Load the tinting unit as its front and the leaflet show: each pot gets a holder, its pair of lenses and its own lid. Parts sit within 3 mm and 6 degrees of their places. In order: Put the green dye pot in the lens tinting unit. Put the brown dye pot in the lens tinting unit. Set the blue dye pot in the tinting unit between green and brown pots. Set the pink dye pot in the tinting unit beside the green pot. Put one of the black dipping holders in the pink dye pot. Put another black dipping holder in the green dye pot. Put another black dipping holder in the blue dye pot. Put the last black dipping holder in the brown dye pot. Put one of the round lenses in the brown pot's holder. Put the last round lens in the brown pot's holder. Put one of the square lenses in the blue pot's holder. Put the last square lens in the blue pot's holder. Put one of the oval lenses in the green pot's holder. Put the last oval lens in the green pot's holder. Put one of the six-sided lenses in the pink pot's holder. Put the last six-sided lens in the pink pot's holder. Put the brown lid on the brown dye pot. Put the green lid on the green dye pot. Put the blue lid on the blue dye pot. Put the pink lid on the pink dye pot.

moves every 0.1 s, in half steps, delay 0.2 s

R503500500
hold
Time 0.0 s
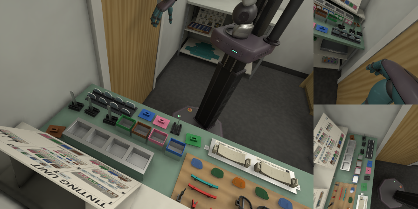C547 R521609517500600500419500441096t515488623i521606624m504606625r487607622l472604602e590494502

hold
hold
hold
hold
R500498500
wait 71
R497498498500500503500
R486494495502500507500
R471488488504500511500
R455482483507498518500
R439474474509498522500e498498483
R427468467509500527500e499498479
R417460460511500531500e499498474
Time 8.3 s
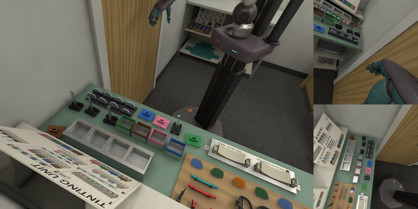C547 R517608515495600502419497441096t515488623i521606624m504606625r487607622l472604602e591493501

R411454452515502534500e501496476
R408446446516504535500e503496472
R407442437516506535500e505496471
R413438429515506534500e506496469
R422438421515508529500e507496468
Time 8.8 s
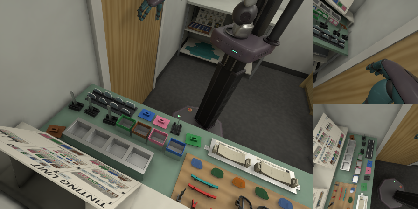C547 R498600507474596511421485441096t515488623i521606624m504606625r487607622l472604602e590493497

R434440412513508525500
R448444403513510520500
R463448397510508513500e514496465
R480456387509508504500e515496466
R498464380507504498500e519496469
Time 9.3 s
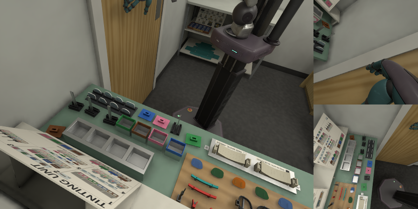C547 R481587491457587522422476443096t515488623i521606624m504606625r487607622l472604602e592492490

R516474369504500491500e519496469
R535480361500496483500e520496470
R554488350497490478500e521494473
R572494342496484472500e522496474
R588498338494476468500e521496478
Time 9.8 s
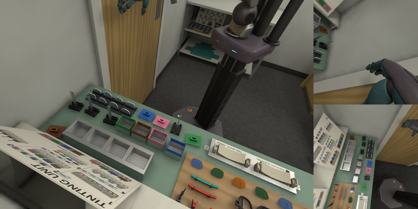C547 R480581466459587528420480444096t515488623i521606624m504606625r487607622l472604602e595491483

R600498338493472467500e520496480
R611494341489468464500e519496484
R619492347488464466500e518496486
R621486356487462468500e518498489
R619484369487462470500e516498489
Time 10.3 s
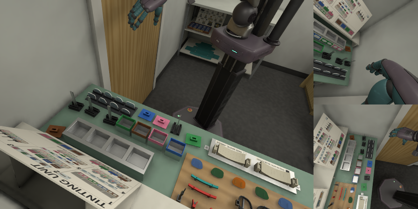C547 R498580433475595519427495432096t515488623i521606624m504606625r487607622l472604602e600490478

R614480383485462474500e514498491
R606480400485466476500e513498492
R593478417487470480500e509498494
R578480436489474484500e508500496
R561484453491480488500
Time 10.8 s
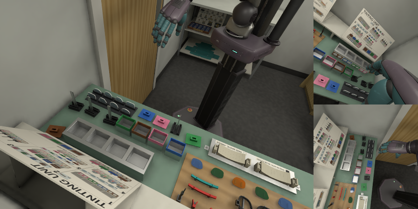C547 R523577405492599506447501415096t515488623i521606624m504606625r487607622l472604602e603490476

R540488470493486492500
R522492484
hold
hold
hold
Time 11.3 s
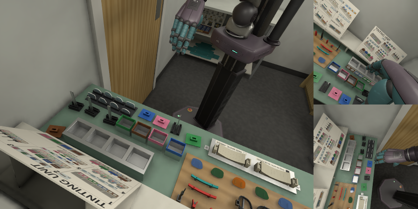C547 R535575394499600500459500409096t515488623i521606624m504606625r487607622l472604602e605490476

hold
hold
hold
R502498507
R501498508
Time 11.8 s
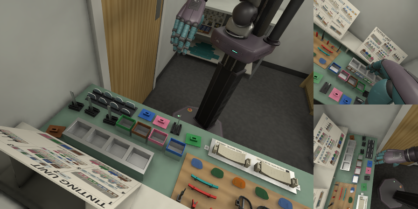C547 R535574394499600500459500409096t515488623i521606624m504606625r487607622l472604602e605490476

hold
hold
hold
hold
B501500500
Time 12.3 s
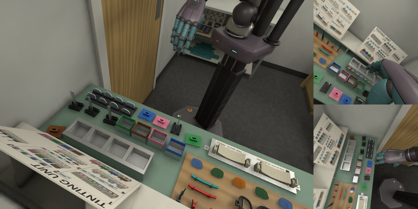C547 R536574395499600500459500409096t515488623i521606624m504606625r487607622l472604602e605490476

B509498500
B521495500
B533492500
B544489500
B552487500
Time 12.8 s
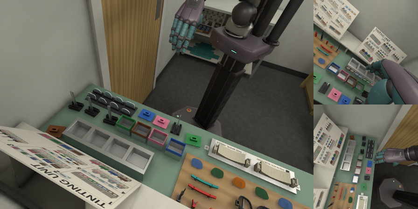C547 R533574394499600500459499409096t515488623i521606624m504606625r487607622l472604602e601490475

B557486500
B559486499
B559486499
B555487500
B547488500
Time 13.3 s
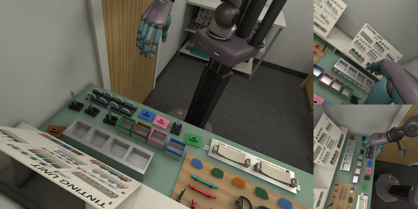C547 R505574382499600500459500409096t515488623i521606624m504606625r487607622l472604602e574490464

B538490500
B527493500
B515497500
hold
R506498502500500500500
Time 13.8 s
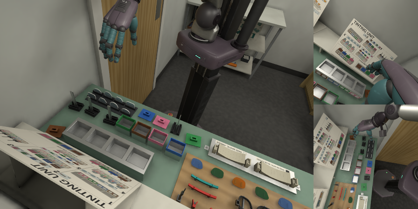C547 R482574373500600500459500409096t515488623i521606624m504606625r487607622l472604602e552489455

hold
hold
hold
hold
hold
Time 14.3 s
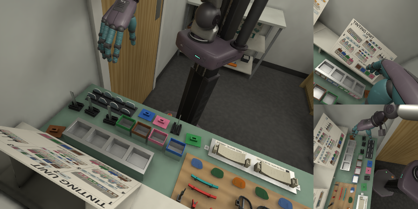C547 R482574373500600500459500409096t515488623i521606624m504606625r487607622l472604602e551490454

hold
hold
R500500503
hold
hold
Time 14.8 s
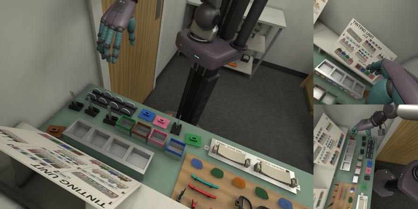C547 R481574373500600500459500409096t515488623i521606624m504606625r487607622l472604602e551490454

hold
hold
R500498503
hold
hold
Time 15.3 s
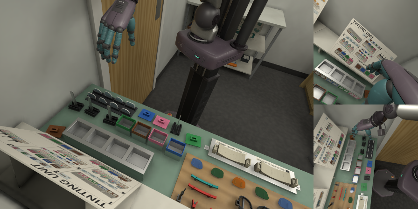C547 R481575373500600500459500409096t515488623i521606624m504606625r487607622l472604602e551490454

hold
hold
hold
hold
hold
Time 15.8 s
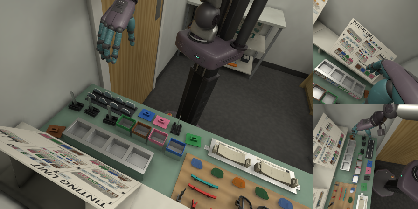C547 R481575373500600500459500409096t515488623i521606624m504606625r487607622l472604602e551490454

hold
hold
R502504504e500506500
R502514504e500516500
R500526503e500528500
R500538503e500540500
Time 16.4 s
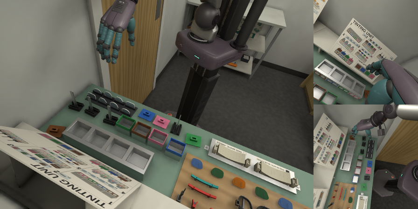C547 R481575373500600500459500409096t515488623i521606624m504606625r487607622l472604602e551490454

R500548503e498548499
R502558504e497552498
R502562504e497554498
R502560504e498554499
R500556503e498554499
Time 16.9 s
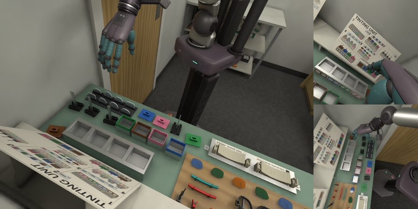C547 R481584373500600500459500409096t515488623i521606624m504606625r487607622l472604602e550498454

R500552503e500554500
R500552503e500554500
R500550503e500554500
R500552503e500554500
R500552503e500554500
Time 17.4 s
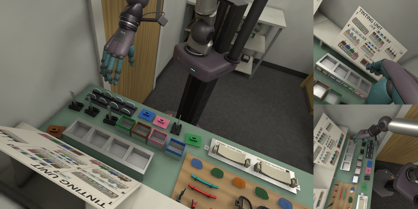C547 R481596373500600500459500409096t515488623i521606624m504606625r487607622l472604602e550509453

R502554504e500554500
R502552504e500554500
R500550503e500554500
R500552503e500554500
R500550503e500554500
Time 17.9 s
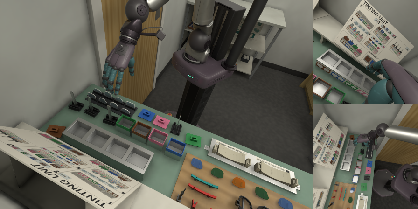C547 R481608373500600500459500409096t515488623i521606624m504606625r487607622l472604602e550520453

R500552503e500554500
R500552503e500554500
R500552503e500554500
R500554503e500554500
R502554501e500554500
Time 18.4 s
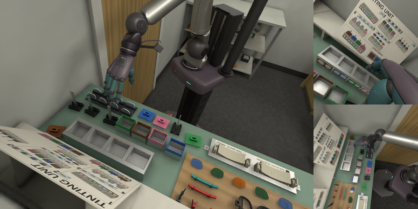C547 R481619373500600500459500409096t515488623i521606624m504606625r487607622l472604602e550531453

R503552502e500554500
R503550502e500554500
R500550503e500554500
R500548503e500554500
R500540503e503554502
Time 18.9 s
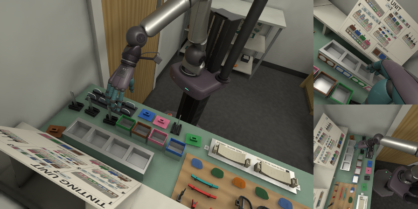C547 R481630373500600500459500409096t515488623i521606624m504606625r487607622l472604602e550542454

R500530503e503542502
R500516503e503526502
R500508503
hold
hold
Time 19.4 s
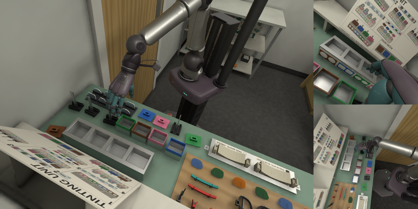C547 R481637373500600500459500409096t515488623i521606624m504606625r487607622l472604602e551552454

hold
hold
hold
hold
hold
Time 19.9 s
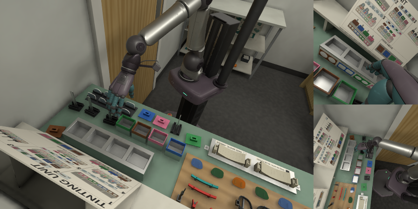C547 R481637373500600500459500409096t515488623i521606624m504606625r487607622l472604602e551552454

hold
Rr500499500
Ri501500500m501500500r500480501l501492504
Ri502500500m502500500r501448487l503463506
Ri502500500r502438457l507439486
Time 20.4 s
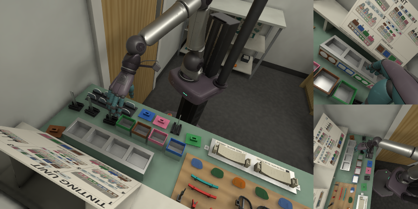C547 R481637373500600500459500409096t515488623i521606624m504606625r487605622l472604602e551552454

Rr502460447l506448460
Rl504475456
Rr501499488l500497475
Rr500500498l501500492
Rr500500498l501500498
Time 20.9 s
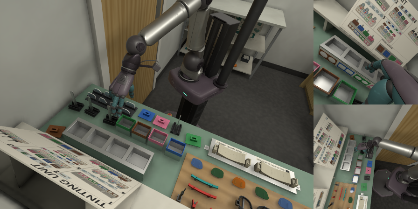C547 R481637373500600500459500409096t515488623i523606624m506606625r490540569l479538567e551552454

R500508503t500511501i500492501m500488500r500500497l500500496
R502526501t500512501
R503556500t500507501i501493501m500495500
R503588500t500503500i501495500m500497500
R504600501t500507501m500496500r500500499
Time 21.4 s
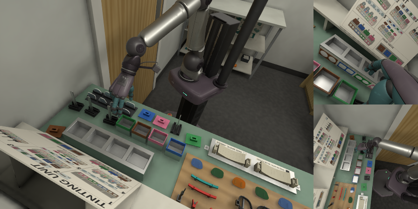C547 R481639372500600500459500409084t515498624i523598625m506596625r490540567l478539560e550552453

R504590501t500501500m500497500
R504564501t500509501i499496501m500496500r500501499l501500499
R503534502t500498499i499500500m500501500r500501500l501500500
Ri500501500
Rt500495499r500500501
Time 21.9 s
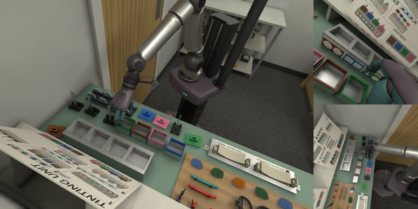C547 R482657372500600500459500409072t515505625i524592626m506592625r490540565l479539559e543555449

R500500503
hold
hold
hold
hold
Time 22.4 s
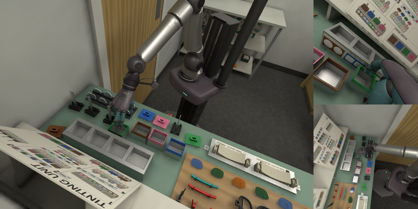C547 R482658372500600500459500409078t515500624i524594626m506594625r490540566l479539560e542555449

R500496500500508500500t500495500i500504500m500504500
R498492499500516500500
R497488498500530500500t500497500
R495488496500540500500
R493488492500546500500
R492490491500548500500
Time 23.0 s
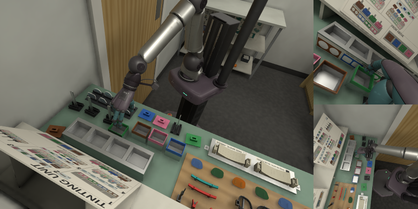C547 R481657372500600500450500414087t515496624i524598626m506598625r490540566l479539560e544555448

R492492491500550500500
R492496491500550500500
R493496492499552502500
R492496494499552502500
R492496494499552502500
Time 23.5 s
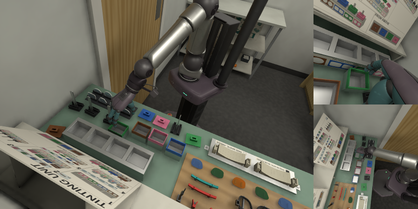C547 R480655369501600501423501436087t515496624i524598626m506598625r490540566l479539560e554555439

R492496494500550500500
R493496492500550500500
R493496492500550500500
R493498492502550501500
R493500492502550501500e544548428
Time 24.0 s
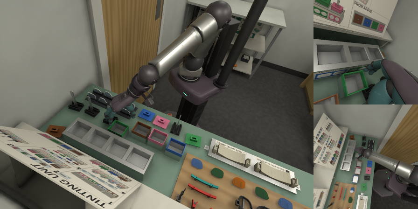C547 R478655368501600500405501468087t515496624i524598626m506598625r490540566l479539560e565560426

R492500491502550501500
R493500492500550500500
R492502494499550502500
R492502494500550500500
R490504493500550500500
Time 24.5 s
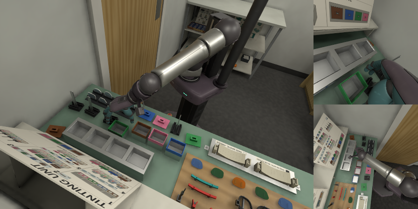C547 R477655365501600500400501503087t515496624i524598626m506598625r490540566l479539560e573569413

R492506491500550500500
R492508494500542500500
R495508496500532500500
R496506499500520500500
R499502502
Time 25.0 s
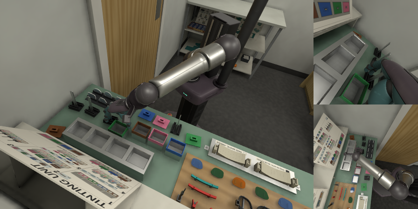C547 R475657363500600500407500536087t515496624i524598626m506598625r490540566l479539560e574579402

hold
hold
hold
hold
hold
hold
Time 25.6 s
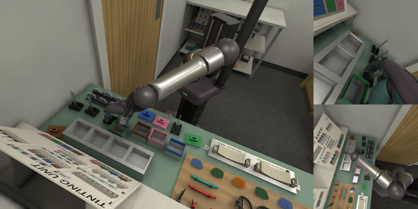C547 R474657363500600500409500542087t515496624i524598626m506598625r490540566l479539560e573581400

R500516503t500506500i500496500m500495500
R502534504
R501548506t500506500i500496500m500495500
R502548504t500506500i500497500m500495500
R500532503t500506500i500497500m501495500
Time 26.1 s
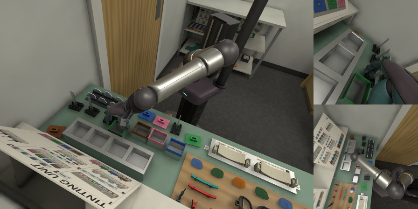C547 R474660363500600500409500542077t515501624i524594626m506593625r490540566l479539560e573582399

R500516503t500501500i500496500m501495500
Rm501500500
Ri500496500
Rm500501500
Rt500503500i500501500m499499500
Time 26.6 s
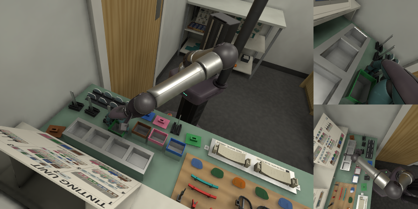C547 R474666363500600500409500542071t515503624i524589626m507589625r490540566l479539560e573585397

Rt500508501i500499500m499496500r500500499l500500499
Rt500514500i499495500m500494499r500500497l500500497
Rt500516500i499493500m500493499
Rm500493499r500500497l501500497
Ri500492500m500492499r500500497l501501497
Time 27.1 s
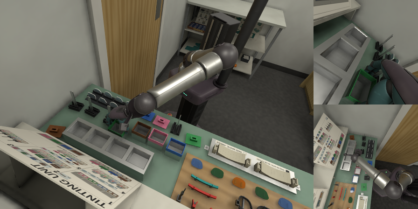C547 R475666363500600500409500542068t515506625i524589626m506588625r490540564l479539558e573585397

Rr500500497
R500496503r500500497l500500498
R500478503t501515499r500500497l500500498
R500452503
R500416500
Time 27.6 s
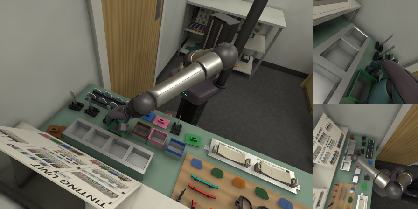C547 R475666363501600500409501542067t515506625i524588625m507588625r490540560l479539554e573585397

R498386499i499493500r500501498l500501499
R497368498
R494360495502498501500
R489360492r499501499l500501499
R481364486
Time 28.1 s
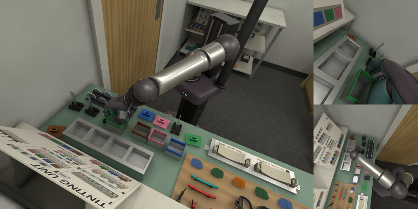C547 R474647363500600500409500542067t515506624i524588625m507588625r491541557l479541552e573579402

R469388474
R459420464r500502499
R448478453
R443532447500498500500
R441576448
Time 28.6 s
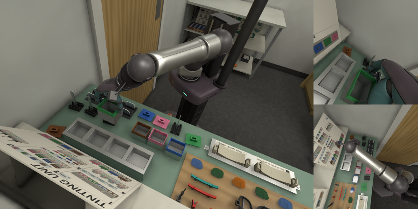C547 R469624358500600501409499541067t515506624i524588625m506588625r490543556l478541551e566576404

R447598455
R460594467e463562462
R474578478
R486546489
R495522496
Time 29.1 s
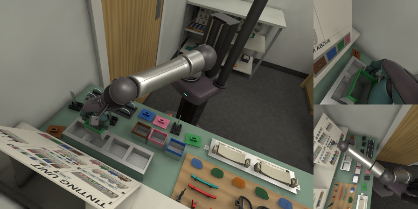C547 R458640348500600501409500541067t515506624i524588625m506588625r490543556l478541551e554588396

hold
hold
R500498503
hold
hold
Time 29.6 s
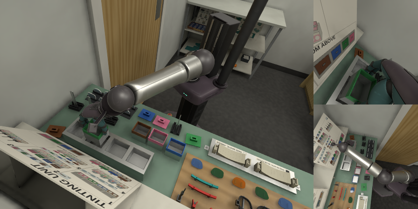C547 R457644346500600501409499541067t515506624i524588625m506588625r490543556l478541551e552591394

hold
hold
R500506503498498499500
R500514503497498498500
R500524503
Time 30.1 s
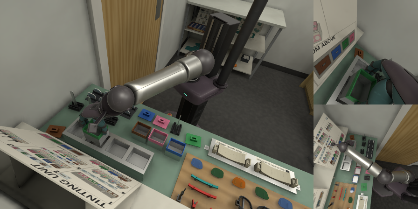C547 R457644346500600501409499541067t515506624i524588625m506588625r490543556l478541551e552591394

R500530503497500498500
R500540503
R500550503
R500548503
R500540503
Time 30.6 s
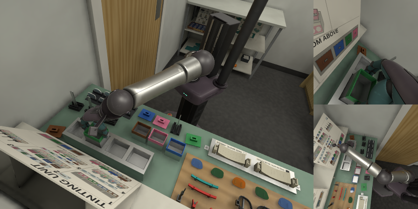C547 R457651346501600499408502540067t515506624i524588625m506588625r490543556l478541551e552592393

R500524503
hold
hold
hold
hold
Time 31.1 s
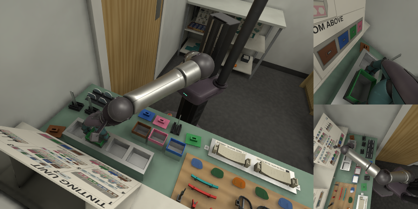C547 R456657346501600499408502540067t515506624i523588625m506588625r490543556l478541551e553594392

hold
hold
hold
Rt500509500i500496500m500496500
Rt500502500i500499500m500499500
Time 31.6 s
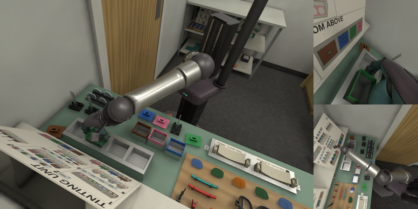C547 R456657346501600499408502540067t515506624i523588625m506588625r490543556l478541551e553595392

Rt500498500i500502500m500502500
Rt500496500i500504500m500504500
Rt500493500i500507500m500507500r500499501l500499501
Ri500505500r500499502l501498503
Rt500497500m500503500r500498506l501498505
Rr500499504
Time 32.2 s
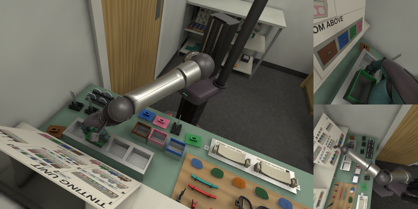C547 R456657346501600499408502540077t515501624i524593625m507593625r490543556l478541551e553595392

Rr500499507
Rr500499505l500500502
R500492503r500499503
R500472503r500500501l500500502
R505452506499494502500r500500501
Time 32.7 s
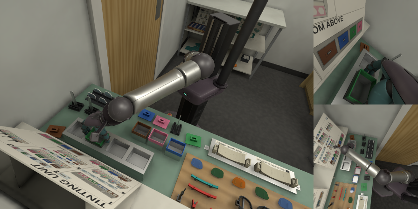C547 R456657346501600499408502540083t515498624i524595625m507596625r490540565l479539557e553595392

R517438510499480502500l500500502
R534440515500468500500
R544452521500458500500
R552470521502454501500t500503500i500499500m500499500
R553484523502452501500t500508501i500497500m500496500r500500498l501500499
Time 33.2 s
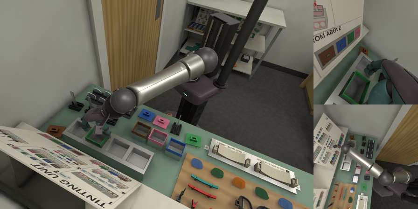C547 R459649347501600499405501532083t515498624i524595625m507596625r490540566l478539559e556588395

R552494521502452501500t500502500i500499500m500499500r499500500l501500500
R549498522500452500500t500499500r500500501
R548502523500452500500m500501500r500500501
R547502521500452500500
R546504519499454502500
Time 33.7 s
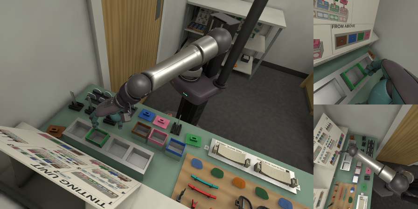C547 R469645351501600500400501499077t515502625i524594625m507594625r490540566l479539559e566574406

R544504518499454502500
R543506520500454500500
R542508521500452500500
R543510520500452500500
R543510520500452500500
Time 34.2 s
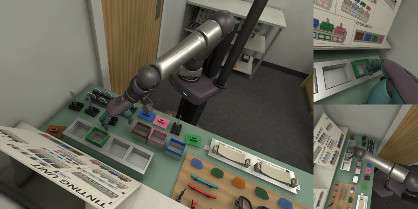C547 R478646354500600500406500466079t515500625i524594625m507594625r490540566l479539559e567563420

R544512518500452500500
R544512521500452500500
R546514522498452499500
R547516521497454500500
R549520522497454500500
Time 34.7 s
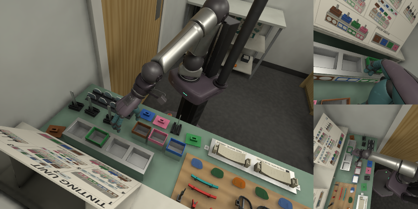C547 R487649358500600501423501436079t515500625i524594625m507594625r490540566l479539559e562557433

R552526521499454502500
R549530522500456500500
R541532519500462500500
R529528514500472500500
R517518510
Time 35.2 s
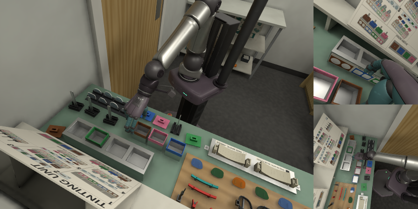C547 R497654362500600500448500414079t515500625i524594625m507594625r490540566l479539559e556553444

hold
hold
hold
hold
hold
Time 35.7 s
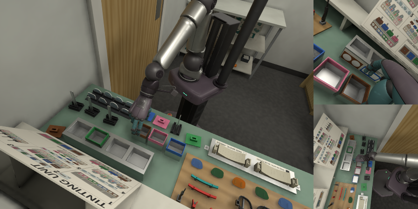C547 R501658363500600500459500409079t515500625i524594625m507594625r490540566l479539559e552553446

hold
hold
R500516503498500499500t500504500i500495500m500495500
R502534501
R502548501t500504500i500495500m500495500
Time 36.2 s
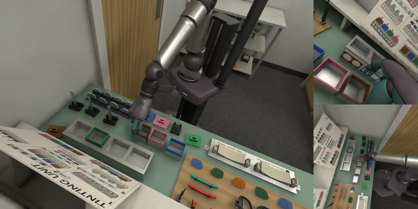C547 R501658363500600500459500409079t515500625i524594625m507594625r490540566l479539559e552553446

R500546503t500504500i500495500m500495500
R500532503t500504500i500495500m500495500
Rt500504500i500495500m500495500
Rt500504500i500495500m500495500
R500500503t500504500i500495500m500495500
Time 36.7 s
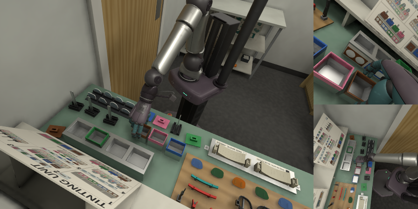C547 R501666363500600500459500409064t515506625i524586625m506586625r490540566l479539559e547555443

Rt500504500i500495500m500495500
Rt500504500i500499500m500498500
Rt500504500i500498500r500500499
Rt500510499i500496499m500496499r500500497l500500498
Rt501515498i499493499m500493498
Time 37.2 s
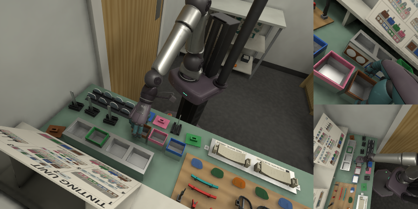C547 R501666363500600500459500409056t515510625i524580626m506580625r490540566l479539559e547555443

Rr500500497l501500497
Rt501515499i499491500m499492499r500500497
Rr500500497l501501497
R500494503r500500497
R500476503e522494501
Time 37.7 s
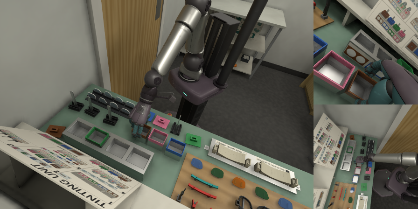C547 R501667363500600500459500409053t515511624i523580625m506580625r490540562l479539556e547555443

R500448503t500516498i500492499r500501497l500500498
R501410498
R500380493
R500362487m500493498r499501498l500501498
R500356480
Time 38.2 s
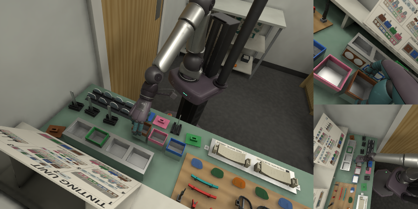C547 R501660363500600500459500409053t515511624i524579626m506579625r490541558l479540553e552554445

R498356469
R497358458r500502499l500501499
R499368439
R497384420
R498424400
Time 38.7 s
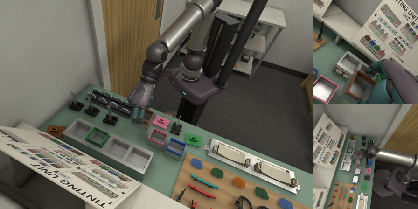C547 R500632358500600500459500409053t515511624i524579626m506579625r490542556l478541551e559551451

R497466388
R498526393
R498572406499498502500
R499610432
R499624454
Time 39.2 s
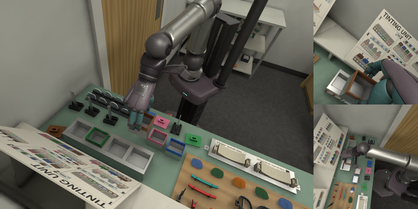C547 R500618337500600500459500409053t515511624i524579626m506579625r490543556l478542550e555555438

R500614477
R502592491
R501554498
R500526503
hold
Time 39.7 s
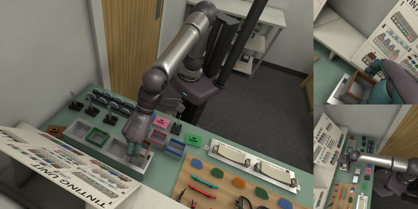C547 R500641327500600500460500408053t515511624i524579626m506579625r490543556l478542550e551561426

hold
R500498503t502516499i499492499
hold
hold
hold
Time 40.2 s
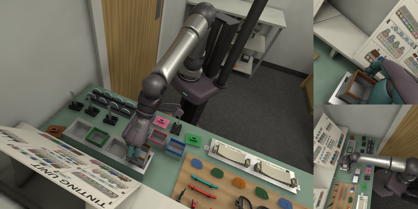C547 R500644327500600500460500408053t515511624i524579626m506579625r490543556l478542550e550562425

hold
R500506503498500499500
R500514503497502498500
R500524503
R500530503
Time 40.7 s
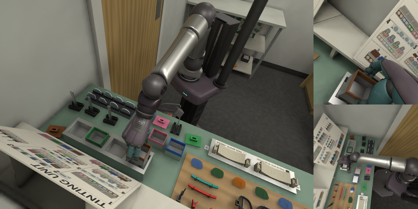C547 R500645327500600499460499408053t515511625i523579626m506579625r490543556l478542550e550562425

R500542503
R500550503e493516480
R499548502e493516480
R500540503e493512482
R500524503e494508488
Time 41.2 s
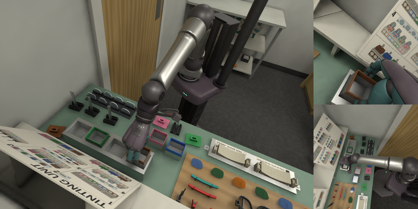C547 R500652327501600498459499409053t516511625i523579626m506579625r490543556l478542550e549563423

hold
hold
Rt500516498m500493499
hold
hold
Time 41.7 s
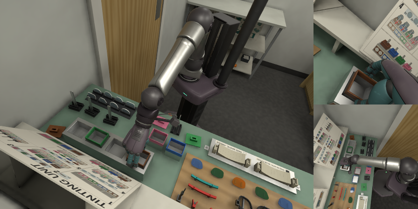C547 R499658327501600498459499409053t515511625i523579626m506579625r490543556l478542550e548565421

hold
hold
hold
R500500503t500508499i500496499m500496499
Rt501500500i500499500m500499500
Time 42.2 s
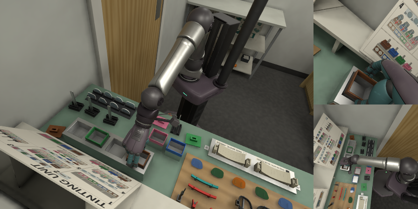C547 R499658327501600498459499409053t515511625i523579626m506580625r490543556l478542550e548565421

Rt500498500i500502500m500502500
Rt500496500i500504500m500504500
Rt500491500i500512500m500512500r500499502l500499501
Rr500497503l501498505
Rt500495500r500498506l500499504
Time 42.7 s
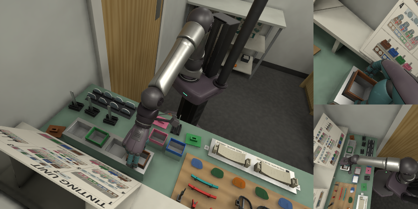C547 R499658327501600498459499409058t515509624i524582626m506582625r490543556l478542550e548565421

Rt500499500i500501500m500502500r500499504l501498504
Rl500499504
Rt500501500r500500502l501499504
R500486503t500499500i500502500m500502500r500500502
R500468503r500500502
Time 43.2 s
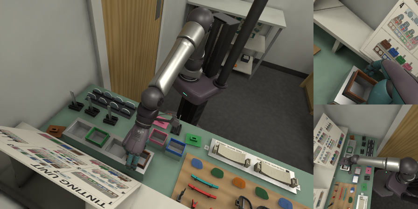C547 R499658327501600498459499409076t515501625i524592626m506592626r490540562l479539556e548565421

R511450508r500500502l500500501
R532444517r500500502
R563454530r500500502
R593472543503498500500
R613490553
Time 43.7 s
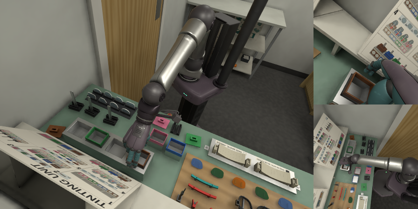C547 R501652327501600498459499409079t515500624i524594626m506594626r490540565l479539559e550563424

R622506557
R623518560
R621530559
R605538550502500501500
R581542539
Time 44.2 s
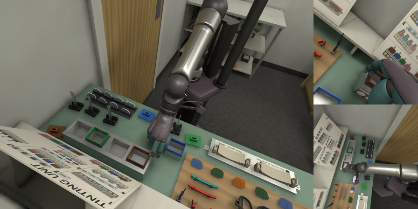C547 R523650337501600499460500408079t515500624i524594626m506594626r490540566l479539560e563556435

R549536525
R525522514
R510510507
hold
hold
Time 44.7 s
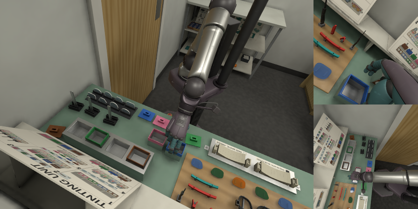C547 R538657344500600500460500408079t515500624i524594626m506594626r490540566l479539560e570554439

hold
hold
hold
hold
R500516500t500504500i500497500m500496500
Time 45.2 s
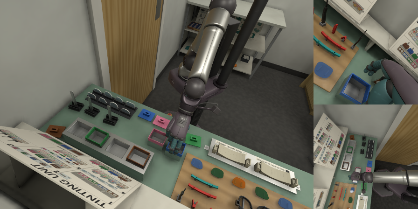C547 R539658344500600500460500408079t515500624i524594626m506594626r490540566l479539560e570554439

R500534500t500505500
R500546500i500497500m500495500
R502546501t500504500i500497500m500495500
R500532503t500504500i500496500m500495500
Rt500504500m500495500
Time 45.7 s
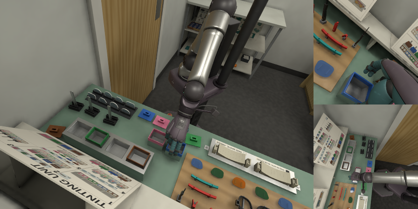C547 R539662344500600500460500409071t515504624i524591626m506590626r490540566l479539560e570555436

Rt500504500i500496500m500495500
R500500503t500504500i500496500m500495500
Rt500504500i500496500m500495500
Rt500499500i500496500m500495500
Ri500496500m500500499
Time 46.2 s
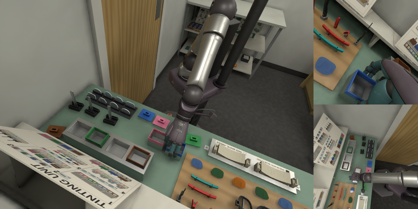C547 R539666344500600500460500408059t515510624i524585626m506582626r490540566l479539560e570556433

Ri500496500
Ri500495500
Rt500501500i500499500m500499500
Rt500508500i500498500m500497500r500500499l500500499
Rt500514499i499496499m500494499r500500497l501500497
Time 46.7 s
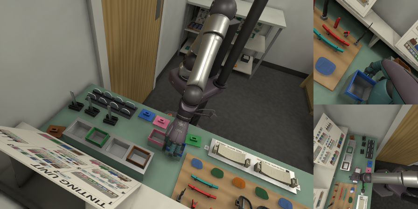C547 R539666344500600500460500408057t515508624i524580626m506581625r490540566l479539560e570556433

Rt501516499i499493499m500493499
R500482503t501514499r500500497l501501497
R499458502t501515499i500491499m500492499r500500497l501501497
R496422502
R493392502r500500497l500500498
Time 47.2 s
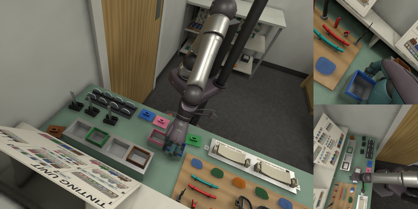C547 R539666344500600500460500408054t515511625i523579625m506579625r490540563l479539557e570556433

R486370502
R479362502r500501497l500500498
R466362499500502500500
R451368498
R429382494t501516498r499501498l500501499
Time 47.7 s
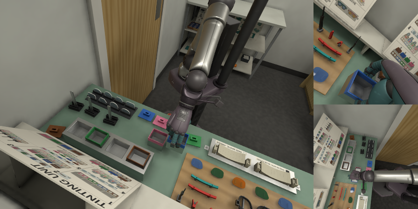C547 R537646344500600500460500408053t515511625i524579625m507579625r490540559l479540553e569552445

R408400493
R387432490e482508464
R374464488i499492499r500502499l500501499
R368498486
R368524486
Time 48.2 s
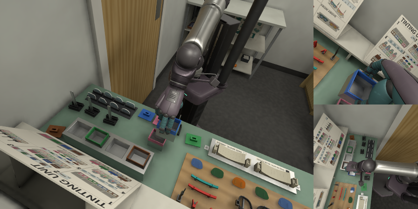C547 R522623342500600500459500409053t515511624i524579625m507579625r490542556l478541551e566552447

R371548488
R377562490
R384576490
R394582490
R415580493
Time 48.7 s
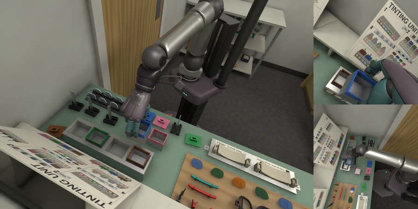C547 R495628339500600501459501409053t515511624i524579625m507579625r490543556l478542551e556557433

R440568497498502499500
R466544499
R483522502
hold
hold
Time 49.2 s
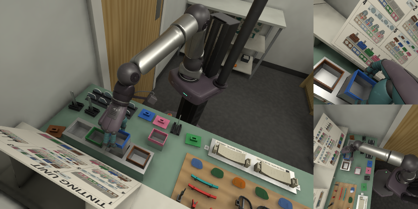C547 R478643337501600500459501409053t515511624i524579625m507579625r490543556l478542551e544564424

R500498503
hold
hold
hold
hold
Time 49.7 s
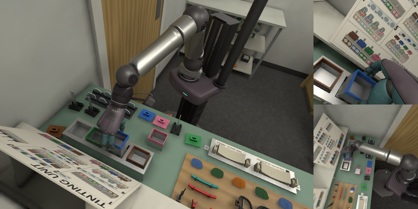C547 R478645337501600500458500409053t515511624i524579625m507579625r490543556l478542551e544564424

R502506501500498503500
R502514501
R503524500500498503500
R502530501
R500540503
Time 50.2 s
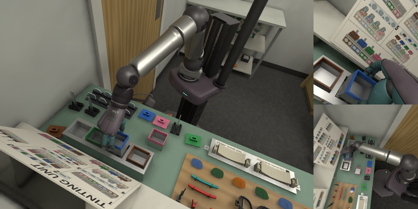C547 R478646336500600500459500409053t515511624i524579625m507579625r490543556l478542551e544565424

R500548503t502515499m499492498
R500548503
R500538503e492512487
R500522503
hold
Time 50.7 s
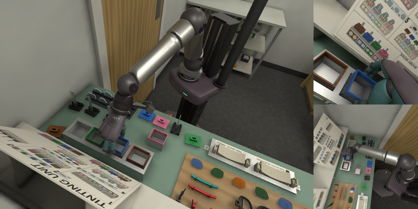C547 R478655336499600500459500409053t516510625i524579625m506579625r490543556l478542551e541567422

hold
hold
hold
hold
Rt500516498
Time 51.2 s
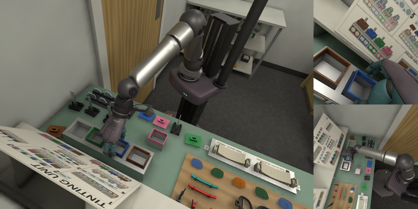C547 R478658336499600500459500409053t516510625i524579625m506578625r490543556l478542551e541567421

hold
R500498503t500509499i500496499m500496499
Rt500501500i500499500m500499500
Rt500498500i500502500m500502500
Rt500496500i500504500m500504500
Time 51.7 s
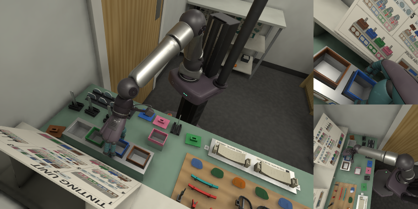C547 R478658336499600500459500409053t516510624i524579625m506579625r490543556l478542551e541567421

Rt500492500i500511500m500511500r500499502l500499501
Rt500491500i500511500m500511500r500498504l500499504
Rt499496500r500496505l501498506
Rr500499506
Rr500500504l500500502
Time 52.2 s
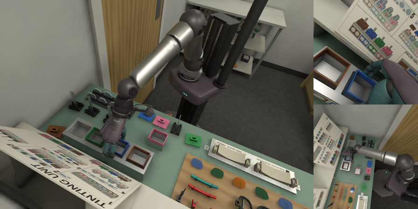C547 R478658336499600500459500409072t516502624i524589626m506589625r490542558l478541552e541567421

Rr500501503l500500502
R500488503t500499500i500502500m500502500r500500502
R500468503r500500502l501499502
R511446508t500499500
R534432518r500500501l500500501
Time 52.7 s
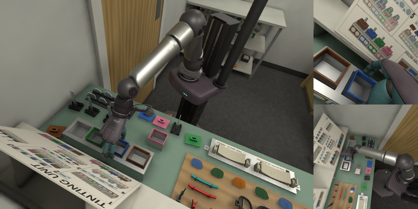C547 R478657336499600500459500409076t515501624i524592625m506592625r490541564l478539558e541567421

R566436532l500500501
R595458547
R618486556
R627510561
R629528562498500499500
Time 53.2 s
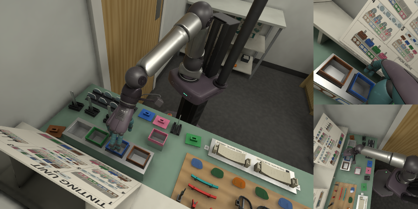C547 R486647340499600500459500409078t515500624i524593625m506593625r490541566l479539560e549561428

R627542561
R612550554
R586552542
R556544529
R530528517
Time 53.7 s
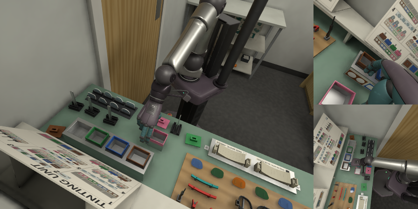C547 R512652352499600499459499409079t515500624i524593625m506593625r490541566l479539560e561553442

hold
hold
hold
hold
hold
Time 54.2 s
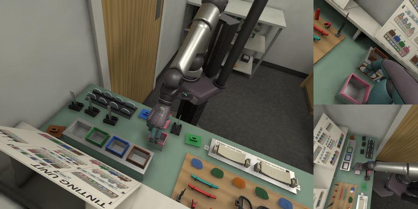C547 R519658355500600499459499409079t515500624i524593625m506593625r490541566l479539560e563553443

hold
hold
R500516500t500505500i500495500m500495500
R500534500501500498500
R500546500t500505500i500495500m500495500
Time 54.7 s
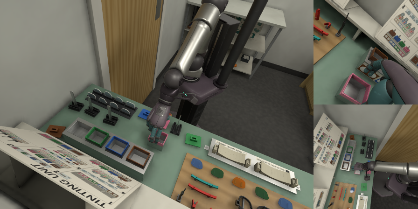C547 R519658355500600499459499409079t515500624i524593625m506593625r490541566l479539560e563553443

R500546500t500505500i500495500m500495500
R500532503t500505500i500495500m500495500
Rt500505500i500495500m500495500
Rt500504500i500495500m500495500
Rt500504500i500495500m500495500
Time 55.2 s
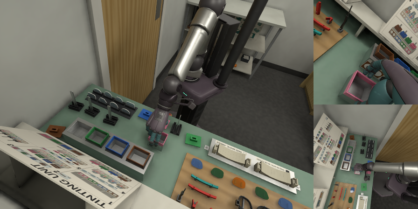C547 R519666355500600500459500409063t515508624i524585625m506585625r490541566l479539560e560555438

Rt500499500i500495500m500495500
Rt500501500i500499500m501500500
Rt500507500i500498500m500498500r500500499l500500499
Rt501514499i499496499m500496499r500500497l501500497
Rt501516499i499494500m500494499
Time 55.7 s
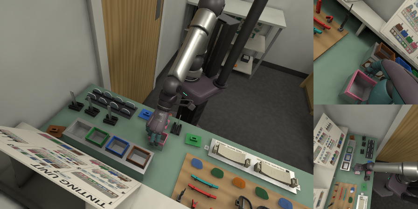C547 R519667355500600500459500409056t515509624i524580625m506580625r490541566l479539560e559555438

Rr500500497l501501497
Rt501516498i500492499m500492498r500500497l501501497
hold
R500496503r500500497l500500498
R498482503
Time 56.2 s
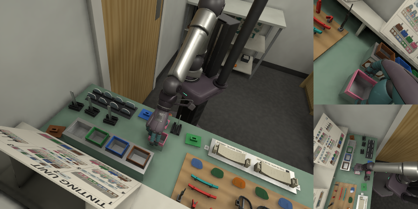C547 R519667355500600500459500409053t515512624i524580625m506580625r490541561l479540555e559555438

R492460501r500501497l500500498
R467434500e514492521
R439416501
R410412503r499501498l500501499
R392414504500498500500
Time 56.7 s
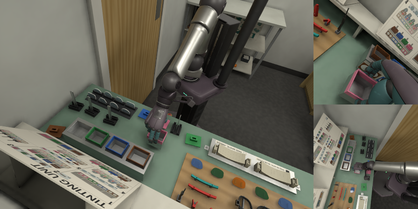C547 R516660355500600500459500409053t515512624i524580625m507580625r490541557l479540552e561554440

R382422504
R376430504r500501499l500501499
R374436505
R371440505
R371446505
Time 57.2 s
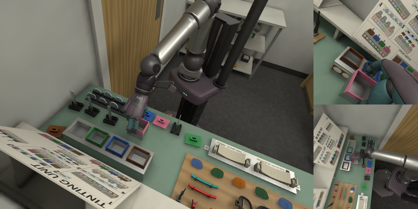C547 R494644355501600500460501408053t515512624i524580625m507580625r490542556l478541551e556554441

R369452504
R366460504
R364466505e423544457
R361478505
R362492504
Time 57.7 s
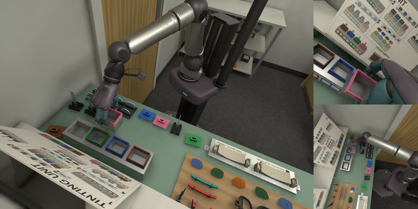C547 R467634355501600501460501408053t515512624i524580625m507580625r490543556l478542551e543559435

R371518505
R384542505
R416558505
R448562503
R478546503
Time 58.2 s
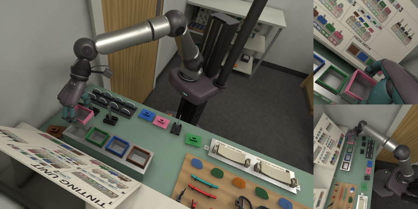C547 R440637355501600501460501408053t515512624i524580625m507580625r490543556l478542551e525572427

hold
R499508502
R500500503499500502500
hold
hold
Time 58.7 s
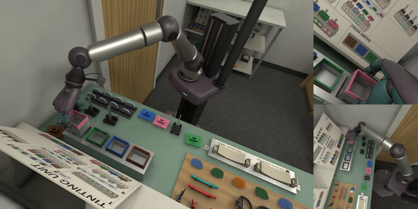C547 R435644355500600500460500408053t515512624i524580625m507580625r490543556l478542551e518577425

hold
hold
hold
R502496501
hold
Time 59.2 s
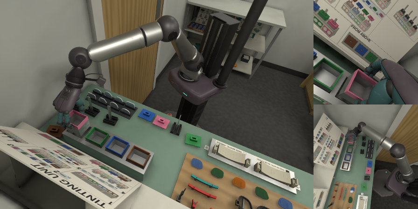C547 R435644355500600500460500408053t515512624i524580625m507580625r490543556l478542551e518577425

hold
R502498501
hold
hold
hold
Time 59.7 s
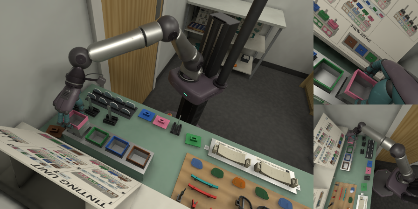C547 R435644355500600500460500408053t515512624i524580625m507580625r490543556l478542551e519577425

hold
hold
R501506506500500497500
R500514507
R500524507
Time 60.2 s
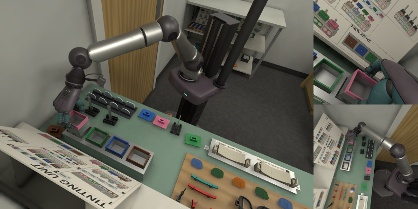C547 R435644355500600500460500408053t515512624i524580625m507580625r490543556l478542551e519577425

R499530504
R500542503
R500552503
R500552503
R500542503
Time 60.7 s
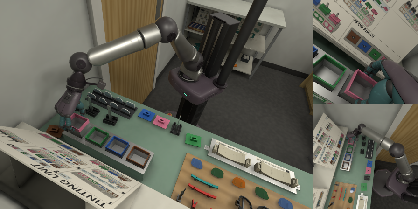C547 R435651356501600500460500408053t515512624i524580625m507580625r490543556l478542551e517578425

R502524501
hold
hold
hold
hold
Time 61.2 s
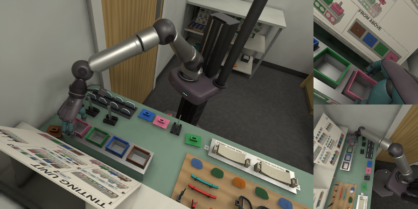C547 R435658356501600500460500408053t515512624i524580625m507580625r490543556l478542551e515580425

hold
hold
hold
R500498503t501509500i500495500m499495500
Rt500502500i500499500m500499500
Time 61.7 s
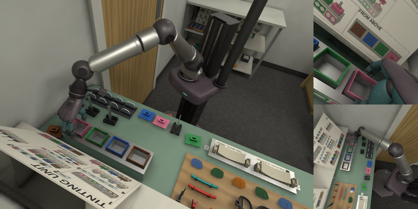C547 R435658355501600500460500408053t515512624i524580625m507580625r490543556l478542551e515580425

Rt500498500i500502500m500502500
Rt500497500i500504500m500504500
Rt500493500i500508500m500508500r500499502l500499501
Rt500491500i500510500m500510500
Rt500494500r500500505l500499504
Rr500499504
Rr500499507l501499506
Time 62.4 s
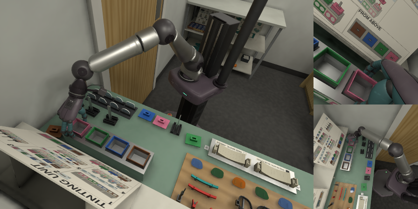C547 R435658356501600500460500408069t515504625i524588625m506588625r490542557l478541551e515580425

Rl501500503
R503496502r500499503l500500503
R503486502r500500502l500500502
R500474503r500500501
R500468503
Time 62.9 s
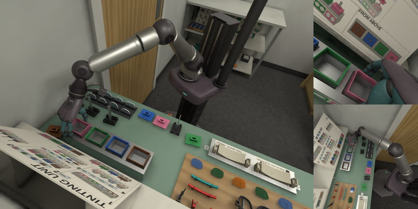C547 R435658356501600500460501408076t515501625i524592625m506592625r490541565l478540558e515580425

R500468503l501499501
hold
hold
hold
hold
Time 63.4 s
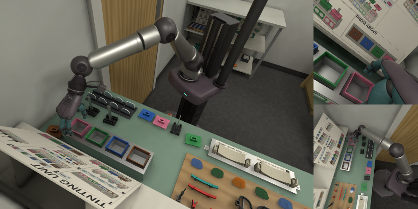C547 R435653356501600500460500408076t515501625i524592625m506592625r490540566l479539560e516579425

hold
hold
hold
hold
Ri499501500m500498500
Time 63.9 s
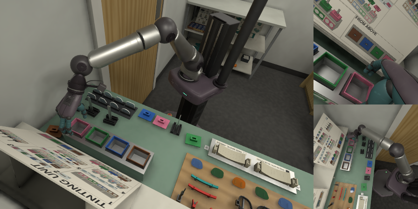C547 R435652356501600500460501408076t515501625i524592625m506592625r490540566l479539560e517579425

Rt500497500i497505500m499484496
Rt500492500i494510500m498465481
Rt500488499i494510499m499460463
Rt500490498i494507498m501471461
hold
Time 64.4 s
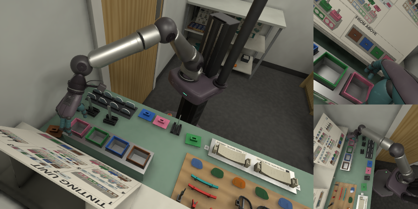C547 R435652356501600500460500408073t515497625i521598626m505572619r490540566l479539560e517579425

hold
Rm500498493
Rm500500494
R498496506t500514502i500492501
R492492521t500518502i500488501
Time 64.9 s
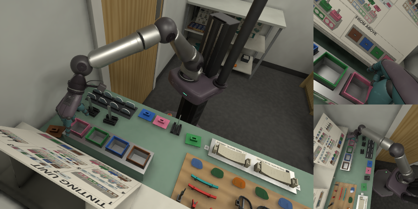C547 R435652356501600500460500408070t515488623i515602625m506543579r490540566l479539560e517579425

R482486544501500506500t500516501e502490514
R472478574502500511500t500511500i500496498e505478526
R462472597502500517500t500512500i500494499
R456468612502498521500t500513500i500490500
R455468616502498524500t500511500i500488500
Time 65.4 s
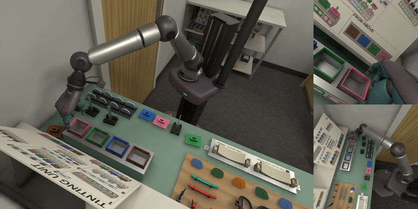C547 R432651361499600500460500408045t515507625i515590626m506544574r490540566l479539560e517577427

R454470618502498524500t500509500i500489500
R454474618502496524500t500508500i500488500
R452480619502496524500t500509500i500488500
R456490612502498521500t500501499i500496499
R464502591501498516500t500500499i500497500
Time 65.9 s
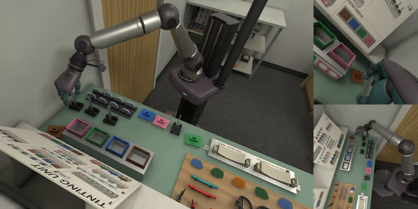C547 R422645384483598501462495408021t515523625i515574626m506544574r490540566l479539560e518570439

R475512564502498511500t500502499i500497499
R486510535t501509499i501491499m500500498r500500499l500501498
Rt501513497i502487496m500500497r500500497l500500497
Rt499498501i499501501m500500499r500500499l500500499
Rt499497501i499503501m500500502r500500501l500500501
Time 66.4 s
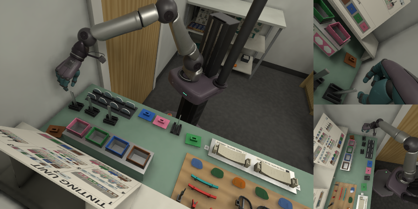C547 R415645401472596502464491407010t516529624i516564625m506544574r490540566l479539559e517568448

Rt499494502i498506502r500500502l500500502
Rt500499501
hold
hold
R502502501t500503500i500499500
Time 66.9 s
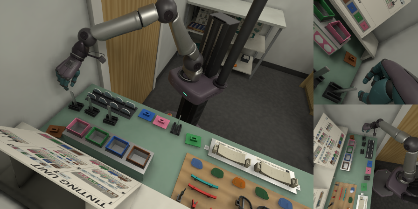C547 R414645402472596502464491407009t515529624i515564625m506544574r490540566l479539559e516568448

R502516501t500507500i501495500e496506492
R503532500
R503544500t500506500i501495500
R503544500t500506500i500495500
R502532501t500505500i500495500
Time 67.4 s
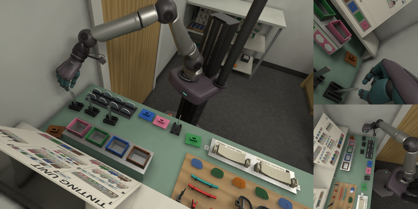C547 R414647402472596502464491407002t515535625i516560626m506544574r490540566l479539560e516569448

Rt500505500i500494500
Rt500503499i500497499
Rt501508497i501494497m500500499r500500499l500500499
Rt501509496i501492496m500500497r500500497l501500497
Rt501511497i501492497
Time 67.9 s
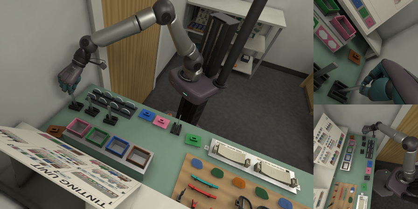C547 R414653401472596502464491407000t515540625i516556627m506544574r490540566l479539560e514570448

Ri502490497m500500497r500500497l501501497
Rm500500497r500500497l500500498
Rm500500497l500500498
Rm500500497r500500497l500500498
hold
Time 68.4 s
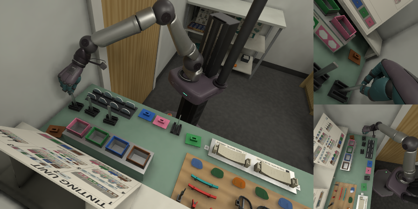C547 R414653401472596502464491407000t515542625i516556626m506544570r490540562l479540556e514570448

Rm500500497r500501498l500501498
R502494501
R502476501
R504450498t502509498m500501499r499501499l500501499
R511416486500504500500
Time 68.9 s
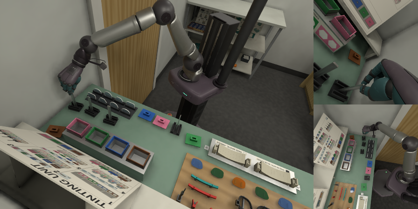C547 R414653401472596502464491407000t515542625i517556626m506544566r490541558l479540553e514570448

R517392470500506500500
R528386446498508499500
R535392427500510500500
R544408408500512500500
R552424394500512500500
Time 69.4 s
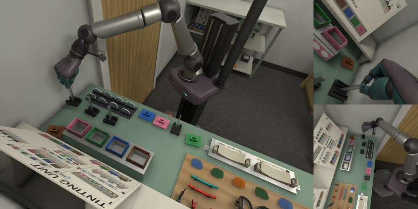C547 R416638397472596503462491408000t515542625i517556626m506545565r490542558l478541552e520566446

R557442385500512500500
R560460380500512500500e543504437
R560478377499510502500e539510435
R559494382499508502500e534514435
R548510403499506502500
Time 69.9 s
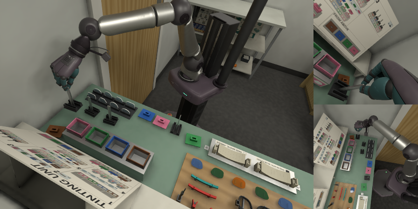C547 R427623376473596505454491411000t515542625i517556626m506545565r490542558l478541552e530564436

R533520433
R519518464
hold
R504502498
hold
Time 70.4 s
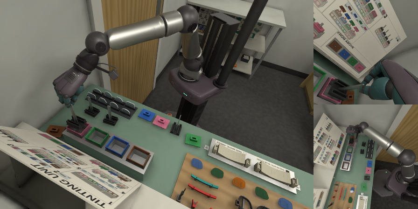C547 R435625357472596506451491413000t515542625i517556626m506545565r490542558l478541552e535567426

hold
R500498503
hold
hold
R499498504498502499500
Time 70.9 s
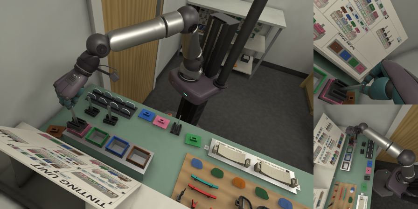C547 R436625356472596506451491413000t515542625i517556626m506545565r490542558l478541552e536567425

Rt503509497r500501500
hold
R500498503500500500500
hold
hold
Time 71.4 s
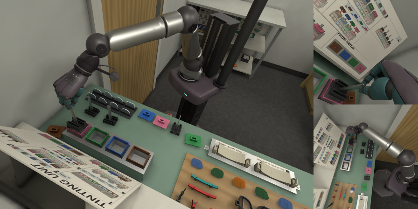C547 R436625356473596505450491414000t516542625i517556626m506545565r490542558l478541552e535567426

hold
hold
hold
R500504503504496501500
R498512503508494499500
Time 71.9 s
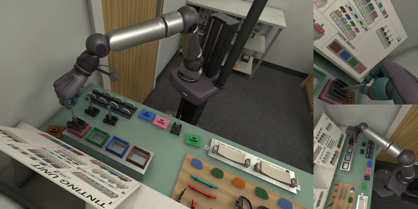C547 R436625356473596506450491414000t516542625i517556626m506545565r490542558l478541552e535567425

R498526503508494499500
R499542502
R502562504
R502576504
R502574504
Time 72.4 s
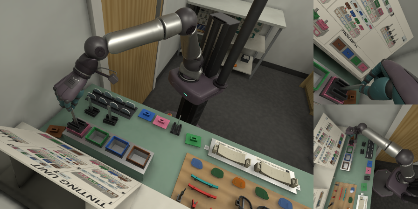C547 R435629356473596509453495412000t516542625i517556626m506545565r490542558l478541552e534568424

R500560503
R500536503
hold
hold
hold
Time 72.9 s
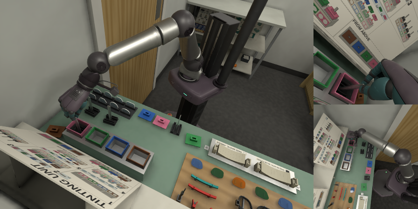C547 R435642356473596509453495412000t516542625i517556626m506545565r490542558l478541552e532570423

hold
hold
hold
hold
R502500501t500505498i500494498
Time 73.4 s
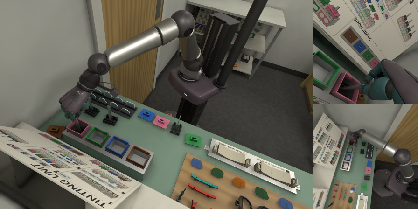C547 R435643356473596509453495412000t516542625i517556626m506545565r490542558l478541552e532570423

R502502501t500501500i500499500
Rt500498500i500502500
Rt500496500i500504500
R502500504501500498500t500490499i499508499m500500502r500499502l500499501
R502496504t500489499i499509499m500501503r500498503l500500503
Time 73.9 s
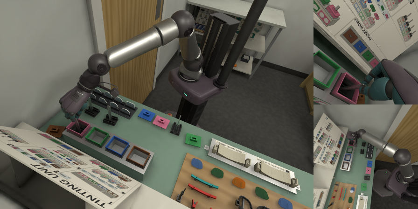C547 R435643356473596509453495412000t515540626i516557627m506545565r490542558l478541552e532570423

R500480503t500493499i499504499m500499506r500499503l500500503
R501462506m500499505l500499503
R500448520498500499500m500500502r500500502l500499502
R501446541496502495500m500500502r500500502
R501460576493502490500i500499500m500500502r500500502l501500502
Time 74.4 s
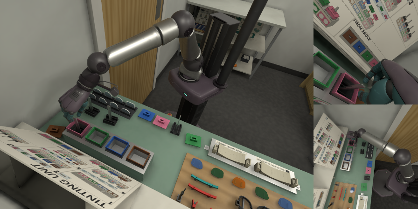C547 R435641356473596510453496412010t515530624i515565625m506544570r490541561l478541555e532570423

R500482606489502482500m500500502r500500502e497468563
R499502624484504478500m500500502r500500502l501500502
R498518632484504475500r500500502
R500532630484504475500
R500540623484504478500r500499501l500499501
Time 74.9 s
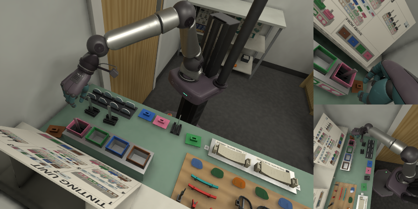C547 R436635371482598505451495413009t515530624i515564625m506544573r490541564l478540558e532564433

R501546596488502483500r500499501
R499542567491502488500
R501530536
R502516517
R502504507
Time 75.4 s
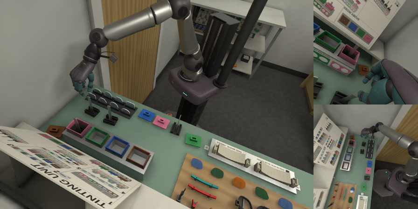C547 R436643393495600495448493415009t515530624i515564625m506544574r490540566l478539559e528562446

hold
hold
hold
hold
hold
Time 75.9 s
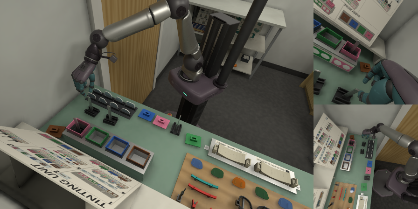C547 R436645395497600494448493415009t515530624i515564625m506544574r490540566l478539559e527562447

R502516501t499504500i500496500
R500532500501500498500
R500546500t500504500i500495500
R500546500t500504500i500495500
R502532501t500504500i500495500
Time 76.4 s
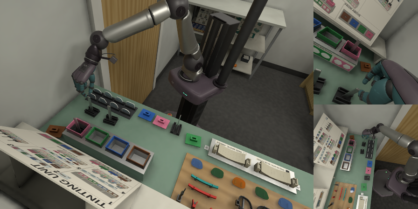C547 R436647395497600494448494415005t515532624i515561625m506544574r490540566l478539559e527562446

R502516504t500504500i501495500
Rt500504500i501495500
Rt500504500i501495500
Rt500502499i500497499
Rt501505498i501493497m500500498r500501498l501500498
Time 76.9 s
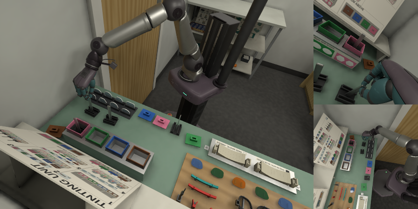C547 R436653395497600495448494415000t515538624i516555626m506544574r490540566l478539559e524564446

Rt501506497i501493497m500500497r500500497
Rt501508497i501496498m500500497r500500497l501501497
Rt501508498i501498499m500500497r500500497
Ri500498498m500500497r500500497l501500498
Ri500498498m500500497r500500497l500500498
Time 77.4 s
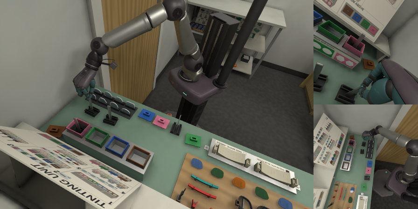C547 R436653395497600495448494415000t515536624i517550625m506544571r490540563l479539557e524564446

hold
R502496501m500500497r500501498l500501498
R503476500
R505452494
R511418476m500500499r500501498l500501499
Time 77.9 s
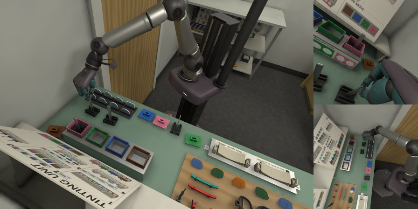C547 R436653395498600495448494415000t515536625i517550625m506544566r490541559l479540554e524564446

R521396453
R531392428
R540398410500498500500
R546412397
R548422386e531502456
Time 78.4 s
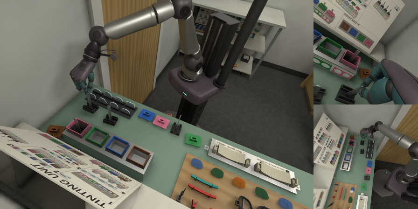C547 R439636387497600495448494415000t515536625i517550625m506544565r490542557l478541552e530561445

R550436380
R554448375
R555466374500498500500
R553484377
R542510401
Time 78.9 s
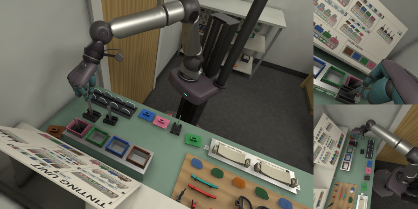C547 R449622362498600495448494415000t515536625i517550625m506544565r490542557l478541552e537561437

R531526433500500500500
R515526466
hold
hold
hold
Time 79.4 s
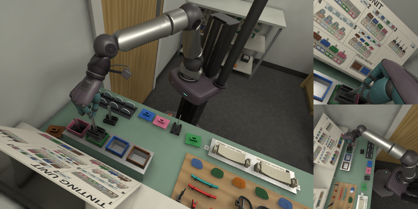C547 R456625346498600496449495414000t515536625i517550625m506544565r490542557l478541552e538564428

hold
hold
hold
Rt502509497i500499499r500501500
R499502504501500498500
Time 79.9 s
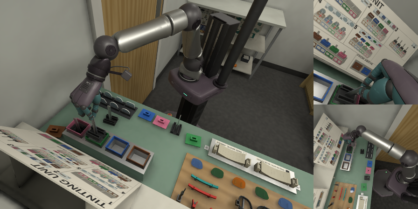C547 R456625345498600495449495414000t515536625i517550625m506544565r490542557l478541552e538565428

R499512504
R499526504504502498500
R499542504
R502556504
R502570504
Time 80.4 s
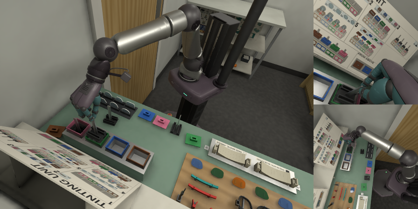C547 R456628346499600497448497414000t515537624i517551625m506544565r490542558l478541552e537565427

R502570504
R501560506
R501540506
hold
R500508503
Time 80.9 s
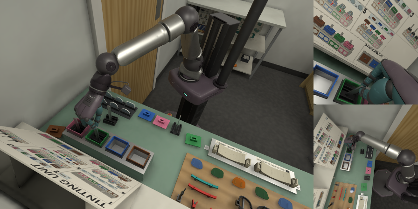C547 R456641346499600498448497414000t515537624i517551625m506544565r490542558l478541552e535567426

hold
hold
hold
hold
hold
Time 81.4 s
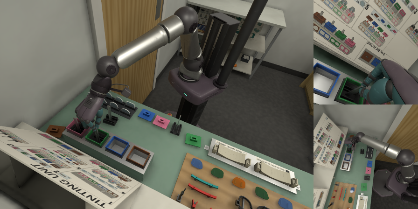C547 R456643346499600498448497415000t515537624i517551625m506544565r490542558l478541552e535567425

hold
R500500503t501506498i500499499
R500502503498498499500t500502499i500499500
Rt500499500i500502501
Rt500497500i499504501
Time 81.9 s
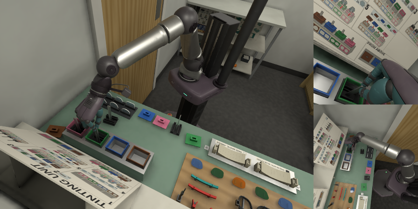C547 R456643346499600497448497415000t515536624i517551625m506544565r490542558l478541552e535567425

Rt500495500i499506501
R500496503t500489500i497519501m500499504r500500503l500499502
R500480503t500494500i498516501m500500506r500500504l501497503
R501462506t500499500i499506498m500500503r500498506l501498503
R503448520500498500500t500503500m500500502l501499503
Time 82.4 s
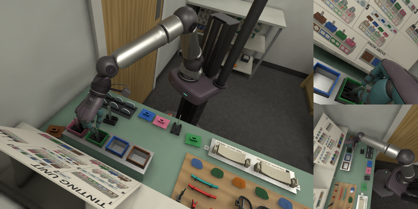C547 R456644346499600497449497414010t515528624i515563627m506543567r490542559l478541554e534567426

R505446539500496500500m500500502r500498503l500500502
R509460572499494502500i500499500r500500502l500500502e521466546
R514480601497490500500m500500502l500500502e525460564
R517502620497488500500m500500502
R519518627496486502500m500500502
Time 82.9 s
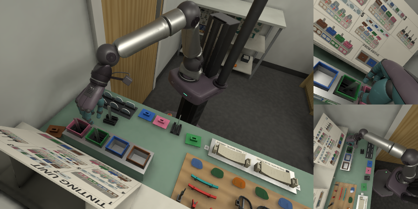C547 R457635353499600497451497413009t515530624i515564626m507544571r490540565l479539558e537564430

R519532624496484502500m500500502r500500501l500500501
R516542618499486502500
R513546592499490502500
R510544563500494500500
R506530535500496500500
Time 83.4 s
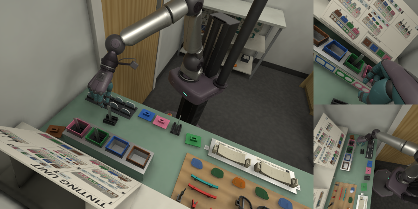C547 R460640377498600494460494409009t515530624i515564626m507543574r490541566l479539559e540557445

hold
hold
R502500504
hold
hold
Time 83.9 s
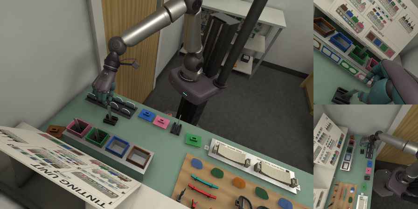C547 R461645383498600494462494408009t515530624i515564626m507543574r490541566l479539559e540556449

hold
hold
hold
R502516501t500505500i501494500
R503532500
R503544500t500505500i501494500
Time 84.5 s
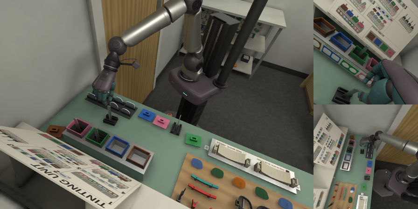C547 R461645383498600494462494408009t515530624i515564626m507543574r490541566l479539559e540556449

R502544501t500505500i501494500
R500532503t500505500i500494500
Rt500505500i501494500
hold
Rt500504498i501494498m500500499r500500499
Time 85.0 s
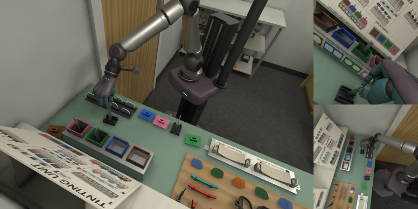C547 R461653383498600494462494408000t515537625i516555626m507543574r490541566l479539559e537557448

Rt501508497i501492497m500500497r500500497l501500498
R502500501
Ri500496498m500500497r500500497l501500497
Rm500500497r499500497
Rm500500497l500500497
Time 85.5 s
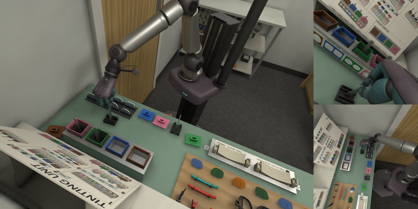C547 R461653383498600494462494408000t515536625i517550625m507544572r491541564l479539558e536557448

Rm500500497r500500497
hold
Rm500500497r500501497l500501498
R502496501
R502478501
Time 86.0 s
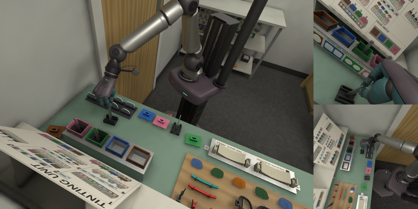C547 R461653383498600494462494408000t515536625i517550625m507544567r490540560l479539554e536557448

R503454500
R507420488498502499500t502509497m500501499r500501499l500501499
R510394473500506500500
R519386449500508500500
R527390428500510500500
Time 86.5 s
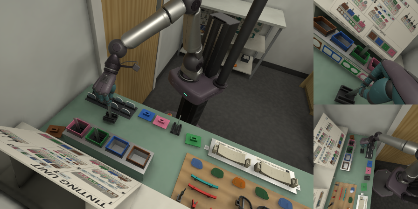C547 R462645382498600494461494408000t515536625i517550625m507544565r490542558l478540552e539556448

R534406408500510500500
R540422395500510500500
R542440384500510500500
R546458377500510500500
R546476372500510500500e510520430
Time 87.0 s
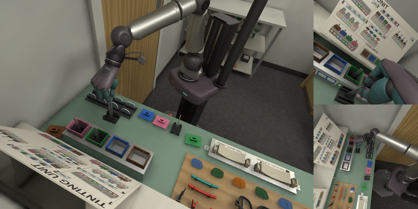C547 R468626365498600495455494411000t515536625i517550625m507545564r490542557l478541552e547555446

R547492375500508500500
R539508399500506500500
R530520427500504500500
R516518462
hold
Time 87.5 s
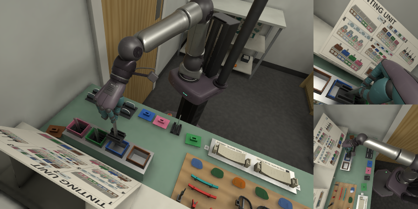C547 R476623340498600495450495413000t515536625i517550625m507545564r490542557l478541552e548559433

R502502497
hold
Rt502510497i501498499
hold
hold
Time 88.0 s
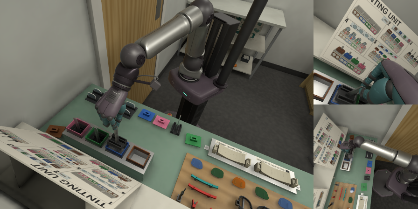C547 R478625336498600495450495414000t515536625i517550625m507545564r490542557l478541552e548560429

hold
hold
R499508504499504502500
R499518504500506503500
R499534504
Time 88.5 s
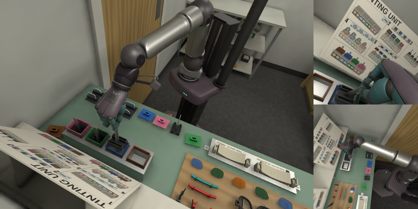C547 R478625336498600495450495414000t516536625i517551625m507545564r490542557l478541552e548560429

R500548503
R500564503
R500574503
R500568503500498500500
R500554503
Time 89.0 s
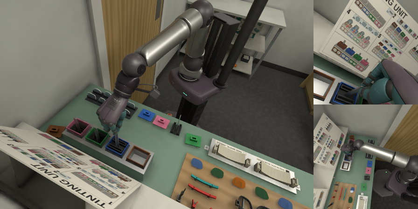C547 R477634336497600496447495415000t516536625i517551625m507545564r490542557l478541552e548561428

R500530503
R500514503
hold
hold
hold
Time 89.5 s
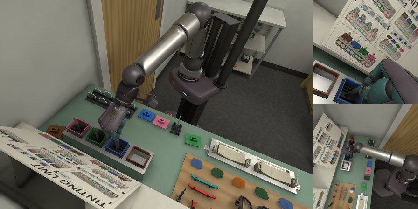C547 R477643336497600496448495415000t516536625i517551625m507545564r490542557l478541552e546562426

hold
hold
hold
R500500503t502508498i500498499
R500500503501500498500t501503499i500499500
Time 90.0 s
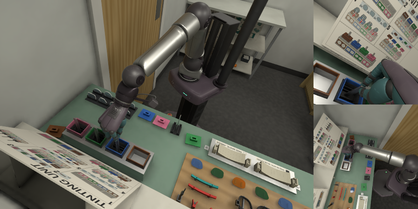C547 R477643336497600496448495415000t516536625i517551625m507545564r490542557l478541552e546562426

Rt500499500i500501500
R500500503t500497500i500503501
Rt500495500i500505501
R500494503t500489499i497520501m500499504r500499504l500499503
R500476503t500493500i497517501m500499507
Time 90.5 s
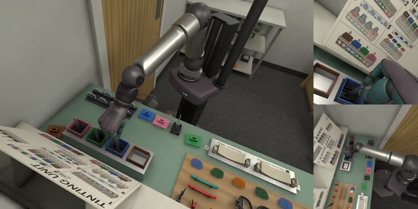C547 R477644336498600496448496415000t515533625i517552626m507545564r490542557l478541552e546563426

R504452505498502499500t499499500i498508499m500499507
R514420511498512499500t500504500i500499498m500500505r500500502l501498503
R530400520499526502500r500500502
R553406533499538502500m499500502r500500502l501499503
R573428545500546500500r500500502
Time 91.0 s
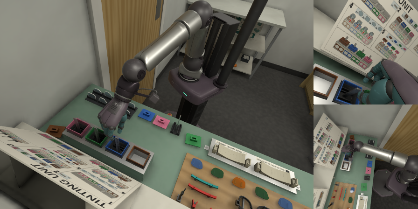C547 R478635337498600496445496416010t515529625i515565626m507543573r490541562l479539556e548561427

R583456553500548500500r500500502
R583476555500550500500r500500502l500501501
R582492554500550500500
R579502552500550500500r500499501l500501501e569492535
R575508549502550501500
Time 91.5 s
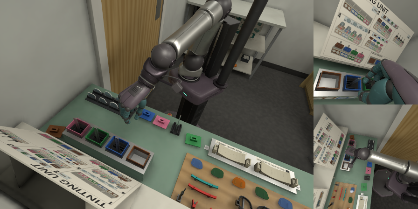C547 R493624346496600496422495438009t515530624i516564625m506543574r490541565l479539559e565555436

R574512548502550501500
R574516548502552501500
R574518548500552500500
R572522547502550501500
R572524547502550501500
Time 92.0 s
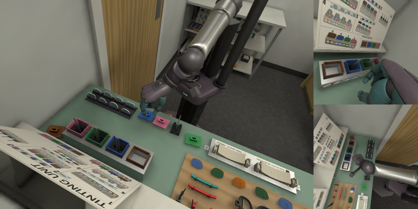C547 R509626355495600498405495470009t515530624i516564625m506543574r490540566l479539560e577554443

R575528547502550501500
R577532548500550500500
R578536549501550498500
R581542551503550500500e524506495
R586548555503550500500e509502494
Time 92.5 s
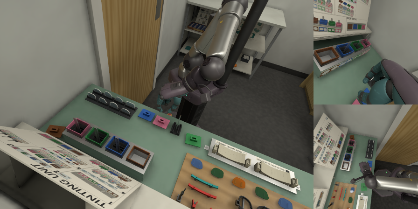C547 R524631364494600499400494505009t515530624i516564625m506543574r490540566l479539560e585554446

R588556556503550500500e501500496
R575556549502540501500e499502492
R558552539503530500500e504504488
R536536525501518498500
R518520513
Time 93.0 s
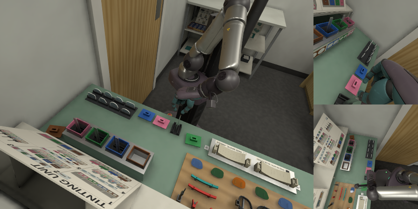C547 R541641374494600501407494537009t515530624i516564625m506543574r490540566l479539560e587555445

hold
hold
hold
hold
hold
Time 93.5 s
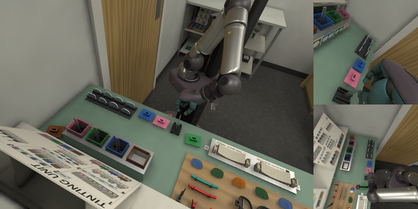C547 R544645377495600502409494542009t515530624i516564625m506543574r490540566l479539560e587555444

hold
R500500500
hold
hold
hold
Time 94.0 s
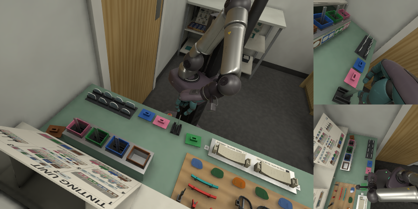C547 R544645376495600502409494542009t515530624i516564625m506543574r490540566l479539560e587555444

hold
hold
hold
R498516503t500505500i500496500
R496532505
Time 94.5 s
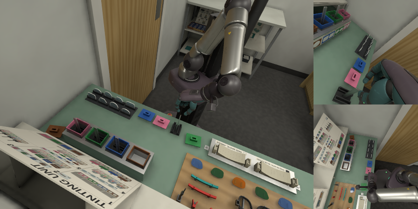C547 R544645376495600502409494542009t515530624i516564625m506543574r490540566l479539560e588555444

R496546505502500501500t500505500i500496500
R498544503t499505500i500496500
R499532504t499504500i500496500
Rt500505500i501496500
Rt500505500i500496500
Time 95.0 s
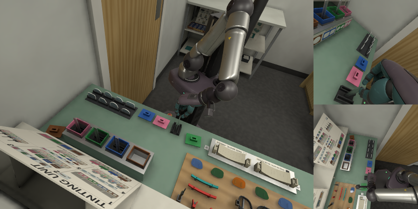C547 R544652377494600503409493542000t515537625i516559625m506543574r490540566l479539560e589557441

Rt500505500i500496500
Rt500503499i500498499
Rt501507497i501494497m500500498r500500498l500500498
R499500502t501508497i501493497m501500497r500500497
Rr500500497l501500497
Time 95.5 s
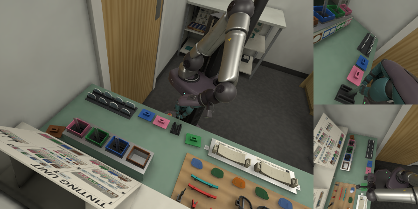C547 R544653377494600503409493542000t515540625i516556626m506543574r490540566l479539560e590557440

Ri501493498m500500497r500500497
Rm500500497r500500497l501501498
Rm500500497r500500497l500500498
hold
R499496502m500500497r500501498l500500498
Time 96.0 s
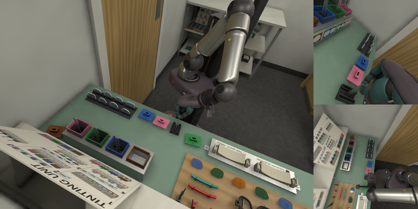C547 R544653377494600503409493542000t515541624i516555625m506544569r490540561l479540556e590557439

R499480502499496502500
R497458498499492502500
R487436488500480500500m500501498r499501499l500501499
R473420472500466500500
R462422461500458500500
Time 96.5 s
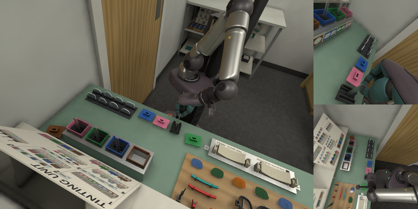C547 R543650376493600503408493539000t515541624i516555625m507544566r491541559l479540553e589556441

R455430456500454500500
R453444452499452502500
R453454452499452502500
R453460452499450502500
R455464453499452502500
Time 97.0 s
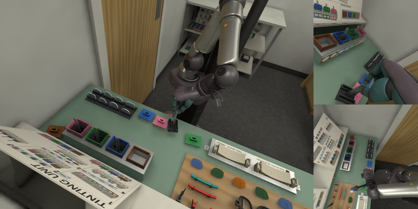C547 R535636368494600501401493510000t515541624i516555625m507545565r490541558l478541553e582553448

R455468453499452502500
R456472452498452499500
R455474453498452499500
R455476453497450500500
R455478453497450500500
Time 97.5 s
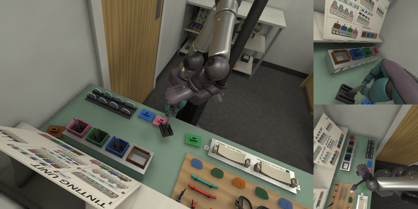C547 R526629357494600499403494476000t515541624i516555625m507545565r490541558l478541553e578552449

R453480452499452502500
R450480450499452502500
R450482447499452502500
R447482445497452500500
R445484443497452500500
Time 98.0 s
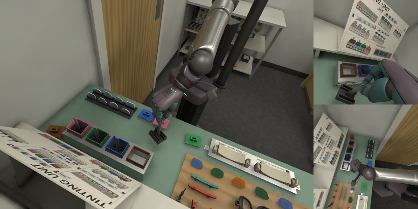C547 R517625346494600497417494444000t515541624i516555625m507545565r490541558l478541553e574552446

R440488437498452499500
R435492433498452499500
R439502439497460500500
R450510450497468500500
R470512470
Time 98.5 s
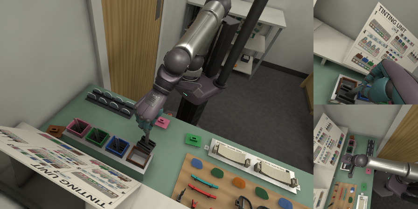C547 R505623333496600495441494420000t515541624i516555625m507545565r490541558l478541553e565555437

R485508486498490499500
hold
hold
hold
hold
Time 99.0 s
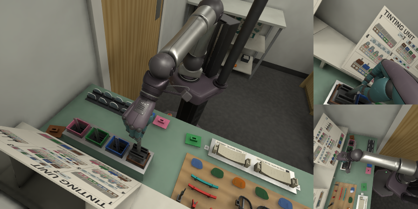C547 R499625328497600494450493413000t515541624i516555625m507545565r490541558l478541553e557558431

hold
hold
hold
R502508504
R502520504497502500500
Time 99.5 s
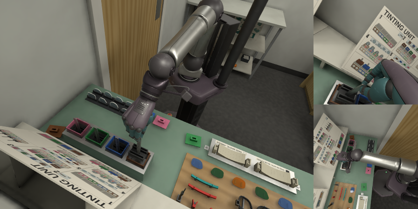C547 R499625328497600494450493413000t515541624i516555625m507545565r490541558l478541553e557558431

R502536504
R502550504
R502564504499500502500
R502574504
R502566504
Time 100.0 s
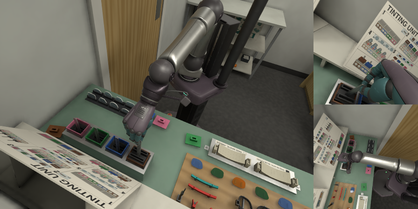C547 R499631328497600493450492414000t515541624i516555625m507545565r490541558l478541553e557558430

R502552504
R502530504
hold
hold
hold
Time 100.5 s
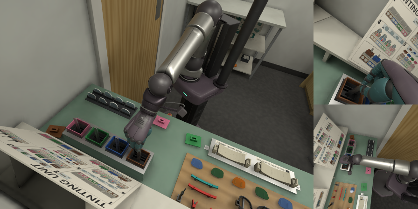C547 R500643328496600493450492414000t515541624i516555625m507545565r490541558l478541553e556560427

hold
hold
hold
hold
hold
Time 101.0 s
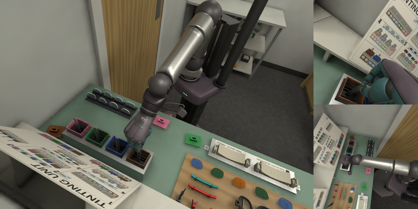C547 R500643328496600493450492414000t515541624i516555625m507545565r490541558l478541553e556560427

hold
hold
hold
R499500504501498498500t500505498i501494498r500501499
R499502504t500502499i500498499r500501500
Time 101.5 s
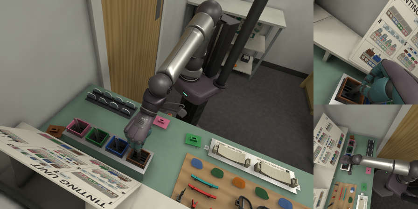C547 R500643328496600493450492414000t515541624i516555625m507545565r490541558l478541553e556560427

R498502503501498498500t500499500i500501500r500499500
Rt500497500i499504500r500499500
Rt500495500i499505500
R500494503t500490500i499509500m500498503r500500503l500500502
R500478503t500492500i499505500m500499504r500500504
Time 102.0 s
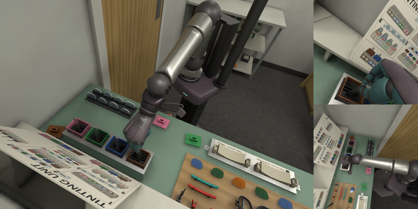C547 R499644328497600493451493413000t515538624i516558625m507545565r490541558l478541553e555560427

R500458507l500499505e511494508
R492444521m500500502r500500502
R480444543t501500500m500500502r500500502l501499503
R462462574m500500502r500500502l501499502
R448484601500500497500t500501500m499500505r500499504
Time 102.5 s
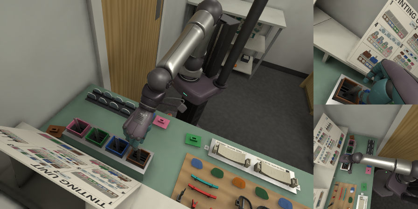C547 R499638329497600494451493413009t515530624i515564625m507543569r490541562l478540558e556559428

R439506617t500505499i500496499m499500503r500499502
R437518623t500502500i500498500m500500503r500500502
R437528623t500503499i500497499r500501500
R437532623501500498500t500499501i500500501r500500501
R437538623t500503499i500498499r500500499
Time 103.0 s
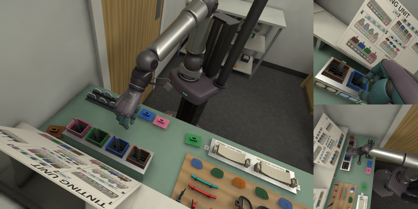C547 R488636350498600493451493413005t515533624i515562625m506543573r490540566l479539559e553555441

R437540623500500497500t501506499i501495499m500500497r500500497l500500498
R438544621t500499500i500501500m500501500r500500501l500500501
R438546621i500502501r500500501l500500501
R440550620i499503501
R440552620501500498500e462508517
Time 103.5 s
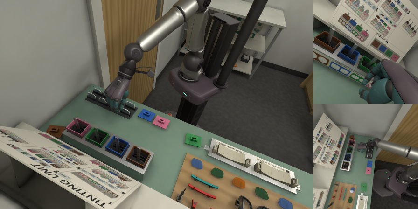C547 R475645375499600493451494413002t515535624i516560625m507543573r490540565l479539559e548553450

R440558615e456510512
R442558609
R455556589498502499500
R468548566
R483534540500500500500
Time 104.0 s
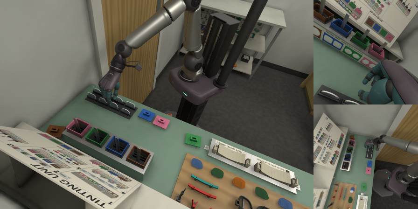C547 R462656398500600494450495413006t515532624i515562625m507544574r490540566l479539560e540555454

hold
hold
hold
hold
hold
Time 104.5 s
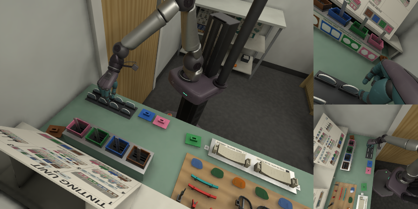C547 R459662404501600493450494413006t515532624i515562625m507544574r490540566l479539560e534557456

hold
hold
R502512501
R504526501499502502500t500505500i501495500
R504536501
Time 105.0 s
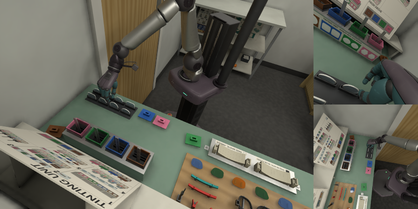C547 R459662404500600493450494413006t515532624i515562625m507544574r490540566l479539560e534557456

R504536501i501495500
R503526500t500504500i500495500
Rt500504500i500495500
Rt500504500i501495500
Rt500500499i500498500
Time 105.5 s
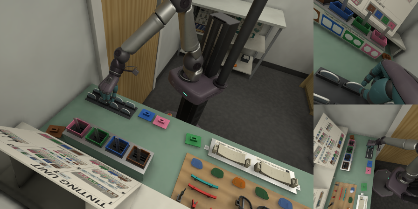C547 R459668404500600493450494414000t515538624i516555626m507544574r490540566l479539560e531558456

Rt501504498i501494497m500500499r500500499l500500499
Rt501507498i501492497m500500497r500500497l501500497
Rt501508498i501494497
Rm500500497r500500497l501501497
Rm500500497r500500497l501500497
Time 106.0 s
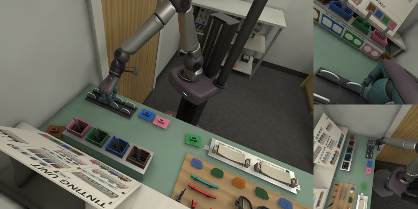C547 R459668404500600493450494414000t515537624i517550625m507544572r490540564l479539558e530558456

Rm500500497l500500498
Rm500500497r500500497l500500498
hold
R500498503m500500497r500501498l500501498
R500486503
R502468501
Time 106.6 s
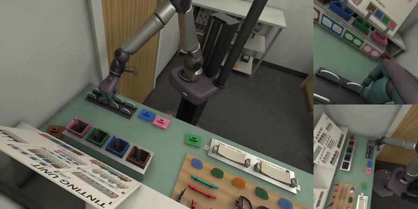C547 R459668404500600493450494414000t515537625i517550625m507544567r490540559l479539554e530558456

R502442497498500499500r499501499l500501499
R506418492
R514400475496500499500
R522390454494498501500
R529388434493498500500
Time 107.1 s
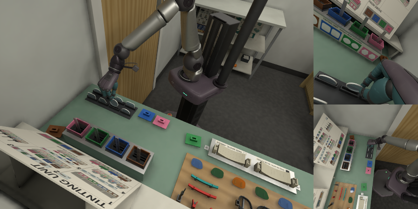C547 R460661404500600492450494414000t515537625i517550625m507544565r490542558l478541552e535556456

R536394419493498500500
R541404406491500498500
R544412398491500498500
R548422393488500499500t502510497i501497499r500501500
R549428389488498499500
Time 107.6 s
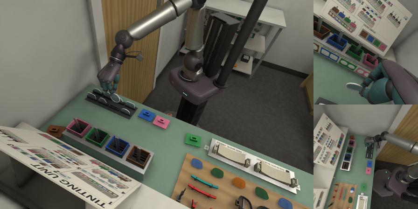C547 R465639390500599488450490414000t515537625i517550625m507544565r490542558l478541552e547552457

R552438384488498499500
R554446383488498499500
R554456378490500500500
R556464377490500500500
R557476375490500500500
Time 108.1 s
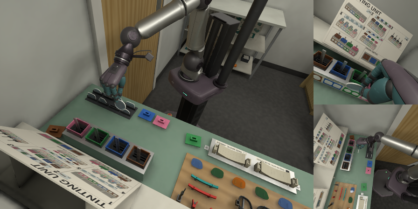C547 R475625366502598481451484414000t515538625i517551625m507544565r490542558l478541552e550552454

R557490375488500499500
R554514378
R551540386491500498500
R542570411493500500500
R531592443493500500500
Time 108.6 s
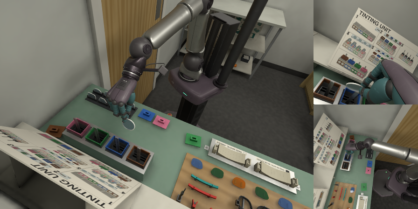C547 R486621340502597475451479416000t515538625i517551625m507544565r490542558l478541552e549554445

R523600472
R519598492
R517590500
R514582505
R508568506
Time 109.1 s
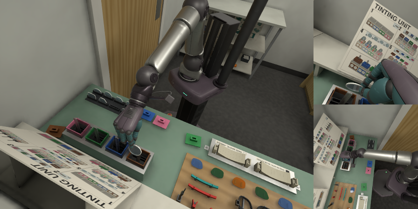C547 R493639327503596471451476416000t515538625i517551625m507544565r490542558l478541552e543559435

R505556506
R504536505
hold
hold
hold
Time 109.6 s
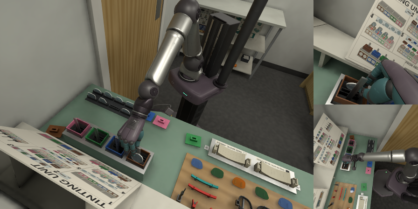C547 R495653327503596471451476416000t515538625i517551625m507544565r490542558l478541552e536562434

hold
hold
hold
hold
R500502500503500500500
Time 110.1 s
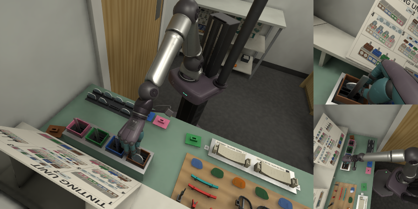C547 R495654327503596471451476416000t515538624i517551625m507544565r490542558l478541552e535562434

R500506500506498499500
R500510500506498499500
R499512502
R499514502
R499514502
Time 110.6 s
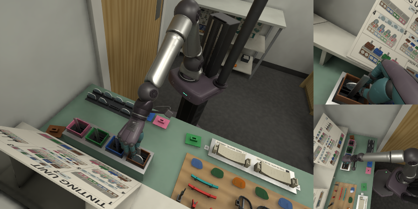C547 R495655327503596473451478415000t515538624i517551625m507544565r490542558l478541552e536563432

R500510503
hold
hold
R500500503
hold
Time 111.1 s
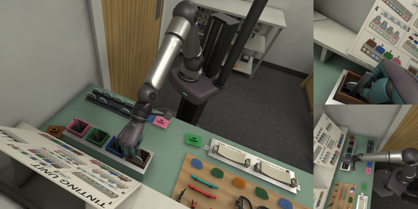C547 R495657327503596474451479415000t516538624i517551625m507544565r490542558l478541552e535564431

hold
hold
hold
hold
hold
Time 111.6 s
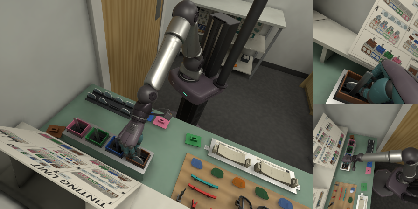C547 R495658327503596474451479415000t516538624i517551626m507544565r490542558l478541552e535564431

Rt502507498i500497499
Rt501502500i500499500
Rt500499500i500501500
Rt500497500i500503501
Rt500495500i500505501
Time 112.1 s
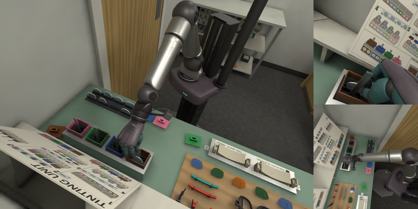C547 R495658327503596474451479415000t516538625i517551626m507544565r490542558l478541552e535564431

Rt500495499i498512501m500499504r500498503l501498502
Rt500498500i499507500m500500506r500498504l500498505
Rt500501500i499505500m500500506r500499503l500499505
Rt500504500i499506500m500500505r500500502l500500503
Ri499502499r500500502l501500502
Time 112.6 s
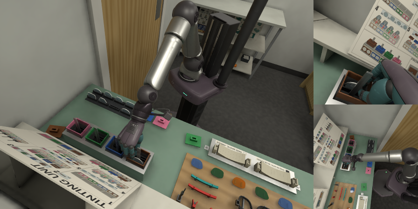C547 R495658327503596474451479415003t515532624i516556627m507543568r490541560l479539554e535564431

Ri499502499m500500502r500500502
Ri500502499r500500502l500500502
Ri500504499r500500502l500500502
Rr500500502
hold
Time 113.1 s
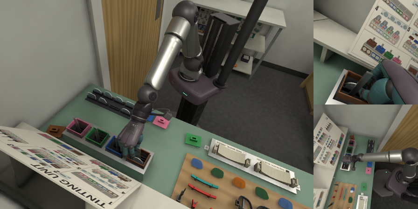C547 R495658327503596474451479415000t516536624i516553626m507543574r490541564l479539558e535564431

hold
Ri499503501
hold
R499494502i499504501
R498480503
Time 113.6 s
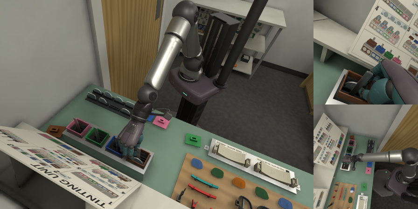C547 R495658327503596474451479415000t515536624i516556625m507544574r490541565l478539560e535564431

R496462505i499504501e533488500
R491438508i499504501e544482505
R484418515i500502501e544478515
R473414540503500500500i500499500e533472535
R464420568t500496500i500502499
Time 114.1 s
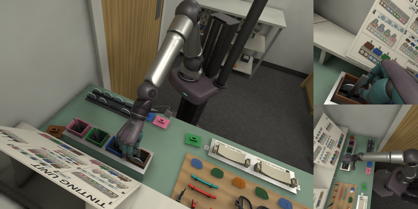C547 R494653327503596474451479415001t515536624i516559626m507544574r490541565l478539560e539562432

R452440599506502499500
R446462617506500499500
R442482627507500500500
R441496631507500500500
R441504631507500500500
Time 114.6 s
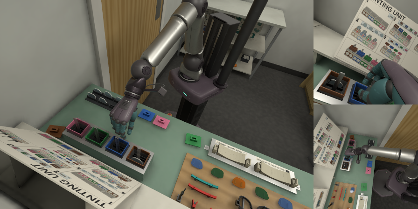C547 R486639341503597476451481415005t515532624i516561625m507544574r490541565l478539560e543556442

R440510633507500500500
R441516631509500502500
R441522631510502500500
R441524631510502500500
R441528631508502499500
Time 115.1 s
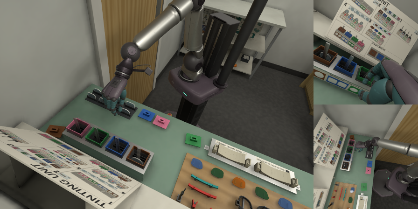C547 R474640368503598481451485414006t515532624i516562625m507544574r490541565l478539560e543554454

R442532629507500500500e482504517
R444536628507500500500e476506515
R443540625507500500500
R443544625507502500500
R444554623507502500500
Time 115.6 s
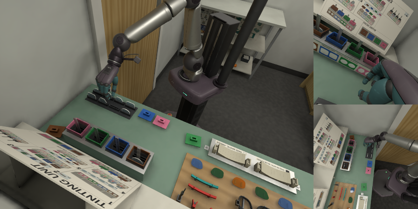C547 R461646395502599487450490414006t515532624i516562625m507544574r490541565l478539560e540554459

R449558614507500500500
R461560591
R472556564
R485538536
hold
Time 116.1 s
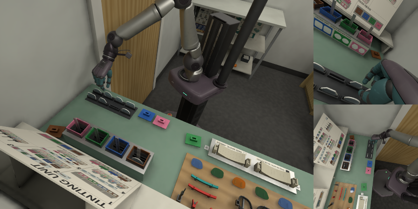C547 R450657418502600492450494414006t515532624i516562625m507544574r490541565l478539560e531557463

R501506506
hold
hold
hold
hold
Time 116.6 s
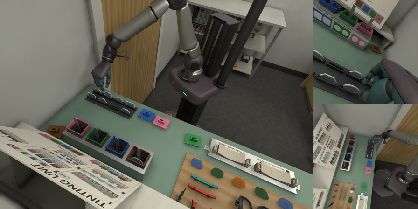C547 R448662423502600492450494414006t515532624i516562625m507544574r490541565l478539560e527559465

hold
hold
R503498500
hold
hold
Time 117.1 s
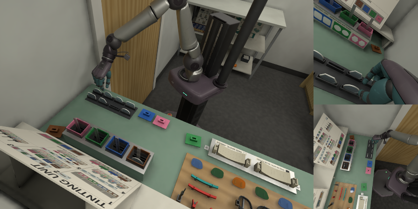C547 R448662423502600492450494414006t515532624i516562625m507544574r490541565l478539560e527559465

hold
hold
hold
R500514500502502501500
R500528500t500505500i500497500
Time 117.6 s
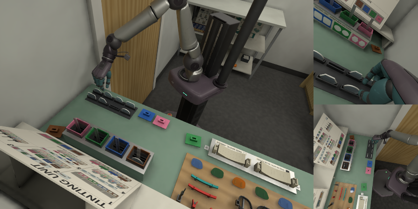C547 R449662423502600492450494414006t515532624i516562625m507544574r490541565l478539560e527559465

R500538500
R502536501t499505500i500496500
R502526501t500505500i501496500
Rt500504500i501496500
Rt500505500i500496500
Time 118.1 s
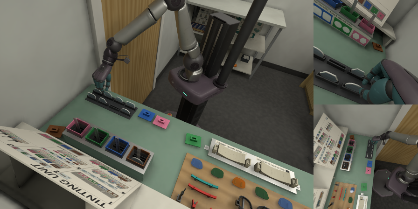C547 R448667423502600493449495414000t515537624i516559625m507544574r490541565l478539560e524560465

Rt500504500i500496500
Rt500503499i500498499
Rt501507497i501494497m500500498r500500498l501501498
Ri501494497m500500497r500500497
Rt501507498i501493498m500500497l501500497
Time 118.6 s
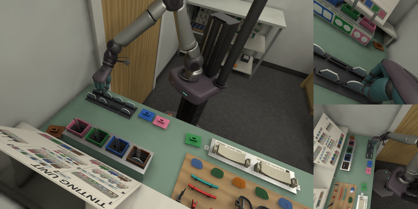C547 R448669423502600493449495414000t515541625i516555626m507544574r490541565l478539560e523561465

Rm500500497r500500497l500500498
Rm500500497r500500497l500500498
Rm500500497l500500498
Rm500500497r500501497l500501498
hold
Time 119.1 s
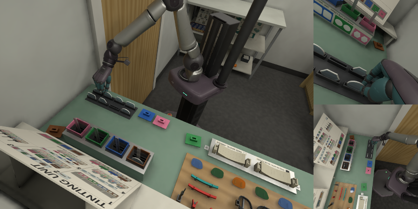C547 R448669423502600493449495414000t515541624i516555625m507544569r490541561l479540556e523561465

R502486501m500500497r500501498l500501498
R502470501
R501444498
R505422494
R513402480501500498500
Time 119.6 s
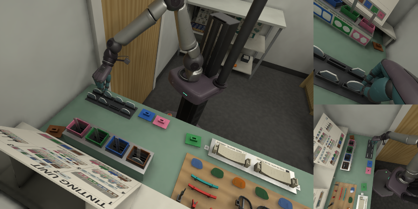C547 R448666423502600493449495414000t515541624i516555625m507544565r490542558l478541553e524560465

R522390464502500497500
R532390441505500496500
R542398424505500496500
R549412409505500496500
R554426398505500496500
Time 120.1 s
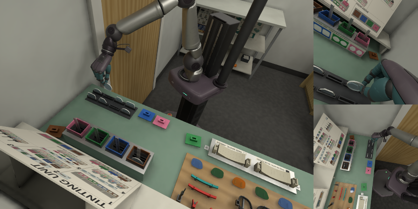C547 R452646416503600494449497414000t515541624i516555625m507544565r490542558l478541553e536555463

R558438391505500494500
R561450386505500494500
R562458384506500495500
R565466381505500496500
R563474380505500496500
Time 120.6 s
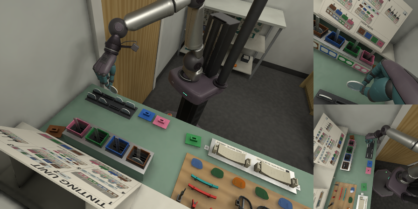C547 R463632394507600498449502414000t515541624i516555625m507544565r490542558l478541553e545553458

R564482378505500496500
R564488378505500494500
R564494378505500494500
R566500379504500495500
R564506378505500496500
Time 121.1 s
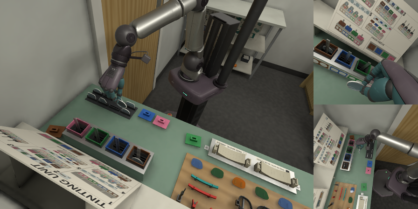C547 R476628369510599503449508414000t515541624i516555625m507544565r490542558l478541553e546553451

R563514380
R562522381504500498500
R558536393502500497500
R551550409502500497500
R541566433
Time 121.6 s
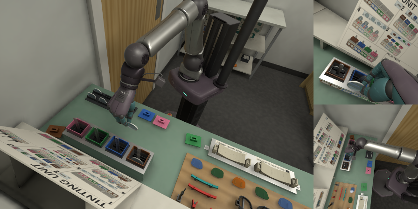C547 R489631344513599507449512415000t515541624i516555625m507544565r490542558l478541553e543558438

R531576456
R518578476
R511574488
R506564495
R502552497
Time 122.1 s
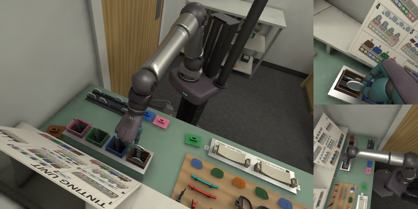C547 R496645331514599508450514415000t515541624i516555625m507544565r490542558l478541553e542563427

R500534500
R502518501
R500506503
hold
hold
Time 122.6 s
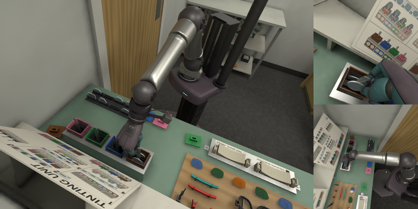C547 R496654330514599508450514415000t515541624i516555625m507544565r490542558l478541553e540566424

hold
hold
R499498504
hold
hold
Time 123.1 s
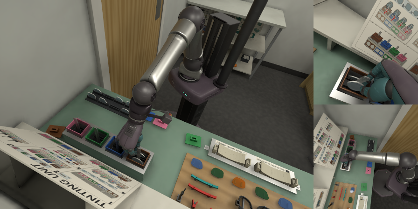C547 R496654330514599507450513415000t515541624i516555625m507544565r490542558l478541553e540566424

hold
hold
hold
hold
R500500503503498500500
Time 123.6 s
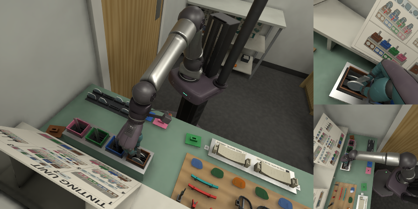C547 R496654331514599507450513415000t515541624i516555625m507544565r490542558l478541553e540566424

R502504501504498498500
R502508501
R502510501502500497500
R500512503501500498500
R500514503
hold
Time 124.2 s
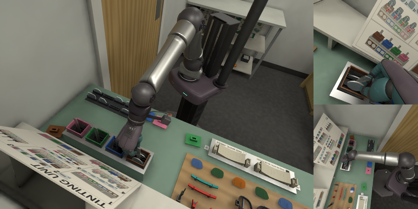C547 R496655330515598509450516415000t515541624i516555625m507544565r490542558l478541553e539567423

R502506504
hold
hold
hold
hold
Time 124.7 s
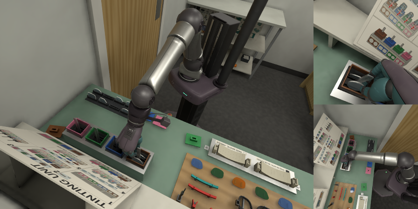C547 R496658331515598510451516415000t515541624i516555625m507544565r490542558l478541553e539567422

hold
hold
Rt500506498m500501500l500500499
Rt500502499i500497499m500501500
Rt500499500i500501500m500499500l500500501
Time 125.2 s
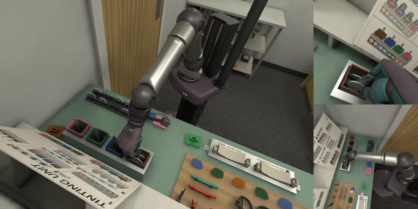C547 R496658331515598510451516415000t515541624i516555625m507544565r490542558l478541553e539567422

Rt500497500i499503500m500499500l500500501
Rt500497500i499503500
Ri500502500
Ri500500499
Rt500498500i500499500
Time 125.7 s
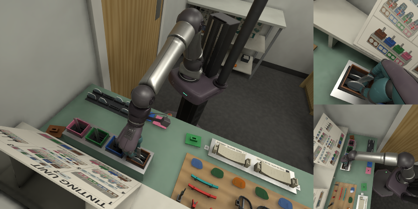C547 R496657331515598510451516415000t515539624i516557625m507544565r490542558l478541553e539567422

R500496503
R499484504
R498468503t500498501
R495458504494500508500
R492458504485498516500t500496500i499503500m500500504r500499503l500500502
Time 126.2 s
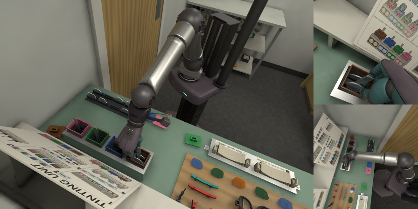C547 R496657331515598510451516415000t515538624i516557626m507544564r490542558l478541553e539567422

R490462503478498526500t500495500i499504500m500500505r500499504l500500503
R485464504473498530500m500500503r500500504l501498505
R480460507479498524500i500502500m499500502r500500503l501498503
R470456513m499500502l501499503
R473464512r500500502
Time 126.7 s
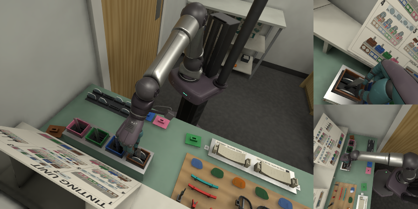C547 R494649330503600500450502413005t515532625i515561626m507544569r490541562l478540556e543563427

R483478510m500500502r500500502
Rm500500502
Rm500500502r500499501
Rm500500502r500499501
Rm500500502
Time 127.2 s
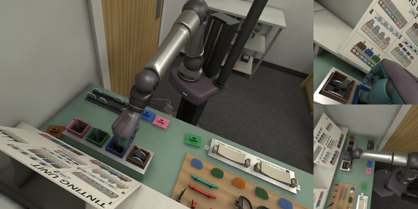C547 R490644332497600495451494413006t515532625i516562626m506543571r490541565l479539559e544561431

hold
hold
hold
R507504500499496494500t501501500i500499500
R515510496500492490500
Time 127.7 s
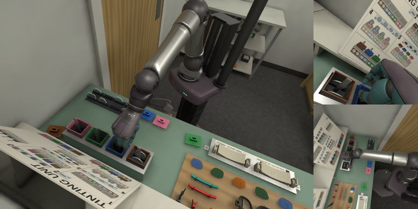C547 R490643332497600495451494413006t515532625i516562626m506543574r490540566l479539559e544561431

R526518492500486483500t500501500
R534526488500484480500
R535534487500486483500
R534540488t500506500i500495500
R526540492
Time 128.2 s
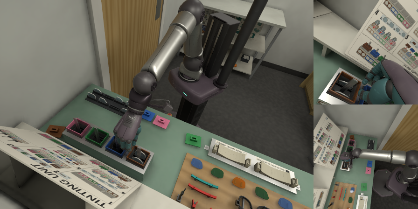C547 R493646330505600495456498410004t515533625i516561626m506543574r490540566l479539559e539562431

R514534498t500506500i501494500
R504522501t500506500i501494500
Rt500503499
R500502503t501505498i501495498m500500499r500500499l500500499
Rm500500497r500500497l500500498
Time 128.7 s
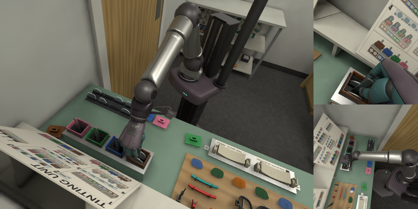C547 R498654328510599496459500409000t515539625i516555626m506543574r490540566l479539559e537564429

Rl500500497
Rm500500497r500500497
Rm500500497r500501498l500501498
hold
hold
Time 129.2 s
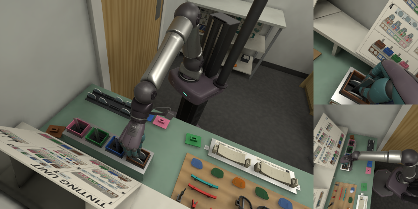C547 R498654328510599496459500409000t515539624i517555626m506543571r490540563l478539557e536565428

hold
hold
hold
R502498501
hold
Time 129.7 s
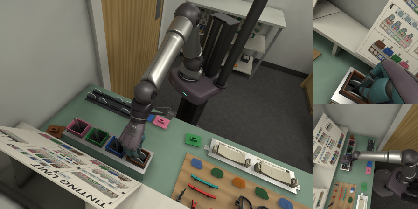C547 R498654328510599496459500409000t515539624i517555626m506543569r490541561l478540555e536565428

hold
R502498501
hold
hold
hold
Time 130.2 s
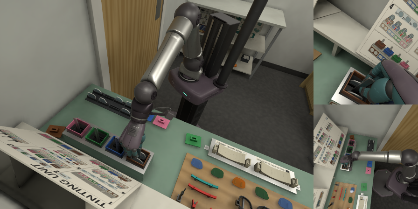C547 R498654328510599496459500409000t515539624i517555626m506543569r490541561l478540555e537565428

hold
Rt500502499i500498499
Rt500501500i500499500
Rt500498500i500502500
Rt500496500i500504500
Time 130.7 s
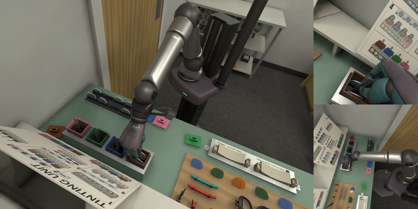C547 R498654328510599496459500409000t515539624i517555626m506543569r490541561l478540555e537565428

Rt500494500i499506500m500500501r500500501l500500501
Rm500500502r500500502l500499502
Ri499502500m500500502l501499503
Rm500500502r500500502
Rm500500502r500500502
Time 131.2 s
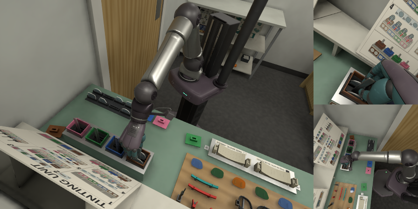C547 R498654328510599496459500409003t515534625i516561626m506543570r490541562l478540556e537565428

Rm500500502r500500502l500500501
R499492504m500500502l500500501
R498482503m500500502
R490468507
R480454513
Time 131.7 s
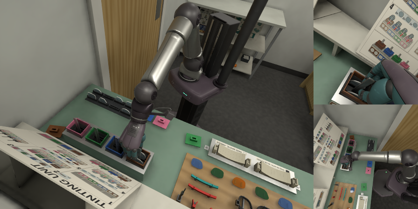C547 R498654328510599496459500409004t515533625i515561626m506543573r490541565l479539559e537565428

R471450518499504504500
R466458522499512514500
R467468520498516519500
R475478516498516519500
R482486514499512514500
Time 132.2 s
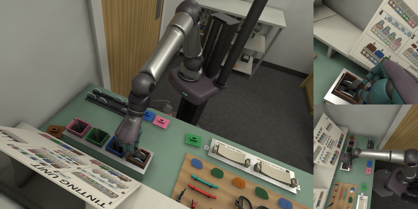C547 R494647330507600495457499410004t515533625i515561626m506543574r490541566l479539559e538562431

hold
hold
hold
R500498503
hold
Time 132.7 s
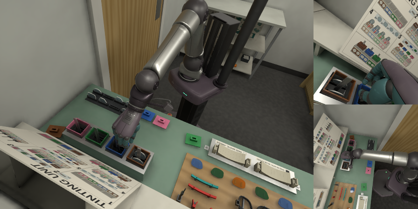C547 R490644332498600494451494413004t515533625i515561626m506543574r490541566l479539559e544561431

hold
hold
hold
R511498498
R522496491
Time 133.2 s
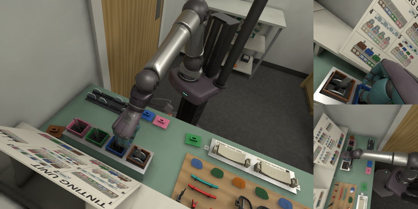C547 R490644332497600495451494413004t515533625i515561626m506543574r490541566l479539559e544561431

R536496485
R542496481
R543498483
R538498483
R522498484
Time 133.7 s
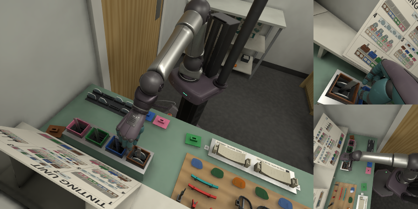C547 R494644330497600495451494413004t515533625i515561626m506543574r490541566l479539559e546560430

R508498486
R500498487
R497498490
hold
Rt500501500
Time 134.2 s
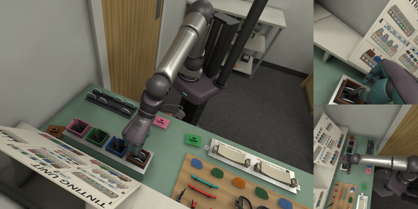C547 R499644326497600495451494413005t515533625i515561626m506543574r490541566l479539559e548561428

R502498507
R505498514
R500498520
R490498523
R472498524
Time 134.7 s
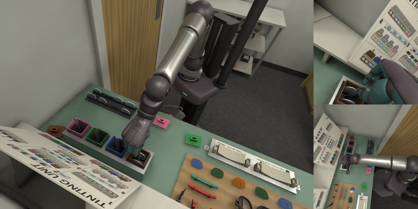C547 R499644325497600495451494413004t515533625i515561626m506543574r490541566l479539559e548561428

R459498524
R454498525
R459498521
R474498515
hold
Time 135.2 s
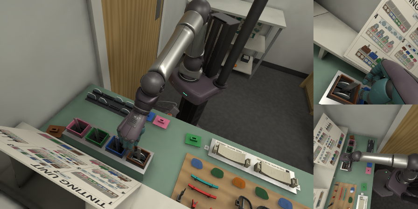C547 R493644330497600495451494413004t515533625i515561626m506543574r490541566l479539559e545561430

hold
R499498504
hold
hold
hold
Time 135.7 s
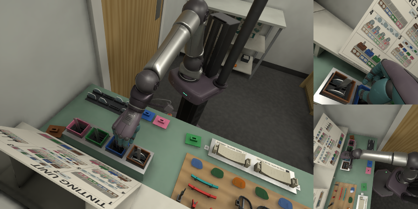C547 R490644331497600495451494413004t515533625i515561626m506543574r490541566l479539559e544561431

hold
hold
hold
hold
hold
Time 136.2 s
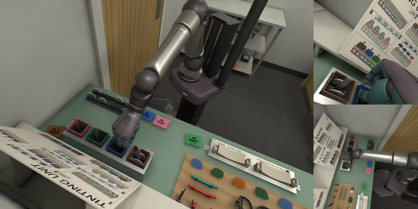C547 R490644331497600495451494413004t515533625i515561626m506543574r490541566l479539559e544561431

hold
hold
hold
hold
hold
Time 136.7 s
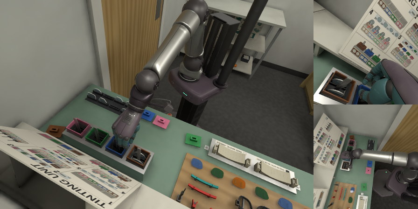C547 R490644331497600495451494413004t515533625i515561626m506543574r490541566l479539559e544561431

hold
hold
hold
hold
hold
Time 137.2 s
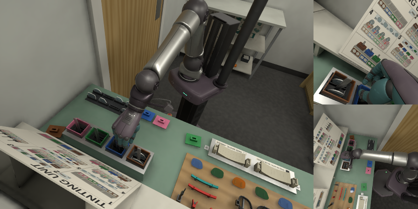C547 R490644331497600495451494413004t515533625i515561626m506543574r490541566l479539559e544561431

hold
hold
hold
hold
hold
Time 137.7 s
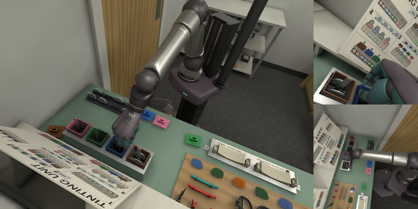C547 R490644331497600495451494413004t515533625i515561626m506543574r490541566l479539559e544561431

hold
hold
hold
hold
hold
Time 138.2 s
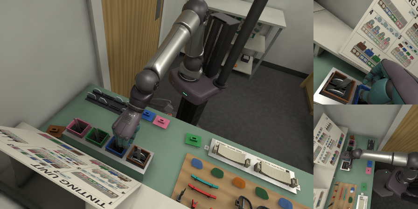C547 R490644331497600495451494413004t515533625i515561626m506543574r490541566l479539559e544561431

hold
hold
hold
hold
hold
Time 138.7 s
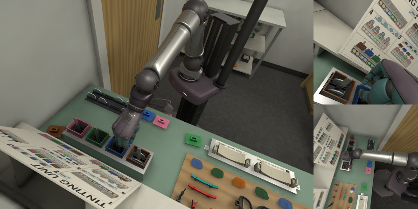C547 R490644331497600495451494413004t515533625i515561626m506543574r490541566l479539559e544561431

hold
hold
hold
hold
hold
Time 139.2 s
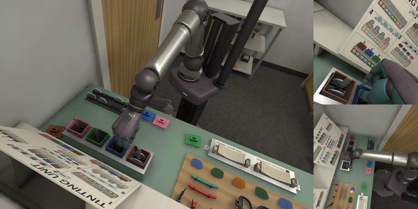C547 R490644331497600495451494413004t515533625i515561626m506543574r490541566l479539559e544561431

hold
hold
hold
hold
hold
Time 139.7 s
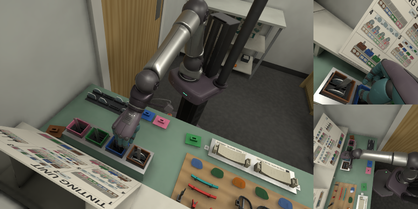C547 R490644331497600495451494413004t515533625i515561626m506543574r490541566l479539559e544561431

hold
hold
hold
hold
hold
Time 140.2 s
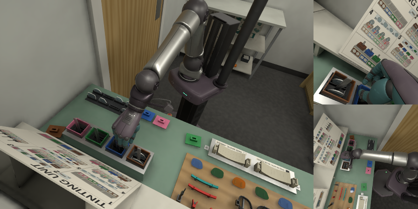C547 R490644331497600495451494413004t515533625i515561626m506543574r490541566l479539559e544561431

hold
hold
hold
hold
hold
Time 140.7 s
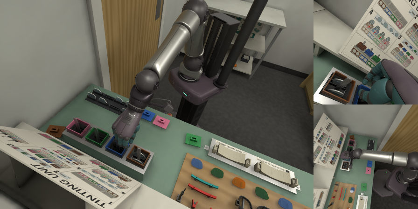C547 R490644331497600495451494413004t515533625i515561626m506543574r490541566l479539559e544561431

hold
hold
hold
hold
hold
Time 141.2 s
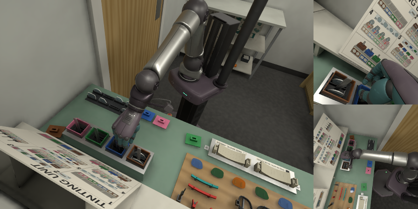C547 R490644331497600495451494413004t515533625i515561626m506543574r490541566l479539559e544561431

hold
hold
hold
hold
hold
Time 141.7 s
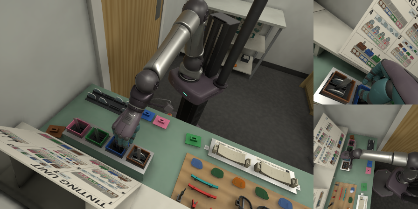C547 R490644331497600495451494413004t515533625i515561626m506543574r490541566l479539559e544561431

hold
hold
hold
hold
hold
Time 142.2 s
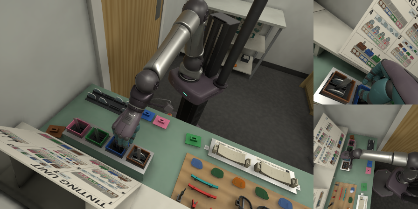C547 R490644331497600495451494413004t515533625i515561626m506543574r490541566l479539559e544561431

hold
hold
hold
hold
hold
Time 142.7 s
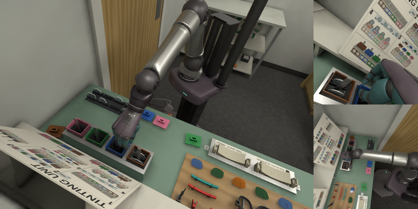C547 R490644331497600495451494413004t515533625i515561626m506543574r490541566l479539559e544561431

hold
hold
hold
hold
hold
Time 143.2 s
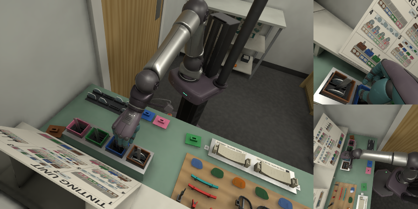C547 R490644331497600495451494413004t515533625i515561626m506543574r490541566l479539559e544561431

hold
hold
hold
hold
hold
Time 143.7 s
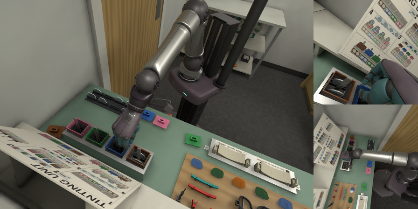C547 R490644331497600495451494413004t515533625i515561626m506543574r490541566l479539559e544561431

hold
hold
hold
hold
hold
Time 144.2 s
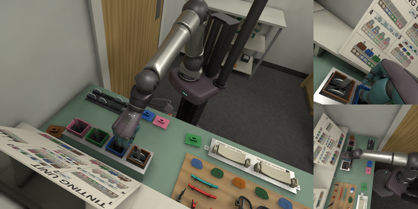C547 R490644331497600495451494413004t515533625i515561626m506543574r490541566l479539559e544561431

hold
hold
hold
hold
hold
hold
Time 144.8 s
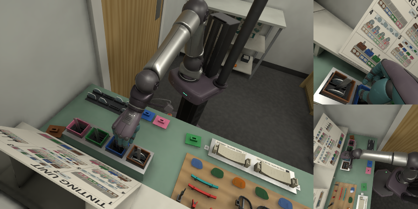C547 R490644331497600495451494413004t515533625i515561626m506543574r490541566l479539559e544561431

R507504498501496496500
R515510494500490490500
R526518489500486483500e472514494
R532524487500484480500
R536534485501486486500
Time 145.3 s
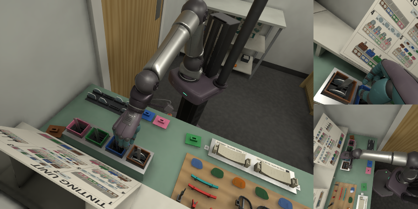C547 R491644331499600495452495412004t515533625i515561626m506543574r490541566l479539559e542561431

R535540487t500506500i501494500
R523540492500496497500
R514534498t500506500i501493500
R504522501t500506499i501494499
Rt500503498
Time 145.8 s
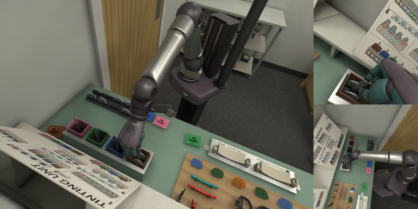C547 R498651328509600496460500409000t515537625i516557626m506543574r490541566l479539559e538564428

Rt501505498i501495498m500500497r500500498l500500498
R500502503i500496498r500500497
Rm500500497l500500497
Rt500505499i500497499m500500497r499500497
hold
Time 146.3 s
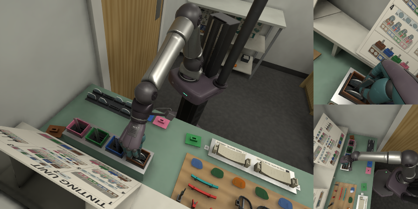C547 R498654327509600496460500409000t515538624i517554626m506543572r490541564l479539558e538565428

Rl500501499
hold
hold
hold
hold
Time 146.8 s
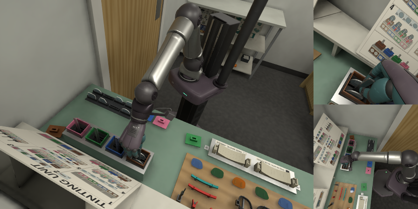C547 R498654327509600496460500409000t515539625i516554626m506543569r490541561l478540555e538565428

R498500503
hold
hold
hold
R498500503
hold
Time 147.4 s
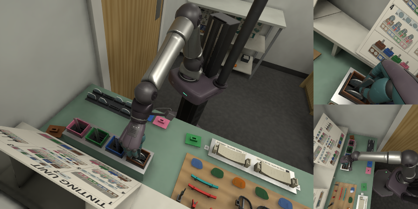C547 R498654327509600496460500409000t515539625i516554626m506543569r490541561l478540555e537565428

R496500505
hold
hold
hold
hold
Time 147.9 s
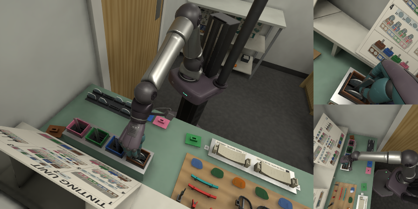C547 R498654328509600496460500409000t515539625i516554626m506543569r490541561l478540555e537565428

Rt500504499i500498499m500500499
Rt500501500i500499500m500500499
Rt500499500i500501500m500500501
Rt500497500i500503500m500500501
Rt500495500i499505500
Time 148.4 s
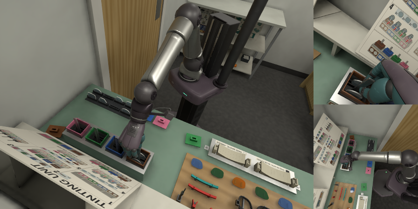C547 R498654328509600496460500409000t515538625i516554626m506543568r490541561l478540555e537565428

Rt500495500i499506500m500500502r500500502l500500502
Rt500497500l501499503
Ri500502500m500500502r500500503
Rm500500502
Rm500500502r500500502l500500501
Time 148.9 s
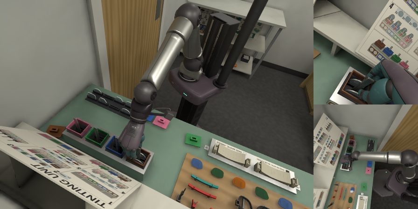C547 R497655328509600496460500409004t515533625i516560626m506543571r490541563l478540557e537565428

R500496503m500500502r500500502l500500501
R500486503
R496474505
R486460509
R474452515500502500500
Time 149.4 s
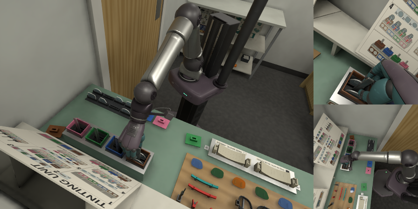C547 R498654328509600496460500409004t515533625i516561626m507543574r490540566l478539559e537565428

R468454519500508507500
R468462519499514514500
R475472516498516519500
R482482514500514517500
R487488510499510512500
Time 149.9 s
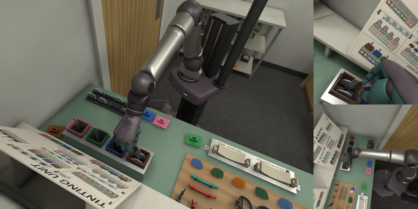C547 R493646330505600495456498410004t515533625i516561626m507543574r490540566l478539559e539562431

hold
hold
R500498503
hold
hold
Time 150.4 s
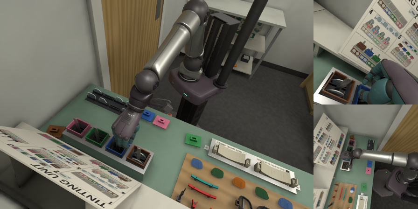C547 R490644331497600494451494413004t515533625i516561626m507543574r490540566l478539559e544561431

hold
hold
hold
hold
hold
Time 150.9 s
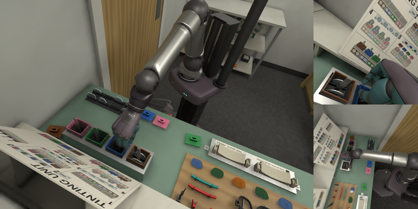C547 R490644331497600494451494413004t515533625i516561626m507543574r490540566l478539559e544561431

hold
hold
hold
hold
hold
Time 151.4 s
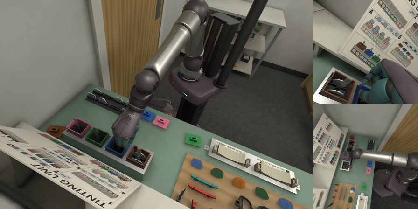C547 R490644331497600494451494413004t515533625i516561626m507543574r490540566l478539559e544561431

hold
hold
hold
hold
hold
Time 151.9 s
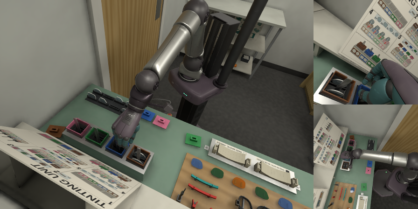C547 R490644331497600494451494413004t515533625i516561626m507543574r490540566l478539559e544561431

hold
R500482507i500501500
R498466516
R495460546
R491466578498500499500
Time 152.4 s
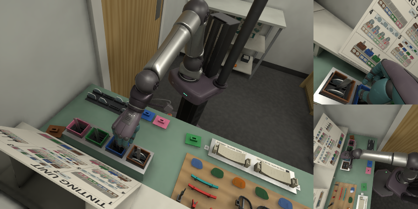C547 R490643332497600495451494413005t515533625i516561626m507543574r490540566l478539559e544561431

R487486610500500497500
R483502625498500496500
R483516632499500494500
R484526634
R484532634498500496500
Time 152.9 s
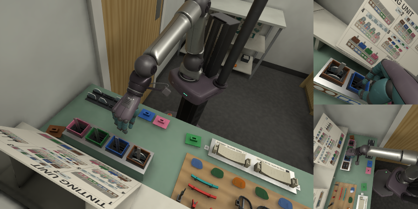C547 R488638347498600494451494413005t515533625i516561626m507544574r490540566l478539559e546556443

R484536634498500496500
R483540632498500496500
R484544631499500494500
R484548628499500494500
R484550628
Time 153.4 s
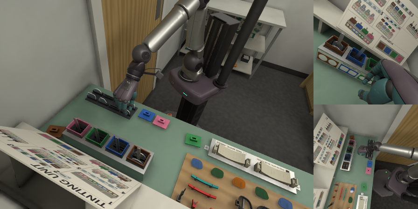C547 R484645374501600492450494414005t515533625i516561626m507544574r490540566l478539559e549552458

R485554626498500496500
R485558619
R490556596
R494548568500500497500
R495532539
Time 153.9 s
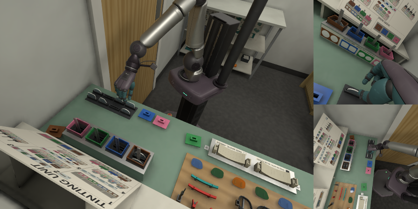C547 R481656400504600491450494414005t515533625i516561626m507544574r490540566l478539559e549552465

hold
hold
hold
hold
hold
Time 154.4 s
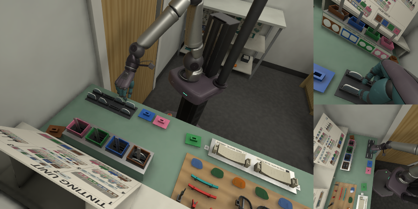C547 R480662408506599491450495414005t515533625i516561626m507544574r490540566l478539559e545552467

hold
R502500501
hold
hold
hold
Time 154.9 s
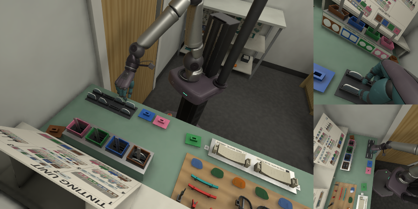C547 R480663408506599491450495414005t515533625i516561626m506544574r490540566l478539559e545552467

hold
hold
hold
R502512501499500502500
R503526500t500507500i500495500
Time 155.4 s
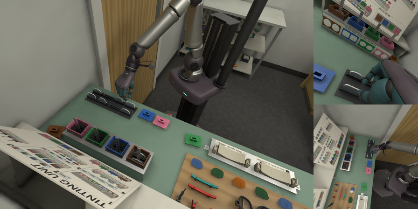C547 R480663408506599491450495414005t515533625i516561626m507544574r490540566l478539559e545552467

R504536501500500503500
R503534502t500507500i501494500
R502524501t500506500i501494500
Rt500504499i501494499
Rt500505498
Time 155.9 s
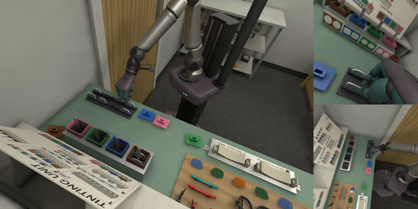C547 R480668408505599491450494414000t515539625i516556626m506544574r490540566l478539559e541554467

Rt501509497i501493497m500500497r500500497l501501498
Rt501509497
Rt501509497i501492497m500500497r500500497l501500497
Rm500500497r500500497l500500498
hold
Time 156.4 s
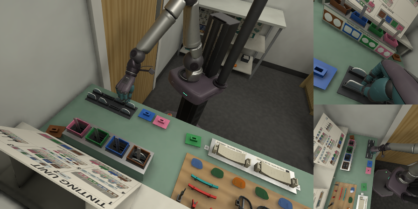C547 R480669408504600491450494414000t515541625i516555626m507544572r490541564l479540558e539554468

Rm500500497r500500497l500500498
hold
Rm500500497r500501497l501501498
hold
R500494503
R500482503m500501498r500501499l500501499
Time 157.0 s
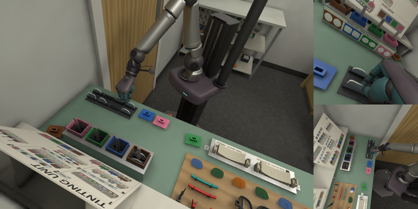C547 R480669408504600491450494414000t515542624i516555626m507544567r490541559l479540554e539554468

R501464498
R498444486497500500500
R497428468
R493416442494500501500
R492410421493500502500
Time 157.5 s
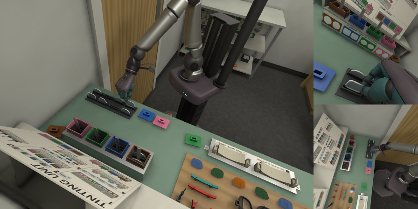C547 R480665407504599491450494414000t515542624i516555626m507545564r490542558l478542552e543553467

R490410407490500503500
R488412400489500502500
R487416395488500503500
R486420392486500502500
R486424389486500502500
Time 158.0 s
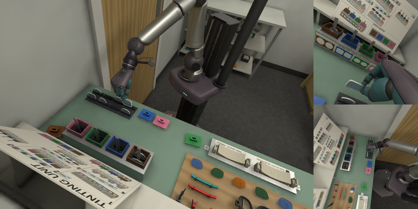C547 R478647392503599486450489414000t515542624i516555626m507545564r490542558l478542552e549551464

R487428388486500502500
R487434385486500505500
R486440382486500505500
R486450376488500503500
R484464375488500503500
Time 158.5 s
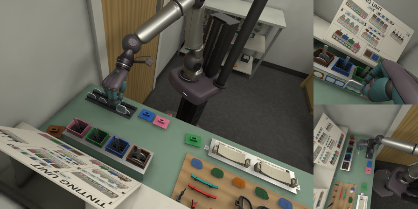C547 R474632368502597477450481415000t515542624i516555626m507545564r490542558l478542552e545553459

R485494384489500502500
R489526399490500503500
R495560431492500501500
R503584460
R511592486
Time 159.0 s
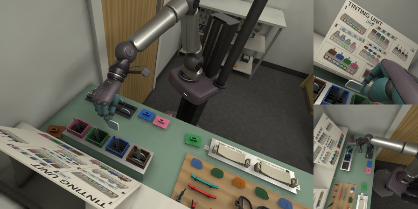C547 R471627343500595470451474417000t515542624i516555626m507545564r490542558l478542552e536558448

R515590496
R513582502
R512574504499500502500
R506562505
R506548505
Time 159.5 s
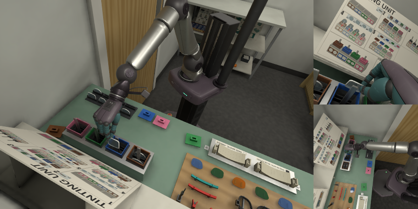C547 R473645337500595468451472417000t515542624i516555626m507545564r490542558l478542552e526563444

R504528505
R502514504
hold
hold
hold
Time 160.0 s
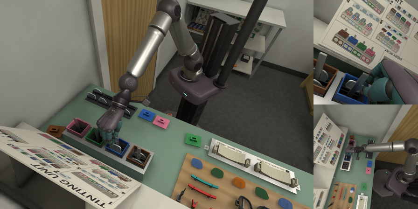C547 R473654338499595468451471418000t515542624i516555626m507545564r490542558l478542552e519567446

hold
hold
hold
hold
R502500501
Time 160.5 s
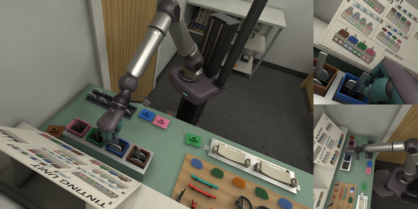C547 R473654338499595468451471418000t515542624i516555626m507545564r490542558l478542552e519567446

R503504502
R503508502
R503512502
R502514501
R502514501
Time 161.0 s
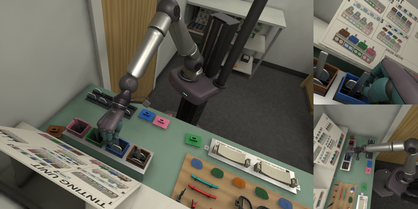C547 R474655338499595468451471418000t515542624i516555626m507545564r490542558l478542552e519568446

R502510501
hold
hold
hold
hold
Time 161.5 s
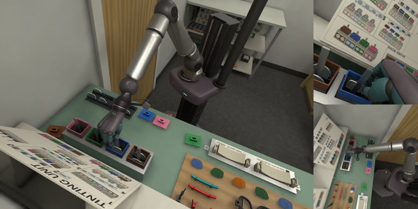C547 R474658337499595468451471418000t515542624i516555626m507545564r490542558l478542552e517569446

hold
hold
hold
Rt501504499i501495499
Rt501500500i500499500
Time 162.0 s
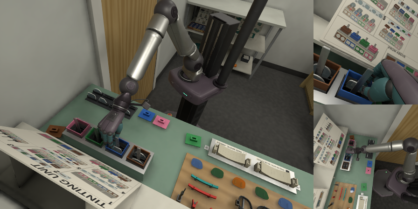C547 R474658337499595468451471418000t515542624i516555626m507545564r490542558l478542552e516569446

Rt500498500i500502500
Rt500496500i500504500
Rt500494499i499506499m500500502r500500502l500499501
Ri499504500m500498504r500499504l500498503
Rt500497500i500501500m500499503l500499502
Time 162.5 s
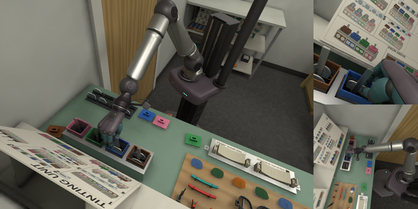C547 R474658337499595468451471418000t515539625i516557626m507545564r490542558l478542552e516569446

Rt500496501m500498505r500500504l501498503
Ri500502500r500501503l501498503
Rt499495501i499502500m500499504r500500502
R500490503i499503500r500500502l500500502
R499474504t499495501i499503501m500501502
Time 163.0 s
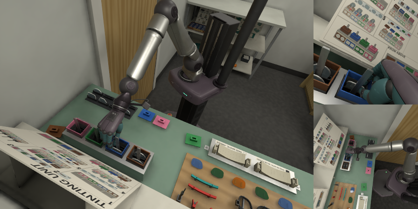C547 R474658337499595468451471418000t515537624i516558625m507542570r490541563l479539557e517569445

R494450505t499495501r500499501
R486426509500500500500i499502501r500499501l500501501
R476416525t500501500i500499500m499501501e553464503
R467416547503500500500e551466516
R455434576506500499500t501500499i500501499
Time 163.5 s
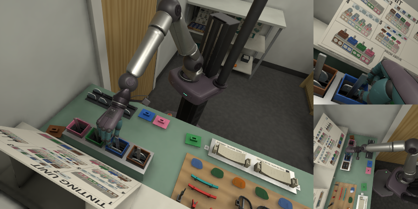C547 R473652338499595468451472418005t514532625i515561626m507543573r490541565l479539559e521566445

R444456601508500499500
R434482618510500500500
R432500624511500498500
R432510624511500498500
R433518625511500498500
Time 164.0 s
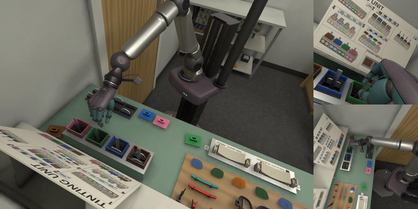C547 R463640353500596472451475417005t515532624i516561625m506544574r490540566l479539559e528560452

R433524625512500497500
R434530623514500498500
R433534622514500498500
R434538621514500498500
R435542619511500498500
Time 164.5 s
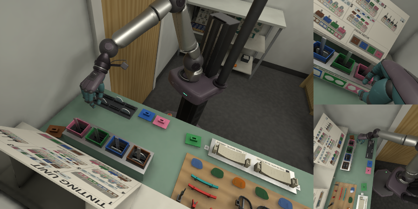C547 R449644379501598480451483415006t515532624i516561625m506544574r490540566l479539559e524561461

R435544619511500498500
R438548619511500498500
R438552616510502500500
R446554602508502499500
R458552579
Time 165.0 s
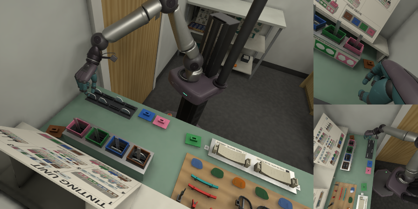C547 R435653403502599488450491414006t515532624i516561625m506544574r490540566l479539559e517565468

R473540552
hold
R496508512502500501500
hold
R502500501
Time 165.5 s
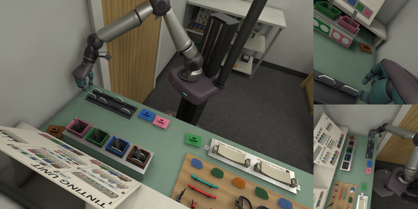C547 R427662419503600492450494414006t515532624i516561625m506544574r490540566l479539559e510571473

hold
hold
hold
R503498500
hold
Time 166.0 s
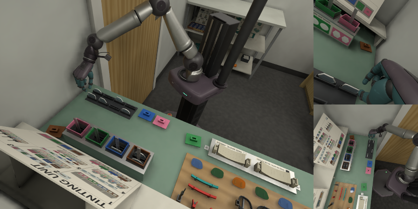C547 R427663419502600492450495414006t515532624i516561625m506544574r490540566l479539559e510571473

R503498500
hold
R503498500
hold
hold
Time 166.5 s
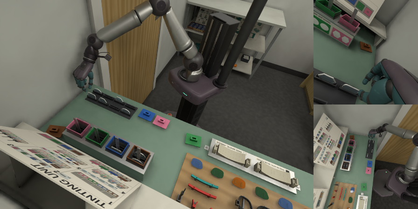C547 R427663419502600492450495414006t515532624i516561625m506544574r490540566l479539559e510571473

hold
hold
hold
R503512502
R505526504499500502500t500503501i500497501
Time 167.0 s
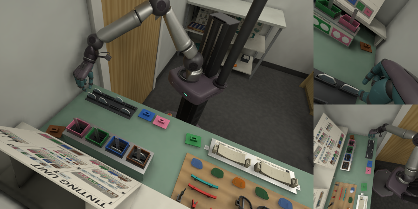C547 R427662419502600492450495414006t515532624i516561625m506544574r490540566l479539559e510571473

R506536502
R503536502t500504500i501495500
R502524501t500506500i501493500
R502512501i501494500
Rt500505500i501494499
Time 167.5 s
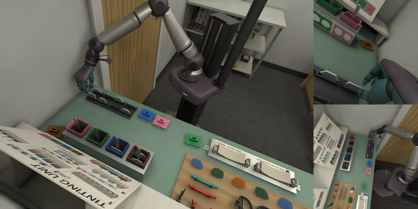C547 R427667419502600492450494414001t515535625i516558626m506544574r490540566l479539559e509572474

Rt500504500
Rt500505498i501493498
Rt501508497i501491497m501500497r500500497l500500497
Rl501500497
Rt501509497i502490497m500500497r500500497
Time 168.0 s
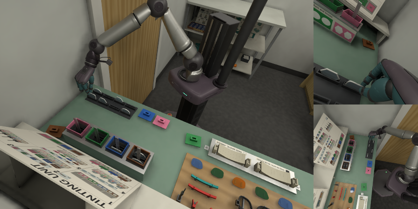C547 R427669419502600492450494414000t515539625i517553626m506544574r490540566l479539559e508573474

Ri502491497m500500497r500500497l501501498
Rm500500497l500500498
Rm500500497r500500497l500500498
Rm500500497l500500498
hold
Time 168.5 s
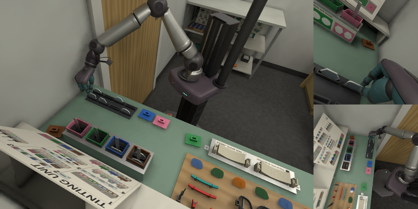C547 R427669419502600492450494414000t515539625i518552626m506544569r490540561l479540555e508573474

R502484501m500500497r499501498l500501499e504494491
R502468501
R504442498
R506422495501500498500m500501500r500502499l500501499
R513400480502500497500
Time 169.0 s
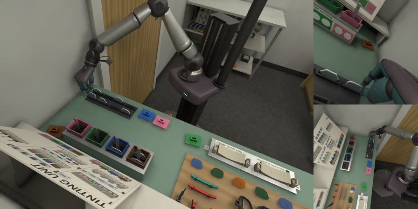C547 R427667419502600492450494414000t515539625i518552626m506544565r490541558l478541553e509572473

R522390464505500496500
R535390444506500495500
R547398425506500495500
R554414408508500493500
R559430399508500493500
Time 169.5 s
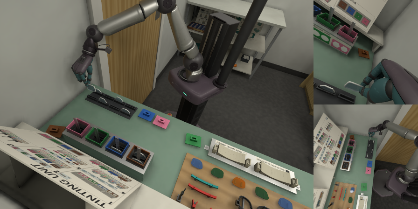C547 R430648414503600494450497414000t515539625i518552626m506545565r490543557l478542552e517565468

R565446391508500493500
R567456388509500494500
R570466385509500494500
R571476383509500494500
R571484383508500493500t502509497
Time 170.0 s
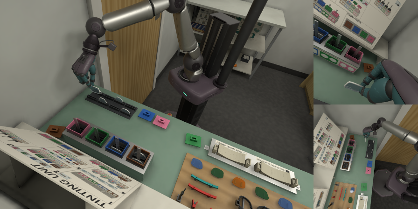C547 R442634394508600500450504414000t515539625i518552626m506545565r490543557l478542552e525561458

R571492383508500493500
R571498383508500493500
R571504383506500495500
R571512383506500495500
R570518385506500495500
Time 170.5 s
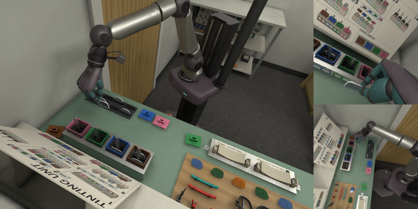C547 R457631369513599506450512414000t516539624i518552626m506545565r490543557l478542552e528561447

R565528394
R557538408502500497500
R545554434501500498500
R533568457
R520574477
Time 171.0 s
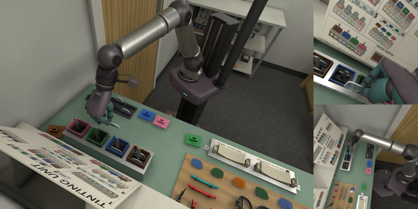C547 R470636346516598510450517415000t516539624i518552626m506545565r490543557l478542552e529566434

R510572490
R504562495
R502552497
R501532498
R502516501
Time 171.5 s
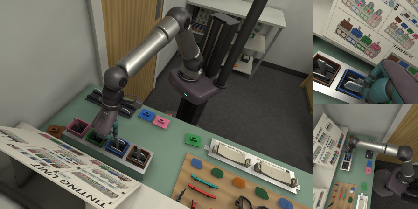C547 R474650340517598511451518415000t516539624i518552626m506545565r490543557l478542552e527569428

hold
hold
hold
hold
hold
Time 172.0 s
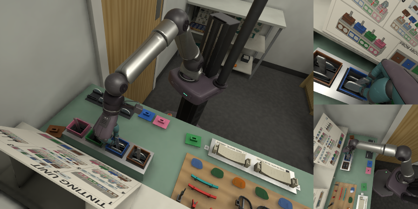C547 R475654339516598510451517415000t516539624i518552626m506545565r490543557l478542552e526571427

R499498504
hold
hold
Rt503509497i500491497
hold
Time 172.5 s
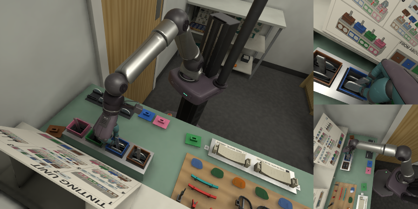C547 R474654340516598510451517415000t516539624i518552626m506545565r490543557l478542552e526571427

hold
hold
hold
hold
R502500504500496500500
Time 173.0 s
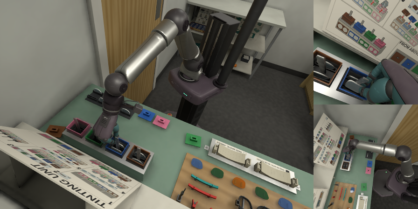C547 R474654340516598510451517415000t516539625i517552626m506545565r490543557l478542552e526570427

R502504504498492499500
R501508506
R501512506
R501514506500498500500
R502514504
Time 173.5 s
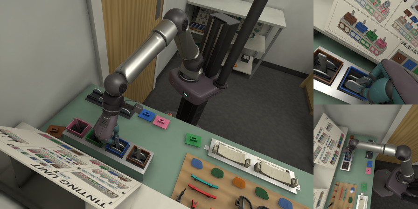C547 R475655340517598511453517413000t516539625i517552626m506545565r490543557l478542552e525571428

R500510503
hold
hold
hold
Rt501510497i501493498
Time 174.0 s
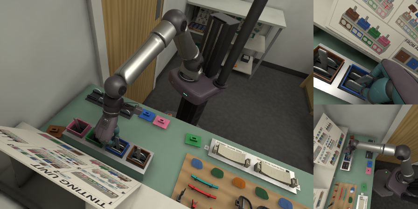C547 R475658340517598511454517413000t516539625i517552626m506545565r490543557l478542552e525571427

hold
hold
Rt501508498i501494498
Rt500503499i500498499
Rt500499500i500501500
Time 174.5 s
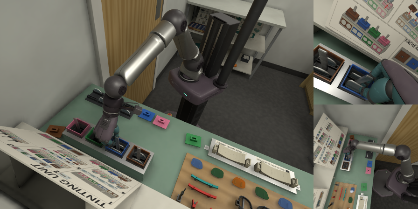C547 R475658340517598511454517413000t516539625i516552626m506545565r490543557l478542552e525571427

Rt500498500i499504501
Rt501496499i499508501
Rt500495499i499510500m500499504r500498503l501498502
Ri499511500m500499507r500498504l500499503
Rt499494501i500503499m500499507r500499504l500500504
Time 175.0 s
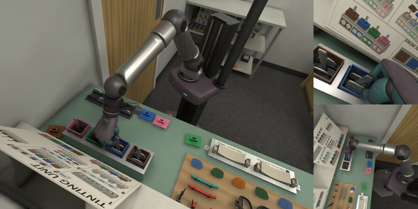C547 R475658340517598511454517413000t516537625i516553626m506545565r490543557l478542552e525572427

Ri500499499m500499504l500499503
Rt499497501i500497499m500500503r500499505l501499505
R502498504t500503499i501493498m500501500r500500503l501499502
R501486506t500504499i501493498m500500497r500501498l501501498
R499474504499500502500r500500497l501500497
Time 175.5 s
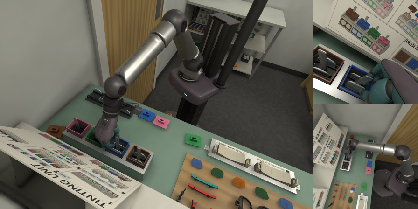C547 R475658340517598511454517413000t516536623i516558625m506543573r490540563l478539557e525572427

R498464503495500506500m500500497r500500497l500500498
R495462504489500512500t500503500m500500497r500500497l500500498
R495466504484502518500m500500497l500500498
R494468505479502524500
R491468506478504526500t500501500i500499500m500500501r500500501l500500501
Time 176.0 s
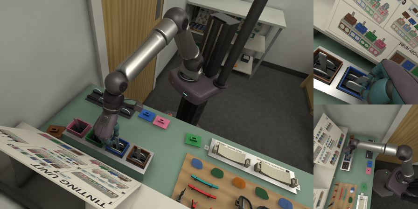C547 R474653340514599509453514413000t516538623i517553624m507544569r490541561l479540555e526569429

R487466508480502523500t500499500i500501500m500500502
R480464510486502515500t500497500i500502500
R476464512
R479474512
R490484507t500498500i499504501m500500502r500500502l500500502
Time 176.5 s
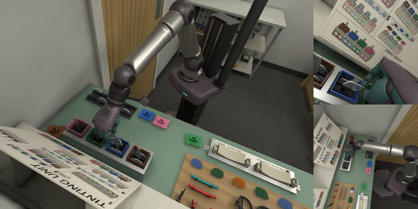C547 R471647340498600495451495413000t516537624i517555624m507544569r490541561l478540555e531564435

Rt500498500i499505501r500500504
Rt499497501m500499503r500500504
Ri500503501m500500502r500500502l500500502
Rm500500502r500500502
Ri500501500
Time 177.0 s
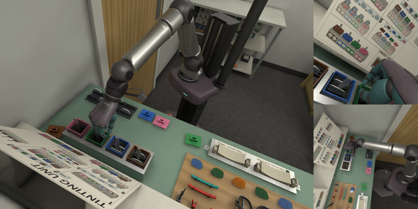C547 R469644341497600494451494413003t515534624i516559625m507543572r490541564l478540557e531563436

Rl501500501
Rm500500501
Rl501499501
hold
hold
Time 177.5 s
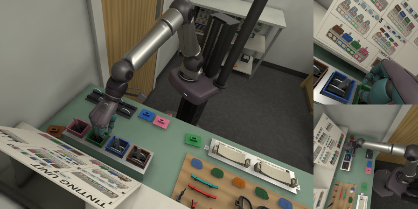C547 R469644341497600494451494413005t515532625i516561625m507543574r490541566l479540559e531563436

hold
hold
hold
hold
hold
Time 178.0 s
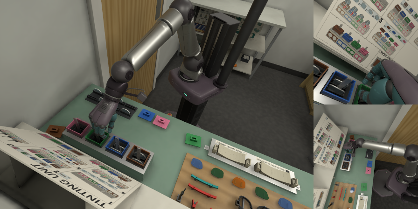C547 R469644341497600494451494413005t515532625i516561625m507543574r490541566l479539560e531563436

hold
hold
hold
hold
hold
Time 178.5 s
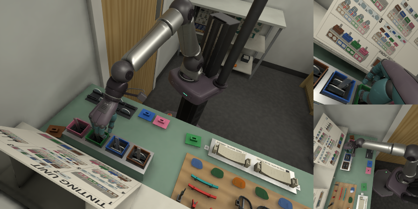C547 R469644341497600494451494413005t515532625i516561625m507543574r490541566l479539560e531563436

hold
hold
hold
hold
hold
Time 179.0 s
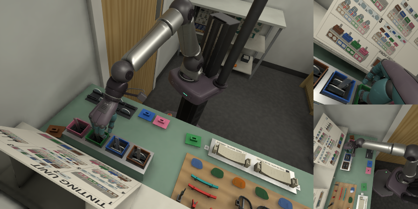C547 R469644341497600494451494413005t515532625i516561625m507543574r490541566l479539560e531563436

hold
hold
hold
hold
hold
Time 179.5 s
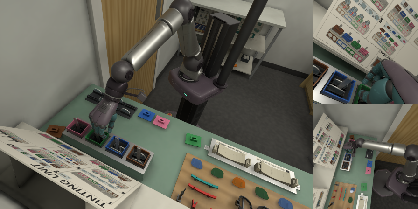C547 R469644341497600494451494413005t515532625i516561625m507543574r490541566l479539560e531563436

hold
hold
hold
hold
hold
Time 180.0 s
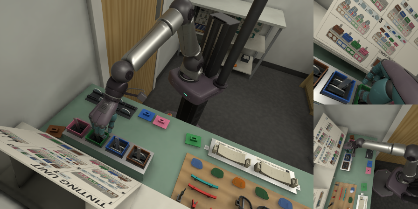C547 R469644341497600494451494413005t515532625i516561625m507543574r490541566l479539560e531563436

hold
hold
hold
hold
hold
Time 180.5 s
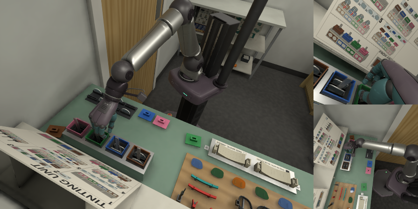C547 R469644341497600494451494413005t515532625i516561625m507543574r490541566l479539560e531563436

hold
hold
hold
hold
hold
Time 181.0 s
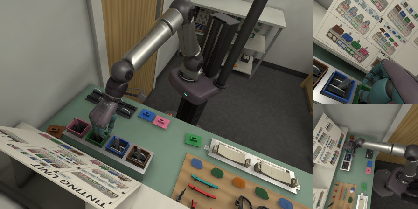C547 R469644341497600494451494413005t515532625i516561625m507543574r490541566l479539560e531563436

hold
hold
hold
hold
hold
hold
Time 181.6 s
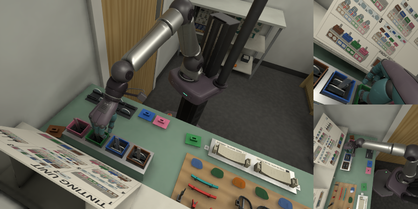C547 R469644341497600494451494413005t515532625i516561625m507543574r490541566l479539560e531563436

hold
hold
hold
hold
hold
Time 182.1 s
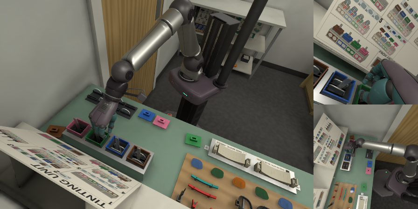C547 R469644341497600494451494413005t515532625i516561625m507543574r490541566l479539560e531563436

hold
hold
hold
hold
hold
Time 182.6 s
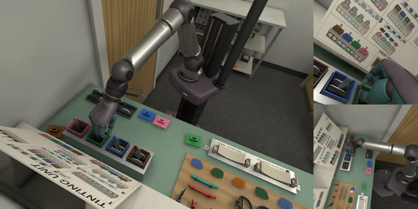C547 R469644341497600494451494413005t515532625i516561625m507543574r490541566l479539560e531563436

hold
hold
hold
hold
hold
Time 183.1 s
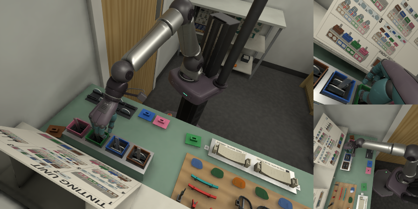C547 R469644341497600494451494413005t515532625i516561625m507543574r490541566l479539560e531563436

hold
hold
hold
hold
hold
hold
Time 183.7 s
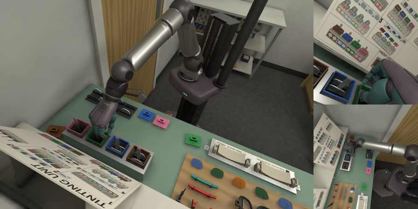C547 R469644341497600494451494413005t515532625i516561625m507543574r490541566l479539560e531563436

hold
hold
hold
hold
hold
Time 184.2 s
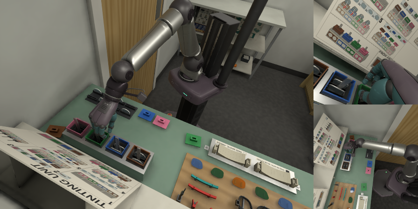C547 R469644341497600494451494413005t515532625i516561625m507543574r490541566l479539560e531563436

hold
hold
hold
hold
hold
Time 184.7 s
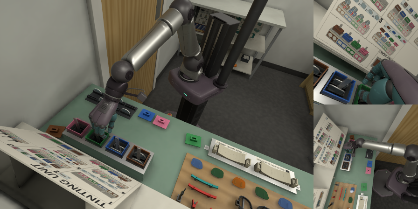C547 R469644341497600494451494413005t515532625i516561625m507543574r490541566l479539560e531563436

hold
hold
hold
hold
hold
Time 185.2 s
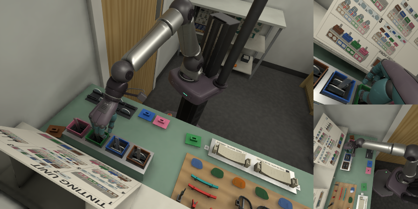C547 R469644341497600494451494413005t515532625i516561625m507543574r490541566l479539560e531563436

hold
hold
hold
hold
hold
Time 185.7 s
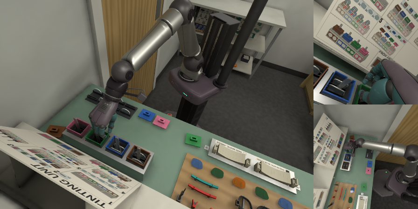C547 R469644341497600494451494413005t515532625i516561625m507543574r490541566l479539560e531563436

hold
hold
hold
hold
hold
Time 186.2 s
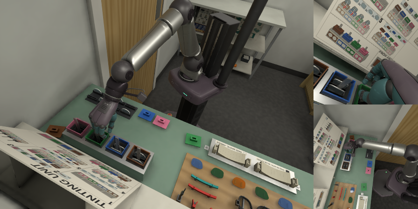C547 R469644341497600494451494413005t515532625i516561625m507543574r490541566l479539560e531563436

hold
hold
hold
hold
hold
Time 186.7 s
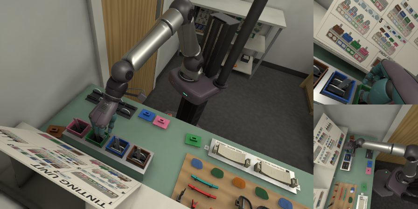C547 R469644341497600494451494413005t515532625i516561625m507543574r490541566l479539560e531563436

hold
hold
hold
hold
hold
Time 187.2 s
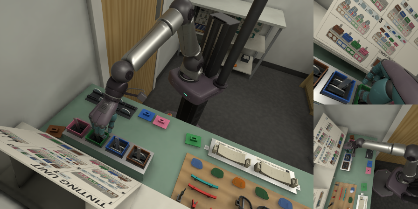C547 R469644341497600494451494413005t515532625i516561625m507543574r490541566l479539560e531563436

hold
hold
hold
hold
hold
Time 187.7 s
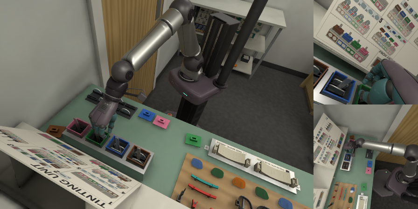C547 R469644341497600494451494413005t515532625i516561625m507543574r490541566l479539560e531563436

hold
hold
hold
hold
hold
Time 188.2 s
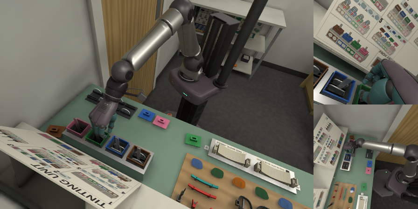C547 R469644341497600494451494413005t515532625i516561625m507543574r490541566l479539560e531563436

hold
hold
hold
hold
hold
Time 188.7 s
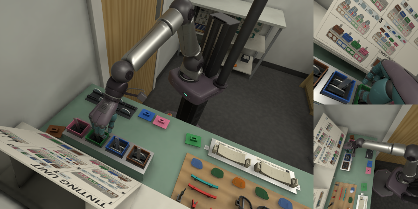C547 R469644341497600494451494413005t515532625i516561625m507543574r490541566l479539560e531563436

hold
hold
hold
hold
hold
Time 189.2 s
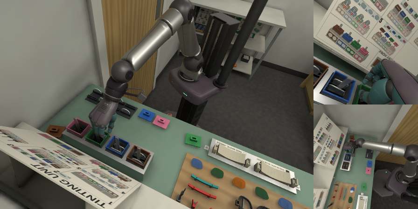C547 R469644341497600494451494413005t515532625i516561625m507543574r490541566l479539560e531563436

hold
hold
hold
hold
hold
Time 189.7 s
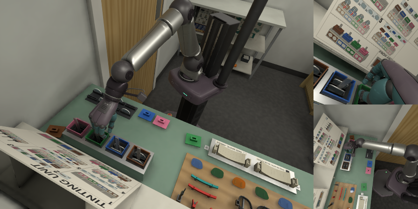C547 R469644341497600494451494413005t515532625i516561625m507543574r490541566l479539560e531563436

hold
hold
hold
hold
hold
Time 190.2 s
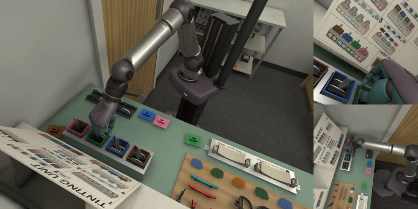C547 R469644341497600494451494413005t515532625i516561625m507543574r490541566l479539560e531563436

R511498498
R522498494
R537498488
R542498484
R542498484
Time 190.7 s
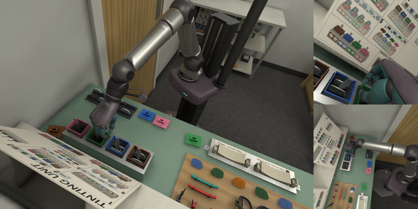C547 R470644341497600494451494413005t515532625i516561625m507543574r490541566l479539560e532563436

R537498488502502501500
R525498494
hold
R504498501
Rt500506500i500496500
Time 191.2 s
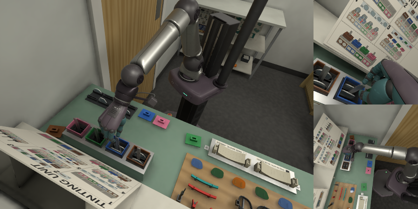C547 R478644337497600495451494413005t515532625i516561625m507543574r490541566l479539560e536562434

hold
Rt500506500i500496500
Rt500505500i500496501
Rt500505500i500496501
Ri501494499
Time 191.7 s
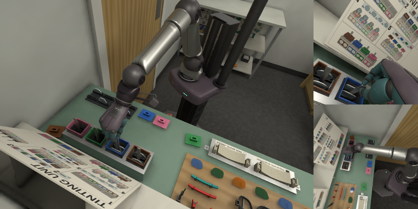C547 R478644337497600495450494413000t515538625i516557625m507543574r490541566l479539560e537562434

Rt501505498i501494497m500500499r500500499l500500499
Rt501509496i501492496m500500497r500500497l500500497
Ri501493497
Rt501509497i502491497m500500497r500500497l501500497
Rt501508498m500500497r500500497l501501497
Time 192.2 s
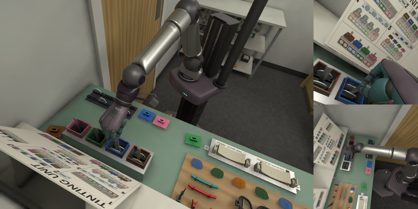C547 R478644337497600495450494413000t515540625i516555626m507543573r490540565l479539559e537562434

Rm500500497
Rm500500497r500500497l500500498
Rm500500497r500500497l500501498
hold
Rm500501498r499501498l500501499
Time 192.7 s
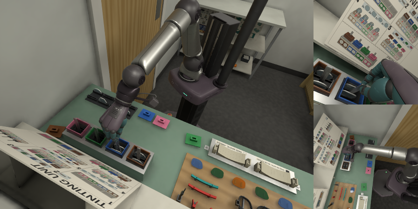C547 R478644337497600495450494413000t515541625i517555626m507544568r490540561l479540554e537562434

hold
hold
R500490503
R500482503
R500470503
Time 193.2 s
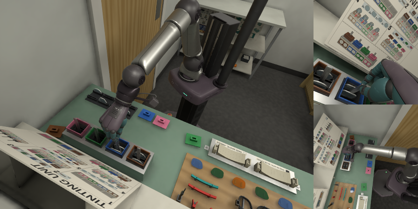C547 R478644337497600495450494413000t515541625i517555626m507545565r490541558l479541553e537562434

R500462503
R500452503
R500446503
R500440503
R500436503
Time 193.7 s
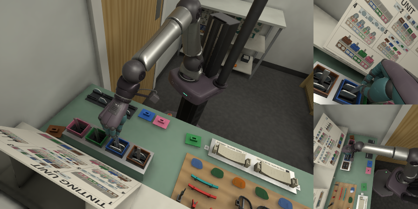C547 R478638337497600495450494413000t515541625i517555626m507545565r490541558l478541553e538561435

R502434507
R506436515t502508497i500492497m500500499r500502499
R516448542
R530462573
R541492601498498499500
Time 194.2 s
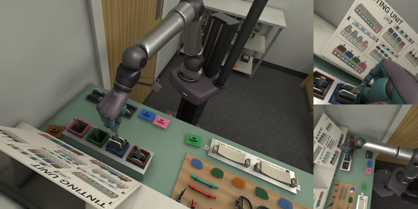C547 R478626338497600495450494413000t515541625i517555626m507545565r490541558l478541553e540559438

R547522611
R544556608
R539582595
R531602576
R523614555501500498500
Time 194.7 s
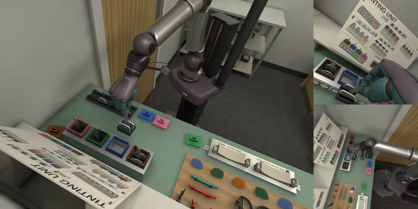C547 R486625355497600494451493413000t515541624i516555626m507545565r490543557l479541553e550553452

R515604536
R509584522
R504552511
hold
hold
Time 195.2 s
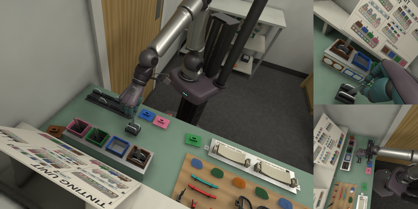C547 R490646366498600494451494413000t515541624i516555626m507545565r490543557l479541553e550552455

hold
hold
hold
hold
hold
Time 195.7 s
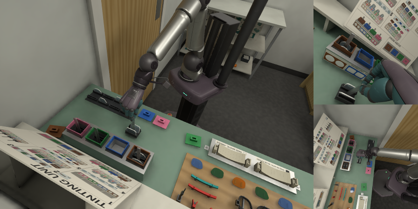C547 R491650367497600494451494413000t515541624i516555626m507545565r490543557l479541553e548553454

R500504503
R500508503500498500500
R500512503
R502514504503496500500
R502514504
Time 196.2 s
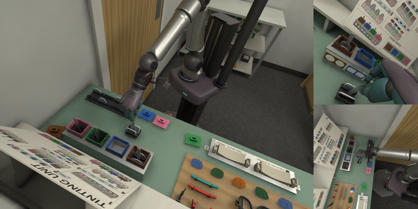C547 R490651366498600494451494413000t515541624i516555626m507545565r490543557l479541553e548553454

R502512504t501507498i501494498
Rt500502499i500498499
Rt500499500i500501500
R500500503t500497500i500503500
Rt500495500i499505500
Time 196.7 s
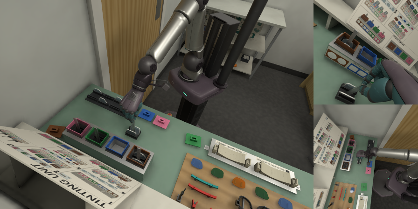C547 R491653367498600496453495412000t515541624i516556626m507545565r490543557l479541553e546553453

Rt500492500i499506500m500500502r500500502l500499502
Rt500494500i499503500m500497504r500497504
Rt500497500i500501500m500498505r500499503l500499505
Rm500499504r500500502
Rr500500502l501499504
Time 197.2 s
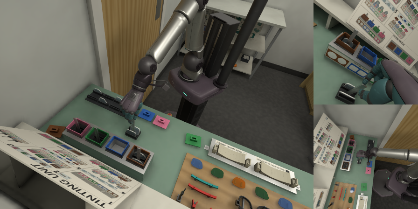C547 R491654367498600496453495412005t515533624i515562626m507544567r490542559l478540554e546553453

R496498505m500500502r500500502l501500502
R482498511m499500502r500500502
R466498519499502502500m499500502r500500502l500500501
R451498525497504500500m500500502r500500502
R448498526497504500500m500501502
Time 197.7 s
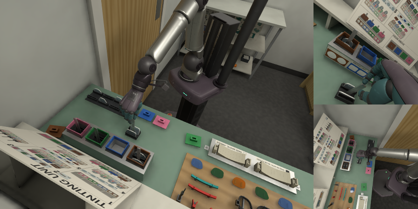C547 R490654367498600496453495412005t515532624i516562626m507542571r490541563l479539559e546553453

R463498519497504500500r500499501
Rr500499501
R495498506
Rr500500501
hold
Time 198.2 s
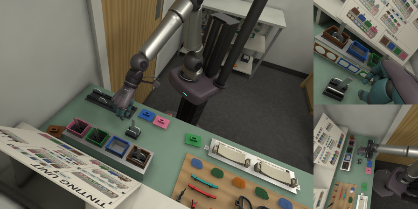C547 R481654371497600494451494413005t515532624i516562626m506543574r490540565l478539560e542554455

hold
hold
hold
hold
hold
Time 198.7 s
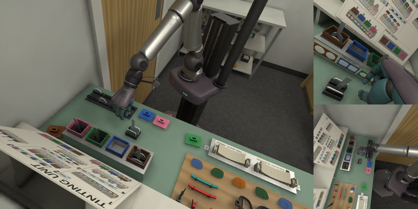C547 R481653371497600494451494413005t515532624i516562626m506543574r490540566l478539560e542554455

hold
hold
hold
hold
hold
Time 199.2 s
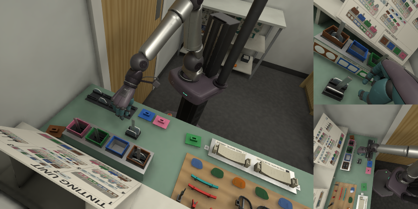C547 R481653371497600494451494413005t515532624i516562626m506543574r490540566l478539560e542554455

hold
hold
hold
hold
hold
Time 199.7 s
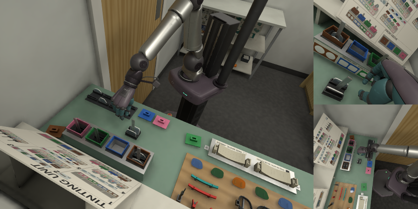C547 R481653371497600494451494413005t515532624i516562626m506543574r490540566l478539560e542554455

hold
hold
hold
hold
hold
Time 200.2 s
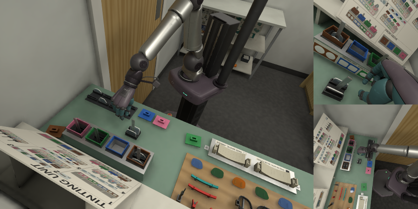C547 R481653371497600494451494413005t515532624i516562626m506543574r490540566l478539560e542554455

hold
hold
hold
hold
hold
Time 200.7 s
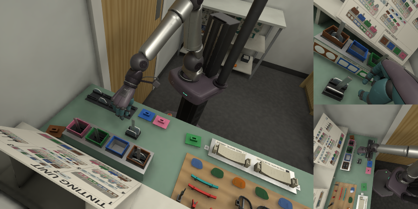C547 R481653371497600494451494413005t515532624i516562626m506543574r490540566l478539560e542554455

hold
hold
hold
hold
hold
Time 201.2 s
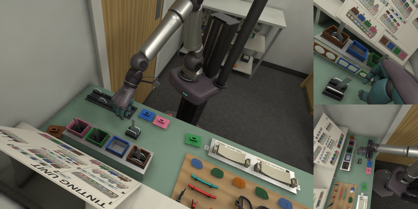C547 R481653371497600494451494413005t515532624i516562626m506543574r490540566l478539560e542554455

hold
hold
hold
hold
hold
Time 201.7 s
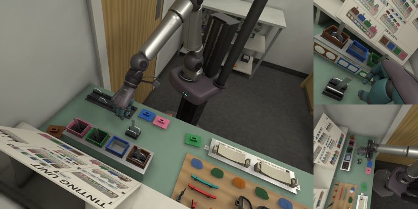C547 R481653371497600494451494413005t515532624i516562626m506543574r490540566l478539560e542554455

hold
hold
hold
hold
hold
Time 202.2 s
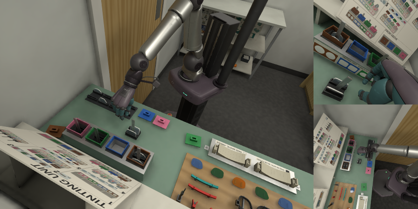C547 R481653371497600494451494413005t515532624i516562626m506543574r490540566l478539560e542554455

R509508502494498498500t500502499i500497499
R515516504488498496500t501507498i501493498m500500498r500500498l501500498
R519522504479498494500t500502500i500498500m500501500r500500499l501500500e456510542
R521526506473496492500t500504499i500496499m500500498r500500498l500500498e431520565
R522530507469496492500t500503499i501496499m500500497r500500497l500500497e398540596
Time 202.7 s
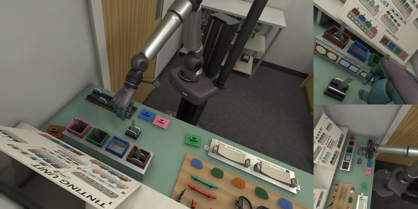C547 R482655371498600492451492413001t515535623i516558625m506543573r490540566l479539559e540555456

R523534510466498489500t500498501i500502501m500500501r500500501l500500501
R520528510464500488500l500500502
R518522509467500490500
R512514507473500492500m500500501
hold
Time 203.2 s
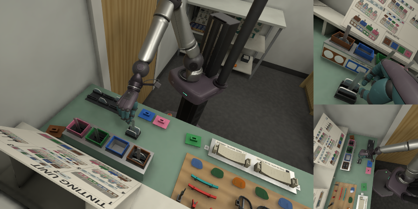C547 R487662371505596472452478415001t515535624i516558625m506544573r490540565l479539559e519564475

hold
hold
hold
R503500500
hold
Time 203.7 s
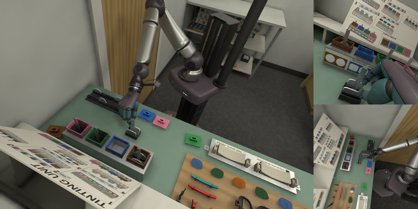C547 R488664371508592461451470418002t515534624i516559626m506544574r490540566l478539559e506578489

hold
hold
R502512501500502500500
R502526501
R503534500
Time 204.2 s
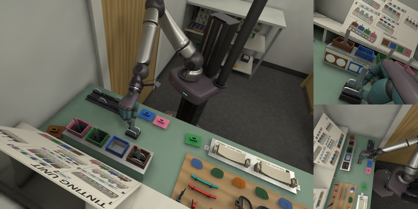C547 R489664371508592461451470418002t515534624i516559626m506544574r490540566l478539559e506579489

R503534500
hold
R502512501
hold
Rt499505500i500494500
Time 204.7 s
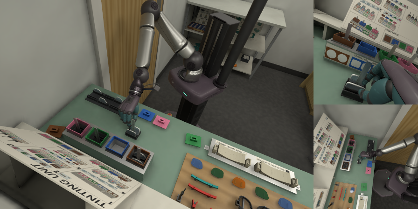C547 R489670371508592461450470419002t515534624i516559626m506544574r490540566l478539559e500585490

hold
Rt500505500i501493500
Rt501505500i501495499
Rt501502499i501497499
Rt501506498i501493498m500500499r500500499l501500499
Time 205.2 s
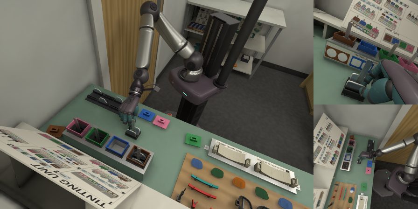C547 R489670371508592461450470419000t515538625i516554626m506544574r490540566l478539559e500586490

Rt500507497i501492497m500500497r500500497l501500497
Rt500508497i501491497
Rm500500497r500500497l501500497
Rt501508498m500500497r500500497l500500498
Rm500500497l500500498
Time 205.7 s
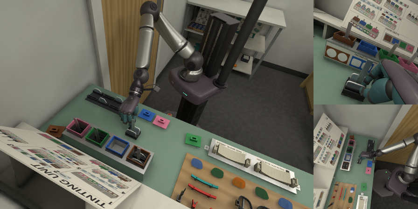C547 R489670371508592461450470419000t515539624i516552626m506544572r490540563l479539557e500586490

Rm500500497r500500497l500501498
hold
Rm500500497r500501498l500501498
hold
hold
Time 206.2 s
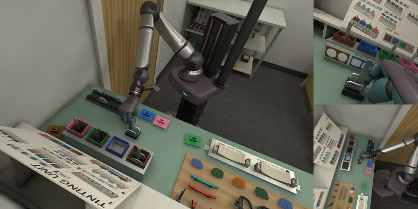C547 R489670371508592461450470419000t515539625i516552626m506544567r490540559l479540553e500586490

Rm500501499r499501499l500501499
hold
hold
hold
hold
hold
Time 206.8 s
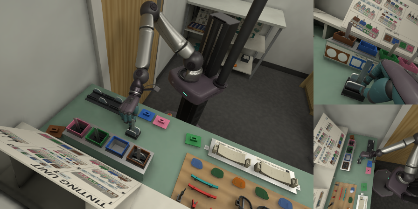C547 R489670371508592461450470419000t515539625i516552626m506545564r490542557l478541552e500586490

hold
R502488501
R503478500
R503468500
R502468501
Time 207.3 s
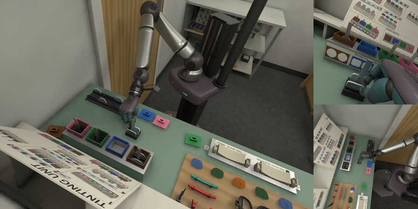C547 R489670371508592461450470419000t515539625i516552626m506545564r490542557l478541552e500586490

R502476501
R502486501
hold
hold
hold
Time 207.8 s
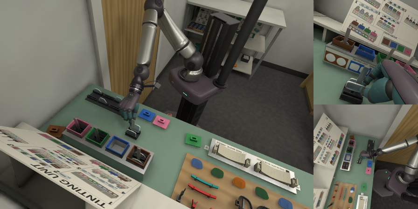C547 R489665371508592461450470419000t515539625i516552626m506545564r490542557l478541552e505580489

hold
hold
hold
hold
R502502501505500496500
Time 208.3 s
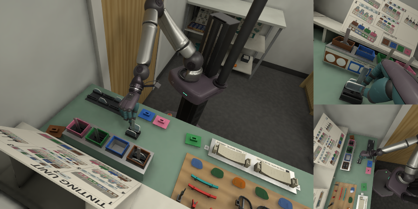C547 R489665371508592461450470419000t515539625i516552626m506545564r490542557l478541552e505580489

R500502503513500492500
R499502502523500490500
R496498499528502486500
R493490500528502486500
R493486500524502488500
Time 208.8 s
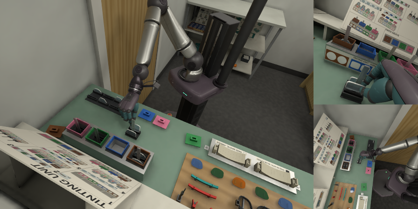C547 R489666371512594467449477417000t515539625i516552626m506545564r490542557l478541552e510572481

R493486502519502492500
R496490505
R499494504
hold
hold
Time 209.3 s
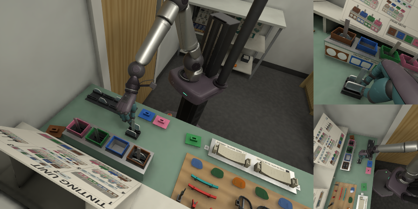C547 R488665372519596482447495415000t515539625i516552626m506545564r490542557l478541552e528559460

hold
hold
hold
hold
R500504503501500498500
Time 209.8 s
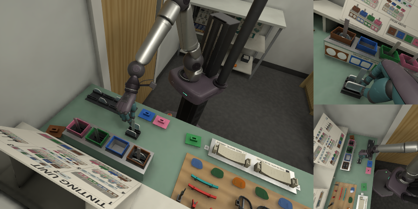C547 R488664372519597483447495415000t515539625i516552626m506545564r490542557l478541552e529558459

R500510503
R500516503501502498500
R502520501
hold
R502508501
hold
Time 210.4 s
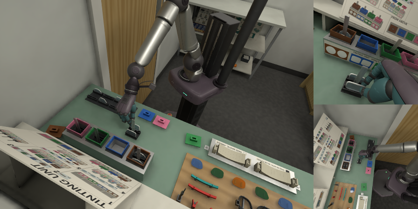C547 R488667372520597483447496416000t515539625i516552626m506545564r490542557l478541552e528559459

hold
hold
hold
hold
hold
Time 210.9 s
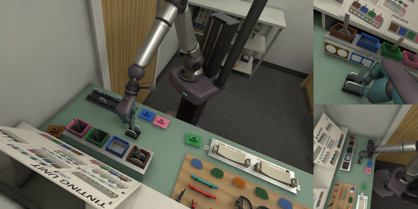C547 R488668372520597483446496416000t515539625i516552626m506545564r490542557l478541552e527560459

R500504503501498498500
R500510503
R499510502
Rt501506498i501495498r500501500
Rt500502499i500498499r500501500
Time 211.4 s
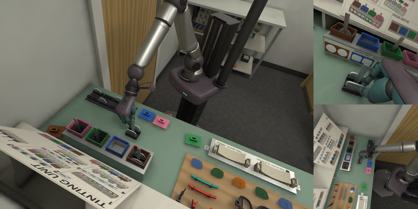C547 R488669372520597484447497415000t515539625i516552626m506545564r490542557l478541552e526560458

Rt500499500i500501500r500499500
Rt500497500i500503500r500499500
Rt500495500i499505500
hold
Rt500499500m500499503r500500502l500499502
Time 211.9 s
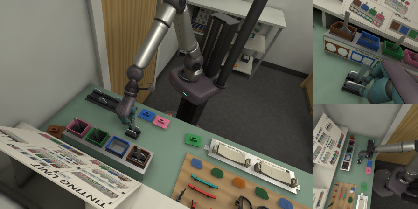C547 R488670372521597484447497415000t515537625i516554626m506545564r490541557l478541552e525561458

Rm500498504r500499504l500499504
Ri500501500m500500503l500499503
Rm500500502l501498503
Rm500500502r500500502l501498503
R502490501m500500502r500500502
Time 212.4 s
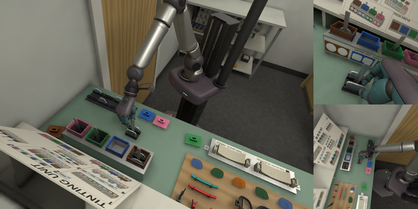C547 R488670372521597484447497415001t515535625i516559626m506543568r490540561l478540555e525561458

R502478501m500500502r500500502
R502460501m500500502r500500502l500500501
R503450502t500497500i499503500m500500502r500500502
R500448503m500500502r500500502l500501501
R500452503i500502500m500500502
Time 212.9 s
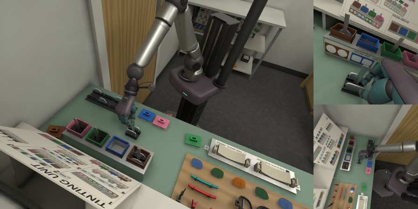C547 R488667372521597484447497415001t515535625i516559626m506544571r490540564l479538558e528559458

R500466503m500500502
Rl501500501
hold
hold
R502498501
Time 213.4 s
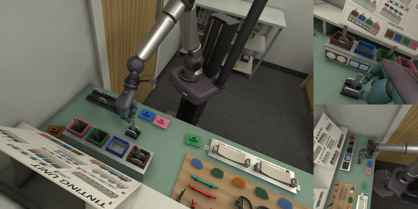C547 R488659372521597484447497415005t514532624i516561626m507544574r490540566l479539559e534556458

hold
hold
hold
hold
R502482501502500504500
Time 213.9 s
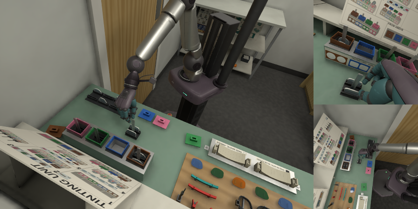C547 R488658372521597484447497415005t514532624i516561626m507544574r490540566l479539560e535556458

R502460501504500505500
R504428498506498515500
R506404495510498520500
R510398490511496526500
R512410484509498524500
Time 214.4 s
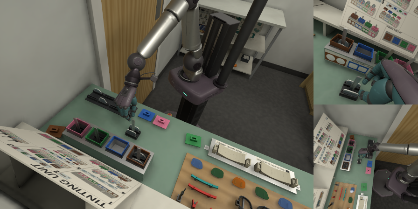C547 R488653372518597486447497415005t514532624i516561626m507544574r490540566l479539560e539554458

R514452478509498522500
R515496474507498518500
R514530478506498515500
R510544487504498511500
R506534495
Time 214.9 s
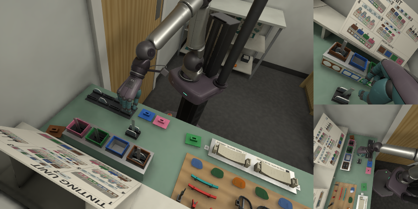C547 R489639368502600493450495414005t514532624i516561626m507544574r490540566l479539560e551551458

hold
hold
hold
hold
hold
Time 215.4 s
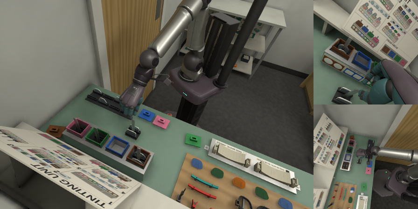C547 R490645366497600495451494413005t514532624i516561626m507544574r490540566l479539560e550552455

hold
hold
R499498504
hold
hold
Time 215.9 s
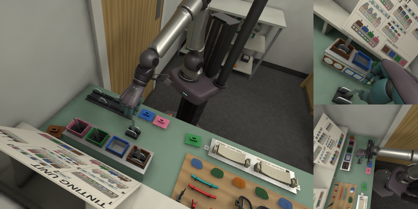C547 R491646366497600495451494413005t514532624i516561626m507544574r490540566l479539560e550552455

hold
hold
hold
hold
R502514504
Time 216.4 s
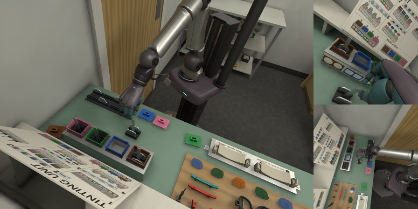C547 R490645366497600495451494413005t514532624i516561626m507544574r490540566l479539560e550552455

R503528502
R503542502
R502542501
R500530503
R502516504
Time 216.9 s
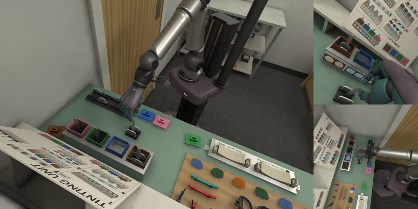C547 R491649366497600495451494413005t514532624i516561626m507544574r490540566l479539560e548552454

hold
Rt500505500i500494500
hold
Rt501505500i501493500
Rt501505500i501493500
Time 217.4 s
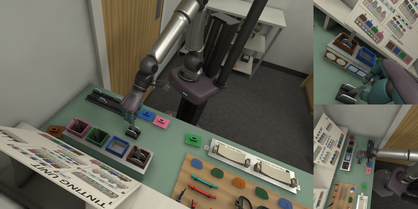C547 R491653366497600495451494413004t515533625i516560626m507544574r490540566l479539560e546553453

Rt500505500
Rt500501500i500496499
Rt500505498i501493498m500500499r500500499l500500499
R500500503t501508497i502492497m500500497r500500497l500500497
Rt501509497i501492497
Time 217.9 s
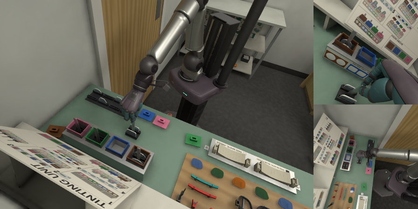C547 R491653366497600495451494413000t515538625i516553626m507544574r490540566l479539560e546553453

Rt501510497i501491497m500500497r500500497l501500497
Rm500500497r500500497l501501497
Rm500500497
Rm500500497r500500497l500501498
R500496503
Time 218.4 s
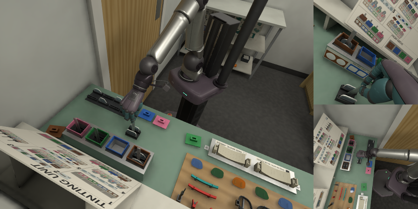C547 R491653366497600495451494413000t515539625i516553626m507544570r490540562l479539556e546553453

R500480503m500500497r500501498l500501498
R500458500
R498426493
R494398485m500501499r500501499
R486384469
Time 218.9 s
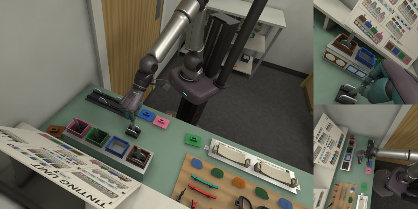C547 R491651366497600495451494413000t515538625i516553626m507544566r490541559l479541553e547553454

R479382452
R470396430
R462414414
R458440400
R455466393
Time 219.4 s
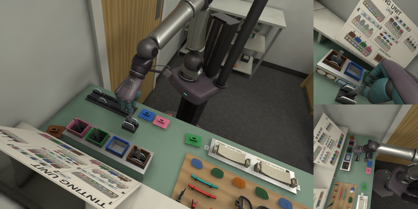C547 R487630359497600495451494413000t515539625i516553626m507545565r490542558l479541552e550552454

R461494408
R472516434
R487518465
R494510485499500502500
hold
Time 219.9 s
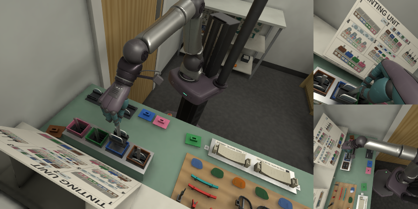C547 R479624339498600495451495413000t515539625i516553626m507545565r490542558l479541552e540558440

R499500502
hold
hold
hold
hold
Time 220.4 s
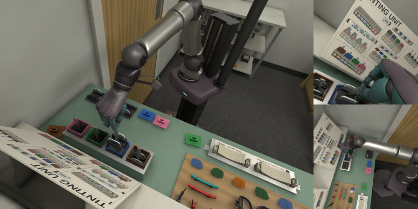C547 R478625337497600495451494413000t515539625i516553626m507545565r490542558l479541552e539559438

hold
R501506506497502500500
R500516507494504501500
R500530507
R499544504
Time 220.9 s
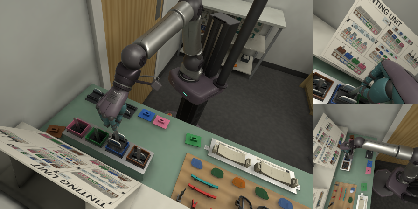C547 R478626337497600495451494413000t515539625i516553626m507545565r490542558l479541552e539559438

R500562503
R499574502
R500570503
R500554503
R500532503
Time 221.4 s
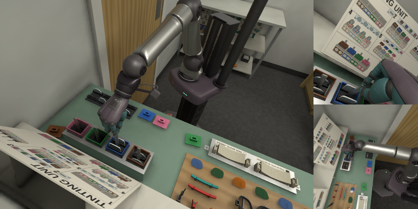C547 R478636337497600493449492414000t515539625i516553626m507545565r490542558l479541552e538560437

hold
hold
hold
hold
hold
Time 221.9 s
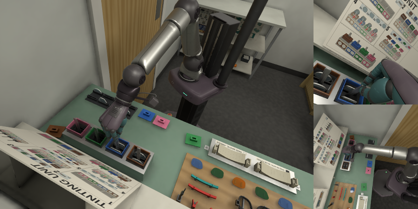C547 R478643337497600493449492414000t515539625i516553626m507545565r490542558l479541552e536562435

hold
Rt502509497i501492497r499501499
R500500503t501504499i501496499r500501500
R502502504t500499500i500501500r500499500
Rt500497500i500502500r500499500
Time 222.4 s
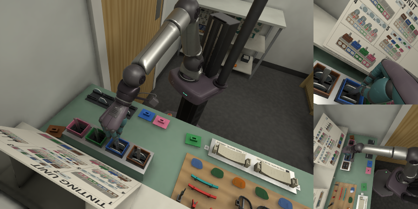C547 R478643337497600493449492414000t515539625i516553626m507545565r490542558l479541552e536562435

Rt500496500i499504500
R500500503500498500500t500490499i498514499m500499503r500500502l500499502
R498500503t500490499i498517498m500499505l500499504
R482498511t500496500i499510498m500499507r500499506l500499503
R463498519501498498500t500501500i500502500
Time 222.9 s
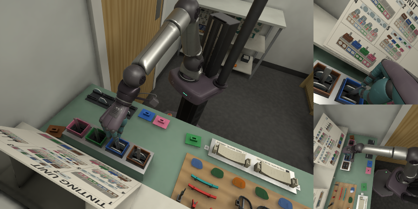C547 R478644337497600493449492414003t515533625i516556627m507544565r490541558l479541553e536562435

R449498524i500497501m500499503r500499504l500500502
R448498526503498500500m500500502r500500502
R460498520r500500502
Rm499501502l500500502
hold
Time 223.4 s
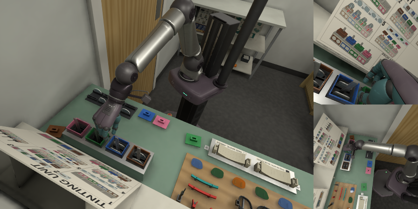C547 R471644340497600494450493413009t515529624i515564625m507543573r490540565l478540557e531563436

hold
Rl501500501
hold
hold
hold
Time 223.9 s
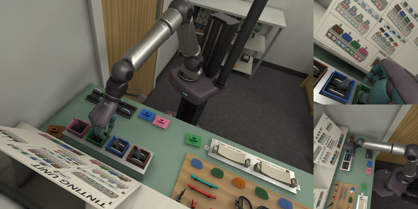C547 R468644341497600494451494413009t515529624i515564625m506544574r490540566l478540559e530564437

hold
R502484507t500503500i500498500
R504472518i501496499m500500499
R511474548502500501500t500502500i500498500m501500500
R516490582502500504500t500503499i500496499m500500499r500500499
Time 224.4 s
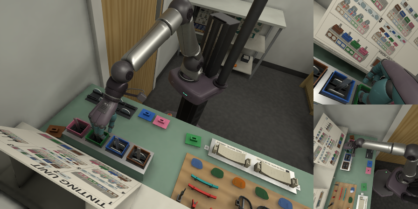C547 R468643341497600494451494413008t515530624i515564626m506544574r490540566l479540559e530563437

R520512610504500505500t500499500i499501500m500500501r499500500
R523526622502500507500t500499500i500501500r500500501
R525538629504500508500t500499501r500500501
R525546629506500509500
R525552629506500509500m500500499
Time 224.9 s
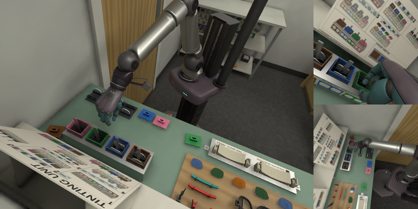C547 R471642357494600496451493413005t515532624i515561625m506544575r490540566l479540560e536557448

R523558625504502508500
R523562622504502508500
R523566615504502508500
R520562593504500505500
R515554566
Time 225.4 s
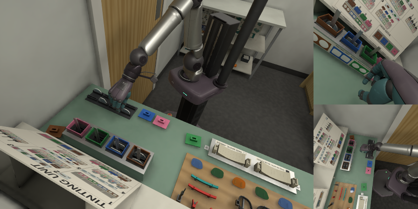C547 R476653383488599498451492413005t515532625i516561625m506544574r490540566l479540560e543553461

R507534538502500501500
R504518518
hold
hold
hold
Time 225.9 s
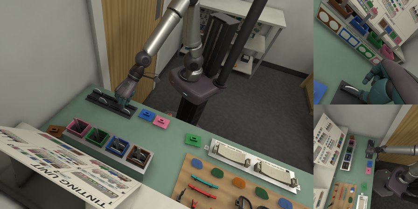C547 R478663396485599500451492413005t515532625i516561625m506544574r490540566l479540560e541554468

hold
hold
hold
R500512503
R500526503499500502500t500506500i500497501
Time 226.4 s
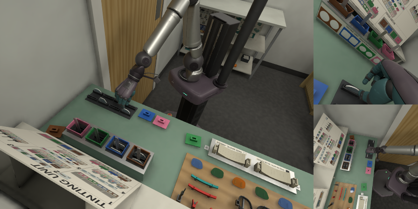C547 R478664396485599500451493413005t515532625i516561625m506544574r490540566l479540560e541554468

R502538501
R502536501t500506500i500495500
R502526501t500506500i501493500
Rt500505500i501493500
Rt500503499i501495499
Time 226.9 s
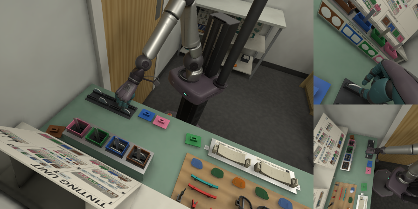C547 R478668396485599500451492413000t515538625i516558626m506544574r490540566l479540560e535555469

Rt501507497i501493497m500500499r500500498l500500499
Rt501510497i501492497m500500497r500500497l500500497
Rr500500497
Rm500500497r500500497l501500497
Rm500500497r500500497
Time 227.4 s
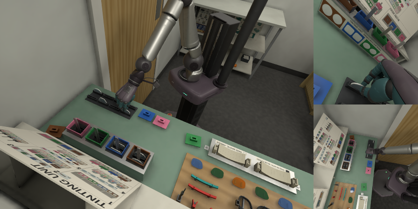C547 R478670396485599500451492413000t515541624i516554626m506544573r490540565l479540558e534556469

Rm500500497r500500497l500501498
Rm500500497r500500497l500500498
hold
Rm500500497r500501498l500501498
R502494501
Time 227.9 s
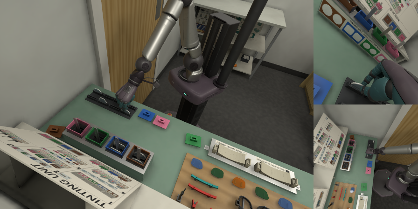C547 R478670396485599500451492413000t515542625i516555626m506544567r490540560l479540554e534556469

R502480501
R498462499t502508497m500501499r500501499
R493442490498500499500
R485424476494498495500
R473410457489498492500
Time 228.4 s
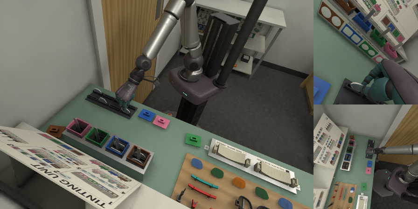C547 R478667396485599500451492413000t515542625i516555626m506545565r490541558l478541553e536555469

R462402441484496488500
R453400427481496486500
R449404421479496482500
R445408416477496480500
R444412415476496479500
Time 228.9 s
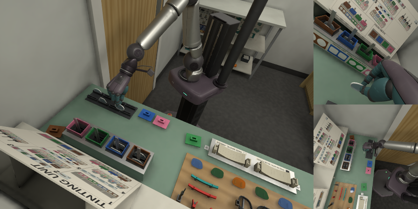C547 R472648384492599490452488413000t515542624i516555626m506545564r490541558l478541553e540554468

R442416411474496481500
R440424407474498481500
R436436402477498480500
R436452399479500482500
R441486405480500483500
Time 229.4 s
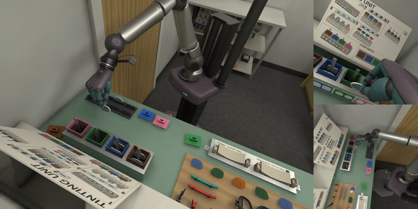C547 R460631365507596474452480415000t515542624i516555626m506545564r490541558l478541553e527559465

R450522420482500487500
R470560447487500490500
R488584469490500493500
R504594488
R512592497
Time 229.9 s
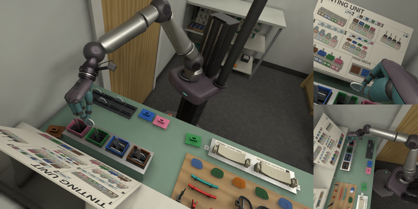C547 R450633348517592464450476417000t515542624i516555626m506545564r490541558l478541553e511571455

R514584501
R513574502
R508562503
R504548505
R502530504
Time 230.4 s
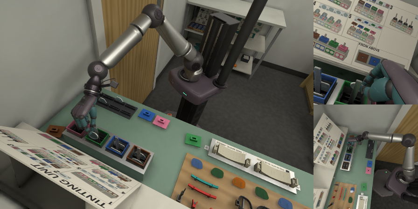C547 R452651346518591462450475417000t515542624i516555626m506545564r490541558l478541553e503578456

hold
hold
hold
hold
hold
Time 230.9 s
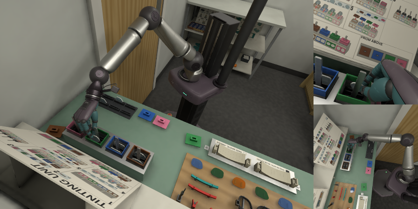C547 R452656347518591462449475417000t515542624i516555626m506545564r490541558l478541553e500581457

hold
R502502504
R502506504
R502510504
R502512501
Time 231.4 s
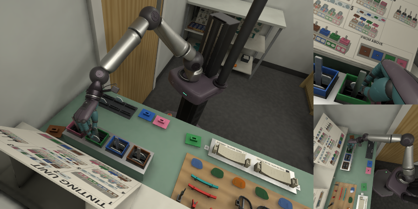C547 R452656347518591462449475417000t515542624i516555626m506545564r490541558l478541553e500581457

R502510501
hold
hold
hold
hold
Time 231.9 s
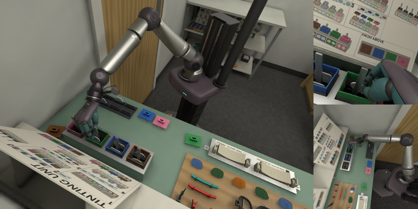C547 R452658347518591462450475417000t515542624i516555626m506545564r490541558l478541553e499582457

hold
hold
hold
Rt501504499i501496499
Rt499500500i500499500
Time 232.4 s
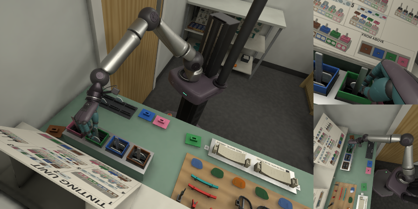C547 R452658347518591462449475417000t515542624i516555626m506545564r490541558l478541553e499582457

Rt500498500i500502500
Rt500496500i499504500
Rt501489499i499510499m500500502r500500502l500500502
Rt501488500i499511499m500499505
Rt500489500i499509500m500500504r500499506l501498503
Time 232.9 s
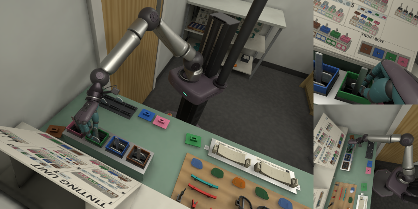C547 R452658347518591462449475417000t515538625i516558626m506545565r490541558l478541553e499582457

Rt499487501i498512501m500499506l501498503
Rt498486501i498513502m500499504r500499504l500500503
Rt498484502i498514503m500499504l500500503
Rt498483502i498516503r500500502
Rt498482502i498517503
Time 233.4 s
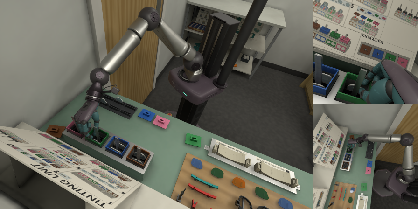C547 R452658347518591462449475417000t516536622i516558623m506543572r491540564l479540557e500582457

Rt498494503i498508503l500499501
Rt498498503i499505503
R503506502499498502500t498500502i499503502
Rt499500500i499503501
Rt499505498i500498499m500500499r499500499l500500499
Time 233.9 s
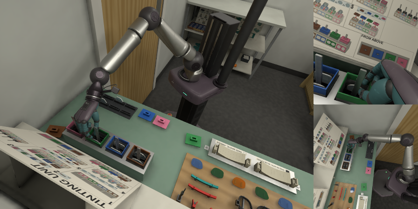C547 R452657347518591462449475417001t516535624i516559625m506543574r491540566l479539560e500582457

R502504501500500500500t500507498i501496499m500500497r500500497l501500497
R502500501r500500497
R500482503m500500497r500500497l501501497
R498462503t500501500m500500497r500500497l501500497
R492438507502500501500t500494502i499505502m500500504r500500503l500500503
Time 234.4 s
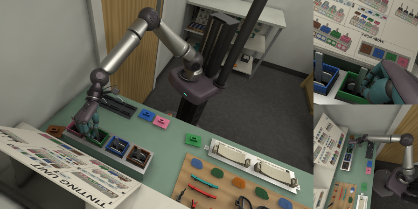C547 R452658347518591462450475417000t516542622i517555624m507543571r490540563l479539557e499583457

R485424516t499493502i499503502m500500502r500500502l500499503
R483426542505500506500m500500502r500500502l500500502e540458510
R487448548505500506500m500500502r500500502l500500501e534464515
Rt500499500
R498490516l500500501
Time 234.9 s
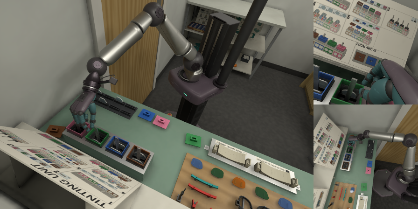C547 R449646351516592463450476417000t515535624i516558626m507543572r490540564l479539558e504577458

hold
hold
hold
R501498516500500503500t500497500i499503500
R497496530504500505500
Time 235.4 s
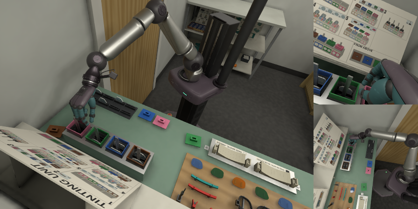C547 R449644354515592464451476416001t515535624i516558626m507543574r490540566l479539559e507574459

R493496555508502509500i500503500
R491494571510502513500
R490496573510502513500
R492496567510500513500
R490504580514500515500
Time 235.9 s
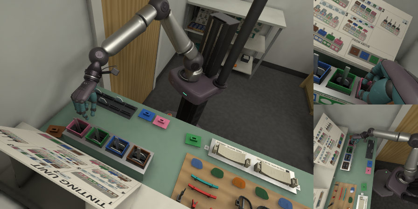C547 R447644362510594468451477416005t515532624i516561626m507543575r490540566l479539559e509571463

R487512603520502523500
R483520625524504528500
R483526632527504530500
R482532634529504532500
R482536634529504532500
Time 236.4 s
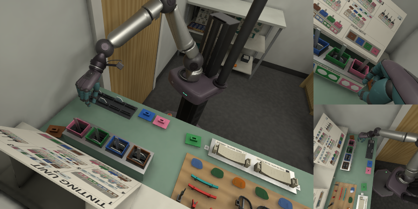C547 R444646382495598480453480414005t515532624i516561626m507543575r490540566l479539559e516566470

R483540632529506532500
R483542632527506530500
R482548630525506526500
R483552625522504521500
R487552603517504518500
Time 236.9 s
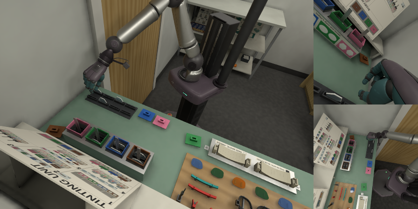C547 R439654410473596500454487412005t515532624i516561626m507543575r490540566l479539559e525561478

R492546574512502511500
R496530542507502508500
hold
hold
hold
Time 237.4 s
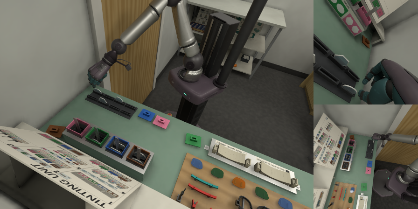C547 R436663428464593509453490412005t515532624i516561626m507543575r490540566l479539559e524563486

hold
hold
hold
hold
R503500500
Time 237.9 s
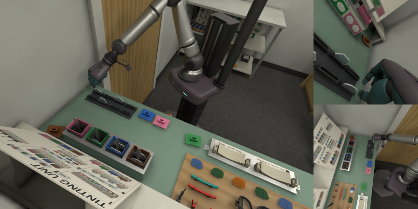C547 R436664428463592510453491412005t515532624i516561626m507543575r490540566l479539559e524563486

hold
hold
hold
hold
hold
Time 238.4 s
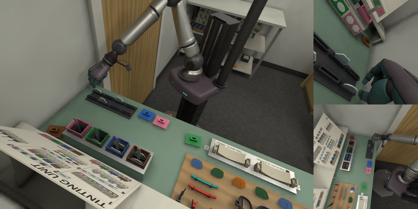C547 R436664428463592510453491412005t515532624i516561626m507543575r490540566l479539559e524563486

hold
R502512501
R503524502t500506500i500494500
R503534502
R503534502i501493500
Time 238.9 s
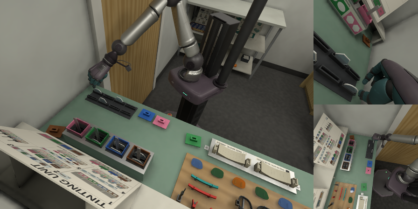C547 R436665428463592510453491412005t515532624i516561626m507543575r490540566l479539559e524563486

R502524501t500505500i501493499
Rt500504500
Rt500501499i500498499
Rt501505498i501494498m500500499r500501499
Rt501507497i501492497m500500497r500500497l501500498
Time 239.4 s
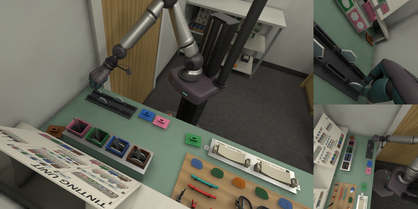C547 R436670428463592510453491412000t514538625i516553626m507543575r490540566l479539559e520566488

hold
Rm500500497r500500497l501500497
Rt501507498i501494498m500500497r500500497
Rm500500497l500500497
Rm500500497r499500497
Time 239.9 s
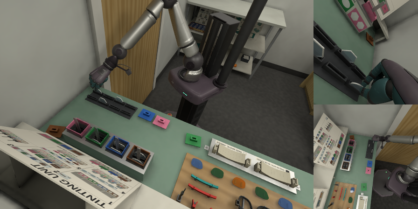C547 R436670428463592510453491412000t515539624i517552625m507543571r491540562l479539556e520566488

hold
Rm500500497r500501498l500501499
hold
R502484501
R503466500m500501498r499501499l500501499
R504444488500500497500
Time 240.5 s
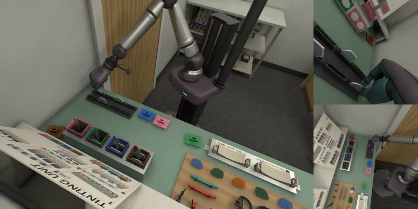C547 R436670428463592510453491412000t515539624i516552625m507543566r490540559l479540553e520566488

R508428469499502494500
R513422440500502487500r500502499l500501499
R519422409500504483500
R522426388502504477500
R523432377502506474500
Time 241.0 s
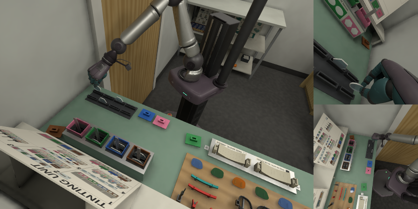C547 R437660424466594510452492413000t515539624i516552625m507544564r490542558l478541552e526561481

R524440372503506472500
R525448371503506470500
R526454369503504470500
R524458368503504470500
R524462368503504470500
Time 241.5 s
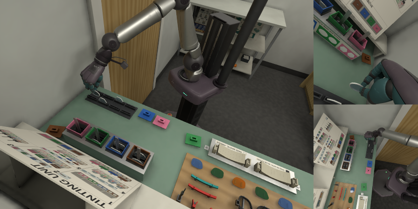C547 R442647399484598512448502414000t515539624i516552625m507544564r490543557l478542552e529558461

R526466366503502470500
R526472366503502472500
R526476366502500474500
R526488376501500478500
R524502392499500484500
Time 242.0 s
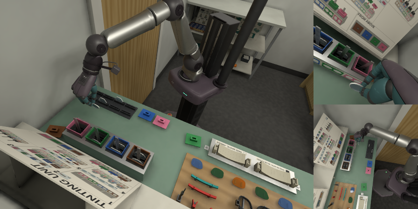C547 R447640372506599515449516416000t515539624i516552625m507544564r490543557l478542552e522565445

R522530421500500490500
R520554450
R515570474
R510572487
R505564494
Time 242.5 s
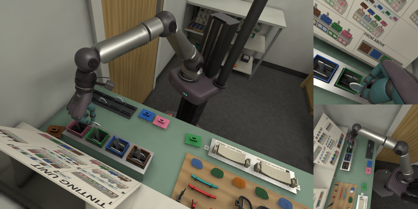C547 R452642351517597516451522416000t515539624i516552625m507544564r490543557l478542552e515576431

R501554498
R502536501
hold
hold
hold
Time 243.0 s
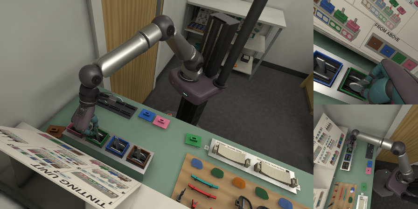C547 R453655349518597516451523416000t515539624i516552625m507544564r490543557l478542552e514579429

hold
hold
Rt502507498
hold
R500498503
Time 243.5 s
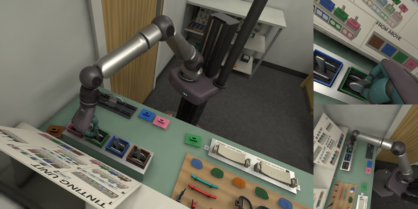C547 R453656349517597515451522416000t515539624i516552625m507544564r490543557l478542552e514579429

hold
hold
R500498503
hold
hold
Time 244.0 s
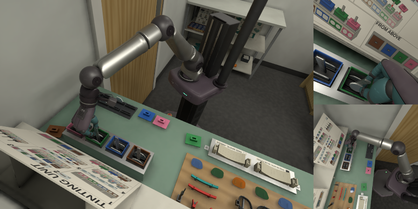C547 R453656349517597515451522416000t515539624i516552625m507544564r490543557l478542552e514579429

R500500503498502499500
R499504504
R499508504500504497500
R500510503
R500510503
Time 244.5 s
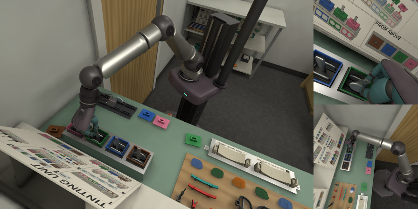C547 R453656349518597515450522416000t515539624i516552625m507544564r490543557l478542552e513579429

R502510504
R502508504
hold
hold
hold
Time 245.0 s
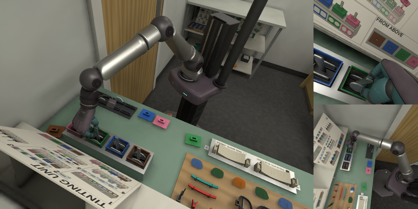C547 R453658349519597515449523417000t515539624i516552625m507544564r490543557l478542552e513579429

hold
hold
hold
Rt502505498i501495498
Rt500502500i500498500
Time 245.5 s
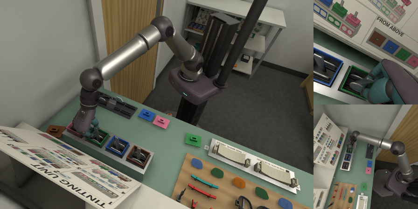C547 R453659349519597515449523417000t515539624i516552625m507544564r490543557l478542552e513580429

Rt500499500i500501500
Rt500497500i500503500
Rt500495499i499505499
Rt500489499i498516499m500499505r500500502l500500502
Rt500487500i498515499m500499507r500497504l501498505
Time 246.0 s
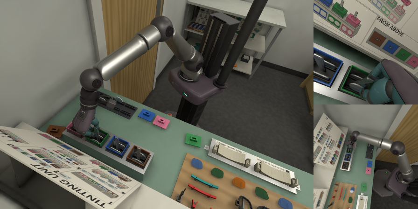C547 R453659349519597515449523417000t515536624i517552626m507544564r490543557l478542552e513580429

Rt500486501i499511500m500500505r500499504l500499504
Rt499483502i498513502m499501504
Rt499482503i498514503m500500502r500500502l500500502
Rt499493503i499507503m500500504r500499505l501499503
Rt498497503i499504503l501499503
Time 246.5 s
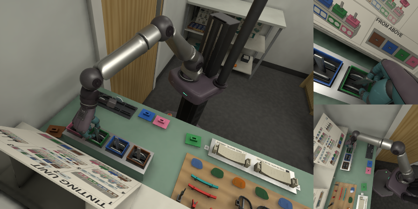C547 R453658349519597514449522417001t516534621i516556623m506544571r490541562l478540556e513579429

Rt499499503i500502502
Rt499501502i500501501
Rt499502500i500496499m500500499r500500499
Rt500506498i501494498m500500497r500500497l500500497
R500498503t500504499i501497499
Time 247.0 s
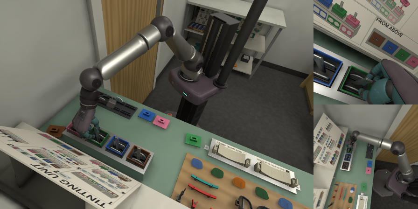C547 R453658349519597515449522417000t516535625i516557625m507544575r490540566l479539560e513579429

R500484503t499498501i499504501m500500501r500500501l500500501
R499470504499500502500t499496501l500500502
R498460503494498508500i499504501
R496460505488496513500
R495464506479496522500
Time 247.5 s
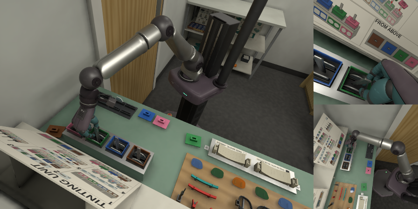C547 R453656349519597515449522417000t515536624i516557625m507544574r490540566l478539559e513579429

R494468508475496526500t500497500i499504500
R491468508474496528500
R487466510476496525500
R480464513482496517500i500501500
R476462515490498510500
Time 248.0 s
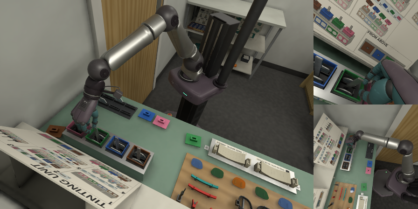C547 R451649349503600500450502413005t515533624i515561625m507544574r490540566l478539559e517572436

R479472512
hold
hold
hold
hold
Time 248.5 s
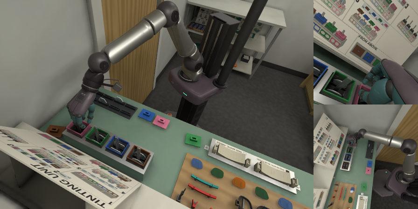C547 R447644351497600494451494413005t515532624i516561625m507544574r490540566l478539559e518569441

hold
hold
hold
R512498497
R523498492
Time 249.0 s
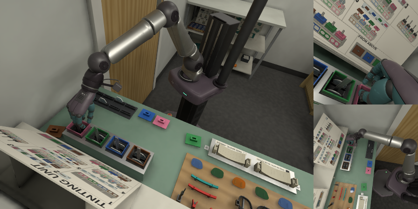C547 R447644351497600495451494413005t515532624i516561625m507544574r490540566l478539559e518569441

R538498486
R545498484
R545498484
R540498487
R528498499501500498500
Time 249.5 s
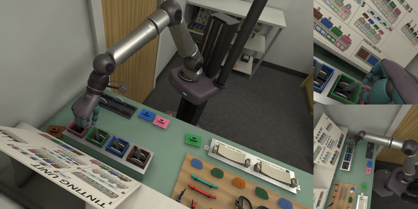C547 R453644348497600495451494413005t515532624i516561625m507544574r490540566l478539559e520568441

R520498510
R511498516
R506498515
R504498511
R501498506
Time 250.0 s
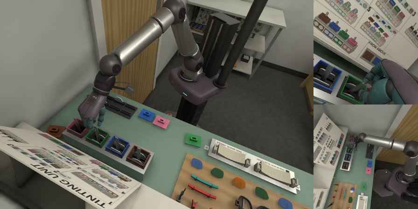C547 R458644348497600495451494413005t515532624i516562625m507544574r490540566l478539559e524566441

R500498497
R494498491
R487500490
R480500497
R467498507
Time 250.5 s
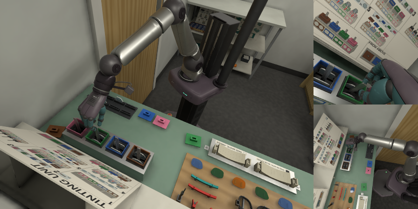C547 R457644348498600495451495413005t515532624i516562625m507544574r490540566l478539559e524566441

R457496517
R453498522
R459498521
R474498515
hold
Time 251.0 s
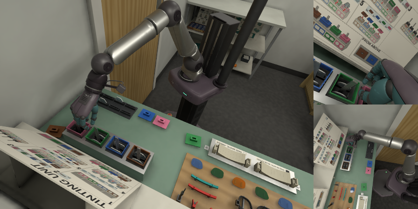C547 R450644350497600495451495413005t515532624i516562625m507544574r490540566l478539559e520568440

hold
hold
hold
hold
hold
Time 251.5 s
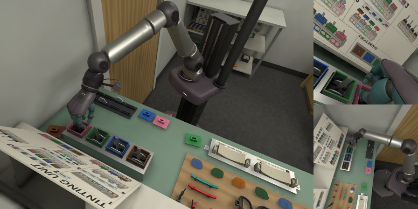C547 R447644351497600495451495413005t515532624i516562625m507544574r490540566l478539559e518569441

R507508498498496496500i500499500
R515518494498492489500t501504499i501496499m500500498r500500499l501500499
R524532488500486483500t500501500i500499500m499500500r500500501l501500500
R531542486500484480500r500500501
R535548484499488484500m500500501
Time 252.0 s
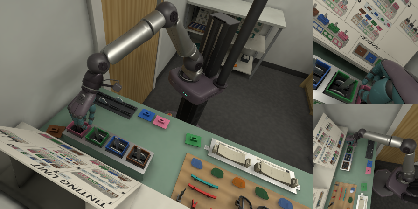C547 R449645350501600495453496412002t515534624i516559625m507544573r490540565l479539559e517570441

R535550487t500504500i500496500
R524544491
R515536496500498500500t500504500i500495500
R506522499t500504500i501495500
Rt500504500i501495500
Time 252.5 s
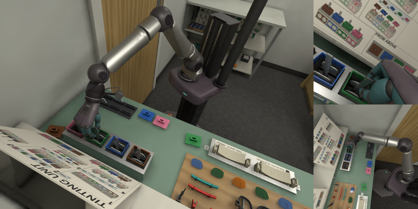C547 R455655347509599495459499409000t515537624i516557625m506544574r490540567l479539559e512574440

R498502503498500499500t500501500i500497500
R494498505498500496500t500503498i500496498m500500498r500500498l500500499
R490498507498500493500m500500497r500500497l500500498
R490498507496500492500t501507498i501494498m500500497r500500497l500500497
Rm500500497r500500497
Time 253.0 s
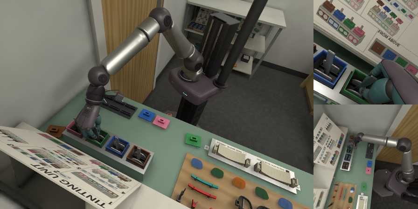C547 R455657347510599495459499409000t515538624i516554626m506544573r490540565l479539559e511575440

hold
R504500501502500504500
R508500499504500508500t500505499m500500499r500501498l500501499
R512498497506500512500
R511496498505500514500
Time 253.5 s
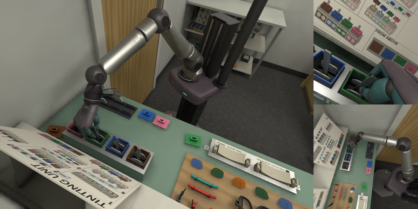C547 R454657347512599494459499409000t515539624i516554626m506544569r490540562l479539556e509577441

R510496500504500511500
hold
R500498503498500499500
R498500503496500492500
R496500505
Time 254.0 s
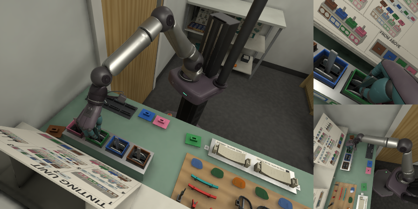C547 R456657347506600497459499409000t515539625i516554626m506544569r490541561l478540555e513574439

R498500503
hold
hold
hold
hold
hold
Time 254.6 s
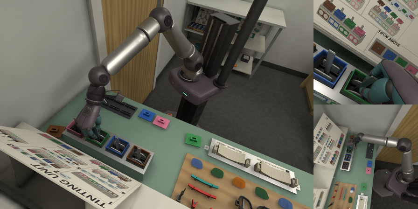C547 R455657347509599495459499409000t515539625i516554626m506544569r490541561l478540555e511575440

R502500501
hold
hold
hold
hold
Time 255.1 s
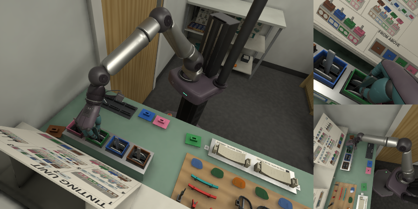C547 R455657347509599495459499409000t515539625i516554626m506544569r490541561l478540555e511575440

hold
R500500503t501503499i501497499
Rt501500500i500499500
Rt500498500i500502500
Rt500496500i499504500
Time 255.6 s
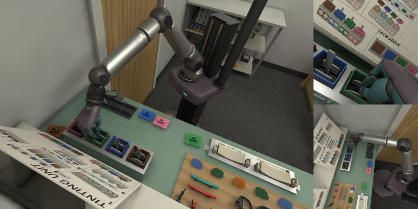C547 R455657347509599495459499409000t515538625i516554626m506544569r490541561l478540555e511575440

Rt500494500i499507499m500500501r500500501l500500501
Rt500496500m500500502r500500502l500500502
Rm500500502
Rm500500502r500500502l500500502
Rm500500502r500500502
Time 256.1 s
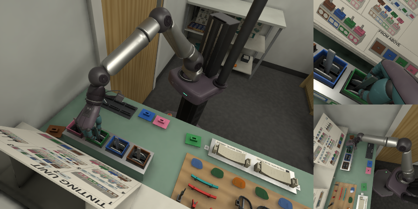C547 R455657347509599495459499409004t515533625i516559625m506544570r490541562l478540556e511575440

Rm500500502r500500502
R499494502m500500502r500500502l500499501
R499484502i500503501
R491468506r500499501
R482454511i500501501l501500501
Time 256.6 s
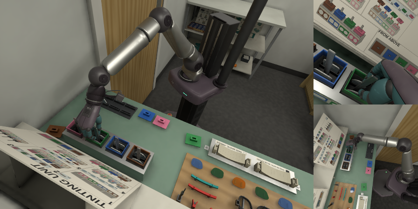C547 R455657347509599495459499409004t515533624i516560625m507544573r490541565l478540558e511575440

R472446517499504504500i500499500
R467446520499512512500
R470452520500516517500
R477462518500516517500
R483474512499512514500
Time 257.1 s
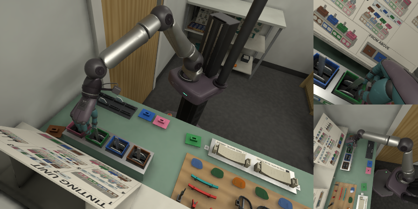C547 R451649349507600495457498410005t515533625i516561626m506544574r490540566l479539560e513573441

R491484508
Rt500501500
hold
R500498503
hold
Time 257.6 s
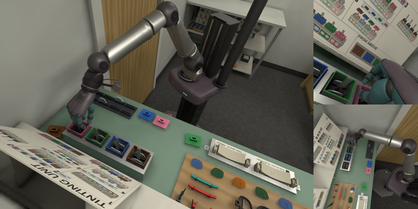C547 R447644351498600494451494413005t515533625i516561626m506544574r490540566l479539560e517570441

hold
hold
hold
R500496503t500499500
R501484508i500501500
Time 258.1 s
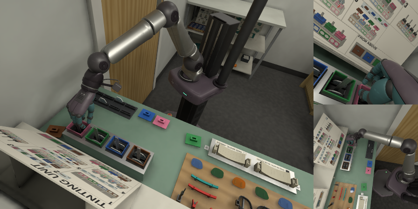C547 R447644351497600494451494413004t515533625i516561626m506544574r490540566l479539560e518569441

R500474520
R499476554t500499500
R499490592502500501500
R496510622
R496524635
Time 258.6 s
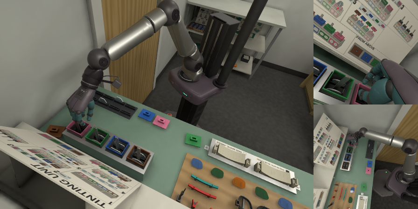C547 R447641354497600494450494413006t515532625i516562626m506544574r490540566l479539560e519568444

R495536639502500501500
R495542639
R496546638500500503500
R498552636500500503500
R497558633
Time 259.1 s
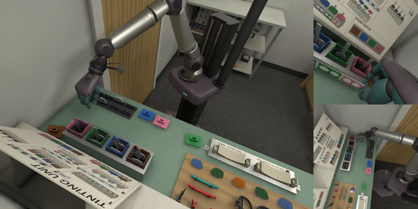C547 R446646380496600495450494413006t515532625i516562626m506544574r490540566l479539560e522562460

R496562628502502501500
R497560603
R499552574502500501500
R501536541
hold
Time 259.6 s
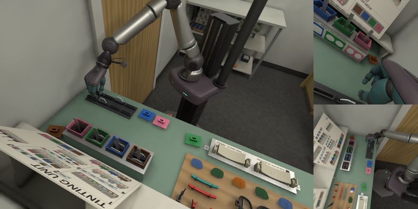C547 R444658406494600496450493414006t515532625i516562626m506544574r490540566l479539560e522563475

hold
hold
hold
hold
hold
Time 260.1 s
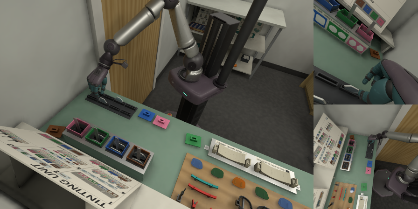C547 R444662411494600496450494413006t515532625i516562626m506544574r490540566l479539560e520564479

hold
R502512501
R502526501499500502500t500506500i500494500
R502536501
R502534501t500506500i500494500
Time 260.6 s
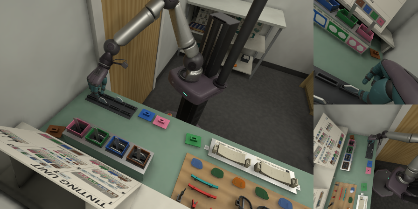C547 R444663411494600496450494413006t515532625i516562626m506544574r490540566l479539560e520564479

R503524502t500506500i501494500
Rt500505500i501494500
R502504501t500503499
Rt501507497i501492497m500499498r500500498l500500498
Rt501508497i501492497m500500497r500500497
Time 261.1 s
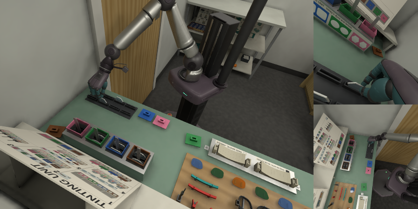C547 R444669411494600496450493413000t515540625i516554626m506544574r490540566l479539560e517567481

Rt501509497i501491497m500500497l501500497
Rm500500497r500500497
Rm500500497r500500497l500500498
Rm500500497r500500497l500500498
hold
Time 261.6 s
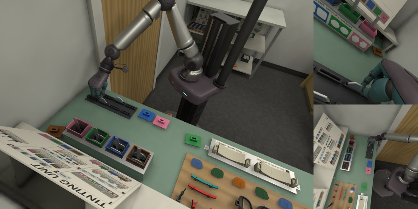C547 R444669411494600496450493413000t515540624i516553626m507544570r490540563l479540557e516567481

Rm500500497r500501498l500501498
hold
hold
R502484501m500501499r499501499l500501498
R501466498
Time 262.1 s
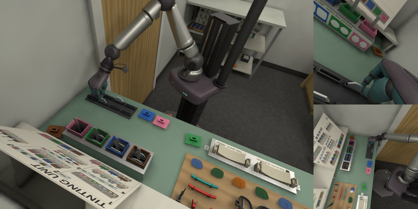C547 R444669411494600496450493413000t515540624i516553626m507544566r491541559l479540553e516567481

R498442489498500499500
R495424474496500499500
R486410452492500497500r500501499
R478402433490500497500
R474400418488498496500
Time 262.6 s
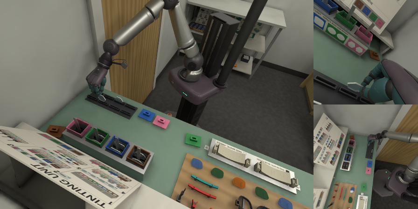C547 R444660409494600494450492414000t515540624i516553626m507545565r490542558l478541552e520564479

R472402411487498498500
R471406406485498496500
R469410402482498497500
R469416399482500497500
R467422395484500495500
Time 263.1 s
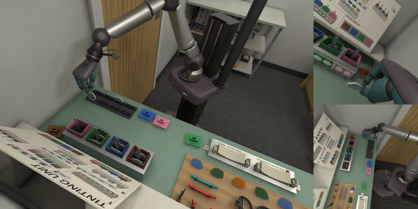C547 R438640391497599486451486414000t515540624i516553626m507545565r490542557l478541552e520563471

R466432389485500496500
R466448386485500496500
R466480392487500498500
R474514405488500499500
R484554435491500498500
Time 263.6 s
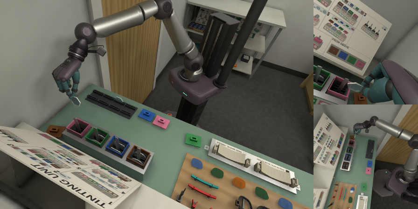C547 R431626368500597475451478416000t515540624i516553626m507545565r490542557l478541552e512569460

R497582460493500500500
R508594483
R515594494
R516584499
R513576502
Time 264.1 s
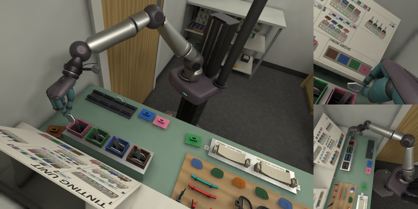C547 R428639356501595470451475417000t515540624i516553626m507545565r490542557l478541552e504578453

R509562504
R505550504
R503530502t502509497
hold
hold
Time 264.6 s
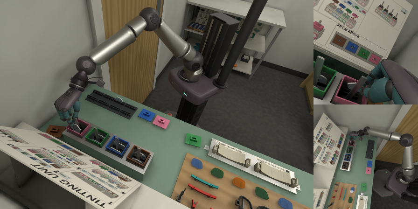C547 R430653356501595470451474417000t515540624i516553626m507545565r490542557l478541552e500582455

hold
hold
hold
hold
hold
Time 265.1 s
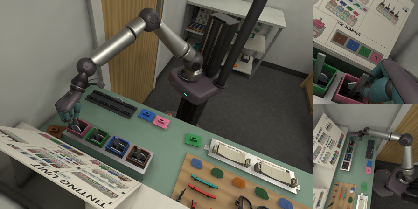C547 R430654356501595470451474417000t515540624i516553626m507545565r490542557l478541552e499583455

R502502504498498499500
R502506504
R500510503
R502512501
R503512500
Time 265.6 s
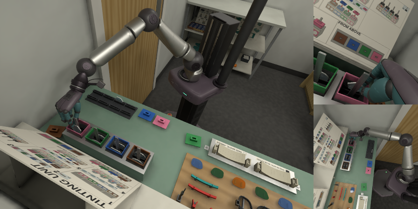C547 R430655357502595469451474417000t515540624i516553626m507545565r490542557l478541552e499583456

R503514500
hold
hold
hold
hold
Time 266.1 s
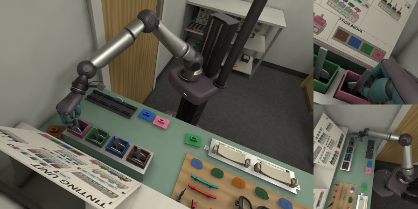C547 R430658357502595469451474417000t515540624i516553626m507545565r490542557l478541552e498584456

hold
hold
hold
hold
Rt502506498i501494498
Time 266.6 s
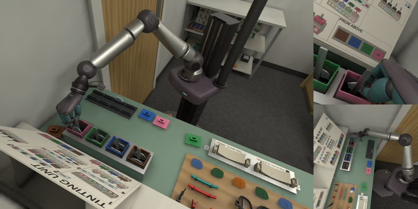C547 R430658357502595469451474417000t515540624i516553626m507545565r490542557l478541552e498585456

Rt500502499i500498499
Rt500499500i500501500
Rt500497500i500503500
Rt500496500i499504500
hold
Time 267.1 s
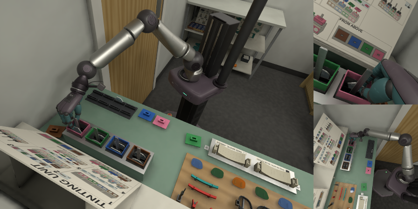C547 R430658357502595469451474417000t515539624i516555626m507545565r490542557l478541552e498585456

Rt500499500m500500502r500499502l500499501
Ri500501500r500499504l500500503
Rm500498505l500499504
Rm500499504l500499502
R500496503m500501504r500500502l501498503
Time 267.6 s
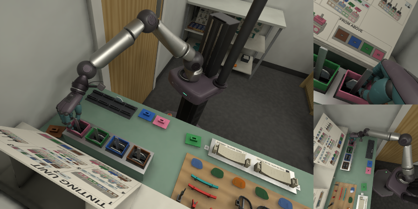C547 R430658357502595469451474417001t515536624i516558626m507545567r490541560l478541554e498585456

R499482502m500500502r500500502l501499503
R498462503m500499503r500500502l501499503
R492436507r500500502
R490420513r500500502l500500502
R505414534503500502500m500500501
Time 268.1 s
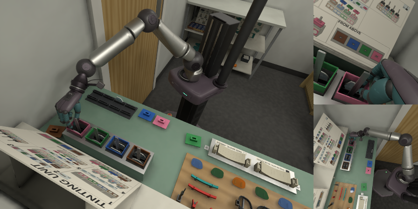C547 R430654357502595469451474417000t515536624i516558626m507543573r490541563l479539558e498584456

R528424556508500503500t500496500i500503500r500499501
R553448585511500506500r500499501
R570476603514500505500
R576504615516502505500
R579522617518502506500
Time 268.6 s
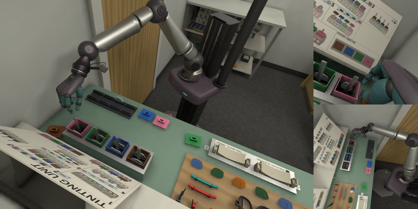C547 R434640367500596473452476416004t515533624i516560626m507543574r490540566l478539560e507574460

R579536617518502506500
R580544616518500506500
R579552615519502504500
R577558611519502504500
R574564608518502506500
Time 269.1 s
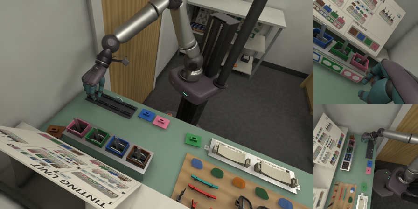C547 R449646391495599485451484414005t515532624i516561626m507543574r490540566l478539560e523562473

R570568603516502505500
R559564585
R544556561509500502500
R526538535
R512520517
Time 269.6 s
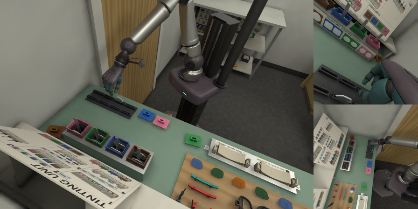C547 R463659412491599495450491414005t515532624i516561626m507543574r490540566l478539560e535557481

hold
hold
hold
hold
hold
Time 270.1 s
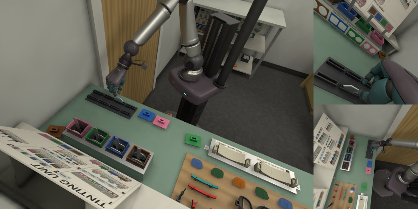C547 R465663415491600497451493413005t515532624i516561626m507543574r490540566l478539560e535557484

hold
R502500501
R502512501
R503524502t500506500i500494500
R503534502
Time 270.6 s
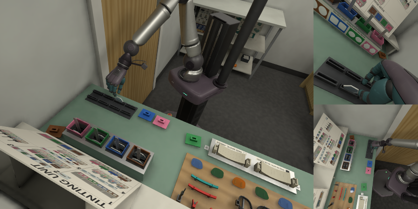C547 R465663415491600497451493413005t515532624i516561626m507543574r490540566l478539560e535557484

R502534501t500506500i501493500
R502524501t500505500i501494499
R502512501t500505500
Rt500502499i500496499
Rt501506498i501493498m500500499r500500499l500500498
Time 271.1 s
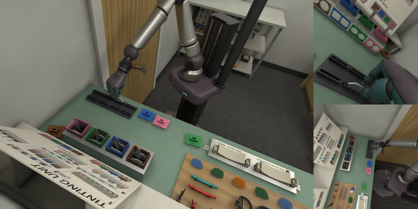C547 R465669415491600497451493413000t515538625i517553626m507543574r490540566l478539560e530560485

Rt501507497i501490497m500500497r500500497l501500497
Rt501508497
Rm500500497r500500497l501501497
Rm500500497r500500497
Rm500500497l500500498
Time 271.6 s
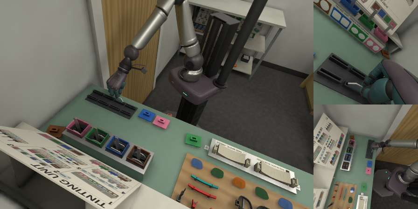C547 R465669415491600497451493413000t515539624i517552626m507543571r490540563l479539557e530560486

Rm500500497r500500497l500500498
hold
Rm500500497r500501498l500501498
R502496501
R502484501
R500466497t502509498i501493498m500501499r500501499l500501499
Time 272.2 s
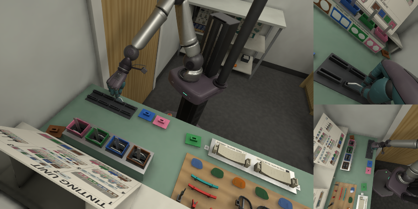C547 R465669415491600497451493413000t515538624i517551626m507543566r490540559l479540553e530560486

R491446486500502497500
R480434467501502496500
R461428443503502492500
R447426420506500489500
R436430406507500488500
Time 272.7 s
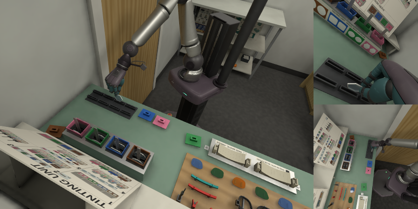C547 R464662413492600497450494414000t515538625i517551626m507544564r490542558l478541552e534557482

R432434398508502486500
R428440396509502484500
R428444393509502484500
R426448392509502484500
R426450392509502484500
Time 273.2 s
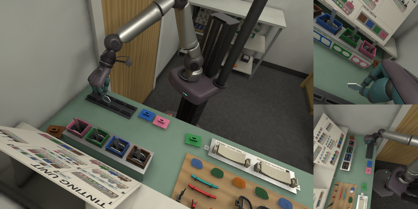C547 R451648394501600502449502414000t515538625i517552626m507544564r490542558l478541552e527559466

R426456392508500486500
R427462395507500488500
R435478406507500490500
R447494420505500494500
R473524442502500497500
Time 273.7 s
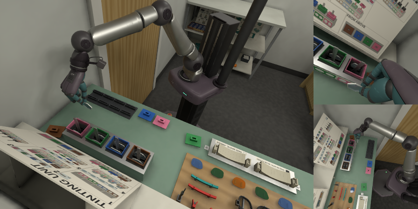C547 R436638372513599508450514415000t515538625i517552626m507544564r490542558l478541552e510574447

R496550462
R508566479
R508570489
R505562494
R501552498
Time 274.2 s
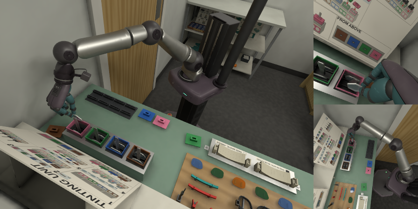C547 R431644360517598511451518415000t515538625i517552626m507544564r490542558l478541552e502588435

R500532500
hold
R502504501
hold
hold
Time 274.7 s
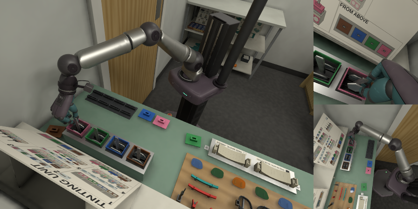C547 R431654359516598511450518415000t515538625i517552626m507544564r490542558l478541552e501589435

hold
hold
hold
hold
hold
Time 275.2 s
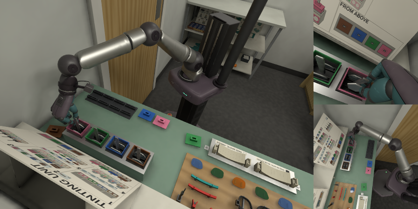C547 R431654359516598511450517415000t515538625i517552626m507544564r490542558l478541552e501589435

hold
hold
hold
R502500501501500498500
R502504501504500498500
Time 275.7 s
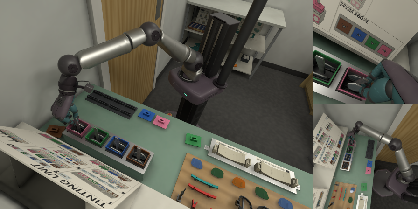C547 R431654359516598511450517415000t515538625i517552626m507544564r490542558l478541552e501589435

R502510501505500496500
R502512501
R502514501
R502514504
R502510504
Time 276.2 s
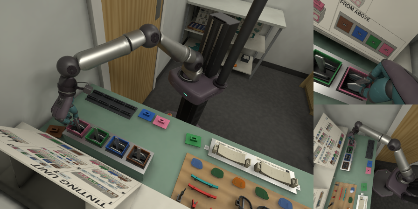C547 R431656358518598513451520415000t515538625i517552626m507544564r490542558l478541552e501591433

R502506504
hold
hold
hold
hold
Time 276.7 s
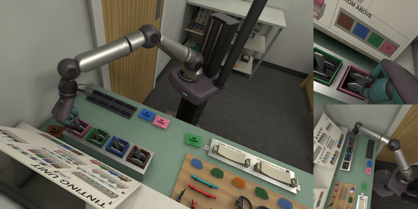C547 R431658359518598513451520415000t515538625i517552626m507544564r490542558l478541552e501591433

hold
hold
hold
Rt501506498i500496499
Rt500502500i500499500
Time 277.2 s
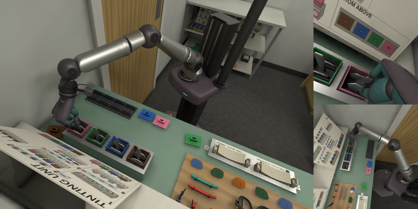C547 R431658359518598513451520415000t515538625i517551626m507544564r490542558l478541552e501591433

Rt500498500i500502500
Rt500496500i499503500
Rt500494499i499508500m500500501r500500501l500500501
Ri499511500m500499505r500500503l500500503
Ri499507499m500499507r500499504l500500503
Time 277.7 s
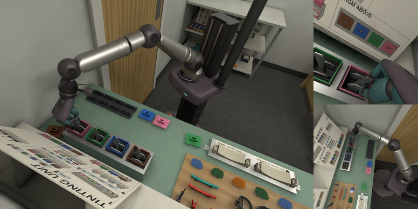C547 R431658359518598513451520415000t515536625i517551626m507544564r490542558l478541552e501591433

Ri500502500l501498504
Rt500498500m499500505r500499506l501498505
Rt500502500i500499500r500500504
R500494503t501506499i501494498m500500499r499500500l500500499
R500482503m500500497r500500497
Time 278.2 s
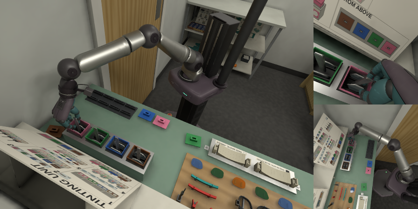C547 R431658359518598513451520415001t515534624i516558625m506543572r490540563l479540557e501591433

R499470502498500503500t500498501i500503501m500500501r500500501l500500501
R498462503494500508500i499506502r500500502l500500502
R498464503486498515500i499505501
R495466506480498520500r500500501l500500501
R494470505475498526500t500497500i500503500
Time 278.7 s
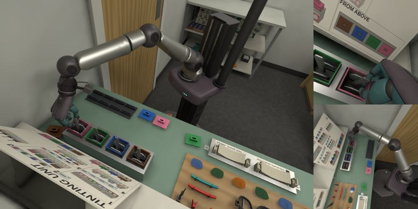C547 R431654359516598512450519415000t515536624i516558625m506543573r490540565l479539559e501590434

R490470507475498526500
R486468509480498523500
R480464513486500515500i499501500
R478466513
R483476510
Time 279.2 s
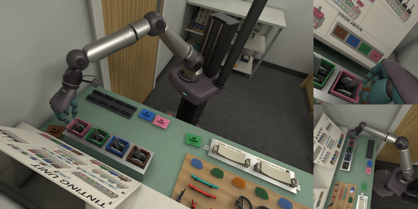C547 R428648359500600497451498413005t515532624i516561626m506543574r490540566l478539560e505580443

hold
hold
hold
hold
hold
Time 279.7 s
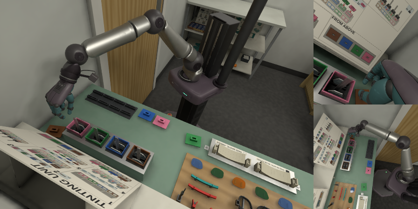C547 R425644360497600494450494413005t515532624i515561625m506543574r490540566l478539560e505580445

hold
hold
R506504502505496496500t500505500i501495500
R510512500512494494500
R518526496523488490500t500505500i501495500
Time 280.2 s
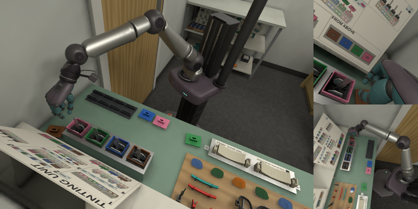C547 R425644360497600494450494413005t515532624i515561625m506543574r490540566l478539560e505580445

R522538494530486487500t500503499i500496499
R522544494528486486500t501507498i501493498m500500497r500500497l501500498
R518548496524490488500t500501499i500498499m500501500r499500500l501500500
R513548500516494492500t500504499i501496499m500500498r500500499l500500499
R507546500508496496500t500501500i500499500m500500497r500500497l500500497
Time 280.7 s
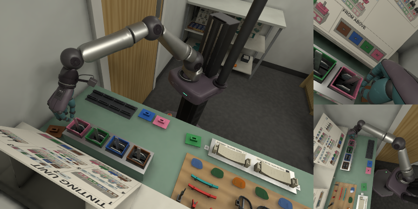C547 R428649360504600509457510410000t516539623i517554625m506543573r490540565l479539559e503585438

R504536501t500504499i500496499r500500497l500500497
R504526501t500501500i500499500m500500497r500500497
R506512499t499498501i499503501m500500502r500500502l500500502
R508504499m500500502r500500502l500500502
Rm500500502
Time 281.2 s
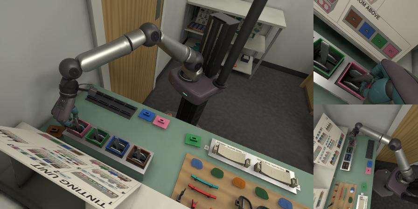C547 R430658359507598516460518410000t515540623i517553625m506544570r490540562l479539556e501590435

R504496501i500501500m500500502r500500502l500500502
R500488503m500500502r500500502
R496474505m500500502r500500502l501500501
R492456507495502504500
R487442508488506506500t500494500i499506500m500500501
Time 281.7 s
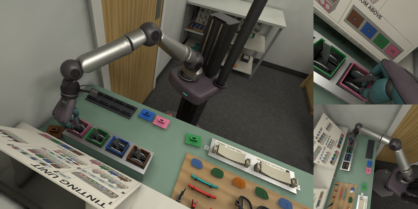C547 R431658359507598516460517410000t515538624i516556625m506543573r490540565l478539559e501589435

R481438508479510512500
R479440512472514514500
R480452510472512514500
R484462511474510511500
R491478506484506508500
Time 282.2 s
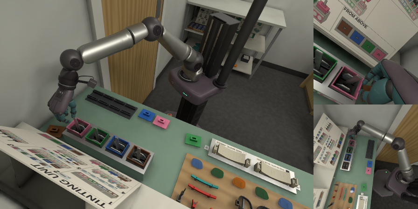C547 R428648360502600506456507411004t515533624i515561625m506544574r490540566l479539559e503584439

R496488505
R499494502496502502500
hold
hold
hold
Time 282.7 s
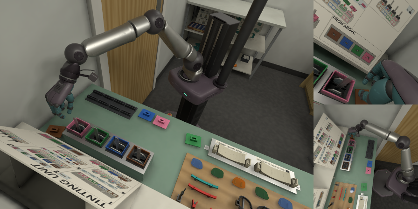C547 R425643360497600495451494413005t515532624i515561625m506544574r490540566l479539559e505580445

hold
hold
hold
R512500497
R524500491
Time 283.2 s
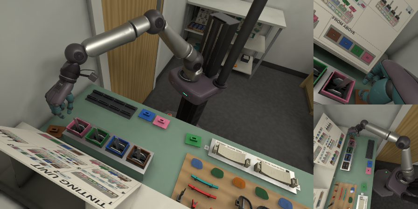C547 R425643360497600494451494413005t515532624i515561625m506544574r490540566l479539559e505580445

R536500485
R543498483
R543498483
R540498487
R530498497
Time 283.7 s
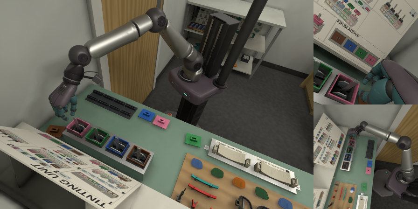C547 R430644358497600494451494413005t515532624i515561625m506544574r490540566l479539559e507577444

R520498510
R514498515
R508498516
hold
hold
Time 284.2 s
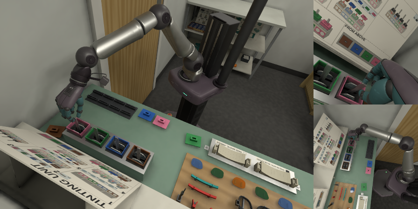C547 R435644357497600494451494413005t515532624i515561625m506544574r490540566l479539559e510574445

R500498497
R494498491
R488500489
R479500494
R468500506
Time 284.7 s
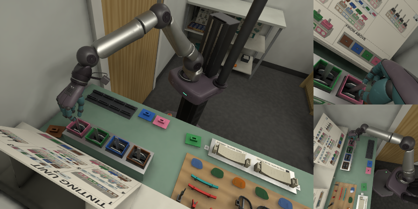C547 R435644358497600494451494413005t515532624i515561625m506544574r490540566l479539559e510574445

R458498516
R454498521
R459498521
R474498515
R487498510
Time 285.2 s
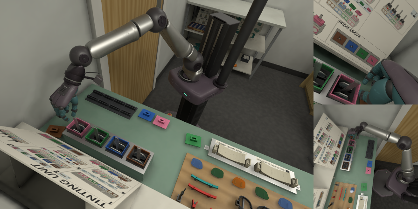C547 R429644358497600494451494413005t515532624i515561625m506544574r490540566l479539559e506578444

hold
hold
hold
hold
hold
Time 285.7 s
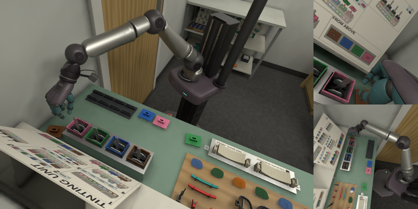C547 R425644360497600494451494413005t515532624i515561625m506544574r490540566l479539559e505580445

hold
R502498501
hold
hold
hold
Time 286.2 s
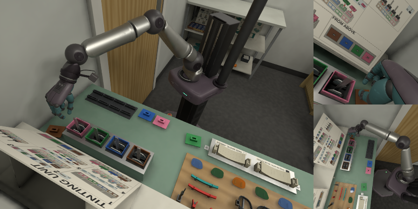C547 R425644360497600494451494413005t515532624i515561625m506544574r490540566l479539559e505580445

hold
hold
hold
hold
hold
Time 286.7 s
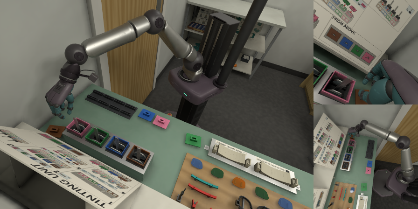C547 R425644360497600494451494413005t515532624i515561625m506544574r490540566l479539559e505580445

hold
hold
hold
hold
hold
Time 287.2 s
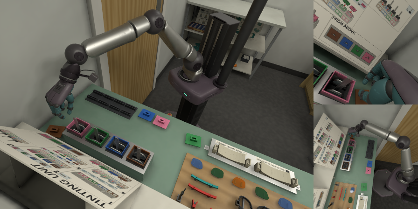C547 R425644360497600494451494413005t515532624i515561625m506544574r490540566l479539559e505580445

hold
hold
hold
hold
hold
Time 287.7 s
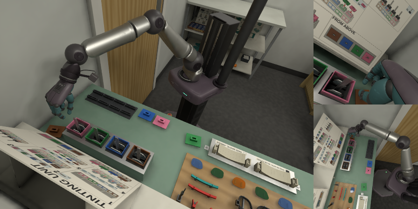C547 R425644360497600494451494413005t515532624i515561625m506544574r490540566l479539559e505580445

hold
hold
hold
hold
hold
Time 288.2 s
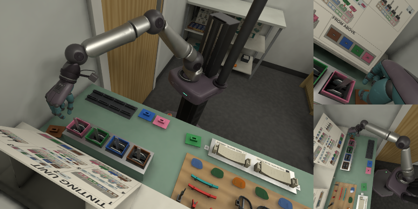C547 R425644360497600494451494413005t515532624i515561625m506544574r490540566l479539559e505580445

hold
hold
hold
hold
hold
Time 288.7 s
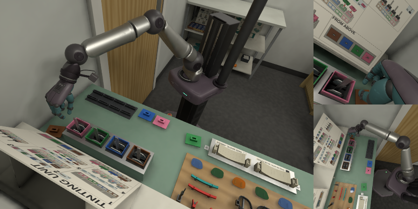C547 R425644360497600494451494413005t515532624i515561625m506544574r490540566l479539559e505580445

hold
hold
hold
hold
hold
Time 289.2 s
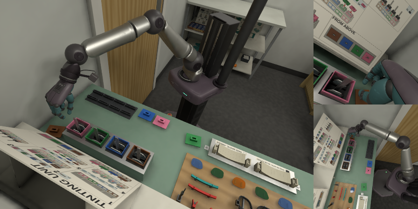C547 R425644360497600494451494413005t515532624i515561625m506544574r490540566l479539559e505580445

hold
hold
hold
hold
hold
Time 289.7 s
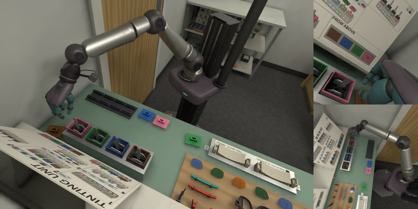C547 R425644360497600494451494413005t515532624i515561625m506544574r490540566l479539559e505580445

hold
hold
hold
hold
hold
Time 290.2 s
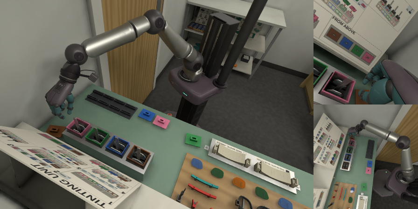C547 R425644360497600494451494413005t515532624i515561625m506544574r490540566l479539559e505580445

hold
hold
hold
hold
R496478502500506500500t500491500i499509500
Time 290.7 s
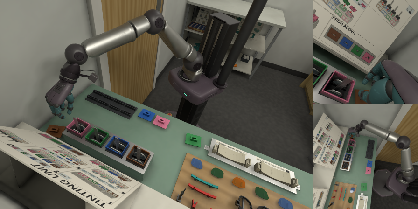C547 R425644360497600494451494413005t515532624i515561625m506544574r490540566l479539559e505580445

R490458503501514498500t500483500i499517500
R469446504500526497500i500515500
R450450507499536494500
R436472509498544493500
R433496509498548493500
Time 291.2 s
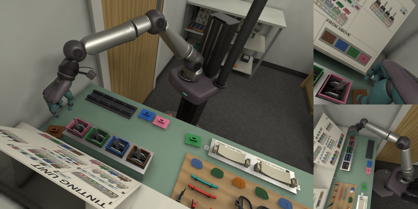C547 R423639360498600495445494416026t515518625i515576626m506544574r490540566l479539559e506579443

R440520510496550495500
R448534509496552495500
R458546509496552495500
R468550506496550495500
R475556506495550496500
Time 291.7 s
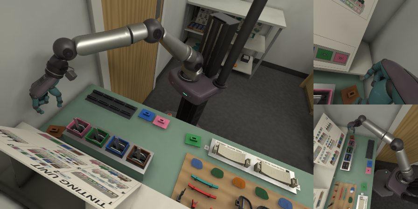C547 R410638362501600493421496439030t515515624i515578625m506544574r490540566l479539559e503586435

R479558504495550496500
R484564505495550496500
R486568505494550498500
R489574504494550498500
R494576505494548498500
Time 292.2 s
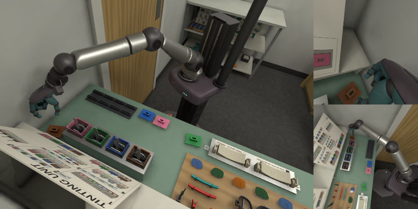C547 R405650362502599489404498471031t515515624i515578625m506544574r490540566l479539559e504592427

R495574504494542498500
R499564502496532499500
R500544503497520500500
R503522502498510499500
hold
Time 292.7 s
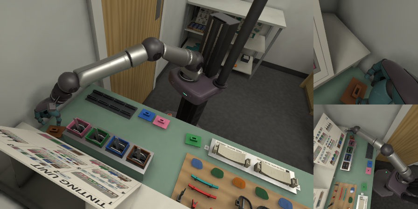C547 R403665363499599485400500503031t515515624i515578625m506544574r490540566l479539559e505598418

R500500503500502500500
hold
hold
hold
hold
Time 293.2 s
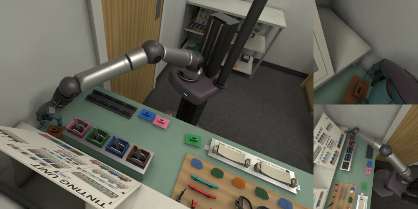C547 R403668363499599485400500508031t515515624i515578625m506544574r490540566l479539559e506600417

hold
hold
R503514502500498500500t501506500i500495500
R502528501
R502540501498498499500t500505500i500495500
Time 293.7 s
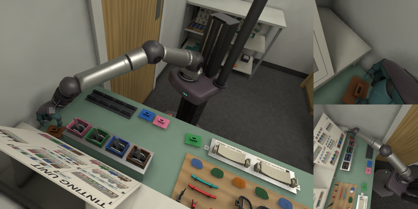C547 R403668363499599485400500508031t515515624i515578625m506544574r490540566l479539559e506600417

R502538501t500504500i500495500
R502526504t500504500i500495500
Rt500504500i500495500
R502502501t500504500i500495500
Rt500503499i500496499
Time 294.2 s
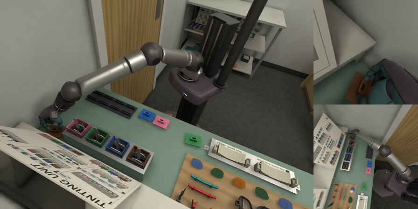C547 R403675363499599484400500507019t515523624i515571626m506543574r490540566l479539559e505602417

Rt500507498i501492498m500500497r500500497l500500498
Rt500508498i501491498
Rt501509498i501491498m500500497r500500497l501500497
Rm500500497r500500497
Rm500500497r500500497l501501498
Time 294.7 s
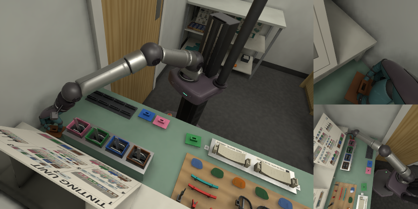C547 R403675363499599484400500507017t515524624i515569625m506544572r490540564l479539558e505602416

Rm500500497r500500497l500500498
hold
Rm500500497r500501497l500500498
R500496503
R502476501m500500497r500501498l500501498
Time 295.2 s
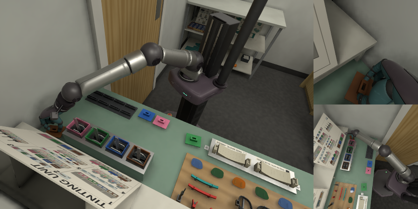C547 R403675363499599484400500507017t515524624i515569625m506544568r490540560l479540554e505602416

R503452502
R511414498500502500500m500501498r499501499l500501498
R521386496500506500500
R536370489500508500500
R549368485500508500500t500508499m500501499r500501499l500501500
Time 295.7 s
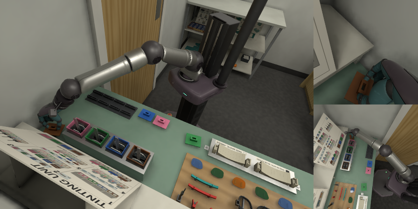C547 R403669362499599484400500507017t515524624i515569625m506544564r490541557l478541552e506599417

R564374481500510500500
R579382475500510500500
R592392471500512500500
R601402469500512500500
R609414465501512498500
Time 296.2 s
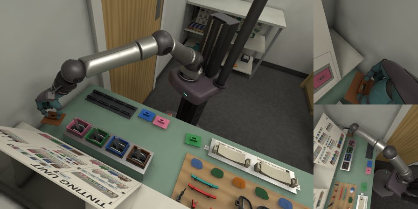C547 R413644359498599484401500513018t515524624i515568625m506545563r490542556l478542551e515587417

R616422462501512498500
R620432460501512498500
R624442458500512500500
R627452458500514500500
R631460456500514500500
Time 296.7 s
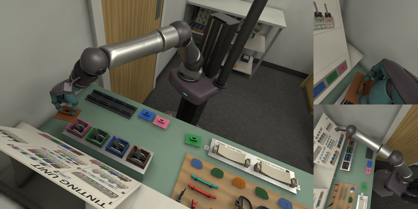C547 R436626351497599484402500522018t515524624i515568625m506545563r490542556l478542551e531576415

R634470456501514498500
R635478457501512498500
R635488457501512498500
R637498455500510500500
R634512456500510500500
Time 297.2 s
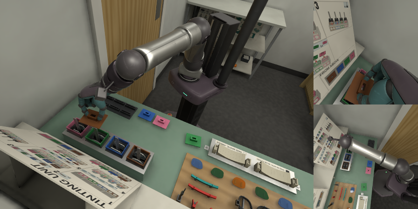C547 R462618341495599485405500531018t515524624i515568625m506545563r490542556l478542551e547571413

R631528456500510500500
R622552462501510498500
R607570465501508498500
R575578477500506500500
R545570487500504500500
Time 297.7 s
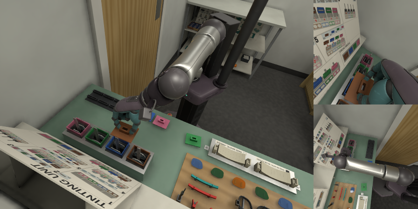C547 R490622331494599485407500538018t515524624i515568625m506545563r490542556l478542551e560571410

R520546497
hold
R503506502
hold
hold
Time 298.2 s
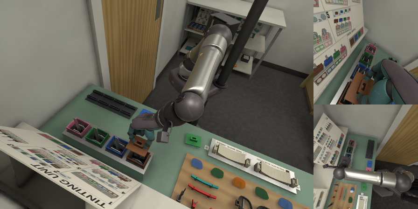C547 R499634328493599486409500541018t515524624i515568625m506545563r490542556l478542551e565573407

hold
hold
hold
hold
R500508503498502499500
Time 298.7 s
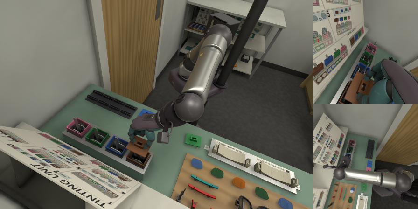C547 R500635328494599486409500541018t515524624i515568625m506545563r490542556l478542551e565573407

R499520502
R498538503500504500500
R499552504500504500500
R500564503500504500500
R502568501e495518484
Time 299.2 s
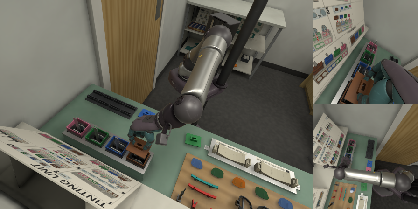C547 R499638328494599485409501542018t515524624i515568625m506545563r490542556l478542551e565574407

R500560503500502500500
R500544503
R502526504
hold
hold
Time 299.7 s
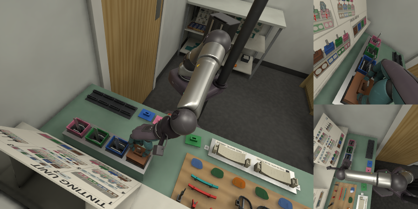C547 R499650328494599486410500544018t515524624i515568625m506545563r490542556l478542551e564577404

hold
hold
hold
hold
Ri501493499r500501500
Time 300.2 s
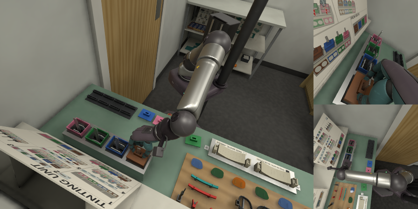C547 R500652328494599486410500544018t515524624i515568625m506545563r490542556l478542551e564577404

Rt500503499i500497499
Rt500499500i500501500r500499500
Rt500497500i500503500r500499500
Rt500495500i500504500
Rt500493500i500507500m500499504r500499502l501498502
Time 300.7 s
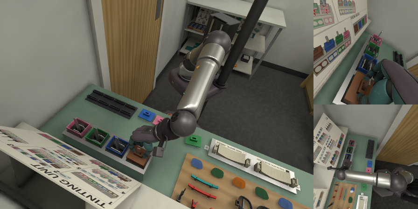C547 R500652328494599486410500544019t515523624i515569625m506545563r490543556l478542551e564577404

Rt500493500i500507500m500498507r500499506l500499503
Rt500494500i500506500m500498507l501498505
Ri500504500m500500506l500499504
Rm500500505r500500502
R500496503i500502500r500499504l500500504
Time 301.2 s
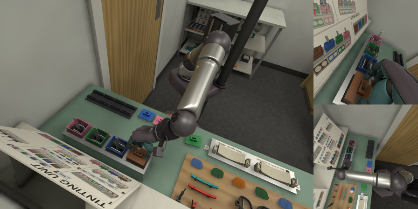C547 R500652328494599486410500544030t515515624i515577625m506543569r490541561l478540554e564577403

R500480503t500506500i500495500m500500501r500499503l501500502
R500458503t501511499i501490499m500500497r500500499l501500499
R500428503500498500500r500500497
R502404504500494500500t500498500i500502500m500500502r500500501l500500501
R516398512501482498500i499506501r500500502l500500502
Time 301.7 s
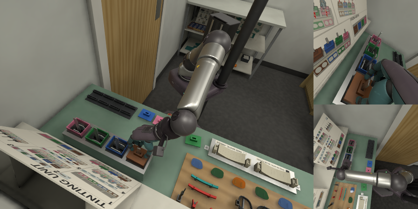C547 R500649328494599486410500544025t515519624i515574625m506543573r490540565l479539558e564576404

R535402524503468500500t499500501i499499501r500500502
R556430535503458500500t500503500i500496500m500501500
R570462540503452500500t500502500i500498500r500500501
R573492543504450498500t500503500i500497500m499500500
R571508541506450499500t500507499i500493499m500500498r500500498l500500499
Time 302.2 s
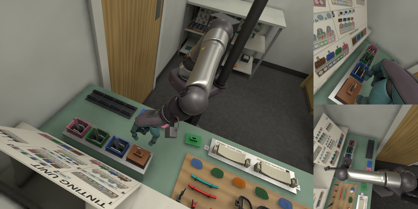C547 R504631330496599486405500530022t515521624i515572626m506544574r490540566l479539559e566568414

R567518541506452499500t500501500i500498500m500500501r499500500l500500501
R565524537504452501500t500499500m500500501r500500501
R561528536504452501500r500500501
R559528535504450501500
R557530533504450501500
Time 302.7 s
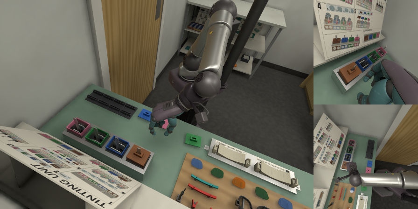C547 R519632338501599489400500495017t515524624i515569625m506544574r490540566l478539560e570558430

R556530532503450500500
R553532533504452501500
R552534531503452502500
R552536531503452502500
R553536530503452502500
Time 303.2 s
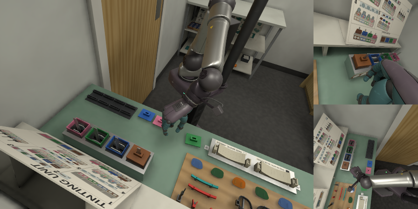C547 R531639345503600493408500461018t515523624i515570625m506544574r490540566l478539560e570553442

R552538531503452502500
R552540531503450502500
R553542533502450501500
R556544532502452501500
R557546533502452501500
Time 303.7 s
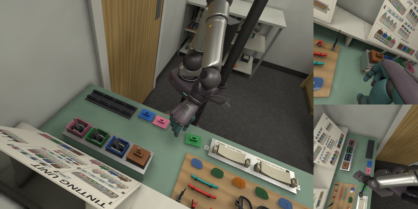C547 R541647350503600497427500432018t515523624i515570625m506544574r490540566l478539560e569551450

R557550533502452504500
R561558536502452504500
R564566538502452504500
R559566535500458503500
R547560528502466501500
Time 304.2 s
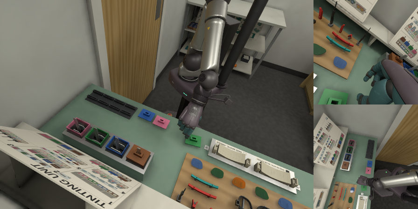C547 R553657357501600499455500411018t515523624i515570625m506544574r490540566l478539560e568551453

R530544517500480500500
R514524511500490500500
hold
hold
hold
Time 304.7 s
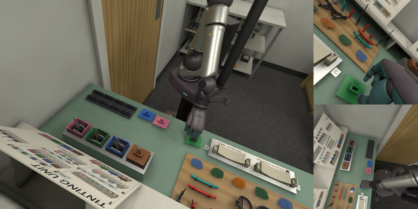C547 R562668362500600500475500403018t515523624i515570625m506544574r490540566l478539560e570552449

hold
hold
hold
hold
hold
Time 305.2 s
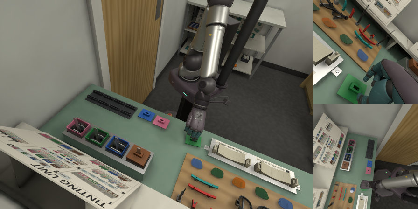C547 R562668362500600500476500403018t515523624i515570625m506544574r490540566l478539560e570552449

hold
hold
hold
R498514503t500505500i500495500
R495528504500498500500
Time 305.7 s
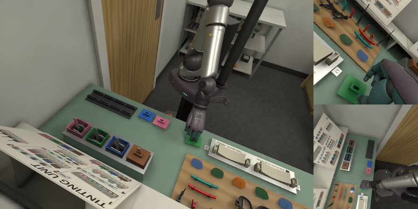C547 R562668362500600500476500403018t515523624i515570625m506544574r490540566l478539560e570552449

R496540505i500495500
R498538503t500503500i500494500
R499526502t500503500
Rt500503500i500494500
R499504502t500503500i501494500
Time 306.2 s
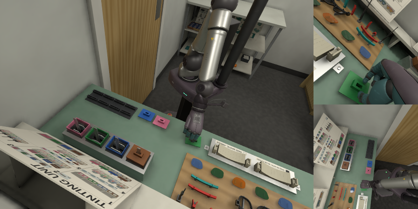C547 R561674362500600500476500403010t515528624i516564626m506544574r490540566l478539560e574553444

Rt500501500i500497499
Rt500506498i501494497m500500498r500500498l501500498
Rt500509498i501492497m500500497r500500497
Rm500500497r500500497l501500497
Rt501509498i501492498m500500497r500500497
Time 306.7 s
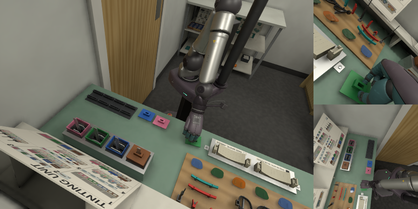C547 R561675362500600500476500403007t515530624i516559625m506544574r490540566l479539560e576554442

Rm500500497r500500497l501500497
Rm500500497r500500497
Rm500500497r500500497l500500498
Rm500500497r500501497l500500498
R498498503
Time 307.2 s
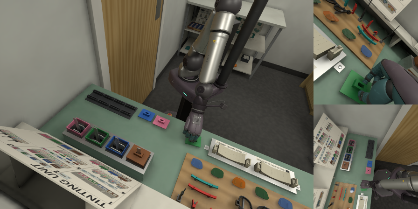C547 R561675362500600500476500403006t515530624i516559625m506544569r490540561l479540555e577554442

R495482504m500500497r500501498l500501498
R487462500
R470448497498502499500m500500497r499501498
R454442495
R444442495500502500500m500501498r500501499l500501499e451490541
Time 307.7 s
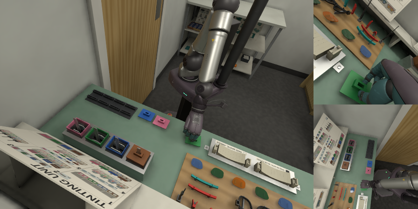C547 R561673362500600500476500403006t515531624i516559626m506544565r490541557l479540552e573553444

R428440493500502500500e465492536
R408436489500504500500
R392436486500504500500r499502499
R382436486500506500500
R378440486500506500500
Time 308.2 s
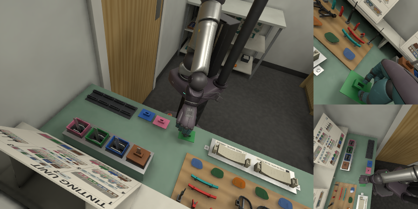C547 R548662360500600500474500403007t515531624i516559626m506545562r490542556l478541551e562551453

R377442487500506500500
R375446486500506500500
R375446486499506502500
R372450486499508502500
R372452486499508502500
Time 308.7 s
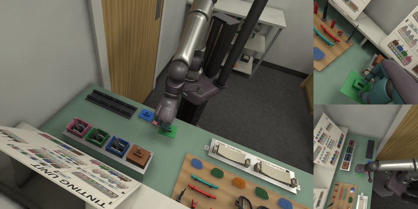C547 R523649357500600500470501405007t515531624i516559626m506545562r489543555l478542551e555551454

R372454486500508500500
R372456486498506499500
R371458485499506502500
R370460487499506502500
R370464487499508502500
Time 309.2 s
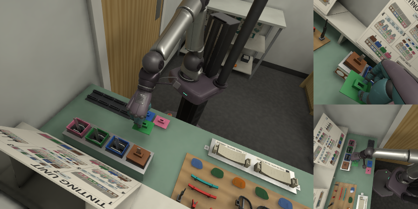C547 R497640353500600500465500406007t515531624i516559626m506545562r489543555l478542551e545554450

R370466487
R368474486500506500500
R371484485
R393500489500504500500
R420514493
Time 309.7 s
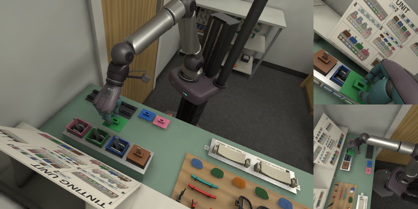C547 R470633349500600500461500408007t515531624i516559626m506545562r489543555l478542551e531560444

R455516496
R480510500499502502500
hold
hold
R502498501
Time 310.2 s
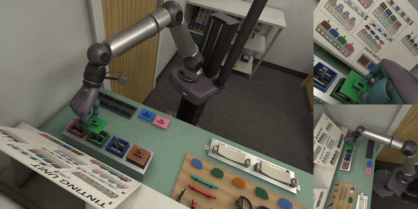C547 R454634347501600500460500409007t515531624i516559626m506545562r489543555l478542551e521568438

hold
hold
hold
hold
hold
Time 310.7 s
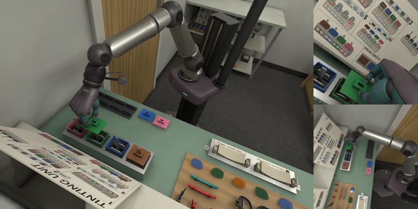C547 R454635347500600500459500409007t515531624i516559626m506545562r489543555l478542551e521568438

hold
hold
hold
R502508501498500499500
R503520500497500498500
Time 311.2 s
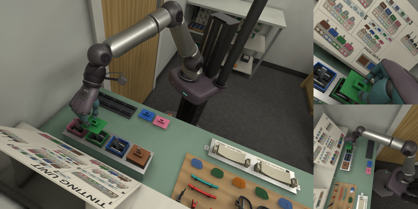C547 R454635347500600500459500409007t515531624i516559626m506545562r489543555l478542551e521568438

R503536500
R502550501
R500562503
R500570503
R500560503
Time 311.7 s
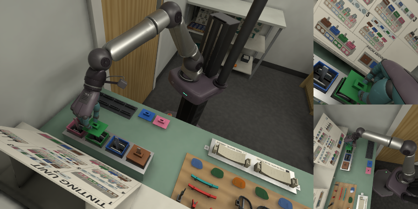C547 R454639347501600499459499409007t515531624i516559626m506545562r489543555l478542551e520569438

R502546504
R502526504
hold
hold
hold
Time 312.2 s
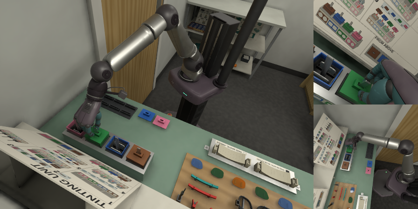C547 R455651347501600499459499409007t515531624i516559626m506545562r489543555l478542551e517571437

hold
hold
hold
Rt501506498i501494498
Rt500502499i500498499
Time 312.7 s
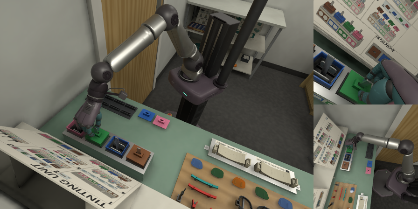C547 R455652347501600499459499409007t515531624i516559626m506545562r489543555l478542551e517571437

Rt500499500i500501500
Rt500497500i500503500
Rt500495500i499505500
Rt500493500i499509500m500499505r500498504l501498502
Rt500497500i500507500m500498507l501497503
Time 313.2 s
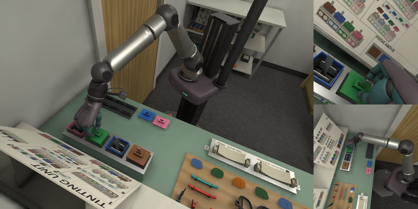C547 R455652347501600499459499409009t515529624i516561626m506545562r489543555l478542551e517571437

Rm500499508r500498507l500498505
Rm500500504r500500504
Rm500501503r500500502l501500503
R502494501m500500502r500500502l501500502
R502478501t500499500m500500502
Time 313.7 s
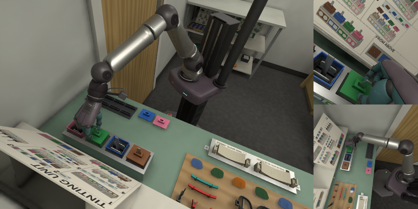C547 R455652347501600499459499409018t515524624i515570626m506544570r490541562l478539556e517571437

R500456503m500500502r500500502l500500502
R500430503m500500502r500500502
R504416508
R520426523498500499500r500499501
R543448543
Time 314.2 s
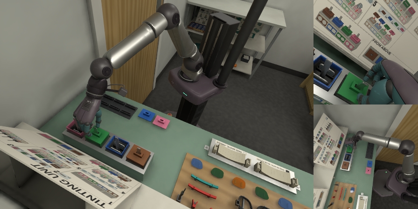C547 R455646347501600499459499409018t515523624i516570626m506544573r490541565l478539559e519570438

R566482565498500496500
R583506580498500493500
R589528587498500493500
R590540590498500493500
R591550589498500493500
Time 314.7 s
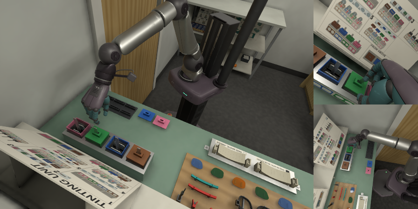C547 R464637355503600497459499409018t515523624i516570626m506544574r490540566l478539559e528561447

R591554589499500492500
R589558587497500490500
R588560586497500490500
R586564585497500490500
R585566584
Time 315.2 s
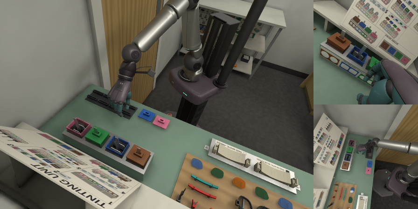C547 R482647373508600495459499409018t515523624i516570626m506544574r490540566l478539559e539554459

R584570581498500493500
R578572576499500494500
R563566563499500494500
R543556545
R525536526
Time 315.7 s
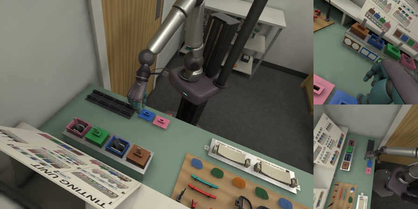C547 R500661390513599493459499409018t515523624i516570626m506544574r490540566l478539559e547552467

R513518512
hold
hold
hold
hold
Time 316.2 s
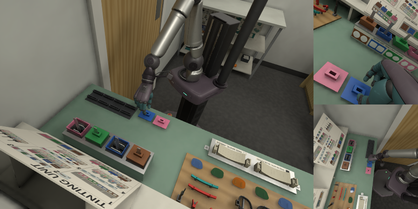C547 R506668395514599493459500409018t515523624i516570626m506544574r490540566l478539559e545552470

hold
hold
R499514502t500504500i499495500
R498530503
R499540504t500504500i500494500
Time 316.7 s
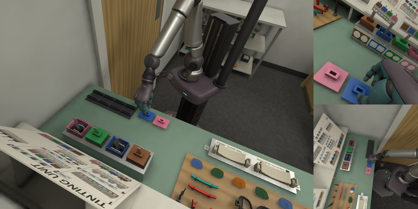C547 R506668395514599493459500409018t515523624i516570626m506544574r490540566l478539559e545552470

R500538503t500503500i501494500
R500526503t500503500i501494500
Rt500503500i501494500
Rt500504500i501494500
Rt500501500i500497499
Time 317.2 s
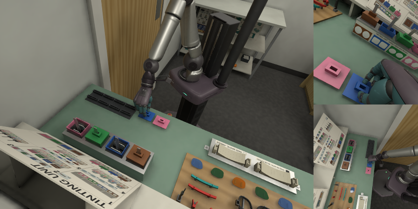C547 R505675395514599493459500409009t515529624i516561626m506544574r490540566l478539559e535556472

Rt500506498i501493497m500500498r500500498l501501499
Rt500508497i501491496m500500497r500500497l501501497
Ri501492497m500500497
R502500501t501509498i501491497m500500497r500500497l501500497
Ri501492498m500500497r500500497
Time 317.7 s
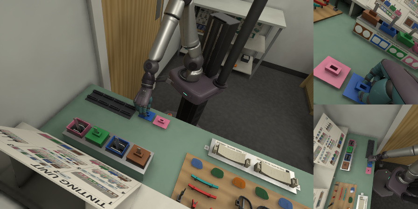C547 R505676395514599493459500409007t515530624i516558625m506544572r490540564l479540558e534556473

Rm500500497l500500498
Rm500500497r500501497l500500498
hold
R502498501m500500497r500501497l500501498
R500482500
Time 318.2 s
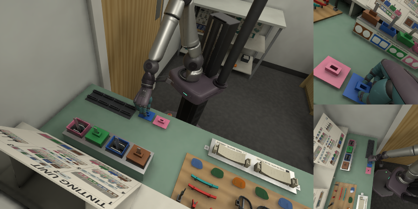C547 R505676395514599493459500409006t515530624i516558626m507544568r490540560l479540554e534556473

R498460496m500500497r500501498l500501498
R490428480
R481404458
R469392434m500501499r500501499l500501499
R461396415
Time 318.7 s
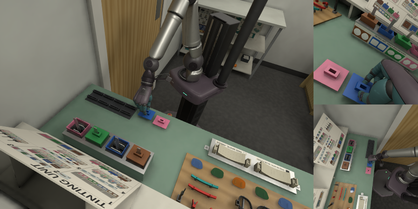C547 R505670394514599493459500409006t515530624i516558626m507544564r490541557l478541551e541553470

R455404403
R450414397
R449422391
R447428387
R445434383
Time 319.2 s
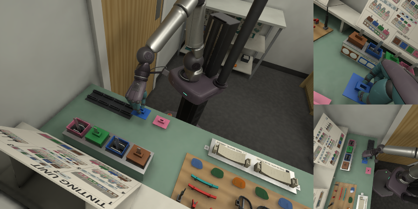C547 R497650377514599494459500409007t515530624i516558626m507545563r490542556l478542551e547552463

R444440382
R443448379
R445456381
R453472397
R461490418
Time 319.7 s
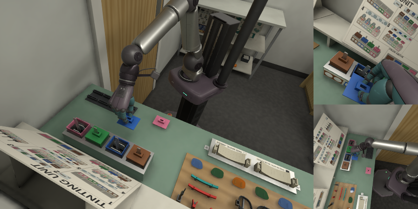C547 R485637353515599494459500409007t515530624i516558626m507545563r490542556l478542551e535557451

R477500450
R488502476
hold
hold
hold
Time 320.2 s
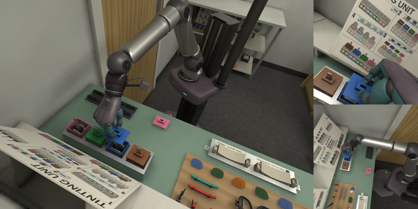C547 R478634337514599494459500409007t515530624i516558626m507545563r490542556l478542551e527564439

hold
hold
hold
hold
R500508503497500500500
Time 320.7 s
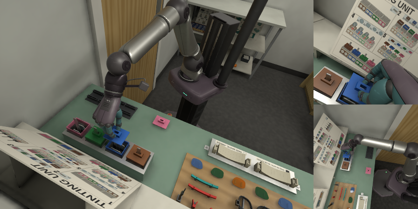C547 R478634336514599493459500409007t515530624i516558626m507545563r490542556l478542551e527565439

R499522504
R499540504
R499552504499502502500
R500564503
R500568503
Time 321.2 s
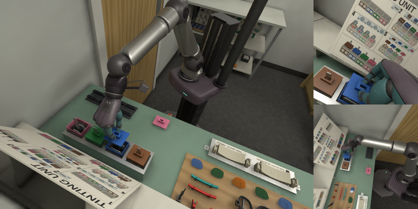C547 R478637337514599492459499409007t515530624i516558626m507545563r490542556l478542551e526565439

R502560501
R502544501
R502526501
R500512503
hold
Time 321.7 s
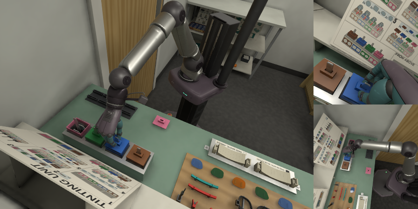C547 R477650336514599492458499409007t515530624i516558626m507545563r490542556l478542551e523567437

hold
hold
hold
hold
hold
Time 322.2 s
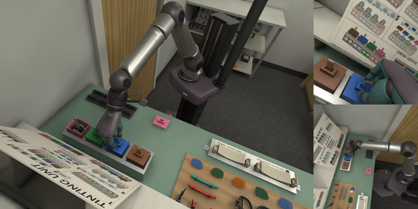C547 R477652336513599492458498409007t515530624i516559626m507545563r490542556l478542551e523568437

hold
Rt501504499i501495499
Rt500499500i500499500
Rt500498500i500502500
Rt500496500i499504500
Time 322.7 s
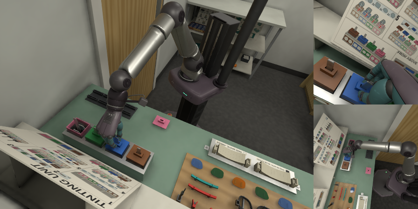C547 R477652336513599492458498409007t515530624i516559626m507545563r490542556l478542551e523568437

Rt500493500i499511499m500500502r500499502l500499501
Rt500492500i499511499m500498506r500497503l501498505
Rt500492500i500509499m500499504r500499506l500499504
Rt500493500i500501500m500498505r500499504l501498504
Rm499500506r500500503l501499504
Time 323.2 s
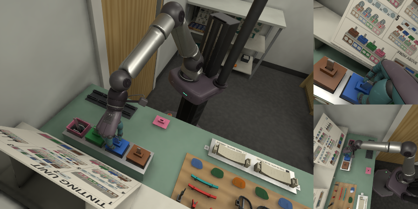C547 R477652336513599492458499409017t515524624i515568625m507545566r490541558l478541552e523568437

Rt500497501r500500502l501499504
R500486503t500502501r500500504l500500503
R500464503t500508500i501495499m500500499r500500501l500501500
R502436504t500510499i501493499m500500497r500500497l501500497
R504412505t500509498i501493498r500500497l501500497
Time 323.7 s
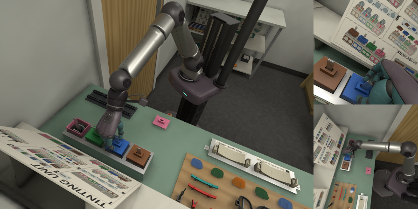C547 R477652337514599492458499409022t515519624i515570625m506543573r490540564l479539559e523568437

R519418522t500498501i499504501m500500502r500500502l500500502
R541442546t500495501m500500502r500500502l500500502
R566476572m500500502r500500502
R583508590m500500502r500500502l500500501
R592532597501498498500
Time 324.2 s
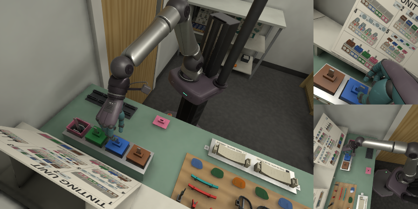C547 R480638339513599492458498409016t515525624i515569625m506543572r491540564l479539558e528563441

R594548601
R594556601
R592562600
R592566597
R591572596
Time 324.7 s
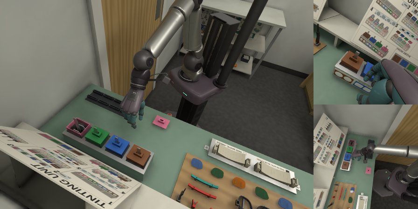C547 R498644358514599492459498409018t515524624i515570626m506543574r491540566l479539559e542554455

R589576595501498498500
R586580592
R576578582
R557570563
R537552543e480504513
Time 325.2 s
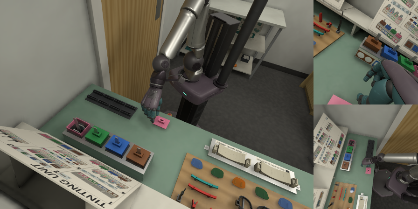C547 R517658377514599492459499409018t515524624i515570626m506543574r491540566l479539559e553551464

R519530524e484504505
Re494502501
hold
hold
hold
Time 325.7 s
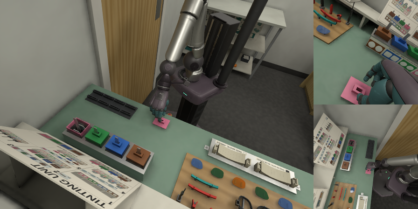C547 R525668386514599493459499409018t515524624i515570626m506543574r491540566l479539559e550551467

hold
hold
hold
R499514502502500501500t500505500i500494500
R499528502
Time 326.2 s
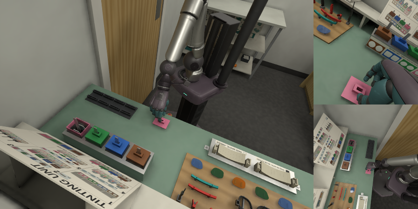C547 R525669386515599493459499409018t515524624i515570626m506543574r491540566l479539559e550551467

R500538500t500505500i500494500
R499538502t500504500i501494500
R500526503t500504500i501494500
Rt500504500i501494500
Rt499500500i500498499
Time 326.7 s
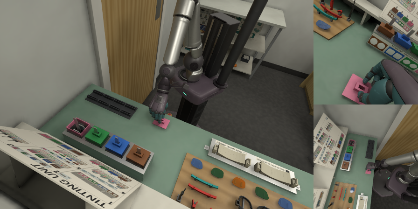C547 R524674385514599494459500409009t515529624i515563626m506543574r491540566l479539559e538554469

Rt500504499i500494498m500500499r500500499l500500499
Rt501508497i501490496m500500497r500500497l500500497
Ri501491497l501500497
Rt501509498m500500497r500500497
Rm500500497r500500497l501501498
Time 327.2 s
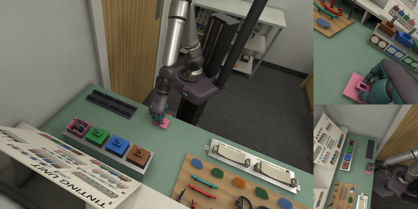C547 R524676386514599494459500409006t515531624i516560625m506543573r491540565l479539558e533556470

Rm500500497l500500498
Rm500500497r500500497l500500498
R500500500m500500497l500500498
Rm500500497r499500497l500501498
R500498500
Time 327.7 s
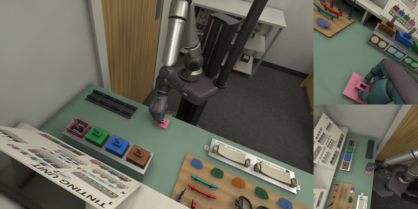C547 R524676386514599494459500409005t515531624i516560625m506544569r491540560l479539555e533556470

R497484500m500500497r500501498l500501498
R491464498
R468438489
R443420479m500501498r499502499l500501499
R415414473
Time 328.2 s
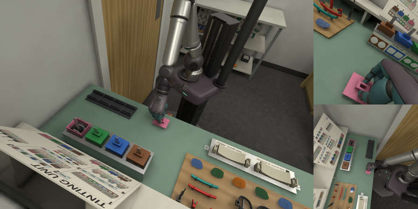C547 R524674386514599494460500409006t515531624i516560625m506544564r490540557l479541552e539554468

R400418472
R390426470
R389432468
R385436466
R383438466
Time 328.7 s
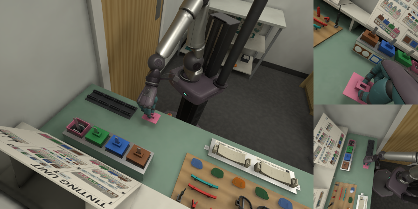C547 R508658380514599493460500409006t515531624i516560625m506545562r490542556l478542551e551551463

R383442466
R381444465
R382448464
R381450462
R379452464
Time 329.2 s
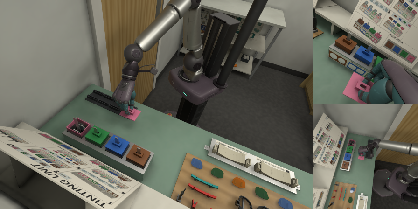C547 R484645372514599494460500409006t515531624i516560625m506545562r490542556l478542551e540554458

R379454464
R378458463
R378462463
R378472463
R379480464
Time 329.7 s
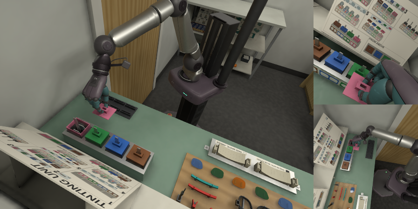C547 R459636364514599494460500408006t515531624i516560625m506545562r490542556l478542551e524563450

R402498471
R430512480
R463516489
hold
R496502499
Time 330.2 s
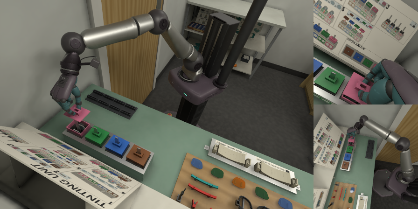C547 R436633357515599494460500408006t515531624i516560625m506545562r490542556l478542551e508579440

hold
hold
hold
hold
hold
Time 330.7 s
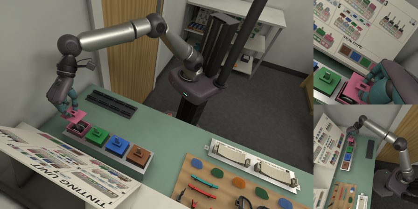C547 R434635356514599494460500409006t515531624i516560625m506545562r490542556l478542551e506581439

hold
R502510501
R503522502
R503540502
R505552504
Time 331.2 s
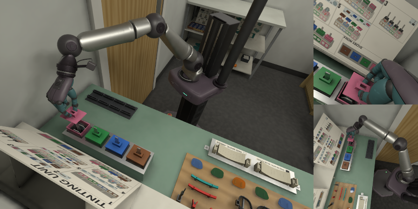C547 R434635356514599494459500409006t515531624i516560625m506545562r490542556l478542551e506581439

R506562502
R506566502
R503558502
R502546501
R500526503500502500500
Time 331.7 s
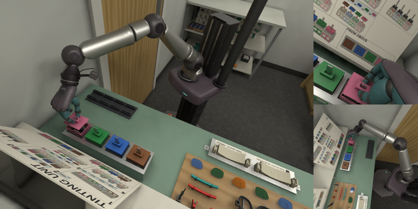C547 R435646356514599494460500409006t515531624i516560625m506545562r490542556l478542551e505582439

R502512501
hold
hold
hold
hold
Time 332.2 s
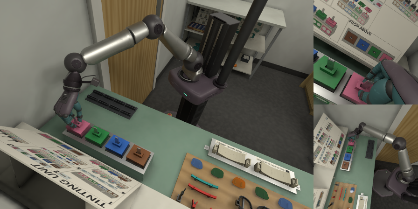C547 R435652356514599494459500409006t515531624i516560625m506545562r490542556l478542551e504583439

hold
Rt500507498i501494499r500501500
Rt500502500i500498500
Rt500499500i500501500r500499500
Rt500497500i500503499r500499500
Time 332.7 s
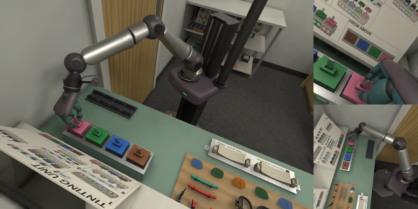C547 R435652356514599494459500409006t515531624i516560625m506545562r490542556l478542551e504583439

Rt500495500i500505500
Rt500493500i499508500m500498503r500499504l500498504
Rt500493500i499506500m500499507l500499503
Rt500494500m500499505r500499507l501498506
Rt500496500m500500504l501500503
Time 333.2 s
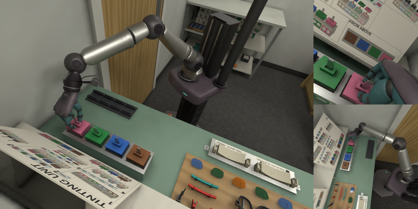C547 R435652356514599494459500409013t515527624i515566626m506544563r490541557l478541552e504583439

Rt500497500m500500502r500500504l500500503
R500496503m500500502r500500502l500500502
R500484503t500502500i500498500m500501505r500500502l500499503
R500466503t500508499i501493499m500501503r500500499l501499500
R502442501t500510498i501491498m500501498r500500497l501500497
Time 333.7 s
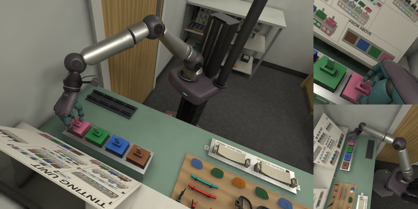C547 R435652356514599494459500409020t515522624i515569625m507543569r490540565l478540558e504583439

R503424502t500501500i500502500m500500502r500500501l500500501
R502410501m500500502l500500502
R502404501r500500502l500500502
R502414501t500498501m500500501
R503434502
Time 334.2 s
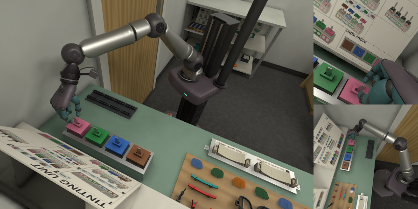C547 R435641356514599494459500409013t515527624i515567625m507544573r490540565l478539559e506581439

R502460504
hold
hold
hold
hold
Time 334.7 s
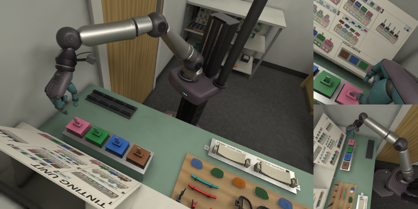C547 R435628356514599494459500409016t515525625i515569625m507544574r490540566l479539559e507580438

hold
hold
hold
hold
hold
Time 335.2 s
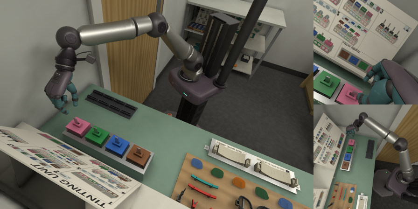C547 R435628356514599494459500409016t515525625i515569625m507544574r490540566l479539559e507580438

hold
hold
hold
hold
hold
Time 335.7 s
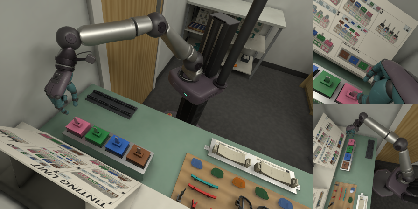C547 R435628356514599494459500409016t515525625i515569625m507544574r490540566l479539559e507580438

hold
hold
hold
hold
hold
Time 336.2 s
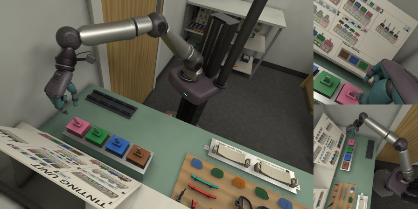C547 R435628356514599494459500409016t515525625i515569625m507544574r490540566l479539559e507580438

hold
hold
hold
hold
hold
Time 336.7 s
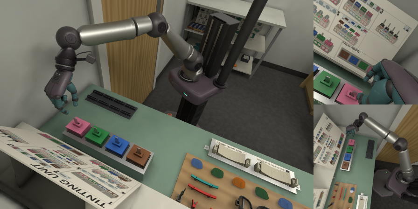C547 R435628356514599494459500409016t515525625i515569625m507544574r490540566l479539559e507580438

hold
hold
hold
hold
hold
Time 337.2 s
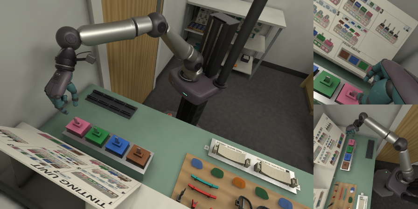C547 R435628356514599494459500409016t515525625i515569625m507544574r490540566l479539559e507580438

hold
hold
hold
hold
hold
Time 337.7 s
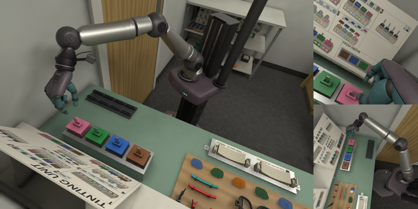C547 R435628356514599494459500409016t515525625i515569625m507544574r490540566l479539559e507580438

hold
hold
hold
hold
hold
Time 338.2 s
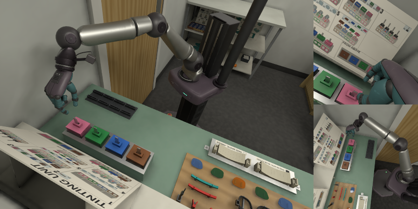C547 R435628356514599494459500409016t515525625i515569625m507544574r490540566l479539559e507580438

hold
hold
hold
hold
hold
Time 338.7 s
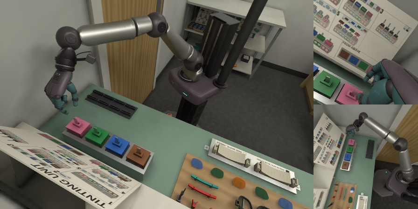C547 R435628356514599494459500409016t515525625i515569625m507544574r490540566l479539559e507580438

hold
hold
hold
hold
hold
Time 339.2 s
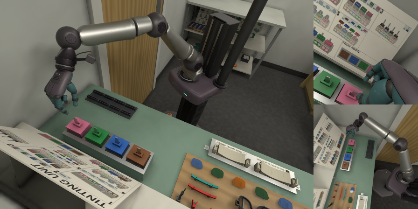C547 R435628356514599494459500409016t515525625i515569625m507544574r490540566l479539559e507580438

hold
hold
hold
hold
hold
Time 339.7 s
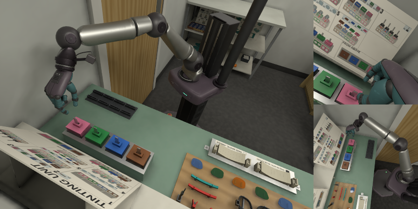C547 R435628356514599494459500409016t515525625i515569625m507544574r490540566l479539559e507580438

hold
hold
hold
hold
hold
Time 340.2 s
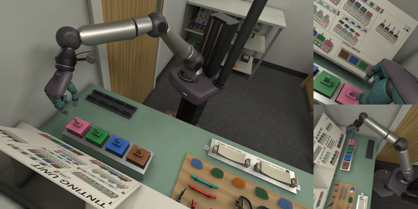C547 R435628356514599494459500409016t515525625i515569625m507544574r490540566l479539559e507580438

hold
hold
hold
hold
hold
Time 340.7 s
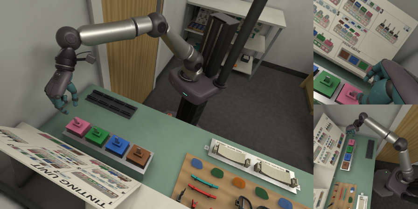C547 R435628356514599494459500409016t515525625i515569625m507544574r490540566l479539559e507580438

done
